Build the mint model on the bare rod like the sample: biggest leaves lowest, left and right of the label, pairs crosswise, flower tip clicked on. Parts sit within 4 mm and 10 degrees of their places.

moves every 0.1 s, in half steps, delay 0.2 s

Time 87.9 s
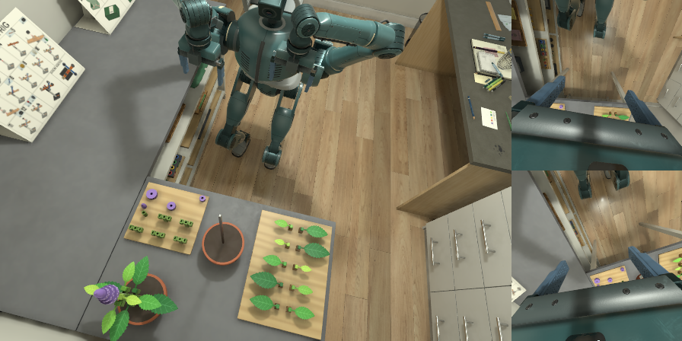C563 R471664417500600499593500464110e440626483 L541663413500600500593501464110e611630429

hold
R500496500 L500496500
R500488500e500488500 L500488500e500488500
R500476500e500474500 L500476500e500474500
R500466500e500464500 L500466500e500464500
R500456500e502460499 L500456500e500460500
R500448500e503458498 L500446500e497456502
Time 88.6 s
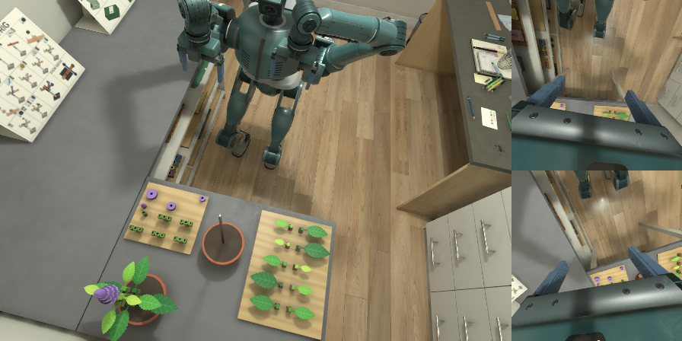C563 R471660417500600499593500464110e440623483 L541659413500600500593501464110e611627429

R500452500e502458499 L500452500e498458501
R500460500e500460500 L500460500e500460500
R500462500e500460500 L500462500e502460499
R500460500e500460500 L500460500e500460500
R500460500e500460500 L500460500e500460500
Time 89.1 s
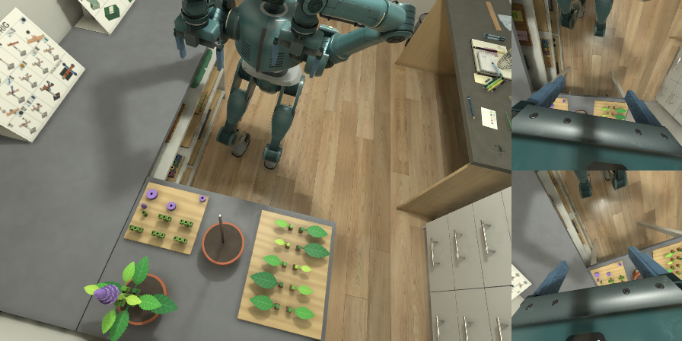C563 R471647417500600499593500464110e441612482 L541646413500600500593500464110e611616429

R500460500e500460500 L500460500e500460500
R500462500e498460501 L500462500e502460499
R500460500e500460500 L500460500e500460500
R500462500e500460500 L500462500e500460500
R500460500e500460500 L500460500e500460500
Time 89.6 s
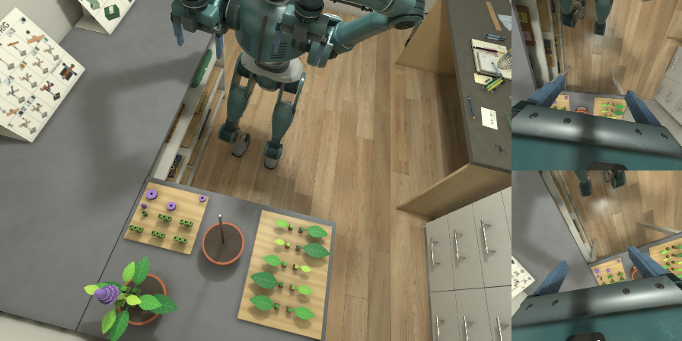C563 R471636417500600499593500464110e441601483 L541635413499600500593501464110e611605429

R500462500e500460500 L500462500e500460500
R500460500e500460500 L500460500e500460500
R500460500e500460500 L500460500e500460500
R500462500e500460500 L500462500e500460500
R500468500e497462499 L500468500e502462499
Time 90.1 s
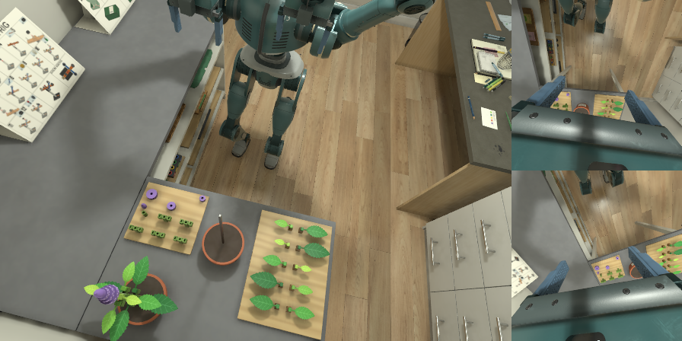C563 R471625417500600499593500464110e441590483 L541624413499600500593501464110e611594429

R500478500e496466500 L500478500e503468498
R500490500 L500490500
hold
hold
hold
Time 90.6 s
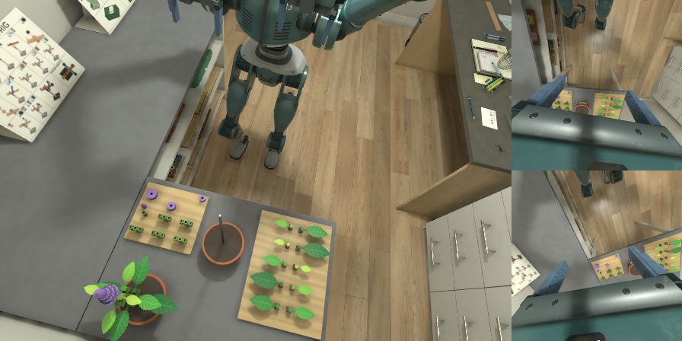C563 R472619417499600500593500464110e440581483 L541618414500600500593500464110e611585429

hold
B501500500
B507501502
B517503504
B528504506
B537506507
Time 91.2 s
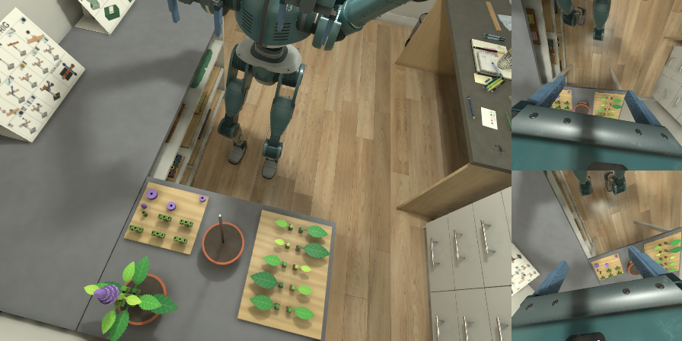C563 R471619416500600499593500464110e440581481 L541618412499600500593500464110e611585428

B546507509
B553509511
B558509513
B562510513
B565511514
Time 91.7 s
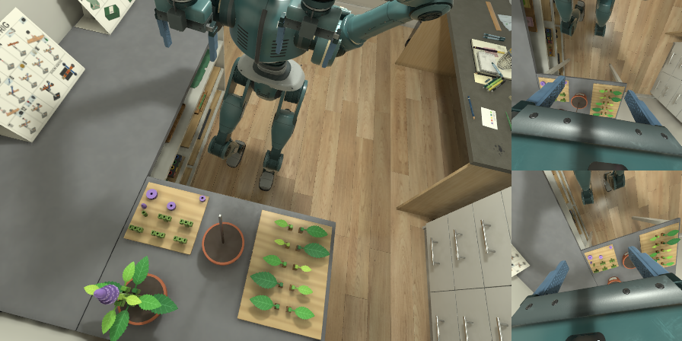C563 R470619390500600499595500467110e436581457 L539618389499600500595500467110e609585410

B567511514
B566511514
B564511513
B561510513
B557509512
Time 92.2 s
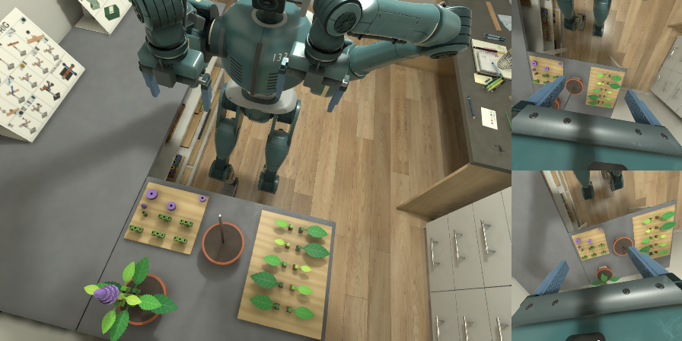C563 R469619350500600500596500472110e432581417 L538618353500600500596501473110e607585378

B550508511
B543507509
B534505507
B525504505
B515502503
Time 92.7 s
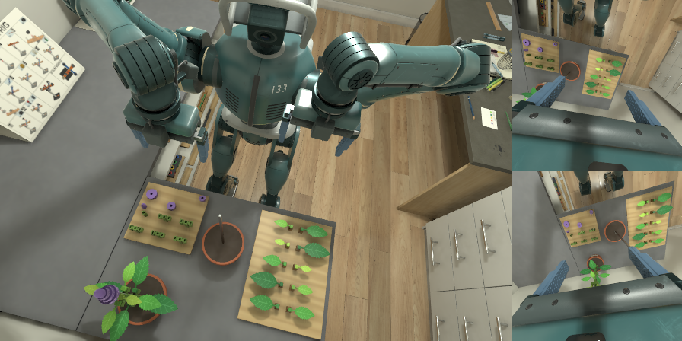C563 R469619320500600500597500476110e430581383 L538618325499600500597501476110e606585352

hold
hold
R500500504500500500460 L499500503500500500460 B500500500
R500508500502504499460 L500510496499496498460
R497522495502508496460 L501522486496492498460
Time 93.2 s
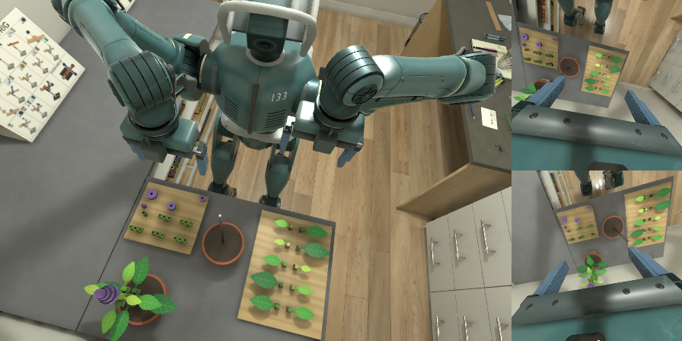C563 R469619315500600499597500477110e429581375 L538618321499600500597501477110e606585346

R493540495503516494460 L500540479494484497460
R490556499505524493460 L501558474493476495460
R489572497507530489460e462528490 L500574465489470493460e501516474
R489582493508532486461e455536487 L501582458489468493460e496516473
R489584493508534486500 L499584459487468494462e492516470
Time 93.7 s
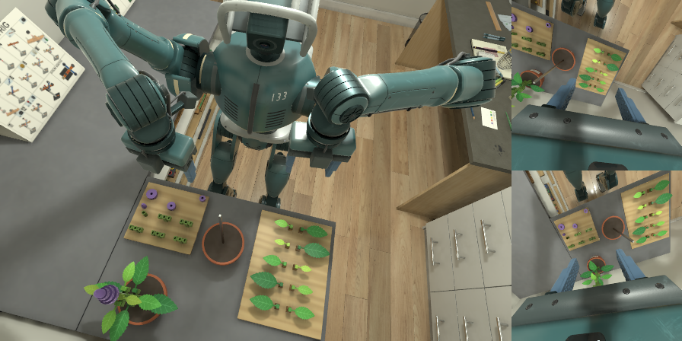C563 R468629314505600502593496463065e426584374 L539628315503600495600496492069e606586344

R488582495507534489500 L500584461486466492500e488520463
R488580495507534489500 L503584461486466492500e480516465
R489582493508534486500e457548486 L502586460488466491500e472508472
R487582494508534486500e451558484 L500584461488466491500e464504475
R486582492508534486500e455560487 L499584459486466492500e461504472
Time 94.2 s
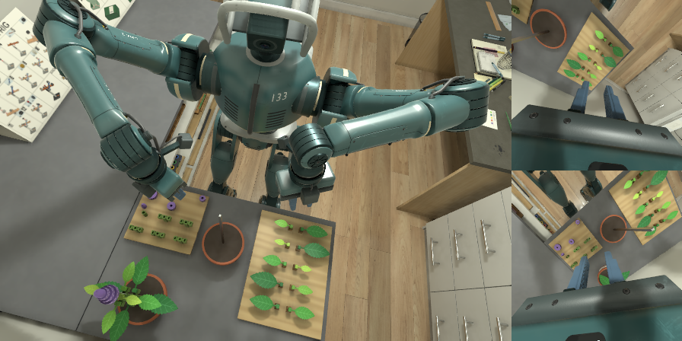C563 R465652312519598506576490435030e416592371 L539652304514598486596490524027e603591335

R489580493507534489500e464552491 L502582460487468494500e463520461
R489582493507534489500e465552492 L503582461487468494500e466536450
R488582491506534487500e465556495 L503584461486466492500e468550445
R488582491508532486500e470554497 L500584461486466492500e463552448
R487582494509532488500e471558498 L501584462486466492500e464558450
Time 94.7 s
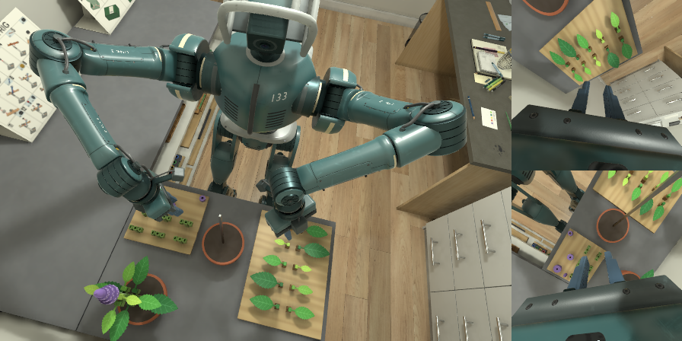C563 R462675310533594505549487414030e404607368 L539675293527595481583487555027e593596325

R489582493507534489500e472558500 L501582462486466492500e464560454
R488582491506534487500e476556502 L501584462487466494500e465568456
R487582489506534487500e479560503 L501584462487466494500e463570461
R487582489507534489500e480558502 L503584461486468492500e464578466
R486582492509534488500e487550501 L501582462486468492500e462576471
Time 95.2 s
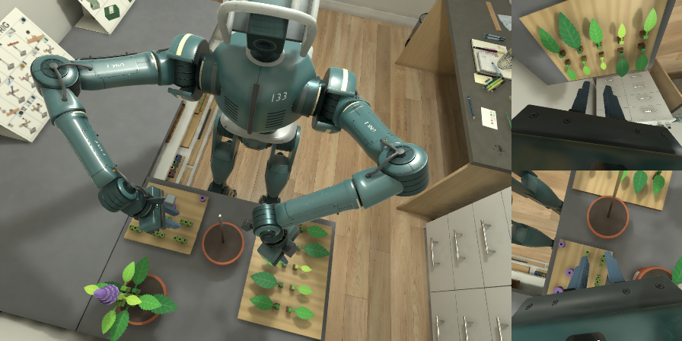C563 R458697307545589499519490402030e397623367 L540698282540590481559490580027e583612311

R485580490508534486500e491544501 L502582464487468494500e465580476
R484578488506532487500 L502580464489468493500e467582482
R484568488506526490500 L501570467490474494500e463568489
R483556491505520493500 L499554470491480496500e469552495
R487538494502514496500 L500536479494488497500e476534498
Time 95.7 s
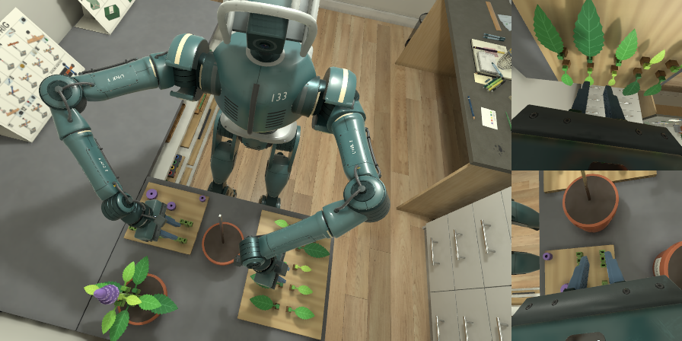C563 R455719304554584491487497401030e394637367 L540721272552584486532496595027e573634304

R493522495502508499500 L500522488496492498500
R496510498500504500500 L501510495
R499504498 L501504497
hold
hold
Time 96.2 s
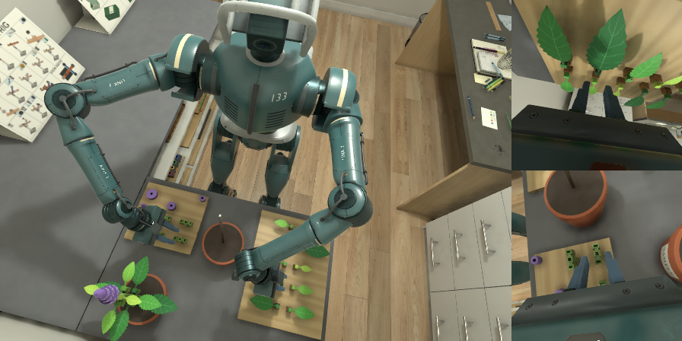C563 R452727303555582487477500403030e393643367 L540728268555582488523500597027e567643303

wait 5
R500508500
R501518502
R499532503
R498538501499502498500
R501532502
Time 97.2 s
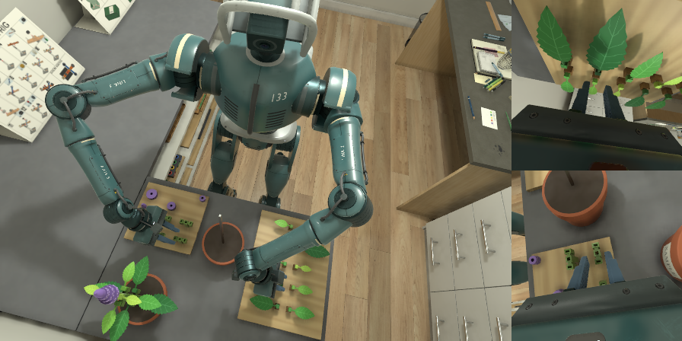C563 R452729303555582487478500403030e394644367 L540728268555582487523500597027e567643303

R501520502498500501500
R500508500
hold
hold
R500500500500500500478
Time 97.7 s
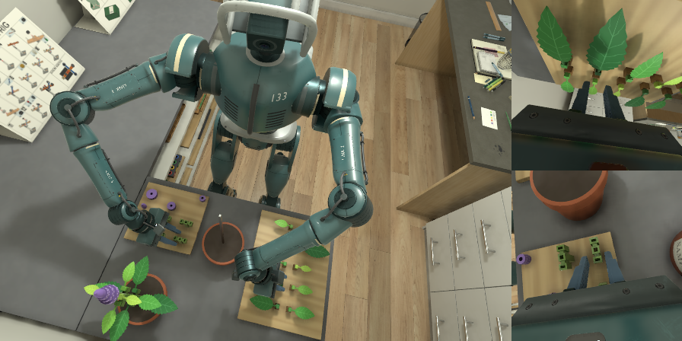C563 R452736303555582486477499403030e394648366 L540728268555582487523500597027e567643303

hold
hold
hold
hold
hold
hold
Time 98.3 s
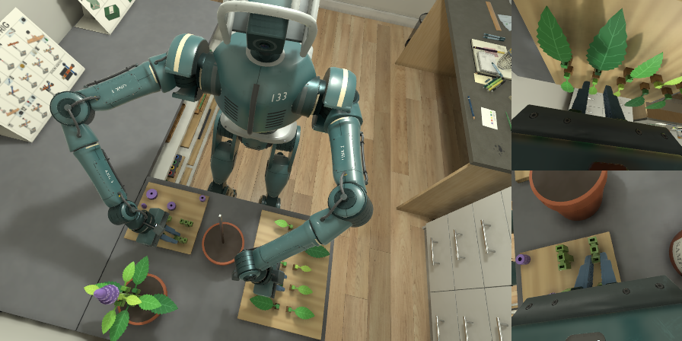C563 R452736303555582486477499403014e394648366 L540728268555582487523500597027e567643303

hold
R500488500
R500472500
R500452500
R497438499
R488424500
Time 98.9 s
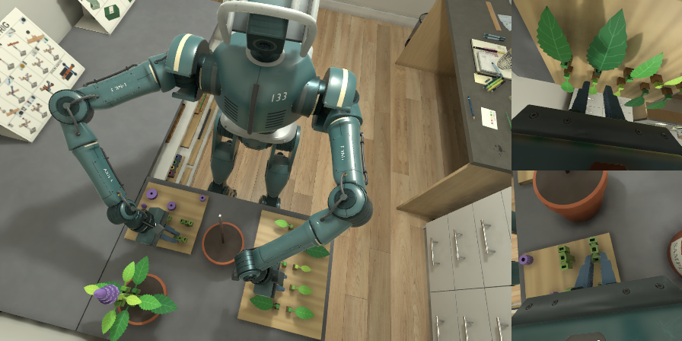C563 R452733303555582486477499403014e394646366 L540728268555582487523500597027e567643303

R481414504502500499500e485456534
R479406508e488452535
R483400507e489458537
R502398508e494462529
R522400506e502460515
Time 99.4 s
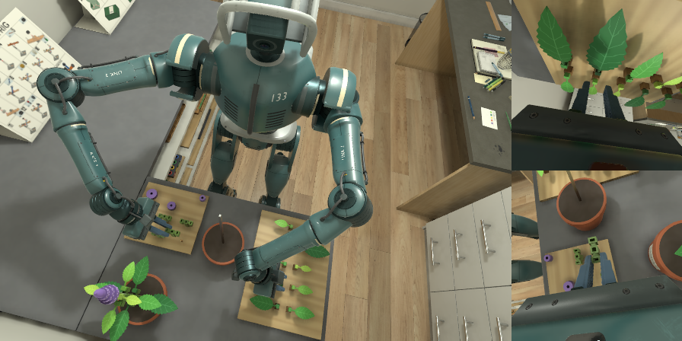C563 R449712304555582486477499403014e390636374 L540728268555582487523500597027e567643303

R533400504
R536400502 L500500500
R537402504502498499500
R539400503
R539400503e519454496
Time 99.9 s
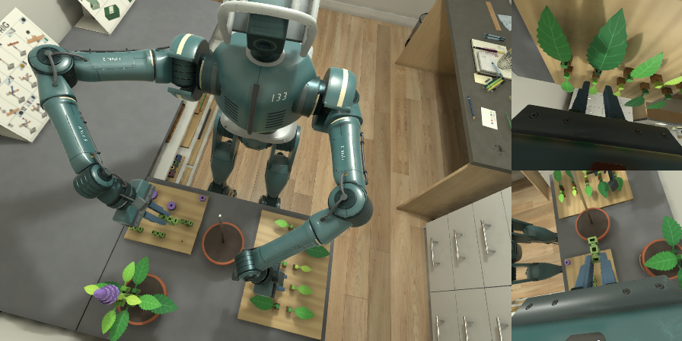C563 R454684306555582486477499403014e390625379 L540728268555582487523500597027e567643303

R539402503e521452497
R543406503e524454493
R552410502
R566426498
R577446497
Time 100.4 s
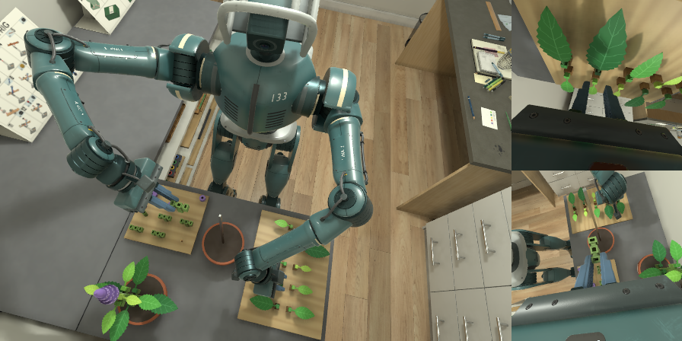C563 R465657307555582487478500403014e396613378 L540728268555582487523500597027e567643303

R576470495
R564488495
R543498498e525484483
R524502498e516488491
R511500498
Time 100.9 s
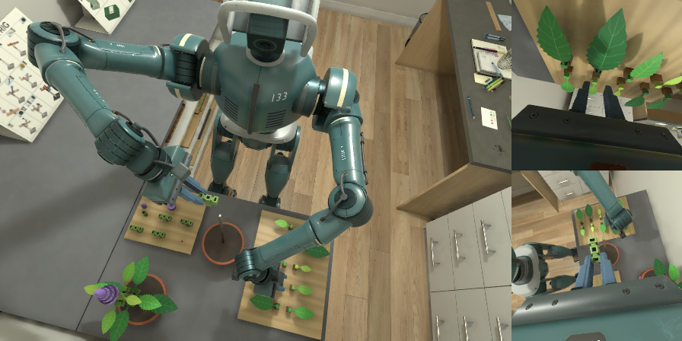C563 R483645306555582487478500403014e405604370 L540728268555582487523500597027e567643303

R504500500
hold
hold
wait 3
R502502487 L500508500
R505504476 L498518501
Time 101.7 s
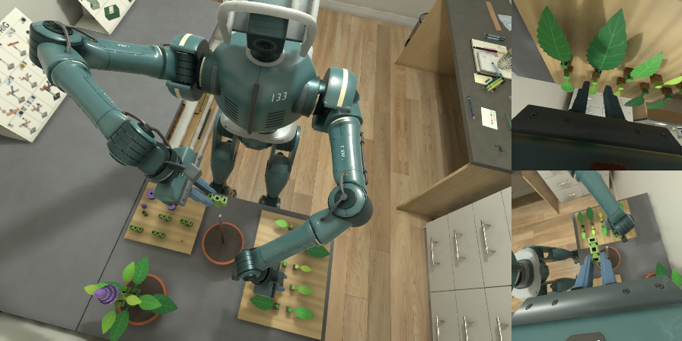C563 R487645306556582487478500403014e407602369 L540728268555582487523500597027e567643303

R505506474500498500500e507502489 L498532501e500530500
R506506478e512502484 L500538500e504540500
R504502486 L500530500501500502500e503532501
L500518500
L498510501
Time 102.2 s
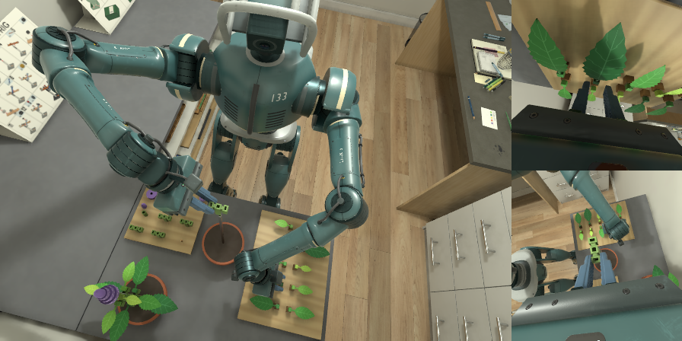C563 R488646301556582488478500402014e410603365 L540734268555583488523499597027e567649303

hold
R500500500
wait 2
R500502500
R501506497
R501508497
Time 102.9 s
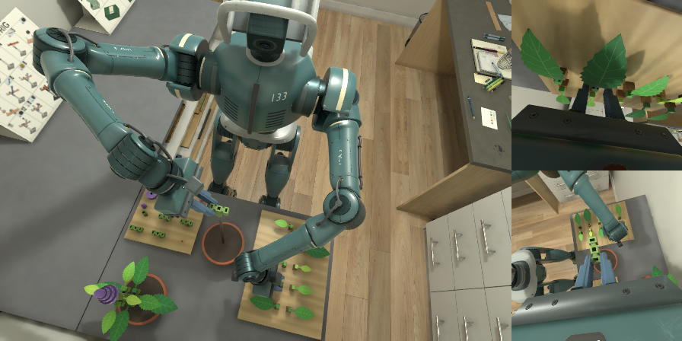C563 R488646301556582487478500402014e410603365 L540737268555583488523499597027e566651303

R500506500
R500506500
R500508500
R498510501
R498510501
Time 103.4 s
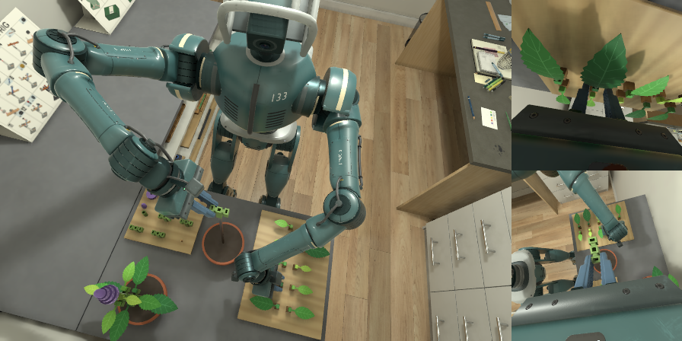C563 R488647300556582487478500402014e410603365 L540737268554583488523499597027e566651303

hold
hold
hold
R499512503
R499526503
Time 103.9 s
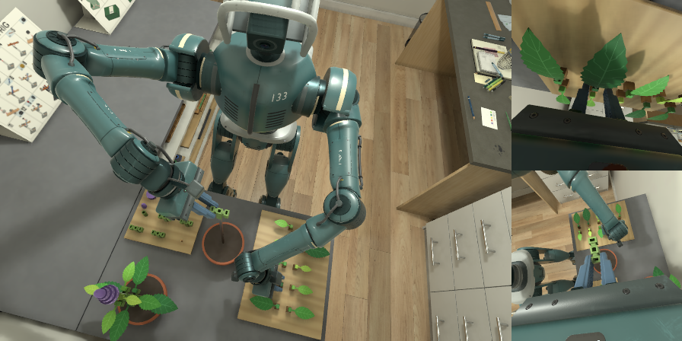C563 R488649300556582487478500402014e409604364 L540737268554583488523499597027e566651303

R499550503
R498572501
R498592501
R499604503e496530481
R499610503
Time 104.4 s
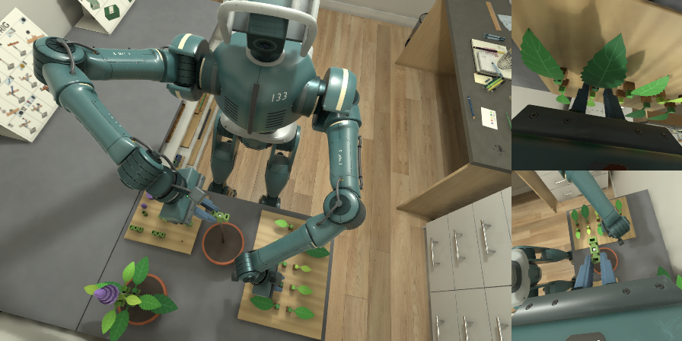C563 R488659300556582487478499402014e408608363 L540737268554583488523499597027e566651303

R499610503
R499610503
R499608503
R500606504
R500602504e512540472
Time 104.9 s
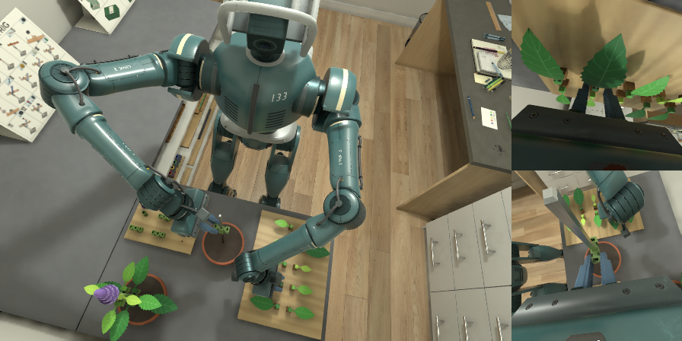C563 R488687300556582487478500402014e407618357 L540737268554583488523499597027e567651303

R499592505
R499580505
R499566505
R499552505
R499536505
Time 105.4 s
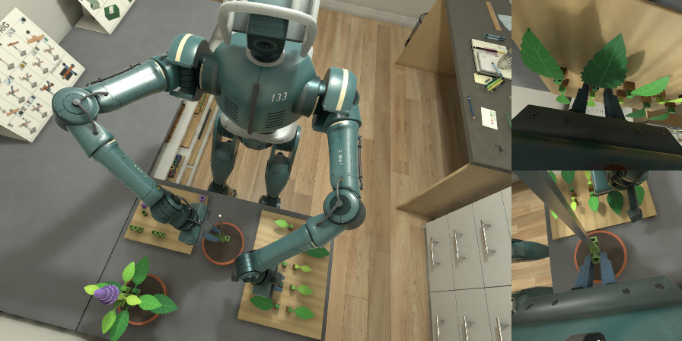C563 R488712300556582487478499402014e409630350 L540737268554583488523499597027e567651303

R499524505
hold
R499506505
hold
hold
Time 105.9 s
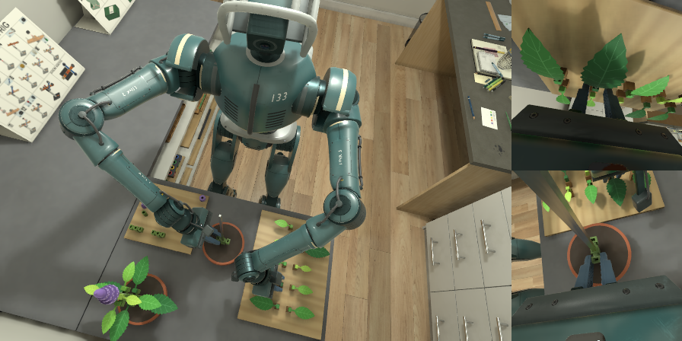C563 R488720300556582487478499402014e410635348 L540737268554583488523499597027e567651303

R500500500500500500500
hold
hold
hold
R500500500500500500516 L500500500500500500482
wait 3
L499500503500500500495
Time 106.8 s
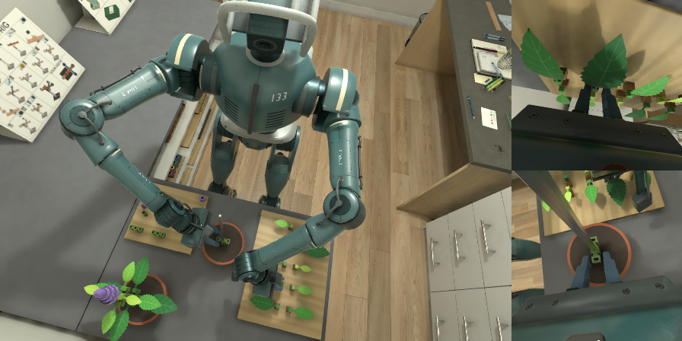C563 R488720300556582487478499403028e410635348 L540737268555583488523499597016e567651303

hold
hold
L501502502500500500505
hold
hold
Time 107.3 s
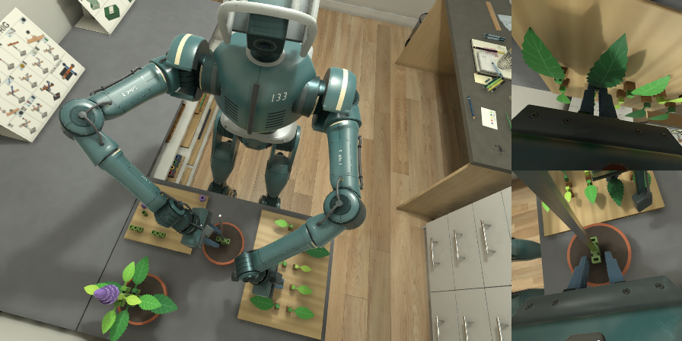C563 R488720300556582487478499403030e410635348 L540737268555583487523500597009e567651303

hold
hold
R493492504 L500490500
R484482509501498502500 L500478500
R467466510 L500458500
R449458511 L500446504
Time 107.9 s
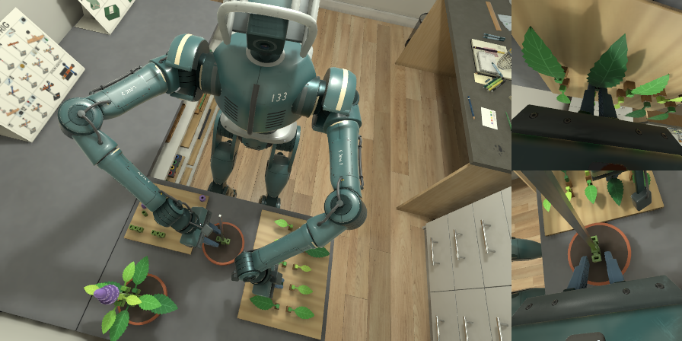C563 R487719300556582487478500402030e410634349 L540735268554583487523500597009e567650303

R425468518500502500500 L501438525
R407486524 L502438552
R403502531e440526579 L503448580
R405514539 L505462599501498502500
R409524546e451538587 L507470607
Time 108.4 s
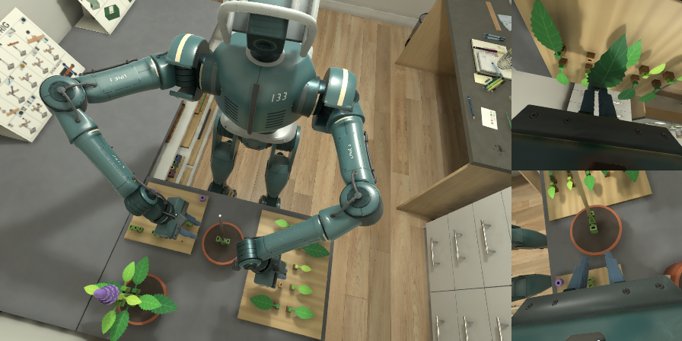C563 R468712305556582486478499403030e398632362 L540720276554583487523500597009e572640303

R413532549e461540581 L503472607
R417538548 L483474605
R426542543 L462478597
R443546533 L433486579
R459544521 L410492560
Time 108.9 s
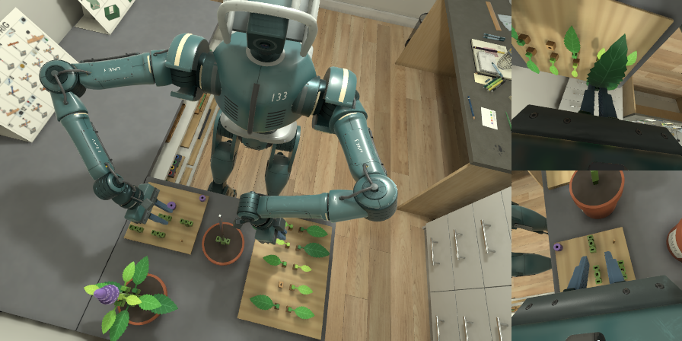C563 R445720318556582487478499403030e386642384 L539712305554583487523500597009e577633304

R475534512 L396496540e401506509
R488522507 L392500529
R495510503 L390500525
R498504501 L392502521
L396500508499500503500
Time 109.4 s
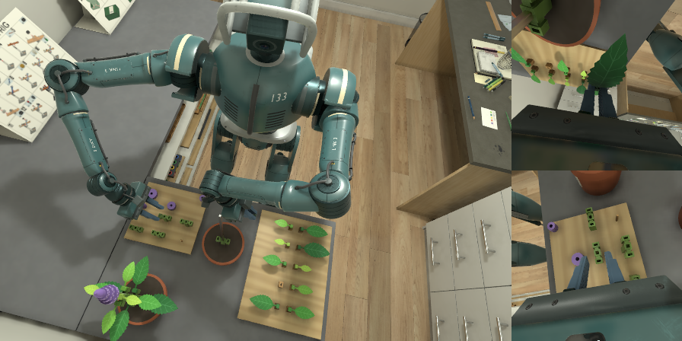C563 R437729323556582487478499403030e384646391 L513710318554583488522500598009e553635306

L402500490
L429500465
L458502448
L482502453
L495500471
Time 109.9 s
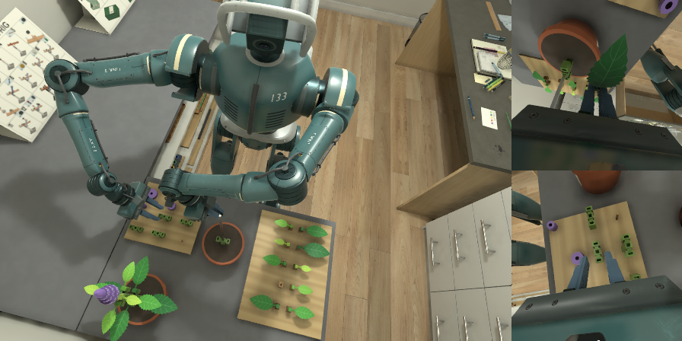C563 R436729323556582487478499403030e384647391 L489710316554583488522500598009e531640315

L498500485
hold
hold
hold
hold
hold
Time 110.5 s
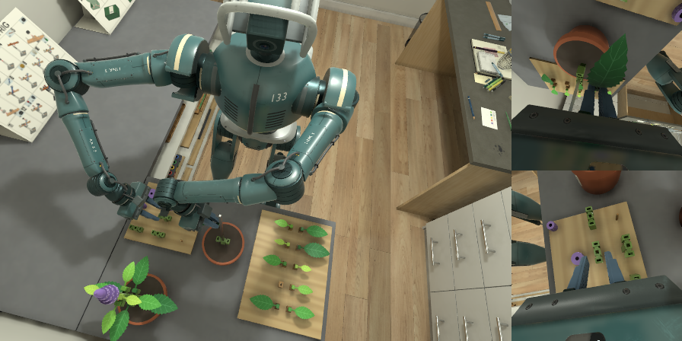C563 R437729323556582487478499403030e384647391 L487711310553584488522500598009e529641316

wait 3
R500514500 L501500490
R500530500 L501498478500502500500
R500534500 L502500468
R502528499497500499500 L501500462500502500500
L501500469
R500504500 L501500481500502500500
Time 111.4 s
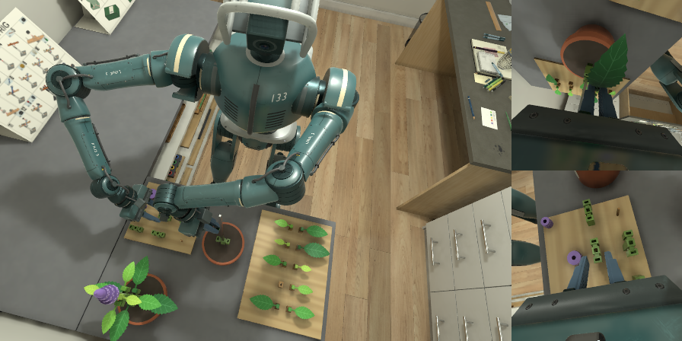C563 R437735323556582487478499402030e385648389 L487710305553584487523500597009e529641316

L501500490
hold
hold
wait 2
L500504500
L500506500
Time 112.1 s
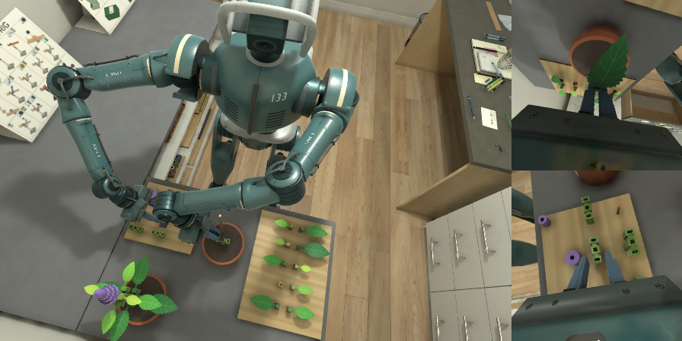C563 R437736323556582486478498402030e385649389 L487710301553584487524500597009e530642316

L500508500
L500508500
L500508500
L500508500
L500510500
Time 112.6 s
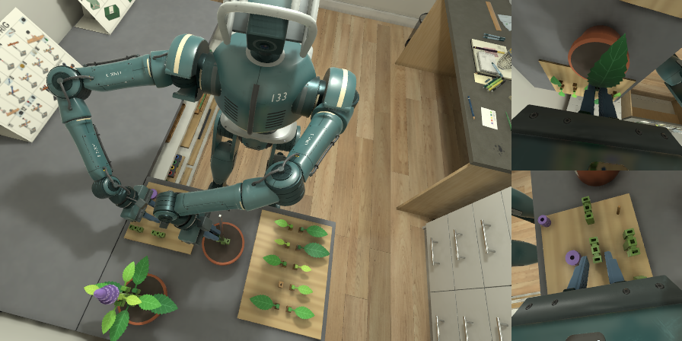C563 R437736323556582486478498402030e385649389 L487712301553584487524500597009e529643316

L500510500
L500508500
L500506500
L500506500
hold
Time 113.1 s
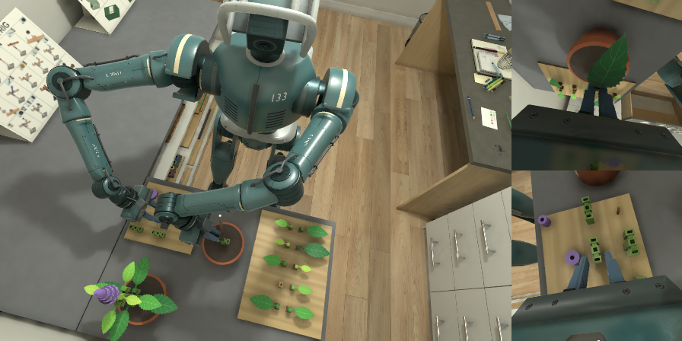C563 R437736323556582486478498402030e385649389 L487714301553584487524500597009e529644316

hold
hold
R500500500500500500477 L500500500500500500517
hold
hold
hold
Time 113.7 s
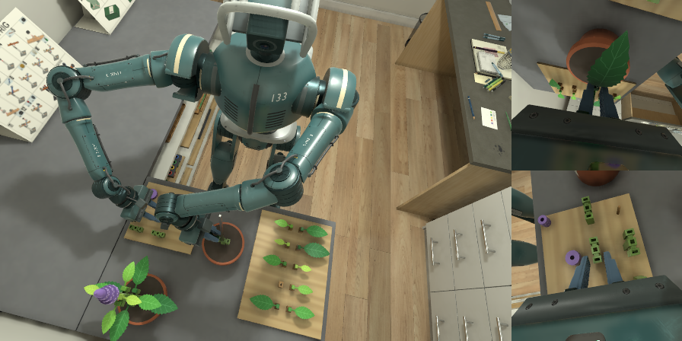C563 R437736323556582486478498402022e385649389 L487715301553584487524500597017e529645316

hold
hold
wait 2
R500488500e498486501 L494490501
R500472500e499484505 L487478505
R500452500 L484462523
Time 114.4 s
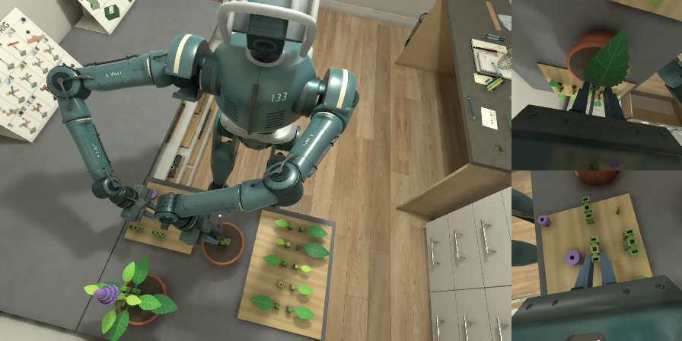C563 R437736323556582486478498403014e385649389 L487715301553584487524500597026e529645316

R502438499 L488456547500498500500
R508424498500508500500 L506470573
R519416496502518499500 L530488587500498500500
R529414495502528499500 L562498570
R535418493500534500500 L589498541501498502500e569462467
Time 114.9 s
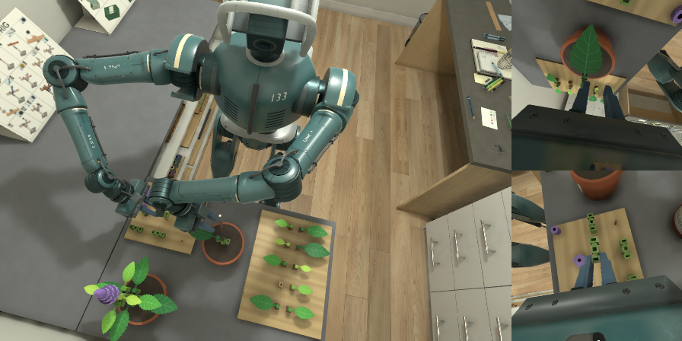C563 R437722322555582485475498403014e384644394 L485707311553584487523500597026e528639317

R540422493500536500500 L605500508e579454468
R540422493502536499500 L609500485e590460471
R537422492502538499500 L609502476
R535422493500538500500 L609500473
R538420494499536498500 L609502473
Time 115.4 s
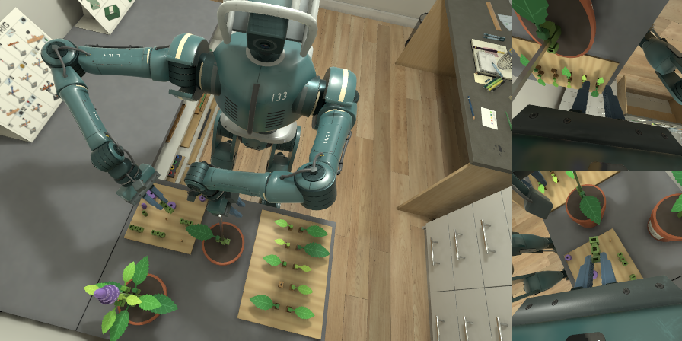C563 R447699321548582469448499415014e383639401 L508706319552584488523500597026e546630309

R538420494501536497500 L605504466
R536422495502538499500 L590510448
R536422495502538499500 L570516426501500502500
R536422495502538499500 L540522410500500504500e553520499
R536422495502538499500 L513528400501500506500
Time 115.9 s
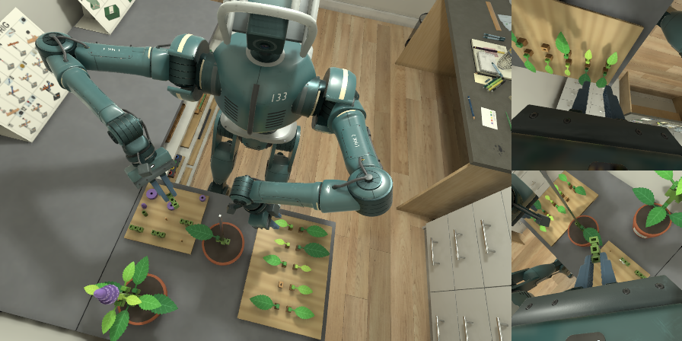C563 R457678319535582454422499438014e384631397 L536708309552584488522500597026e574627305

R536422495500538500500 L495530396501500506500
R536424495500536500500 L487532394500500504500
R542430492499536498500 L482532394500502504500
R550440487501538497500 L482532394501502506500
R560452479502538499500e581416448 L482536397500500507500
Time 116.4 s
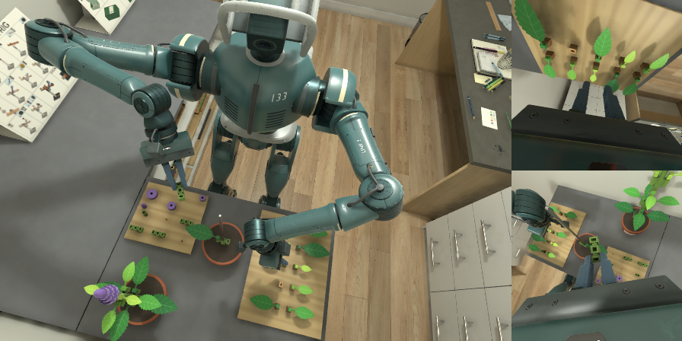C563 R467656318517581445405499469014e393613386 L540715283548587490522499598026e580634304

R568464474500536500500e596420446 L482542406500500507500
R577478469500534500500e606432443 L485546427
R581490464500532500500 L488546447500502504500
R573498467500528500500 L491536468
R558502473499520498500 L494522485
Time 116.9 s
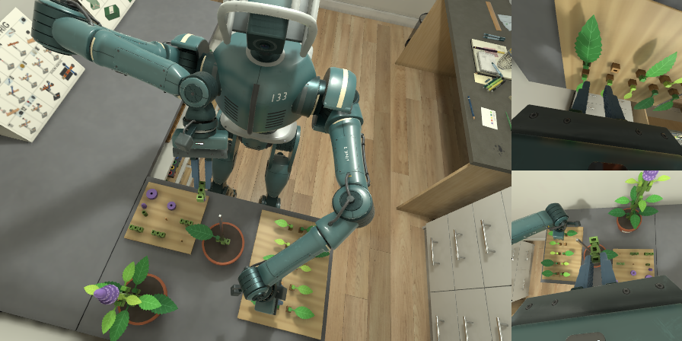C563 R483644312498582442400499503014e416592372 L537725257544589491522499598026e568646303

R537502483499512498500 L494512494
R520502491498508501500
R510500497 L497502499
R503500498
R502500499
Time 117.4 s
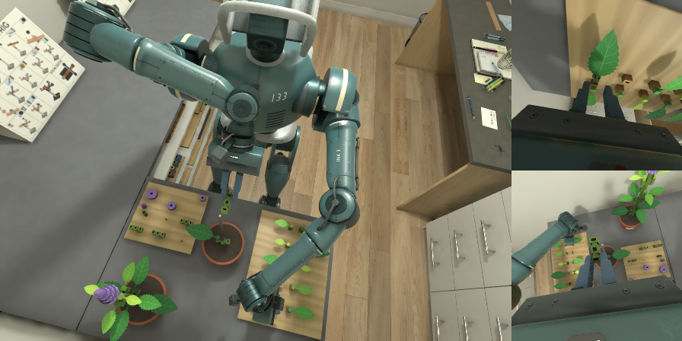C563 R497644306488581443402500521014e435587362 L536731252543590491523499597026e564651304

hold
hold
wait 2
R487502494 L500512500
R477506488 L498524501
R474508487 L498528501
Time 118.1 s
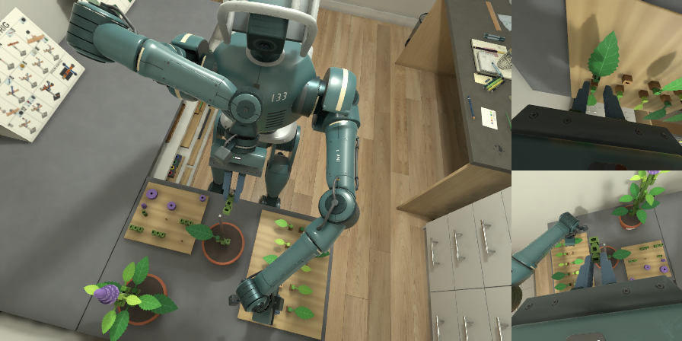C563 R498644306487581443402499521014e436586362 L536731252543590490523500597026e563651304

R480506489 L498524501
R490504494498500501500 L500514500
R496502498
L500500500
hold
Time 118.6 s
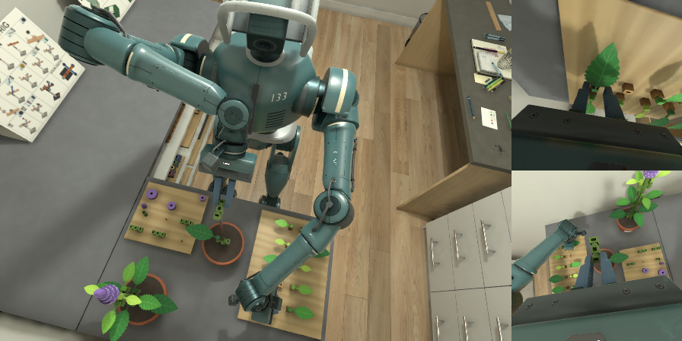C563 R492646303487581443402499521014e432588362 L535737253543590490523500597026e562655304

hold
R500502500
R500504500
R500506500
R502508499
R502508499
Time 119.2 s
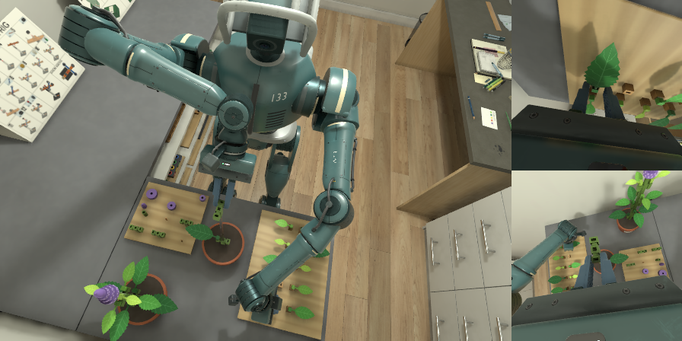C563 R492646303487581442402499521014e431588362 L535737253543590490523500597026e562655304

R500510500
R500514500
R499500498502500499500
R501500497
hold
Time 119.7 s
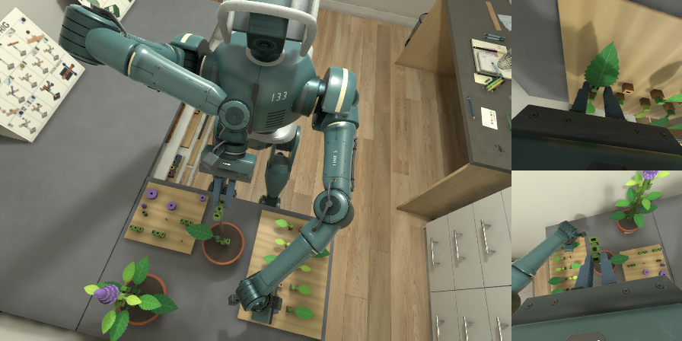C563 R492647303487580441402499521014e432588362 L535737253543590490523500597026e562655304

hold
hold
hold
hold
R500498500502498499500
R498496501
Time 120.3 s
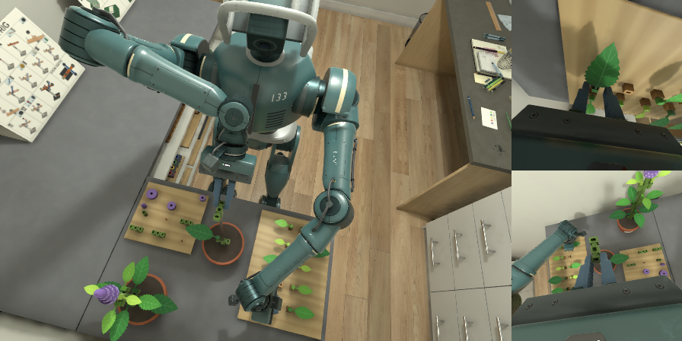C563 R492647302487581442402500521014e432589362 L535737253543590490523500597026e562655304

R497498502500500500500
R498500504
R499502503
R500504500
R499506498
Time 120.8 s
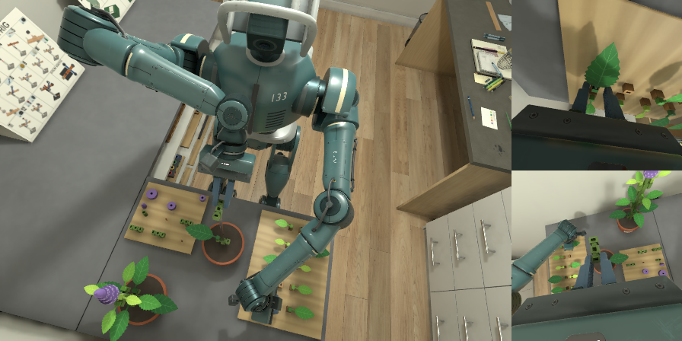C563 R492646303488581442402500521014e431589362 L535737253543590490523500597026e562655304

R500506500
R500510500
R500514500
R500500500500500500500
R499500498503500501500
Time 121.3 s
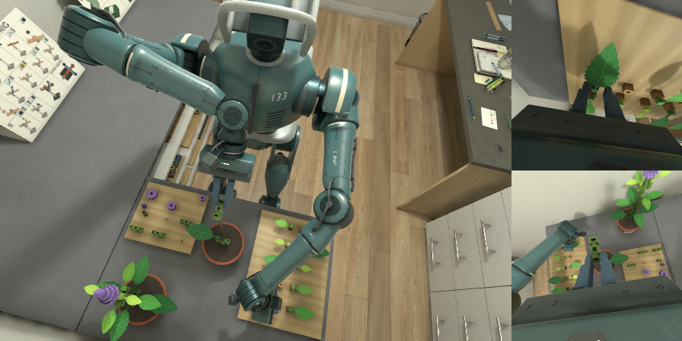C563 R492647303488580441402500521014e431589362 L535737253543590490523500597026e562655304

hold
hold
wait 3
R500500500502500499500
R500498500
R503498501
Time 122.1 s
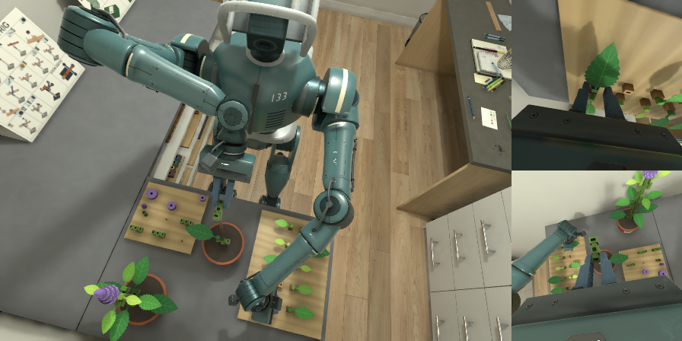C563 R492647303487581442402499521014e431589362 L535737253543590490523500597026e562655304

R504498500
R504500500
R502502499
R500506500
R500508500
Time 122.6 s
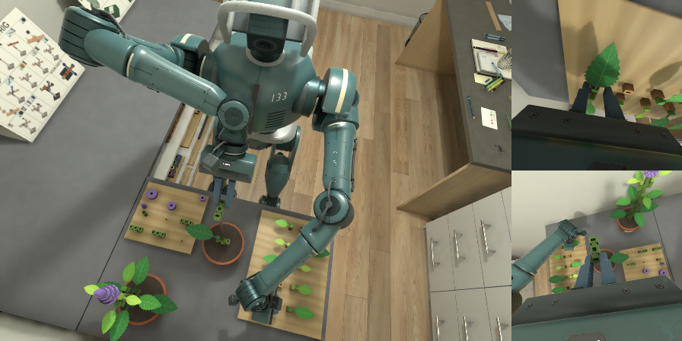C563 R493646303488581443402500521014e431589362 L535737253543590490523500597026e562655304

R500510500
R500512500
R499500498500500500500
R500500500502500499500
hold
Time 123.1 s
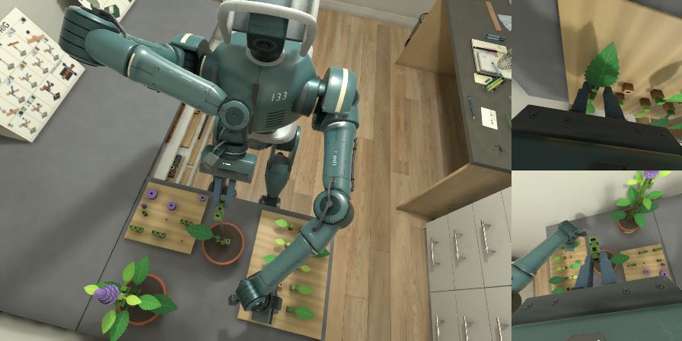C563 R493647303487580441402500521014e431589362 L535737253543590490523500597026e562655304

R500500500
hold
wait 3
R500498500503500501500
hold
R499498503500500500500
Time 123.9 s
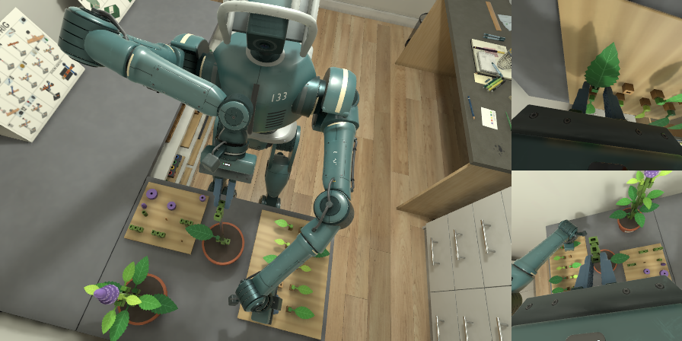C563 R493647303488581442402500521014e431589362 L535737253543590490523500597026e562655304

R498502504
hold
R500504500
R500506500
R500510500
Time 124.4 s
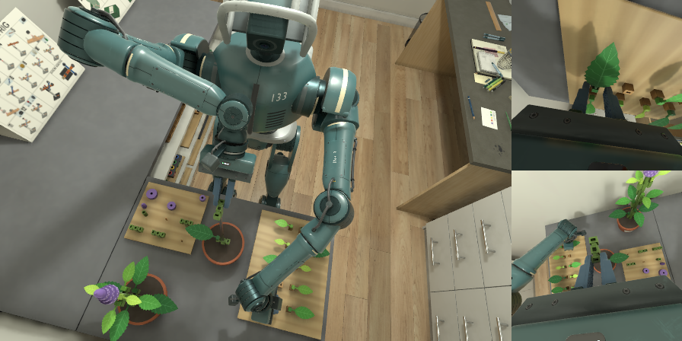C563 R492646303488581442402500521014e431589362 L535737253543590490523500597026e562655304

R500512500
R500516500
R500500500
hold
R499500498502500499500
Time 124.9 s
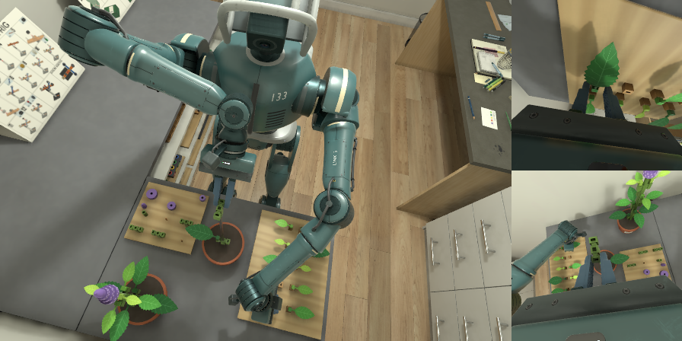C563 R492647303487580441402500521014e431589362 L535737253543590490523500597026e562655304

hold
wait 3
R500498500
R501498497
R500498496
R500500496
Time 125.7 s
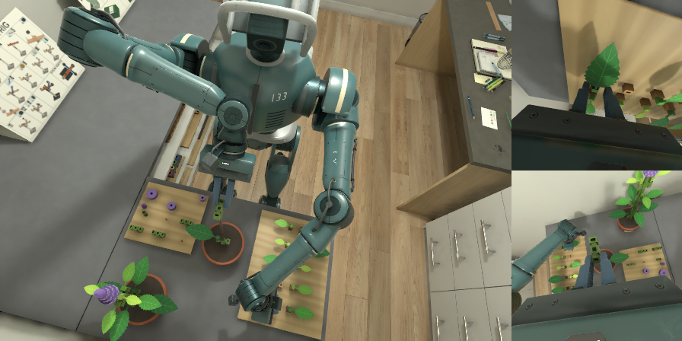C563 R492646303488581442402500521014e431589362 L535737253543590490523500597026e562655304

R499502498
R500504500
R500506500
R500508500
R500510500
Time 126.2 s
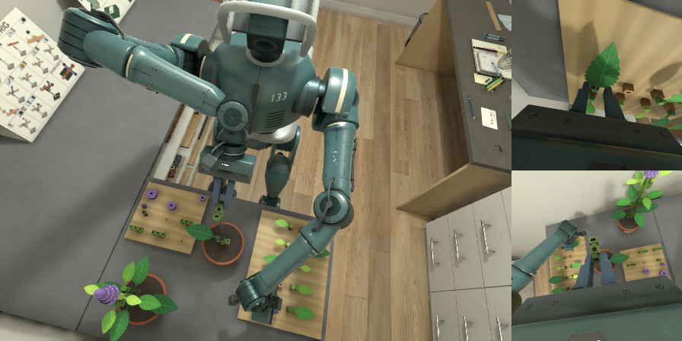C563 R492647303488581442402500521014e431589361 L535737253543590490523500597026e562655304

R500508500
R500508500
R498506501
hold
hold
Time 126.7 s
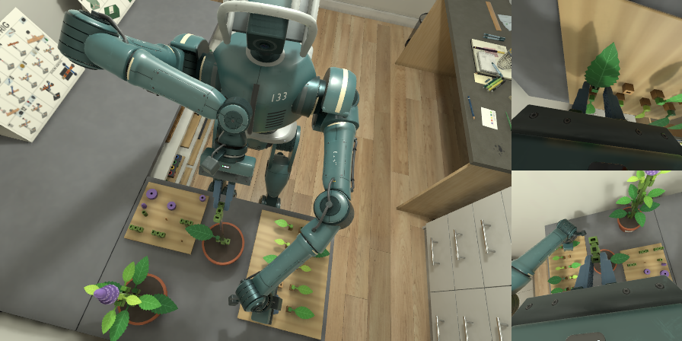C563 R492649302488581442402500521014e431590361 L535737253543590490523500597026e562655304

R500512500
R500528500
R498552501501500502500
R498574501
R499594503
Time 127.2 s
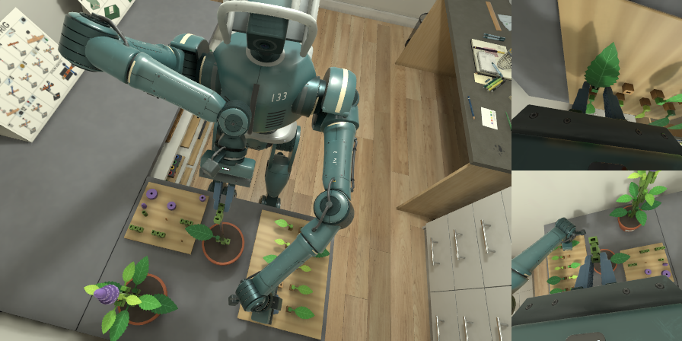C563 R492652302488581442402500521014e431591360 L535737253543590490523500597026e562655304

R499604503e519528461
R499608503e522534459
R499608503e525542455
R499608503e524548454
R499602503e525552455
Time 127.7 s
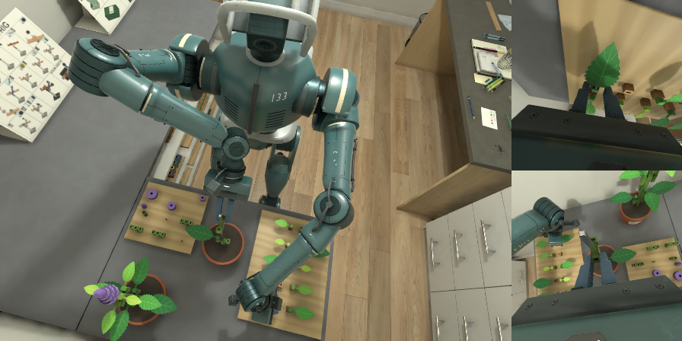C563 R492676302487581442402500521014e435598350 L535737252543590490523500597026e562655304

R500592504e521552460
R500580504e518550467
R500564504e515542475
R500550504e510532482
R500534504e507522489
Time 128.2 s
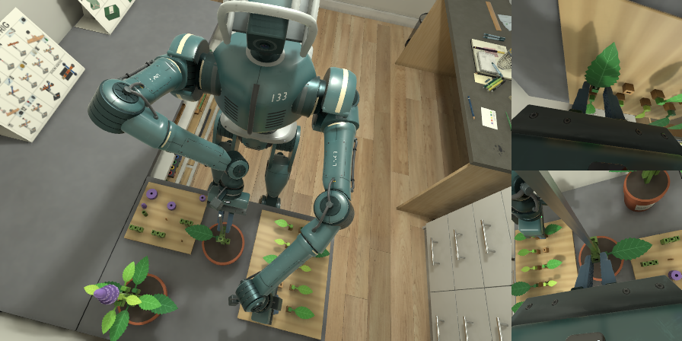C563 R492702302488580442402500521014e441611339 L535737252543590490523500597026e562655304

R500522504
R500512504
hold
hold
R500500500500500500500
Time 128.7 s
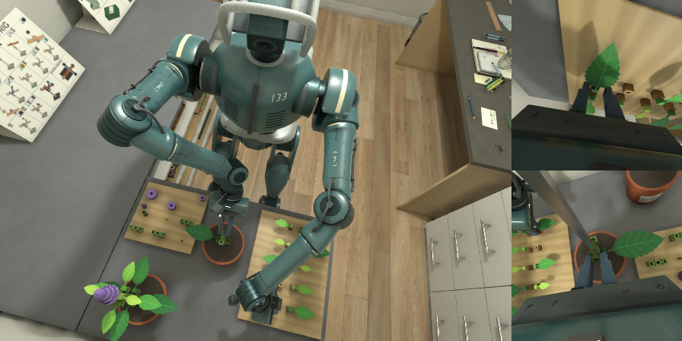C563 R492710302488580442402500521014e443617336 L535737252543590490523500597026e562655304

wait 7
R500500500500500500516 L500500500500500500482
hold
hold
hold
hold
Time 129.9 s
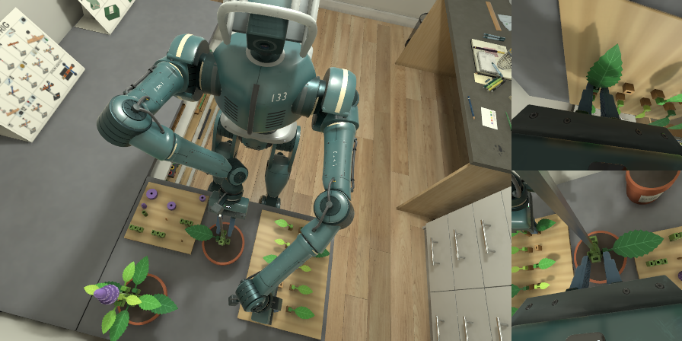C563 R492710302488580442402500521029e443617336 L535737252543590490523500597012e562655304

hold
R500498500 L500500500500500500497
R501492509 L500490500
R501482518503498501500 L500478500
R495466526503492501500 L500460500
R486456531500486500500 L498448501500498500500
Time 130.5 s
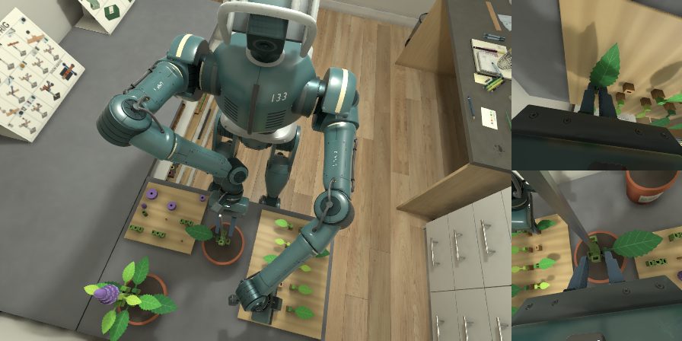C563 R492709303488580442402500521030e443617337 L535736252543590490523500597010e562655304

R471468526500476500500e447466536 L497440506500490500500
R458486520500466500500e429476541 L495440515500480500500
R452494517502462499500e413492549 L493454520500472500500
R452494517502462499500e398514555 L492470526500466500500
R452494517501462502500e390532562 L488478528500464500500
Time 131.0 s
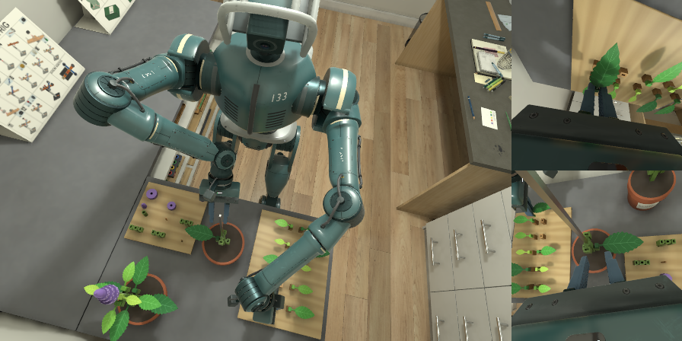C563 R487701310498581441400499503030e431609345 L535722254543590493515500599009e565646303

R453494518501462502500e394540572 L488478528500462500500
R454496516500462500500e404540582 L488478528500462500500
R455500515500462500500e418538585 L490478527501464502500
R457502514500462500500e433536583 L490478527501464502500
R458506511500462500500e446532578 L490478527500464500500
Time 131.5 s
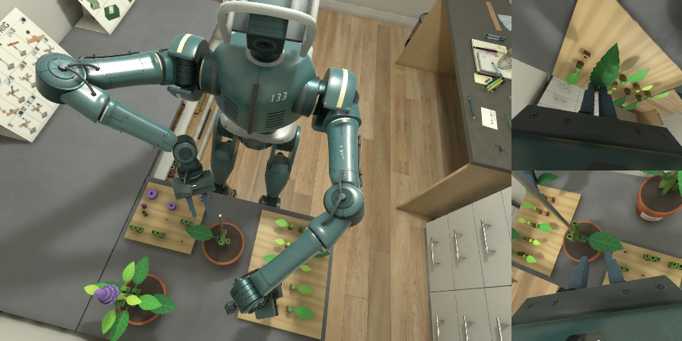C563 R474700314518581445406499467030e403616363 L532715261543590508481500598009e564644303

R458510508500462500500e459532568 L488480528500464500500
R459514505499462503500e467532559 L487480526500464500500
R461516504499462503500e474534550 L487478526500462500500
R461516504500462500500e476540546 L487478526500462500500
R462516506500460500500e479546540 L487478526500464500500
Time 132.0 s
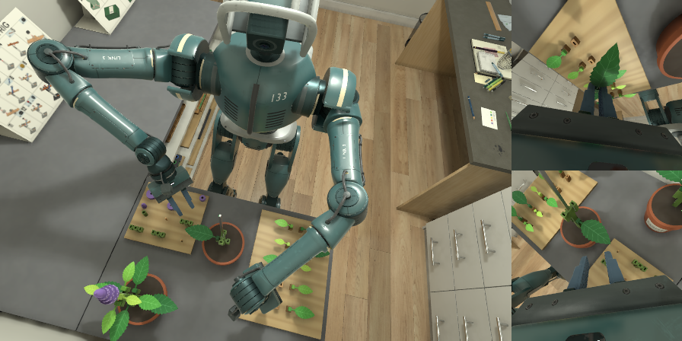C563 R463702317536582455423499437030e389626383 L529709269537590522450500586009e565642303

R465518507498460501500e484548532 L486478527501464502500
R468526505498460501500e491548517 L486480527501464502500
R475536505500462500500 L483480526500464500500
R494560501500464500500 L470482527500464500500
R511578498498466501500 L454486532500464500500
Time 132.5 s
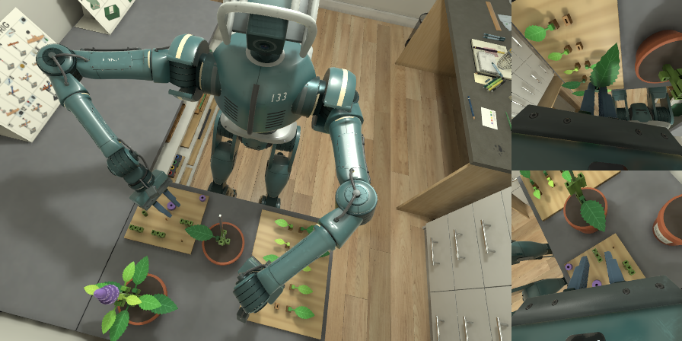C563 R452707319549582470450499413030e384638392 L525703276526591533423499564009e569639303

R520578498500474500500 L439492534500464500500
R522564499500482500500 L426494536500466500500
R515544498498490501500 L429496532500472500500
R509524499498494501500 L439500526500478500500
R504510500 L459500517500484500500
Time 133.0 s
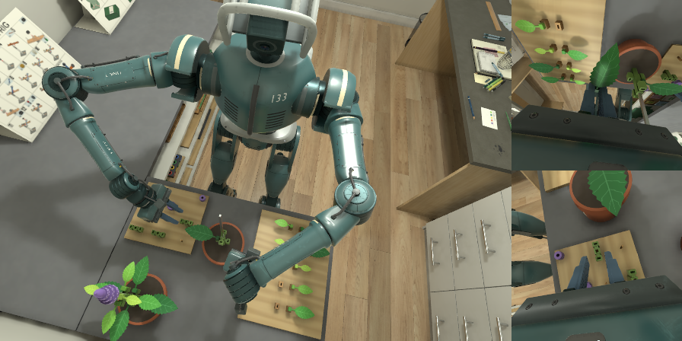C563 R455725318556582485475499403030e387645381 L511700285514591540406499535009e566639304

R502504499 L476500510501490502500
L489500504
L497502502
hold
L500500500
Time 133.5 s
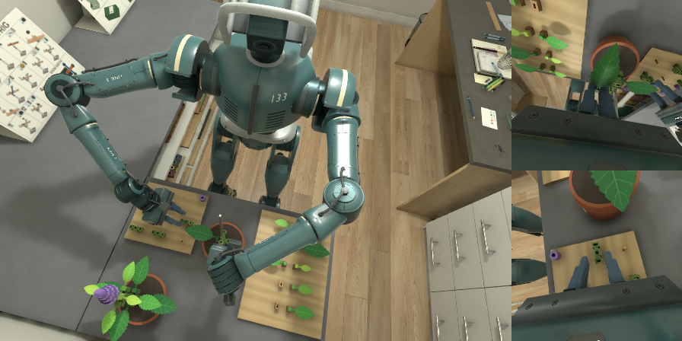C563 R456729318556582486477498403030e388647379 L501700289508590542402499522009e561639304

hold
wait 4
L490500506
L477500511497500499500
L462502518
L455500522
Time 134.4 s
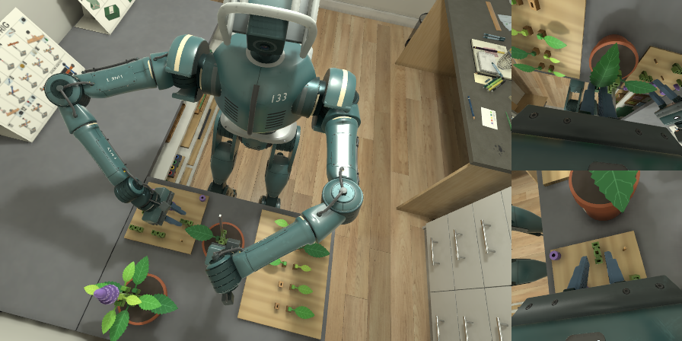C563 R456729318556582486477498403030e388647379 L500700290508590542402499522009e560640304

L460500519
L475500512
L488502507
hold
L499500498
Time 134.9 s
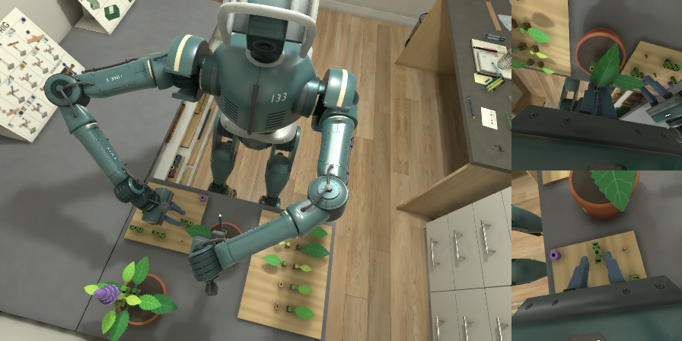C563 R456729318556582486477498403030e388647379 L491700295509591541403500522009e553640306

hold
hold
L500502500
L502504499
L501506497
L499508498
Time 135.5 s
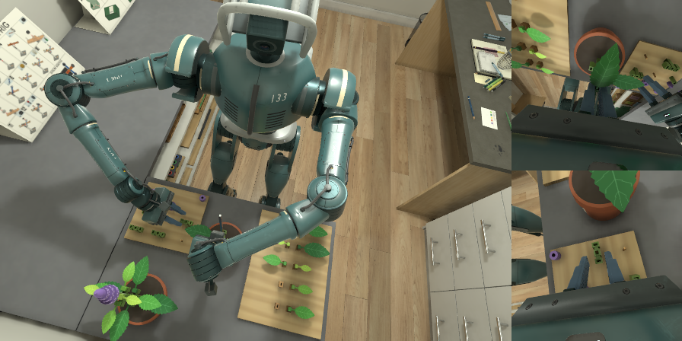C563 R456729318556582486477498403030e388647379 L490700294509591541402499522009e552640306

L500508500
L500508500
L500510500
L500512500
L500510500
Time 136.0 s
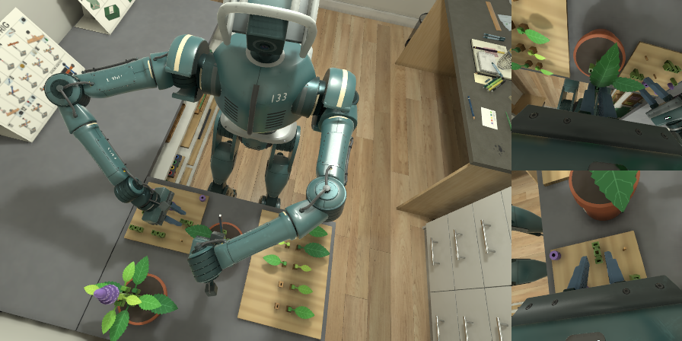C563 R456729318556582486477498403030e388647379 L490702294509591541402499522009e552641306

L500508500
L500506500
L500504500
L500502500
hold
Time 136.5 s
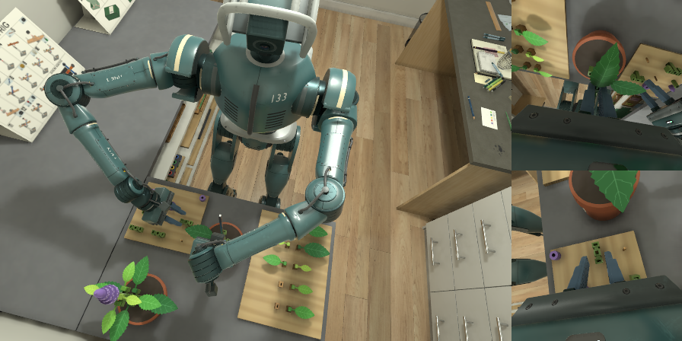C563 R456729318556582486477498403030e388647379 L490704294509591541402499522009e552643306

hold
L500500500500500500517
hold
hold
hold
hold
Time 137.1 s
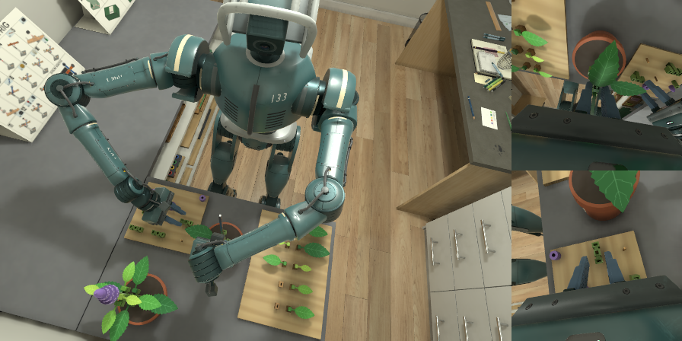C563 R456729318556582486477498403030e388647379 L490705294509591541402499522022e552643306

hold
L500488496
L501476490
L513462479500502500500
L530456468500506500500
L562468464500510500500e540476493
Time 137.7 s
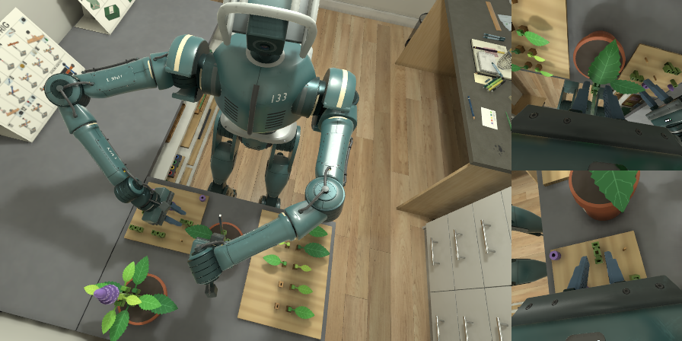C563 R456729318556582486477498403030e388647379 L490702293509591541403499522026e551642306

L590490464500514500500e563480489
L605502466498520501500
L604506472498522504500
L589512485494526510500
L572518500491530517500
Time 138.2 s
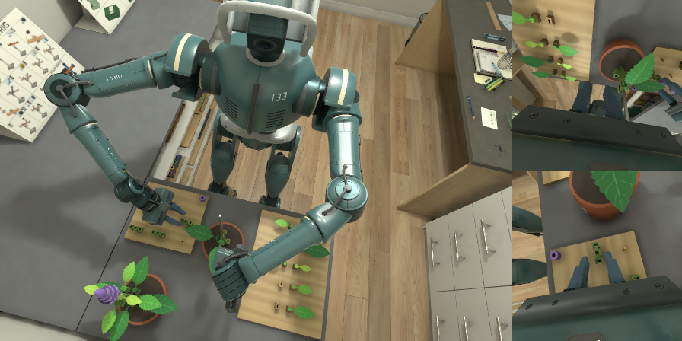C563 R456729318556582486477498403030e388647379 L509696284513591539406499533026e564636304

L554520513491530519500
L538522522489528520500
L531524526489528520500
L531522526489528520500
L530522524490528522500
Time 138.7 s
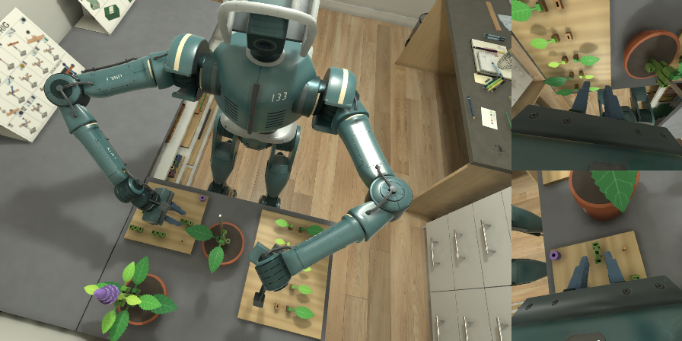C563 R456729318556582486477498403030e388647379 L527701285508596528418490557026e588636305

L529522525490528522500
L530522527490528522500
L531522526490528522500
L531522526489528520500
L530522527489528520500
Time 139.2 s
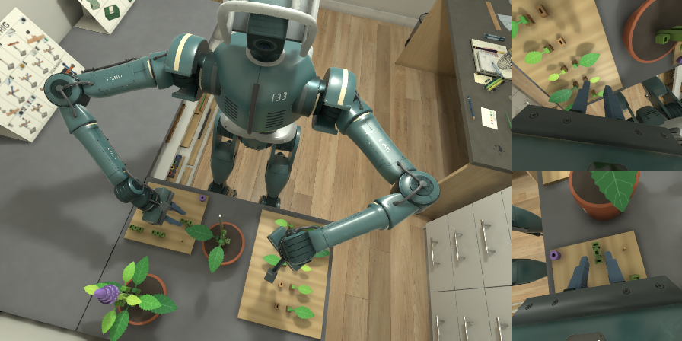C563 R456729318556582486477498403030e388647379 L535707292494598517440482578026e607640312

L530522527490528522500
L530522527490528522500
L530520527490528522500
L530520527490526522500
L530520527489528520500
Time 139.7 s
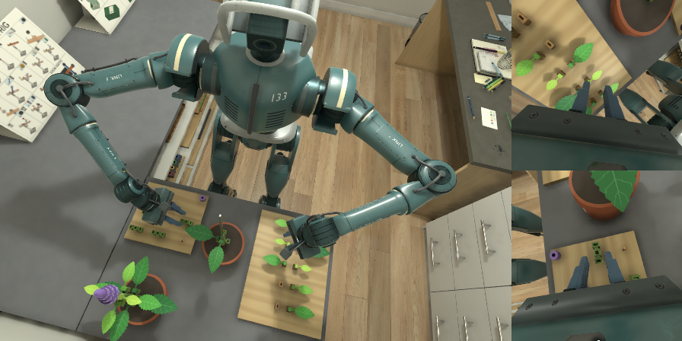C563 R456729318556582486477498403030e388647379 L544713299477597511467482593026e624645323

L531520528489528520500
L531520528490528522500
L531522528490528522500
L531526528489528520500
L529532529491526519500
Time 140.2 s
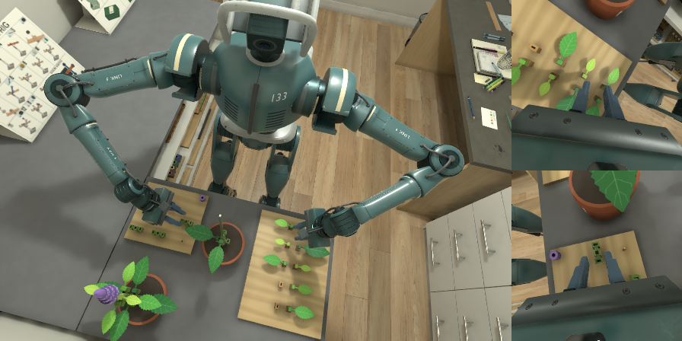C563 R456729318556582486477498403030e388647379 L552719306460591509495488599026e637648338

L527538526491524517500
L524540521494518513500
L515532514496512509500
L508520509499508505500
L505510504499504503500
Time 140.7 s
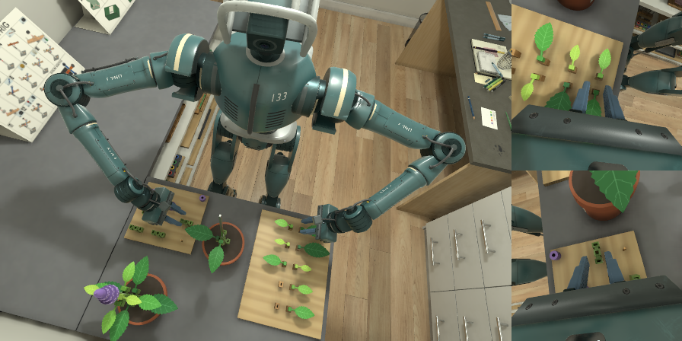C563 R456729318556582486477498403030e388647379 L559728313447584511518498598026e642650349

L503504501
hold
hold
hold
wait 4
L500514500
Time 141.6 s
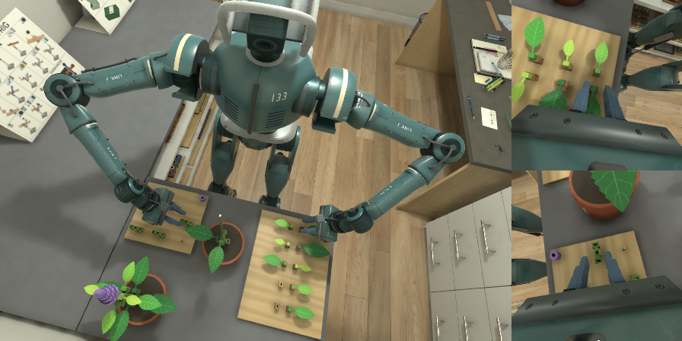C563 R456729318556582486477498403030e388647379 L561730314445583513522500598026e643650350

L501526497499502498500
L502528496
L503524498
L502514499
hold
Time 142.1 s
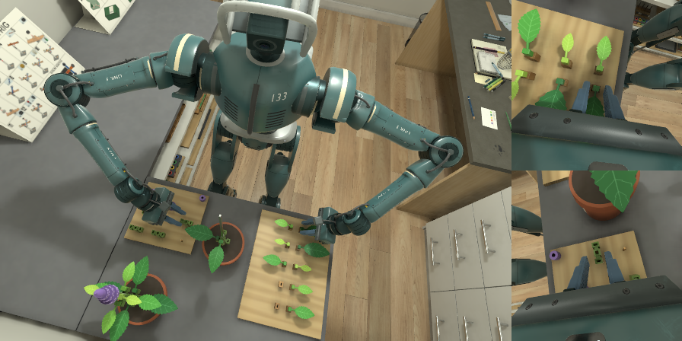C563 R456729318556582486477498403030e388647379 L561735314446583513523500597026e642652348

hold
L500500500500500500482
hold
hold
hold
hold
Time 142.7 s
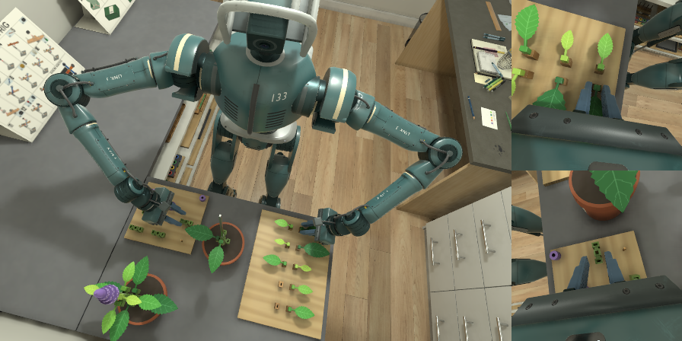C563 R456729318556582486477498403030e388647379 L561736314446583513523500597012e641652347

hold
L501500502500500500497
hold
L500500500
hold
hold
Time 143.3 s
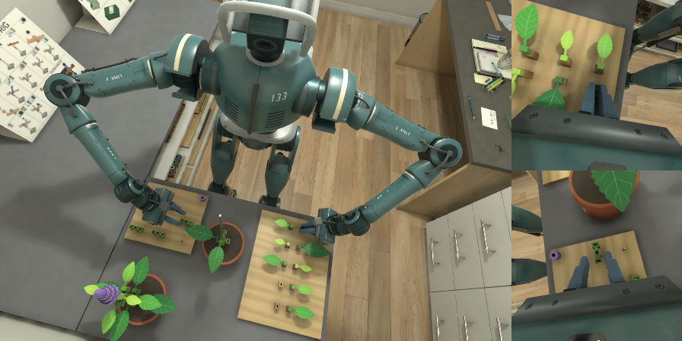C563 R456729318556582486477498403030e388647379 L561736314446583513523500597009e641652347

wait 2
L500490500
L500476500
L500460500
L497448499
L485440497500492500500
L469438495500480500500
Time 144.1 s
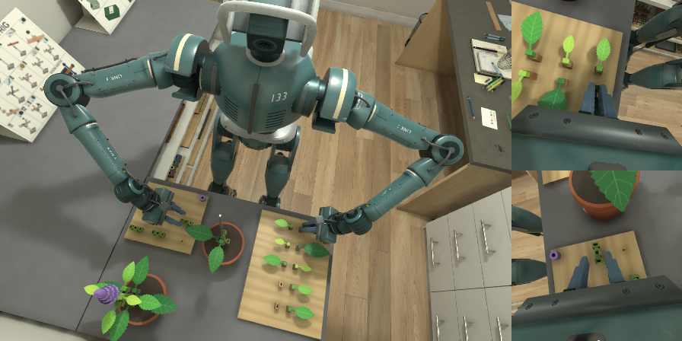C563 R456729318556582486477498403030e388647379 L561732314446583513523500597009e642651349

L456450491500472500500
L445464488500466500500
L440472489500464500500
L443472489500462500500e482494462
L443472489500462500500e478494458
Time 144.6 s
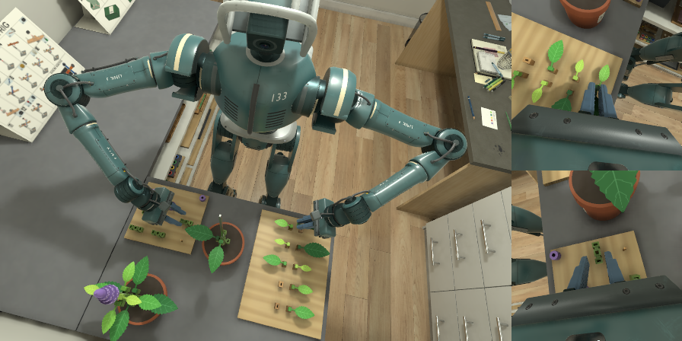C563 R456729318556582486477498403030e388647379 L552718312445583502504500600009e643649350

L445472488500462500500e472496452
L445474488502462499500e465498444
L445472488500462500500e456502440
L443472489500462500500
L446472490500462500500
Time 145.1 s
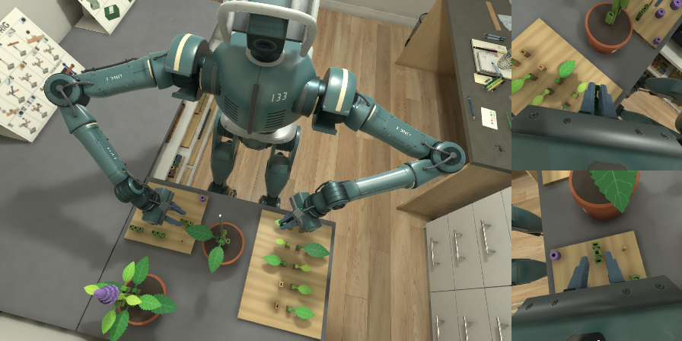C563 R456729318556582486477498403030e388647379 L537710309448584484470500595009e636648337

L446472490501462502500
L446474490501462502500
L447478492500462500500
L446480495500462500500e409492440
L447486496500462500500e404496447
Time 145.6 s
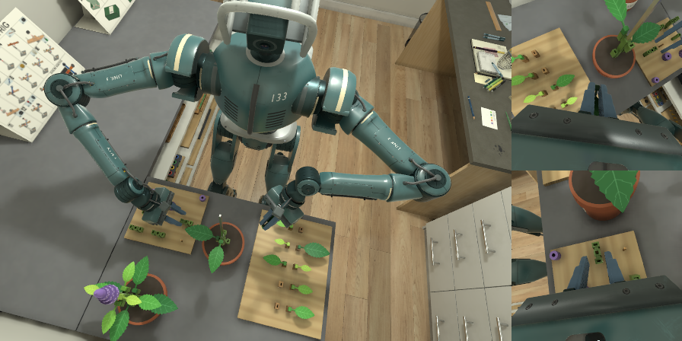C563 R456729318556582486477498403030e388647379 L521703307457584467439500579009e620649320

L448490498500462500500e402502455
L448496502501464502500e401506465
L449500504500464500500e398504472
L449500504500464500500
R500500500 L452498505500466500500
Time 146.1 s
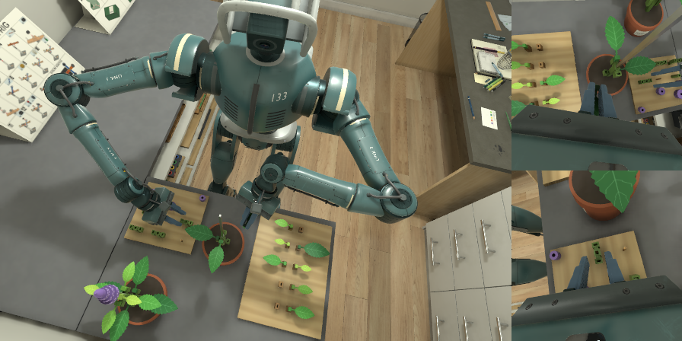C563 R456729318556582486477498403030e388646379 L507699306471584455415500553009e594649306

L460498507500472500500
L469500507500478500500
L480500502501486502500
L488500500501492502500
L496500500500496500500
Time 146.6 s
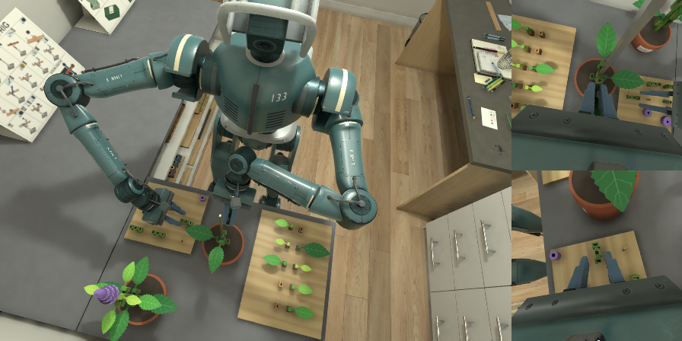C563 R456729318556582486477498403030e388647379 L495699308486585448403500526009e569651303

L498500501500498500500
hold
hold
hold
hold
hold
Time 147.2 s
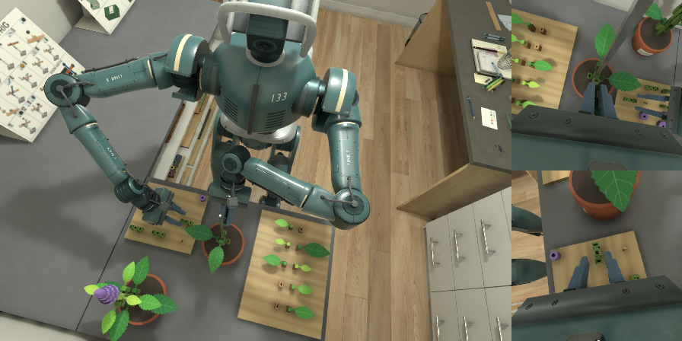C563 R456729318556582486477498403030e388647379 L494699308488585448403500523009e568651303

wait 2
R500516500 L497502490
R500530500 L496504481
R500534500503498501500 L497506479501500497500
R500528500 L497504483
R498516501500500500500 L497502490
hold
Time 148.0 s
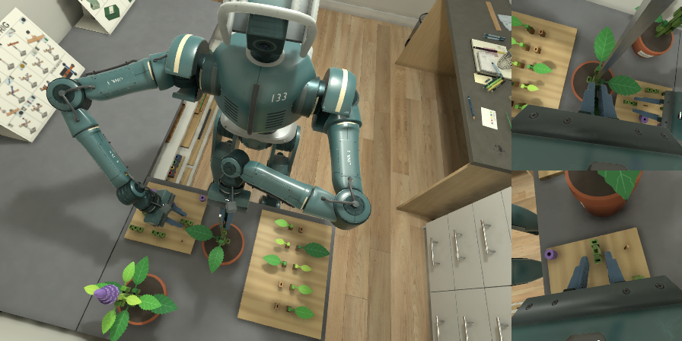C563 R456734318556582487478499402030e388649377 L493700304488585448403500523009e569651303

R500500500
hold
hold
L500502500
L501504502
L500506500
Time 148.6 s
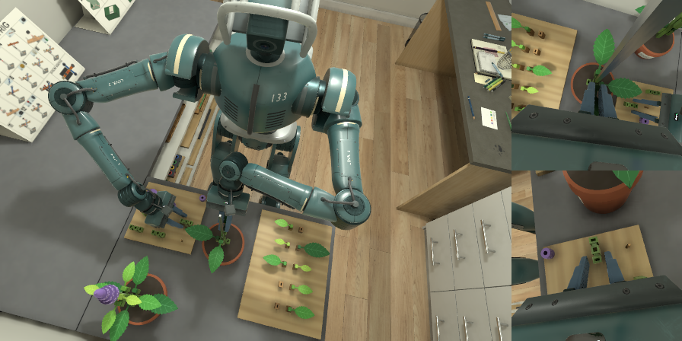C563 R456736318556582487478499402030e389650376 L493700303489585448403501523009e569651303

L500508500
L500508500
L500508500
L500510500
L500512500
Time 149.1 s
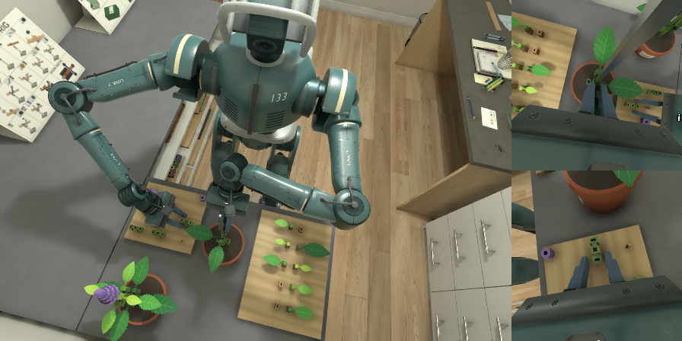C563 R456736318556582487478499402030e389650376 L493702303488585448403501523009e569652303

L500510500
L500508500
L500506500
hold
L500502500
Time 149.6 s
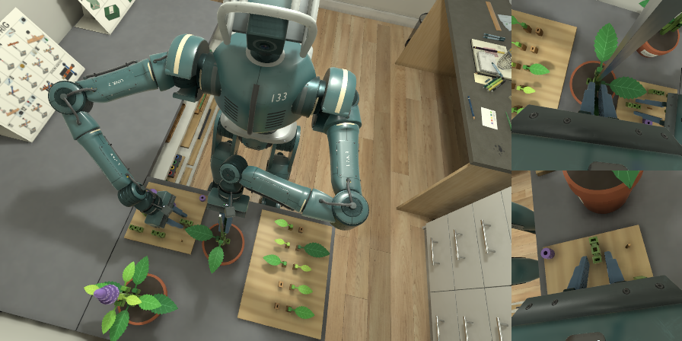C563 R456736318556582487478499402030e389650376 L493704303489585448403501523009e569653303

hold
hold
R500500500500500500477 L500500500500500500517
hold
hold
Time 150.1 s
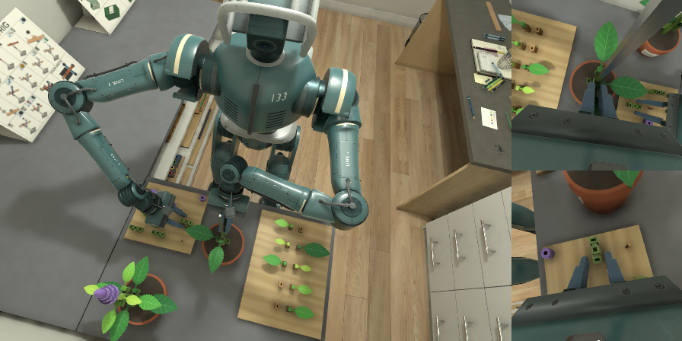C563 R456736318556582487478499402030e389650376 L493705303489585448403501523009e569654303

hold
hold
hold
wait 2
R500488500 L501488506
R500472500 L505476513
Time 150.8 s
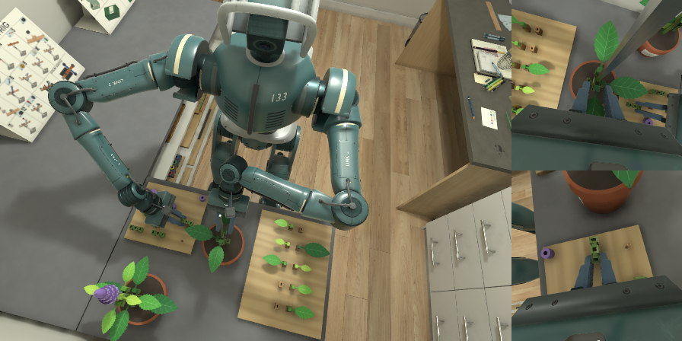C563 R456736318556582487478499402014e389650376 L493705303489585448403501523026e569654303

R500452500 L514462520500508500500
R498438501e491468517 L527458522500516500500
R488424503 L542470512500526500500
R478414506 L552490502500534500500
R475408505 L555500498502538499500
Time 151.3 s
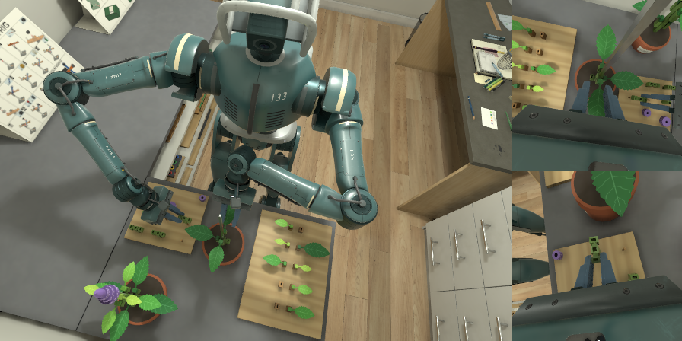C563 R455724318556582487478499402014e387646379 L497697307484585449405500531026e572650303

R480402502 L554498496502538499500
R497398495 L553502495502538496500
R516398488e504462500 L550506494503536494500
R529400486 L543514491506534487500
R533400485500498500500 L539520487508532482500e539484519
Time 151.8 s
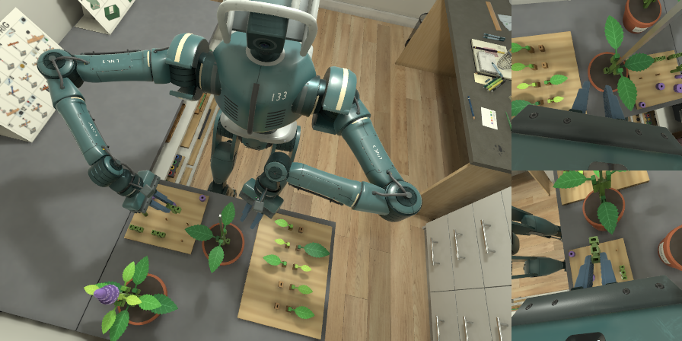C563 R451698319556582486478499403014e385638390 L512696307469586459422501562026e599648308

R532400484 L530524485507530477500e517486509
R532400484 L527526482508528474500e500492500
R534400483 L525530483509526472500
R534400483 L524530481509526472500
R538404482 L524528481507526473500
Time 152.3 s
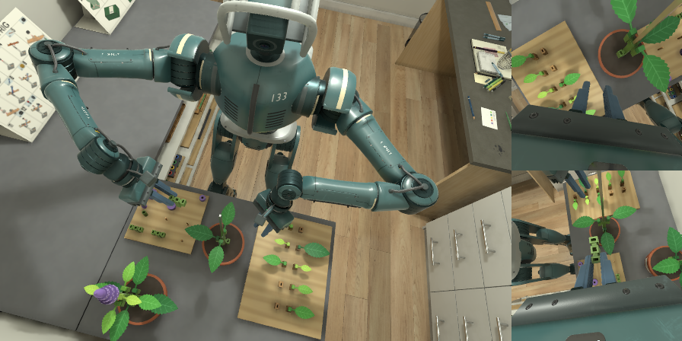C563 R460670315555582487478499402014e388627385 L521702303477594474443509582026e609645312

R547410482 L526526480507526473500
R563426477e540450458 L527528482509526472500
R574444475e547452454 L526526480509524472500
R570468477e544466456 L526526480507526473500
R561488481e536478463 L526526480508526474500
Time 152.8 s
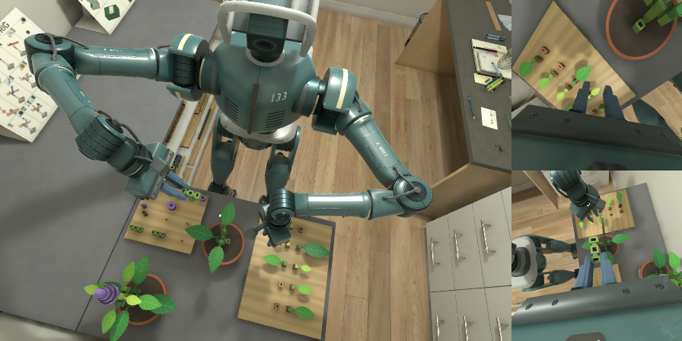C563 R473647310555582487479499402014e396615375 L527710298497599485468514594026e604645310

R541498487 L526526480508526474500
R524500493 L526526480507526473500
R510500497 L526524480507526473500
R504502500500498500500 L525524479509524472500
L526528478507524473500
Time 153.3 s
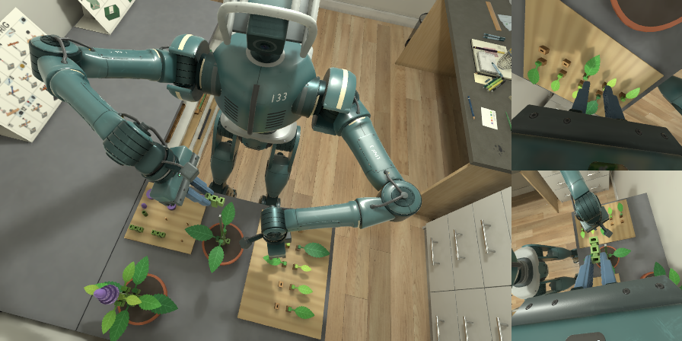C563 R486644306555582487478499402014e404609367 L534717292519598490496511599026e597645307

L525534476508524474500
L525540476506520478500
L524544477504516484500
L518536483503512489500
L511522491501506495500
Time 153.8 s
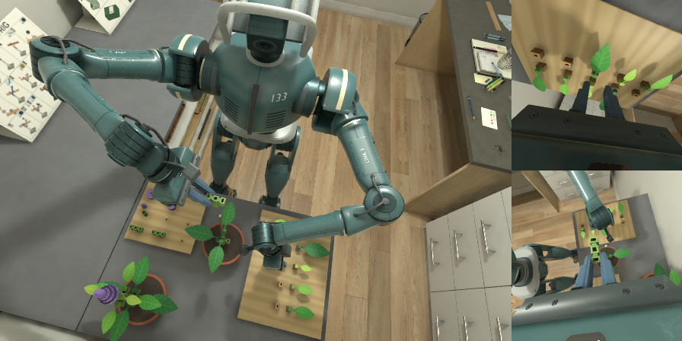C563 R486644306555582487479499402014e405609366 L541727286539591491518502598026e589648305

L504510495
L501504497500500500500
hold
hold
hold
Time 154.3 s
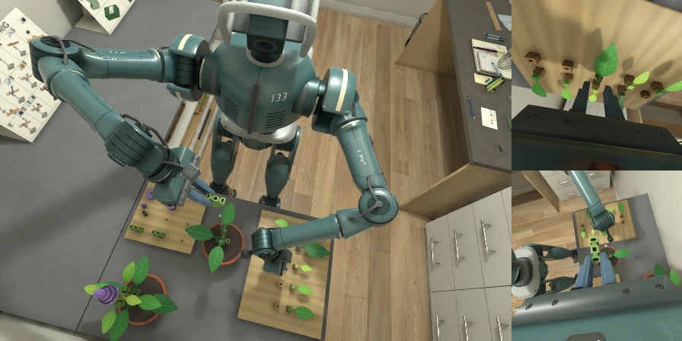C563 R486644306555582487479499402014e405609366 L543731284543590490522500597026e587651305

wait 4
R505504488500498500500 L501514502
R509506476500494500500 L499526503500502500500
R510508473501492502500 L499530503
R508508479501492502500 L499524503
R506504490 L498514501
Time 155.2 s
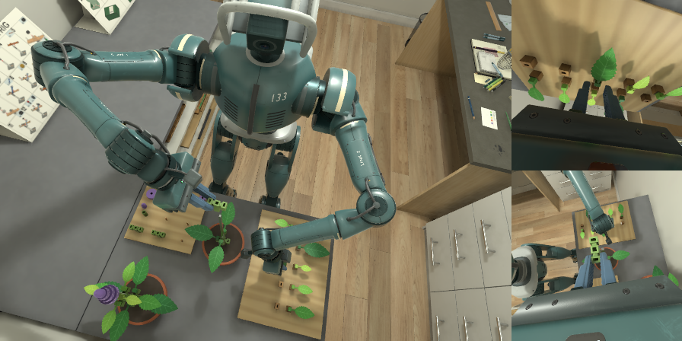C563 R487645303556582489482499402014e406610364 L543735284542590490523500597026e586652305

L498504501
R500500500
hold
hold
R499502498
R499504498
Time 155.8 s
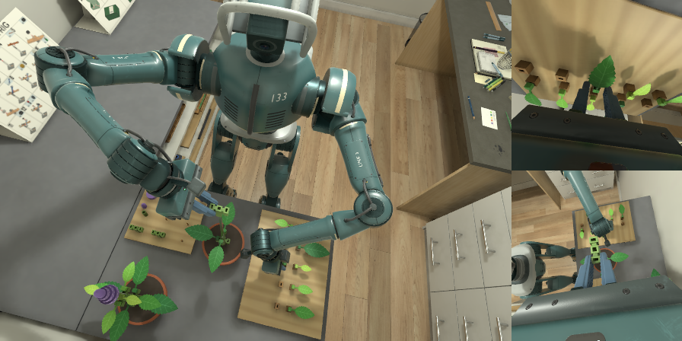C563 R488646301555583491485499401014e408610361 L543737284542590490523500597026e586654305

R499506498
R500508500
R500508500
R500510500
R500514500
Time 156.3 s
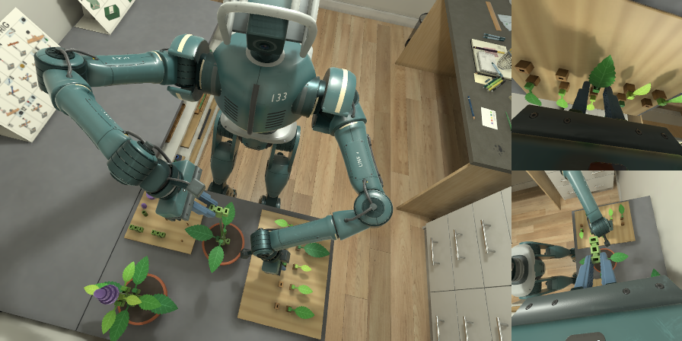C563 R488647300556582490485499401014e408611361 L543737284542590490523500597026e586654305

R500500500500500500500
R502500499501500502500
R502500499
hold
hold
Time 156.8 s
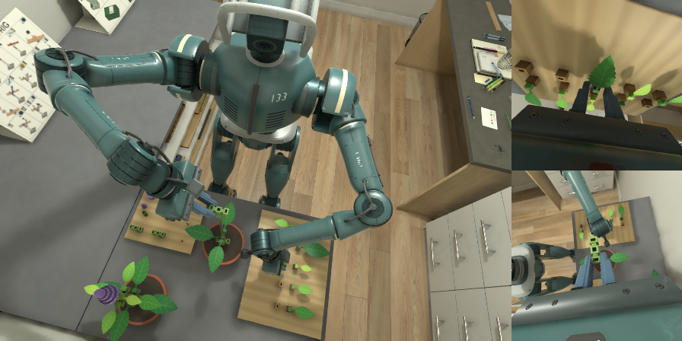C563 R488647300556582491485499401014e408611361 L543737284542590490523500597026e586654305

hold
hold
R500498500
R500496500
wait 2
R500502500
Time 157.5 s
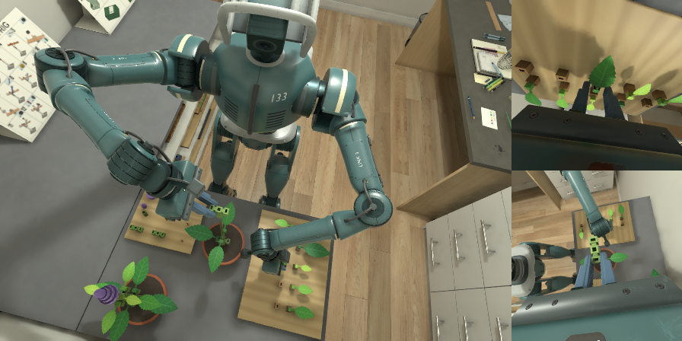C563 R488647300556582490485499401014e408611361 L543737284542590490523500597026e586654305

hold
R500506500
R500506500
R497508499
R497510499
R498510501
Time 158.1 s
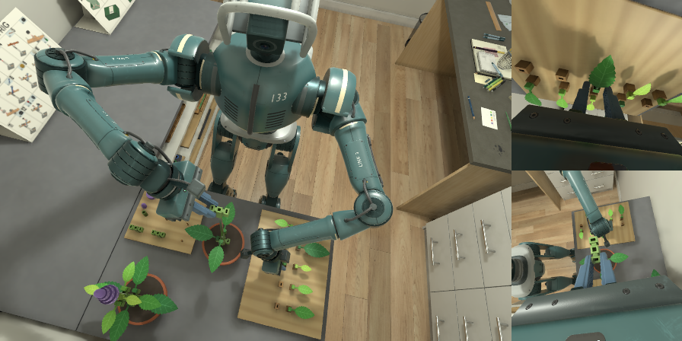C563 R488647300556582490484499401014e408611361 L543737284542590490523500597026e586654305

R498508501501500502500
R498506501
hold
hold
R498512501
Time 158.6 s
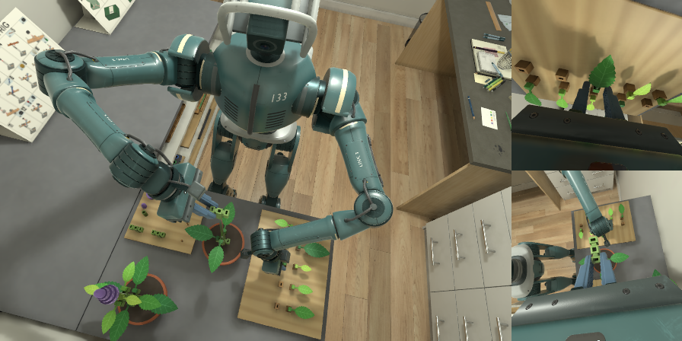C563 R488649300556582490484499401014e408612360 L543737284542590490523500597026e586654305

R498528501
R498554501
R498578501
R498596501e490532492
R497606502e493534488
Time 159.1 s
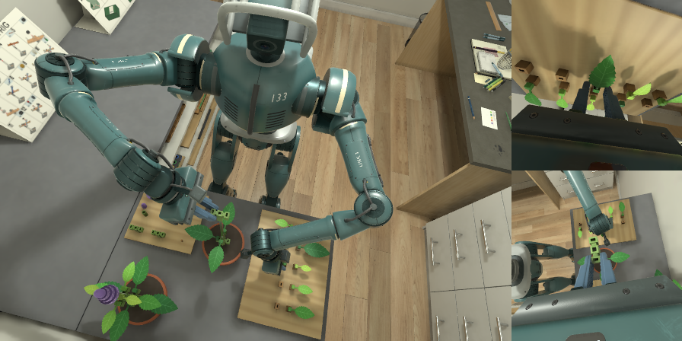C563 R488655300556582490484499401014e407614360 L543737284542590490523500597026e586654305

R498608504e495536487
R499606503
R499596503
R498584504
R498568504
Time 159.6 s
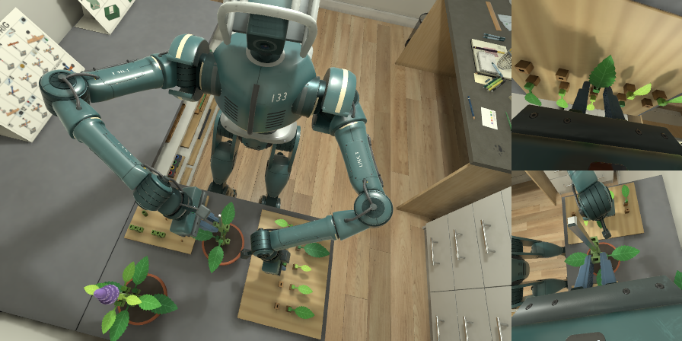C563 R488683300556582490484499401014e405624356 L543737284542590490523500597026e586654305

R498552504
R498536504
R498524504
R499514503
hold
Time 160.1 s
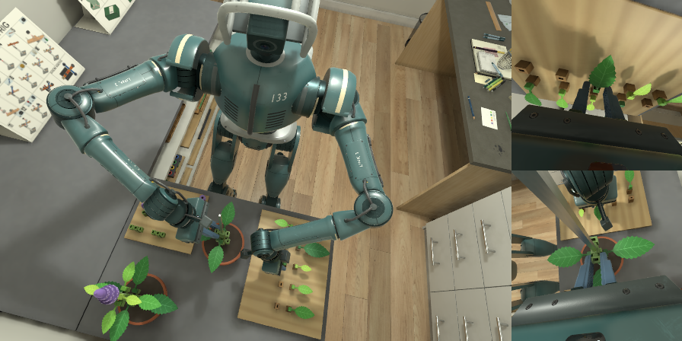C563 R488698300556582490484499401014e405632354 L543737284542590490523500597026e586654305

hold
R500500500500500500500
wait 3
R500500500500500500516 L500500500500500500482
hold
hold
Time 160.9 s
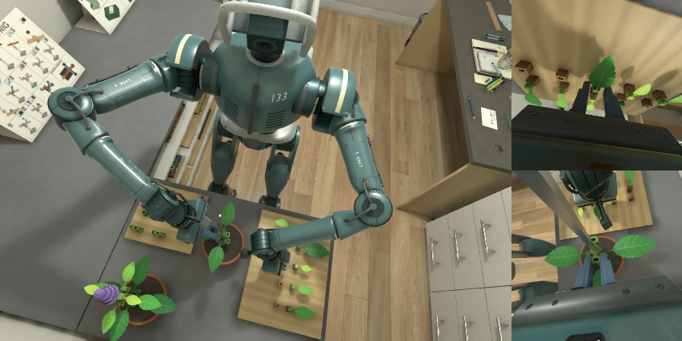C563 R488700300556582490484499401014e405633353 L543737284542590490523500597026e586654305

hold
hold
hold
R492490502501498502500 L500490500500500500497
R482480506 L500476500
R466464509500502500500 L500460500
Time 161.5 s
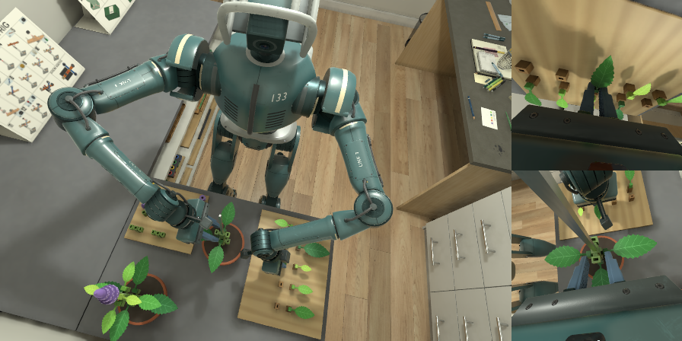C563 R488700300556582490484499401030e405633353 L543737284542590490523500597010e586654305

R446456511500504500500 L499446503
R422466518500506500500 L496430514
R404486522500508500500 L494418529
R399512522499508498500e453518574 L491414547
R402532518499506498500e463526563 L487414561
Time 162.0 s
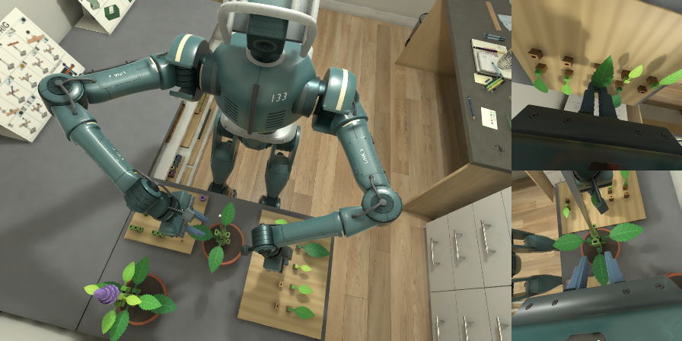C563 R476691302556582489482499402030e397630363 L543725286542590490523500597009e588648305

R404548514e472528551 L487416568501498502500e499444505
R408556512 L485420569e492432507
R410558513 L470424568e471428505
R410560513501500502500 L452432565e449432504
R410558513 L428450556e426454499
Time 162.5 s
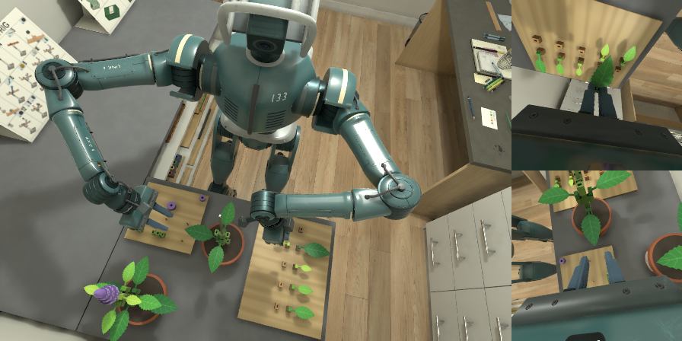C563 R450700307556582486478499403030e388637380 L540702302541591489523501597009e590633306

R410558513 L410468548503498501500e404462503
R414560511 L398484536e391466508
R423562510 L395496527e390484511
R440558508 L394502525
R457552506 L394502520
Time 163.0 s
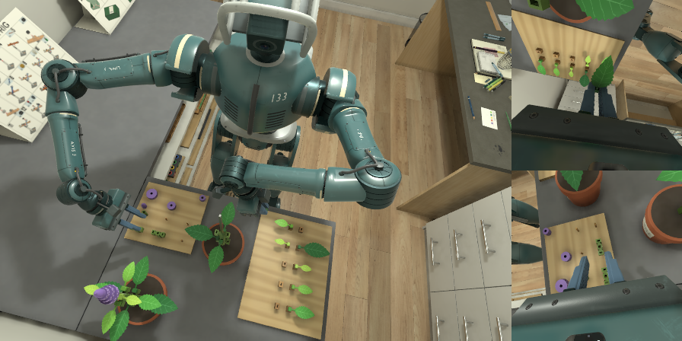C563 R425716311556582487478499403030e385644387 L520689316541591491522500598009e568620307

R474536503 L398500504
R487522501 L406500486
R496510500 L433502465
R497504499 L462502451
L483500455
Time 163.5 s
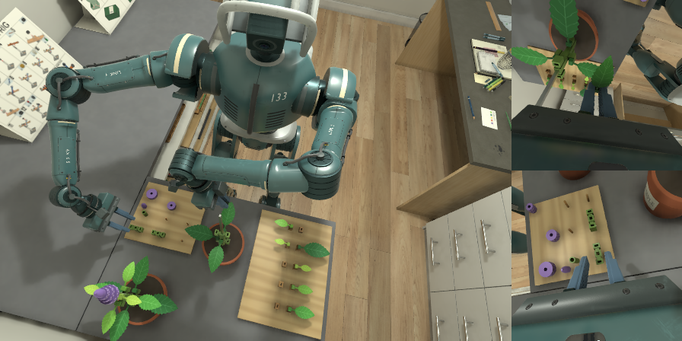C563 R415728312556582487478499403030e385649386 L492689319542591491522499598009e541623313

L495500471
L499500487
L500500493
hold
hold
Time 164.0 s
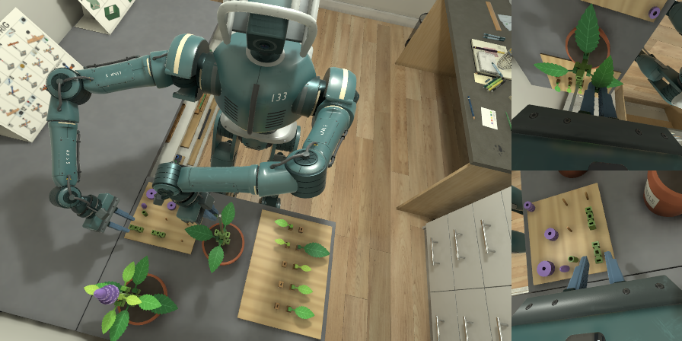C563 R414729312556582487478499403030e385649386 L486690310541591491522499598009e537625314

hold
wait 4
R500516500 L500502493
R500530500 L502502480
R501534502 L504502467
R500528500 L505502460
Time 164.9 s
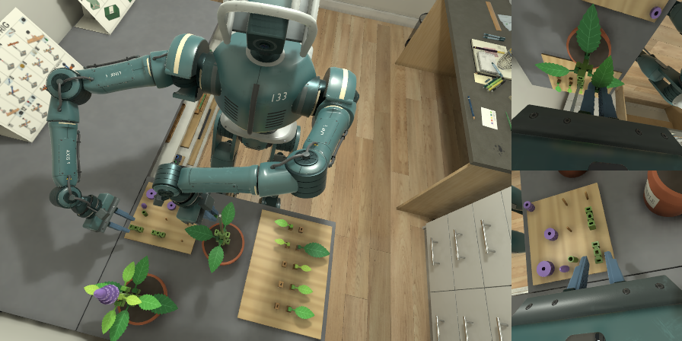C563 R414730312556582486478499403030e386650386 L486690309541591491522500598009e537625314

R500516500 L504500467498500501500
R500506500 L503500477
hold
hold
L500500500
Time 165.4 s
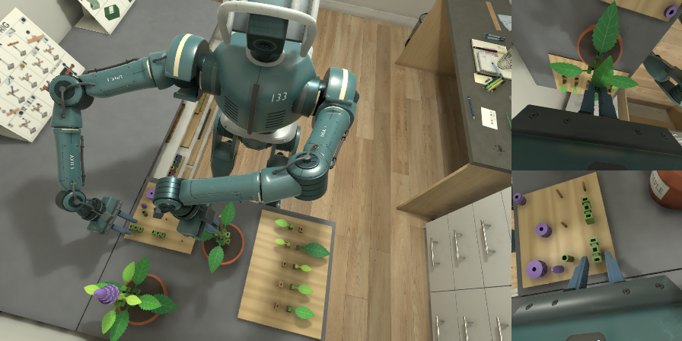C563 R414736312556582487478499403030e386652384 L487690301541591490522500598009e538626313

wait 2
L500504500
L500506500
L500506500
L500506500
L500508500
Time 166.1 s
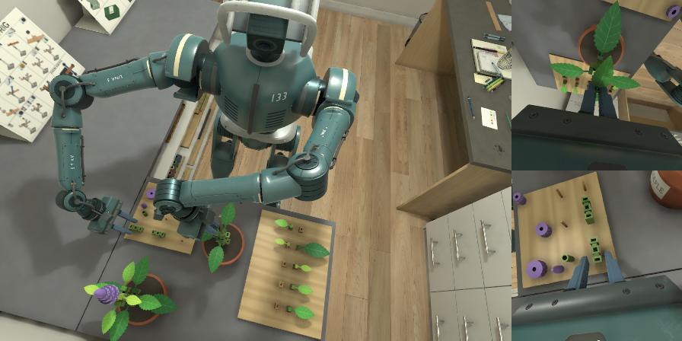C563 R414736312556582487478499403030e386652384 L487691300541591490522500598009e538627313

L500510500
L500510500
L500510500
L500510500
L500508500
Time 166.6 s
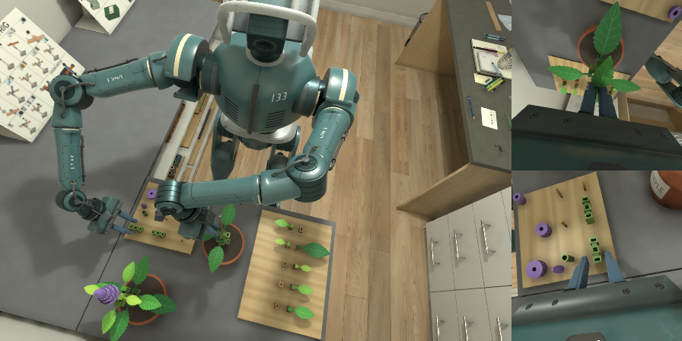C563 R414736312556582487478499403030e386652384 L487693300541591490522500598009e538628313

L500506500
hold
L500502500
hold
hold
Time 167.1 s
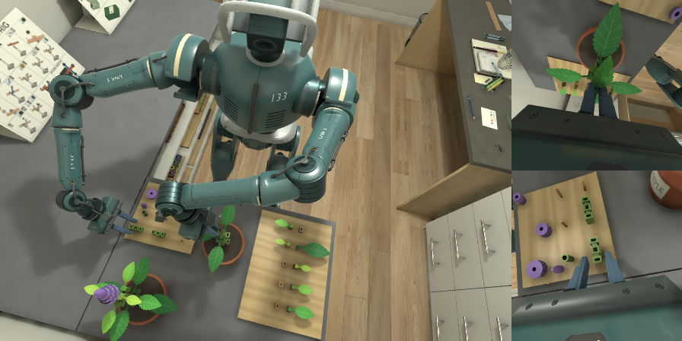C563 R414736312556582487478499403030e386652384 L487695300541591490522500598009e538629313

R500500500500500500477 L500500500500500500517
hold
hold
hold
hold
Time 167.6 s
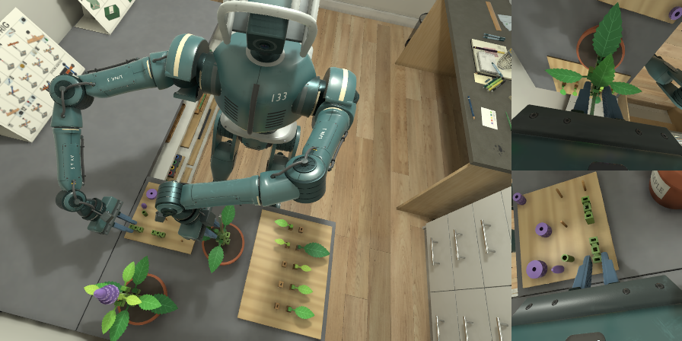C563 R414736312556582487478499403015e386652384 L487695300541591490522500598026e538629313

hold
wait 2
R500486500 L496490500
R500472500 L491476505
R500452500 L486460520
R502436499 L488454539
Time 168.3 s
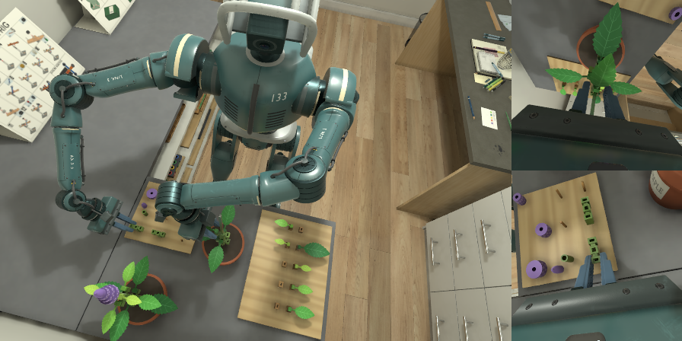C563 R414735312556582487478499403014e386652384 L487694300541591490522500598026e538629313

R513424499500508500500 L501468569
R528418500500516500500 L521488587
R544416500500526500500 L552498576e540468493
R556418500500534500500e495472542 L579498549e560452492
R560420500500536500500 L597500515502500499500e581458488
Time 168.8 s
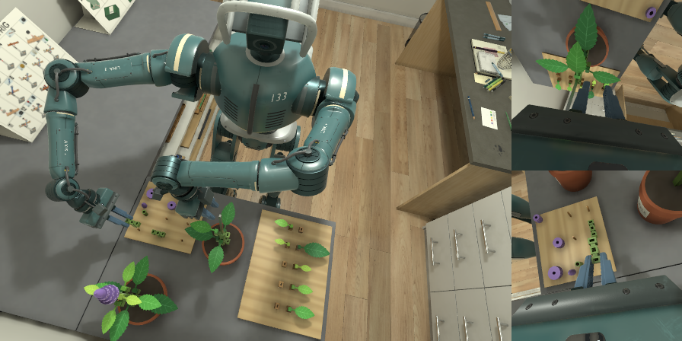C563 R417717312554582483472499404014e384646392 L487686314541591490523501597026e538623314

R560420500501538497500 L603502491e594474482
R560422500501538497500 L605506478
R560422500502538499500 L605512478
R560422500502538499500 L601528483
R558422501502536499500 L592548488
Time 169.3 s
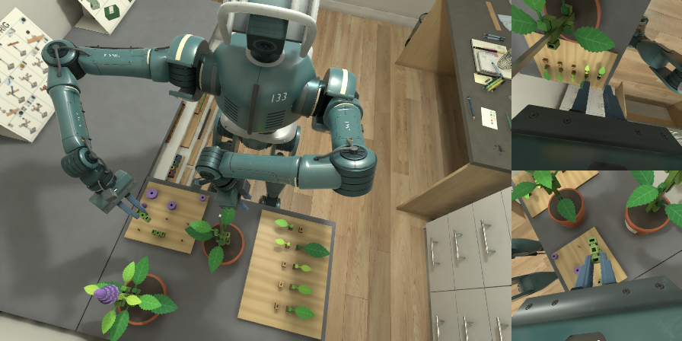C563 R433695313546582466442499419014e383640401 L512686318541591490523501597026e560614311

R559422502502536499500 L579566493501500497500
R559422502499538498500 L566580498
R557422502499538498500e517444465 L558590503499500498500
R557422502502538499500e525430455 L552592506e528556488
R559422502502538499500e533422450 L549590504
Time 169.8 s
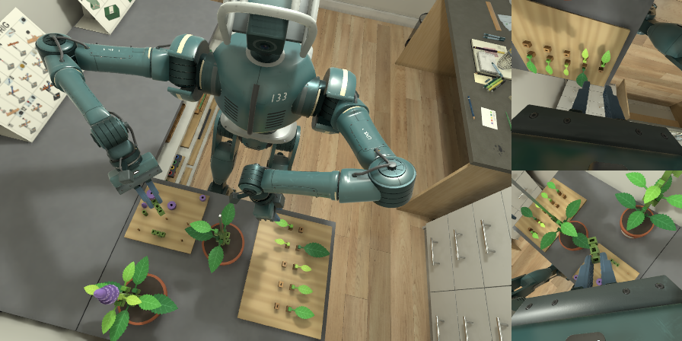C563 R449674313531582452417499444014e384632397 L535701315541590490523500597026e580621308

R559424502502538499500 L544588504
R563430500501538497500 L535576505499502498500
R567438496499538498500 L527560503
R573450490500538500500 L517540502500500500500
R581462485500536500500e599416444 L510524501
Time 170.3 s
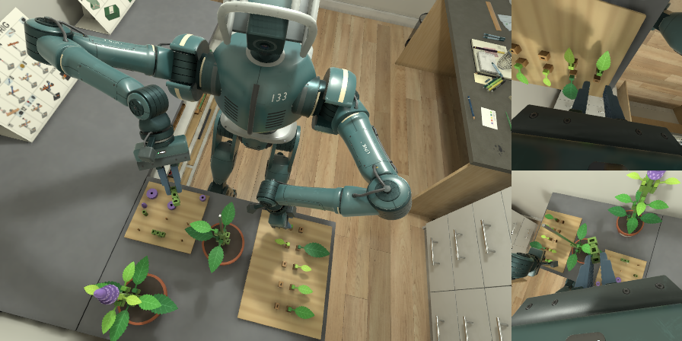C563 R465653314513582444403500476014e395611384 L548725316543590490523500597026e586635305

R586476477500536500500e611424444 L504510500
R587490475500534500500e614442445 L502504499
R576498476499528498500e600462453
R561502481499520498500e579478465
R540502488499514498500
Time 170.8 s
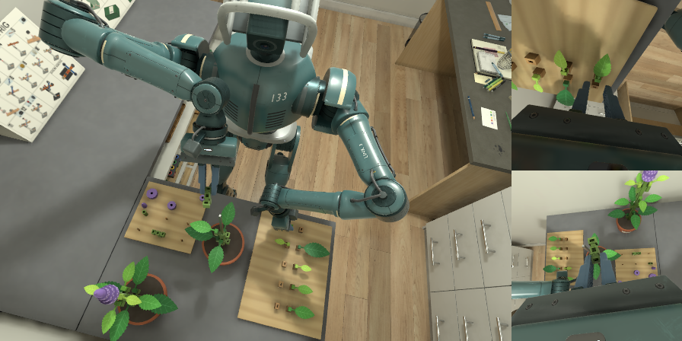C563 R487644309494582443401499510014e422590368 L551731316543590490523500597026e587639305

R524502493500508500500
R511500496
hold
hold
hold
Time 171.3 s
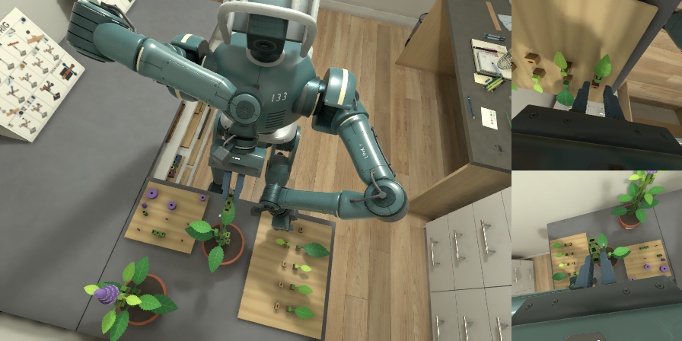C563 R497644305487582444402500522014e436586362 L551731316543590490523500597026e587639305

hold
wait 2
R489504493 L500512500e504520500
R477506488500502500500 L501526502e509536499
R474508487 L503530501501500497500e503534498
R478506490 L502524499
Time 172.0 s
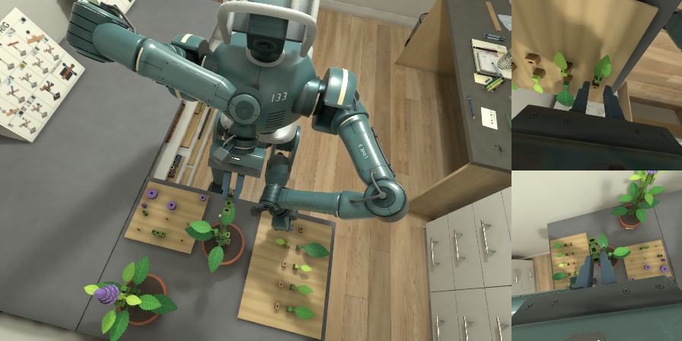C563 R496644305487582444402500522014e435587362 L551732316542590490523500597026e587640305

R487504494498500501500 L500514500
hold
hold
hold
hold
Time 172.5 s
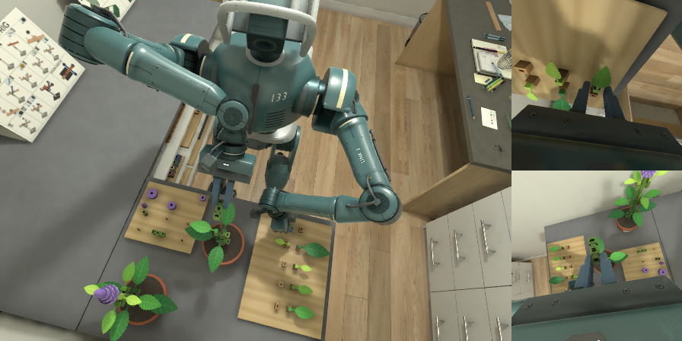C563 R492646303487581443403500523014e432588362 L551737316544589490523500597026e587646304

R502502499
R501504497
R501506497
R502506499
R500508500
R500508500
R500508500
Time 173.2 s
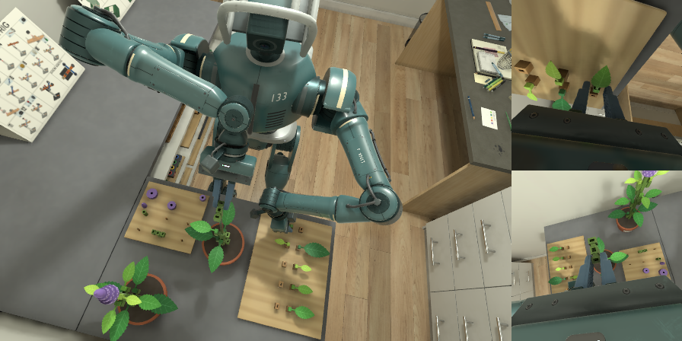C563 R492647302486581443403500523014e432588362 L551737316544589490523500597026e587646304

R501508502
hold
hold
R500500500
hold
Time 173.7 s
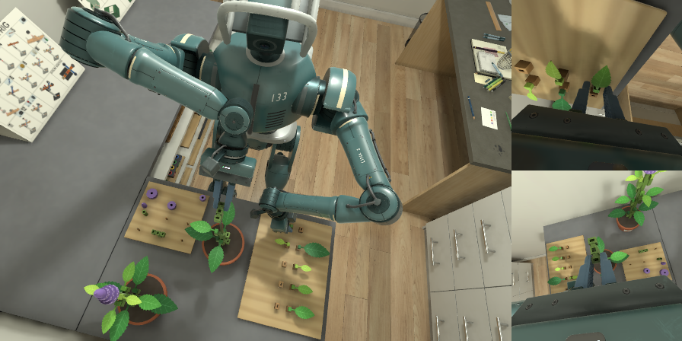C563 R492649302486581443403500523014e432589361 L551737316544589490523500597026e587646304

R500502500
R500512500
R500528500
R500554500
R498578501
R500596500e514524469
R501602502e518528464
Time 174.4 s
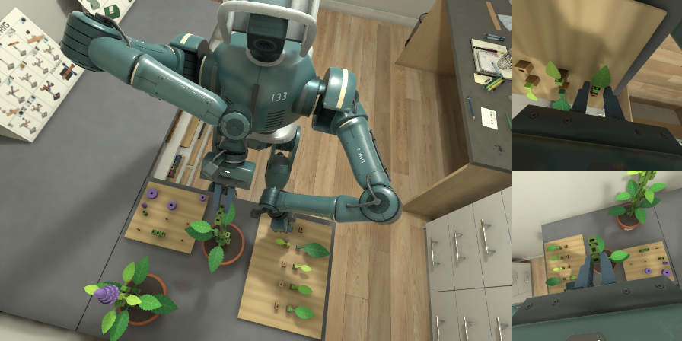C563 R492655302486581443403500523014e433590359 L551737316543589490523500597026e587646304

R501594502e520530463
R501582502e517530465
R499566503e513528471
R499552503e512522477
R499534503
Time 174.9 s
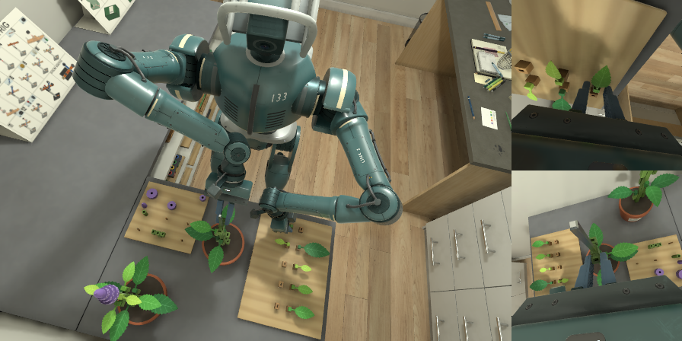C563 R492680302486581443403500523014e437598349 L551737316543589490523500597026e587646304

R499520503
R501510502
hold
hold
R500500500500500500500
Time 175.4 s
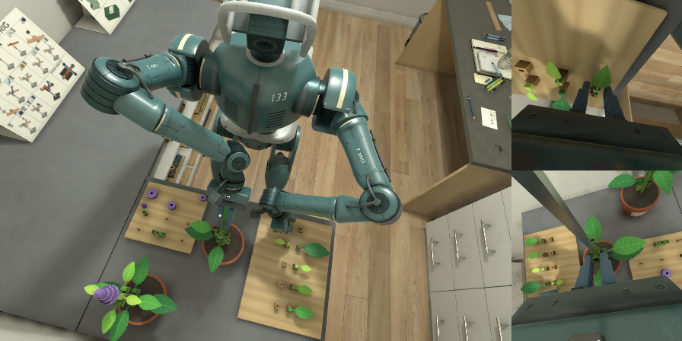C563 R492689302487581443403500523014e440602345 L551737316544589490523500597026e587646304

hold
hold
hold
R500500500500500500516 L500500500500500500482
hold
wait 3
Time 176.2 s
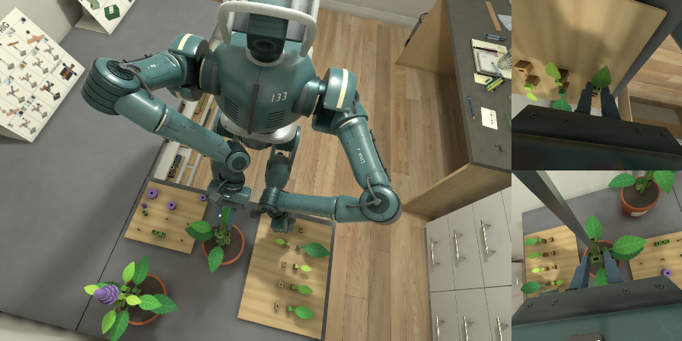C563 R492689302487581442403500523030e440602345 L551737316544589490523500597012e587646304

hold
L500500500500500500497
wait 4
R501490509503500501500 L500490500
R501478518503498501500 L500476500
R496464525500492500500 L500460500
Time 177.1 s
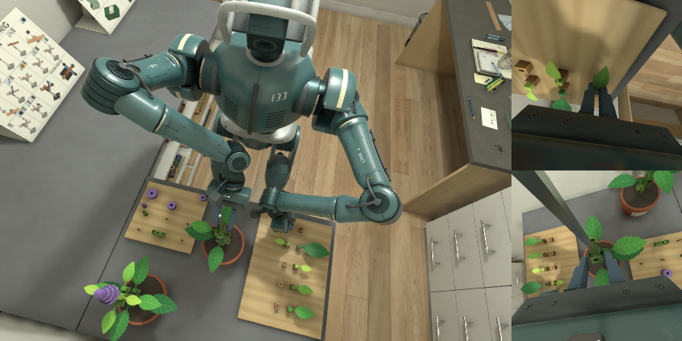C563 R492689302487581442403500523030e440602345 L551737316544589490523500597009e587646304

R486456531500486500500 L499448498500498500500
R472468528500474500500 L493436492500490500500
R461486520500466500500e419498547 L488430484500482500500
R454494516500462500500e414506555 L481438472500472500500
R454494516500462500500 L476452467500466500500
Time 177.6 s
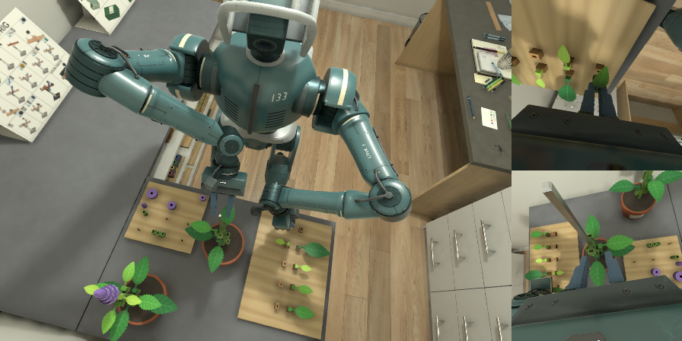C563 R489680309493581442401500511030e430598353 L550725316543590491520500598009e590639305

R455494517500462500500 L475458466500464500500
R453494518500462500500 L474460464500464500500
R454498516500462500500e416548570 L474460464500462500500
R454504513500462500500e416572566 L475458466500462500500
R452518509501462502500e427582561 L474458464500464500500
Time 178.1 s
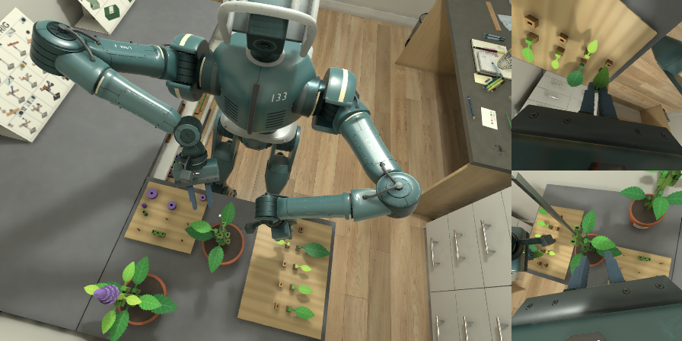C563 R477679313514581443403500476030e407603370 L544711307544590505490500599009e590633306

R451530503501462502500e442584555 L473460465500464500500
R451546496501462502500e453582546 L473460465498464501500
R451558492500462500500e465576539 L474458464498464501500
R450564490498462501500e478562529 L474458464500464500500
R449566488498462501500 L473460465500464500500
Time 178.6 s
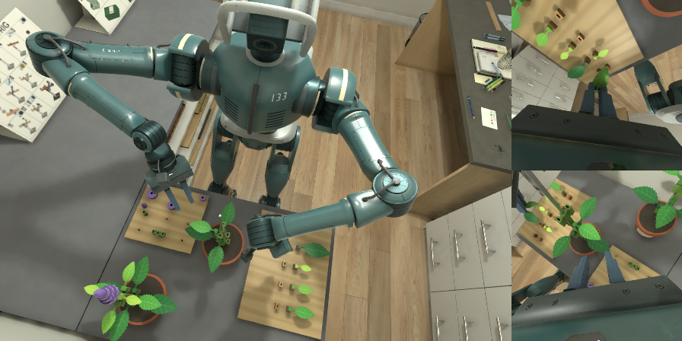C563 R464685315533582452418500443030e388624386 L537700298539590520456500590009e585629306

R449568488499460503500 L473460465500464500500
R449570488499460503500 L473460465500464500500
R452568489498460501500 L470460464498464501500
R450568490500462500500 L467462468497464499500
R449572488500462500500 L457466479499462498500
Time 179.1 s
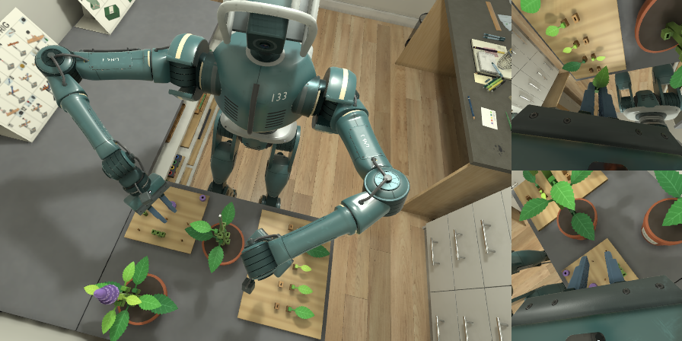C563 R450703312547582467443499418030e385637390 L529688288530590532428499569009e579627305

R450572490498464501500 L446472490500464500500
R457566490498472501500 L431482505500466500500
R465556492498480501500 L423488519498466501500
R478540494498488501500 L426494525498470501500
R486524496 L440498524500478500500
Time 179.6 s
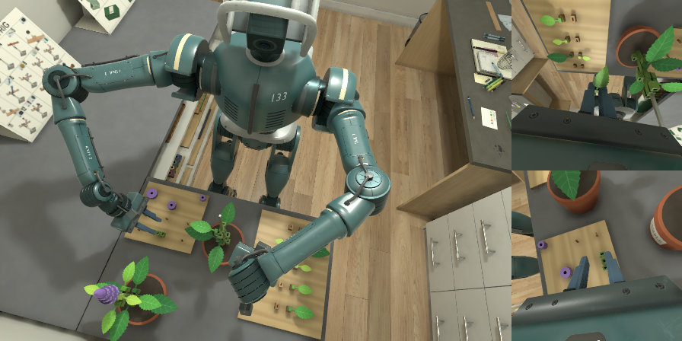C563 R437722309555582483472500404030e386646383 L516680284517590540409500541009e568626305

R495510499501498502500e502498492 L459502517500486500500e475496505
R497504499e501492495 L477502511500492500500
L489500504
L494498501501498502500
hold
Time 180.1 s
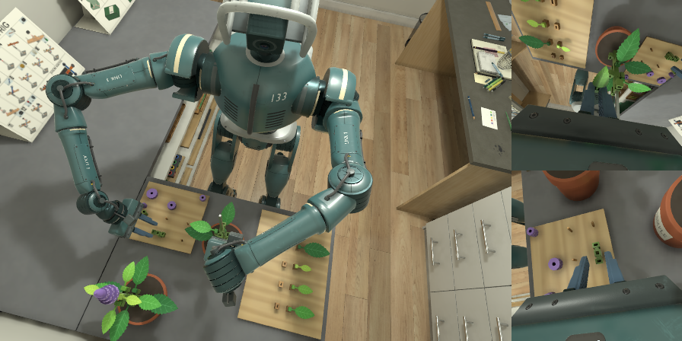C563 R433729308556582487478499403030e387649380 L502679289510590542403500523009e560626307

L502500499500500500500
hold
hold
hold
hold
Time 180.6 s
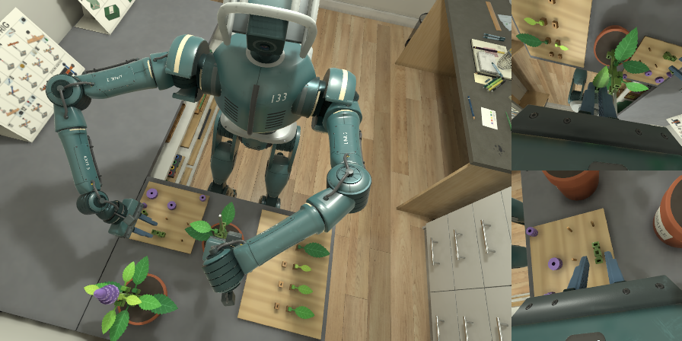C563 R433729308555582487478499403030e387648380 L501679289509590542402500522009e559626307

hold
L490502506
L478502513
L461500520
L453500523498500501500
L460500519
L475500512
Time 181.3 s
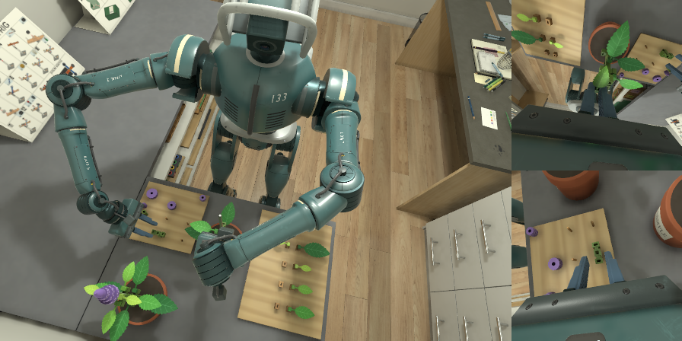C563 R433729308555582487478499403030e387648380 L495679292509590542403500522009e556626307

L490500506
hold
L500500500
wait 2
L500504500
L500506500
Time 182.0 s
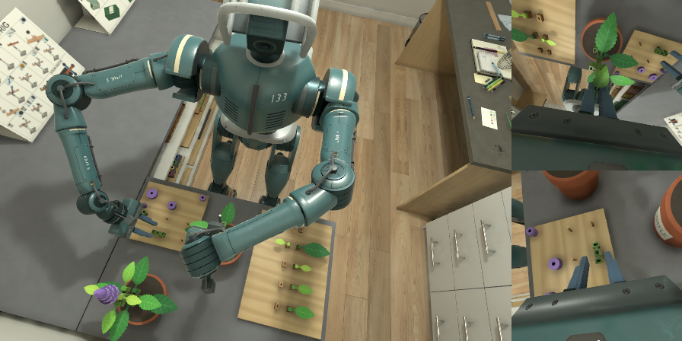C563 R433729308555582487478499403030e387648380 L490679295509591541403499522009e551627308

L502508499
L502508499
L500508500
L500508500
L500510500
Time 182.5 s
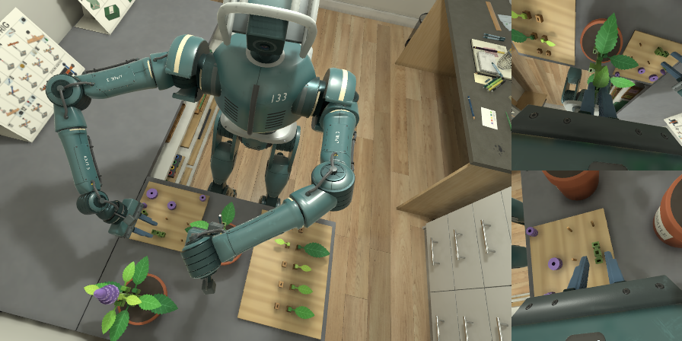C563 R433729308555582487478499403030e387648380 L490681295509591541402499522009e552627308

L500510500
L500508500
L500508500
L500506500
L500504500
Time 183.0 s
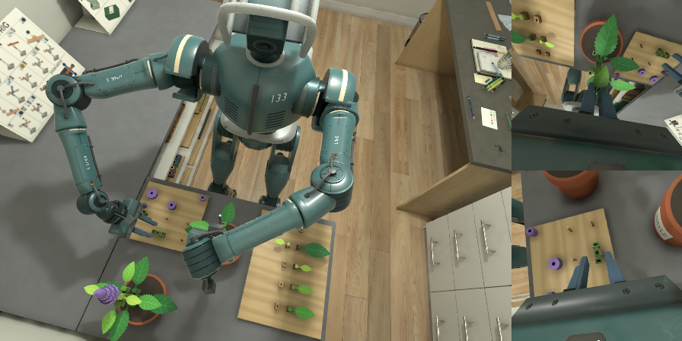C563 R433729308555582487478499403030e387648380 L490683295509591541402499522009e551628308

hold
hold
hold
L500500500500500500517
hold
hold
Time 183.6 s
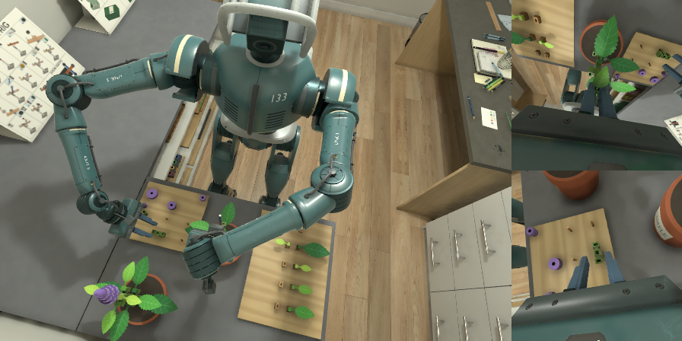C563 R433729308555582487478499403030e387648380 L490684295509591541402499522009e552629308

hold
hold
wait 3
L500488496
L500476488
L511462480500504500500
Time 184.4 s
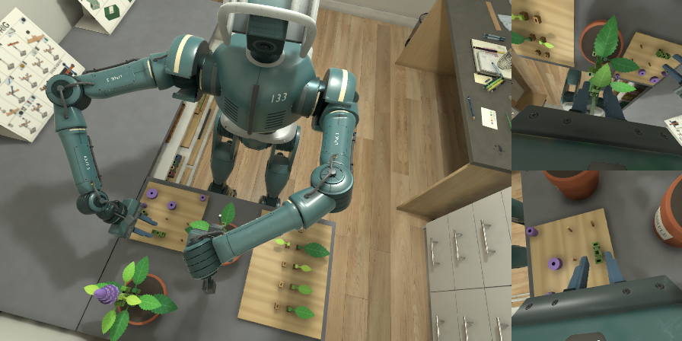C563 R433729308555582487478499403030e387648380 L490684295509591541402499522026e552629308

L530456468500506500500
L562468464500510500500
L591488461500514500500
L602502461498520501500
L600510460496522505500e577490492
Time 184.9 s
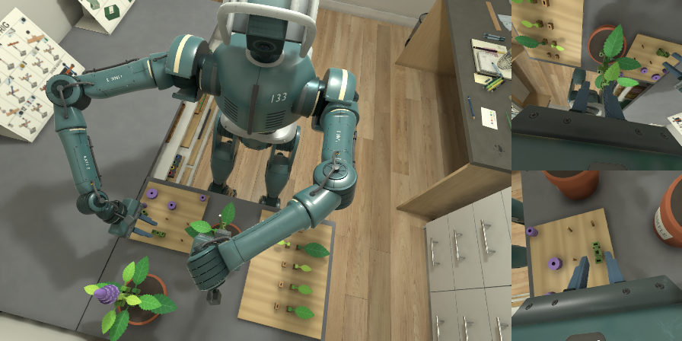C563 R433729308555582487478499403030e387648380 L497676288511591541404499527026e554626308

L585520467494526510500
L567530472492530514500
L546538480490530518500
L529540486489528520500
L521540488490528522500
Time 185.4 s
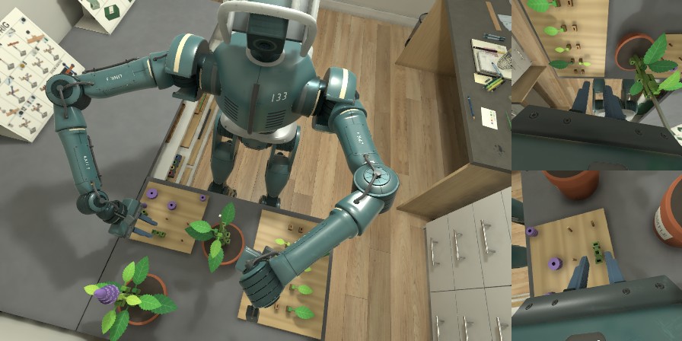C563 R433729308555582487477499403030e387648379 L522679278512593534412494548026e574625306

L519540489490528522500
L521540488488528523500
L522540490490528522500
L522540490489528520500
L520540491489528520500
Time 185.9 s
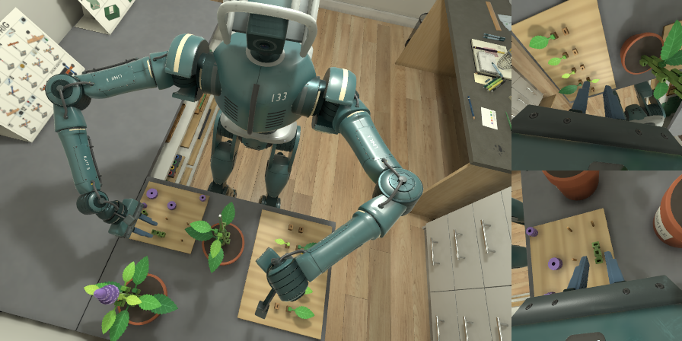C563 R433729308555582487478499403030e387648379 L528690275500598522431484570026e589630307

L520538491490528522500
L520538491490528522500
L520538491490528522500
L520540491490528522500
L520540491490528522500
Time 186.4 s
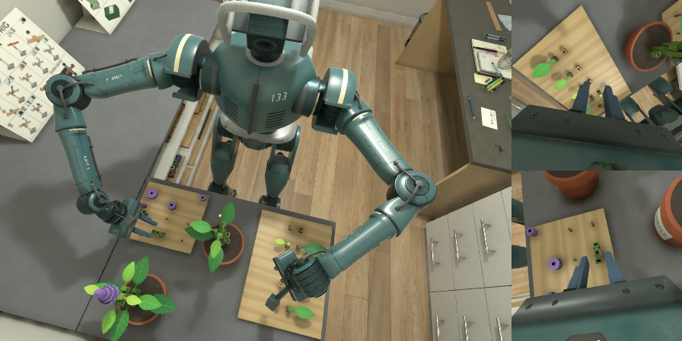C563 R433729308555582487478499403030e387648379 L534701272485598514456481588026e602638310

L520538491488528523500
L520538491487528521500
L521538492489528520500
L521538492490528522500
L521538492490528522500
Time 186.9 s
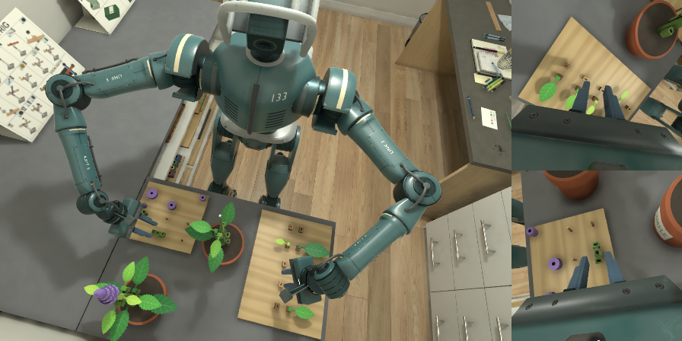C563 R433729308555582487477499403030e387648379 L539712269468594510485485598026e612646314

L523542491489528520500
L523544491489526520500
L525546492492522518500
L524544493494518513500
L516534495495512507500e499512503
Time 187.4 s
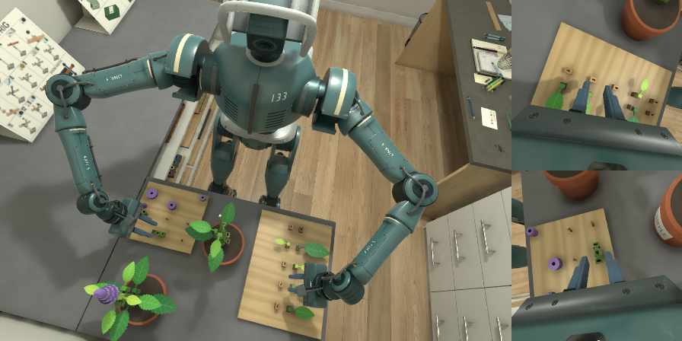C563 R433729308555582487477499403030e387648379 L545723267452587511512494599026e617655318

L510520497497508506500
L505508497
L503504501
hold
hold
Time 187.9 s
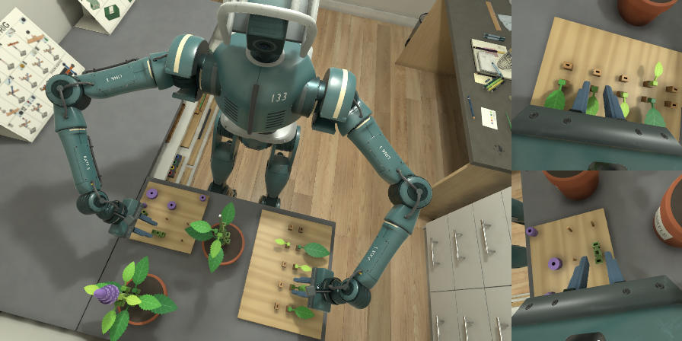C563 R433729308555582487478499403030e387648380 L550731266446583513523500597026e617660319

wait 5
L499512498
L501524497
L499528498498502501500
L499524498
L500514500
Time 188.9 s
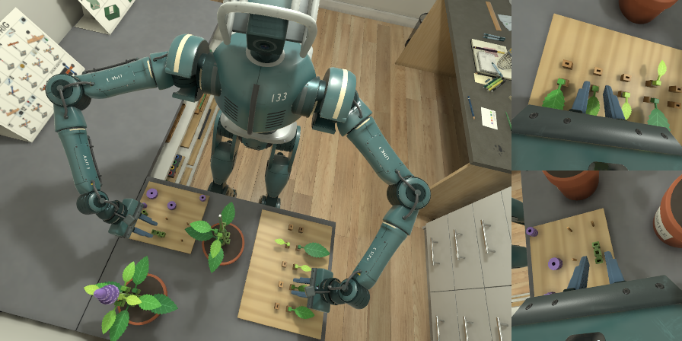C563 R433729308555582487477499403030e387648380 L550733266446583513523500597026e616661319

hold
hold
L500500500499500498482
hold
hold
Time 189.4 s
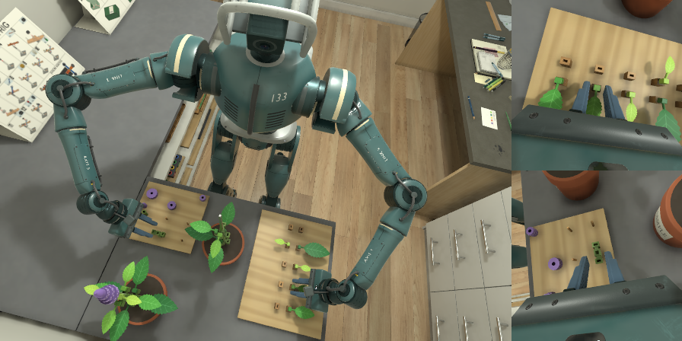C563 R433729308555582487478499403030e387648380 L550737265446583513523501597026e615663319

hold
hold
hold
L500488500
L500476500501500502497
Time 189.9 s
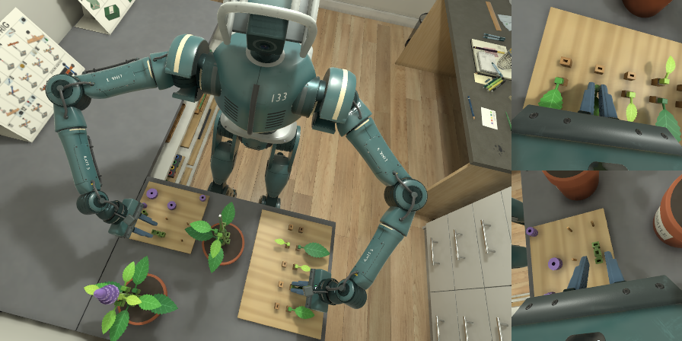C563 R433729308555582487478499403030e387648380 L550737265447584512523501597010e615663319

L500460500
L498448501500498500500
L489434509500490500500
L478428522500482500500
L467432535501474497500
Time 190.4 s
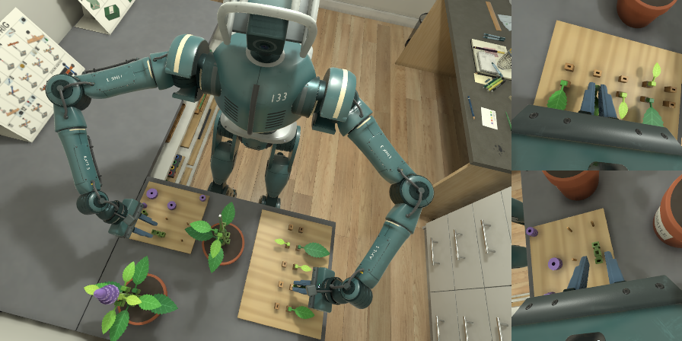C563 R433729308555582487478499403030e387648380 L549727266446583512522501598009e617659319

L461442544501468497500
L456448547500464500500
L456448547501462502500
L457446549502462499500e513468511
L457448549502462499500e504468502
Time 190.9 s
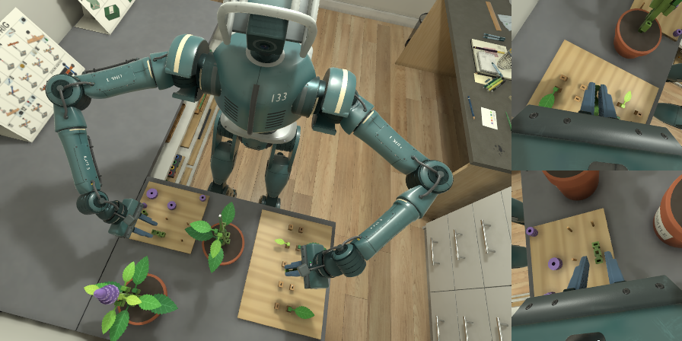C563 R433729308555582487478499403030e387648380 L539710276446584496494501600009e626650325

L456448547500462500500e499472498
L457448549503462501500e487474489
L458446548503462501500
L458446548500462500500
L458448548500462500500
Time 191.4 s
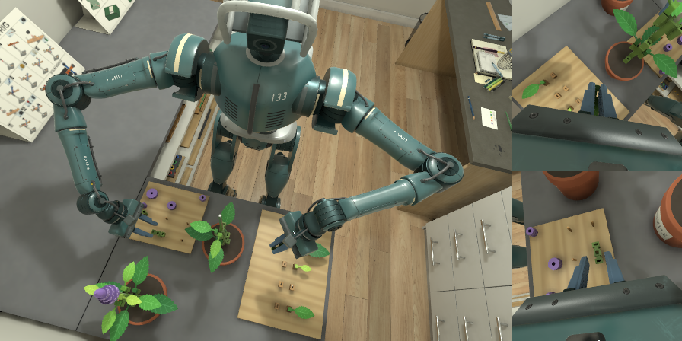C563 R433729308555582487478499403030e387648379 L528695290451584479460500592009e626642326

L457450546502462499500
L455456542503462501500
L454462536503462501500e420456459
L453472527500464500500e415454462
L453482518500464500500
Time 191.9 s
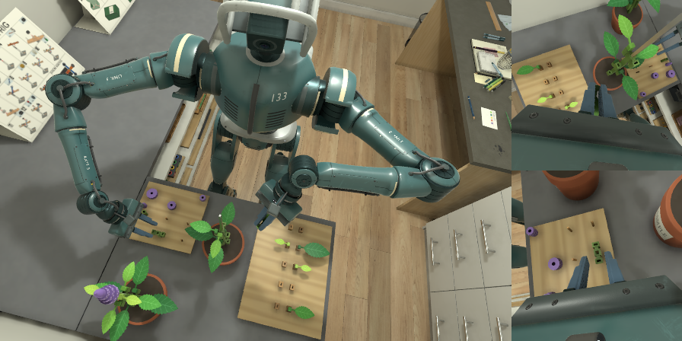C563 R433729308555582487478499403030e387648379 L516682302461585463431500572009e614634317

L450492510501462502500
L448496507501462502500
L448498507500464500500
L453500507500466500500
L459500505501472502500
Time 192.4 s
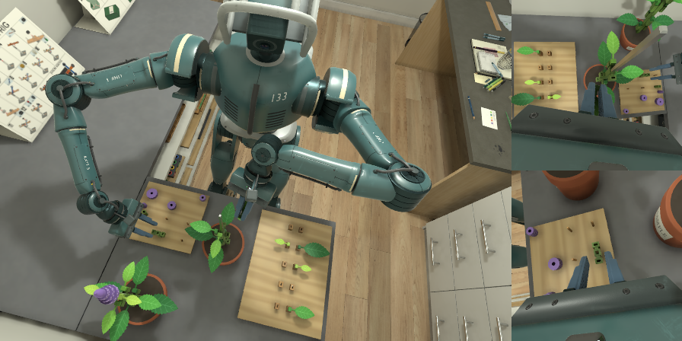C563 R433729308555582487478499403030e387648379 L503678306476585453410500545009e589625308

L469500502501478502500
L480500502500484500500
L489500502500492500500
L496500500500496500500
L497500499
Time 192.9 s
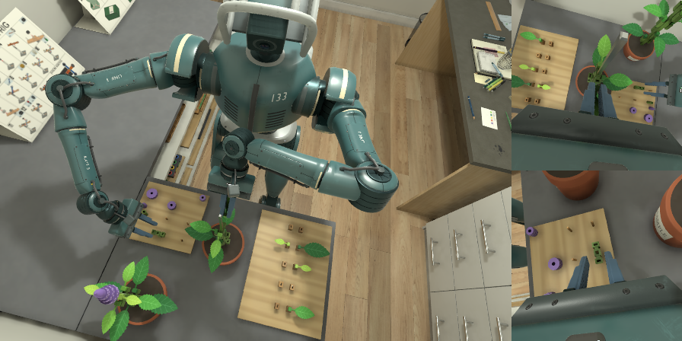C563 R433729308555582487478499403030e387648379 L494679308487585449403500524009e570623306

hold
hold
hold
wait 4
R500514500 L499502491
R500530500 L497504483500498500500
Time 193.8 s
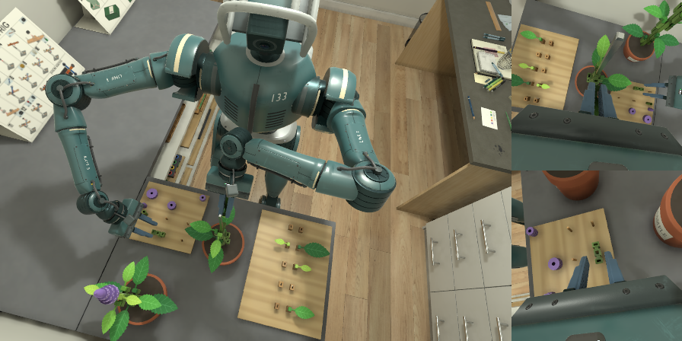C563 R433729308555582487478499403030e387648379 L493679307488585449403500523009e569623306

R500534500 L497506479
R500528500 L497506483
R500516500 L499502491502500499500
hold
hold
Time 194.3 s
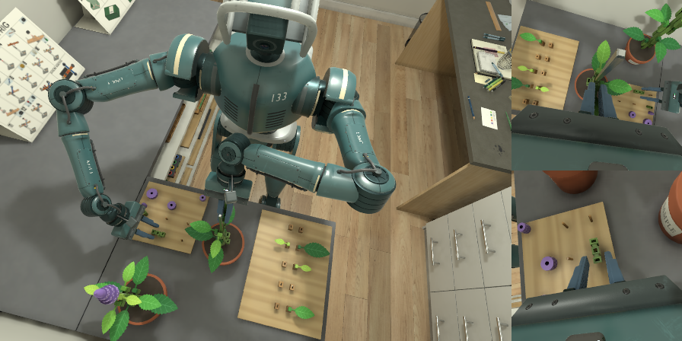C563 R433735308555582487478499403030e388651378 L493680304488585449402500522009e570624306

hold
L499502498
L497504499
L498506501
L500506500
L500508500
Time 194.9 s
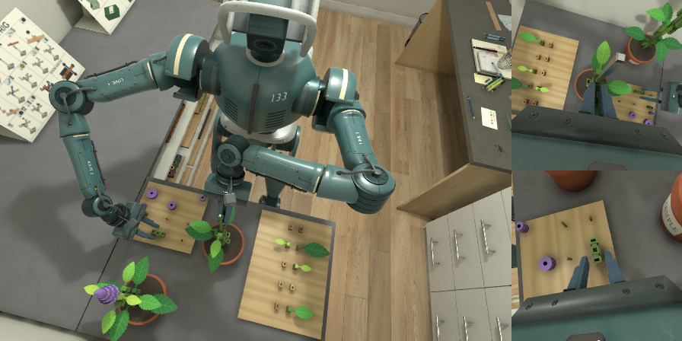C563 R433736308555582487478499403030e388651378 L493680303489586449402500522009e569624306

L500508500
L500510500
L500510500
L500510500
L500508500
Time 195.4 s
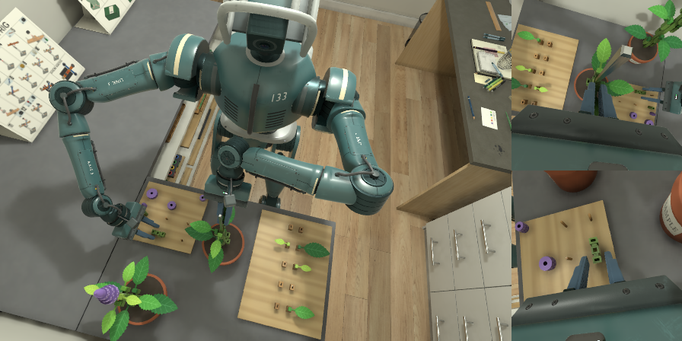C563 R433736308555582487478499403030e388651378 L493682303489586449402500522009e569626306

L500508500
L500506500
Le498496501
hold
hold
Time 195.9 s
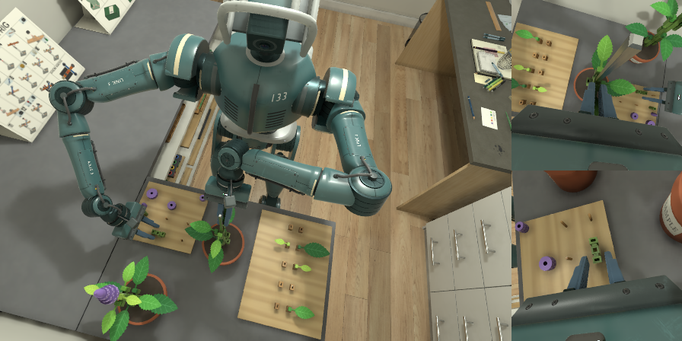C563 R433735308555582487477499403030e388651378 L493684303488585449403500522009e569627305

hold
R500502500499500498477 L500502500500500500517
hold
R498500501
hold
hold
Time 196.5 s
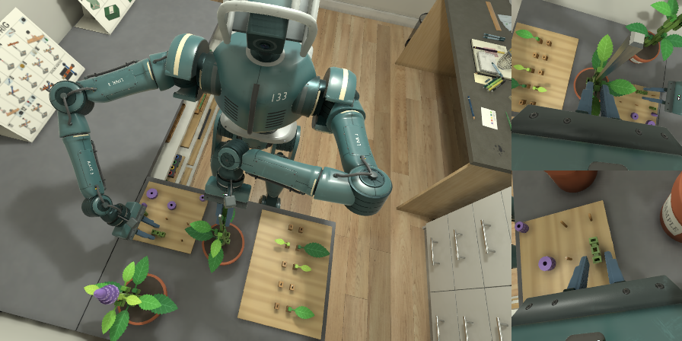C563 R433736308556582486478499403030e388652378 L493684303489585449402500522019e569626305

hold
hold
hold
hold
hold
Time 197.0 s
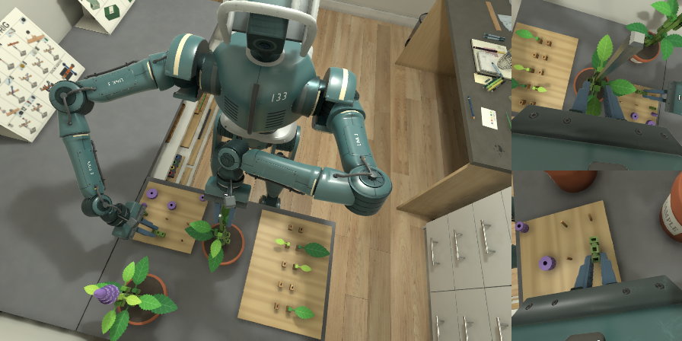C563 R433736308556582486477499403015e388652378 L493685303489585449402500522026e569626305

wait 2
R500488500 L501488506
R500472500 L505476513
R500452500 L516462519500506500500
R502436499 L526456520500516500500
R511420498 L539470512500526500500
R521410500 L550488503500534500500
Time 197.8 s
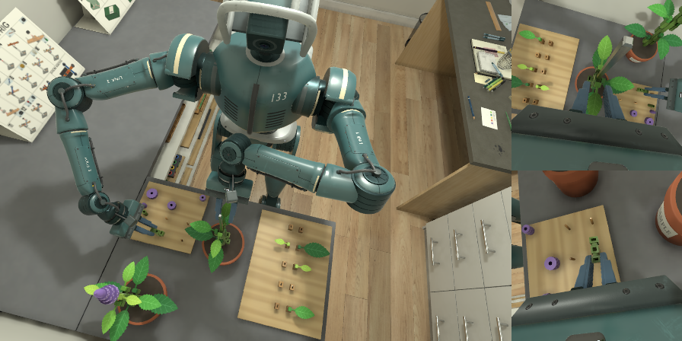C563 R433730308556582486477499403014e387649380 L494680306488585450403500524026e571624306

R533404497 L556496497500538500500
R540402497 L556500497500538500500
R546400499500498500500e503460501 L555506498501538497500e597518527
R546400499e505458497 L550512499503538494500
R546400499e508460493 L546522499505536488500
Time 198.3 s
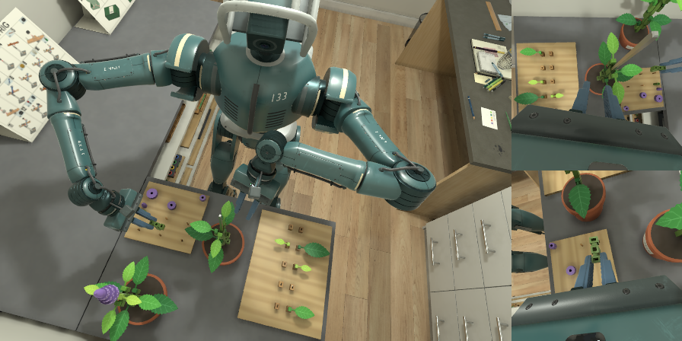C563 R440706308556582486477499403014e386641384 L507675307473585455415500552026e594625309

R545400497 L540534497505532481500
R545400497 L533542497506528475500
R546400499 L527546496510526473500
R546400499 L527550496510526473500
R547402498e519454482 L527550496509526472500
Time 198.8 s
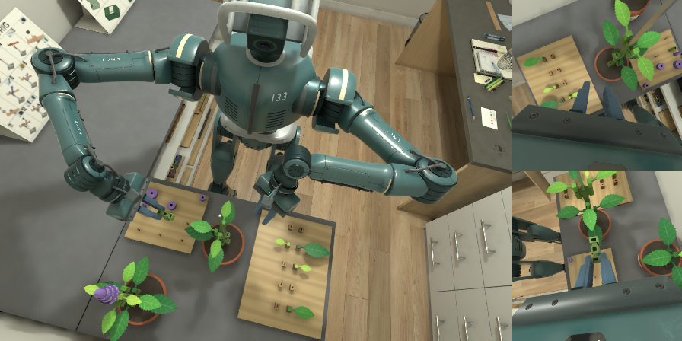C563 R452678308555582486478499402014e388630382 L519683306472591469436507577026e609630314

R551404496e525450476 L527548496507526473500
R558408496501498497500e530450473 L529548497507526473500
R571426495 L529548495509526472500
R580444495 L527548496509526472500
R578468494500500500500 L527548496507526473500
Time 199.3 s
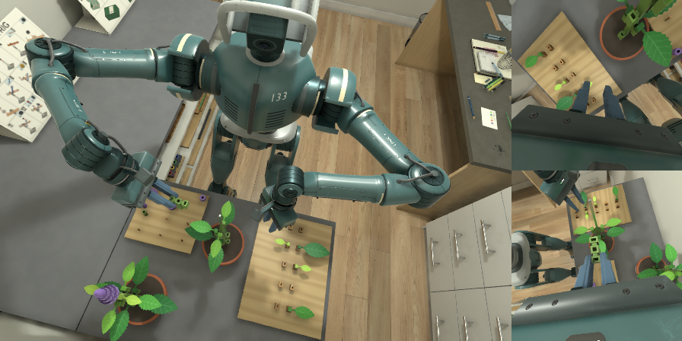C563 R466652307556582487478499402014e394617376 L527696305490598481460513591026e607634312

R567486496 L529546495507526473500
R546498496 L528546493508524474500
R526502497 L526546494508524474500
R511502498 L528546493507526473500e470508488
R504500500 L528546493509526472500
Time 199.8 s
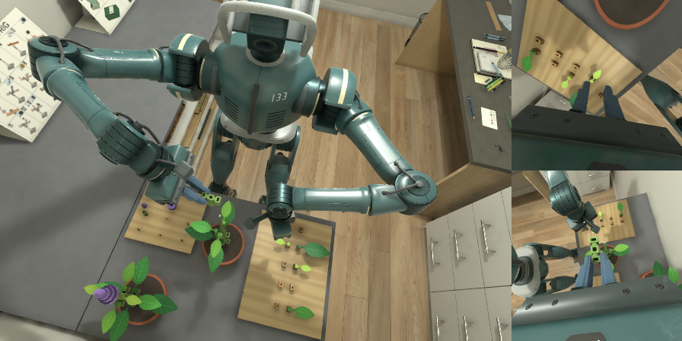C563 R484644306556582487479499402014e403610367 L534709304512599489487513598026e601638309

L528548493507526473500
L530550492506524475500
L530552492507520480500
L528550493506516483500
L520538495503510489500
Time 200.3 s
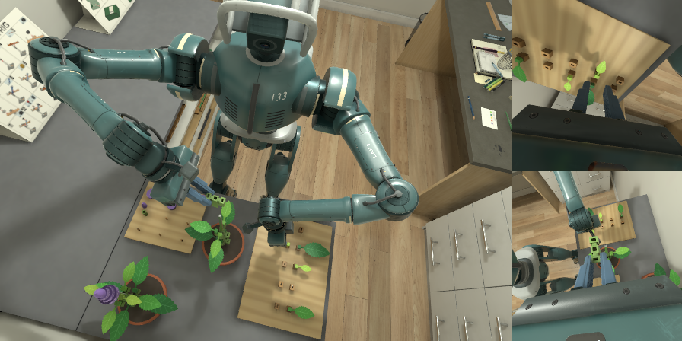C563 R486644306556582487479499402014e404610366 L542722301534593490513505599026e593642306

L511522496500506493500
L506510499
L502504499
hold
hold
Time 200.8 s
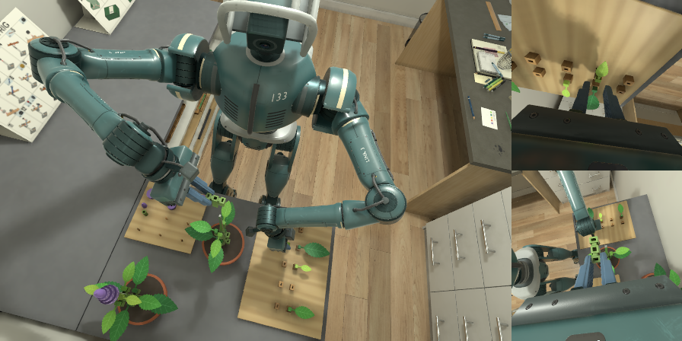C563 R486644306556582487479499402014e404610366 L547731300543590489523501597026e590646305

hold
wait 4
R506504487500496500500 L500512500502502499500
R511508475500492500500 L501524502
R511512471500492500500 L501528502
R509510476500494500500 L499524503503500501500
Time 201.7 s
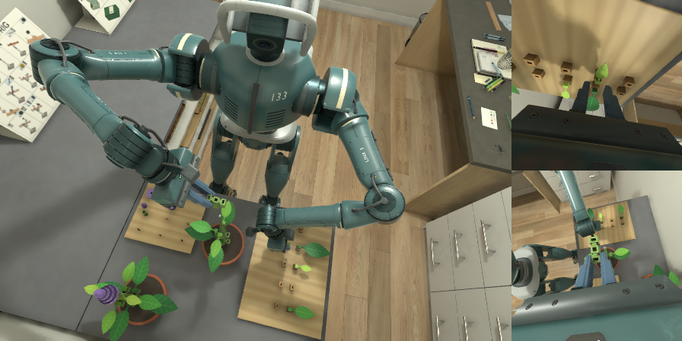C563 R487644304556582488481499402014e405610365 L547733300543590490523500597026e590647305

R506504487499496498500 L498514501
R502502496
hold
hold
hold
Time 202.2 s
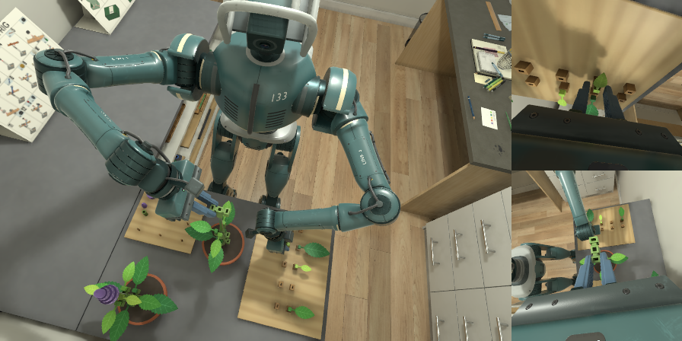C563 R488646300557581490485499401014e408611360 L547737300543590491523499597026e589650305

R499502498
R497504499
R497506499
R500508500
R500508500
R500508500
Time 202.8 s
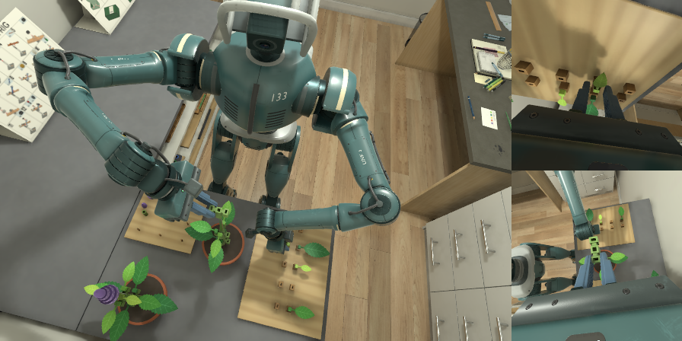C563 R488647300557581490485499401014e407612360 L547737300543590491523499597026e589650305

R500510500
R500508500
hold
hold
hold
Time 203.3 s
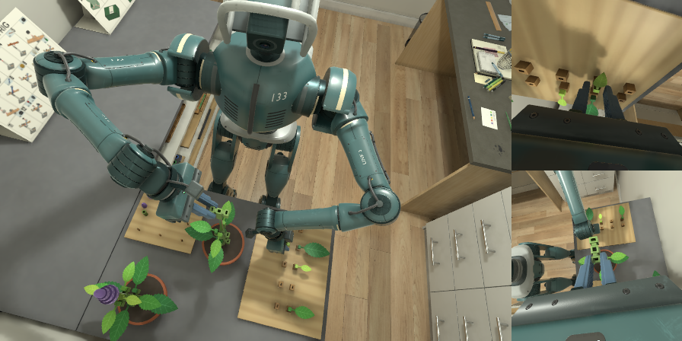C563 R488649300557581490485499401014e407613360 L547737300543590491523499597026e589650305

R500514500e503498501
R500532500
R500556500
R499578498
R500586500
R498584501
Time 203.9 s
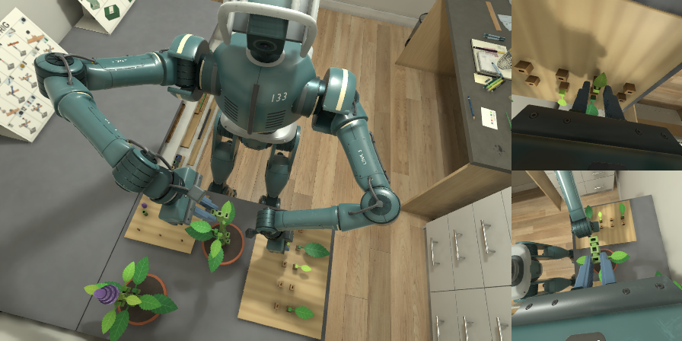C563 R488656300557581490485499401014e406615360 L547737300543590491523499597026e589650305

R498568501e496520493
R498554501
R498538501
R498524501
R498510501501500502500
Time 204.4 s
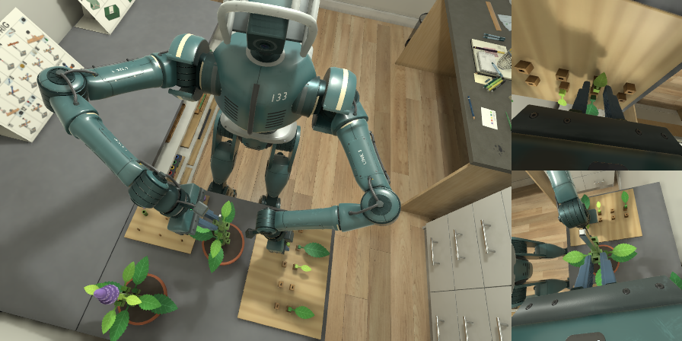C563 R488676300558581490485499401014e404622358 L547737300543590491523499597026e589650305

hold
hold
R498500501500500500516 L500500500500500500482
hold
hold
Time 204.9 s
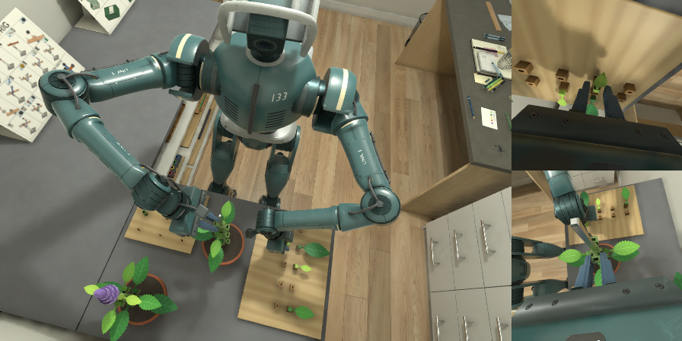C563 R488679300557581490485499401014e404623357 L547737300543590491523499597026e589650305

hold
hold
hold
hold
hold
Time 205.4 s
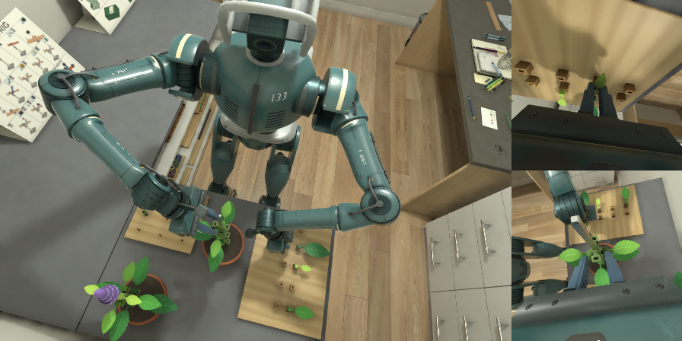C563 R488679300557581490485499401030e404623357 L547737300543590491523499597010e589650305

R496490500 L500490500
R485478502 L500476500
R465464507500502500500 L500460500
R444456512500504500500 L498446501
R421470519501508502500 L496426505e506454503
R405496523501514502500e454508571 L492412510
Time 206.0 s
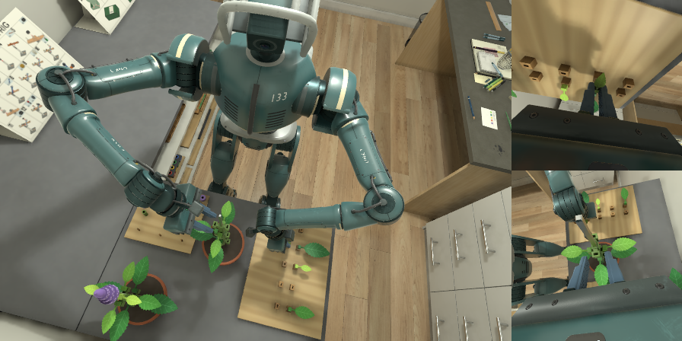C563 R484674301557581490484499401030e402622360 L547732300543590491523499597009e590647305

R405530528501518502500e453520574 L486402515
R416556531501520502500e456532572 L483396519
R429574530500520500500e463538568 L483396522500498500500
R436582528500520500500 L481396523
R437584530501522502500 L481396523e491426517
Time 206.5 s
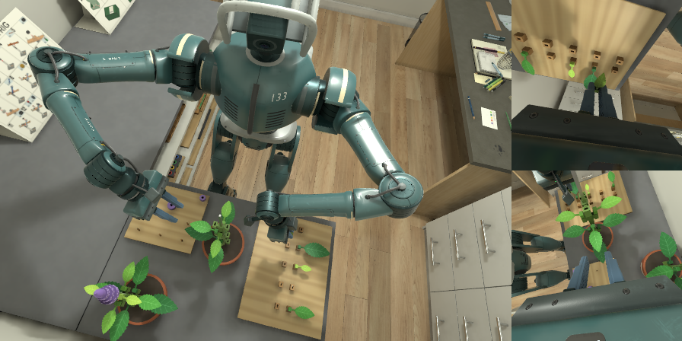C563 R461677307555582483471499404030e390626379 L544708303542590490523499597009e592633307

R437584530501522502500 L478396522e483416522
R437584530498522501500 L466402525501500502500e470414527
R437584530500522500500 L451412527e453416530
R437584530500522500500e491542556 L428434528e427428526
R438584529500520500500 L409456527e409458514
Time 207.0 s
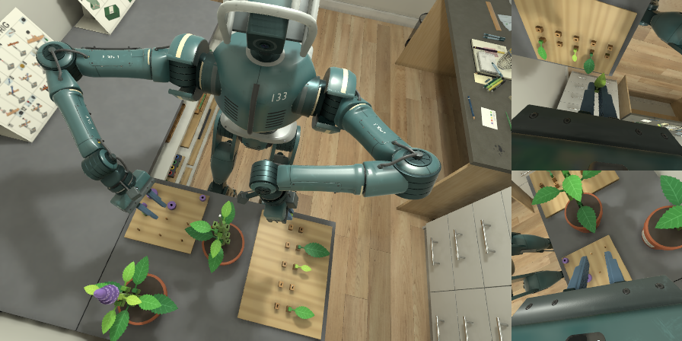C563 R444699315550582472452499412030e384637396 L538680310541591491523500597009e588613312

R438584529500520500500 L399478525e399484506
R442580524501520502500 L396494524e395498506
R453570523501514502500 L396500524e395506510
R463556517498510501500 L394500520e398512516
R477538511 L396502505e402518518
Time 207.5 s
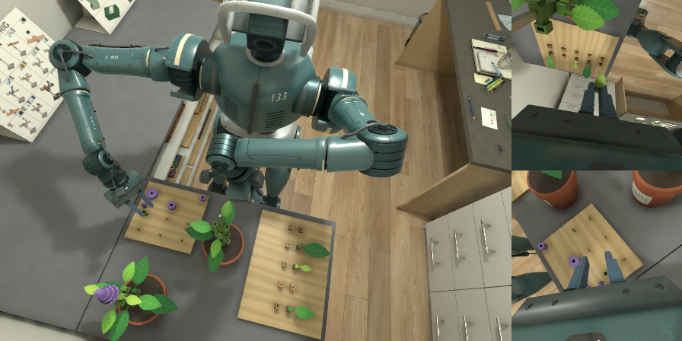C563 R427722323544582463436499423030e383646408 L514669317542590491523499597009e564603316

R488522507500504500500e504508502 L406502486
R497512502e500506500 L434502462
R497504499e500502500 L464502450
Re500500500 L485502455
L495500471
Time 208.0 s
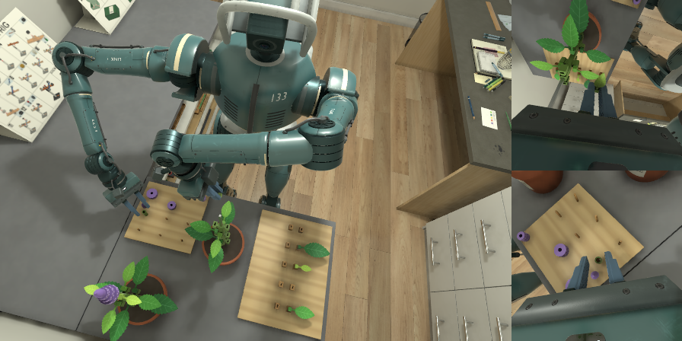C563 R421732326542581460432499427030e383648410 L488669317542590491523499597009e540608321

L497500488
L499500494
hold
hold
hold
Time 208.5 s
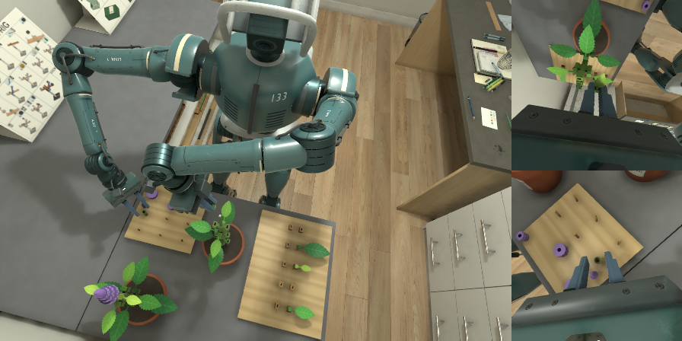C563 R421732326542582460432499427030e383648409 L486669310541591491523499597009e537610321

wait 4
R500516500 L502500492
R502530499 L502500480500498500500
R503534501 L503502466
R502528499 L505502460500498500500
R500516500e501510495 L504500467
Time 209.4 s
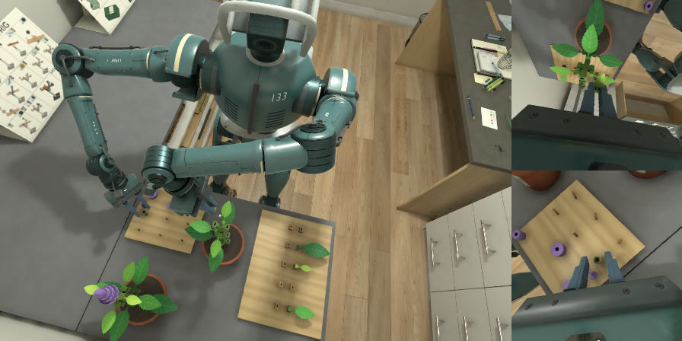C563 R422735326542582460432499427030e383648408 L486669308541591491522499597009e538610320

L504500479
L501500490
R500500500
hold
hold
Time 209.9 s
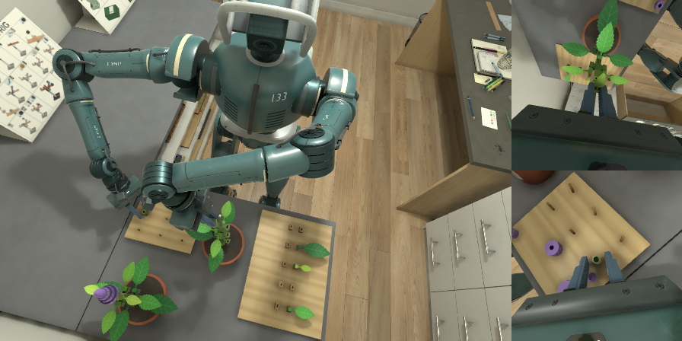C563 R422739326542582460432499427030e383650406 L487669300541591492521499598009e538612319

L500502500
L500504500
L500506500
L500506500
L500508500
L500508500
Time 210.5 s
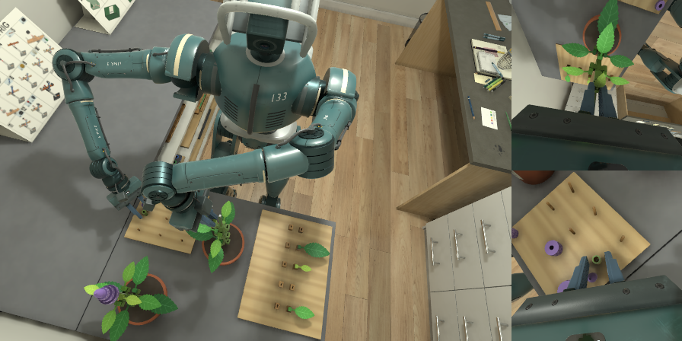C563 R422739326542582460432499427030e383650406 L487670300541591492521499598009e538613319

L500508500
L500510500
L500510500
L500508500
L500506500
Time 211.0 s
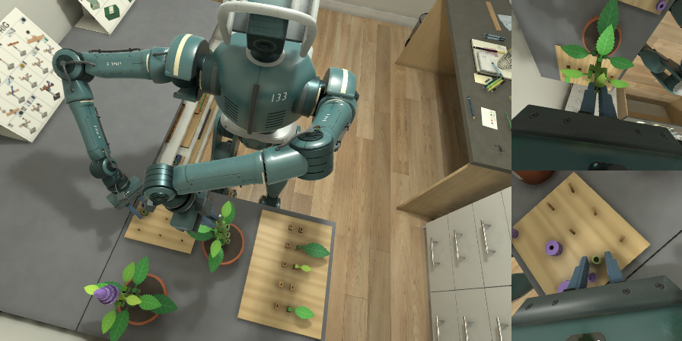C563 R422739326542582460432499427030e383650406 L487672300541591492521499598009e538614318

L500506500
hold
L500502500
hold
hold
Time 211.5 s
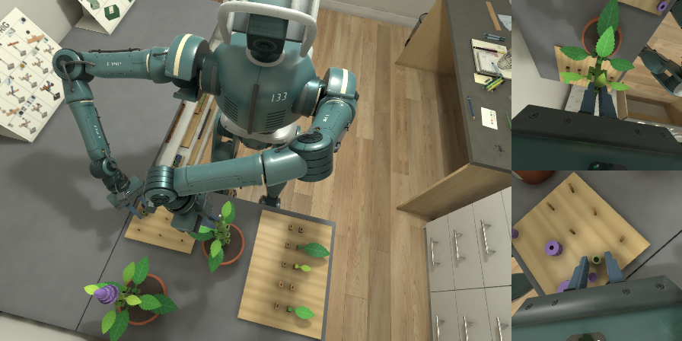C563 R422739326542582460432499427030e383650406 L487674300541591492521499598009e538614318

R500500500502500499477 L500500500500500500517
hold
hold
hold
hold
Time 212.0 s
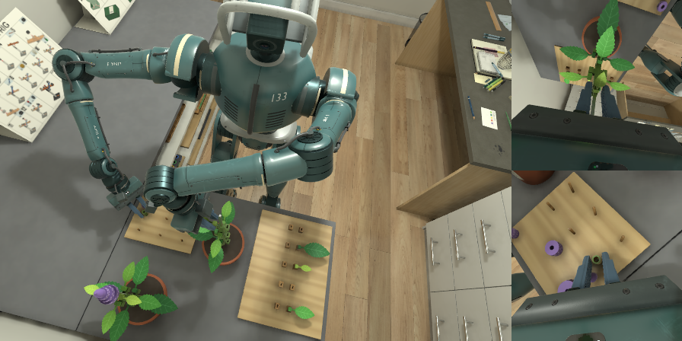C563 R422739326542582461432500427016e383650406 L487674300541591492521499598023e538614318

hold
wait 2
R500488500 L497490502
R500472500 L491476505
R499452498 L487460521
R502436499 L488454539
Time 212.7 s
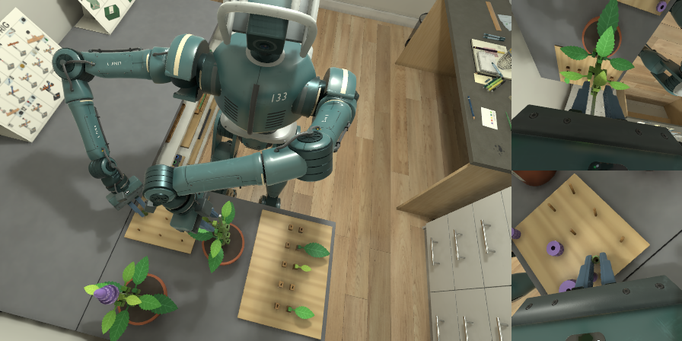C563 R422737326542582461432500427013e383650406 L486672300541591492521499598026e537614318

R511424496500496500500 L503468568
R526418489500492500500 L522488589e527460510
R542414485500490500500 L553496575498502501500e550444510
R553412483500488500500 L581498548e573446502
R558414480500486500500 L599500514e591464489
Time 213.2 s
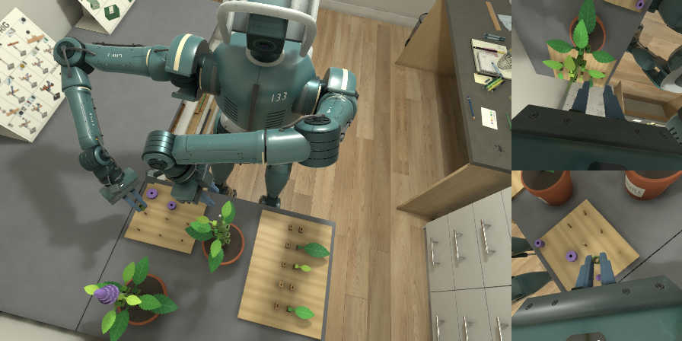C563 R425718324543582462435499424013e383647413 L488665317541591491522500598026e539607322

R560414479500486500500 L604502488e599482484
R560414479500486500500 L607504477e605492485
R558414480502486499500 L606506475503500501500e609498488
R558412480501486497500 L601516475504500507500e614508489
R559412477499486498500 L594532475505498516500e620522492
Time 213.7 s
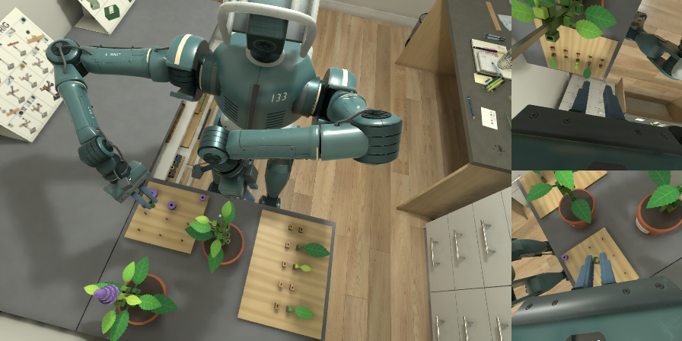C563 R441694319547582468445499417013e383643405 L515665317540591490522500597026e563598320

R559414477500486500500 L576552476507500524500
R558414480500488500500 L559564477507500531500
R558414480500488500500 L543570482509500534500e608574499
R558414480499486498500 L530572485509500534500
R561418478499486498500e530454441 L526572485509500534500
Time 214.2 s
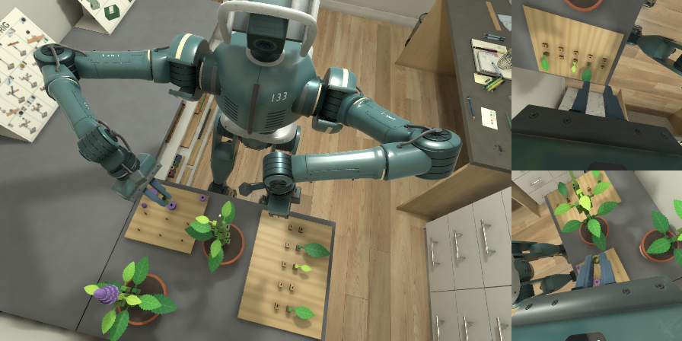C563 R457670314551582474455499410013e385634390 L536677311520598495522500598026e595606318

R563422477500484500500e536450439 L525570483508500537500
R571434475500484500500e543454435 L526570485508500537500
R576450472500484500500 L528570484508500537500
R571470475499484498500 L526568485508500537500
R558488480499486498500 L526568485510500536500
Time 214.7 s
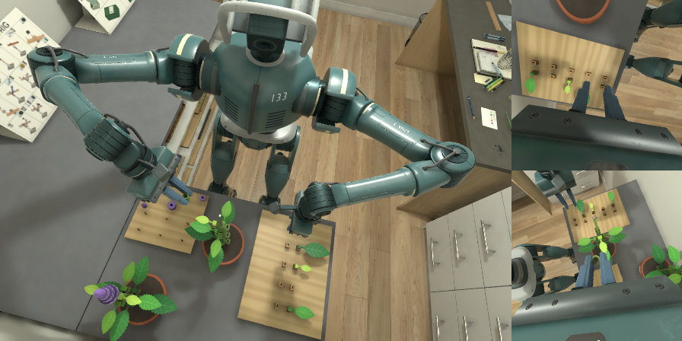C563 R474650307554582482469499405013e394622373 L543697306486599504523499597026e620627323

R538498485500492500500 L526566485509500534500
R522500490500496500500 L526566485509500534500
R511502496 L528568484507500535500
L529568483506500534500
L530562485504500527500
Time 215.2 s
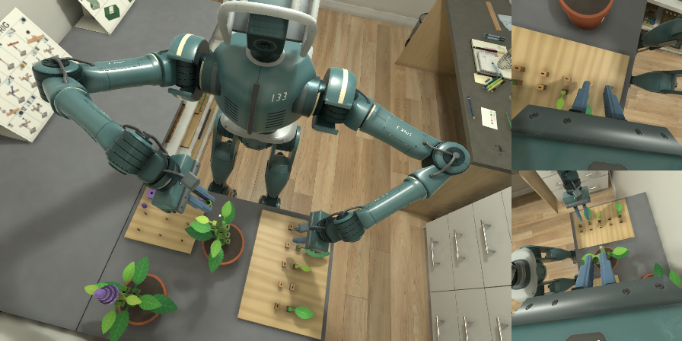C563 R486647303556582487478499403013e403618361 L550716302454588512522499597026e634642335

L525552488505502520500
L517536490503502512500
L509522495501500506500
R500500500 L503510498499500503500
L502504499
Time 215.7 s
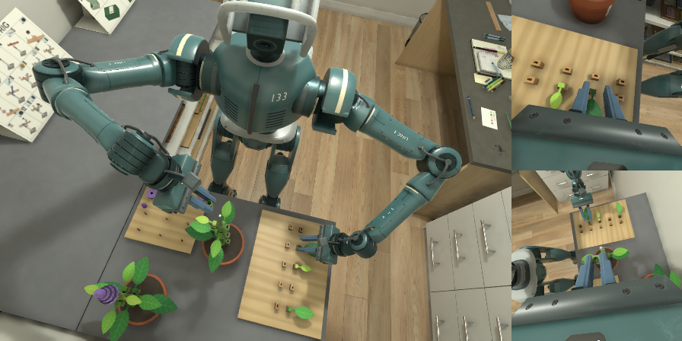C563 R486647303556582487478499403013e404618361 L557729298437577515523499597026e636650338

hold
hold
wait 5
R513504490 L500512500
R525506483 L501524497
R528508481 L501530497e488504484
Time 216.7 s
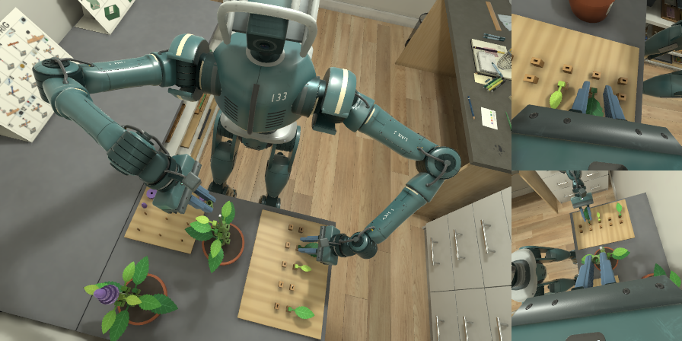C563 R486647303556582487478499403013e404618361 L557730298437576515523500597026e636651338

R523506484 L501524497499500498500
R513504490 L500512500
R503502498499500498500
R500500500
hold
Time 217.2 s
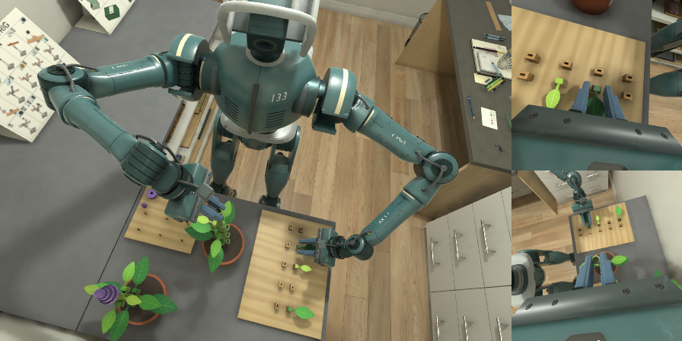C563 R492649299555582487478499403013e408618356 L557736297437577515523500597026e634652335

hold
R500502500
R500504500
R500506500
R500508500
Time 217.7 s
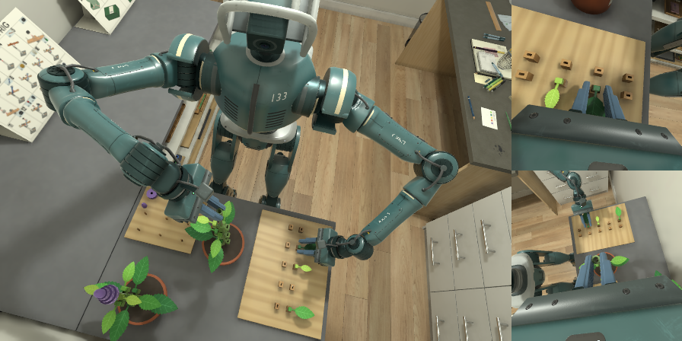C563 R492649299556582487478499403013e408618356 L557736298438577515523500597026e634652335

R500508500
R500508500
R500510500
R500508500
hold
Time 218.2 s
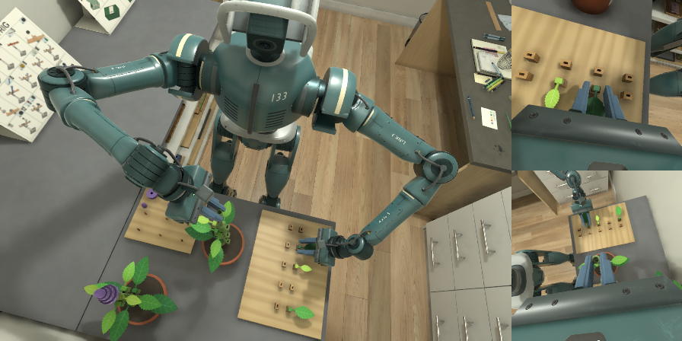C563 R492651299556582487478499403013e407619356 L557736298438577515523500597026e634652335

hold
hold
R500514500
R500530500
R500552500e495514499
R500566500
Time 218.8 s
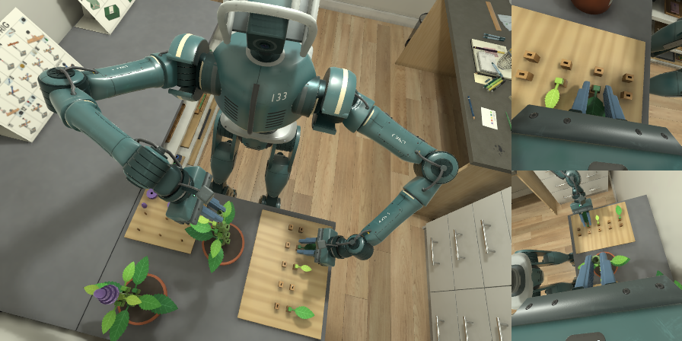C563 R492653299556582487478499402013e407620356 L557736298438577515523500597026e634652335

R500566500
R500554500 L500502500
R500536500
R500522500
R500510500
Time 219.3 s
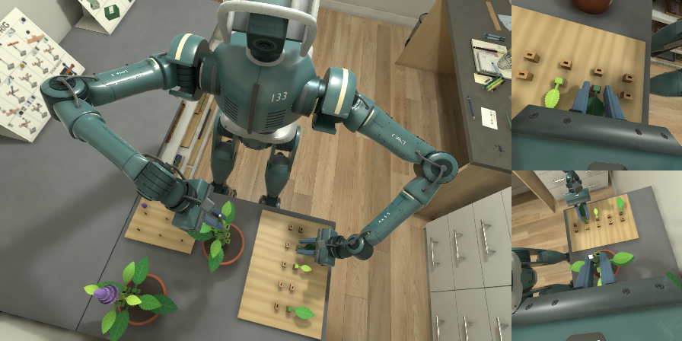C563 R492668299556582487478499402013e405625355 L557736298438577515523500597026e634652335

hold
hold
R500500500500500500517 L500500500500500500482
hold
hold
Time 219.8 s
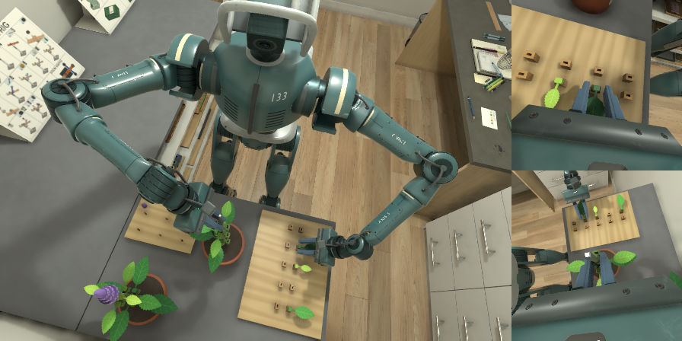C563 R492671299556582487478499402013e405627355 L557736298438577515523500597026e634652335

hold
hold
hold
L500500500500500500497
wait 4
R494488501 L500488500
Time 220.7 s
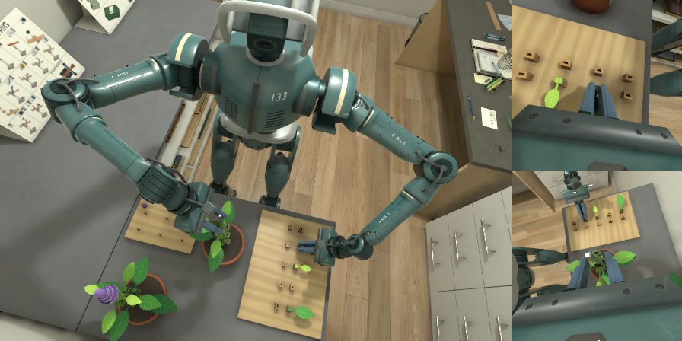C563 R492671299556582487478499402030e405627355 L557736298438577515523500597009e634652335

R484476505 L500476500
R463464508 L500460500
R441462514 L497448499
R419480520500498500500 L477440497
R405508528501496502500e453516562 L454440497
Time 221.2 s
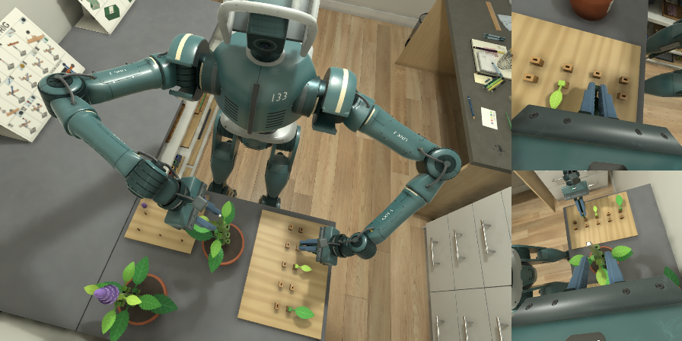C563 R486665300556582486478499403030e403626358 L557730298438577515523500597009e636650337

R410538536501490502500e454528564 L425450495502500499500
R424560544500486500524e459538561 L406464494
R436576549500484500500 L401472493499500498500
R441580550500482500500 L402472495
R444582551500482500500 L400472496e435480441
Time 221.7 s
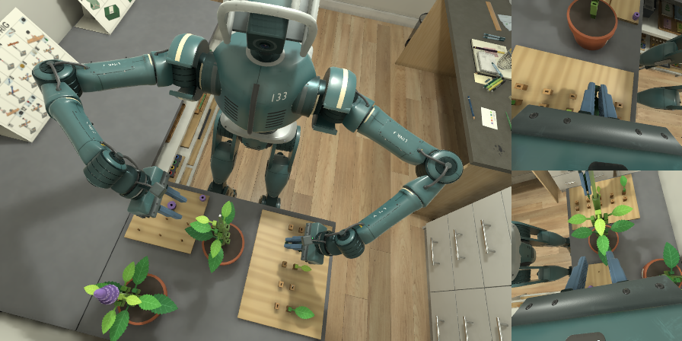C563 R464673310557582491486499401040e391632374 L540717297438577515523499597009e632646331

R446584550501482502500 L399476497500498500500
R446584550501480502500e485526546 L401482500
R445582553500480500500e489520544 L407488503
R445582553500482500500 L422492506
R444584551501482502500 L437496507
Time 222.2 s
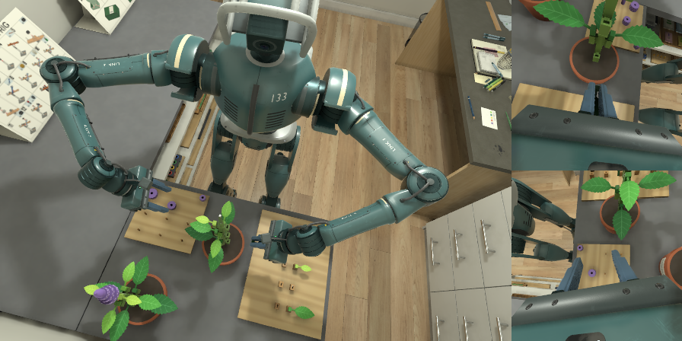C563 R449696324557582501503499400054e385642388 L512711296439578515522499597009e614642315

R446582550501482502500 L459498505
R446582550500482500500 L476500502
R448582549500482500500 L489500502
R450580545500484500500 L496500500
R458570536501488502500
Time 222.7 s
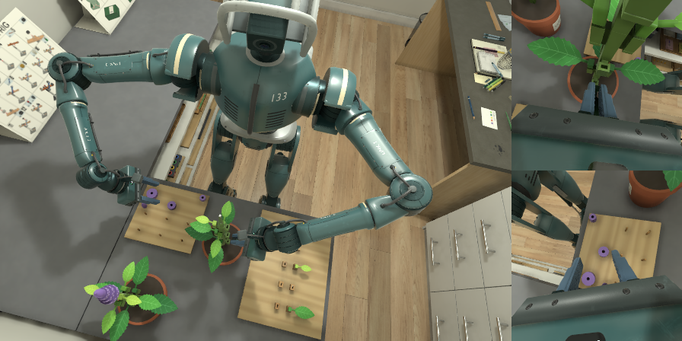C563 R434719338556582511520499402054e383648398 L500710298439578514522500597009e601640309

R470558527499490503500
R482540517498492501500
R490524511
R496510505
R498504501 L500500500499500498500
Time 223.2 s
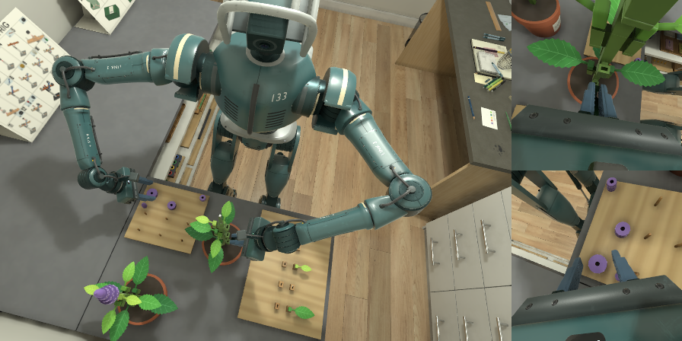C563 R426734345555582516530499405054e383652400 L499710298439578514522500597009e601640309

hold
hold
hold
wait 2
L492502502
L483502503500498500500
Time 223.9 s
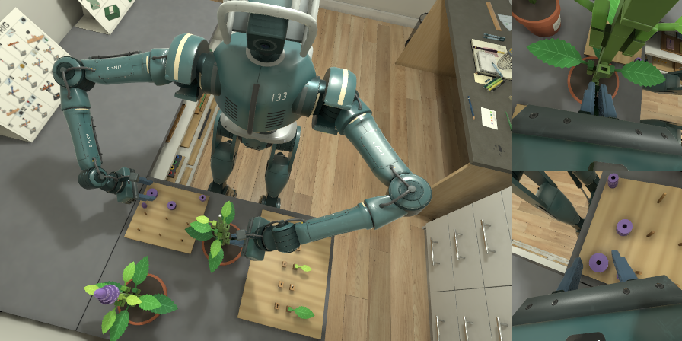C563 R425735346555582516530499405054e383652400 L499710298439578514522500597009e600639309

L480502502
L484500500498498501500
hold
L498500501
hold
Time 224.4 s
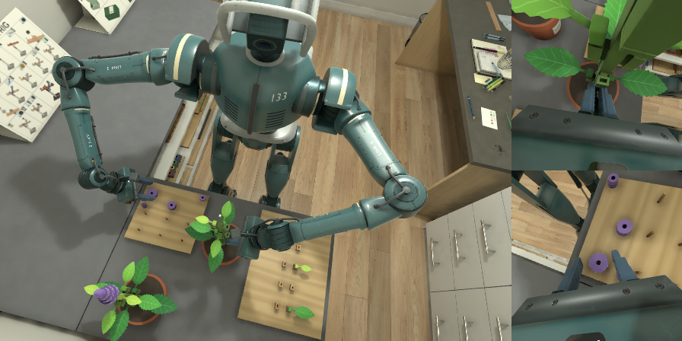C563 R425735346555582516530499405054e383652400 L496710298439578513521500598009e597639308

hold
L500502500
L500504500
L500506500
L500506500
L500508500
L499508498
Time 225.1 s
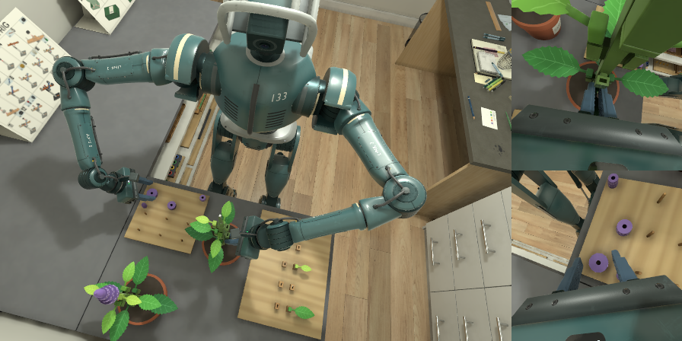C563 R425735346555582516530499405054e383652400 L496711298439578513521501598009e597639307

L499508498
L500510500
L501512502
L500510500
L500506500
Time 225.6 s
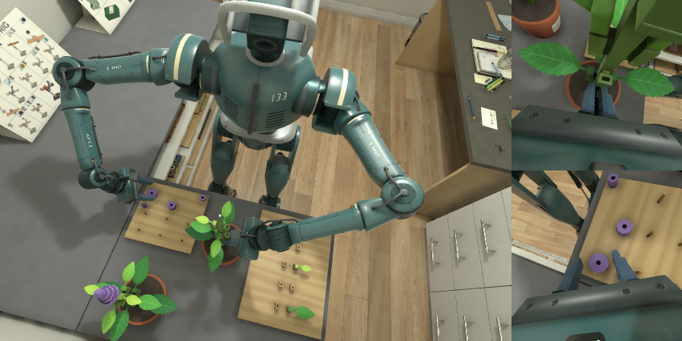C563 R425735346555582516530499405054e383652400 L495713298439578513521501598009e596641307

L500504500
hold
L500502500
hold
hold
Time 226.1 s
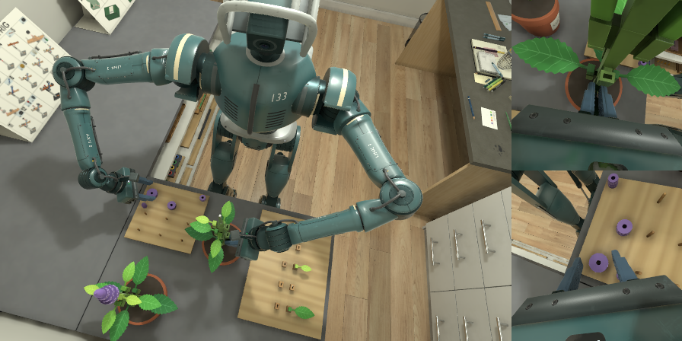C563 R425735346555582516530499405054e383652400 L496715298439578513521501598009e596642307

L500500500502500499517
hold
hold
hold
L500500500
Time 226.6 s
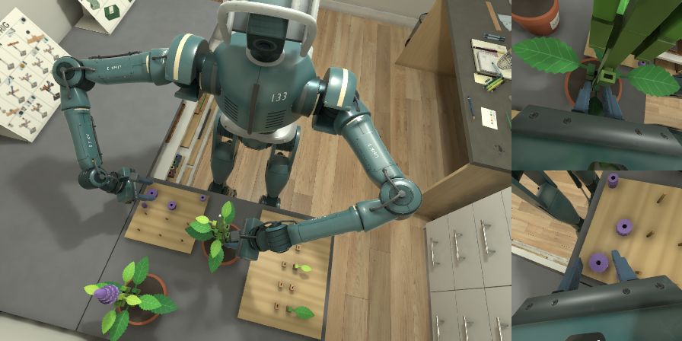C563 R425735346555582516530499405054e383652400 L496715298439578513521500598026e596642307

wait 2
L506490499
L517478497
L539464491
L561458485
L582472473500502500500
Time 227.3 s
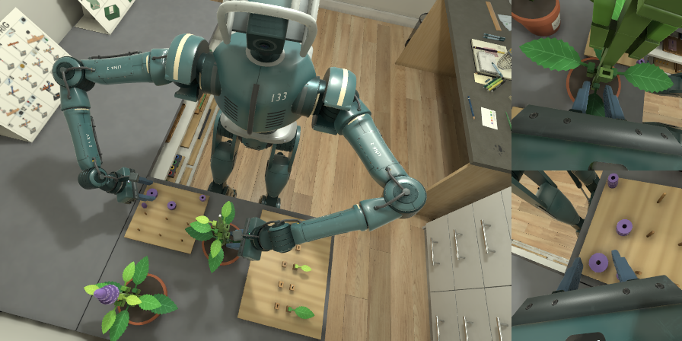C563 R425735346555582516530499405054e383652400 L498712298439578513521500598026e598641308

L592494460e564510534
L588514444501502497500
L576524428500502496500
L567532417499500494500
L562536413499500494500
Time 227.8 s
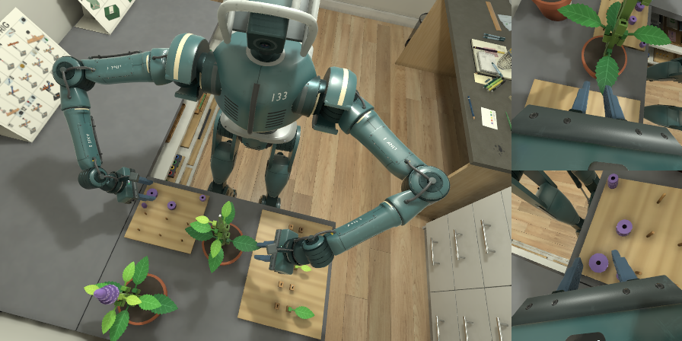C563 R425735346555582516530499405054e383652400 L520709287440579514522500597026e614641316

L560536412499500494500
L560536412499500494500
L557540416499500494500
L554544422
L543548438498500497500
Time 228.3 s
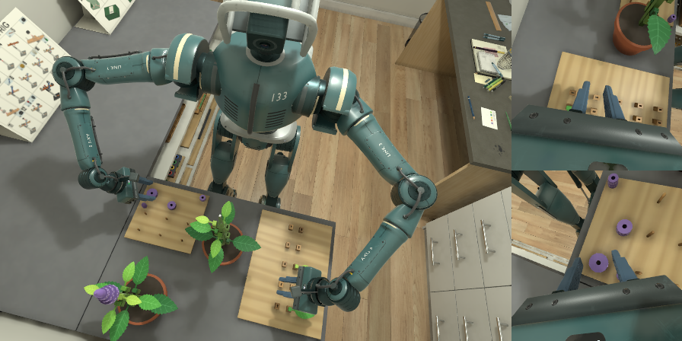C563 R425735346555582516530499405054e383652400 L537718263444582513523500597026e611649314

L529548455
L519538473498498497500
L510524485
L503510494
L501504497
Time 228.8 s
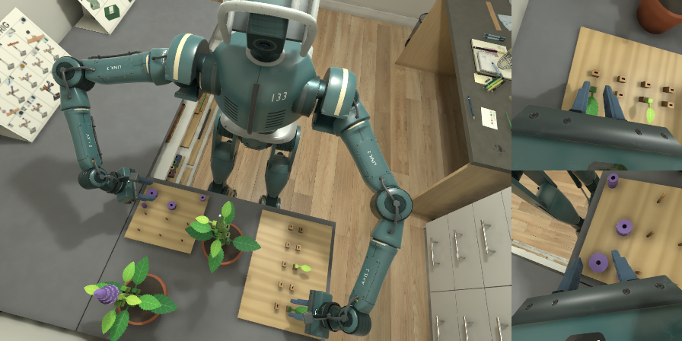C563 R425735346555582516530499405054e383652400 L546730250446583513522500597026e600658310

hold
hold
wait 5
L500512500
L498526501500502500500
L498530501
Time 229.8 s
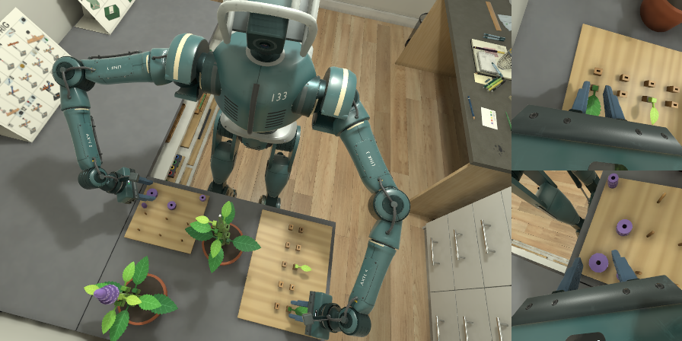C563 R425735346555582516530499405054e383652400 L546730249446583512522500598026e599659309

L498524501
L500514500
hold
hold
L500500500500500500482
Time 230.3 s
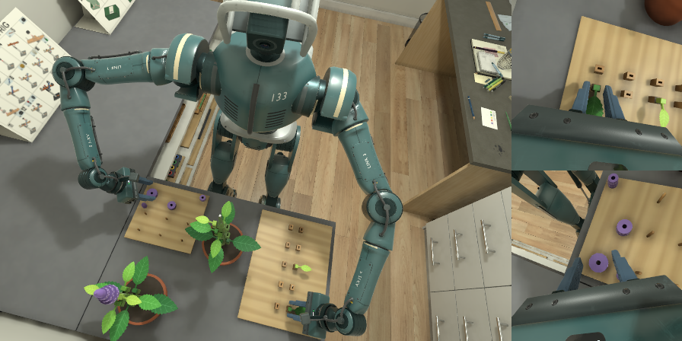C563 R425735346555582516530499405054e383652400 L546736249446583513523500597026e596662309

hold
hold
hold
hold
hold
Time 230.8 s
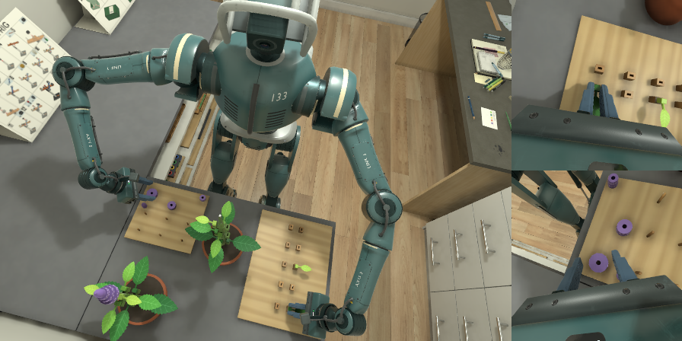C563 R425735346555582516530499405054e383652400 L546737249446583513523500597012e596663309

L500500500500500500497
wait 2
L499488498
L499476498
L500460500e515470498
L498448504
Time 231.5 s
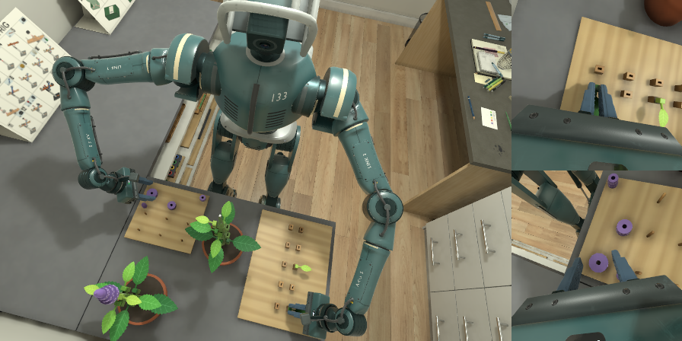C563 R425735346555582516530499405054e383652400 L546735249446583513523500597009e597662309

L488432516
L475426533
L461428553
L449436567
L443440573499500498500
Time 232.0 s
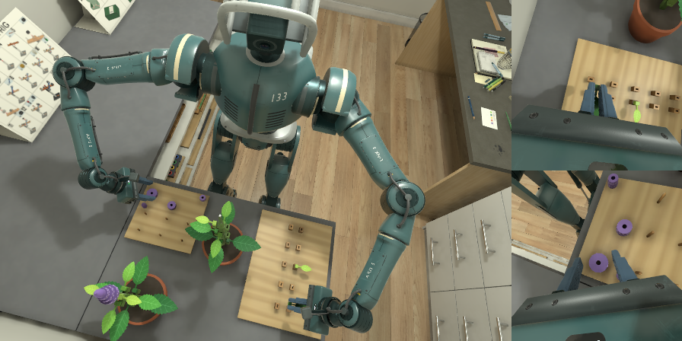C563 R425735346555582516530499405054e383652400 L542718254446583512523500597009e604652310

L444440574e522452515
Re500494496 L444440574
L442440575502500499500
L441442574
L437446571500500500500
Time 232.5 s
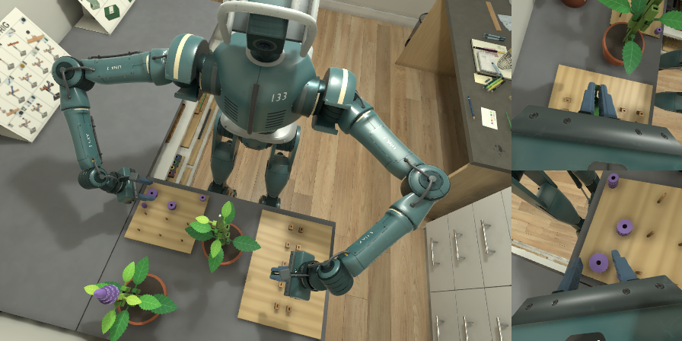C563 R425735346555582516530499405054e383652400 L527702274447584512523501597009e612639315

R498500501 L430456566
L424466561500500500500
L429480549e453468483
L438490536
L458496522
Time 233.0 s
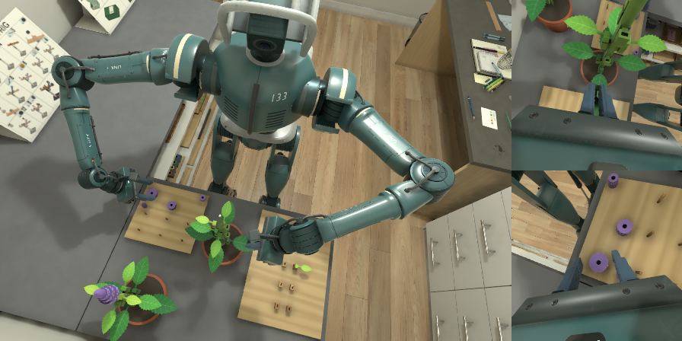C563 R425735346555582516530499405054e383652400 L509690293448585511522501597009e607630314

L477498511500500500500
L489500504
hold
hold
L500500500
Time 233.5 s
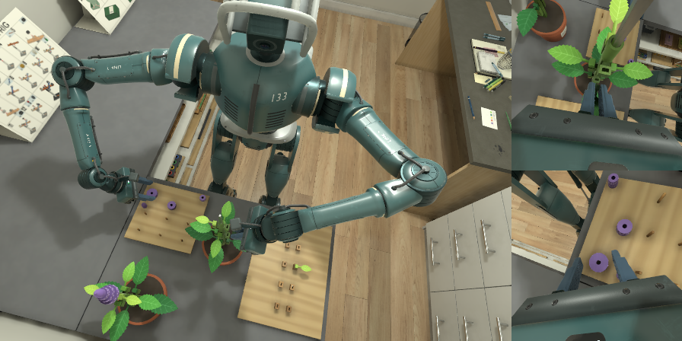C563 R425735346555582516530499405054e383652400 L500689297448585511522500597009e599626311

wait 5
L490502503
L481502504
L479502503
L481500504
L490500503
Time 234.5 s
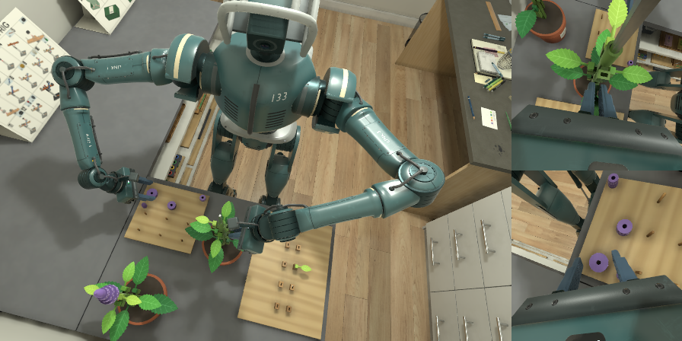C563 R425735346555582516530499405054e383652400 L498689298448585512522500597009e598626310

hold
L500500500
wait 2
L500504500
L500506500
L500508500
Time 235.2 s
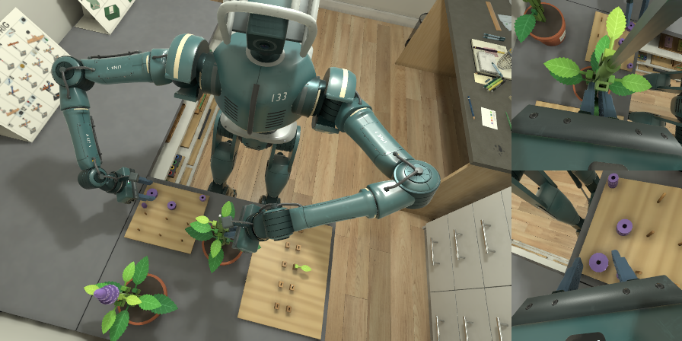C563 R425735346555582516530499405054e383652400 L496689298448585511522500597009e595625309

L500508500
L500508500
L500508500
L500508500
L500510500
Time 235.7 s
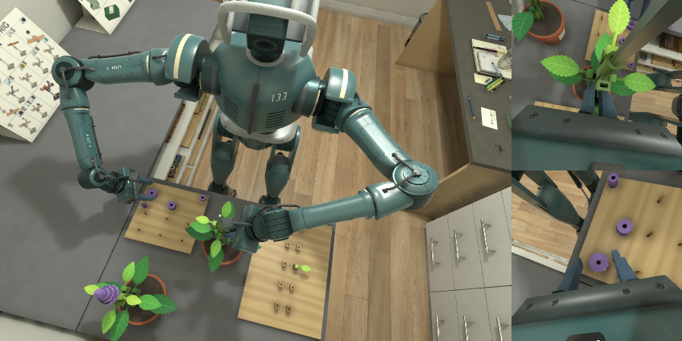C563 R425735346555582516530499405054e383652400 L496692298448585512522500597009e595626309

L500510500
L500508500
L500506500
L500504500
hold
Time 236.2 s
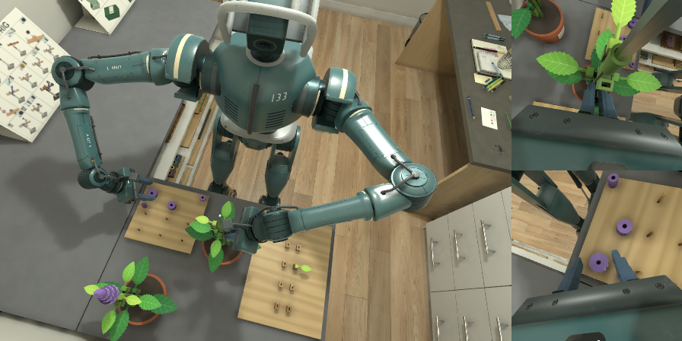C563 R425735346555582516530499405054e383652400 L496694298448585511522500597009e595627309

hold
L500500500500500500517
hold
hold
hold
hold
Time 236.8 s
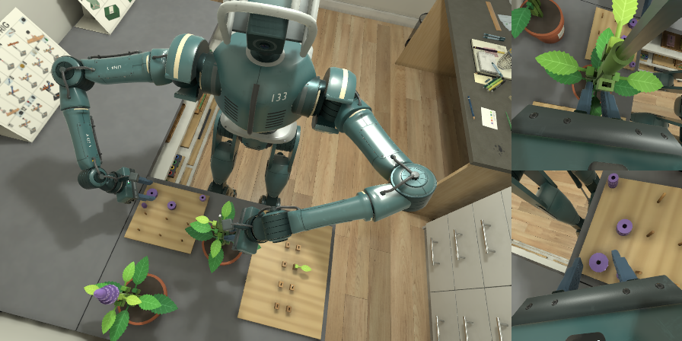C563 R425735346555582516530499405054e383652400 L496694298448585511522500597022e595628309

hold
L506490499
L516476495
L537462492
L557458487
L581478480e569502531
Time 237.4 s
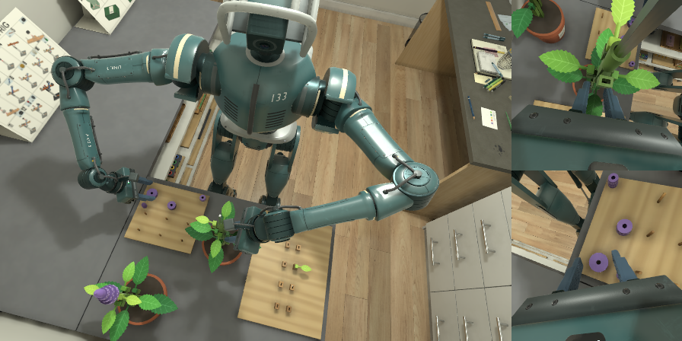C563 R425735346555582516530499405054e383652400 L497692298448585511522500598026e597627309

L595506477e577516536
L595538477503500501500e569530534
L588564476
L578576475501500502500
L575582477
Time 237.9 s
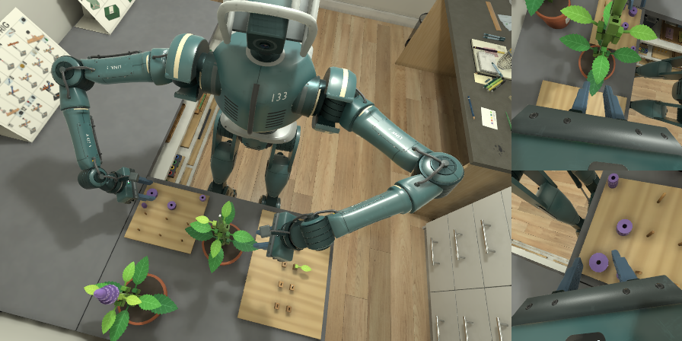C563 R425735346555582516530499405054e383652400 L519690293448584512522500598026e615630318

L573582478
L572582476500502500500
L570582477
L565580481501500502500
L553570483
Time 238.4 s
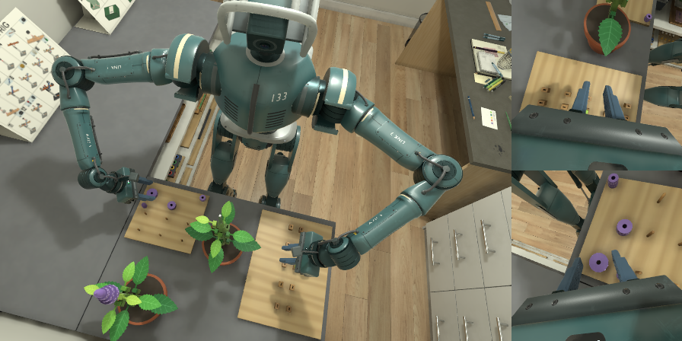C563 R425735346555582516530499405054e383652400 L540712286447584512523500597026e624642324

L541558487e501520502
L525540492e496512498
L511524496e500506500
L505512497e500500500
hold
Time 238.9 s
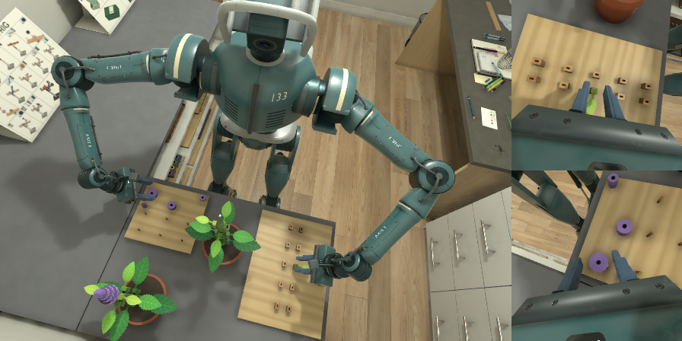C563 R425735346555582516530499405054e383651400 L553729282446583513523500597026e626649326

hold
hold
hold
L500500500
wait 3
L500512500
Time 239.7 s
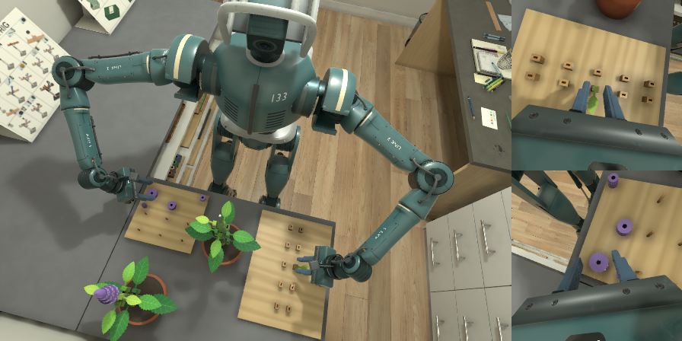C563 R425735346555582516530499405054e383652400 L553731281446583513523500597026e626649325

L500524500
L500528500499500498500
L500524500
hold
L500504500
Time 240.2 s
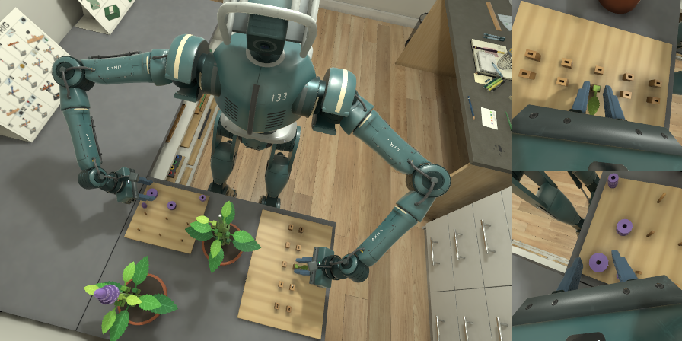C563 R425735346555582516530499405054e383652400 L553735281447584512523500597026e625651324

hold
L500500500500502500482
hold
hold
hold
hold
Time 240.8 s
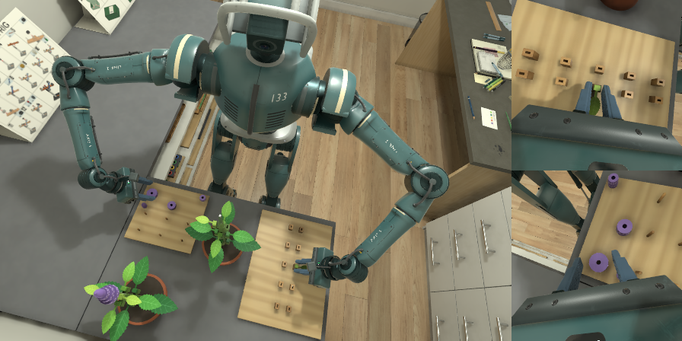C563 R425735346555582516530499405054e383652400 L553736281447584513524500597015e624652324

hold
hold
L500500500500500500497
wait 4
L500490500
L500476500
L500460500
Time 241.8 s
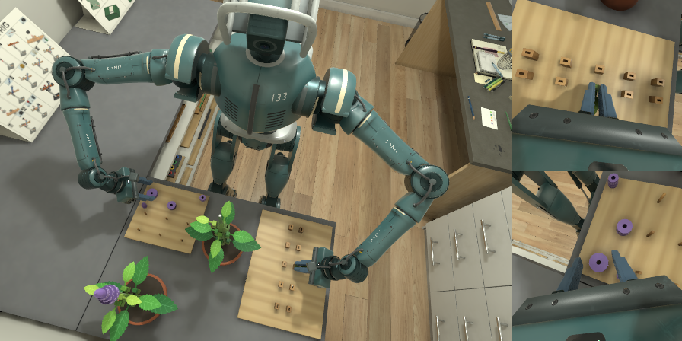C563 R425735346555582516530499405054e383652400 L553736281447584513524500597009e624652324

L498448501
L490432503
L478420506
L460416512500498500500
L446416515e491462493
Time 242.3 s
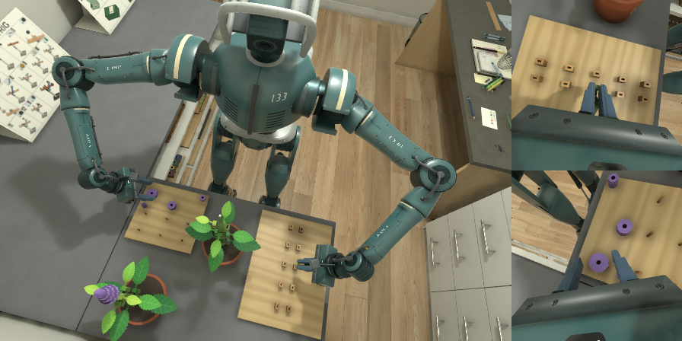C563 R425735346555582516530499405054e383652400 L553724282447584513524500597009e627647326

L441416518
L441416518499500498500
L441416518
L440416516
L441418518
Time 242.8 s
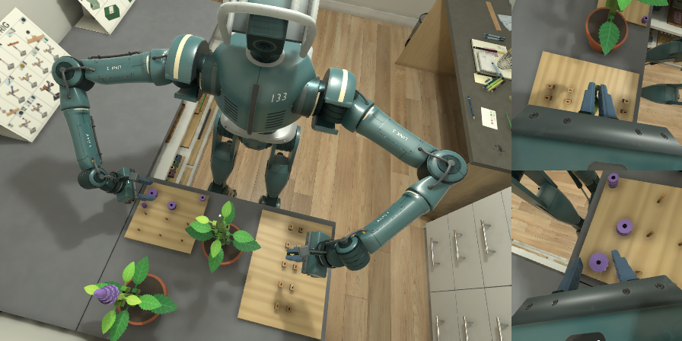C563 R425735346555582516530499405054e383652400 L539701286447584512523501597009e626638325

L441418518e467456482
L437420518
L432426519500500500500
L426440520
L422456520
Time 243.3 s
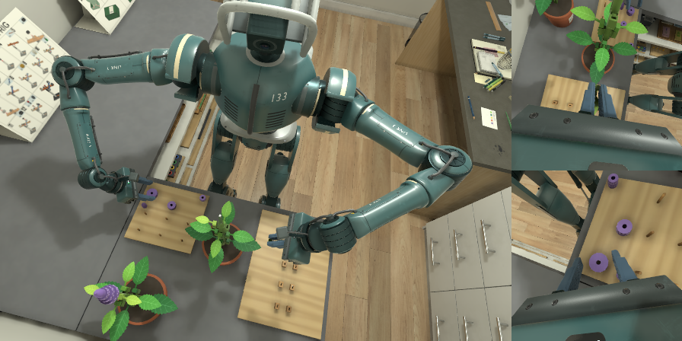C563 R425735346555582516530499405054e383652400 L523678291448584512523501597009e617627321

L427474517500498500500
L439488515e451476484
L459496510
L478500506
L489500502
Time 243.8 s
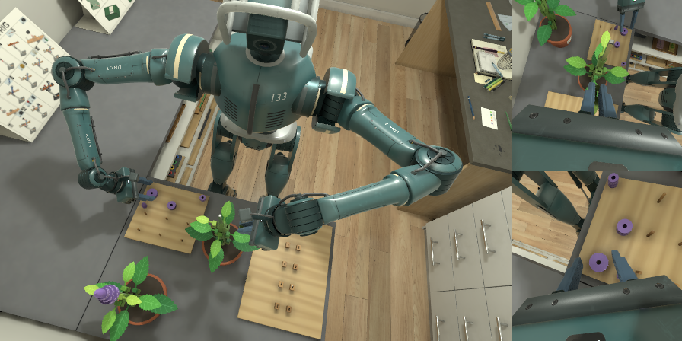C563 R425735346555582516530499405054e383652400 L503668296448585512522500598009e603619315

L496500500
hold
hold
hold
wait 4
R499512498 L490502503
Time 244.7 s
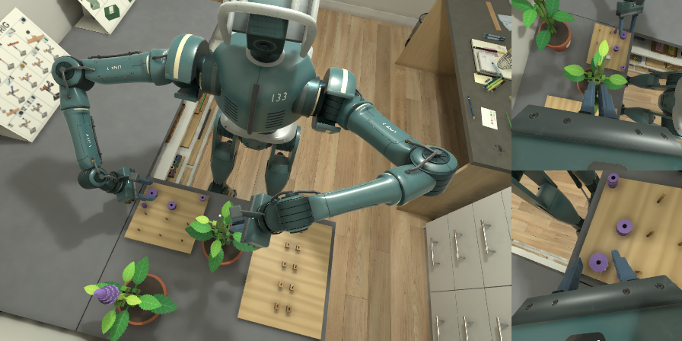C563 R425735346555582516530499405054e383652400 L500668297448585511522500598009e600618314

R499522498502500499500 L481502504500498500500
R497526499 L479502503
R497522499 L481502504500498500500
R500512500501500502500 L490502503
hold
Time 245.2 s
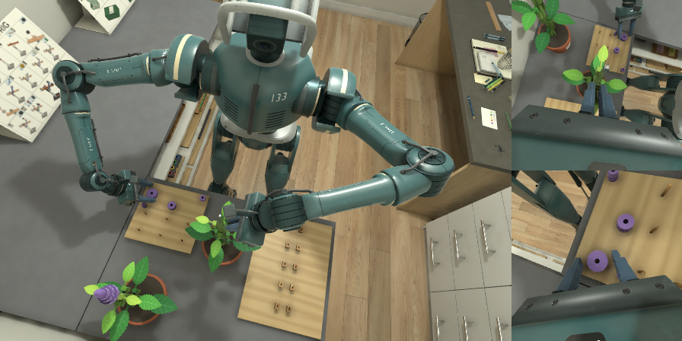C563 R424739346555582517530500405054e383653398 L497668298448585511521500598009e598617313

hold
hold
L498502501
L498504501
L500506500
L500506500
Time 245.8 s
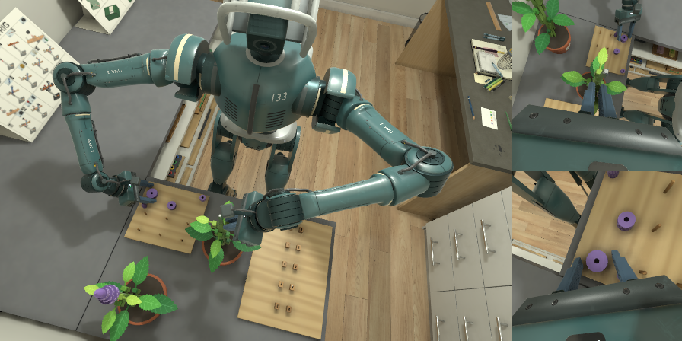C563 R425740346554582518530501405054e384654397 L496669298448585511520500598009e597617313

L500508500
L500508500
L500508500
L500510500
L500510500
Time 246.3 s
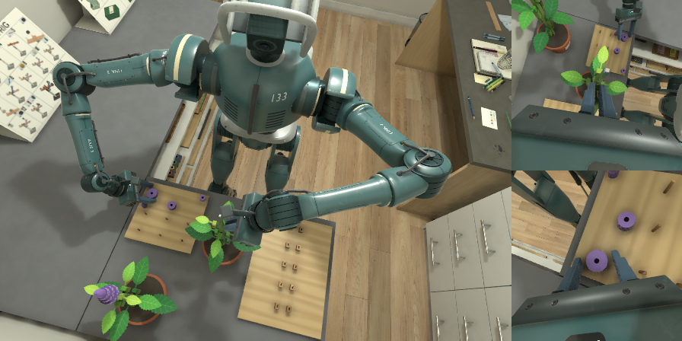C563 R425740346554582517530501405054e384654397 L496671298448585511521500598009e597618313

L500508500
L500506500
L500506500
L500504500
hold
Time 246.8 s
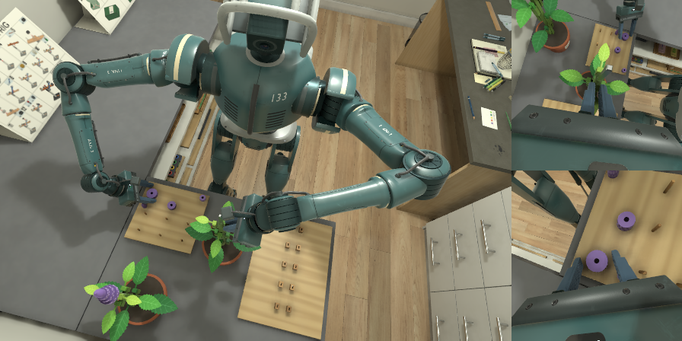C563 R425740346554582517530501405054e384654397 L496673298448585511521500598009e597619312

hold
R500500500500500500478 L500502500500500500518
hold
hold
hold
hold
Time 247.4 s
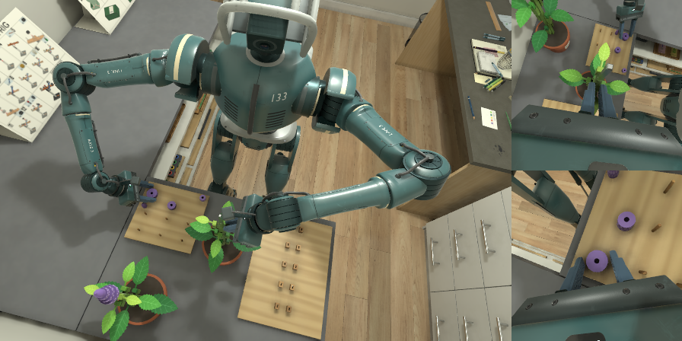C563 R425740346554582517530501405043e384654397 L496673298447584511520500598009e597619312

R499500498500500500493
hold
R500500500
hold
hold
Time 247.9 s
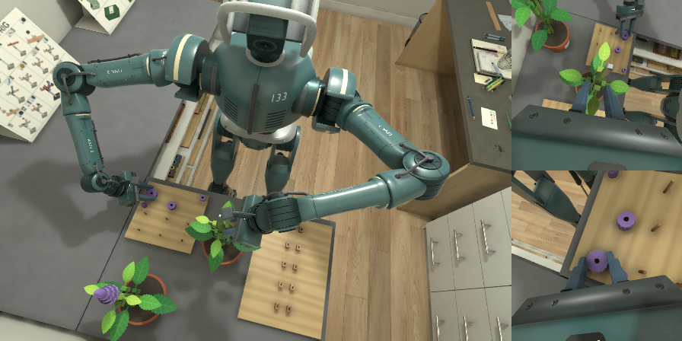C563 R425740345554582517530500405036e384654397 L496674298448585511520500598027e597619312

R500488500 L504490500
R500472500 L512480497
R502448499 L527464496
R505428497502502499500 L544456493
R518414487501504497500 L569464492e554494529
R534408478499506498500 L589476490502502499500
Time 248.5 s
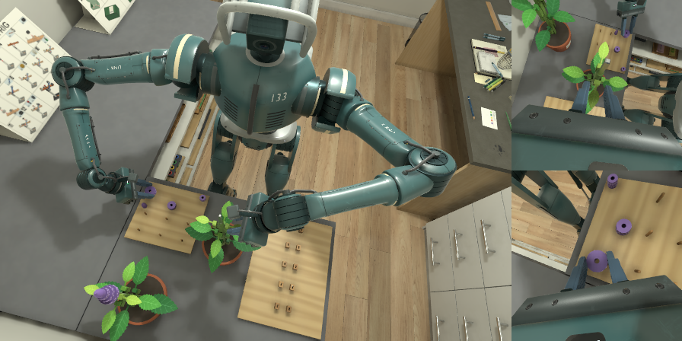C563 R425732345554582517530500404036e383652400 L500668297448584511520501598027e600618314

R546410471500510500500 L598484489
R553412467500512500500 L599486491
R555414463500514500500e500480479 L594488491500502500500
R555416463500514500500e503478473 L590488491
R555416463500514500500e505478469 L576490491
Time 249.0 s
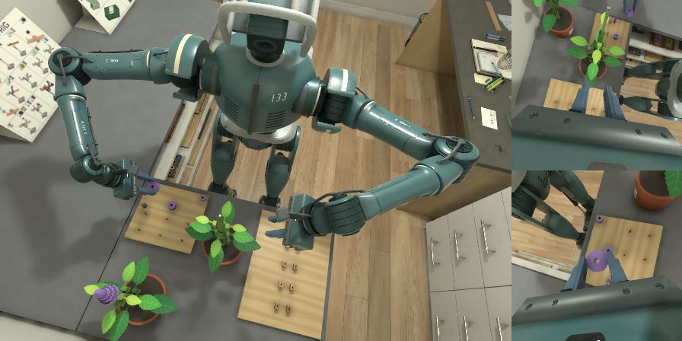C563 R435708339556582512521500402036e383647402 L525662295448584511521500598027e618621323

R556416465501514497500e504480467 L559492493
R554416466499512498500e507478464 L539494496
R554416466500512500500e510470457 L521496497499502498500
R555416463500514500500e514464452 L511500498
R555414463499514498500
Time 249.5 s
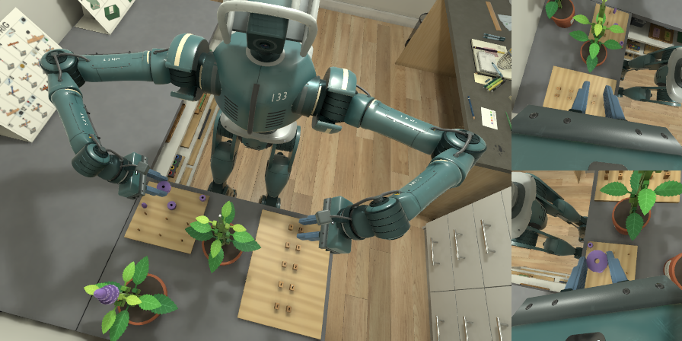C563 R450685329557582505509500400036e384641393 L541659293448584512522500598027e629625331

R555416463499514498500
R555416463500514500500
R557418462500514500500
R559424458500514500500
R564438451499516498500
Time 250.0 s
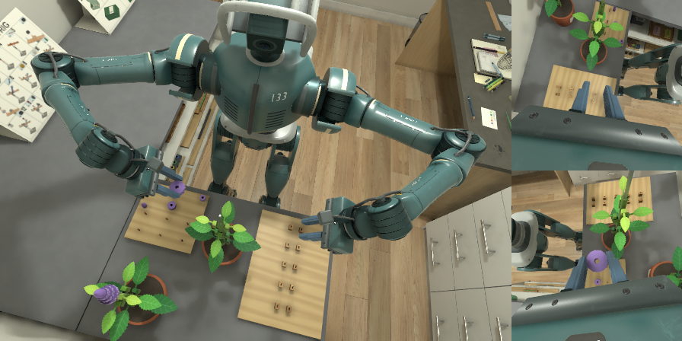C563 R465661319557582498495500400036e389631380 L542659293448585512523500597027e629626332

R566454447499516498500e545456446
R559472450498514501500
R548488456498512501500
R531498470499510498500
R518502483499506498500
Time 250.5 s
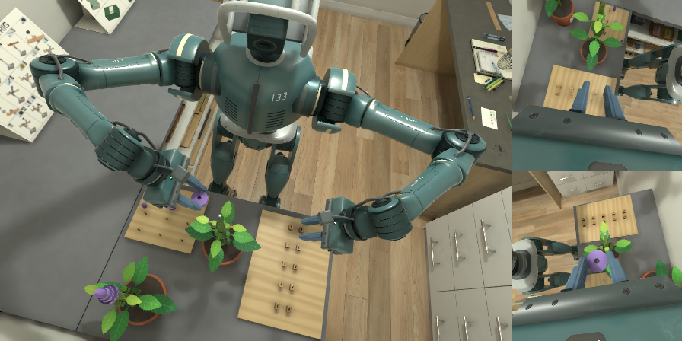C563 R482648306555583490482500402036e400620365 L542659293448585512523500597027e629626332

R507502491
hold
R502500499
hold
hold
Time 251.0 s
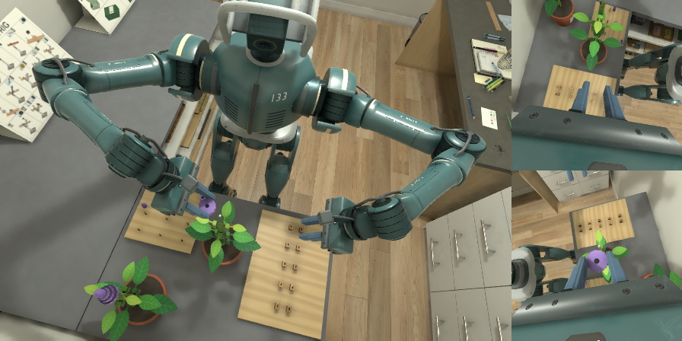C563 R485648302556582487478499402036e403618361 L542659293448585512523500597027e629626332

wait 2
R505502497
R515504494
R525506488501502502500
R530508485
R525506488
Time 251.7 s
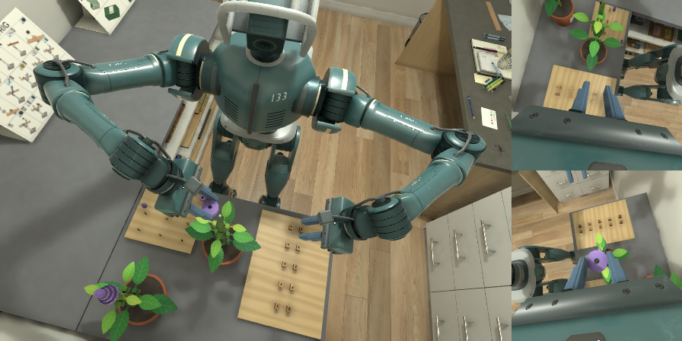C563 R488649301556582487478499402036e404618360 L542659293448585512523500597027e629626332

R517504493
R507502496
hold
hold
hold
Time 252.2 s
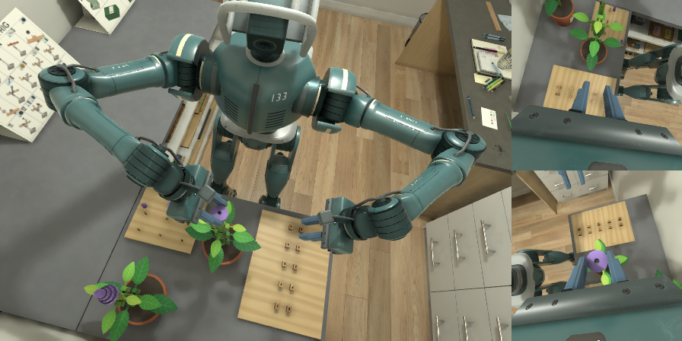C563 R493650299555583487478500403036e408618356 L542659293448585512523500597027e629626332

R500502500
R500504500
R500506500
R500508500
R500508500
R500508500
R500508500
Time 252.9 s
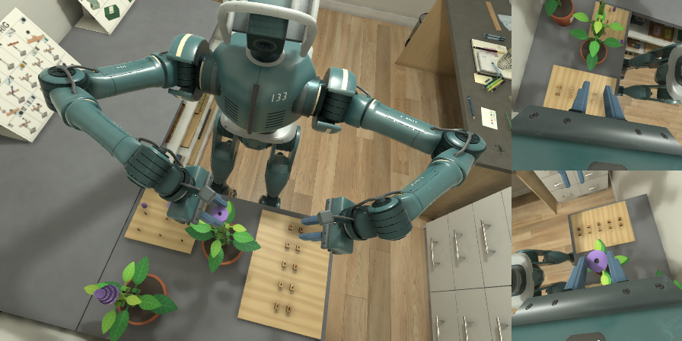C563 R493651299555582487478500403036e408618356 L542659293448585512523500597027e629626332

R500508500
hold
hold
hold
R500514500
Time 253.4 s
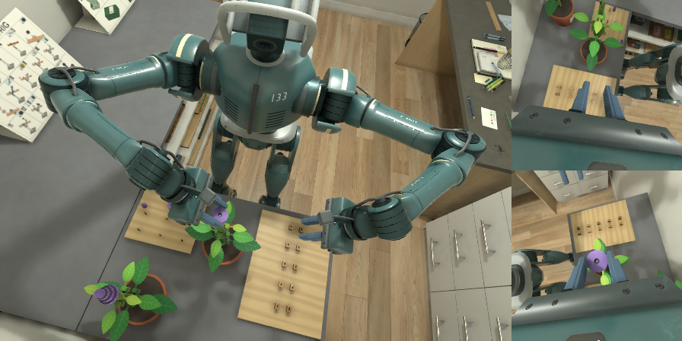C563 R493653299555583487478500403036e408619356 L542659293448585512523500597027e629626332

R500530500
R498544501
R498548501e492512502
R500540500
R500524500
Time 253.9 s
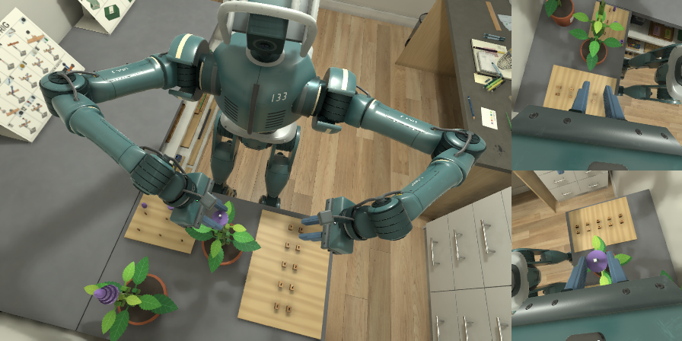C563 R493661299555582487478500403036e407621355 L542659293448585512523500597027e629626332

hold
R500502500
hold
hold
R500500500500500500518
hold
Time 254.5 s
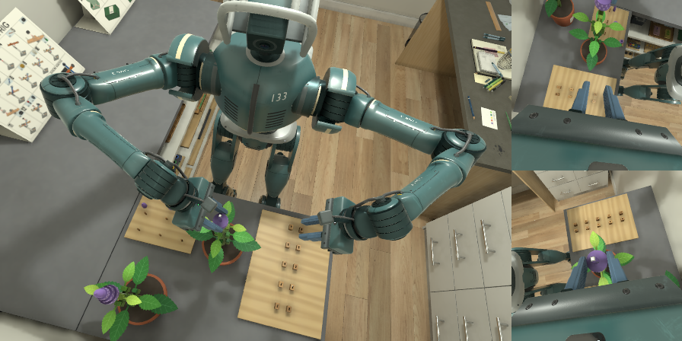C563 R493665299555582487478500403036e406623355 L542659293448585512523500597027e629626332

hold
hold
hold
hold
hold
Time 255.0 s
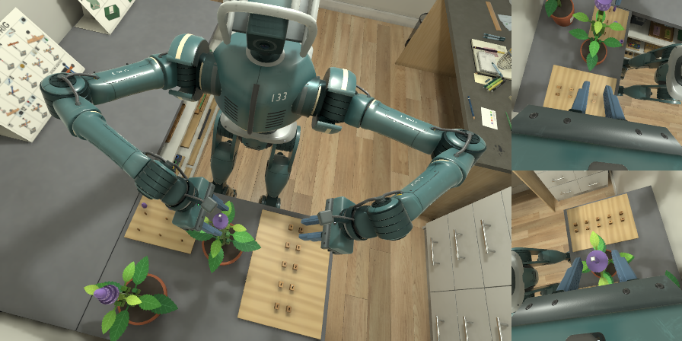C563 R493665299555582487478500403054e406623355 L542659293448585512523500597027e629626332

hold
R494492501
R486480504
R469466507
R449460511
R425476518
R410504525
R418536530
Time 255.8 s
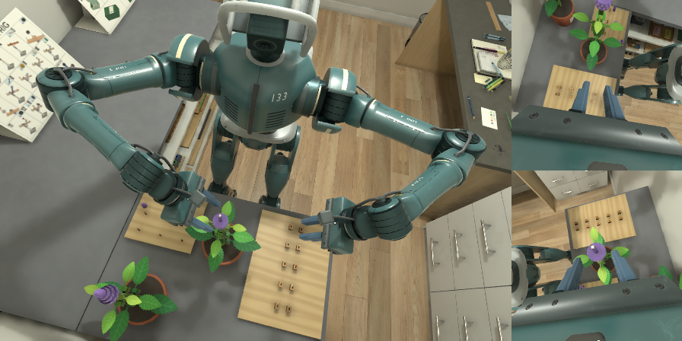C563 R486659300555582487477499403054e403622360 L542659293448585512523500597027e629626332

R433564532500500500492
R451582535e462540554
R461590537e472536547
R467592535e475536545
R467594535502500499500e480536542
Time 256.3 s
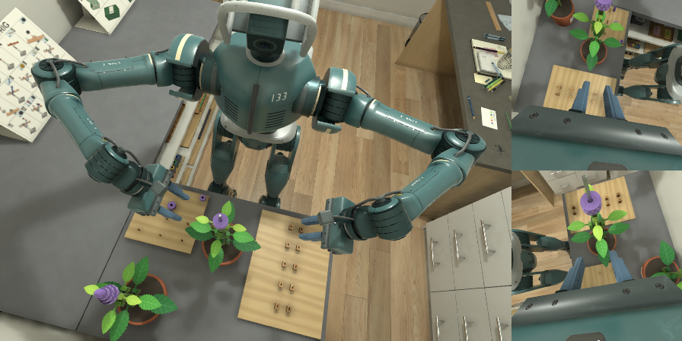C563 R466670309555582486477499403046e391631375 L542659293448585512523500597027e629626332

R468594537
R468592537
R468592537
R467594535
R468594537
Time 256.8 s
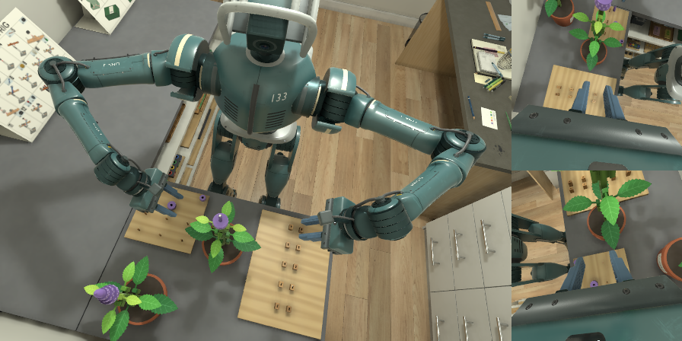C563 R457695318556582487477500403046e385641387 L542659293448585512523500597027e629626332

R468592537
R467588535e497516523
R469584534
R475572529
R479558524
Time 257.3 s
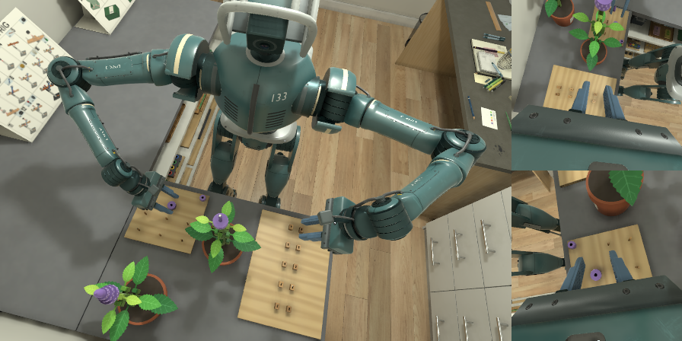C563 R449721328556582487478500403046e383649396 L542659293448585512523500597027e629626332

R486536515
R492520510
R495510503
hold
hold
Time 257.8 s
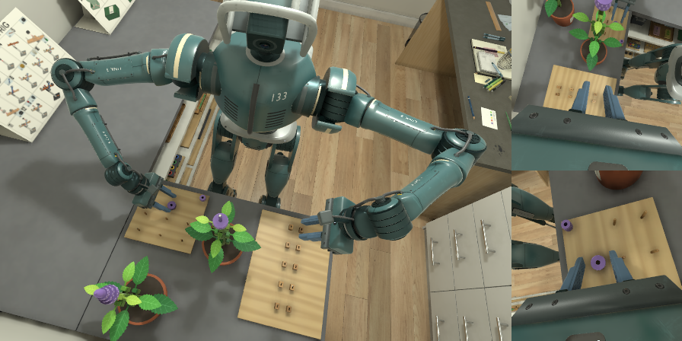C563 R444734334556582487477500403046e383652398 L542659293448585512523500597027e629626332

hold
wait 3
R501512502
R501524502
R501528502
R500522500
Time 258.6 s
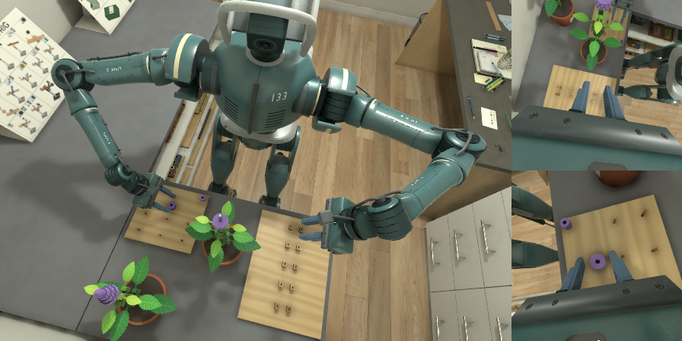C563 R444735334556582487478500403046e383652398 L542659293448585512523500597027e629626332

R500514500
hold
hold
R500498500500500500478
hold
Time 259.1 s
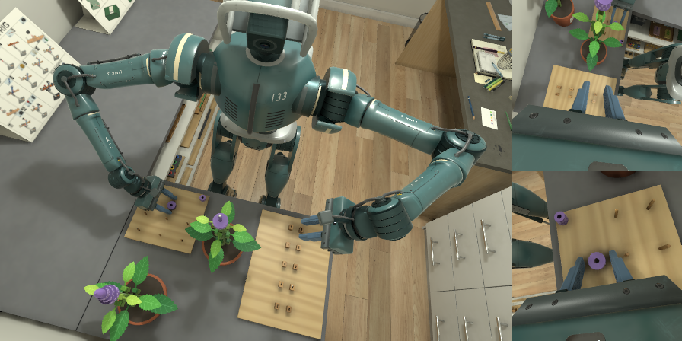C563 R444740334556582487478500403046e384654396 L542659293448585512523500597027e629626332

R500500500
hold
hold
hold
R500500500500500500492
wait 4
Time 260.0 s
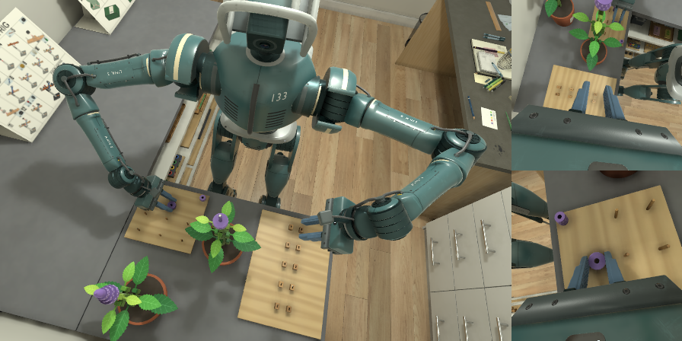C563 R444740334556582487478500403029e384654396 L542659293448585512523500597027e629626332

R500488500
R500472500
R500448500
R502428496
R510412489
R520404483
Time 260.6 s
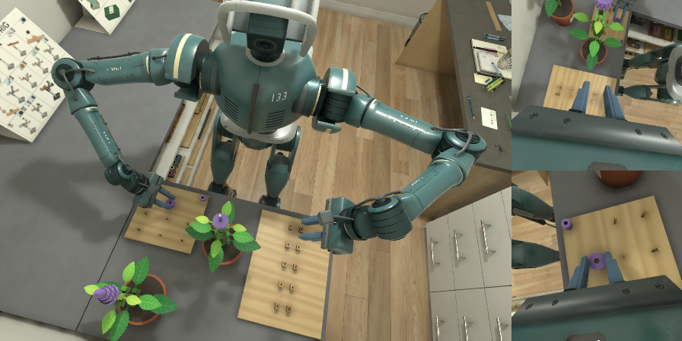C563 R444732334556582487477500403029e383652399 L542659293448585512523500597027e629626332

R531402477e498474489
R536402474
R539404472
R539404472
R538404471
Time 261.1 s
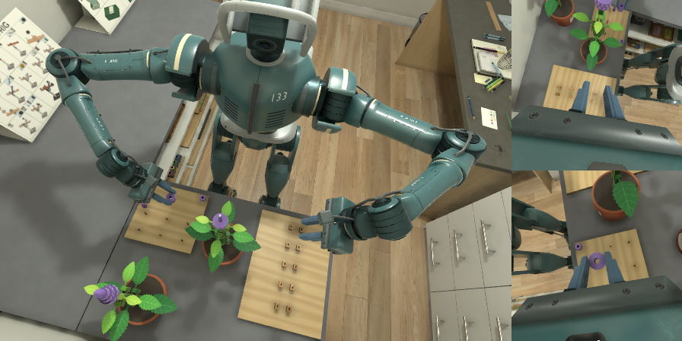C563 R451706329555582487477500403029e383646399 L542659293448585512523500597027e629626332

R538404471
R537404472e513462455
R537404472e516456456
R538406473e519458454
R538406471e520458456
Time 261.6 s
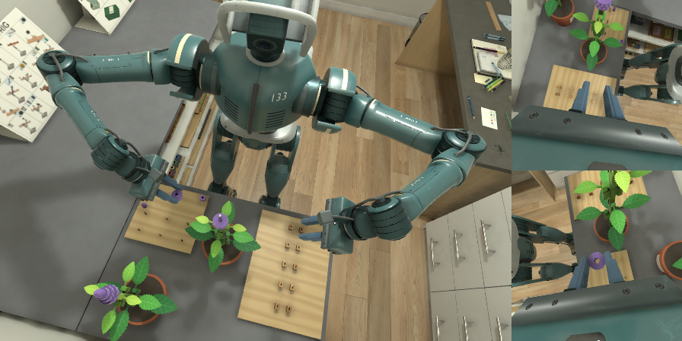C563 R461679321555582487477500403029e385638389 L542659293448585512523500597027e629626332

R542406469e526456453
R547412466e532454449
R556426461
R560442456
R558466457
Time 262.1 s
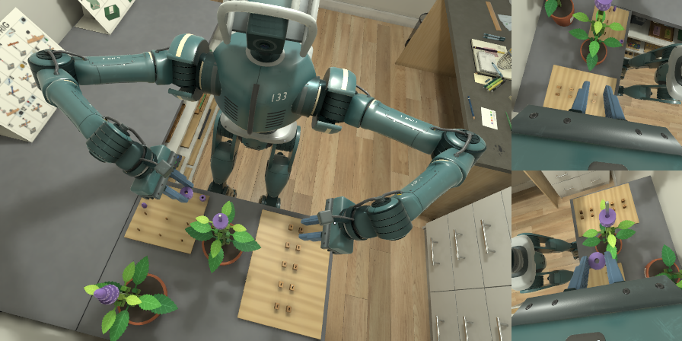C563 R473654313556582487477500403029e392626375 L542659293448585512523500597027e629626332

R552486463
R535498473
R519500484
R508502493
R503502498
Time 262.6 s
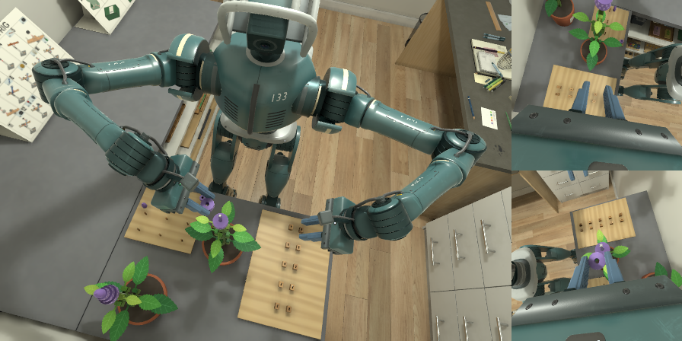C563 R486648303556582487478500403029e403619361 L542659293448585512523500597027e629626332

R502500499
hold
hold
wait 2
R512504493
R524508486498498501500
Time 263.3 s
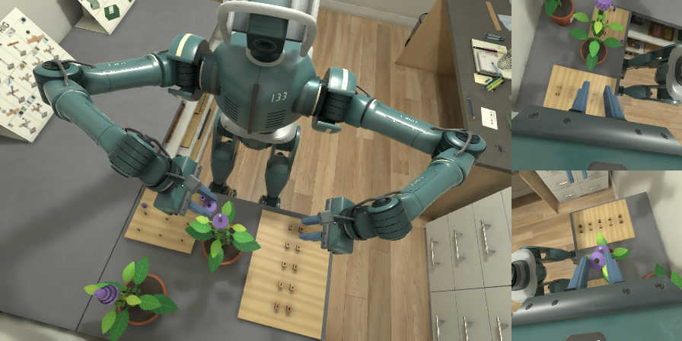C563 R487648302556582487477500403029e404619360 L542659293448585512523500597027e629626332

R529510483
R524508486499500498500
R514504492
hold
hold
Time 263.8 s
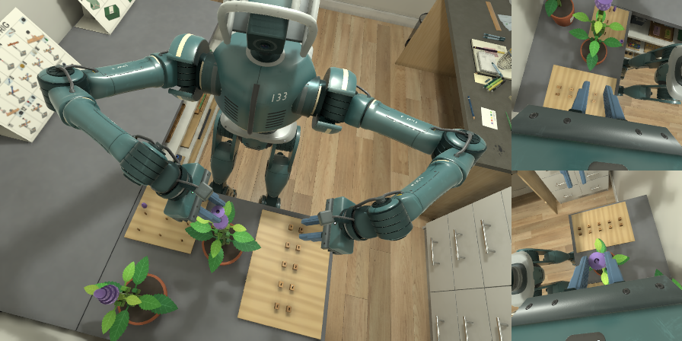C563 R492650299556582487478499402029e407619356 L542659293448585512523500597027e629626332

hold
R500502500
R500504500
R500506500
R500508500e501496502
R500508500
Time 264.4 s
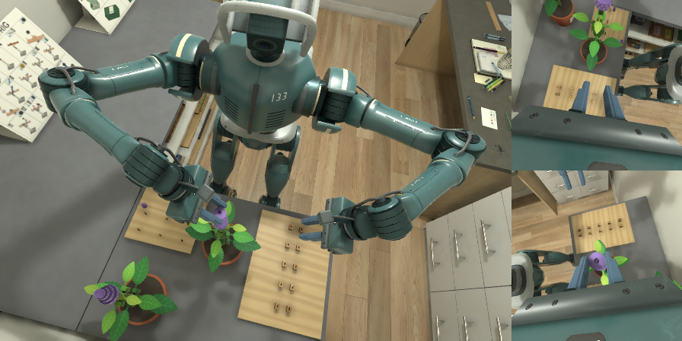C563 R493650299556582487478499402029e408619356 L542659293448585512523500597027e629626332

R500506500
R498508501
R498508501
R500506500
hold
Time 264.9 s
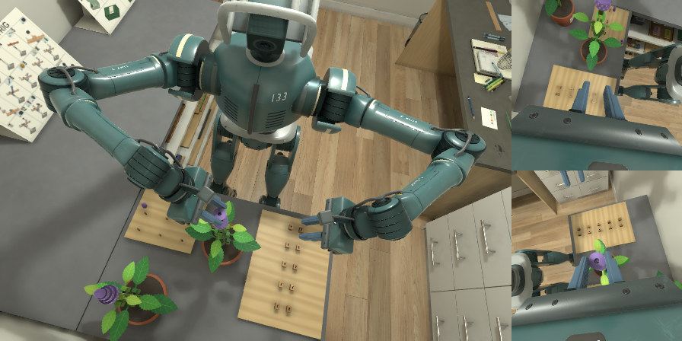C563 R492653299556582487478499402029e407619356 L542659293448585512523500597027e629626332

hold
hold
R500510500
R500520500
R500530500
R500532500
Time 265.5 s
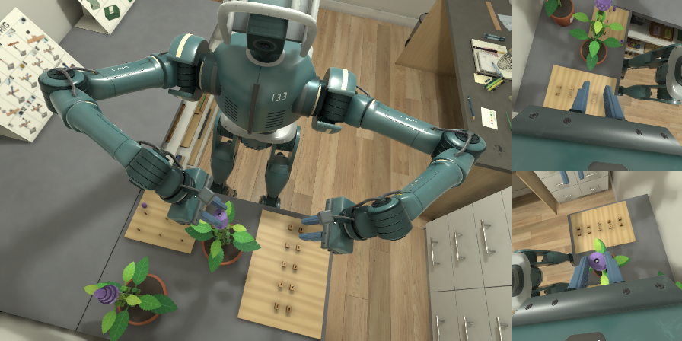C563 R493655299556582487478499402029e407620356 L542659293448585512523500597027e629626332

R500526500
R500516500
R500508500
hold
hold
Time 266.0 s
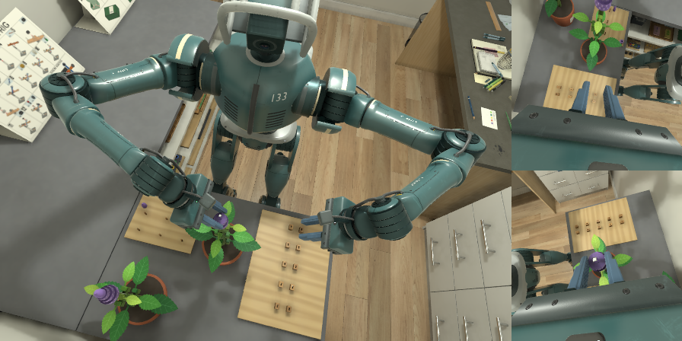C563 R492661299556582487478499402029e406623356 L542659293448585512523500597027e629626332

hold
R500500500500500500517
hold
hold
hold
hold
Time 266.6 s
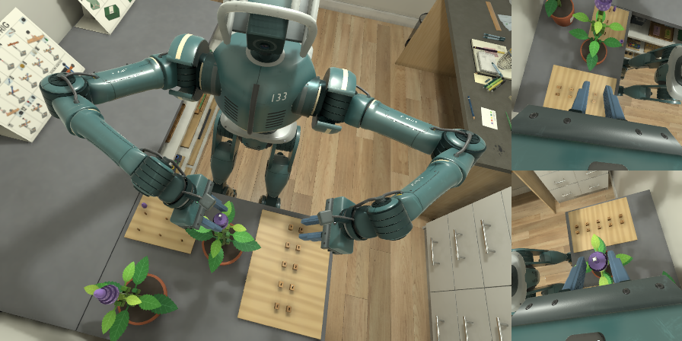C563 R492661299556582487478499402045e406623356 L542659293448585512523500597027e629626332

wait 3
R495490503
R486478504
R466464509
R444460512
R423478522
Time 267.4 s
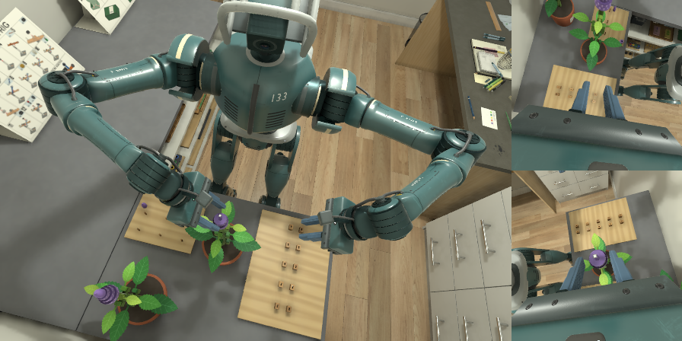C563 R490658300556582487478499402046e405622357 L542659293448585512523500597027e629626332

R412502535e451514563
R424526556
R448540574501500502492
R469550585
R481552590
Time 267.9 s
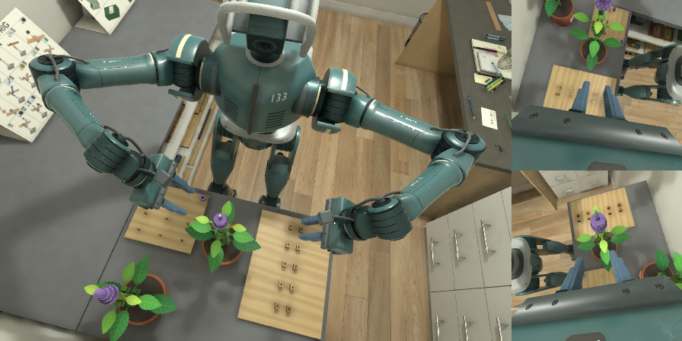C563 R471658310556582486478499402046e394625371 L542659293448585512523500597027e629626332

R485554592
R485556590
R487564581
R491574572
R499588549
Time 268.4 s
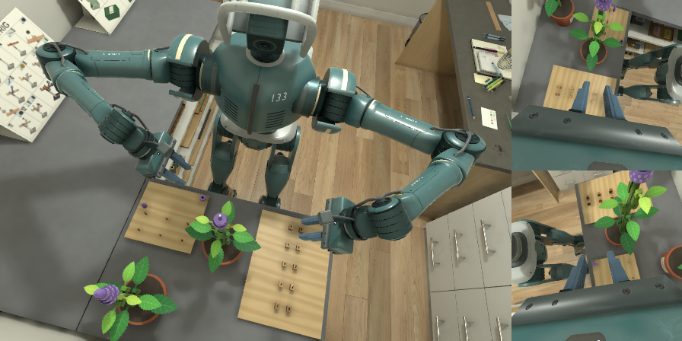C563 R466673334556582486478499403038e384635393 L542659293448585512523500597027e629626332

R506598526e498520517
R511604510e499516491
R512606500e501518474
R512606497
R511604496500500500500
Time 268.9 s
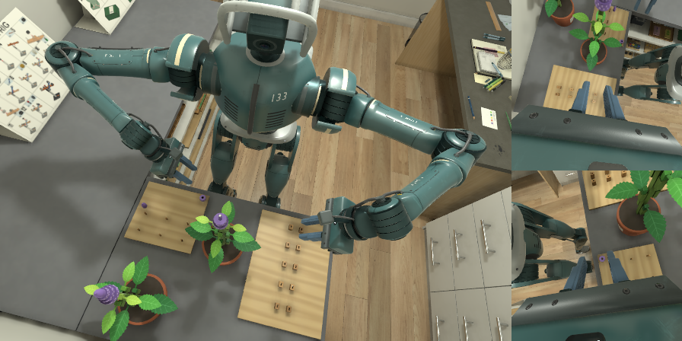C563 R467698343556582487478499402038e383643403 L542659293448585512523500597027e629626332

R512602497
R512598497
R510584497e511526456
R508566498
R504542500
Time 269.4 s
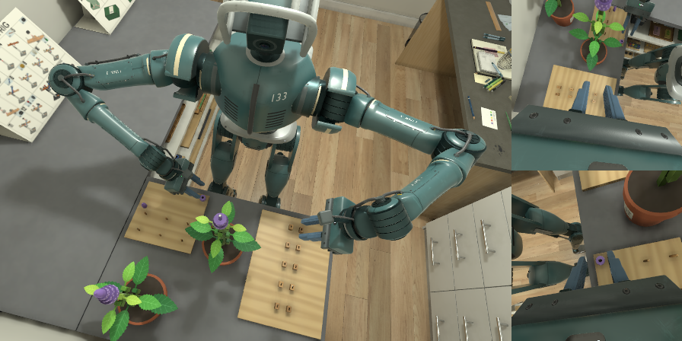C563 R470726342556582487478500402038e384651392 L542659293448585512523500597027e629626332

R503524501
R500512500
hold
hold
hold
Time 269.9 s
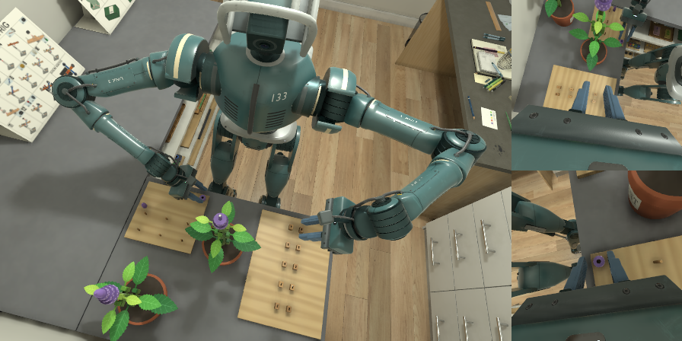C563 R471735342556582487478500402038e386655386 L542659293448585512523500597027e629626332

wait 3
R499512498
R499522498502500499500
R500524500
R500520500
R500512500
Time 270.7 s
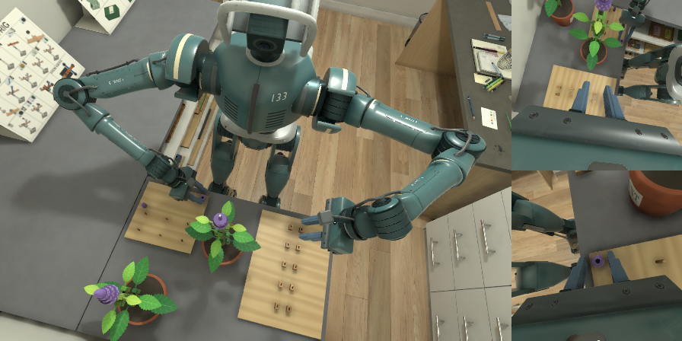C563 R471738342556582488478500402038e386656385 L542659293448585512523500597027e629626332

R499504498
hold
hold
R500500500500500500477
hold
hold
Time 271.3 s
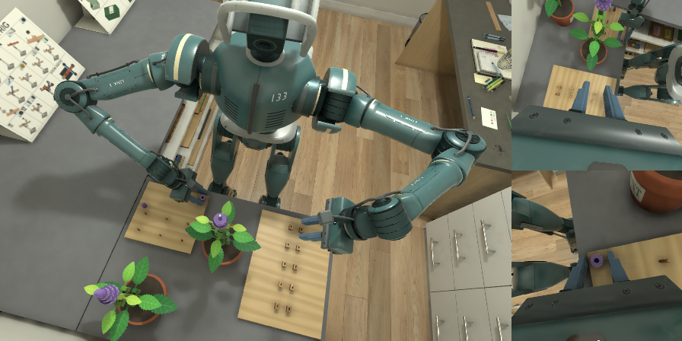C563 R471740342556582488478500402038e387657384 L542659293448585512523500597027e629626332

hold
hold
hold
R500500500500500500494
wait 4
R500488500
R500472500
R499448498
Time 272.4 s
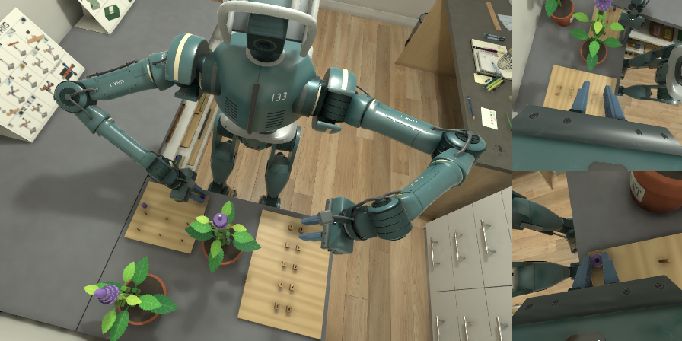C563 R471740342556582488478500402020e387657384 L542659293448585512523500597027e629626332

R501430497
R503414489e491464517
R503404482e497460506
R504400472
R504402467
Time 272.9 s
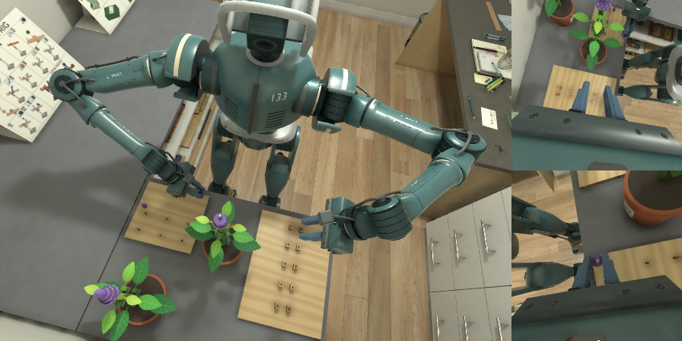C563 R471724341556582487478500402020e385651389 L542659293448585512523500597027e629626332

R506402466
R506402466
R505402465
R505402465e510460478
R505402465
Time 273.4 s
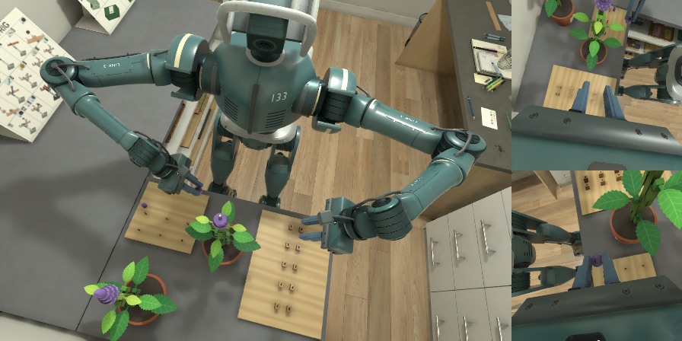C563 R472697333556582488478500402020e385642387 L542659293448585512523500597027e629626332

R506402466
R506404466
R507404464
R511406459497500499500e523456468
R519414454
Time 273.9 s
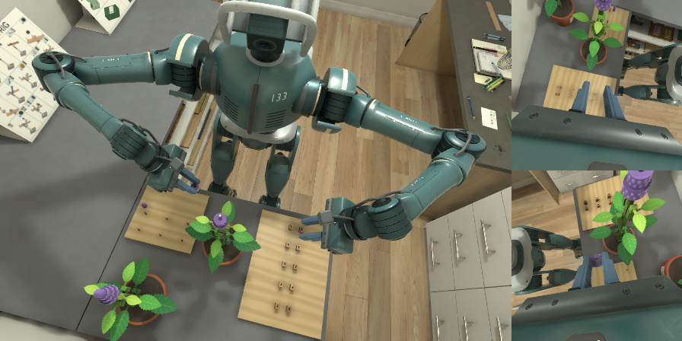C563 R473670324556582488478500402020e388632381 L542659293448585512523500597027e629626332

R534432443
R544450437
R546474443
R540492453
R528500469
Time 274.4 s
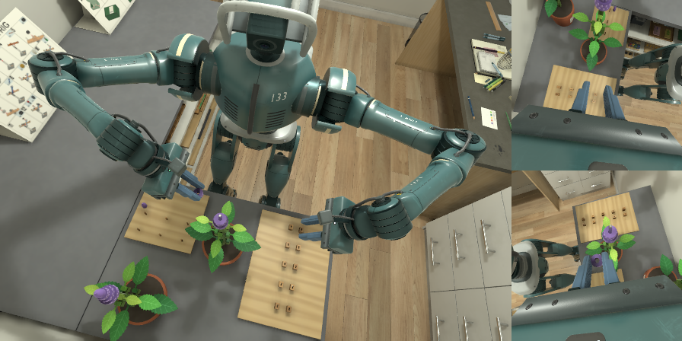C563 R480649310556582487478500402020e397621368 L542659293448585512523500597027e629626332

R515500482
R507500491
hold
R502502499
hold
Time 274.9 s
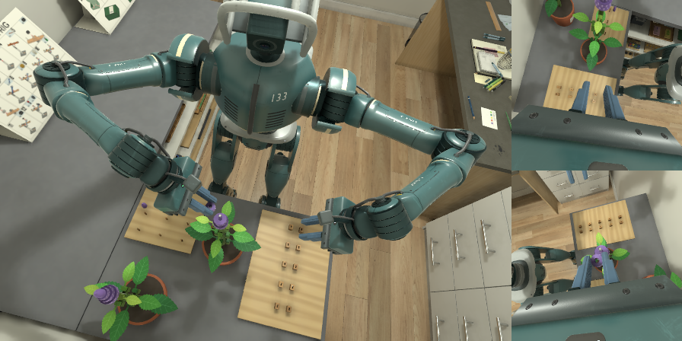C563 R487648302556582487478499402020e404619360 L542659293448585512523500597027e629626332

hold
hold
hold
R510504494
R521508488
R526508485
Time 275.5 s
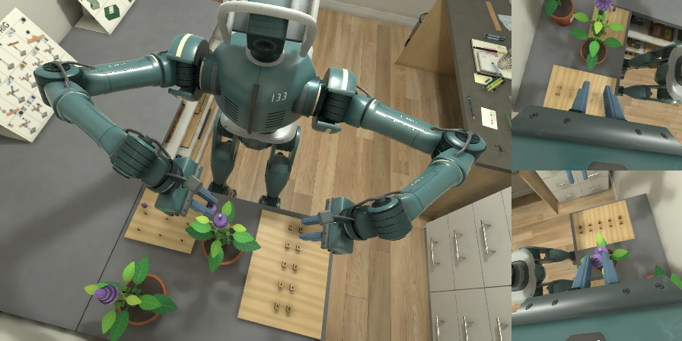C563 R487649302556582487478499402020e404619360 L542659293448585512523500597027e629626332

R522508487
hold
hold
R500500500
hold
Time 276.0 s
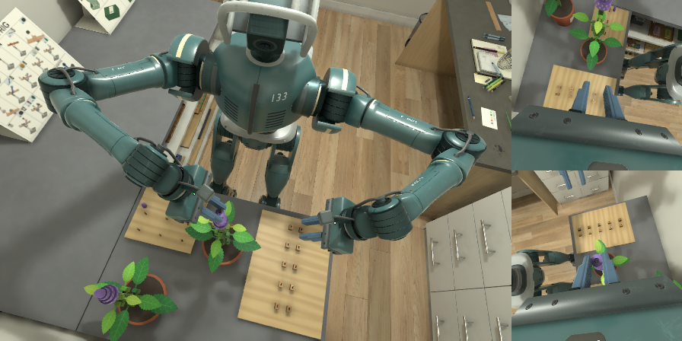C563 R492650299556582487478499402020e407619356 L542659293448585512523500597027e629626332

hold
R500502500
R500504500
R500506500
R499506498
R500508500
R500508500
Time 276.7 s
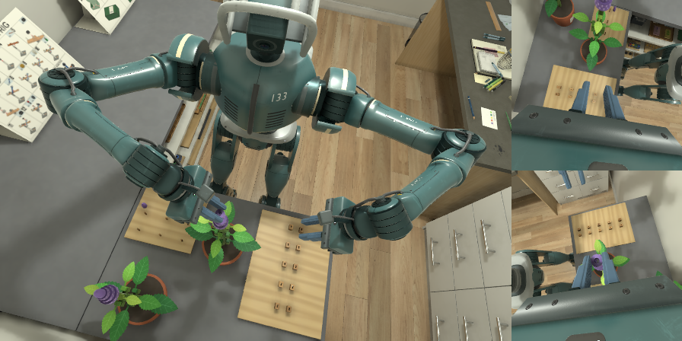C563 R492651299556582487478499402020e407620356 L542659293448585512523500597027e629626332

R500508500e501494502
R500508500e501494502
Re500500500
hold
hold
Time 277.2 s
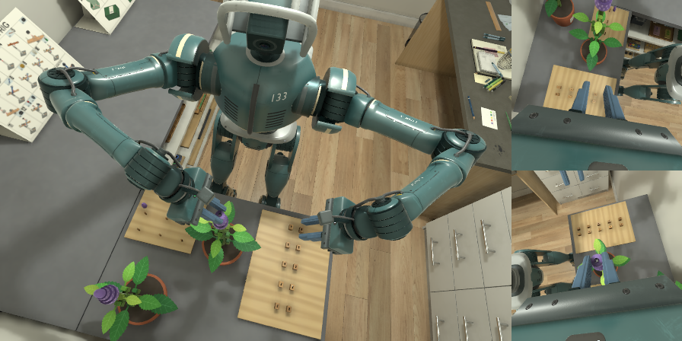C563 R492653299556582487478499402020e407619356 L542659293448585512523500597027e629626332

R500510500
R500520500
R500522500
R498516501
R500508500
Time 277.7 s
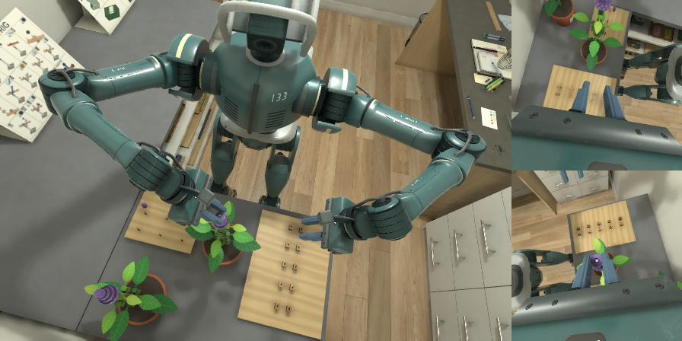C563 R492655299556582487478499402020e407621356 L542659293448585512523500597027e629626332

R500504500
R500504500501500502500
hold
R500500500500500500500
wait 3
R500500500500500500518
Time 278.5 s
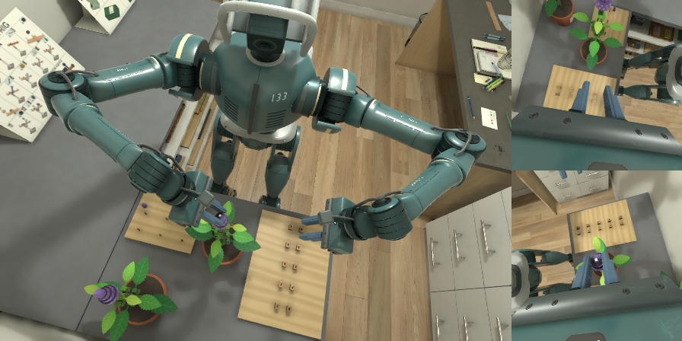C563 R492657299556581487478499402020e406622356 L542659293448585512523500597027e629626332

hold
hold
hold
hold
hold
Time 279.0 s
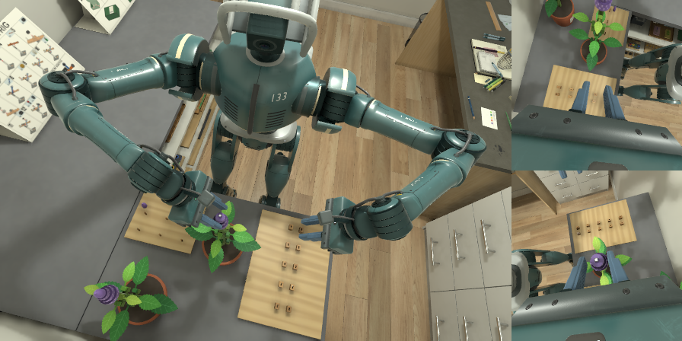C563 R492657299556582487478499402038e406622356 L542659293448585512523500597027e629626332

R494492501
R485482502501500502500
R466468506
R445462513
R421476519
R406504522500502500500
R409536527500504500500
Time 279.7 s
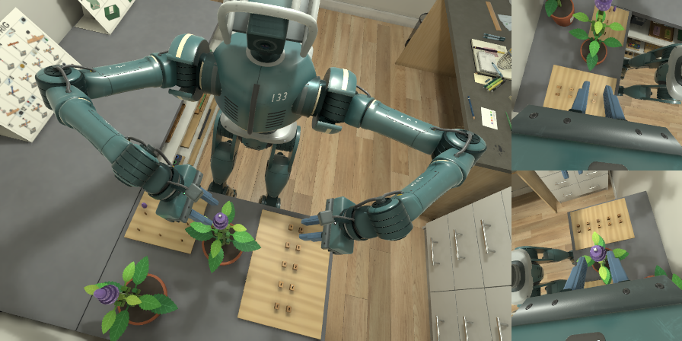C563 R485651300556582487478500402038e403621360 L542659293448585512523500597027e629626332

R420558530501504502495e454534564
R433574532501506502500e460536563
R442582532500508500500e465540562
R445586532500508500500e471538561
R444586531501508502500
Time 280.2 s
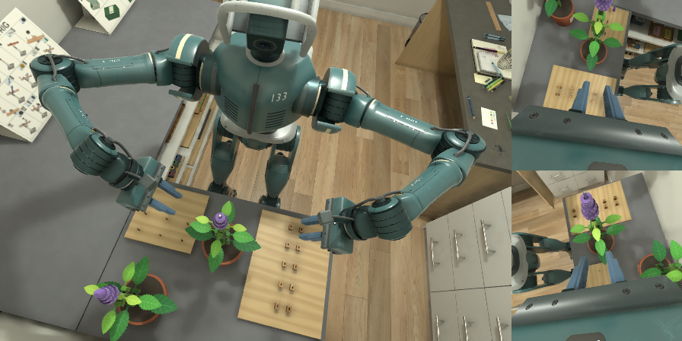C563 R463662308555582485474499403033e390629377 L542659293448585512523500597027e629626332

R444586531503508501500
R445586532502508499500
R445584532500508500500
R443584533500510500500
R445586532500508500500
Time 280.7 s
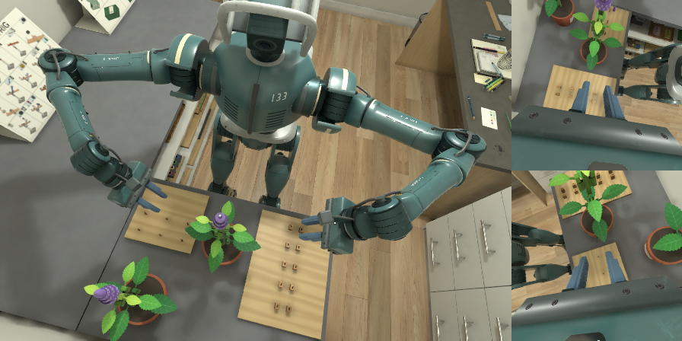C563 R448685317554582481467500406033e384640393 L542659293448585512523500597027e629626332

R444586531501508502500
R444584531501508502500
R445584532500508500500
R445584532500508500500
R450582529501508502500
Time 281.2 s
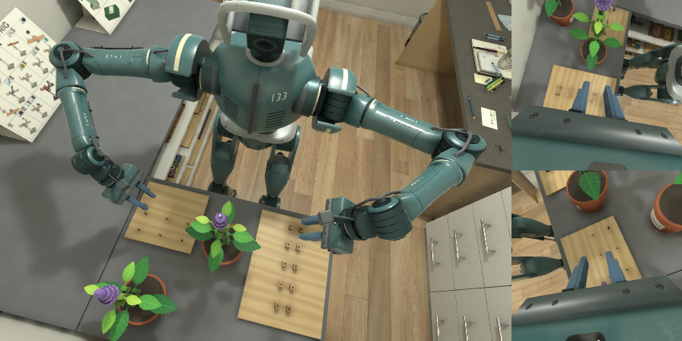C563 R433708325553582477460500409033e383646408 L542659293448585512523500597027e629626332

R458570522501506502500
R468556516500504500500
R479538512
R488522507501502502500
R497510502
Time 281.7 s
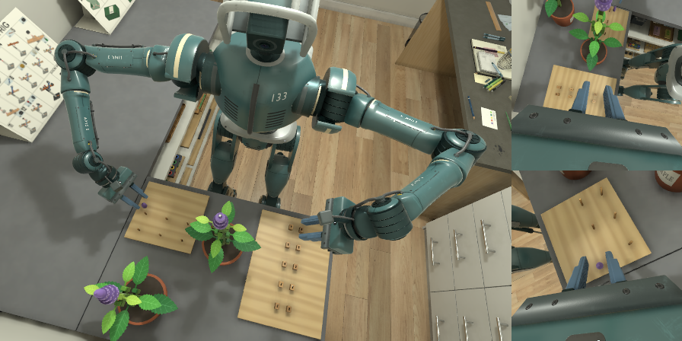C563 R420728332551582474454501411033e383649412 L542659293448585512523500597027e629626332

R498504501
hold
hold
hold
hold
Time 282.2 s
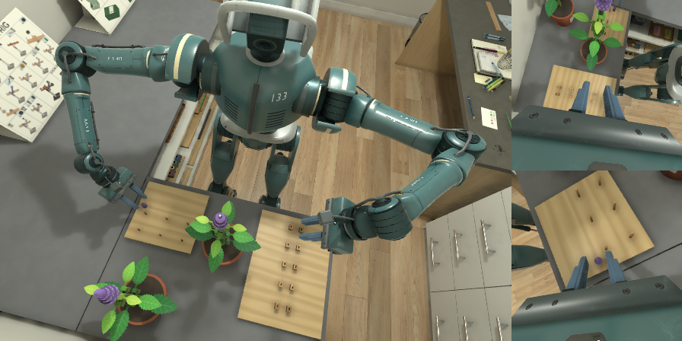C563 R419732333550582474453501412033e383649412 L542659293448585512523500597027e629626332

hold
R502508499
R503518501
R501532502499500498500
R501538502
R503532501e499504482
R502520499498500501500e499498487
hold
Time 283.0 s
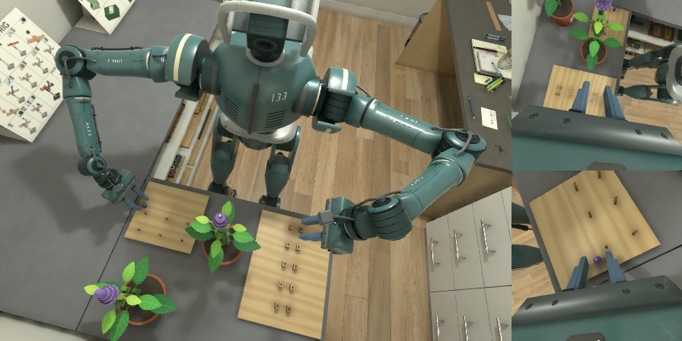C563 R419738333551582474453501412033e383651409 L542659293448585512523500597027e629626332

hold
R500500500
R500500500500500500467
hold
hold
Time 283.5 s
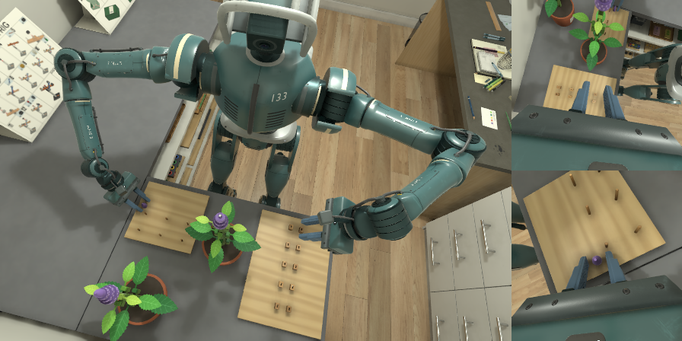C563 R419740333551582473453500412033e383651408 L542659293448585512523500597027e629626332

hold
hold
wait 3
R500488500
R500472500
R502448499
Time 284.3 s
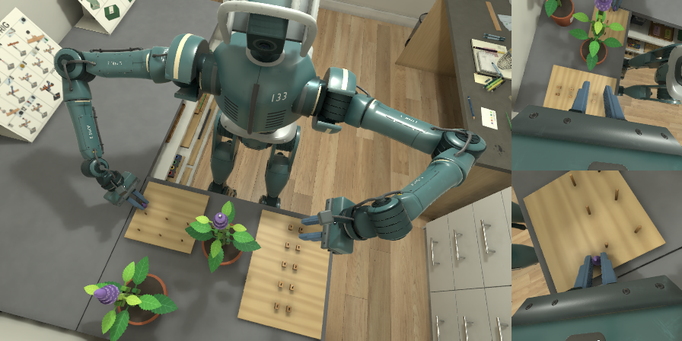C563 R419740333551582473453500412016e383651408 L542659293448585512523500597027e629626332

R506428499
R518414492500498500500
R535408484502496499500
R550410478502494499500
R558414476500492500500
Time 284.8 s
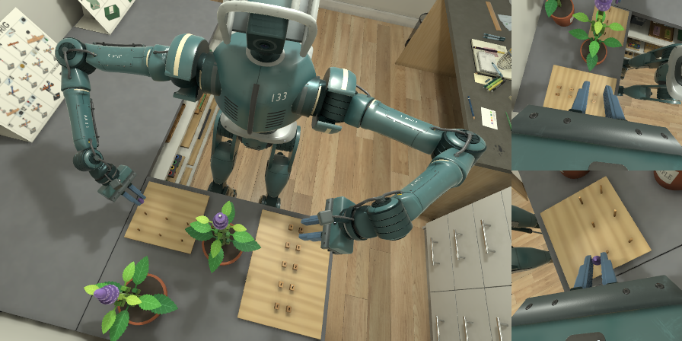C563 R421725333551582473454499411016e383648414 L542659293448585512523500597027e629626332

R559416475499492498500
R561414474499494498500
R561414474499494498500
R561416474500494500500e501478451
R561416474500492500500e502472448
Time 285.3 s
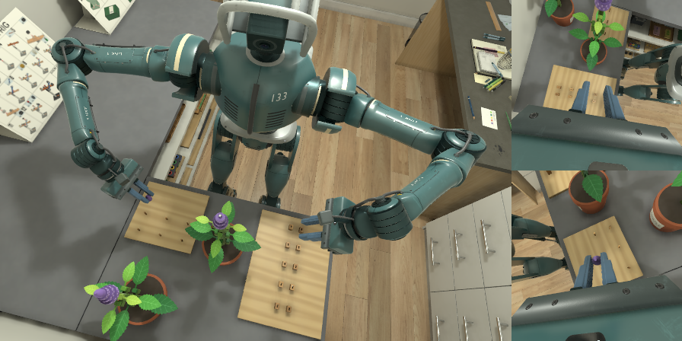C563 R436701326552582476459500409016e383646409 L542659293448585512523500597027e629626332

R559416475499492498500e505470446
R559416475501494497500
R558414473499494498500
R561414474500492500500
R561416474500494500500
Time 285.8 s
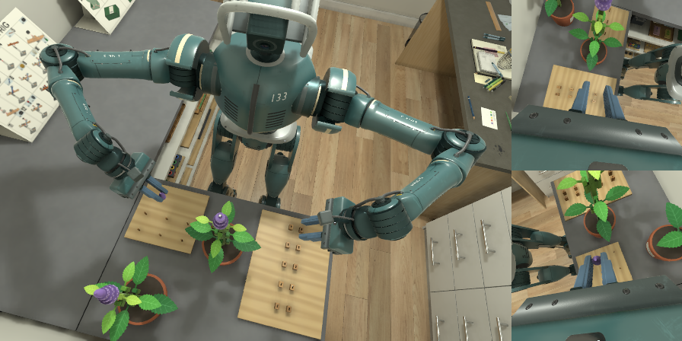C563 R452678319554582479465500406016e384638394 L542659293448585512523500597027e629626332

R563420473499494498500
R566424471499492498500e536452435
R572436465500492500500e543452431
R576452463500492500500e547460433
R568472465499492498500
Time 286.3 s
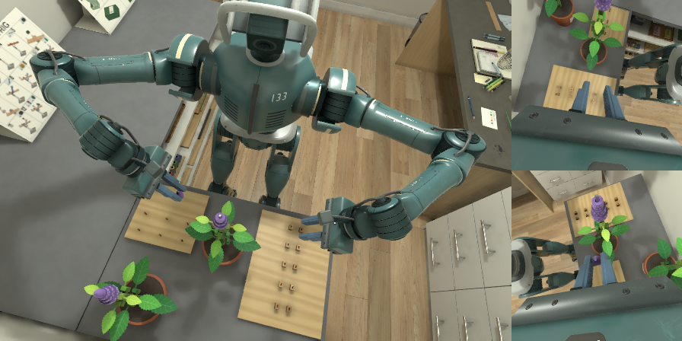C563 R469655312555582483471500404016e391627376 L542659293448585512523500597027e629626332

R556488469499494498500
R539498480499496498500
R521502488
R509502495
R503500498
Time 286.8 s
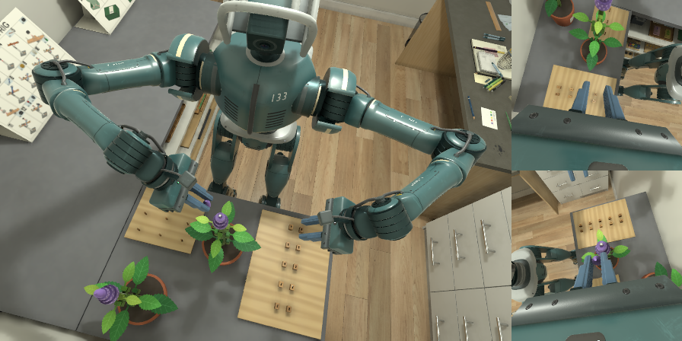C563 R485648303556582487477500403016e402620361 L542659293448585512523500597027e629626332

R502500499
hold
hold
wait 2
R511504491
R523508484
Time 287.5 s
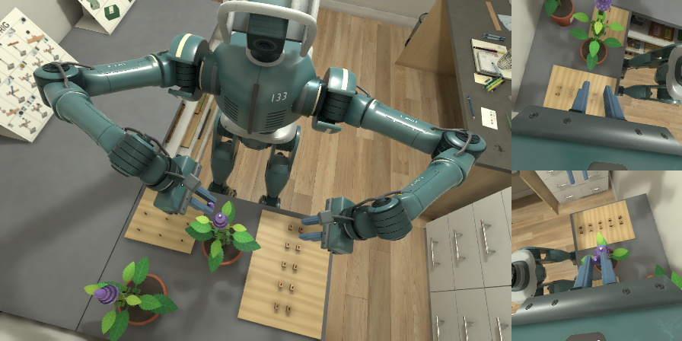C563 R487648303557581486477499403016e403620360 L542659293448585512523500597027e629626332

R528510481
R523508484
R513504490
hold
hold
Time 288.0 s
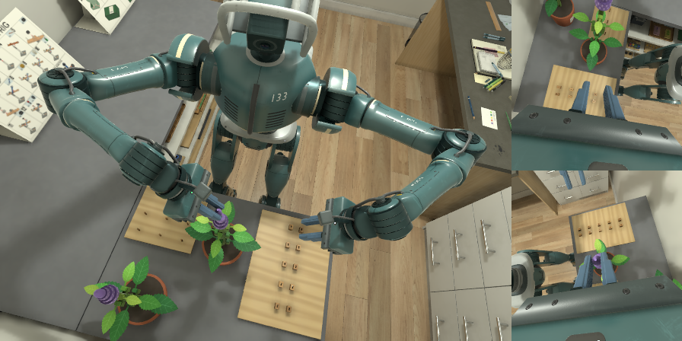C563 R492650299556581486478499403016e407620356 L542659293448585512523500597027e629626332

hold
R500502500
R498504501
R498506501
R500508500
R500508500
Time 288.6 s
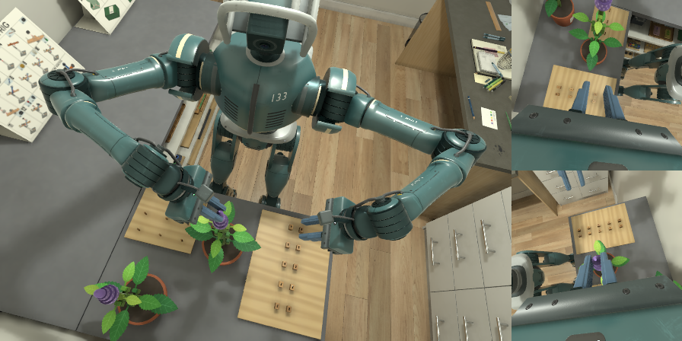C563 R492650299557581486477499403016e407620355 L542659293448585512523500597027e629626332

R500508500
R500510500
R500514500
R500516500
R499518498
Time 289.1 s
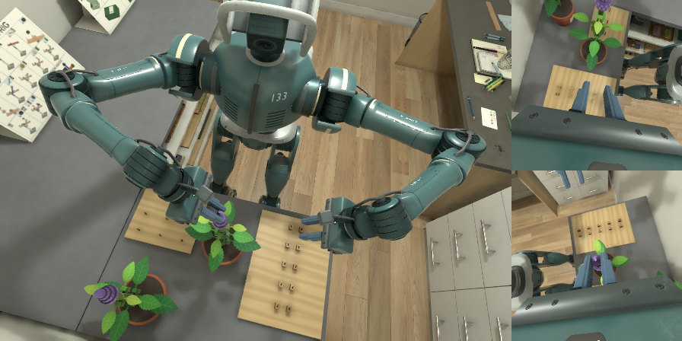C563 R492652299557581486477499403016e407621356 L542659293448585512523500597027e629626332

R499522498502498503500
R500526500
R500526500
R499524498502500503500
hold
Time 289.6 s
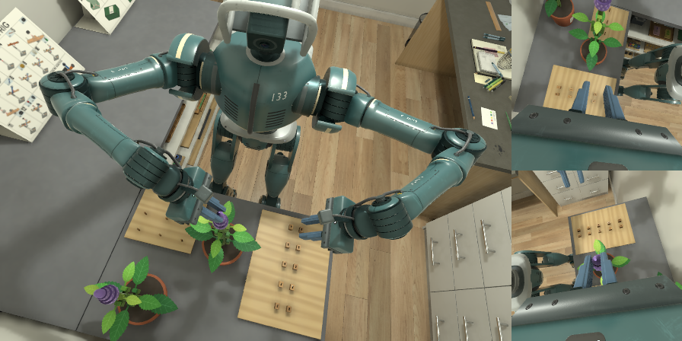C563 R492653299557581486478499402016e406622356 L542659293448585512523501597027e629626332

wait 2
R499508498
R499504498
R499500498
R499498498
R499496498
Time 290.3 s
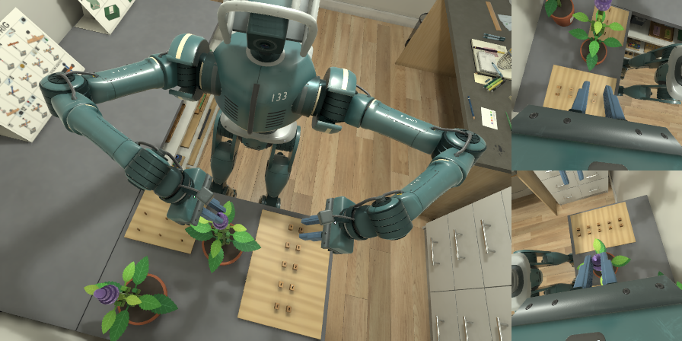C563 R492654299557581486478499402016e406622355 L542659293448585512523500597027e629626332

hold
hold
R500500500
hold
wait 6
R500500500500500500518
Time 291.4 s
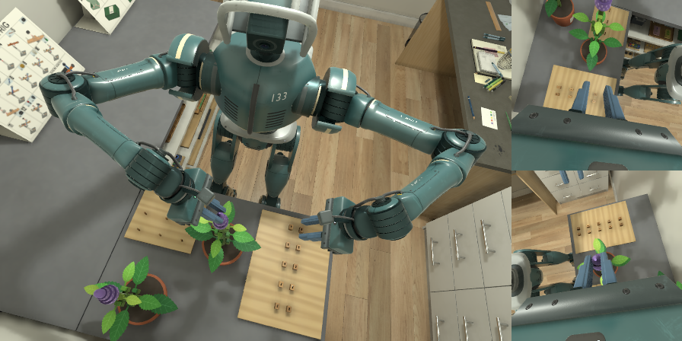C563 R492654299556582487478499402016e407622355 L542659293448585512523500597027e629626332

hold
hold
hold
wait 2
R494490501
R486478504
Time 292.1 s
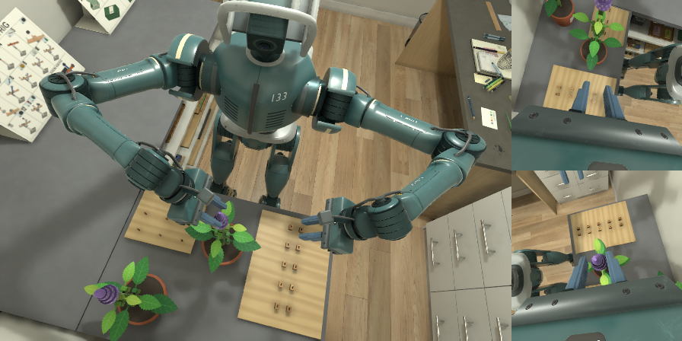C563 R492654299556582487478499402034e407622355 L542659293448585512523500597027e629626332

R471462505
R453456511
R431466522
R413480530
R404486533
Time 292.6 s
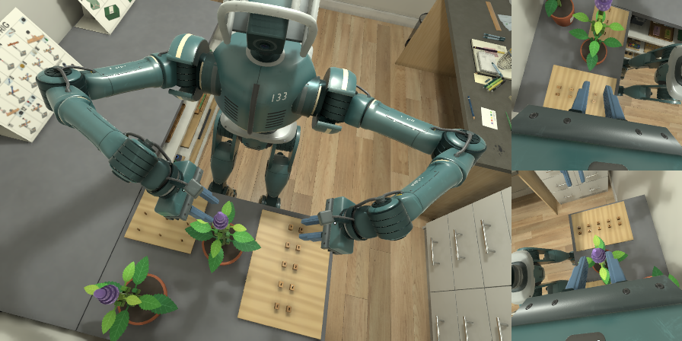C563 R486647300556582487478499402034e404621359 L542659293448585512523500597027e629626332

R404488533e458512564
R408490533501500502500
R414490532
R426492525
R442494520
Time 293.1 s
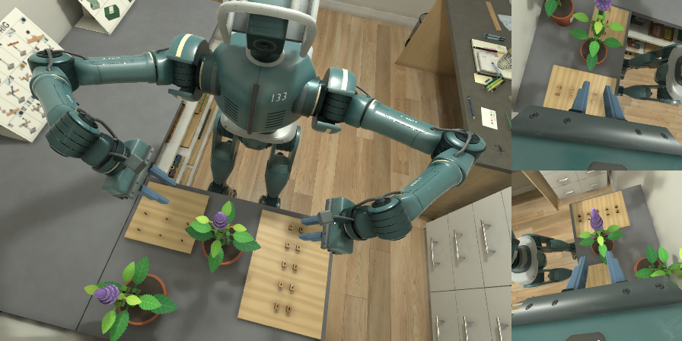C563 R461643309556582486478499403034e392625375 L542659293448585512523500597027e629626332

R463496512
R478496506
R490498503
R497500502
hold
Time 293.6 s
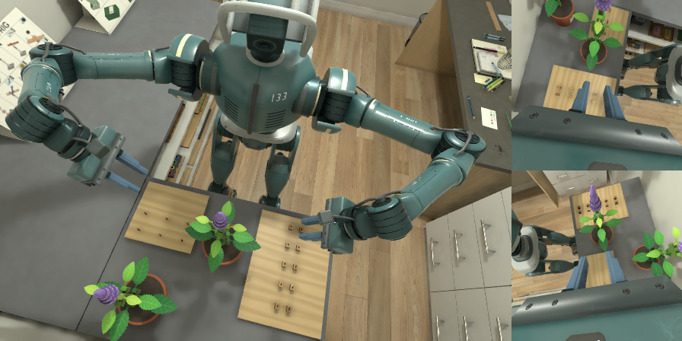C563 R447641314556582487478499403034e388627383 L542659293448585512523500597027e629626332

hold
hold
hold
hold
hold
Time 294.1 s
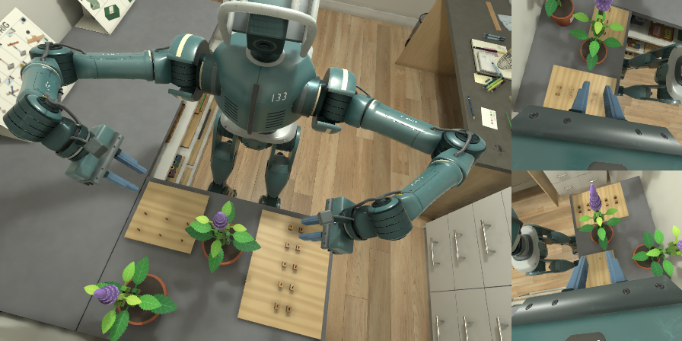C563 R447641314556582487478499403034e388628383 L542659293448585512523500597027e629626332

hold
hold
hold
hold
hold
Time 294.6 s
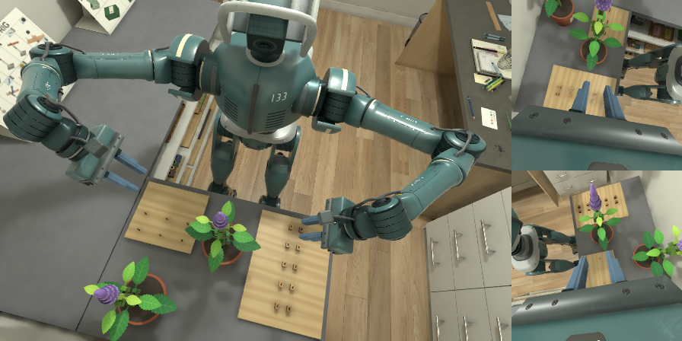C563 R447641314556582487478499403034e388628383 L542659293448585512523500597027e629626332

done
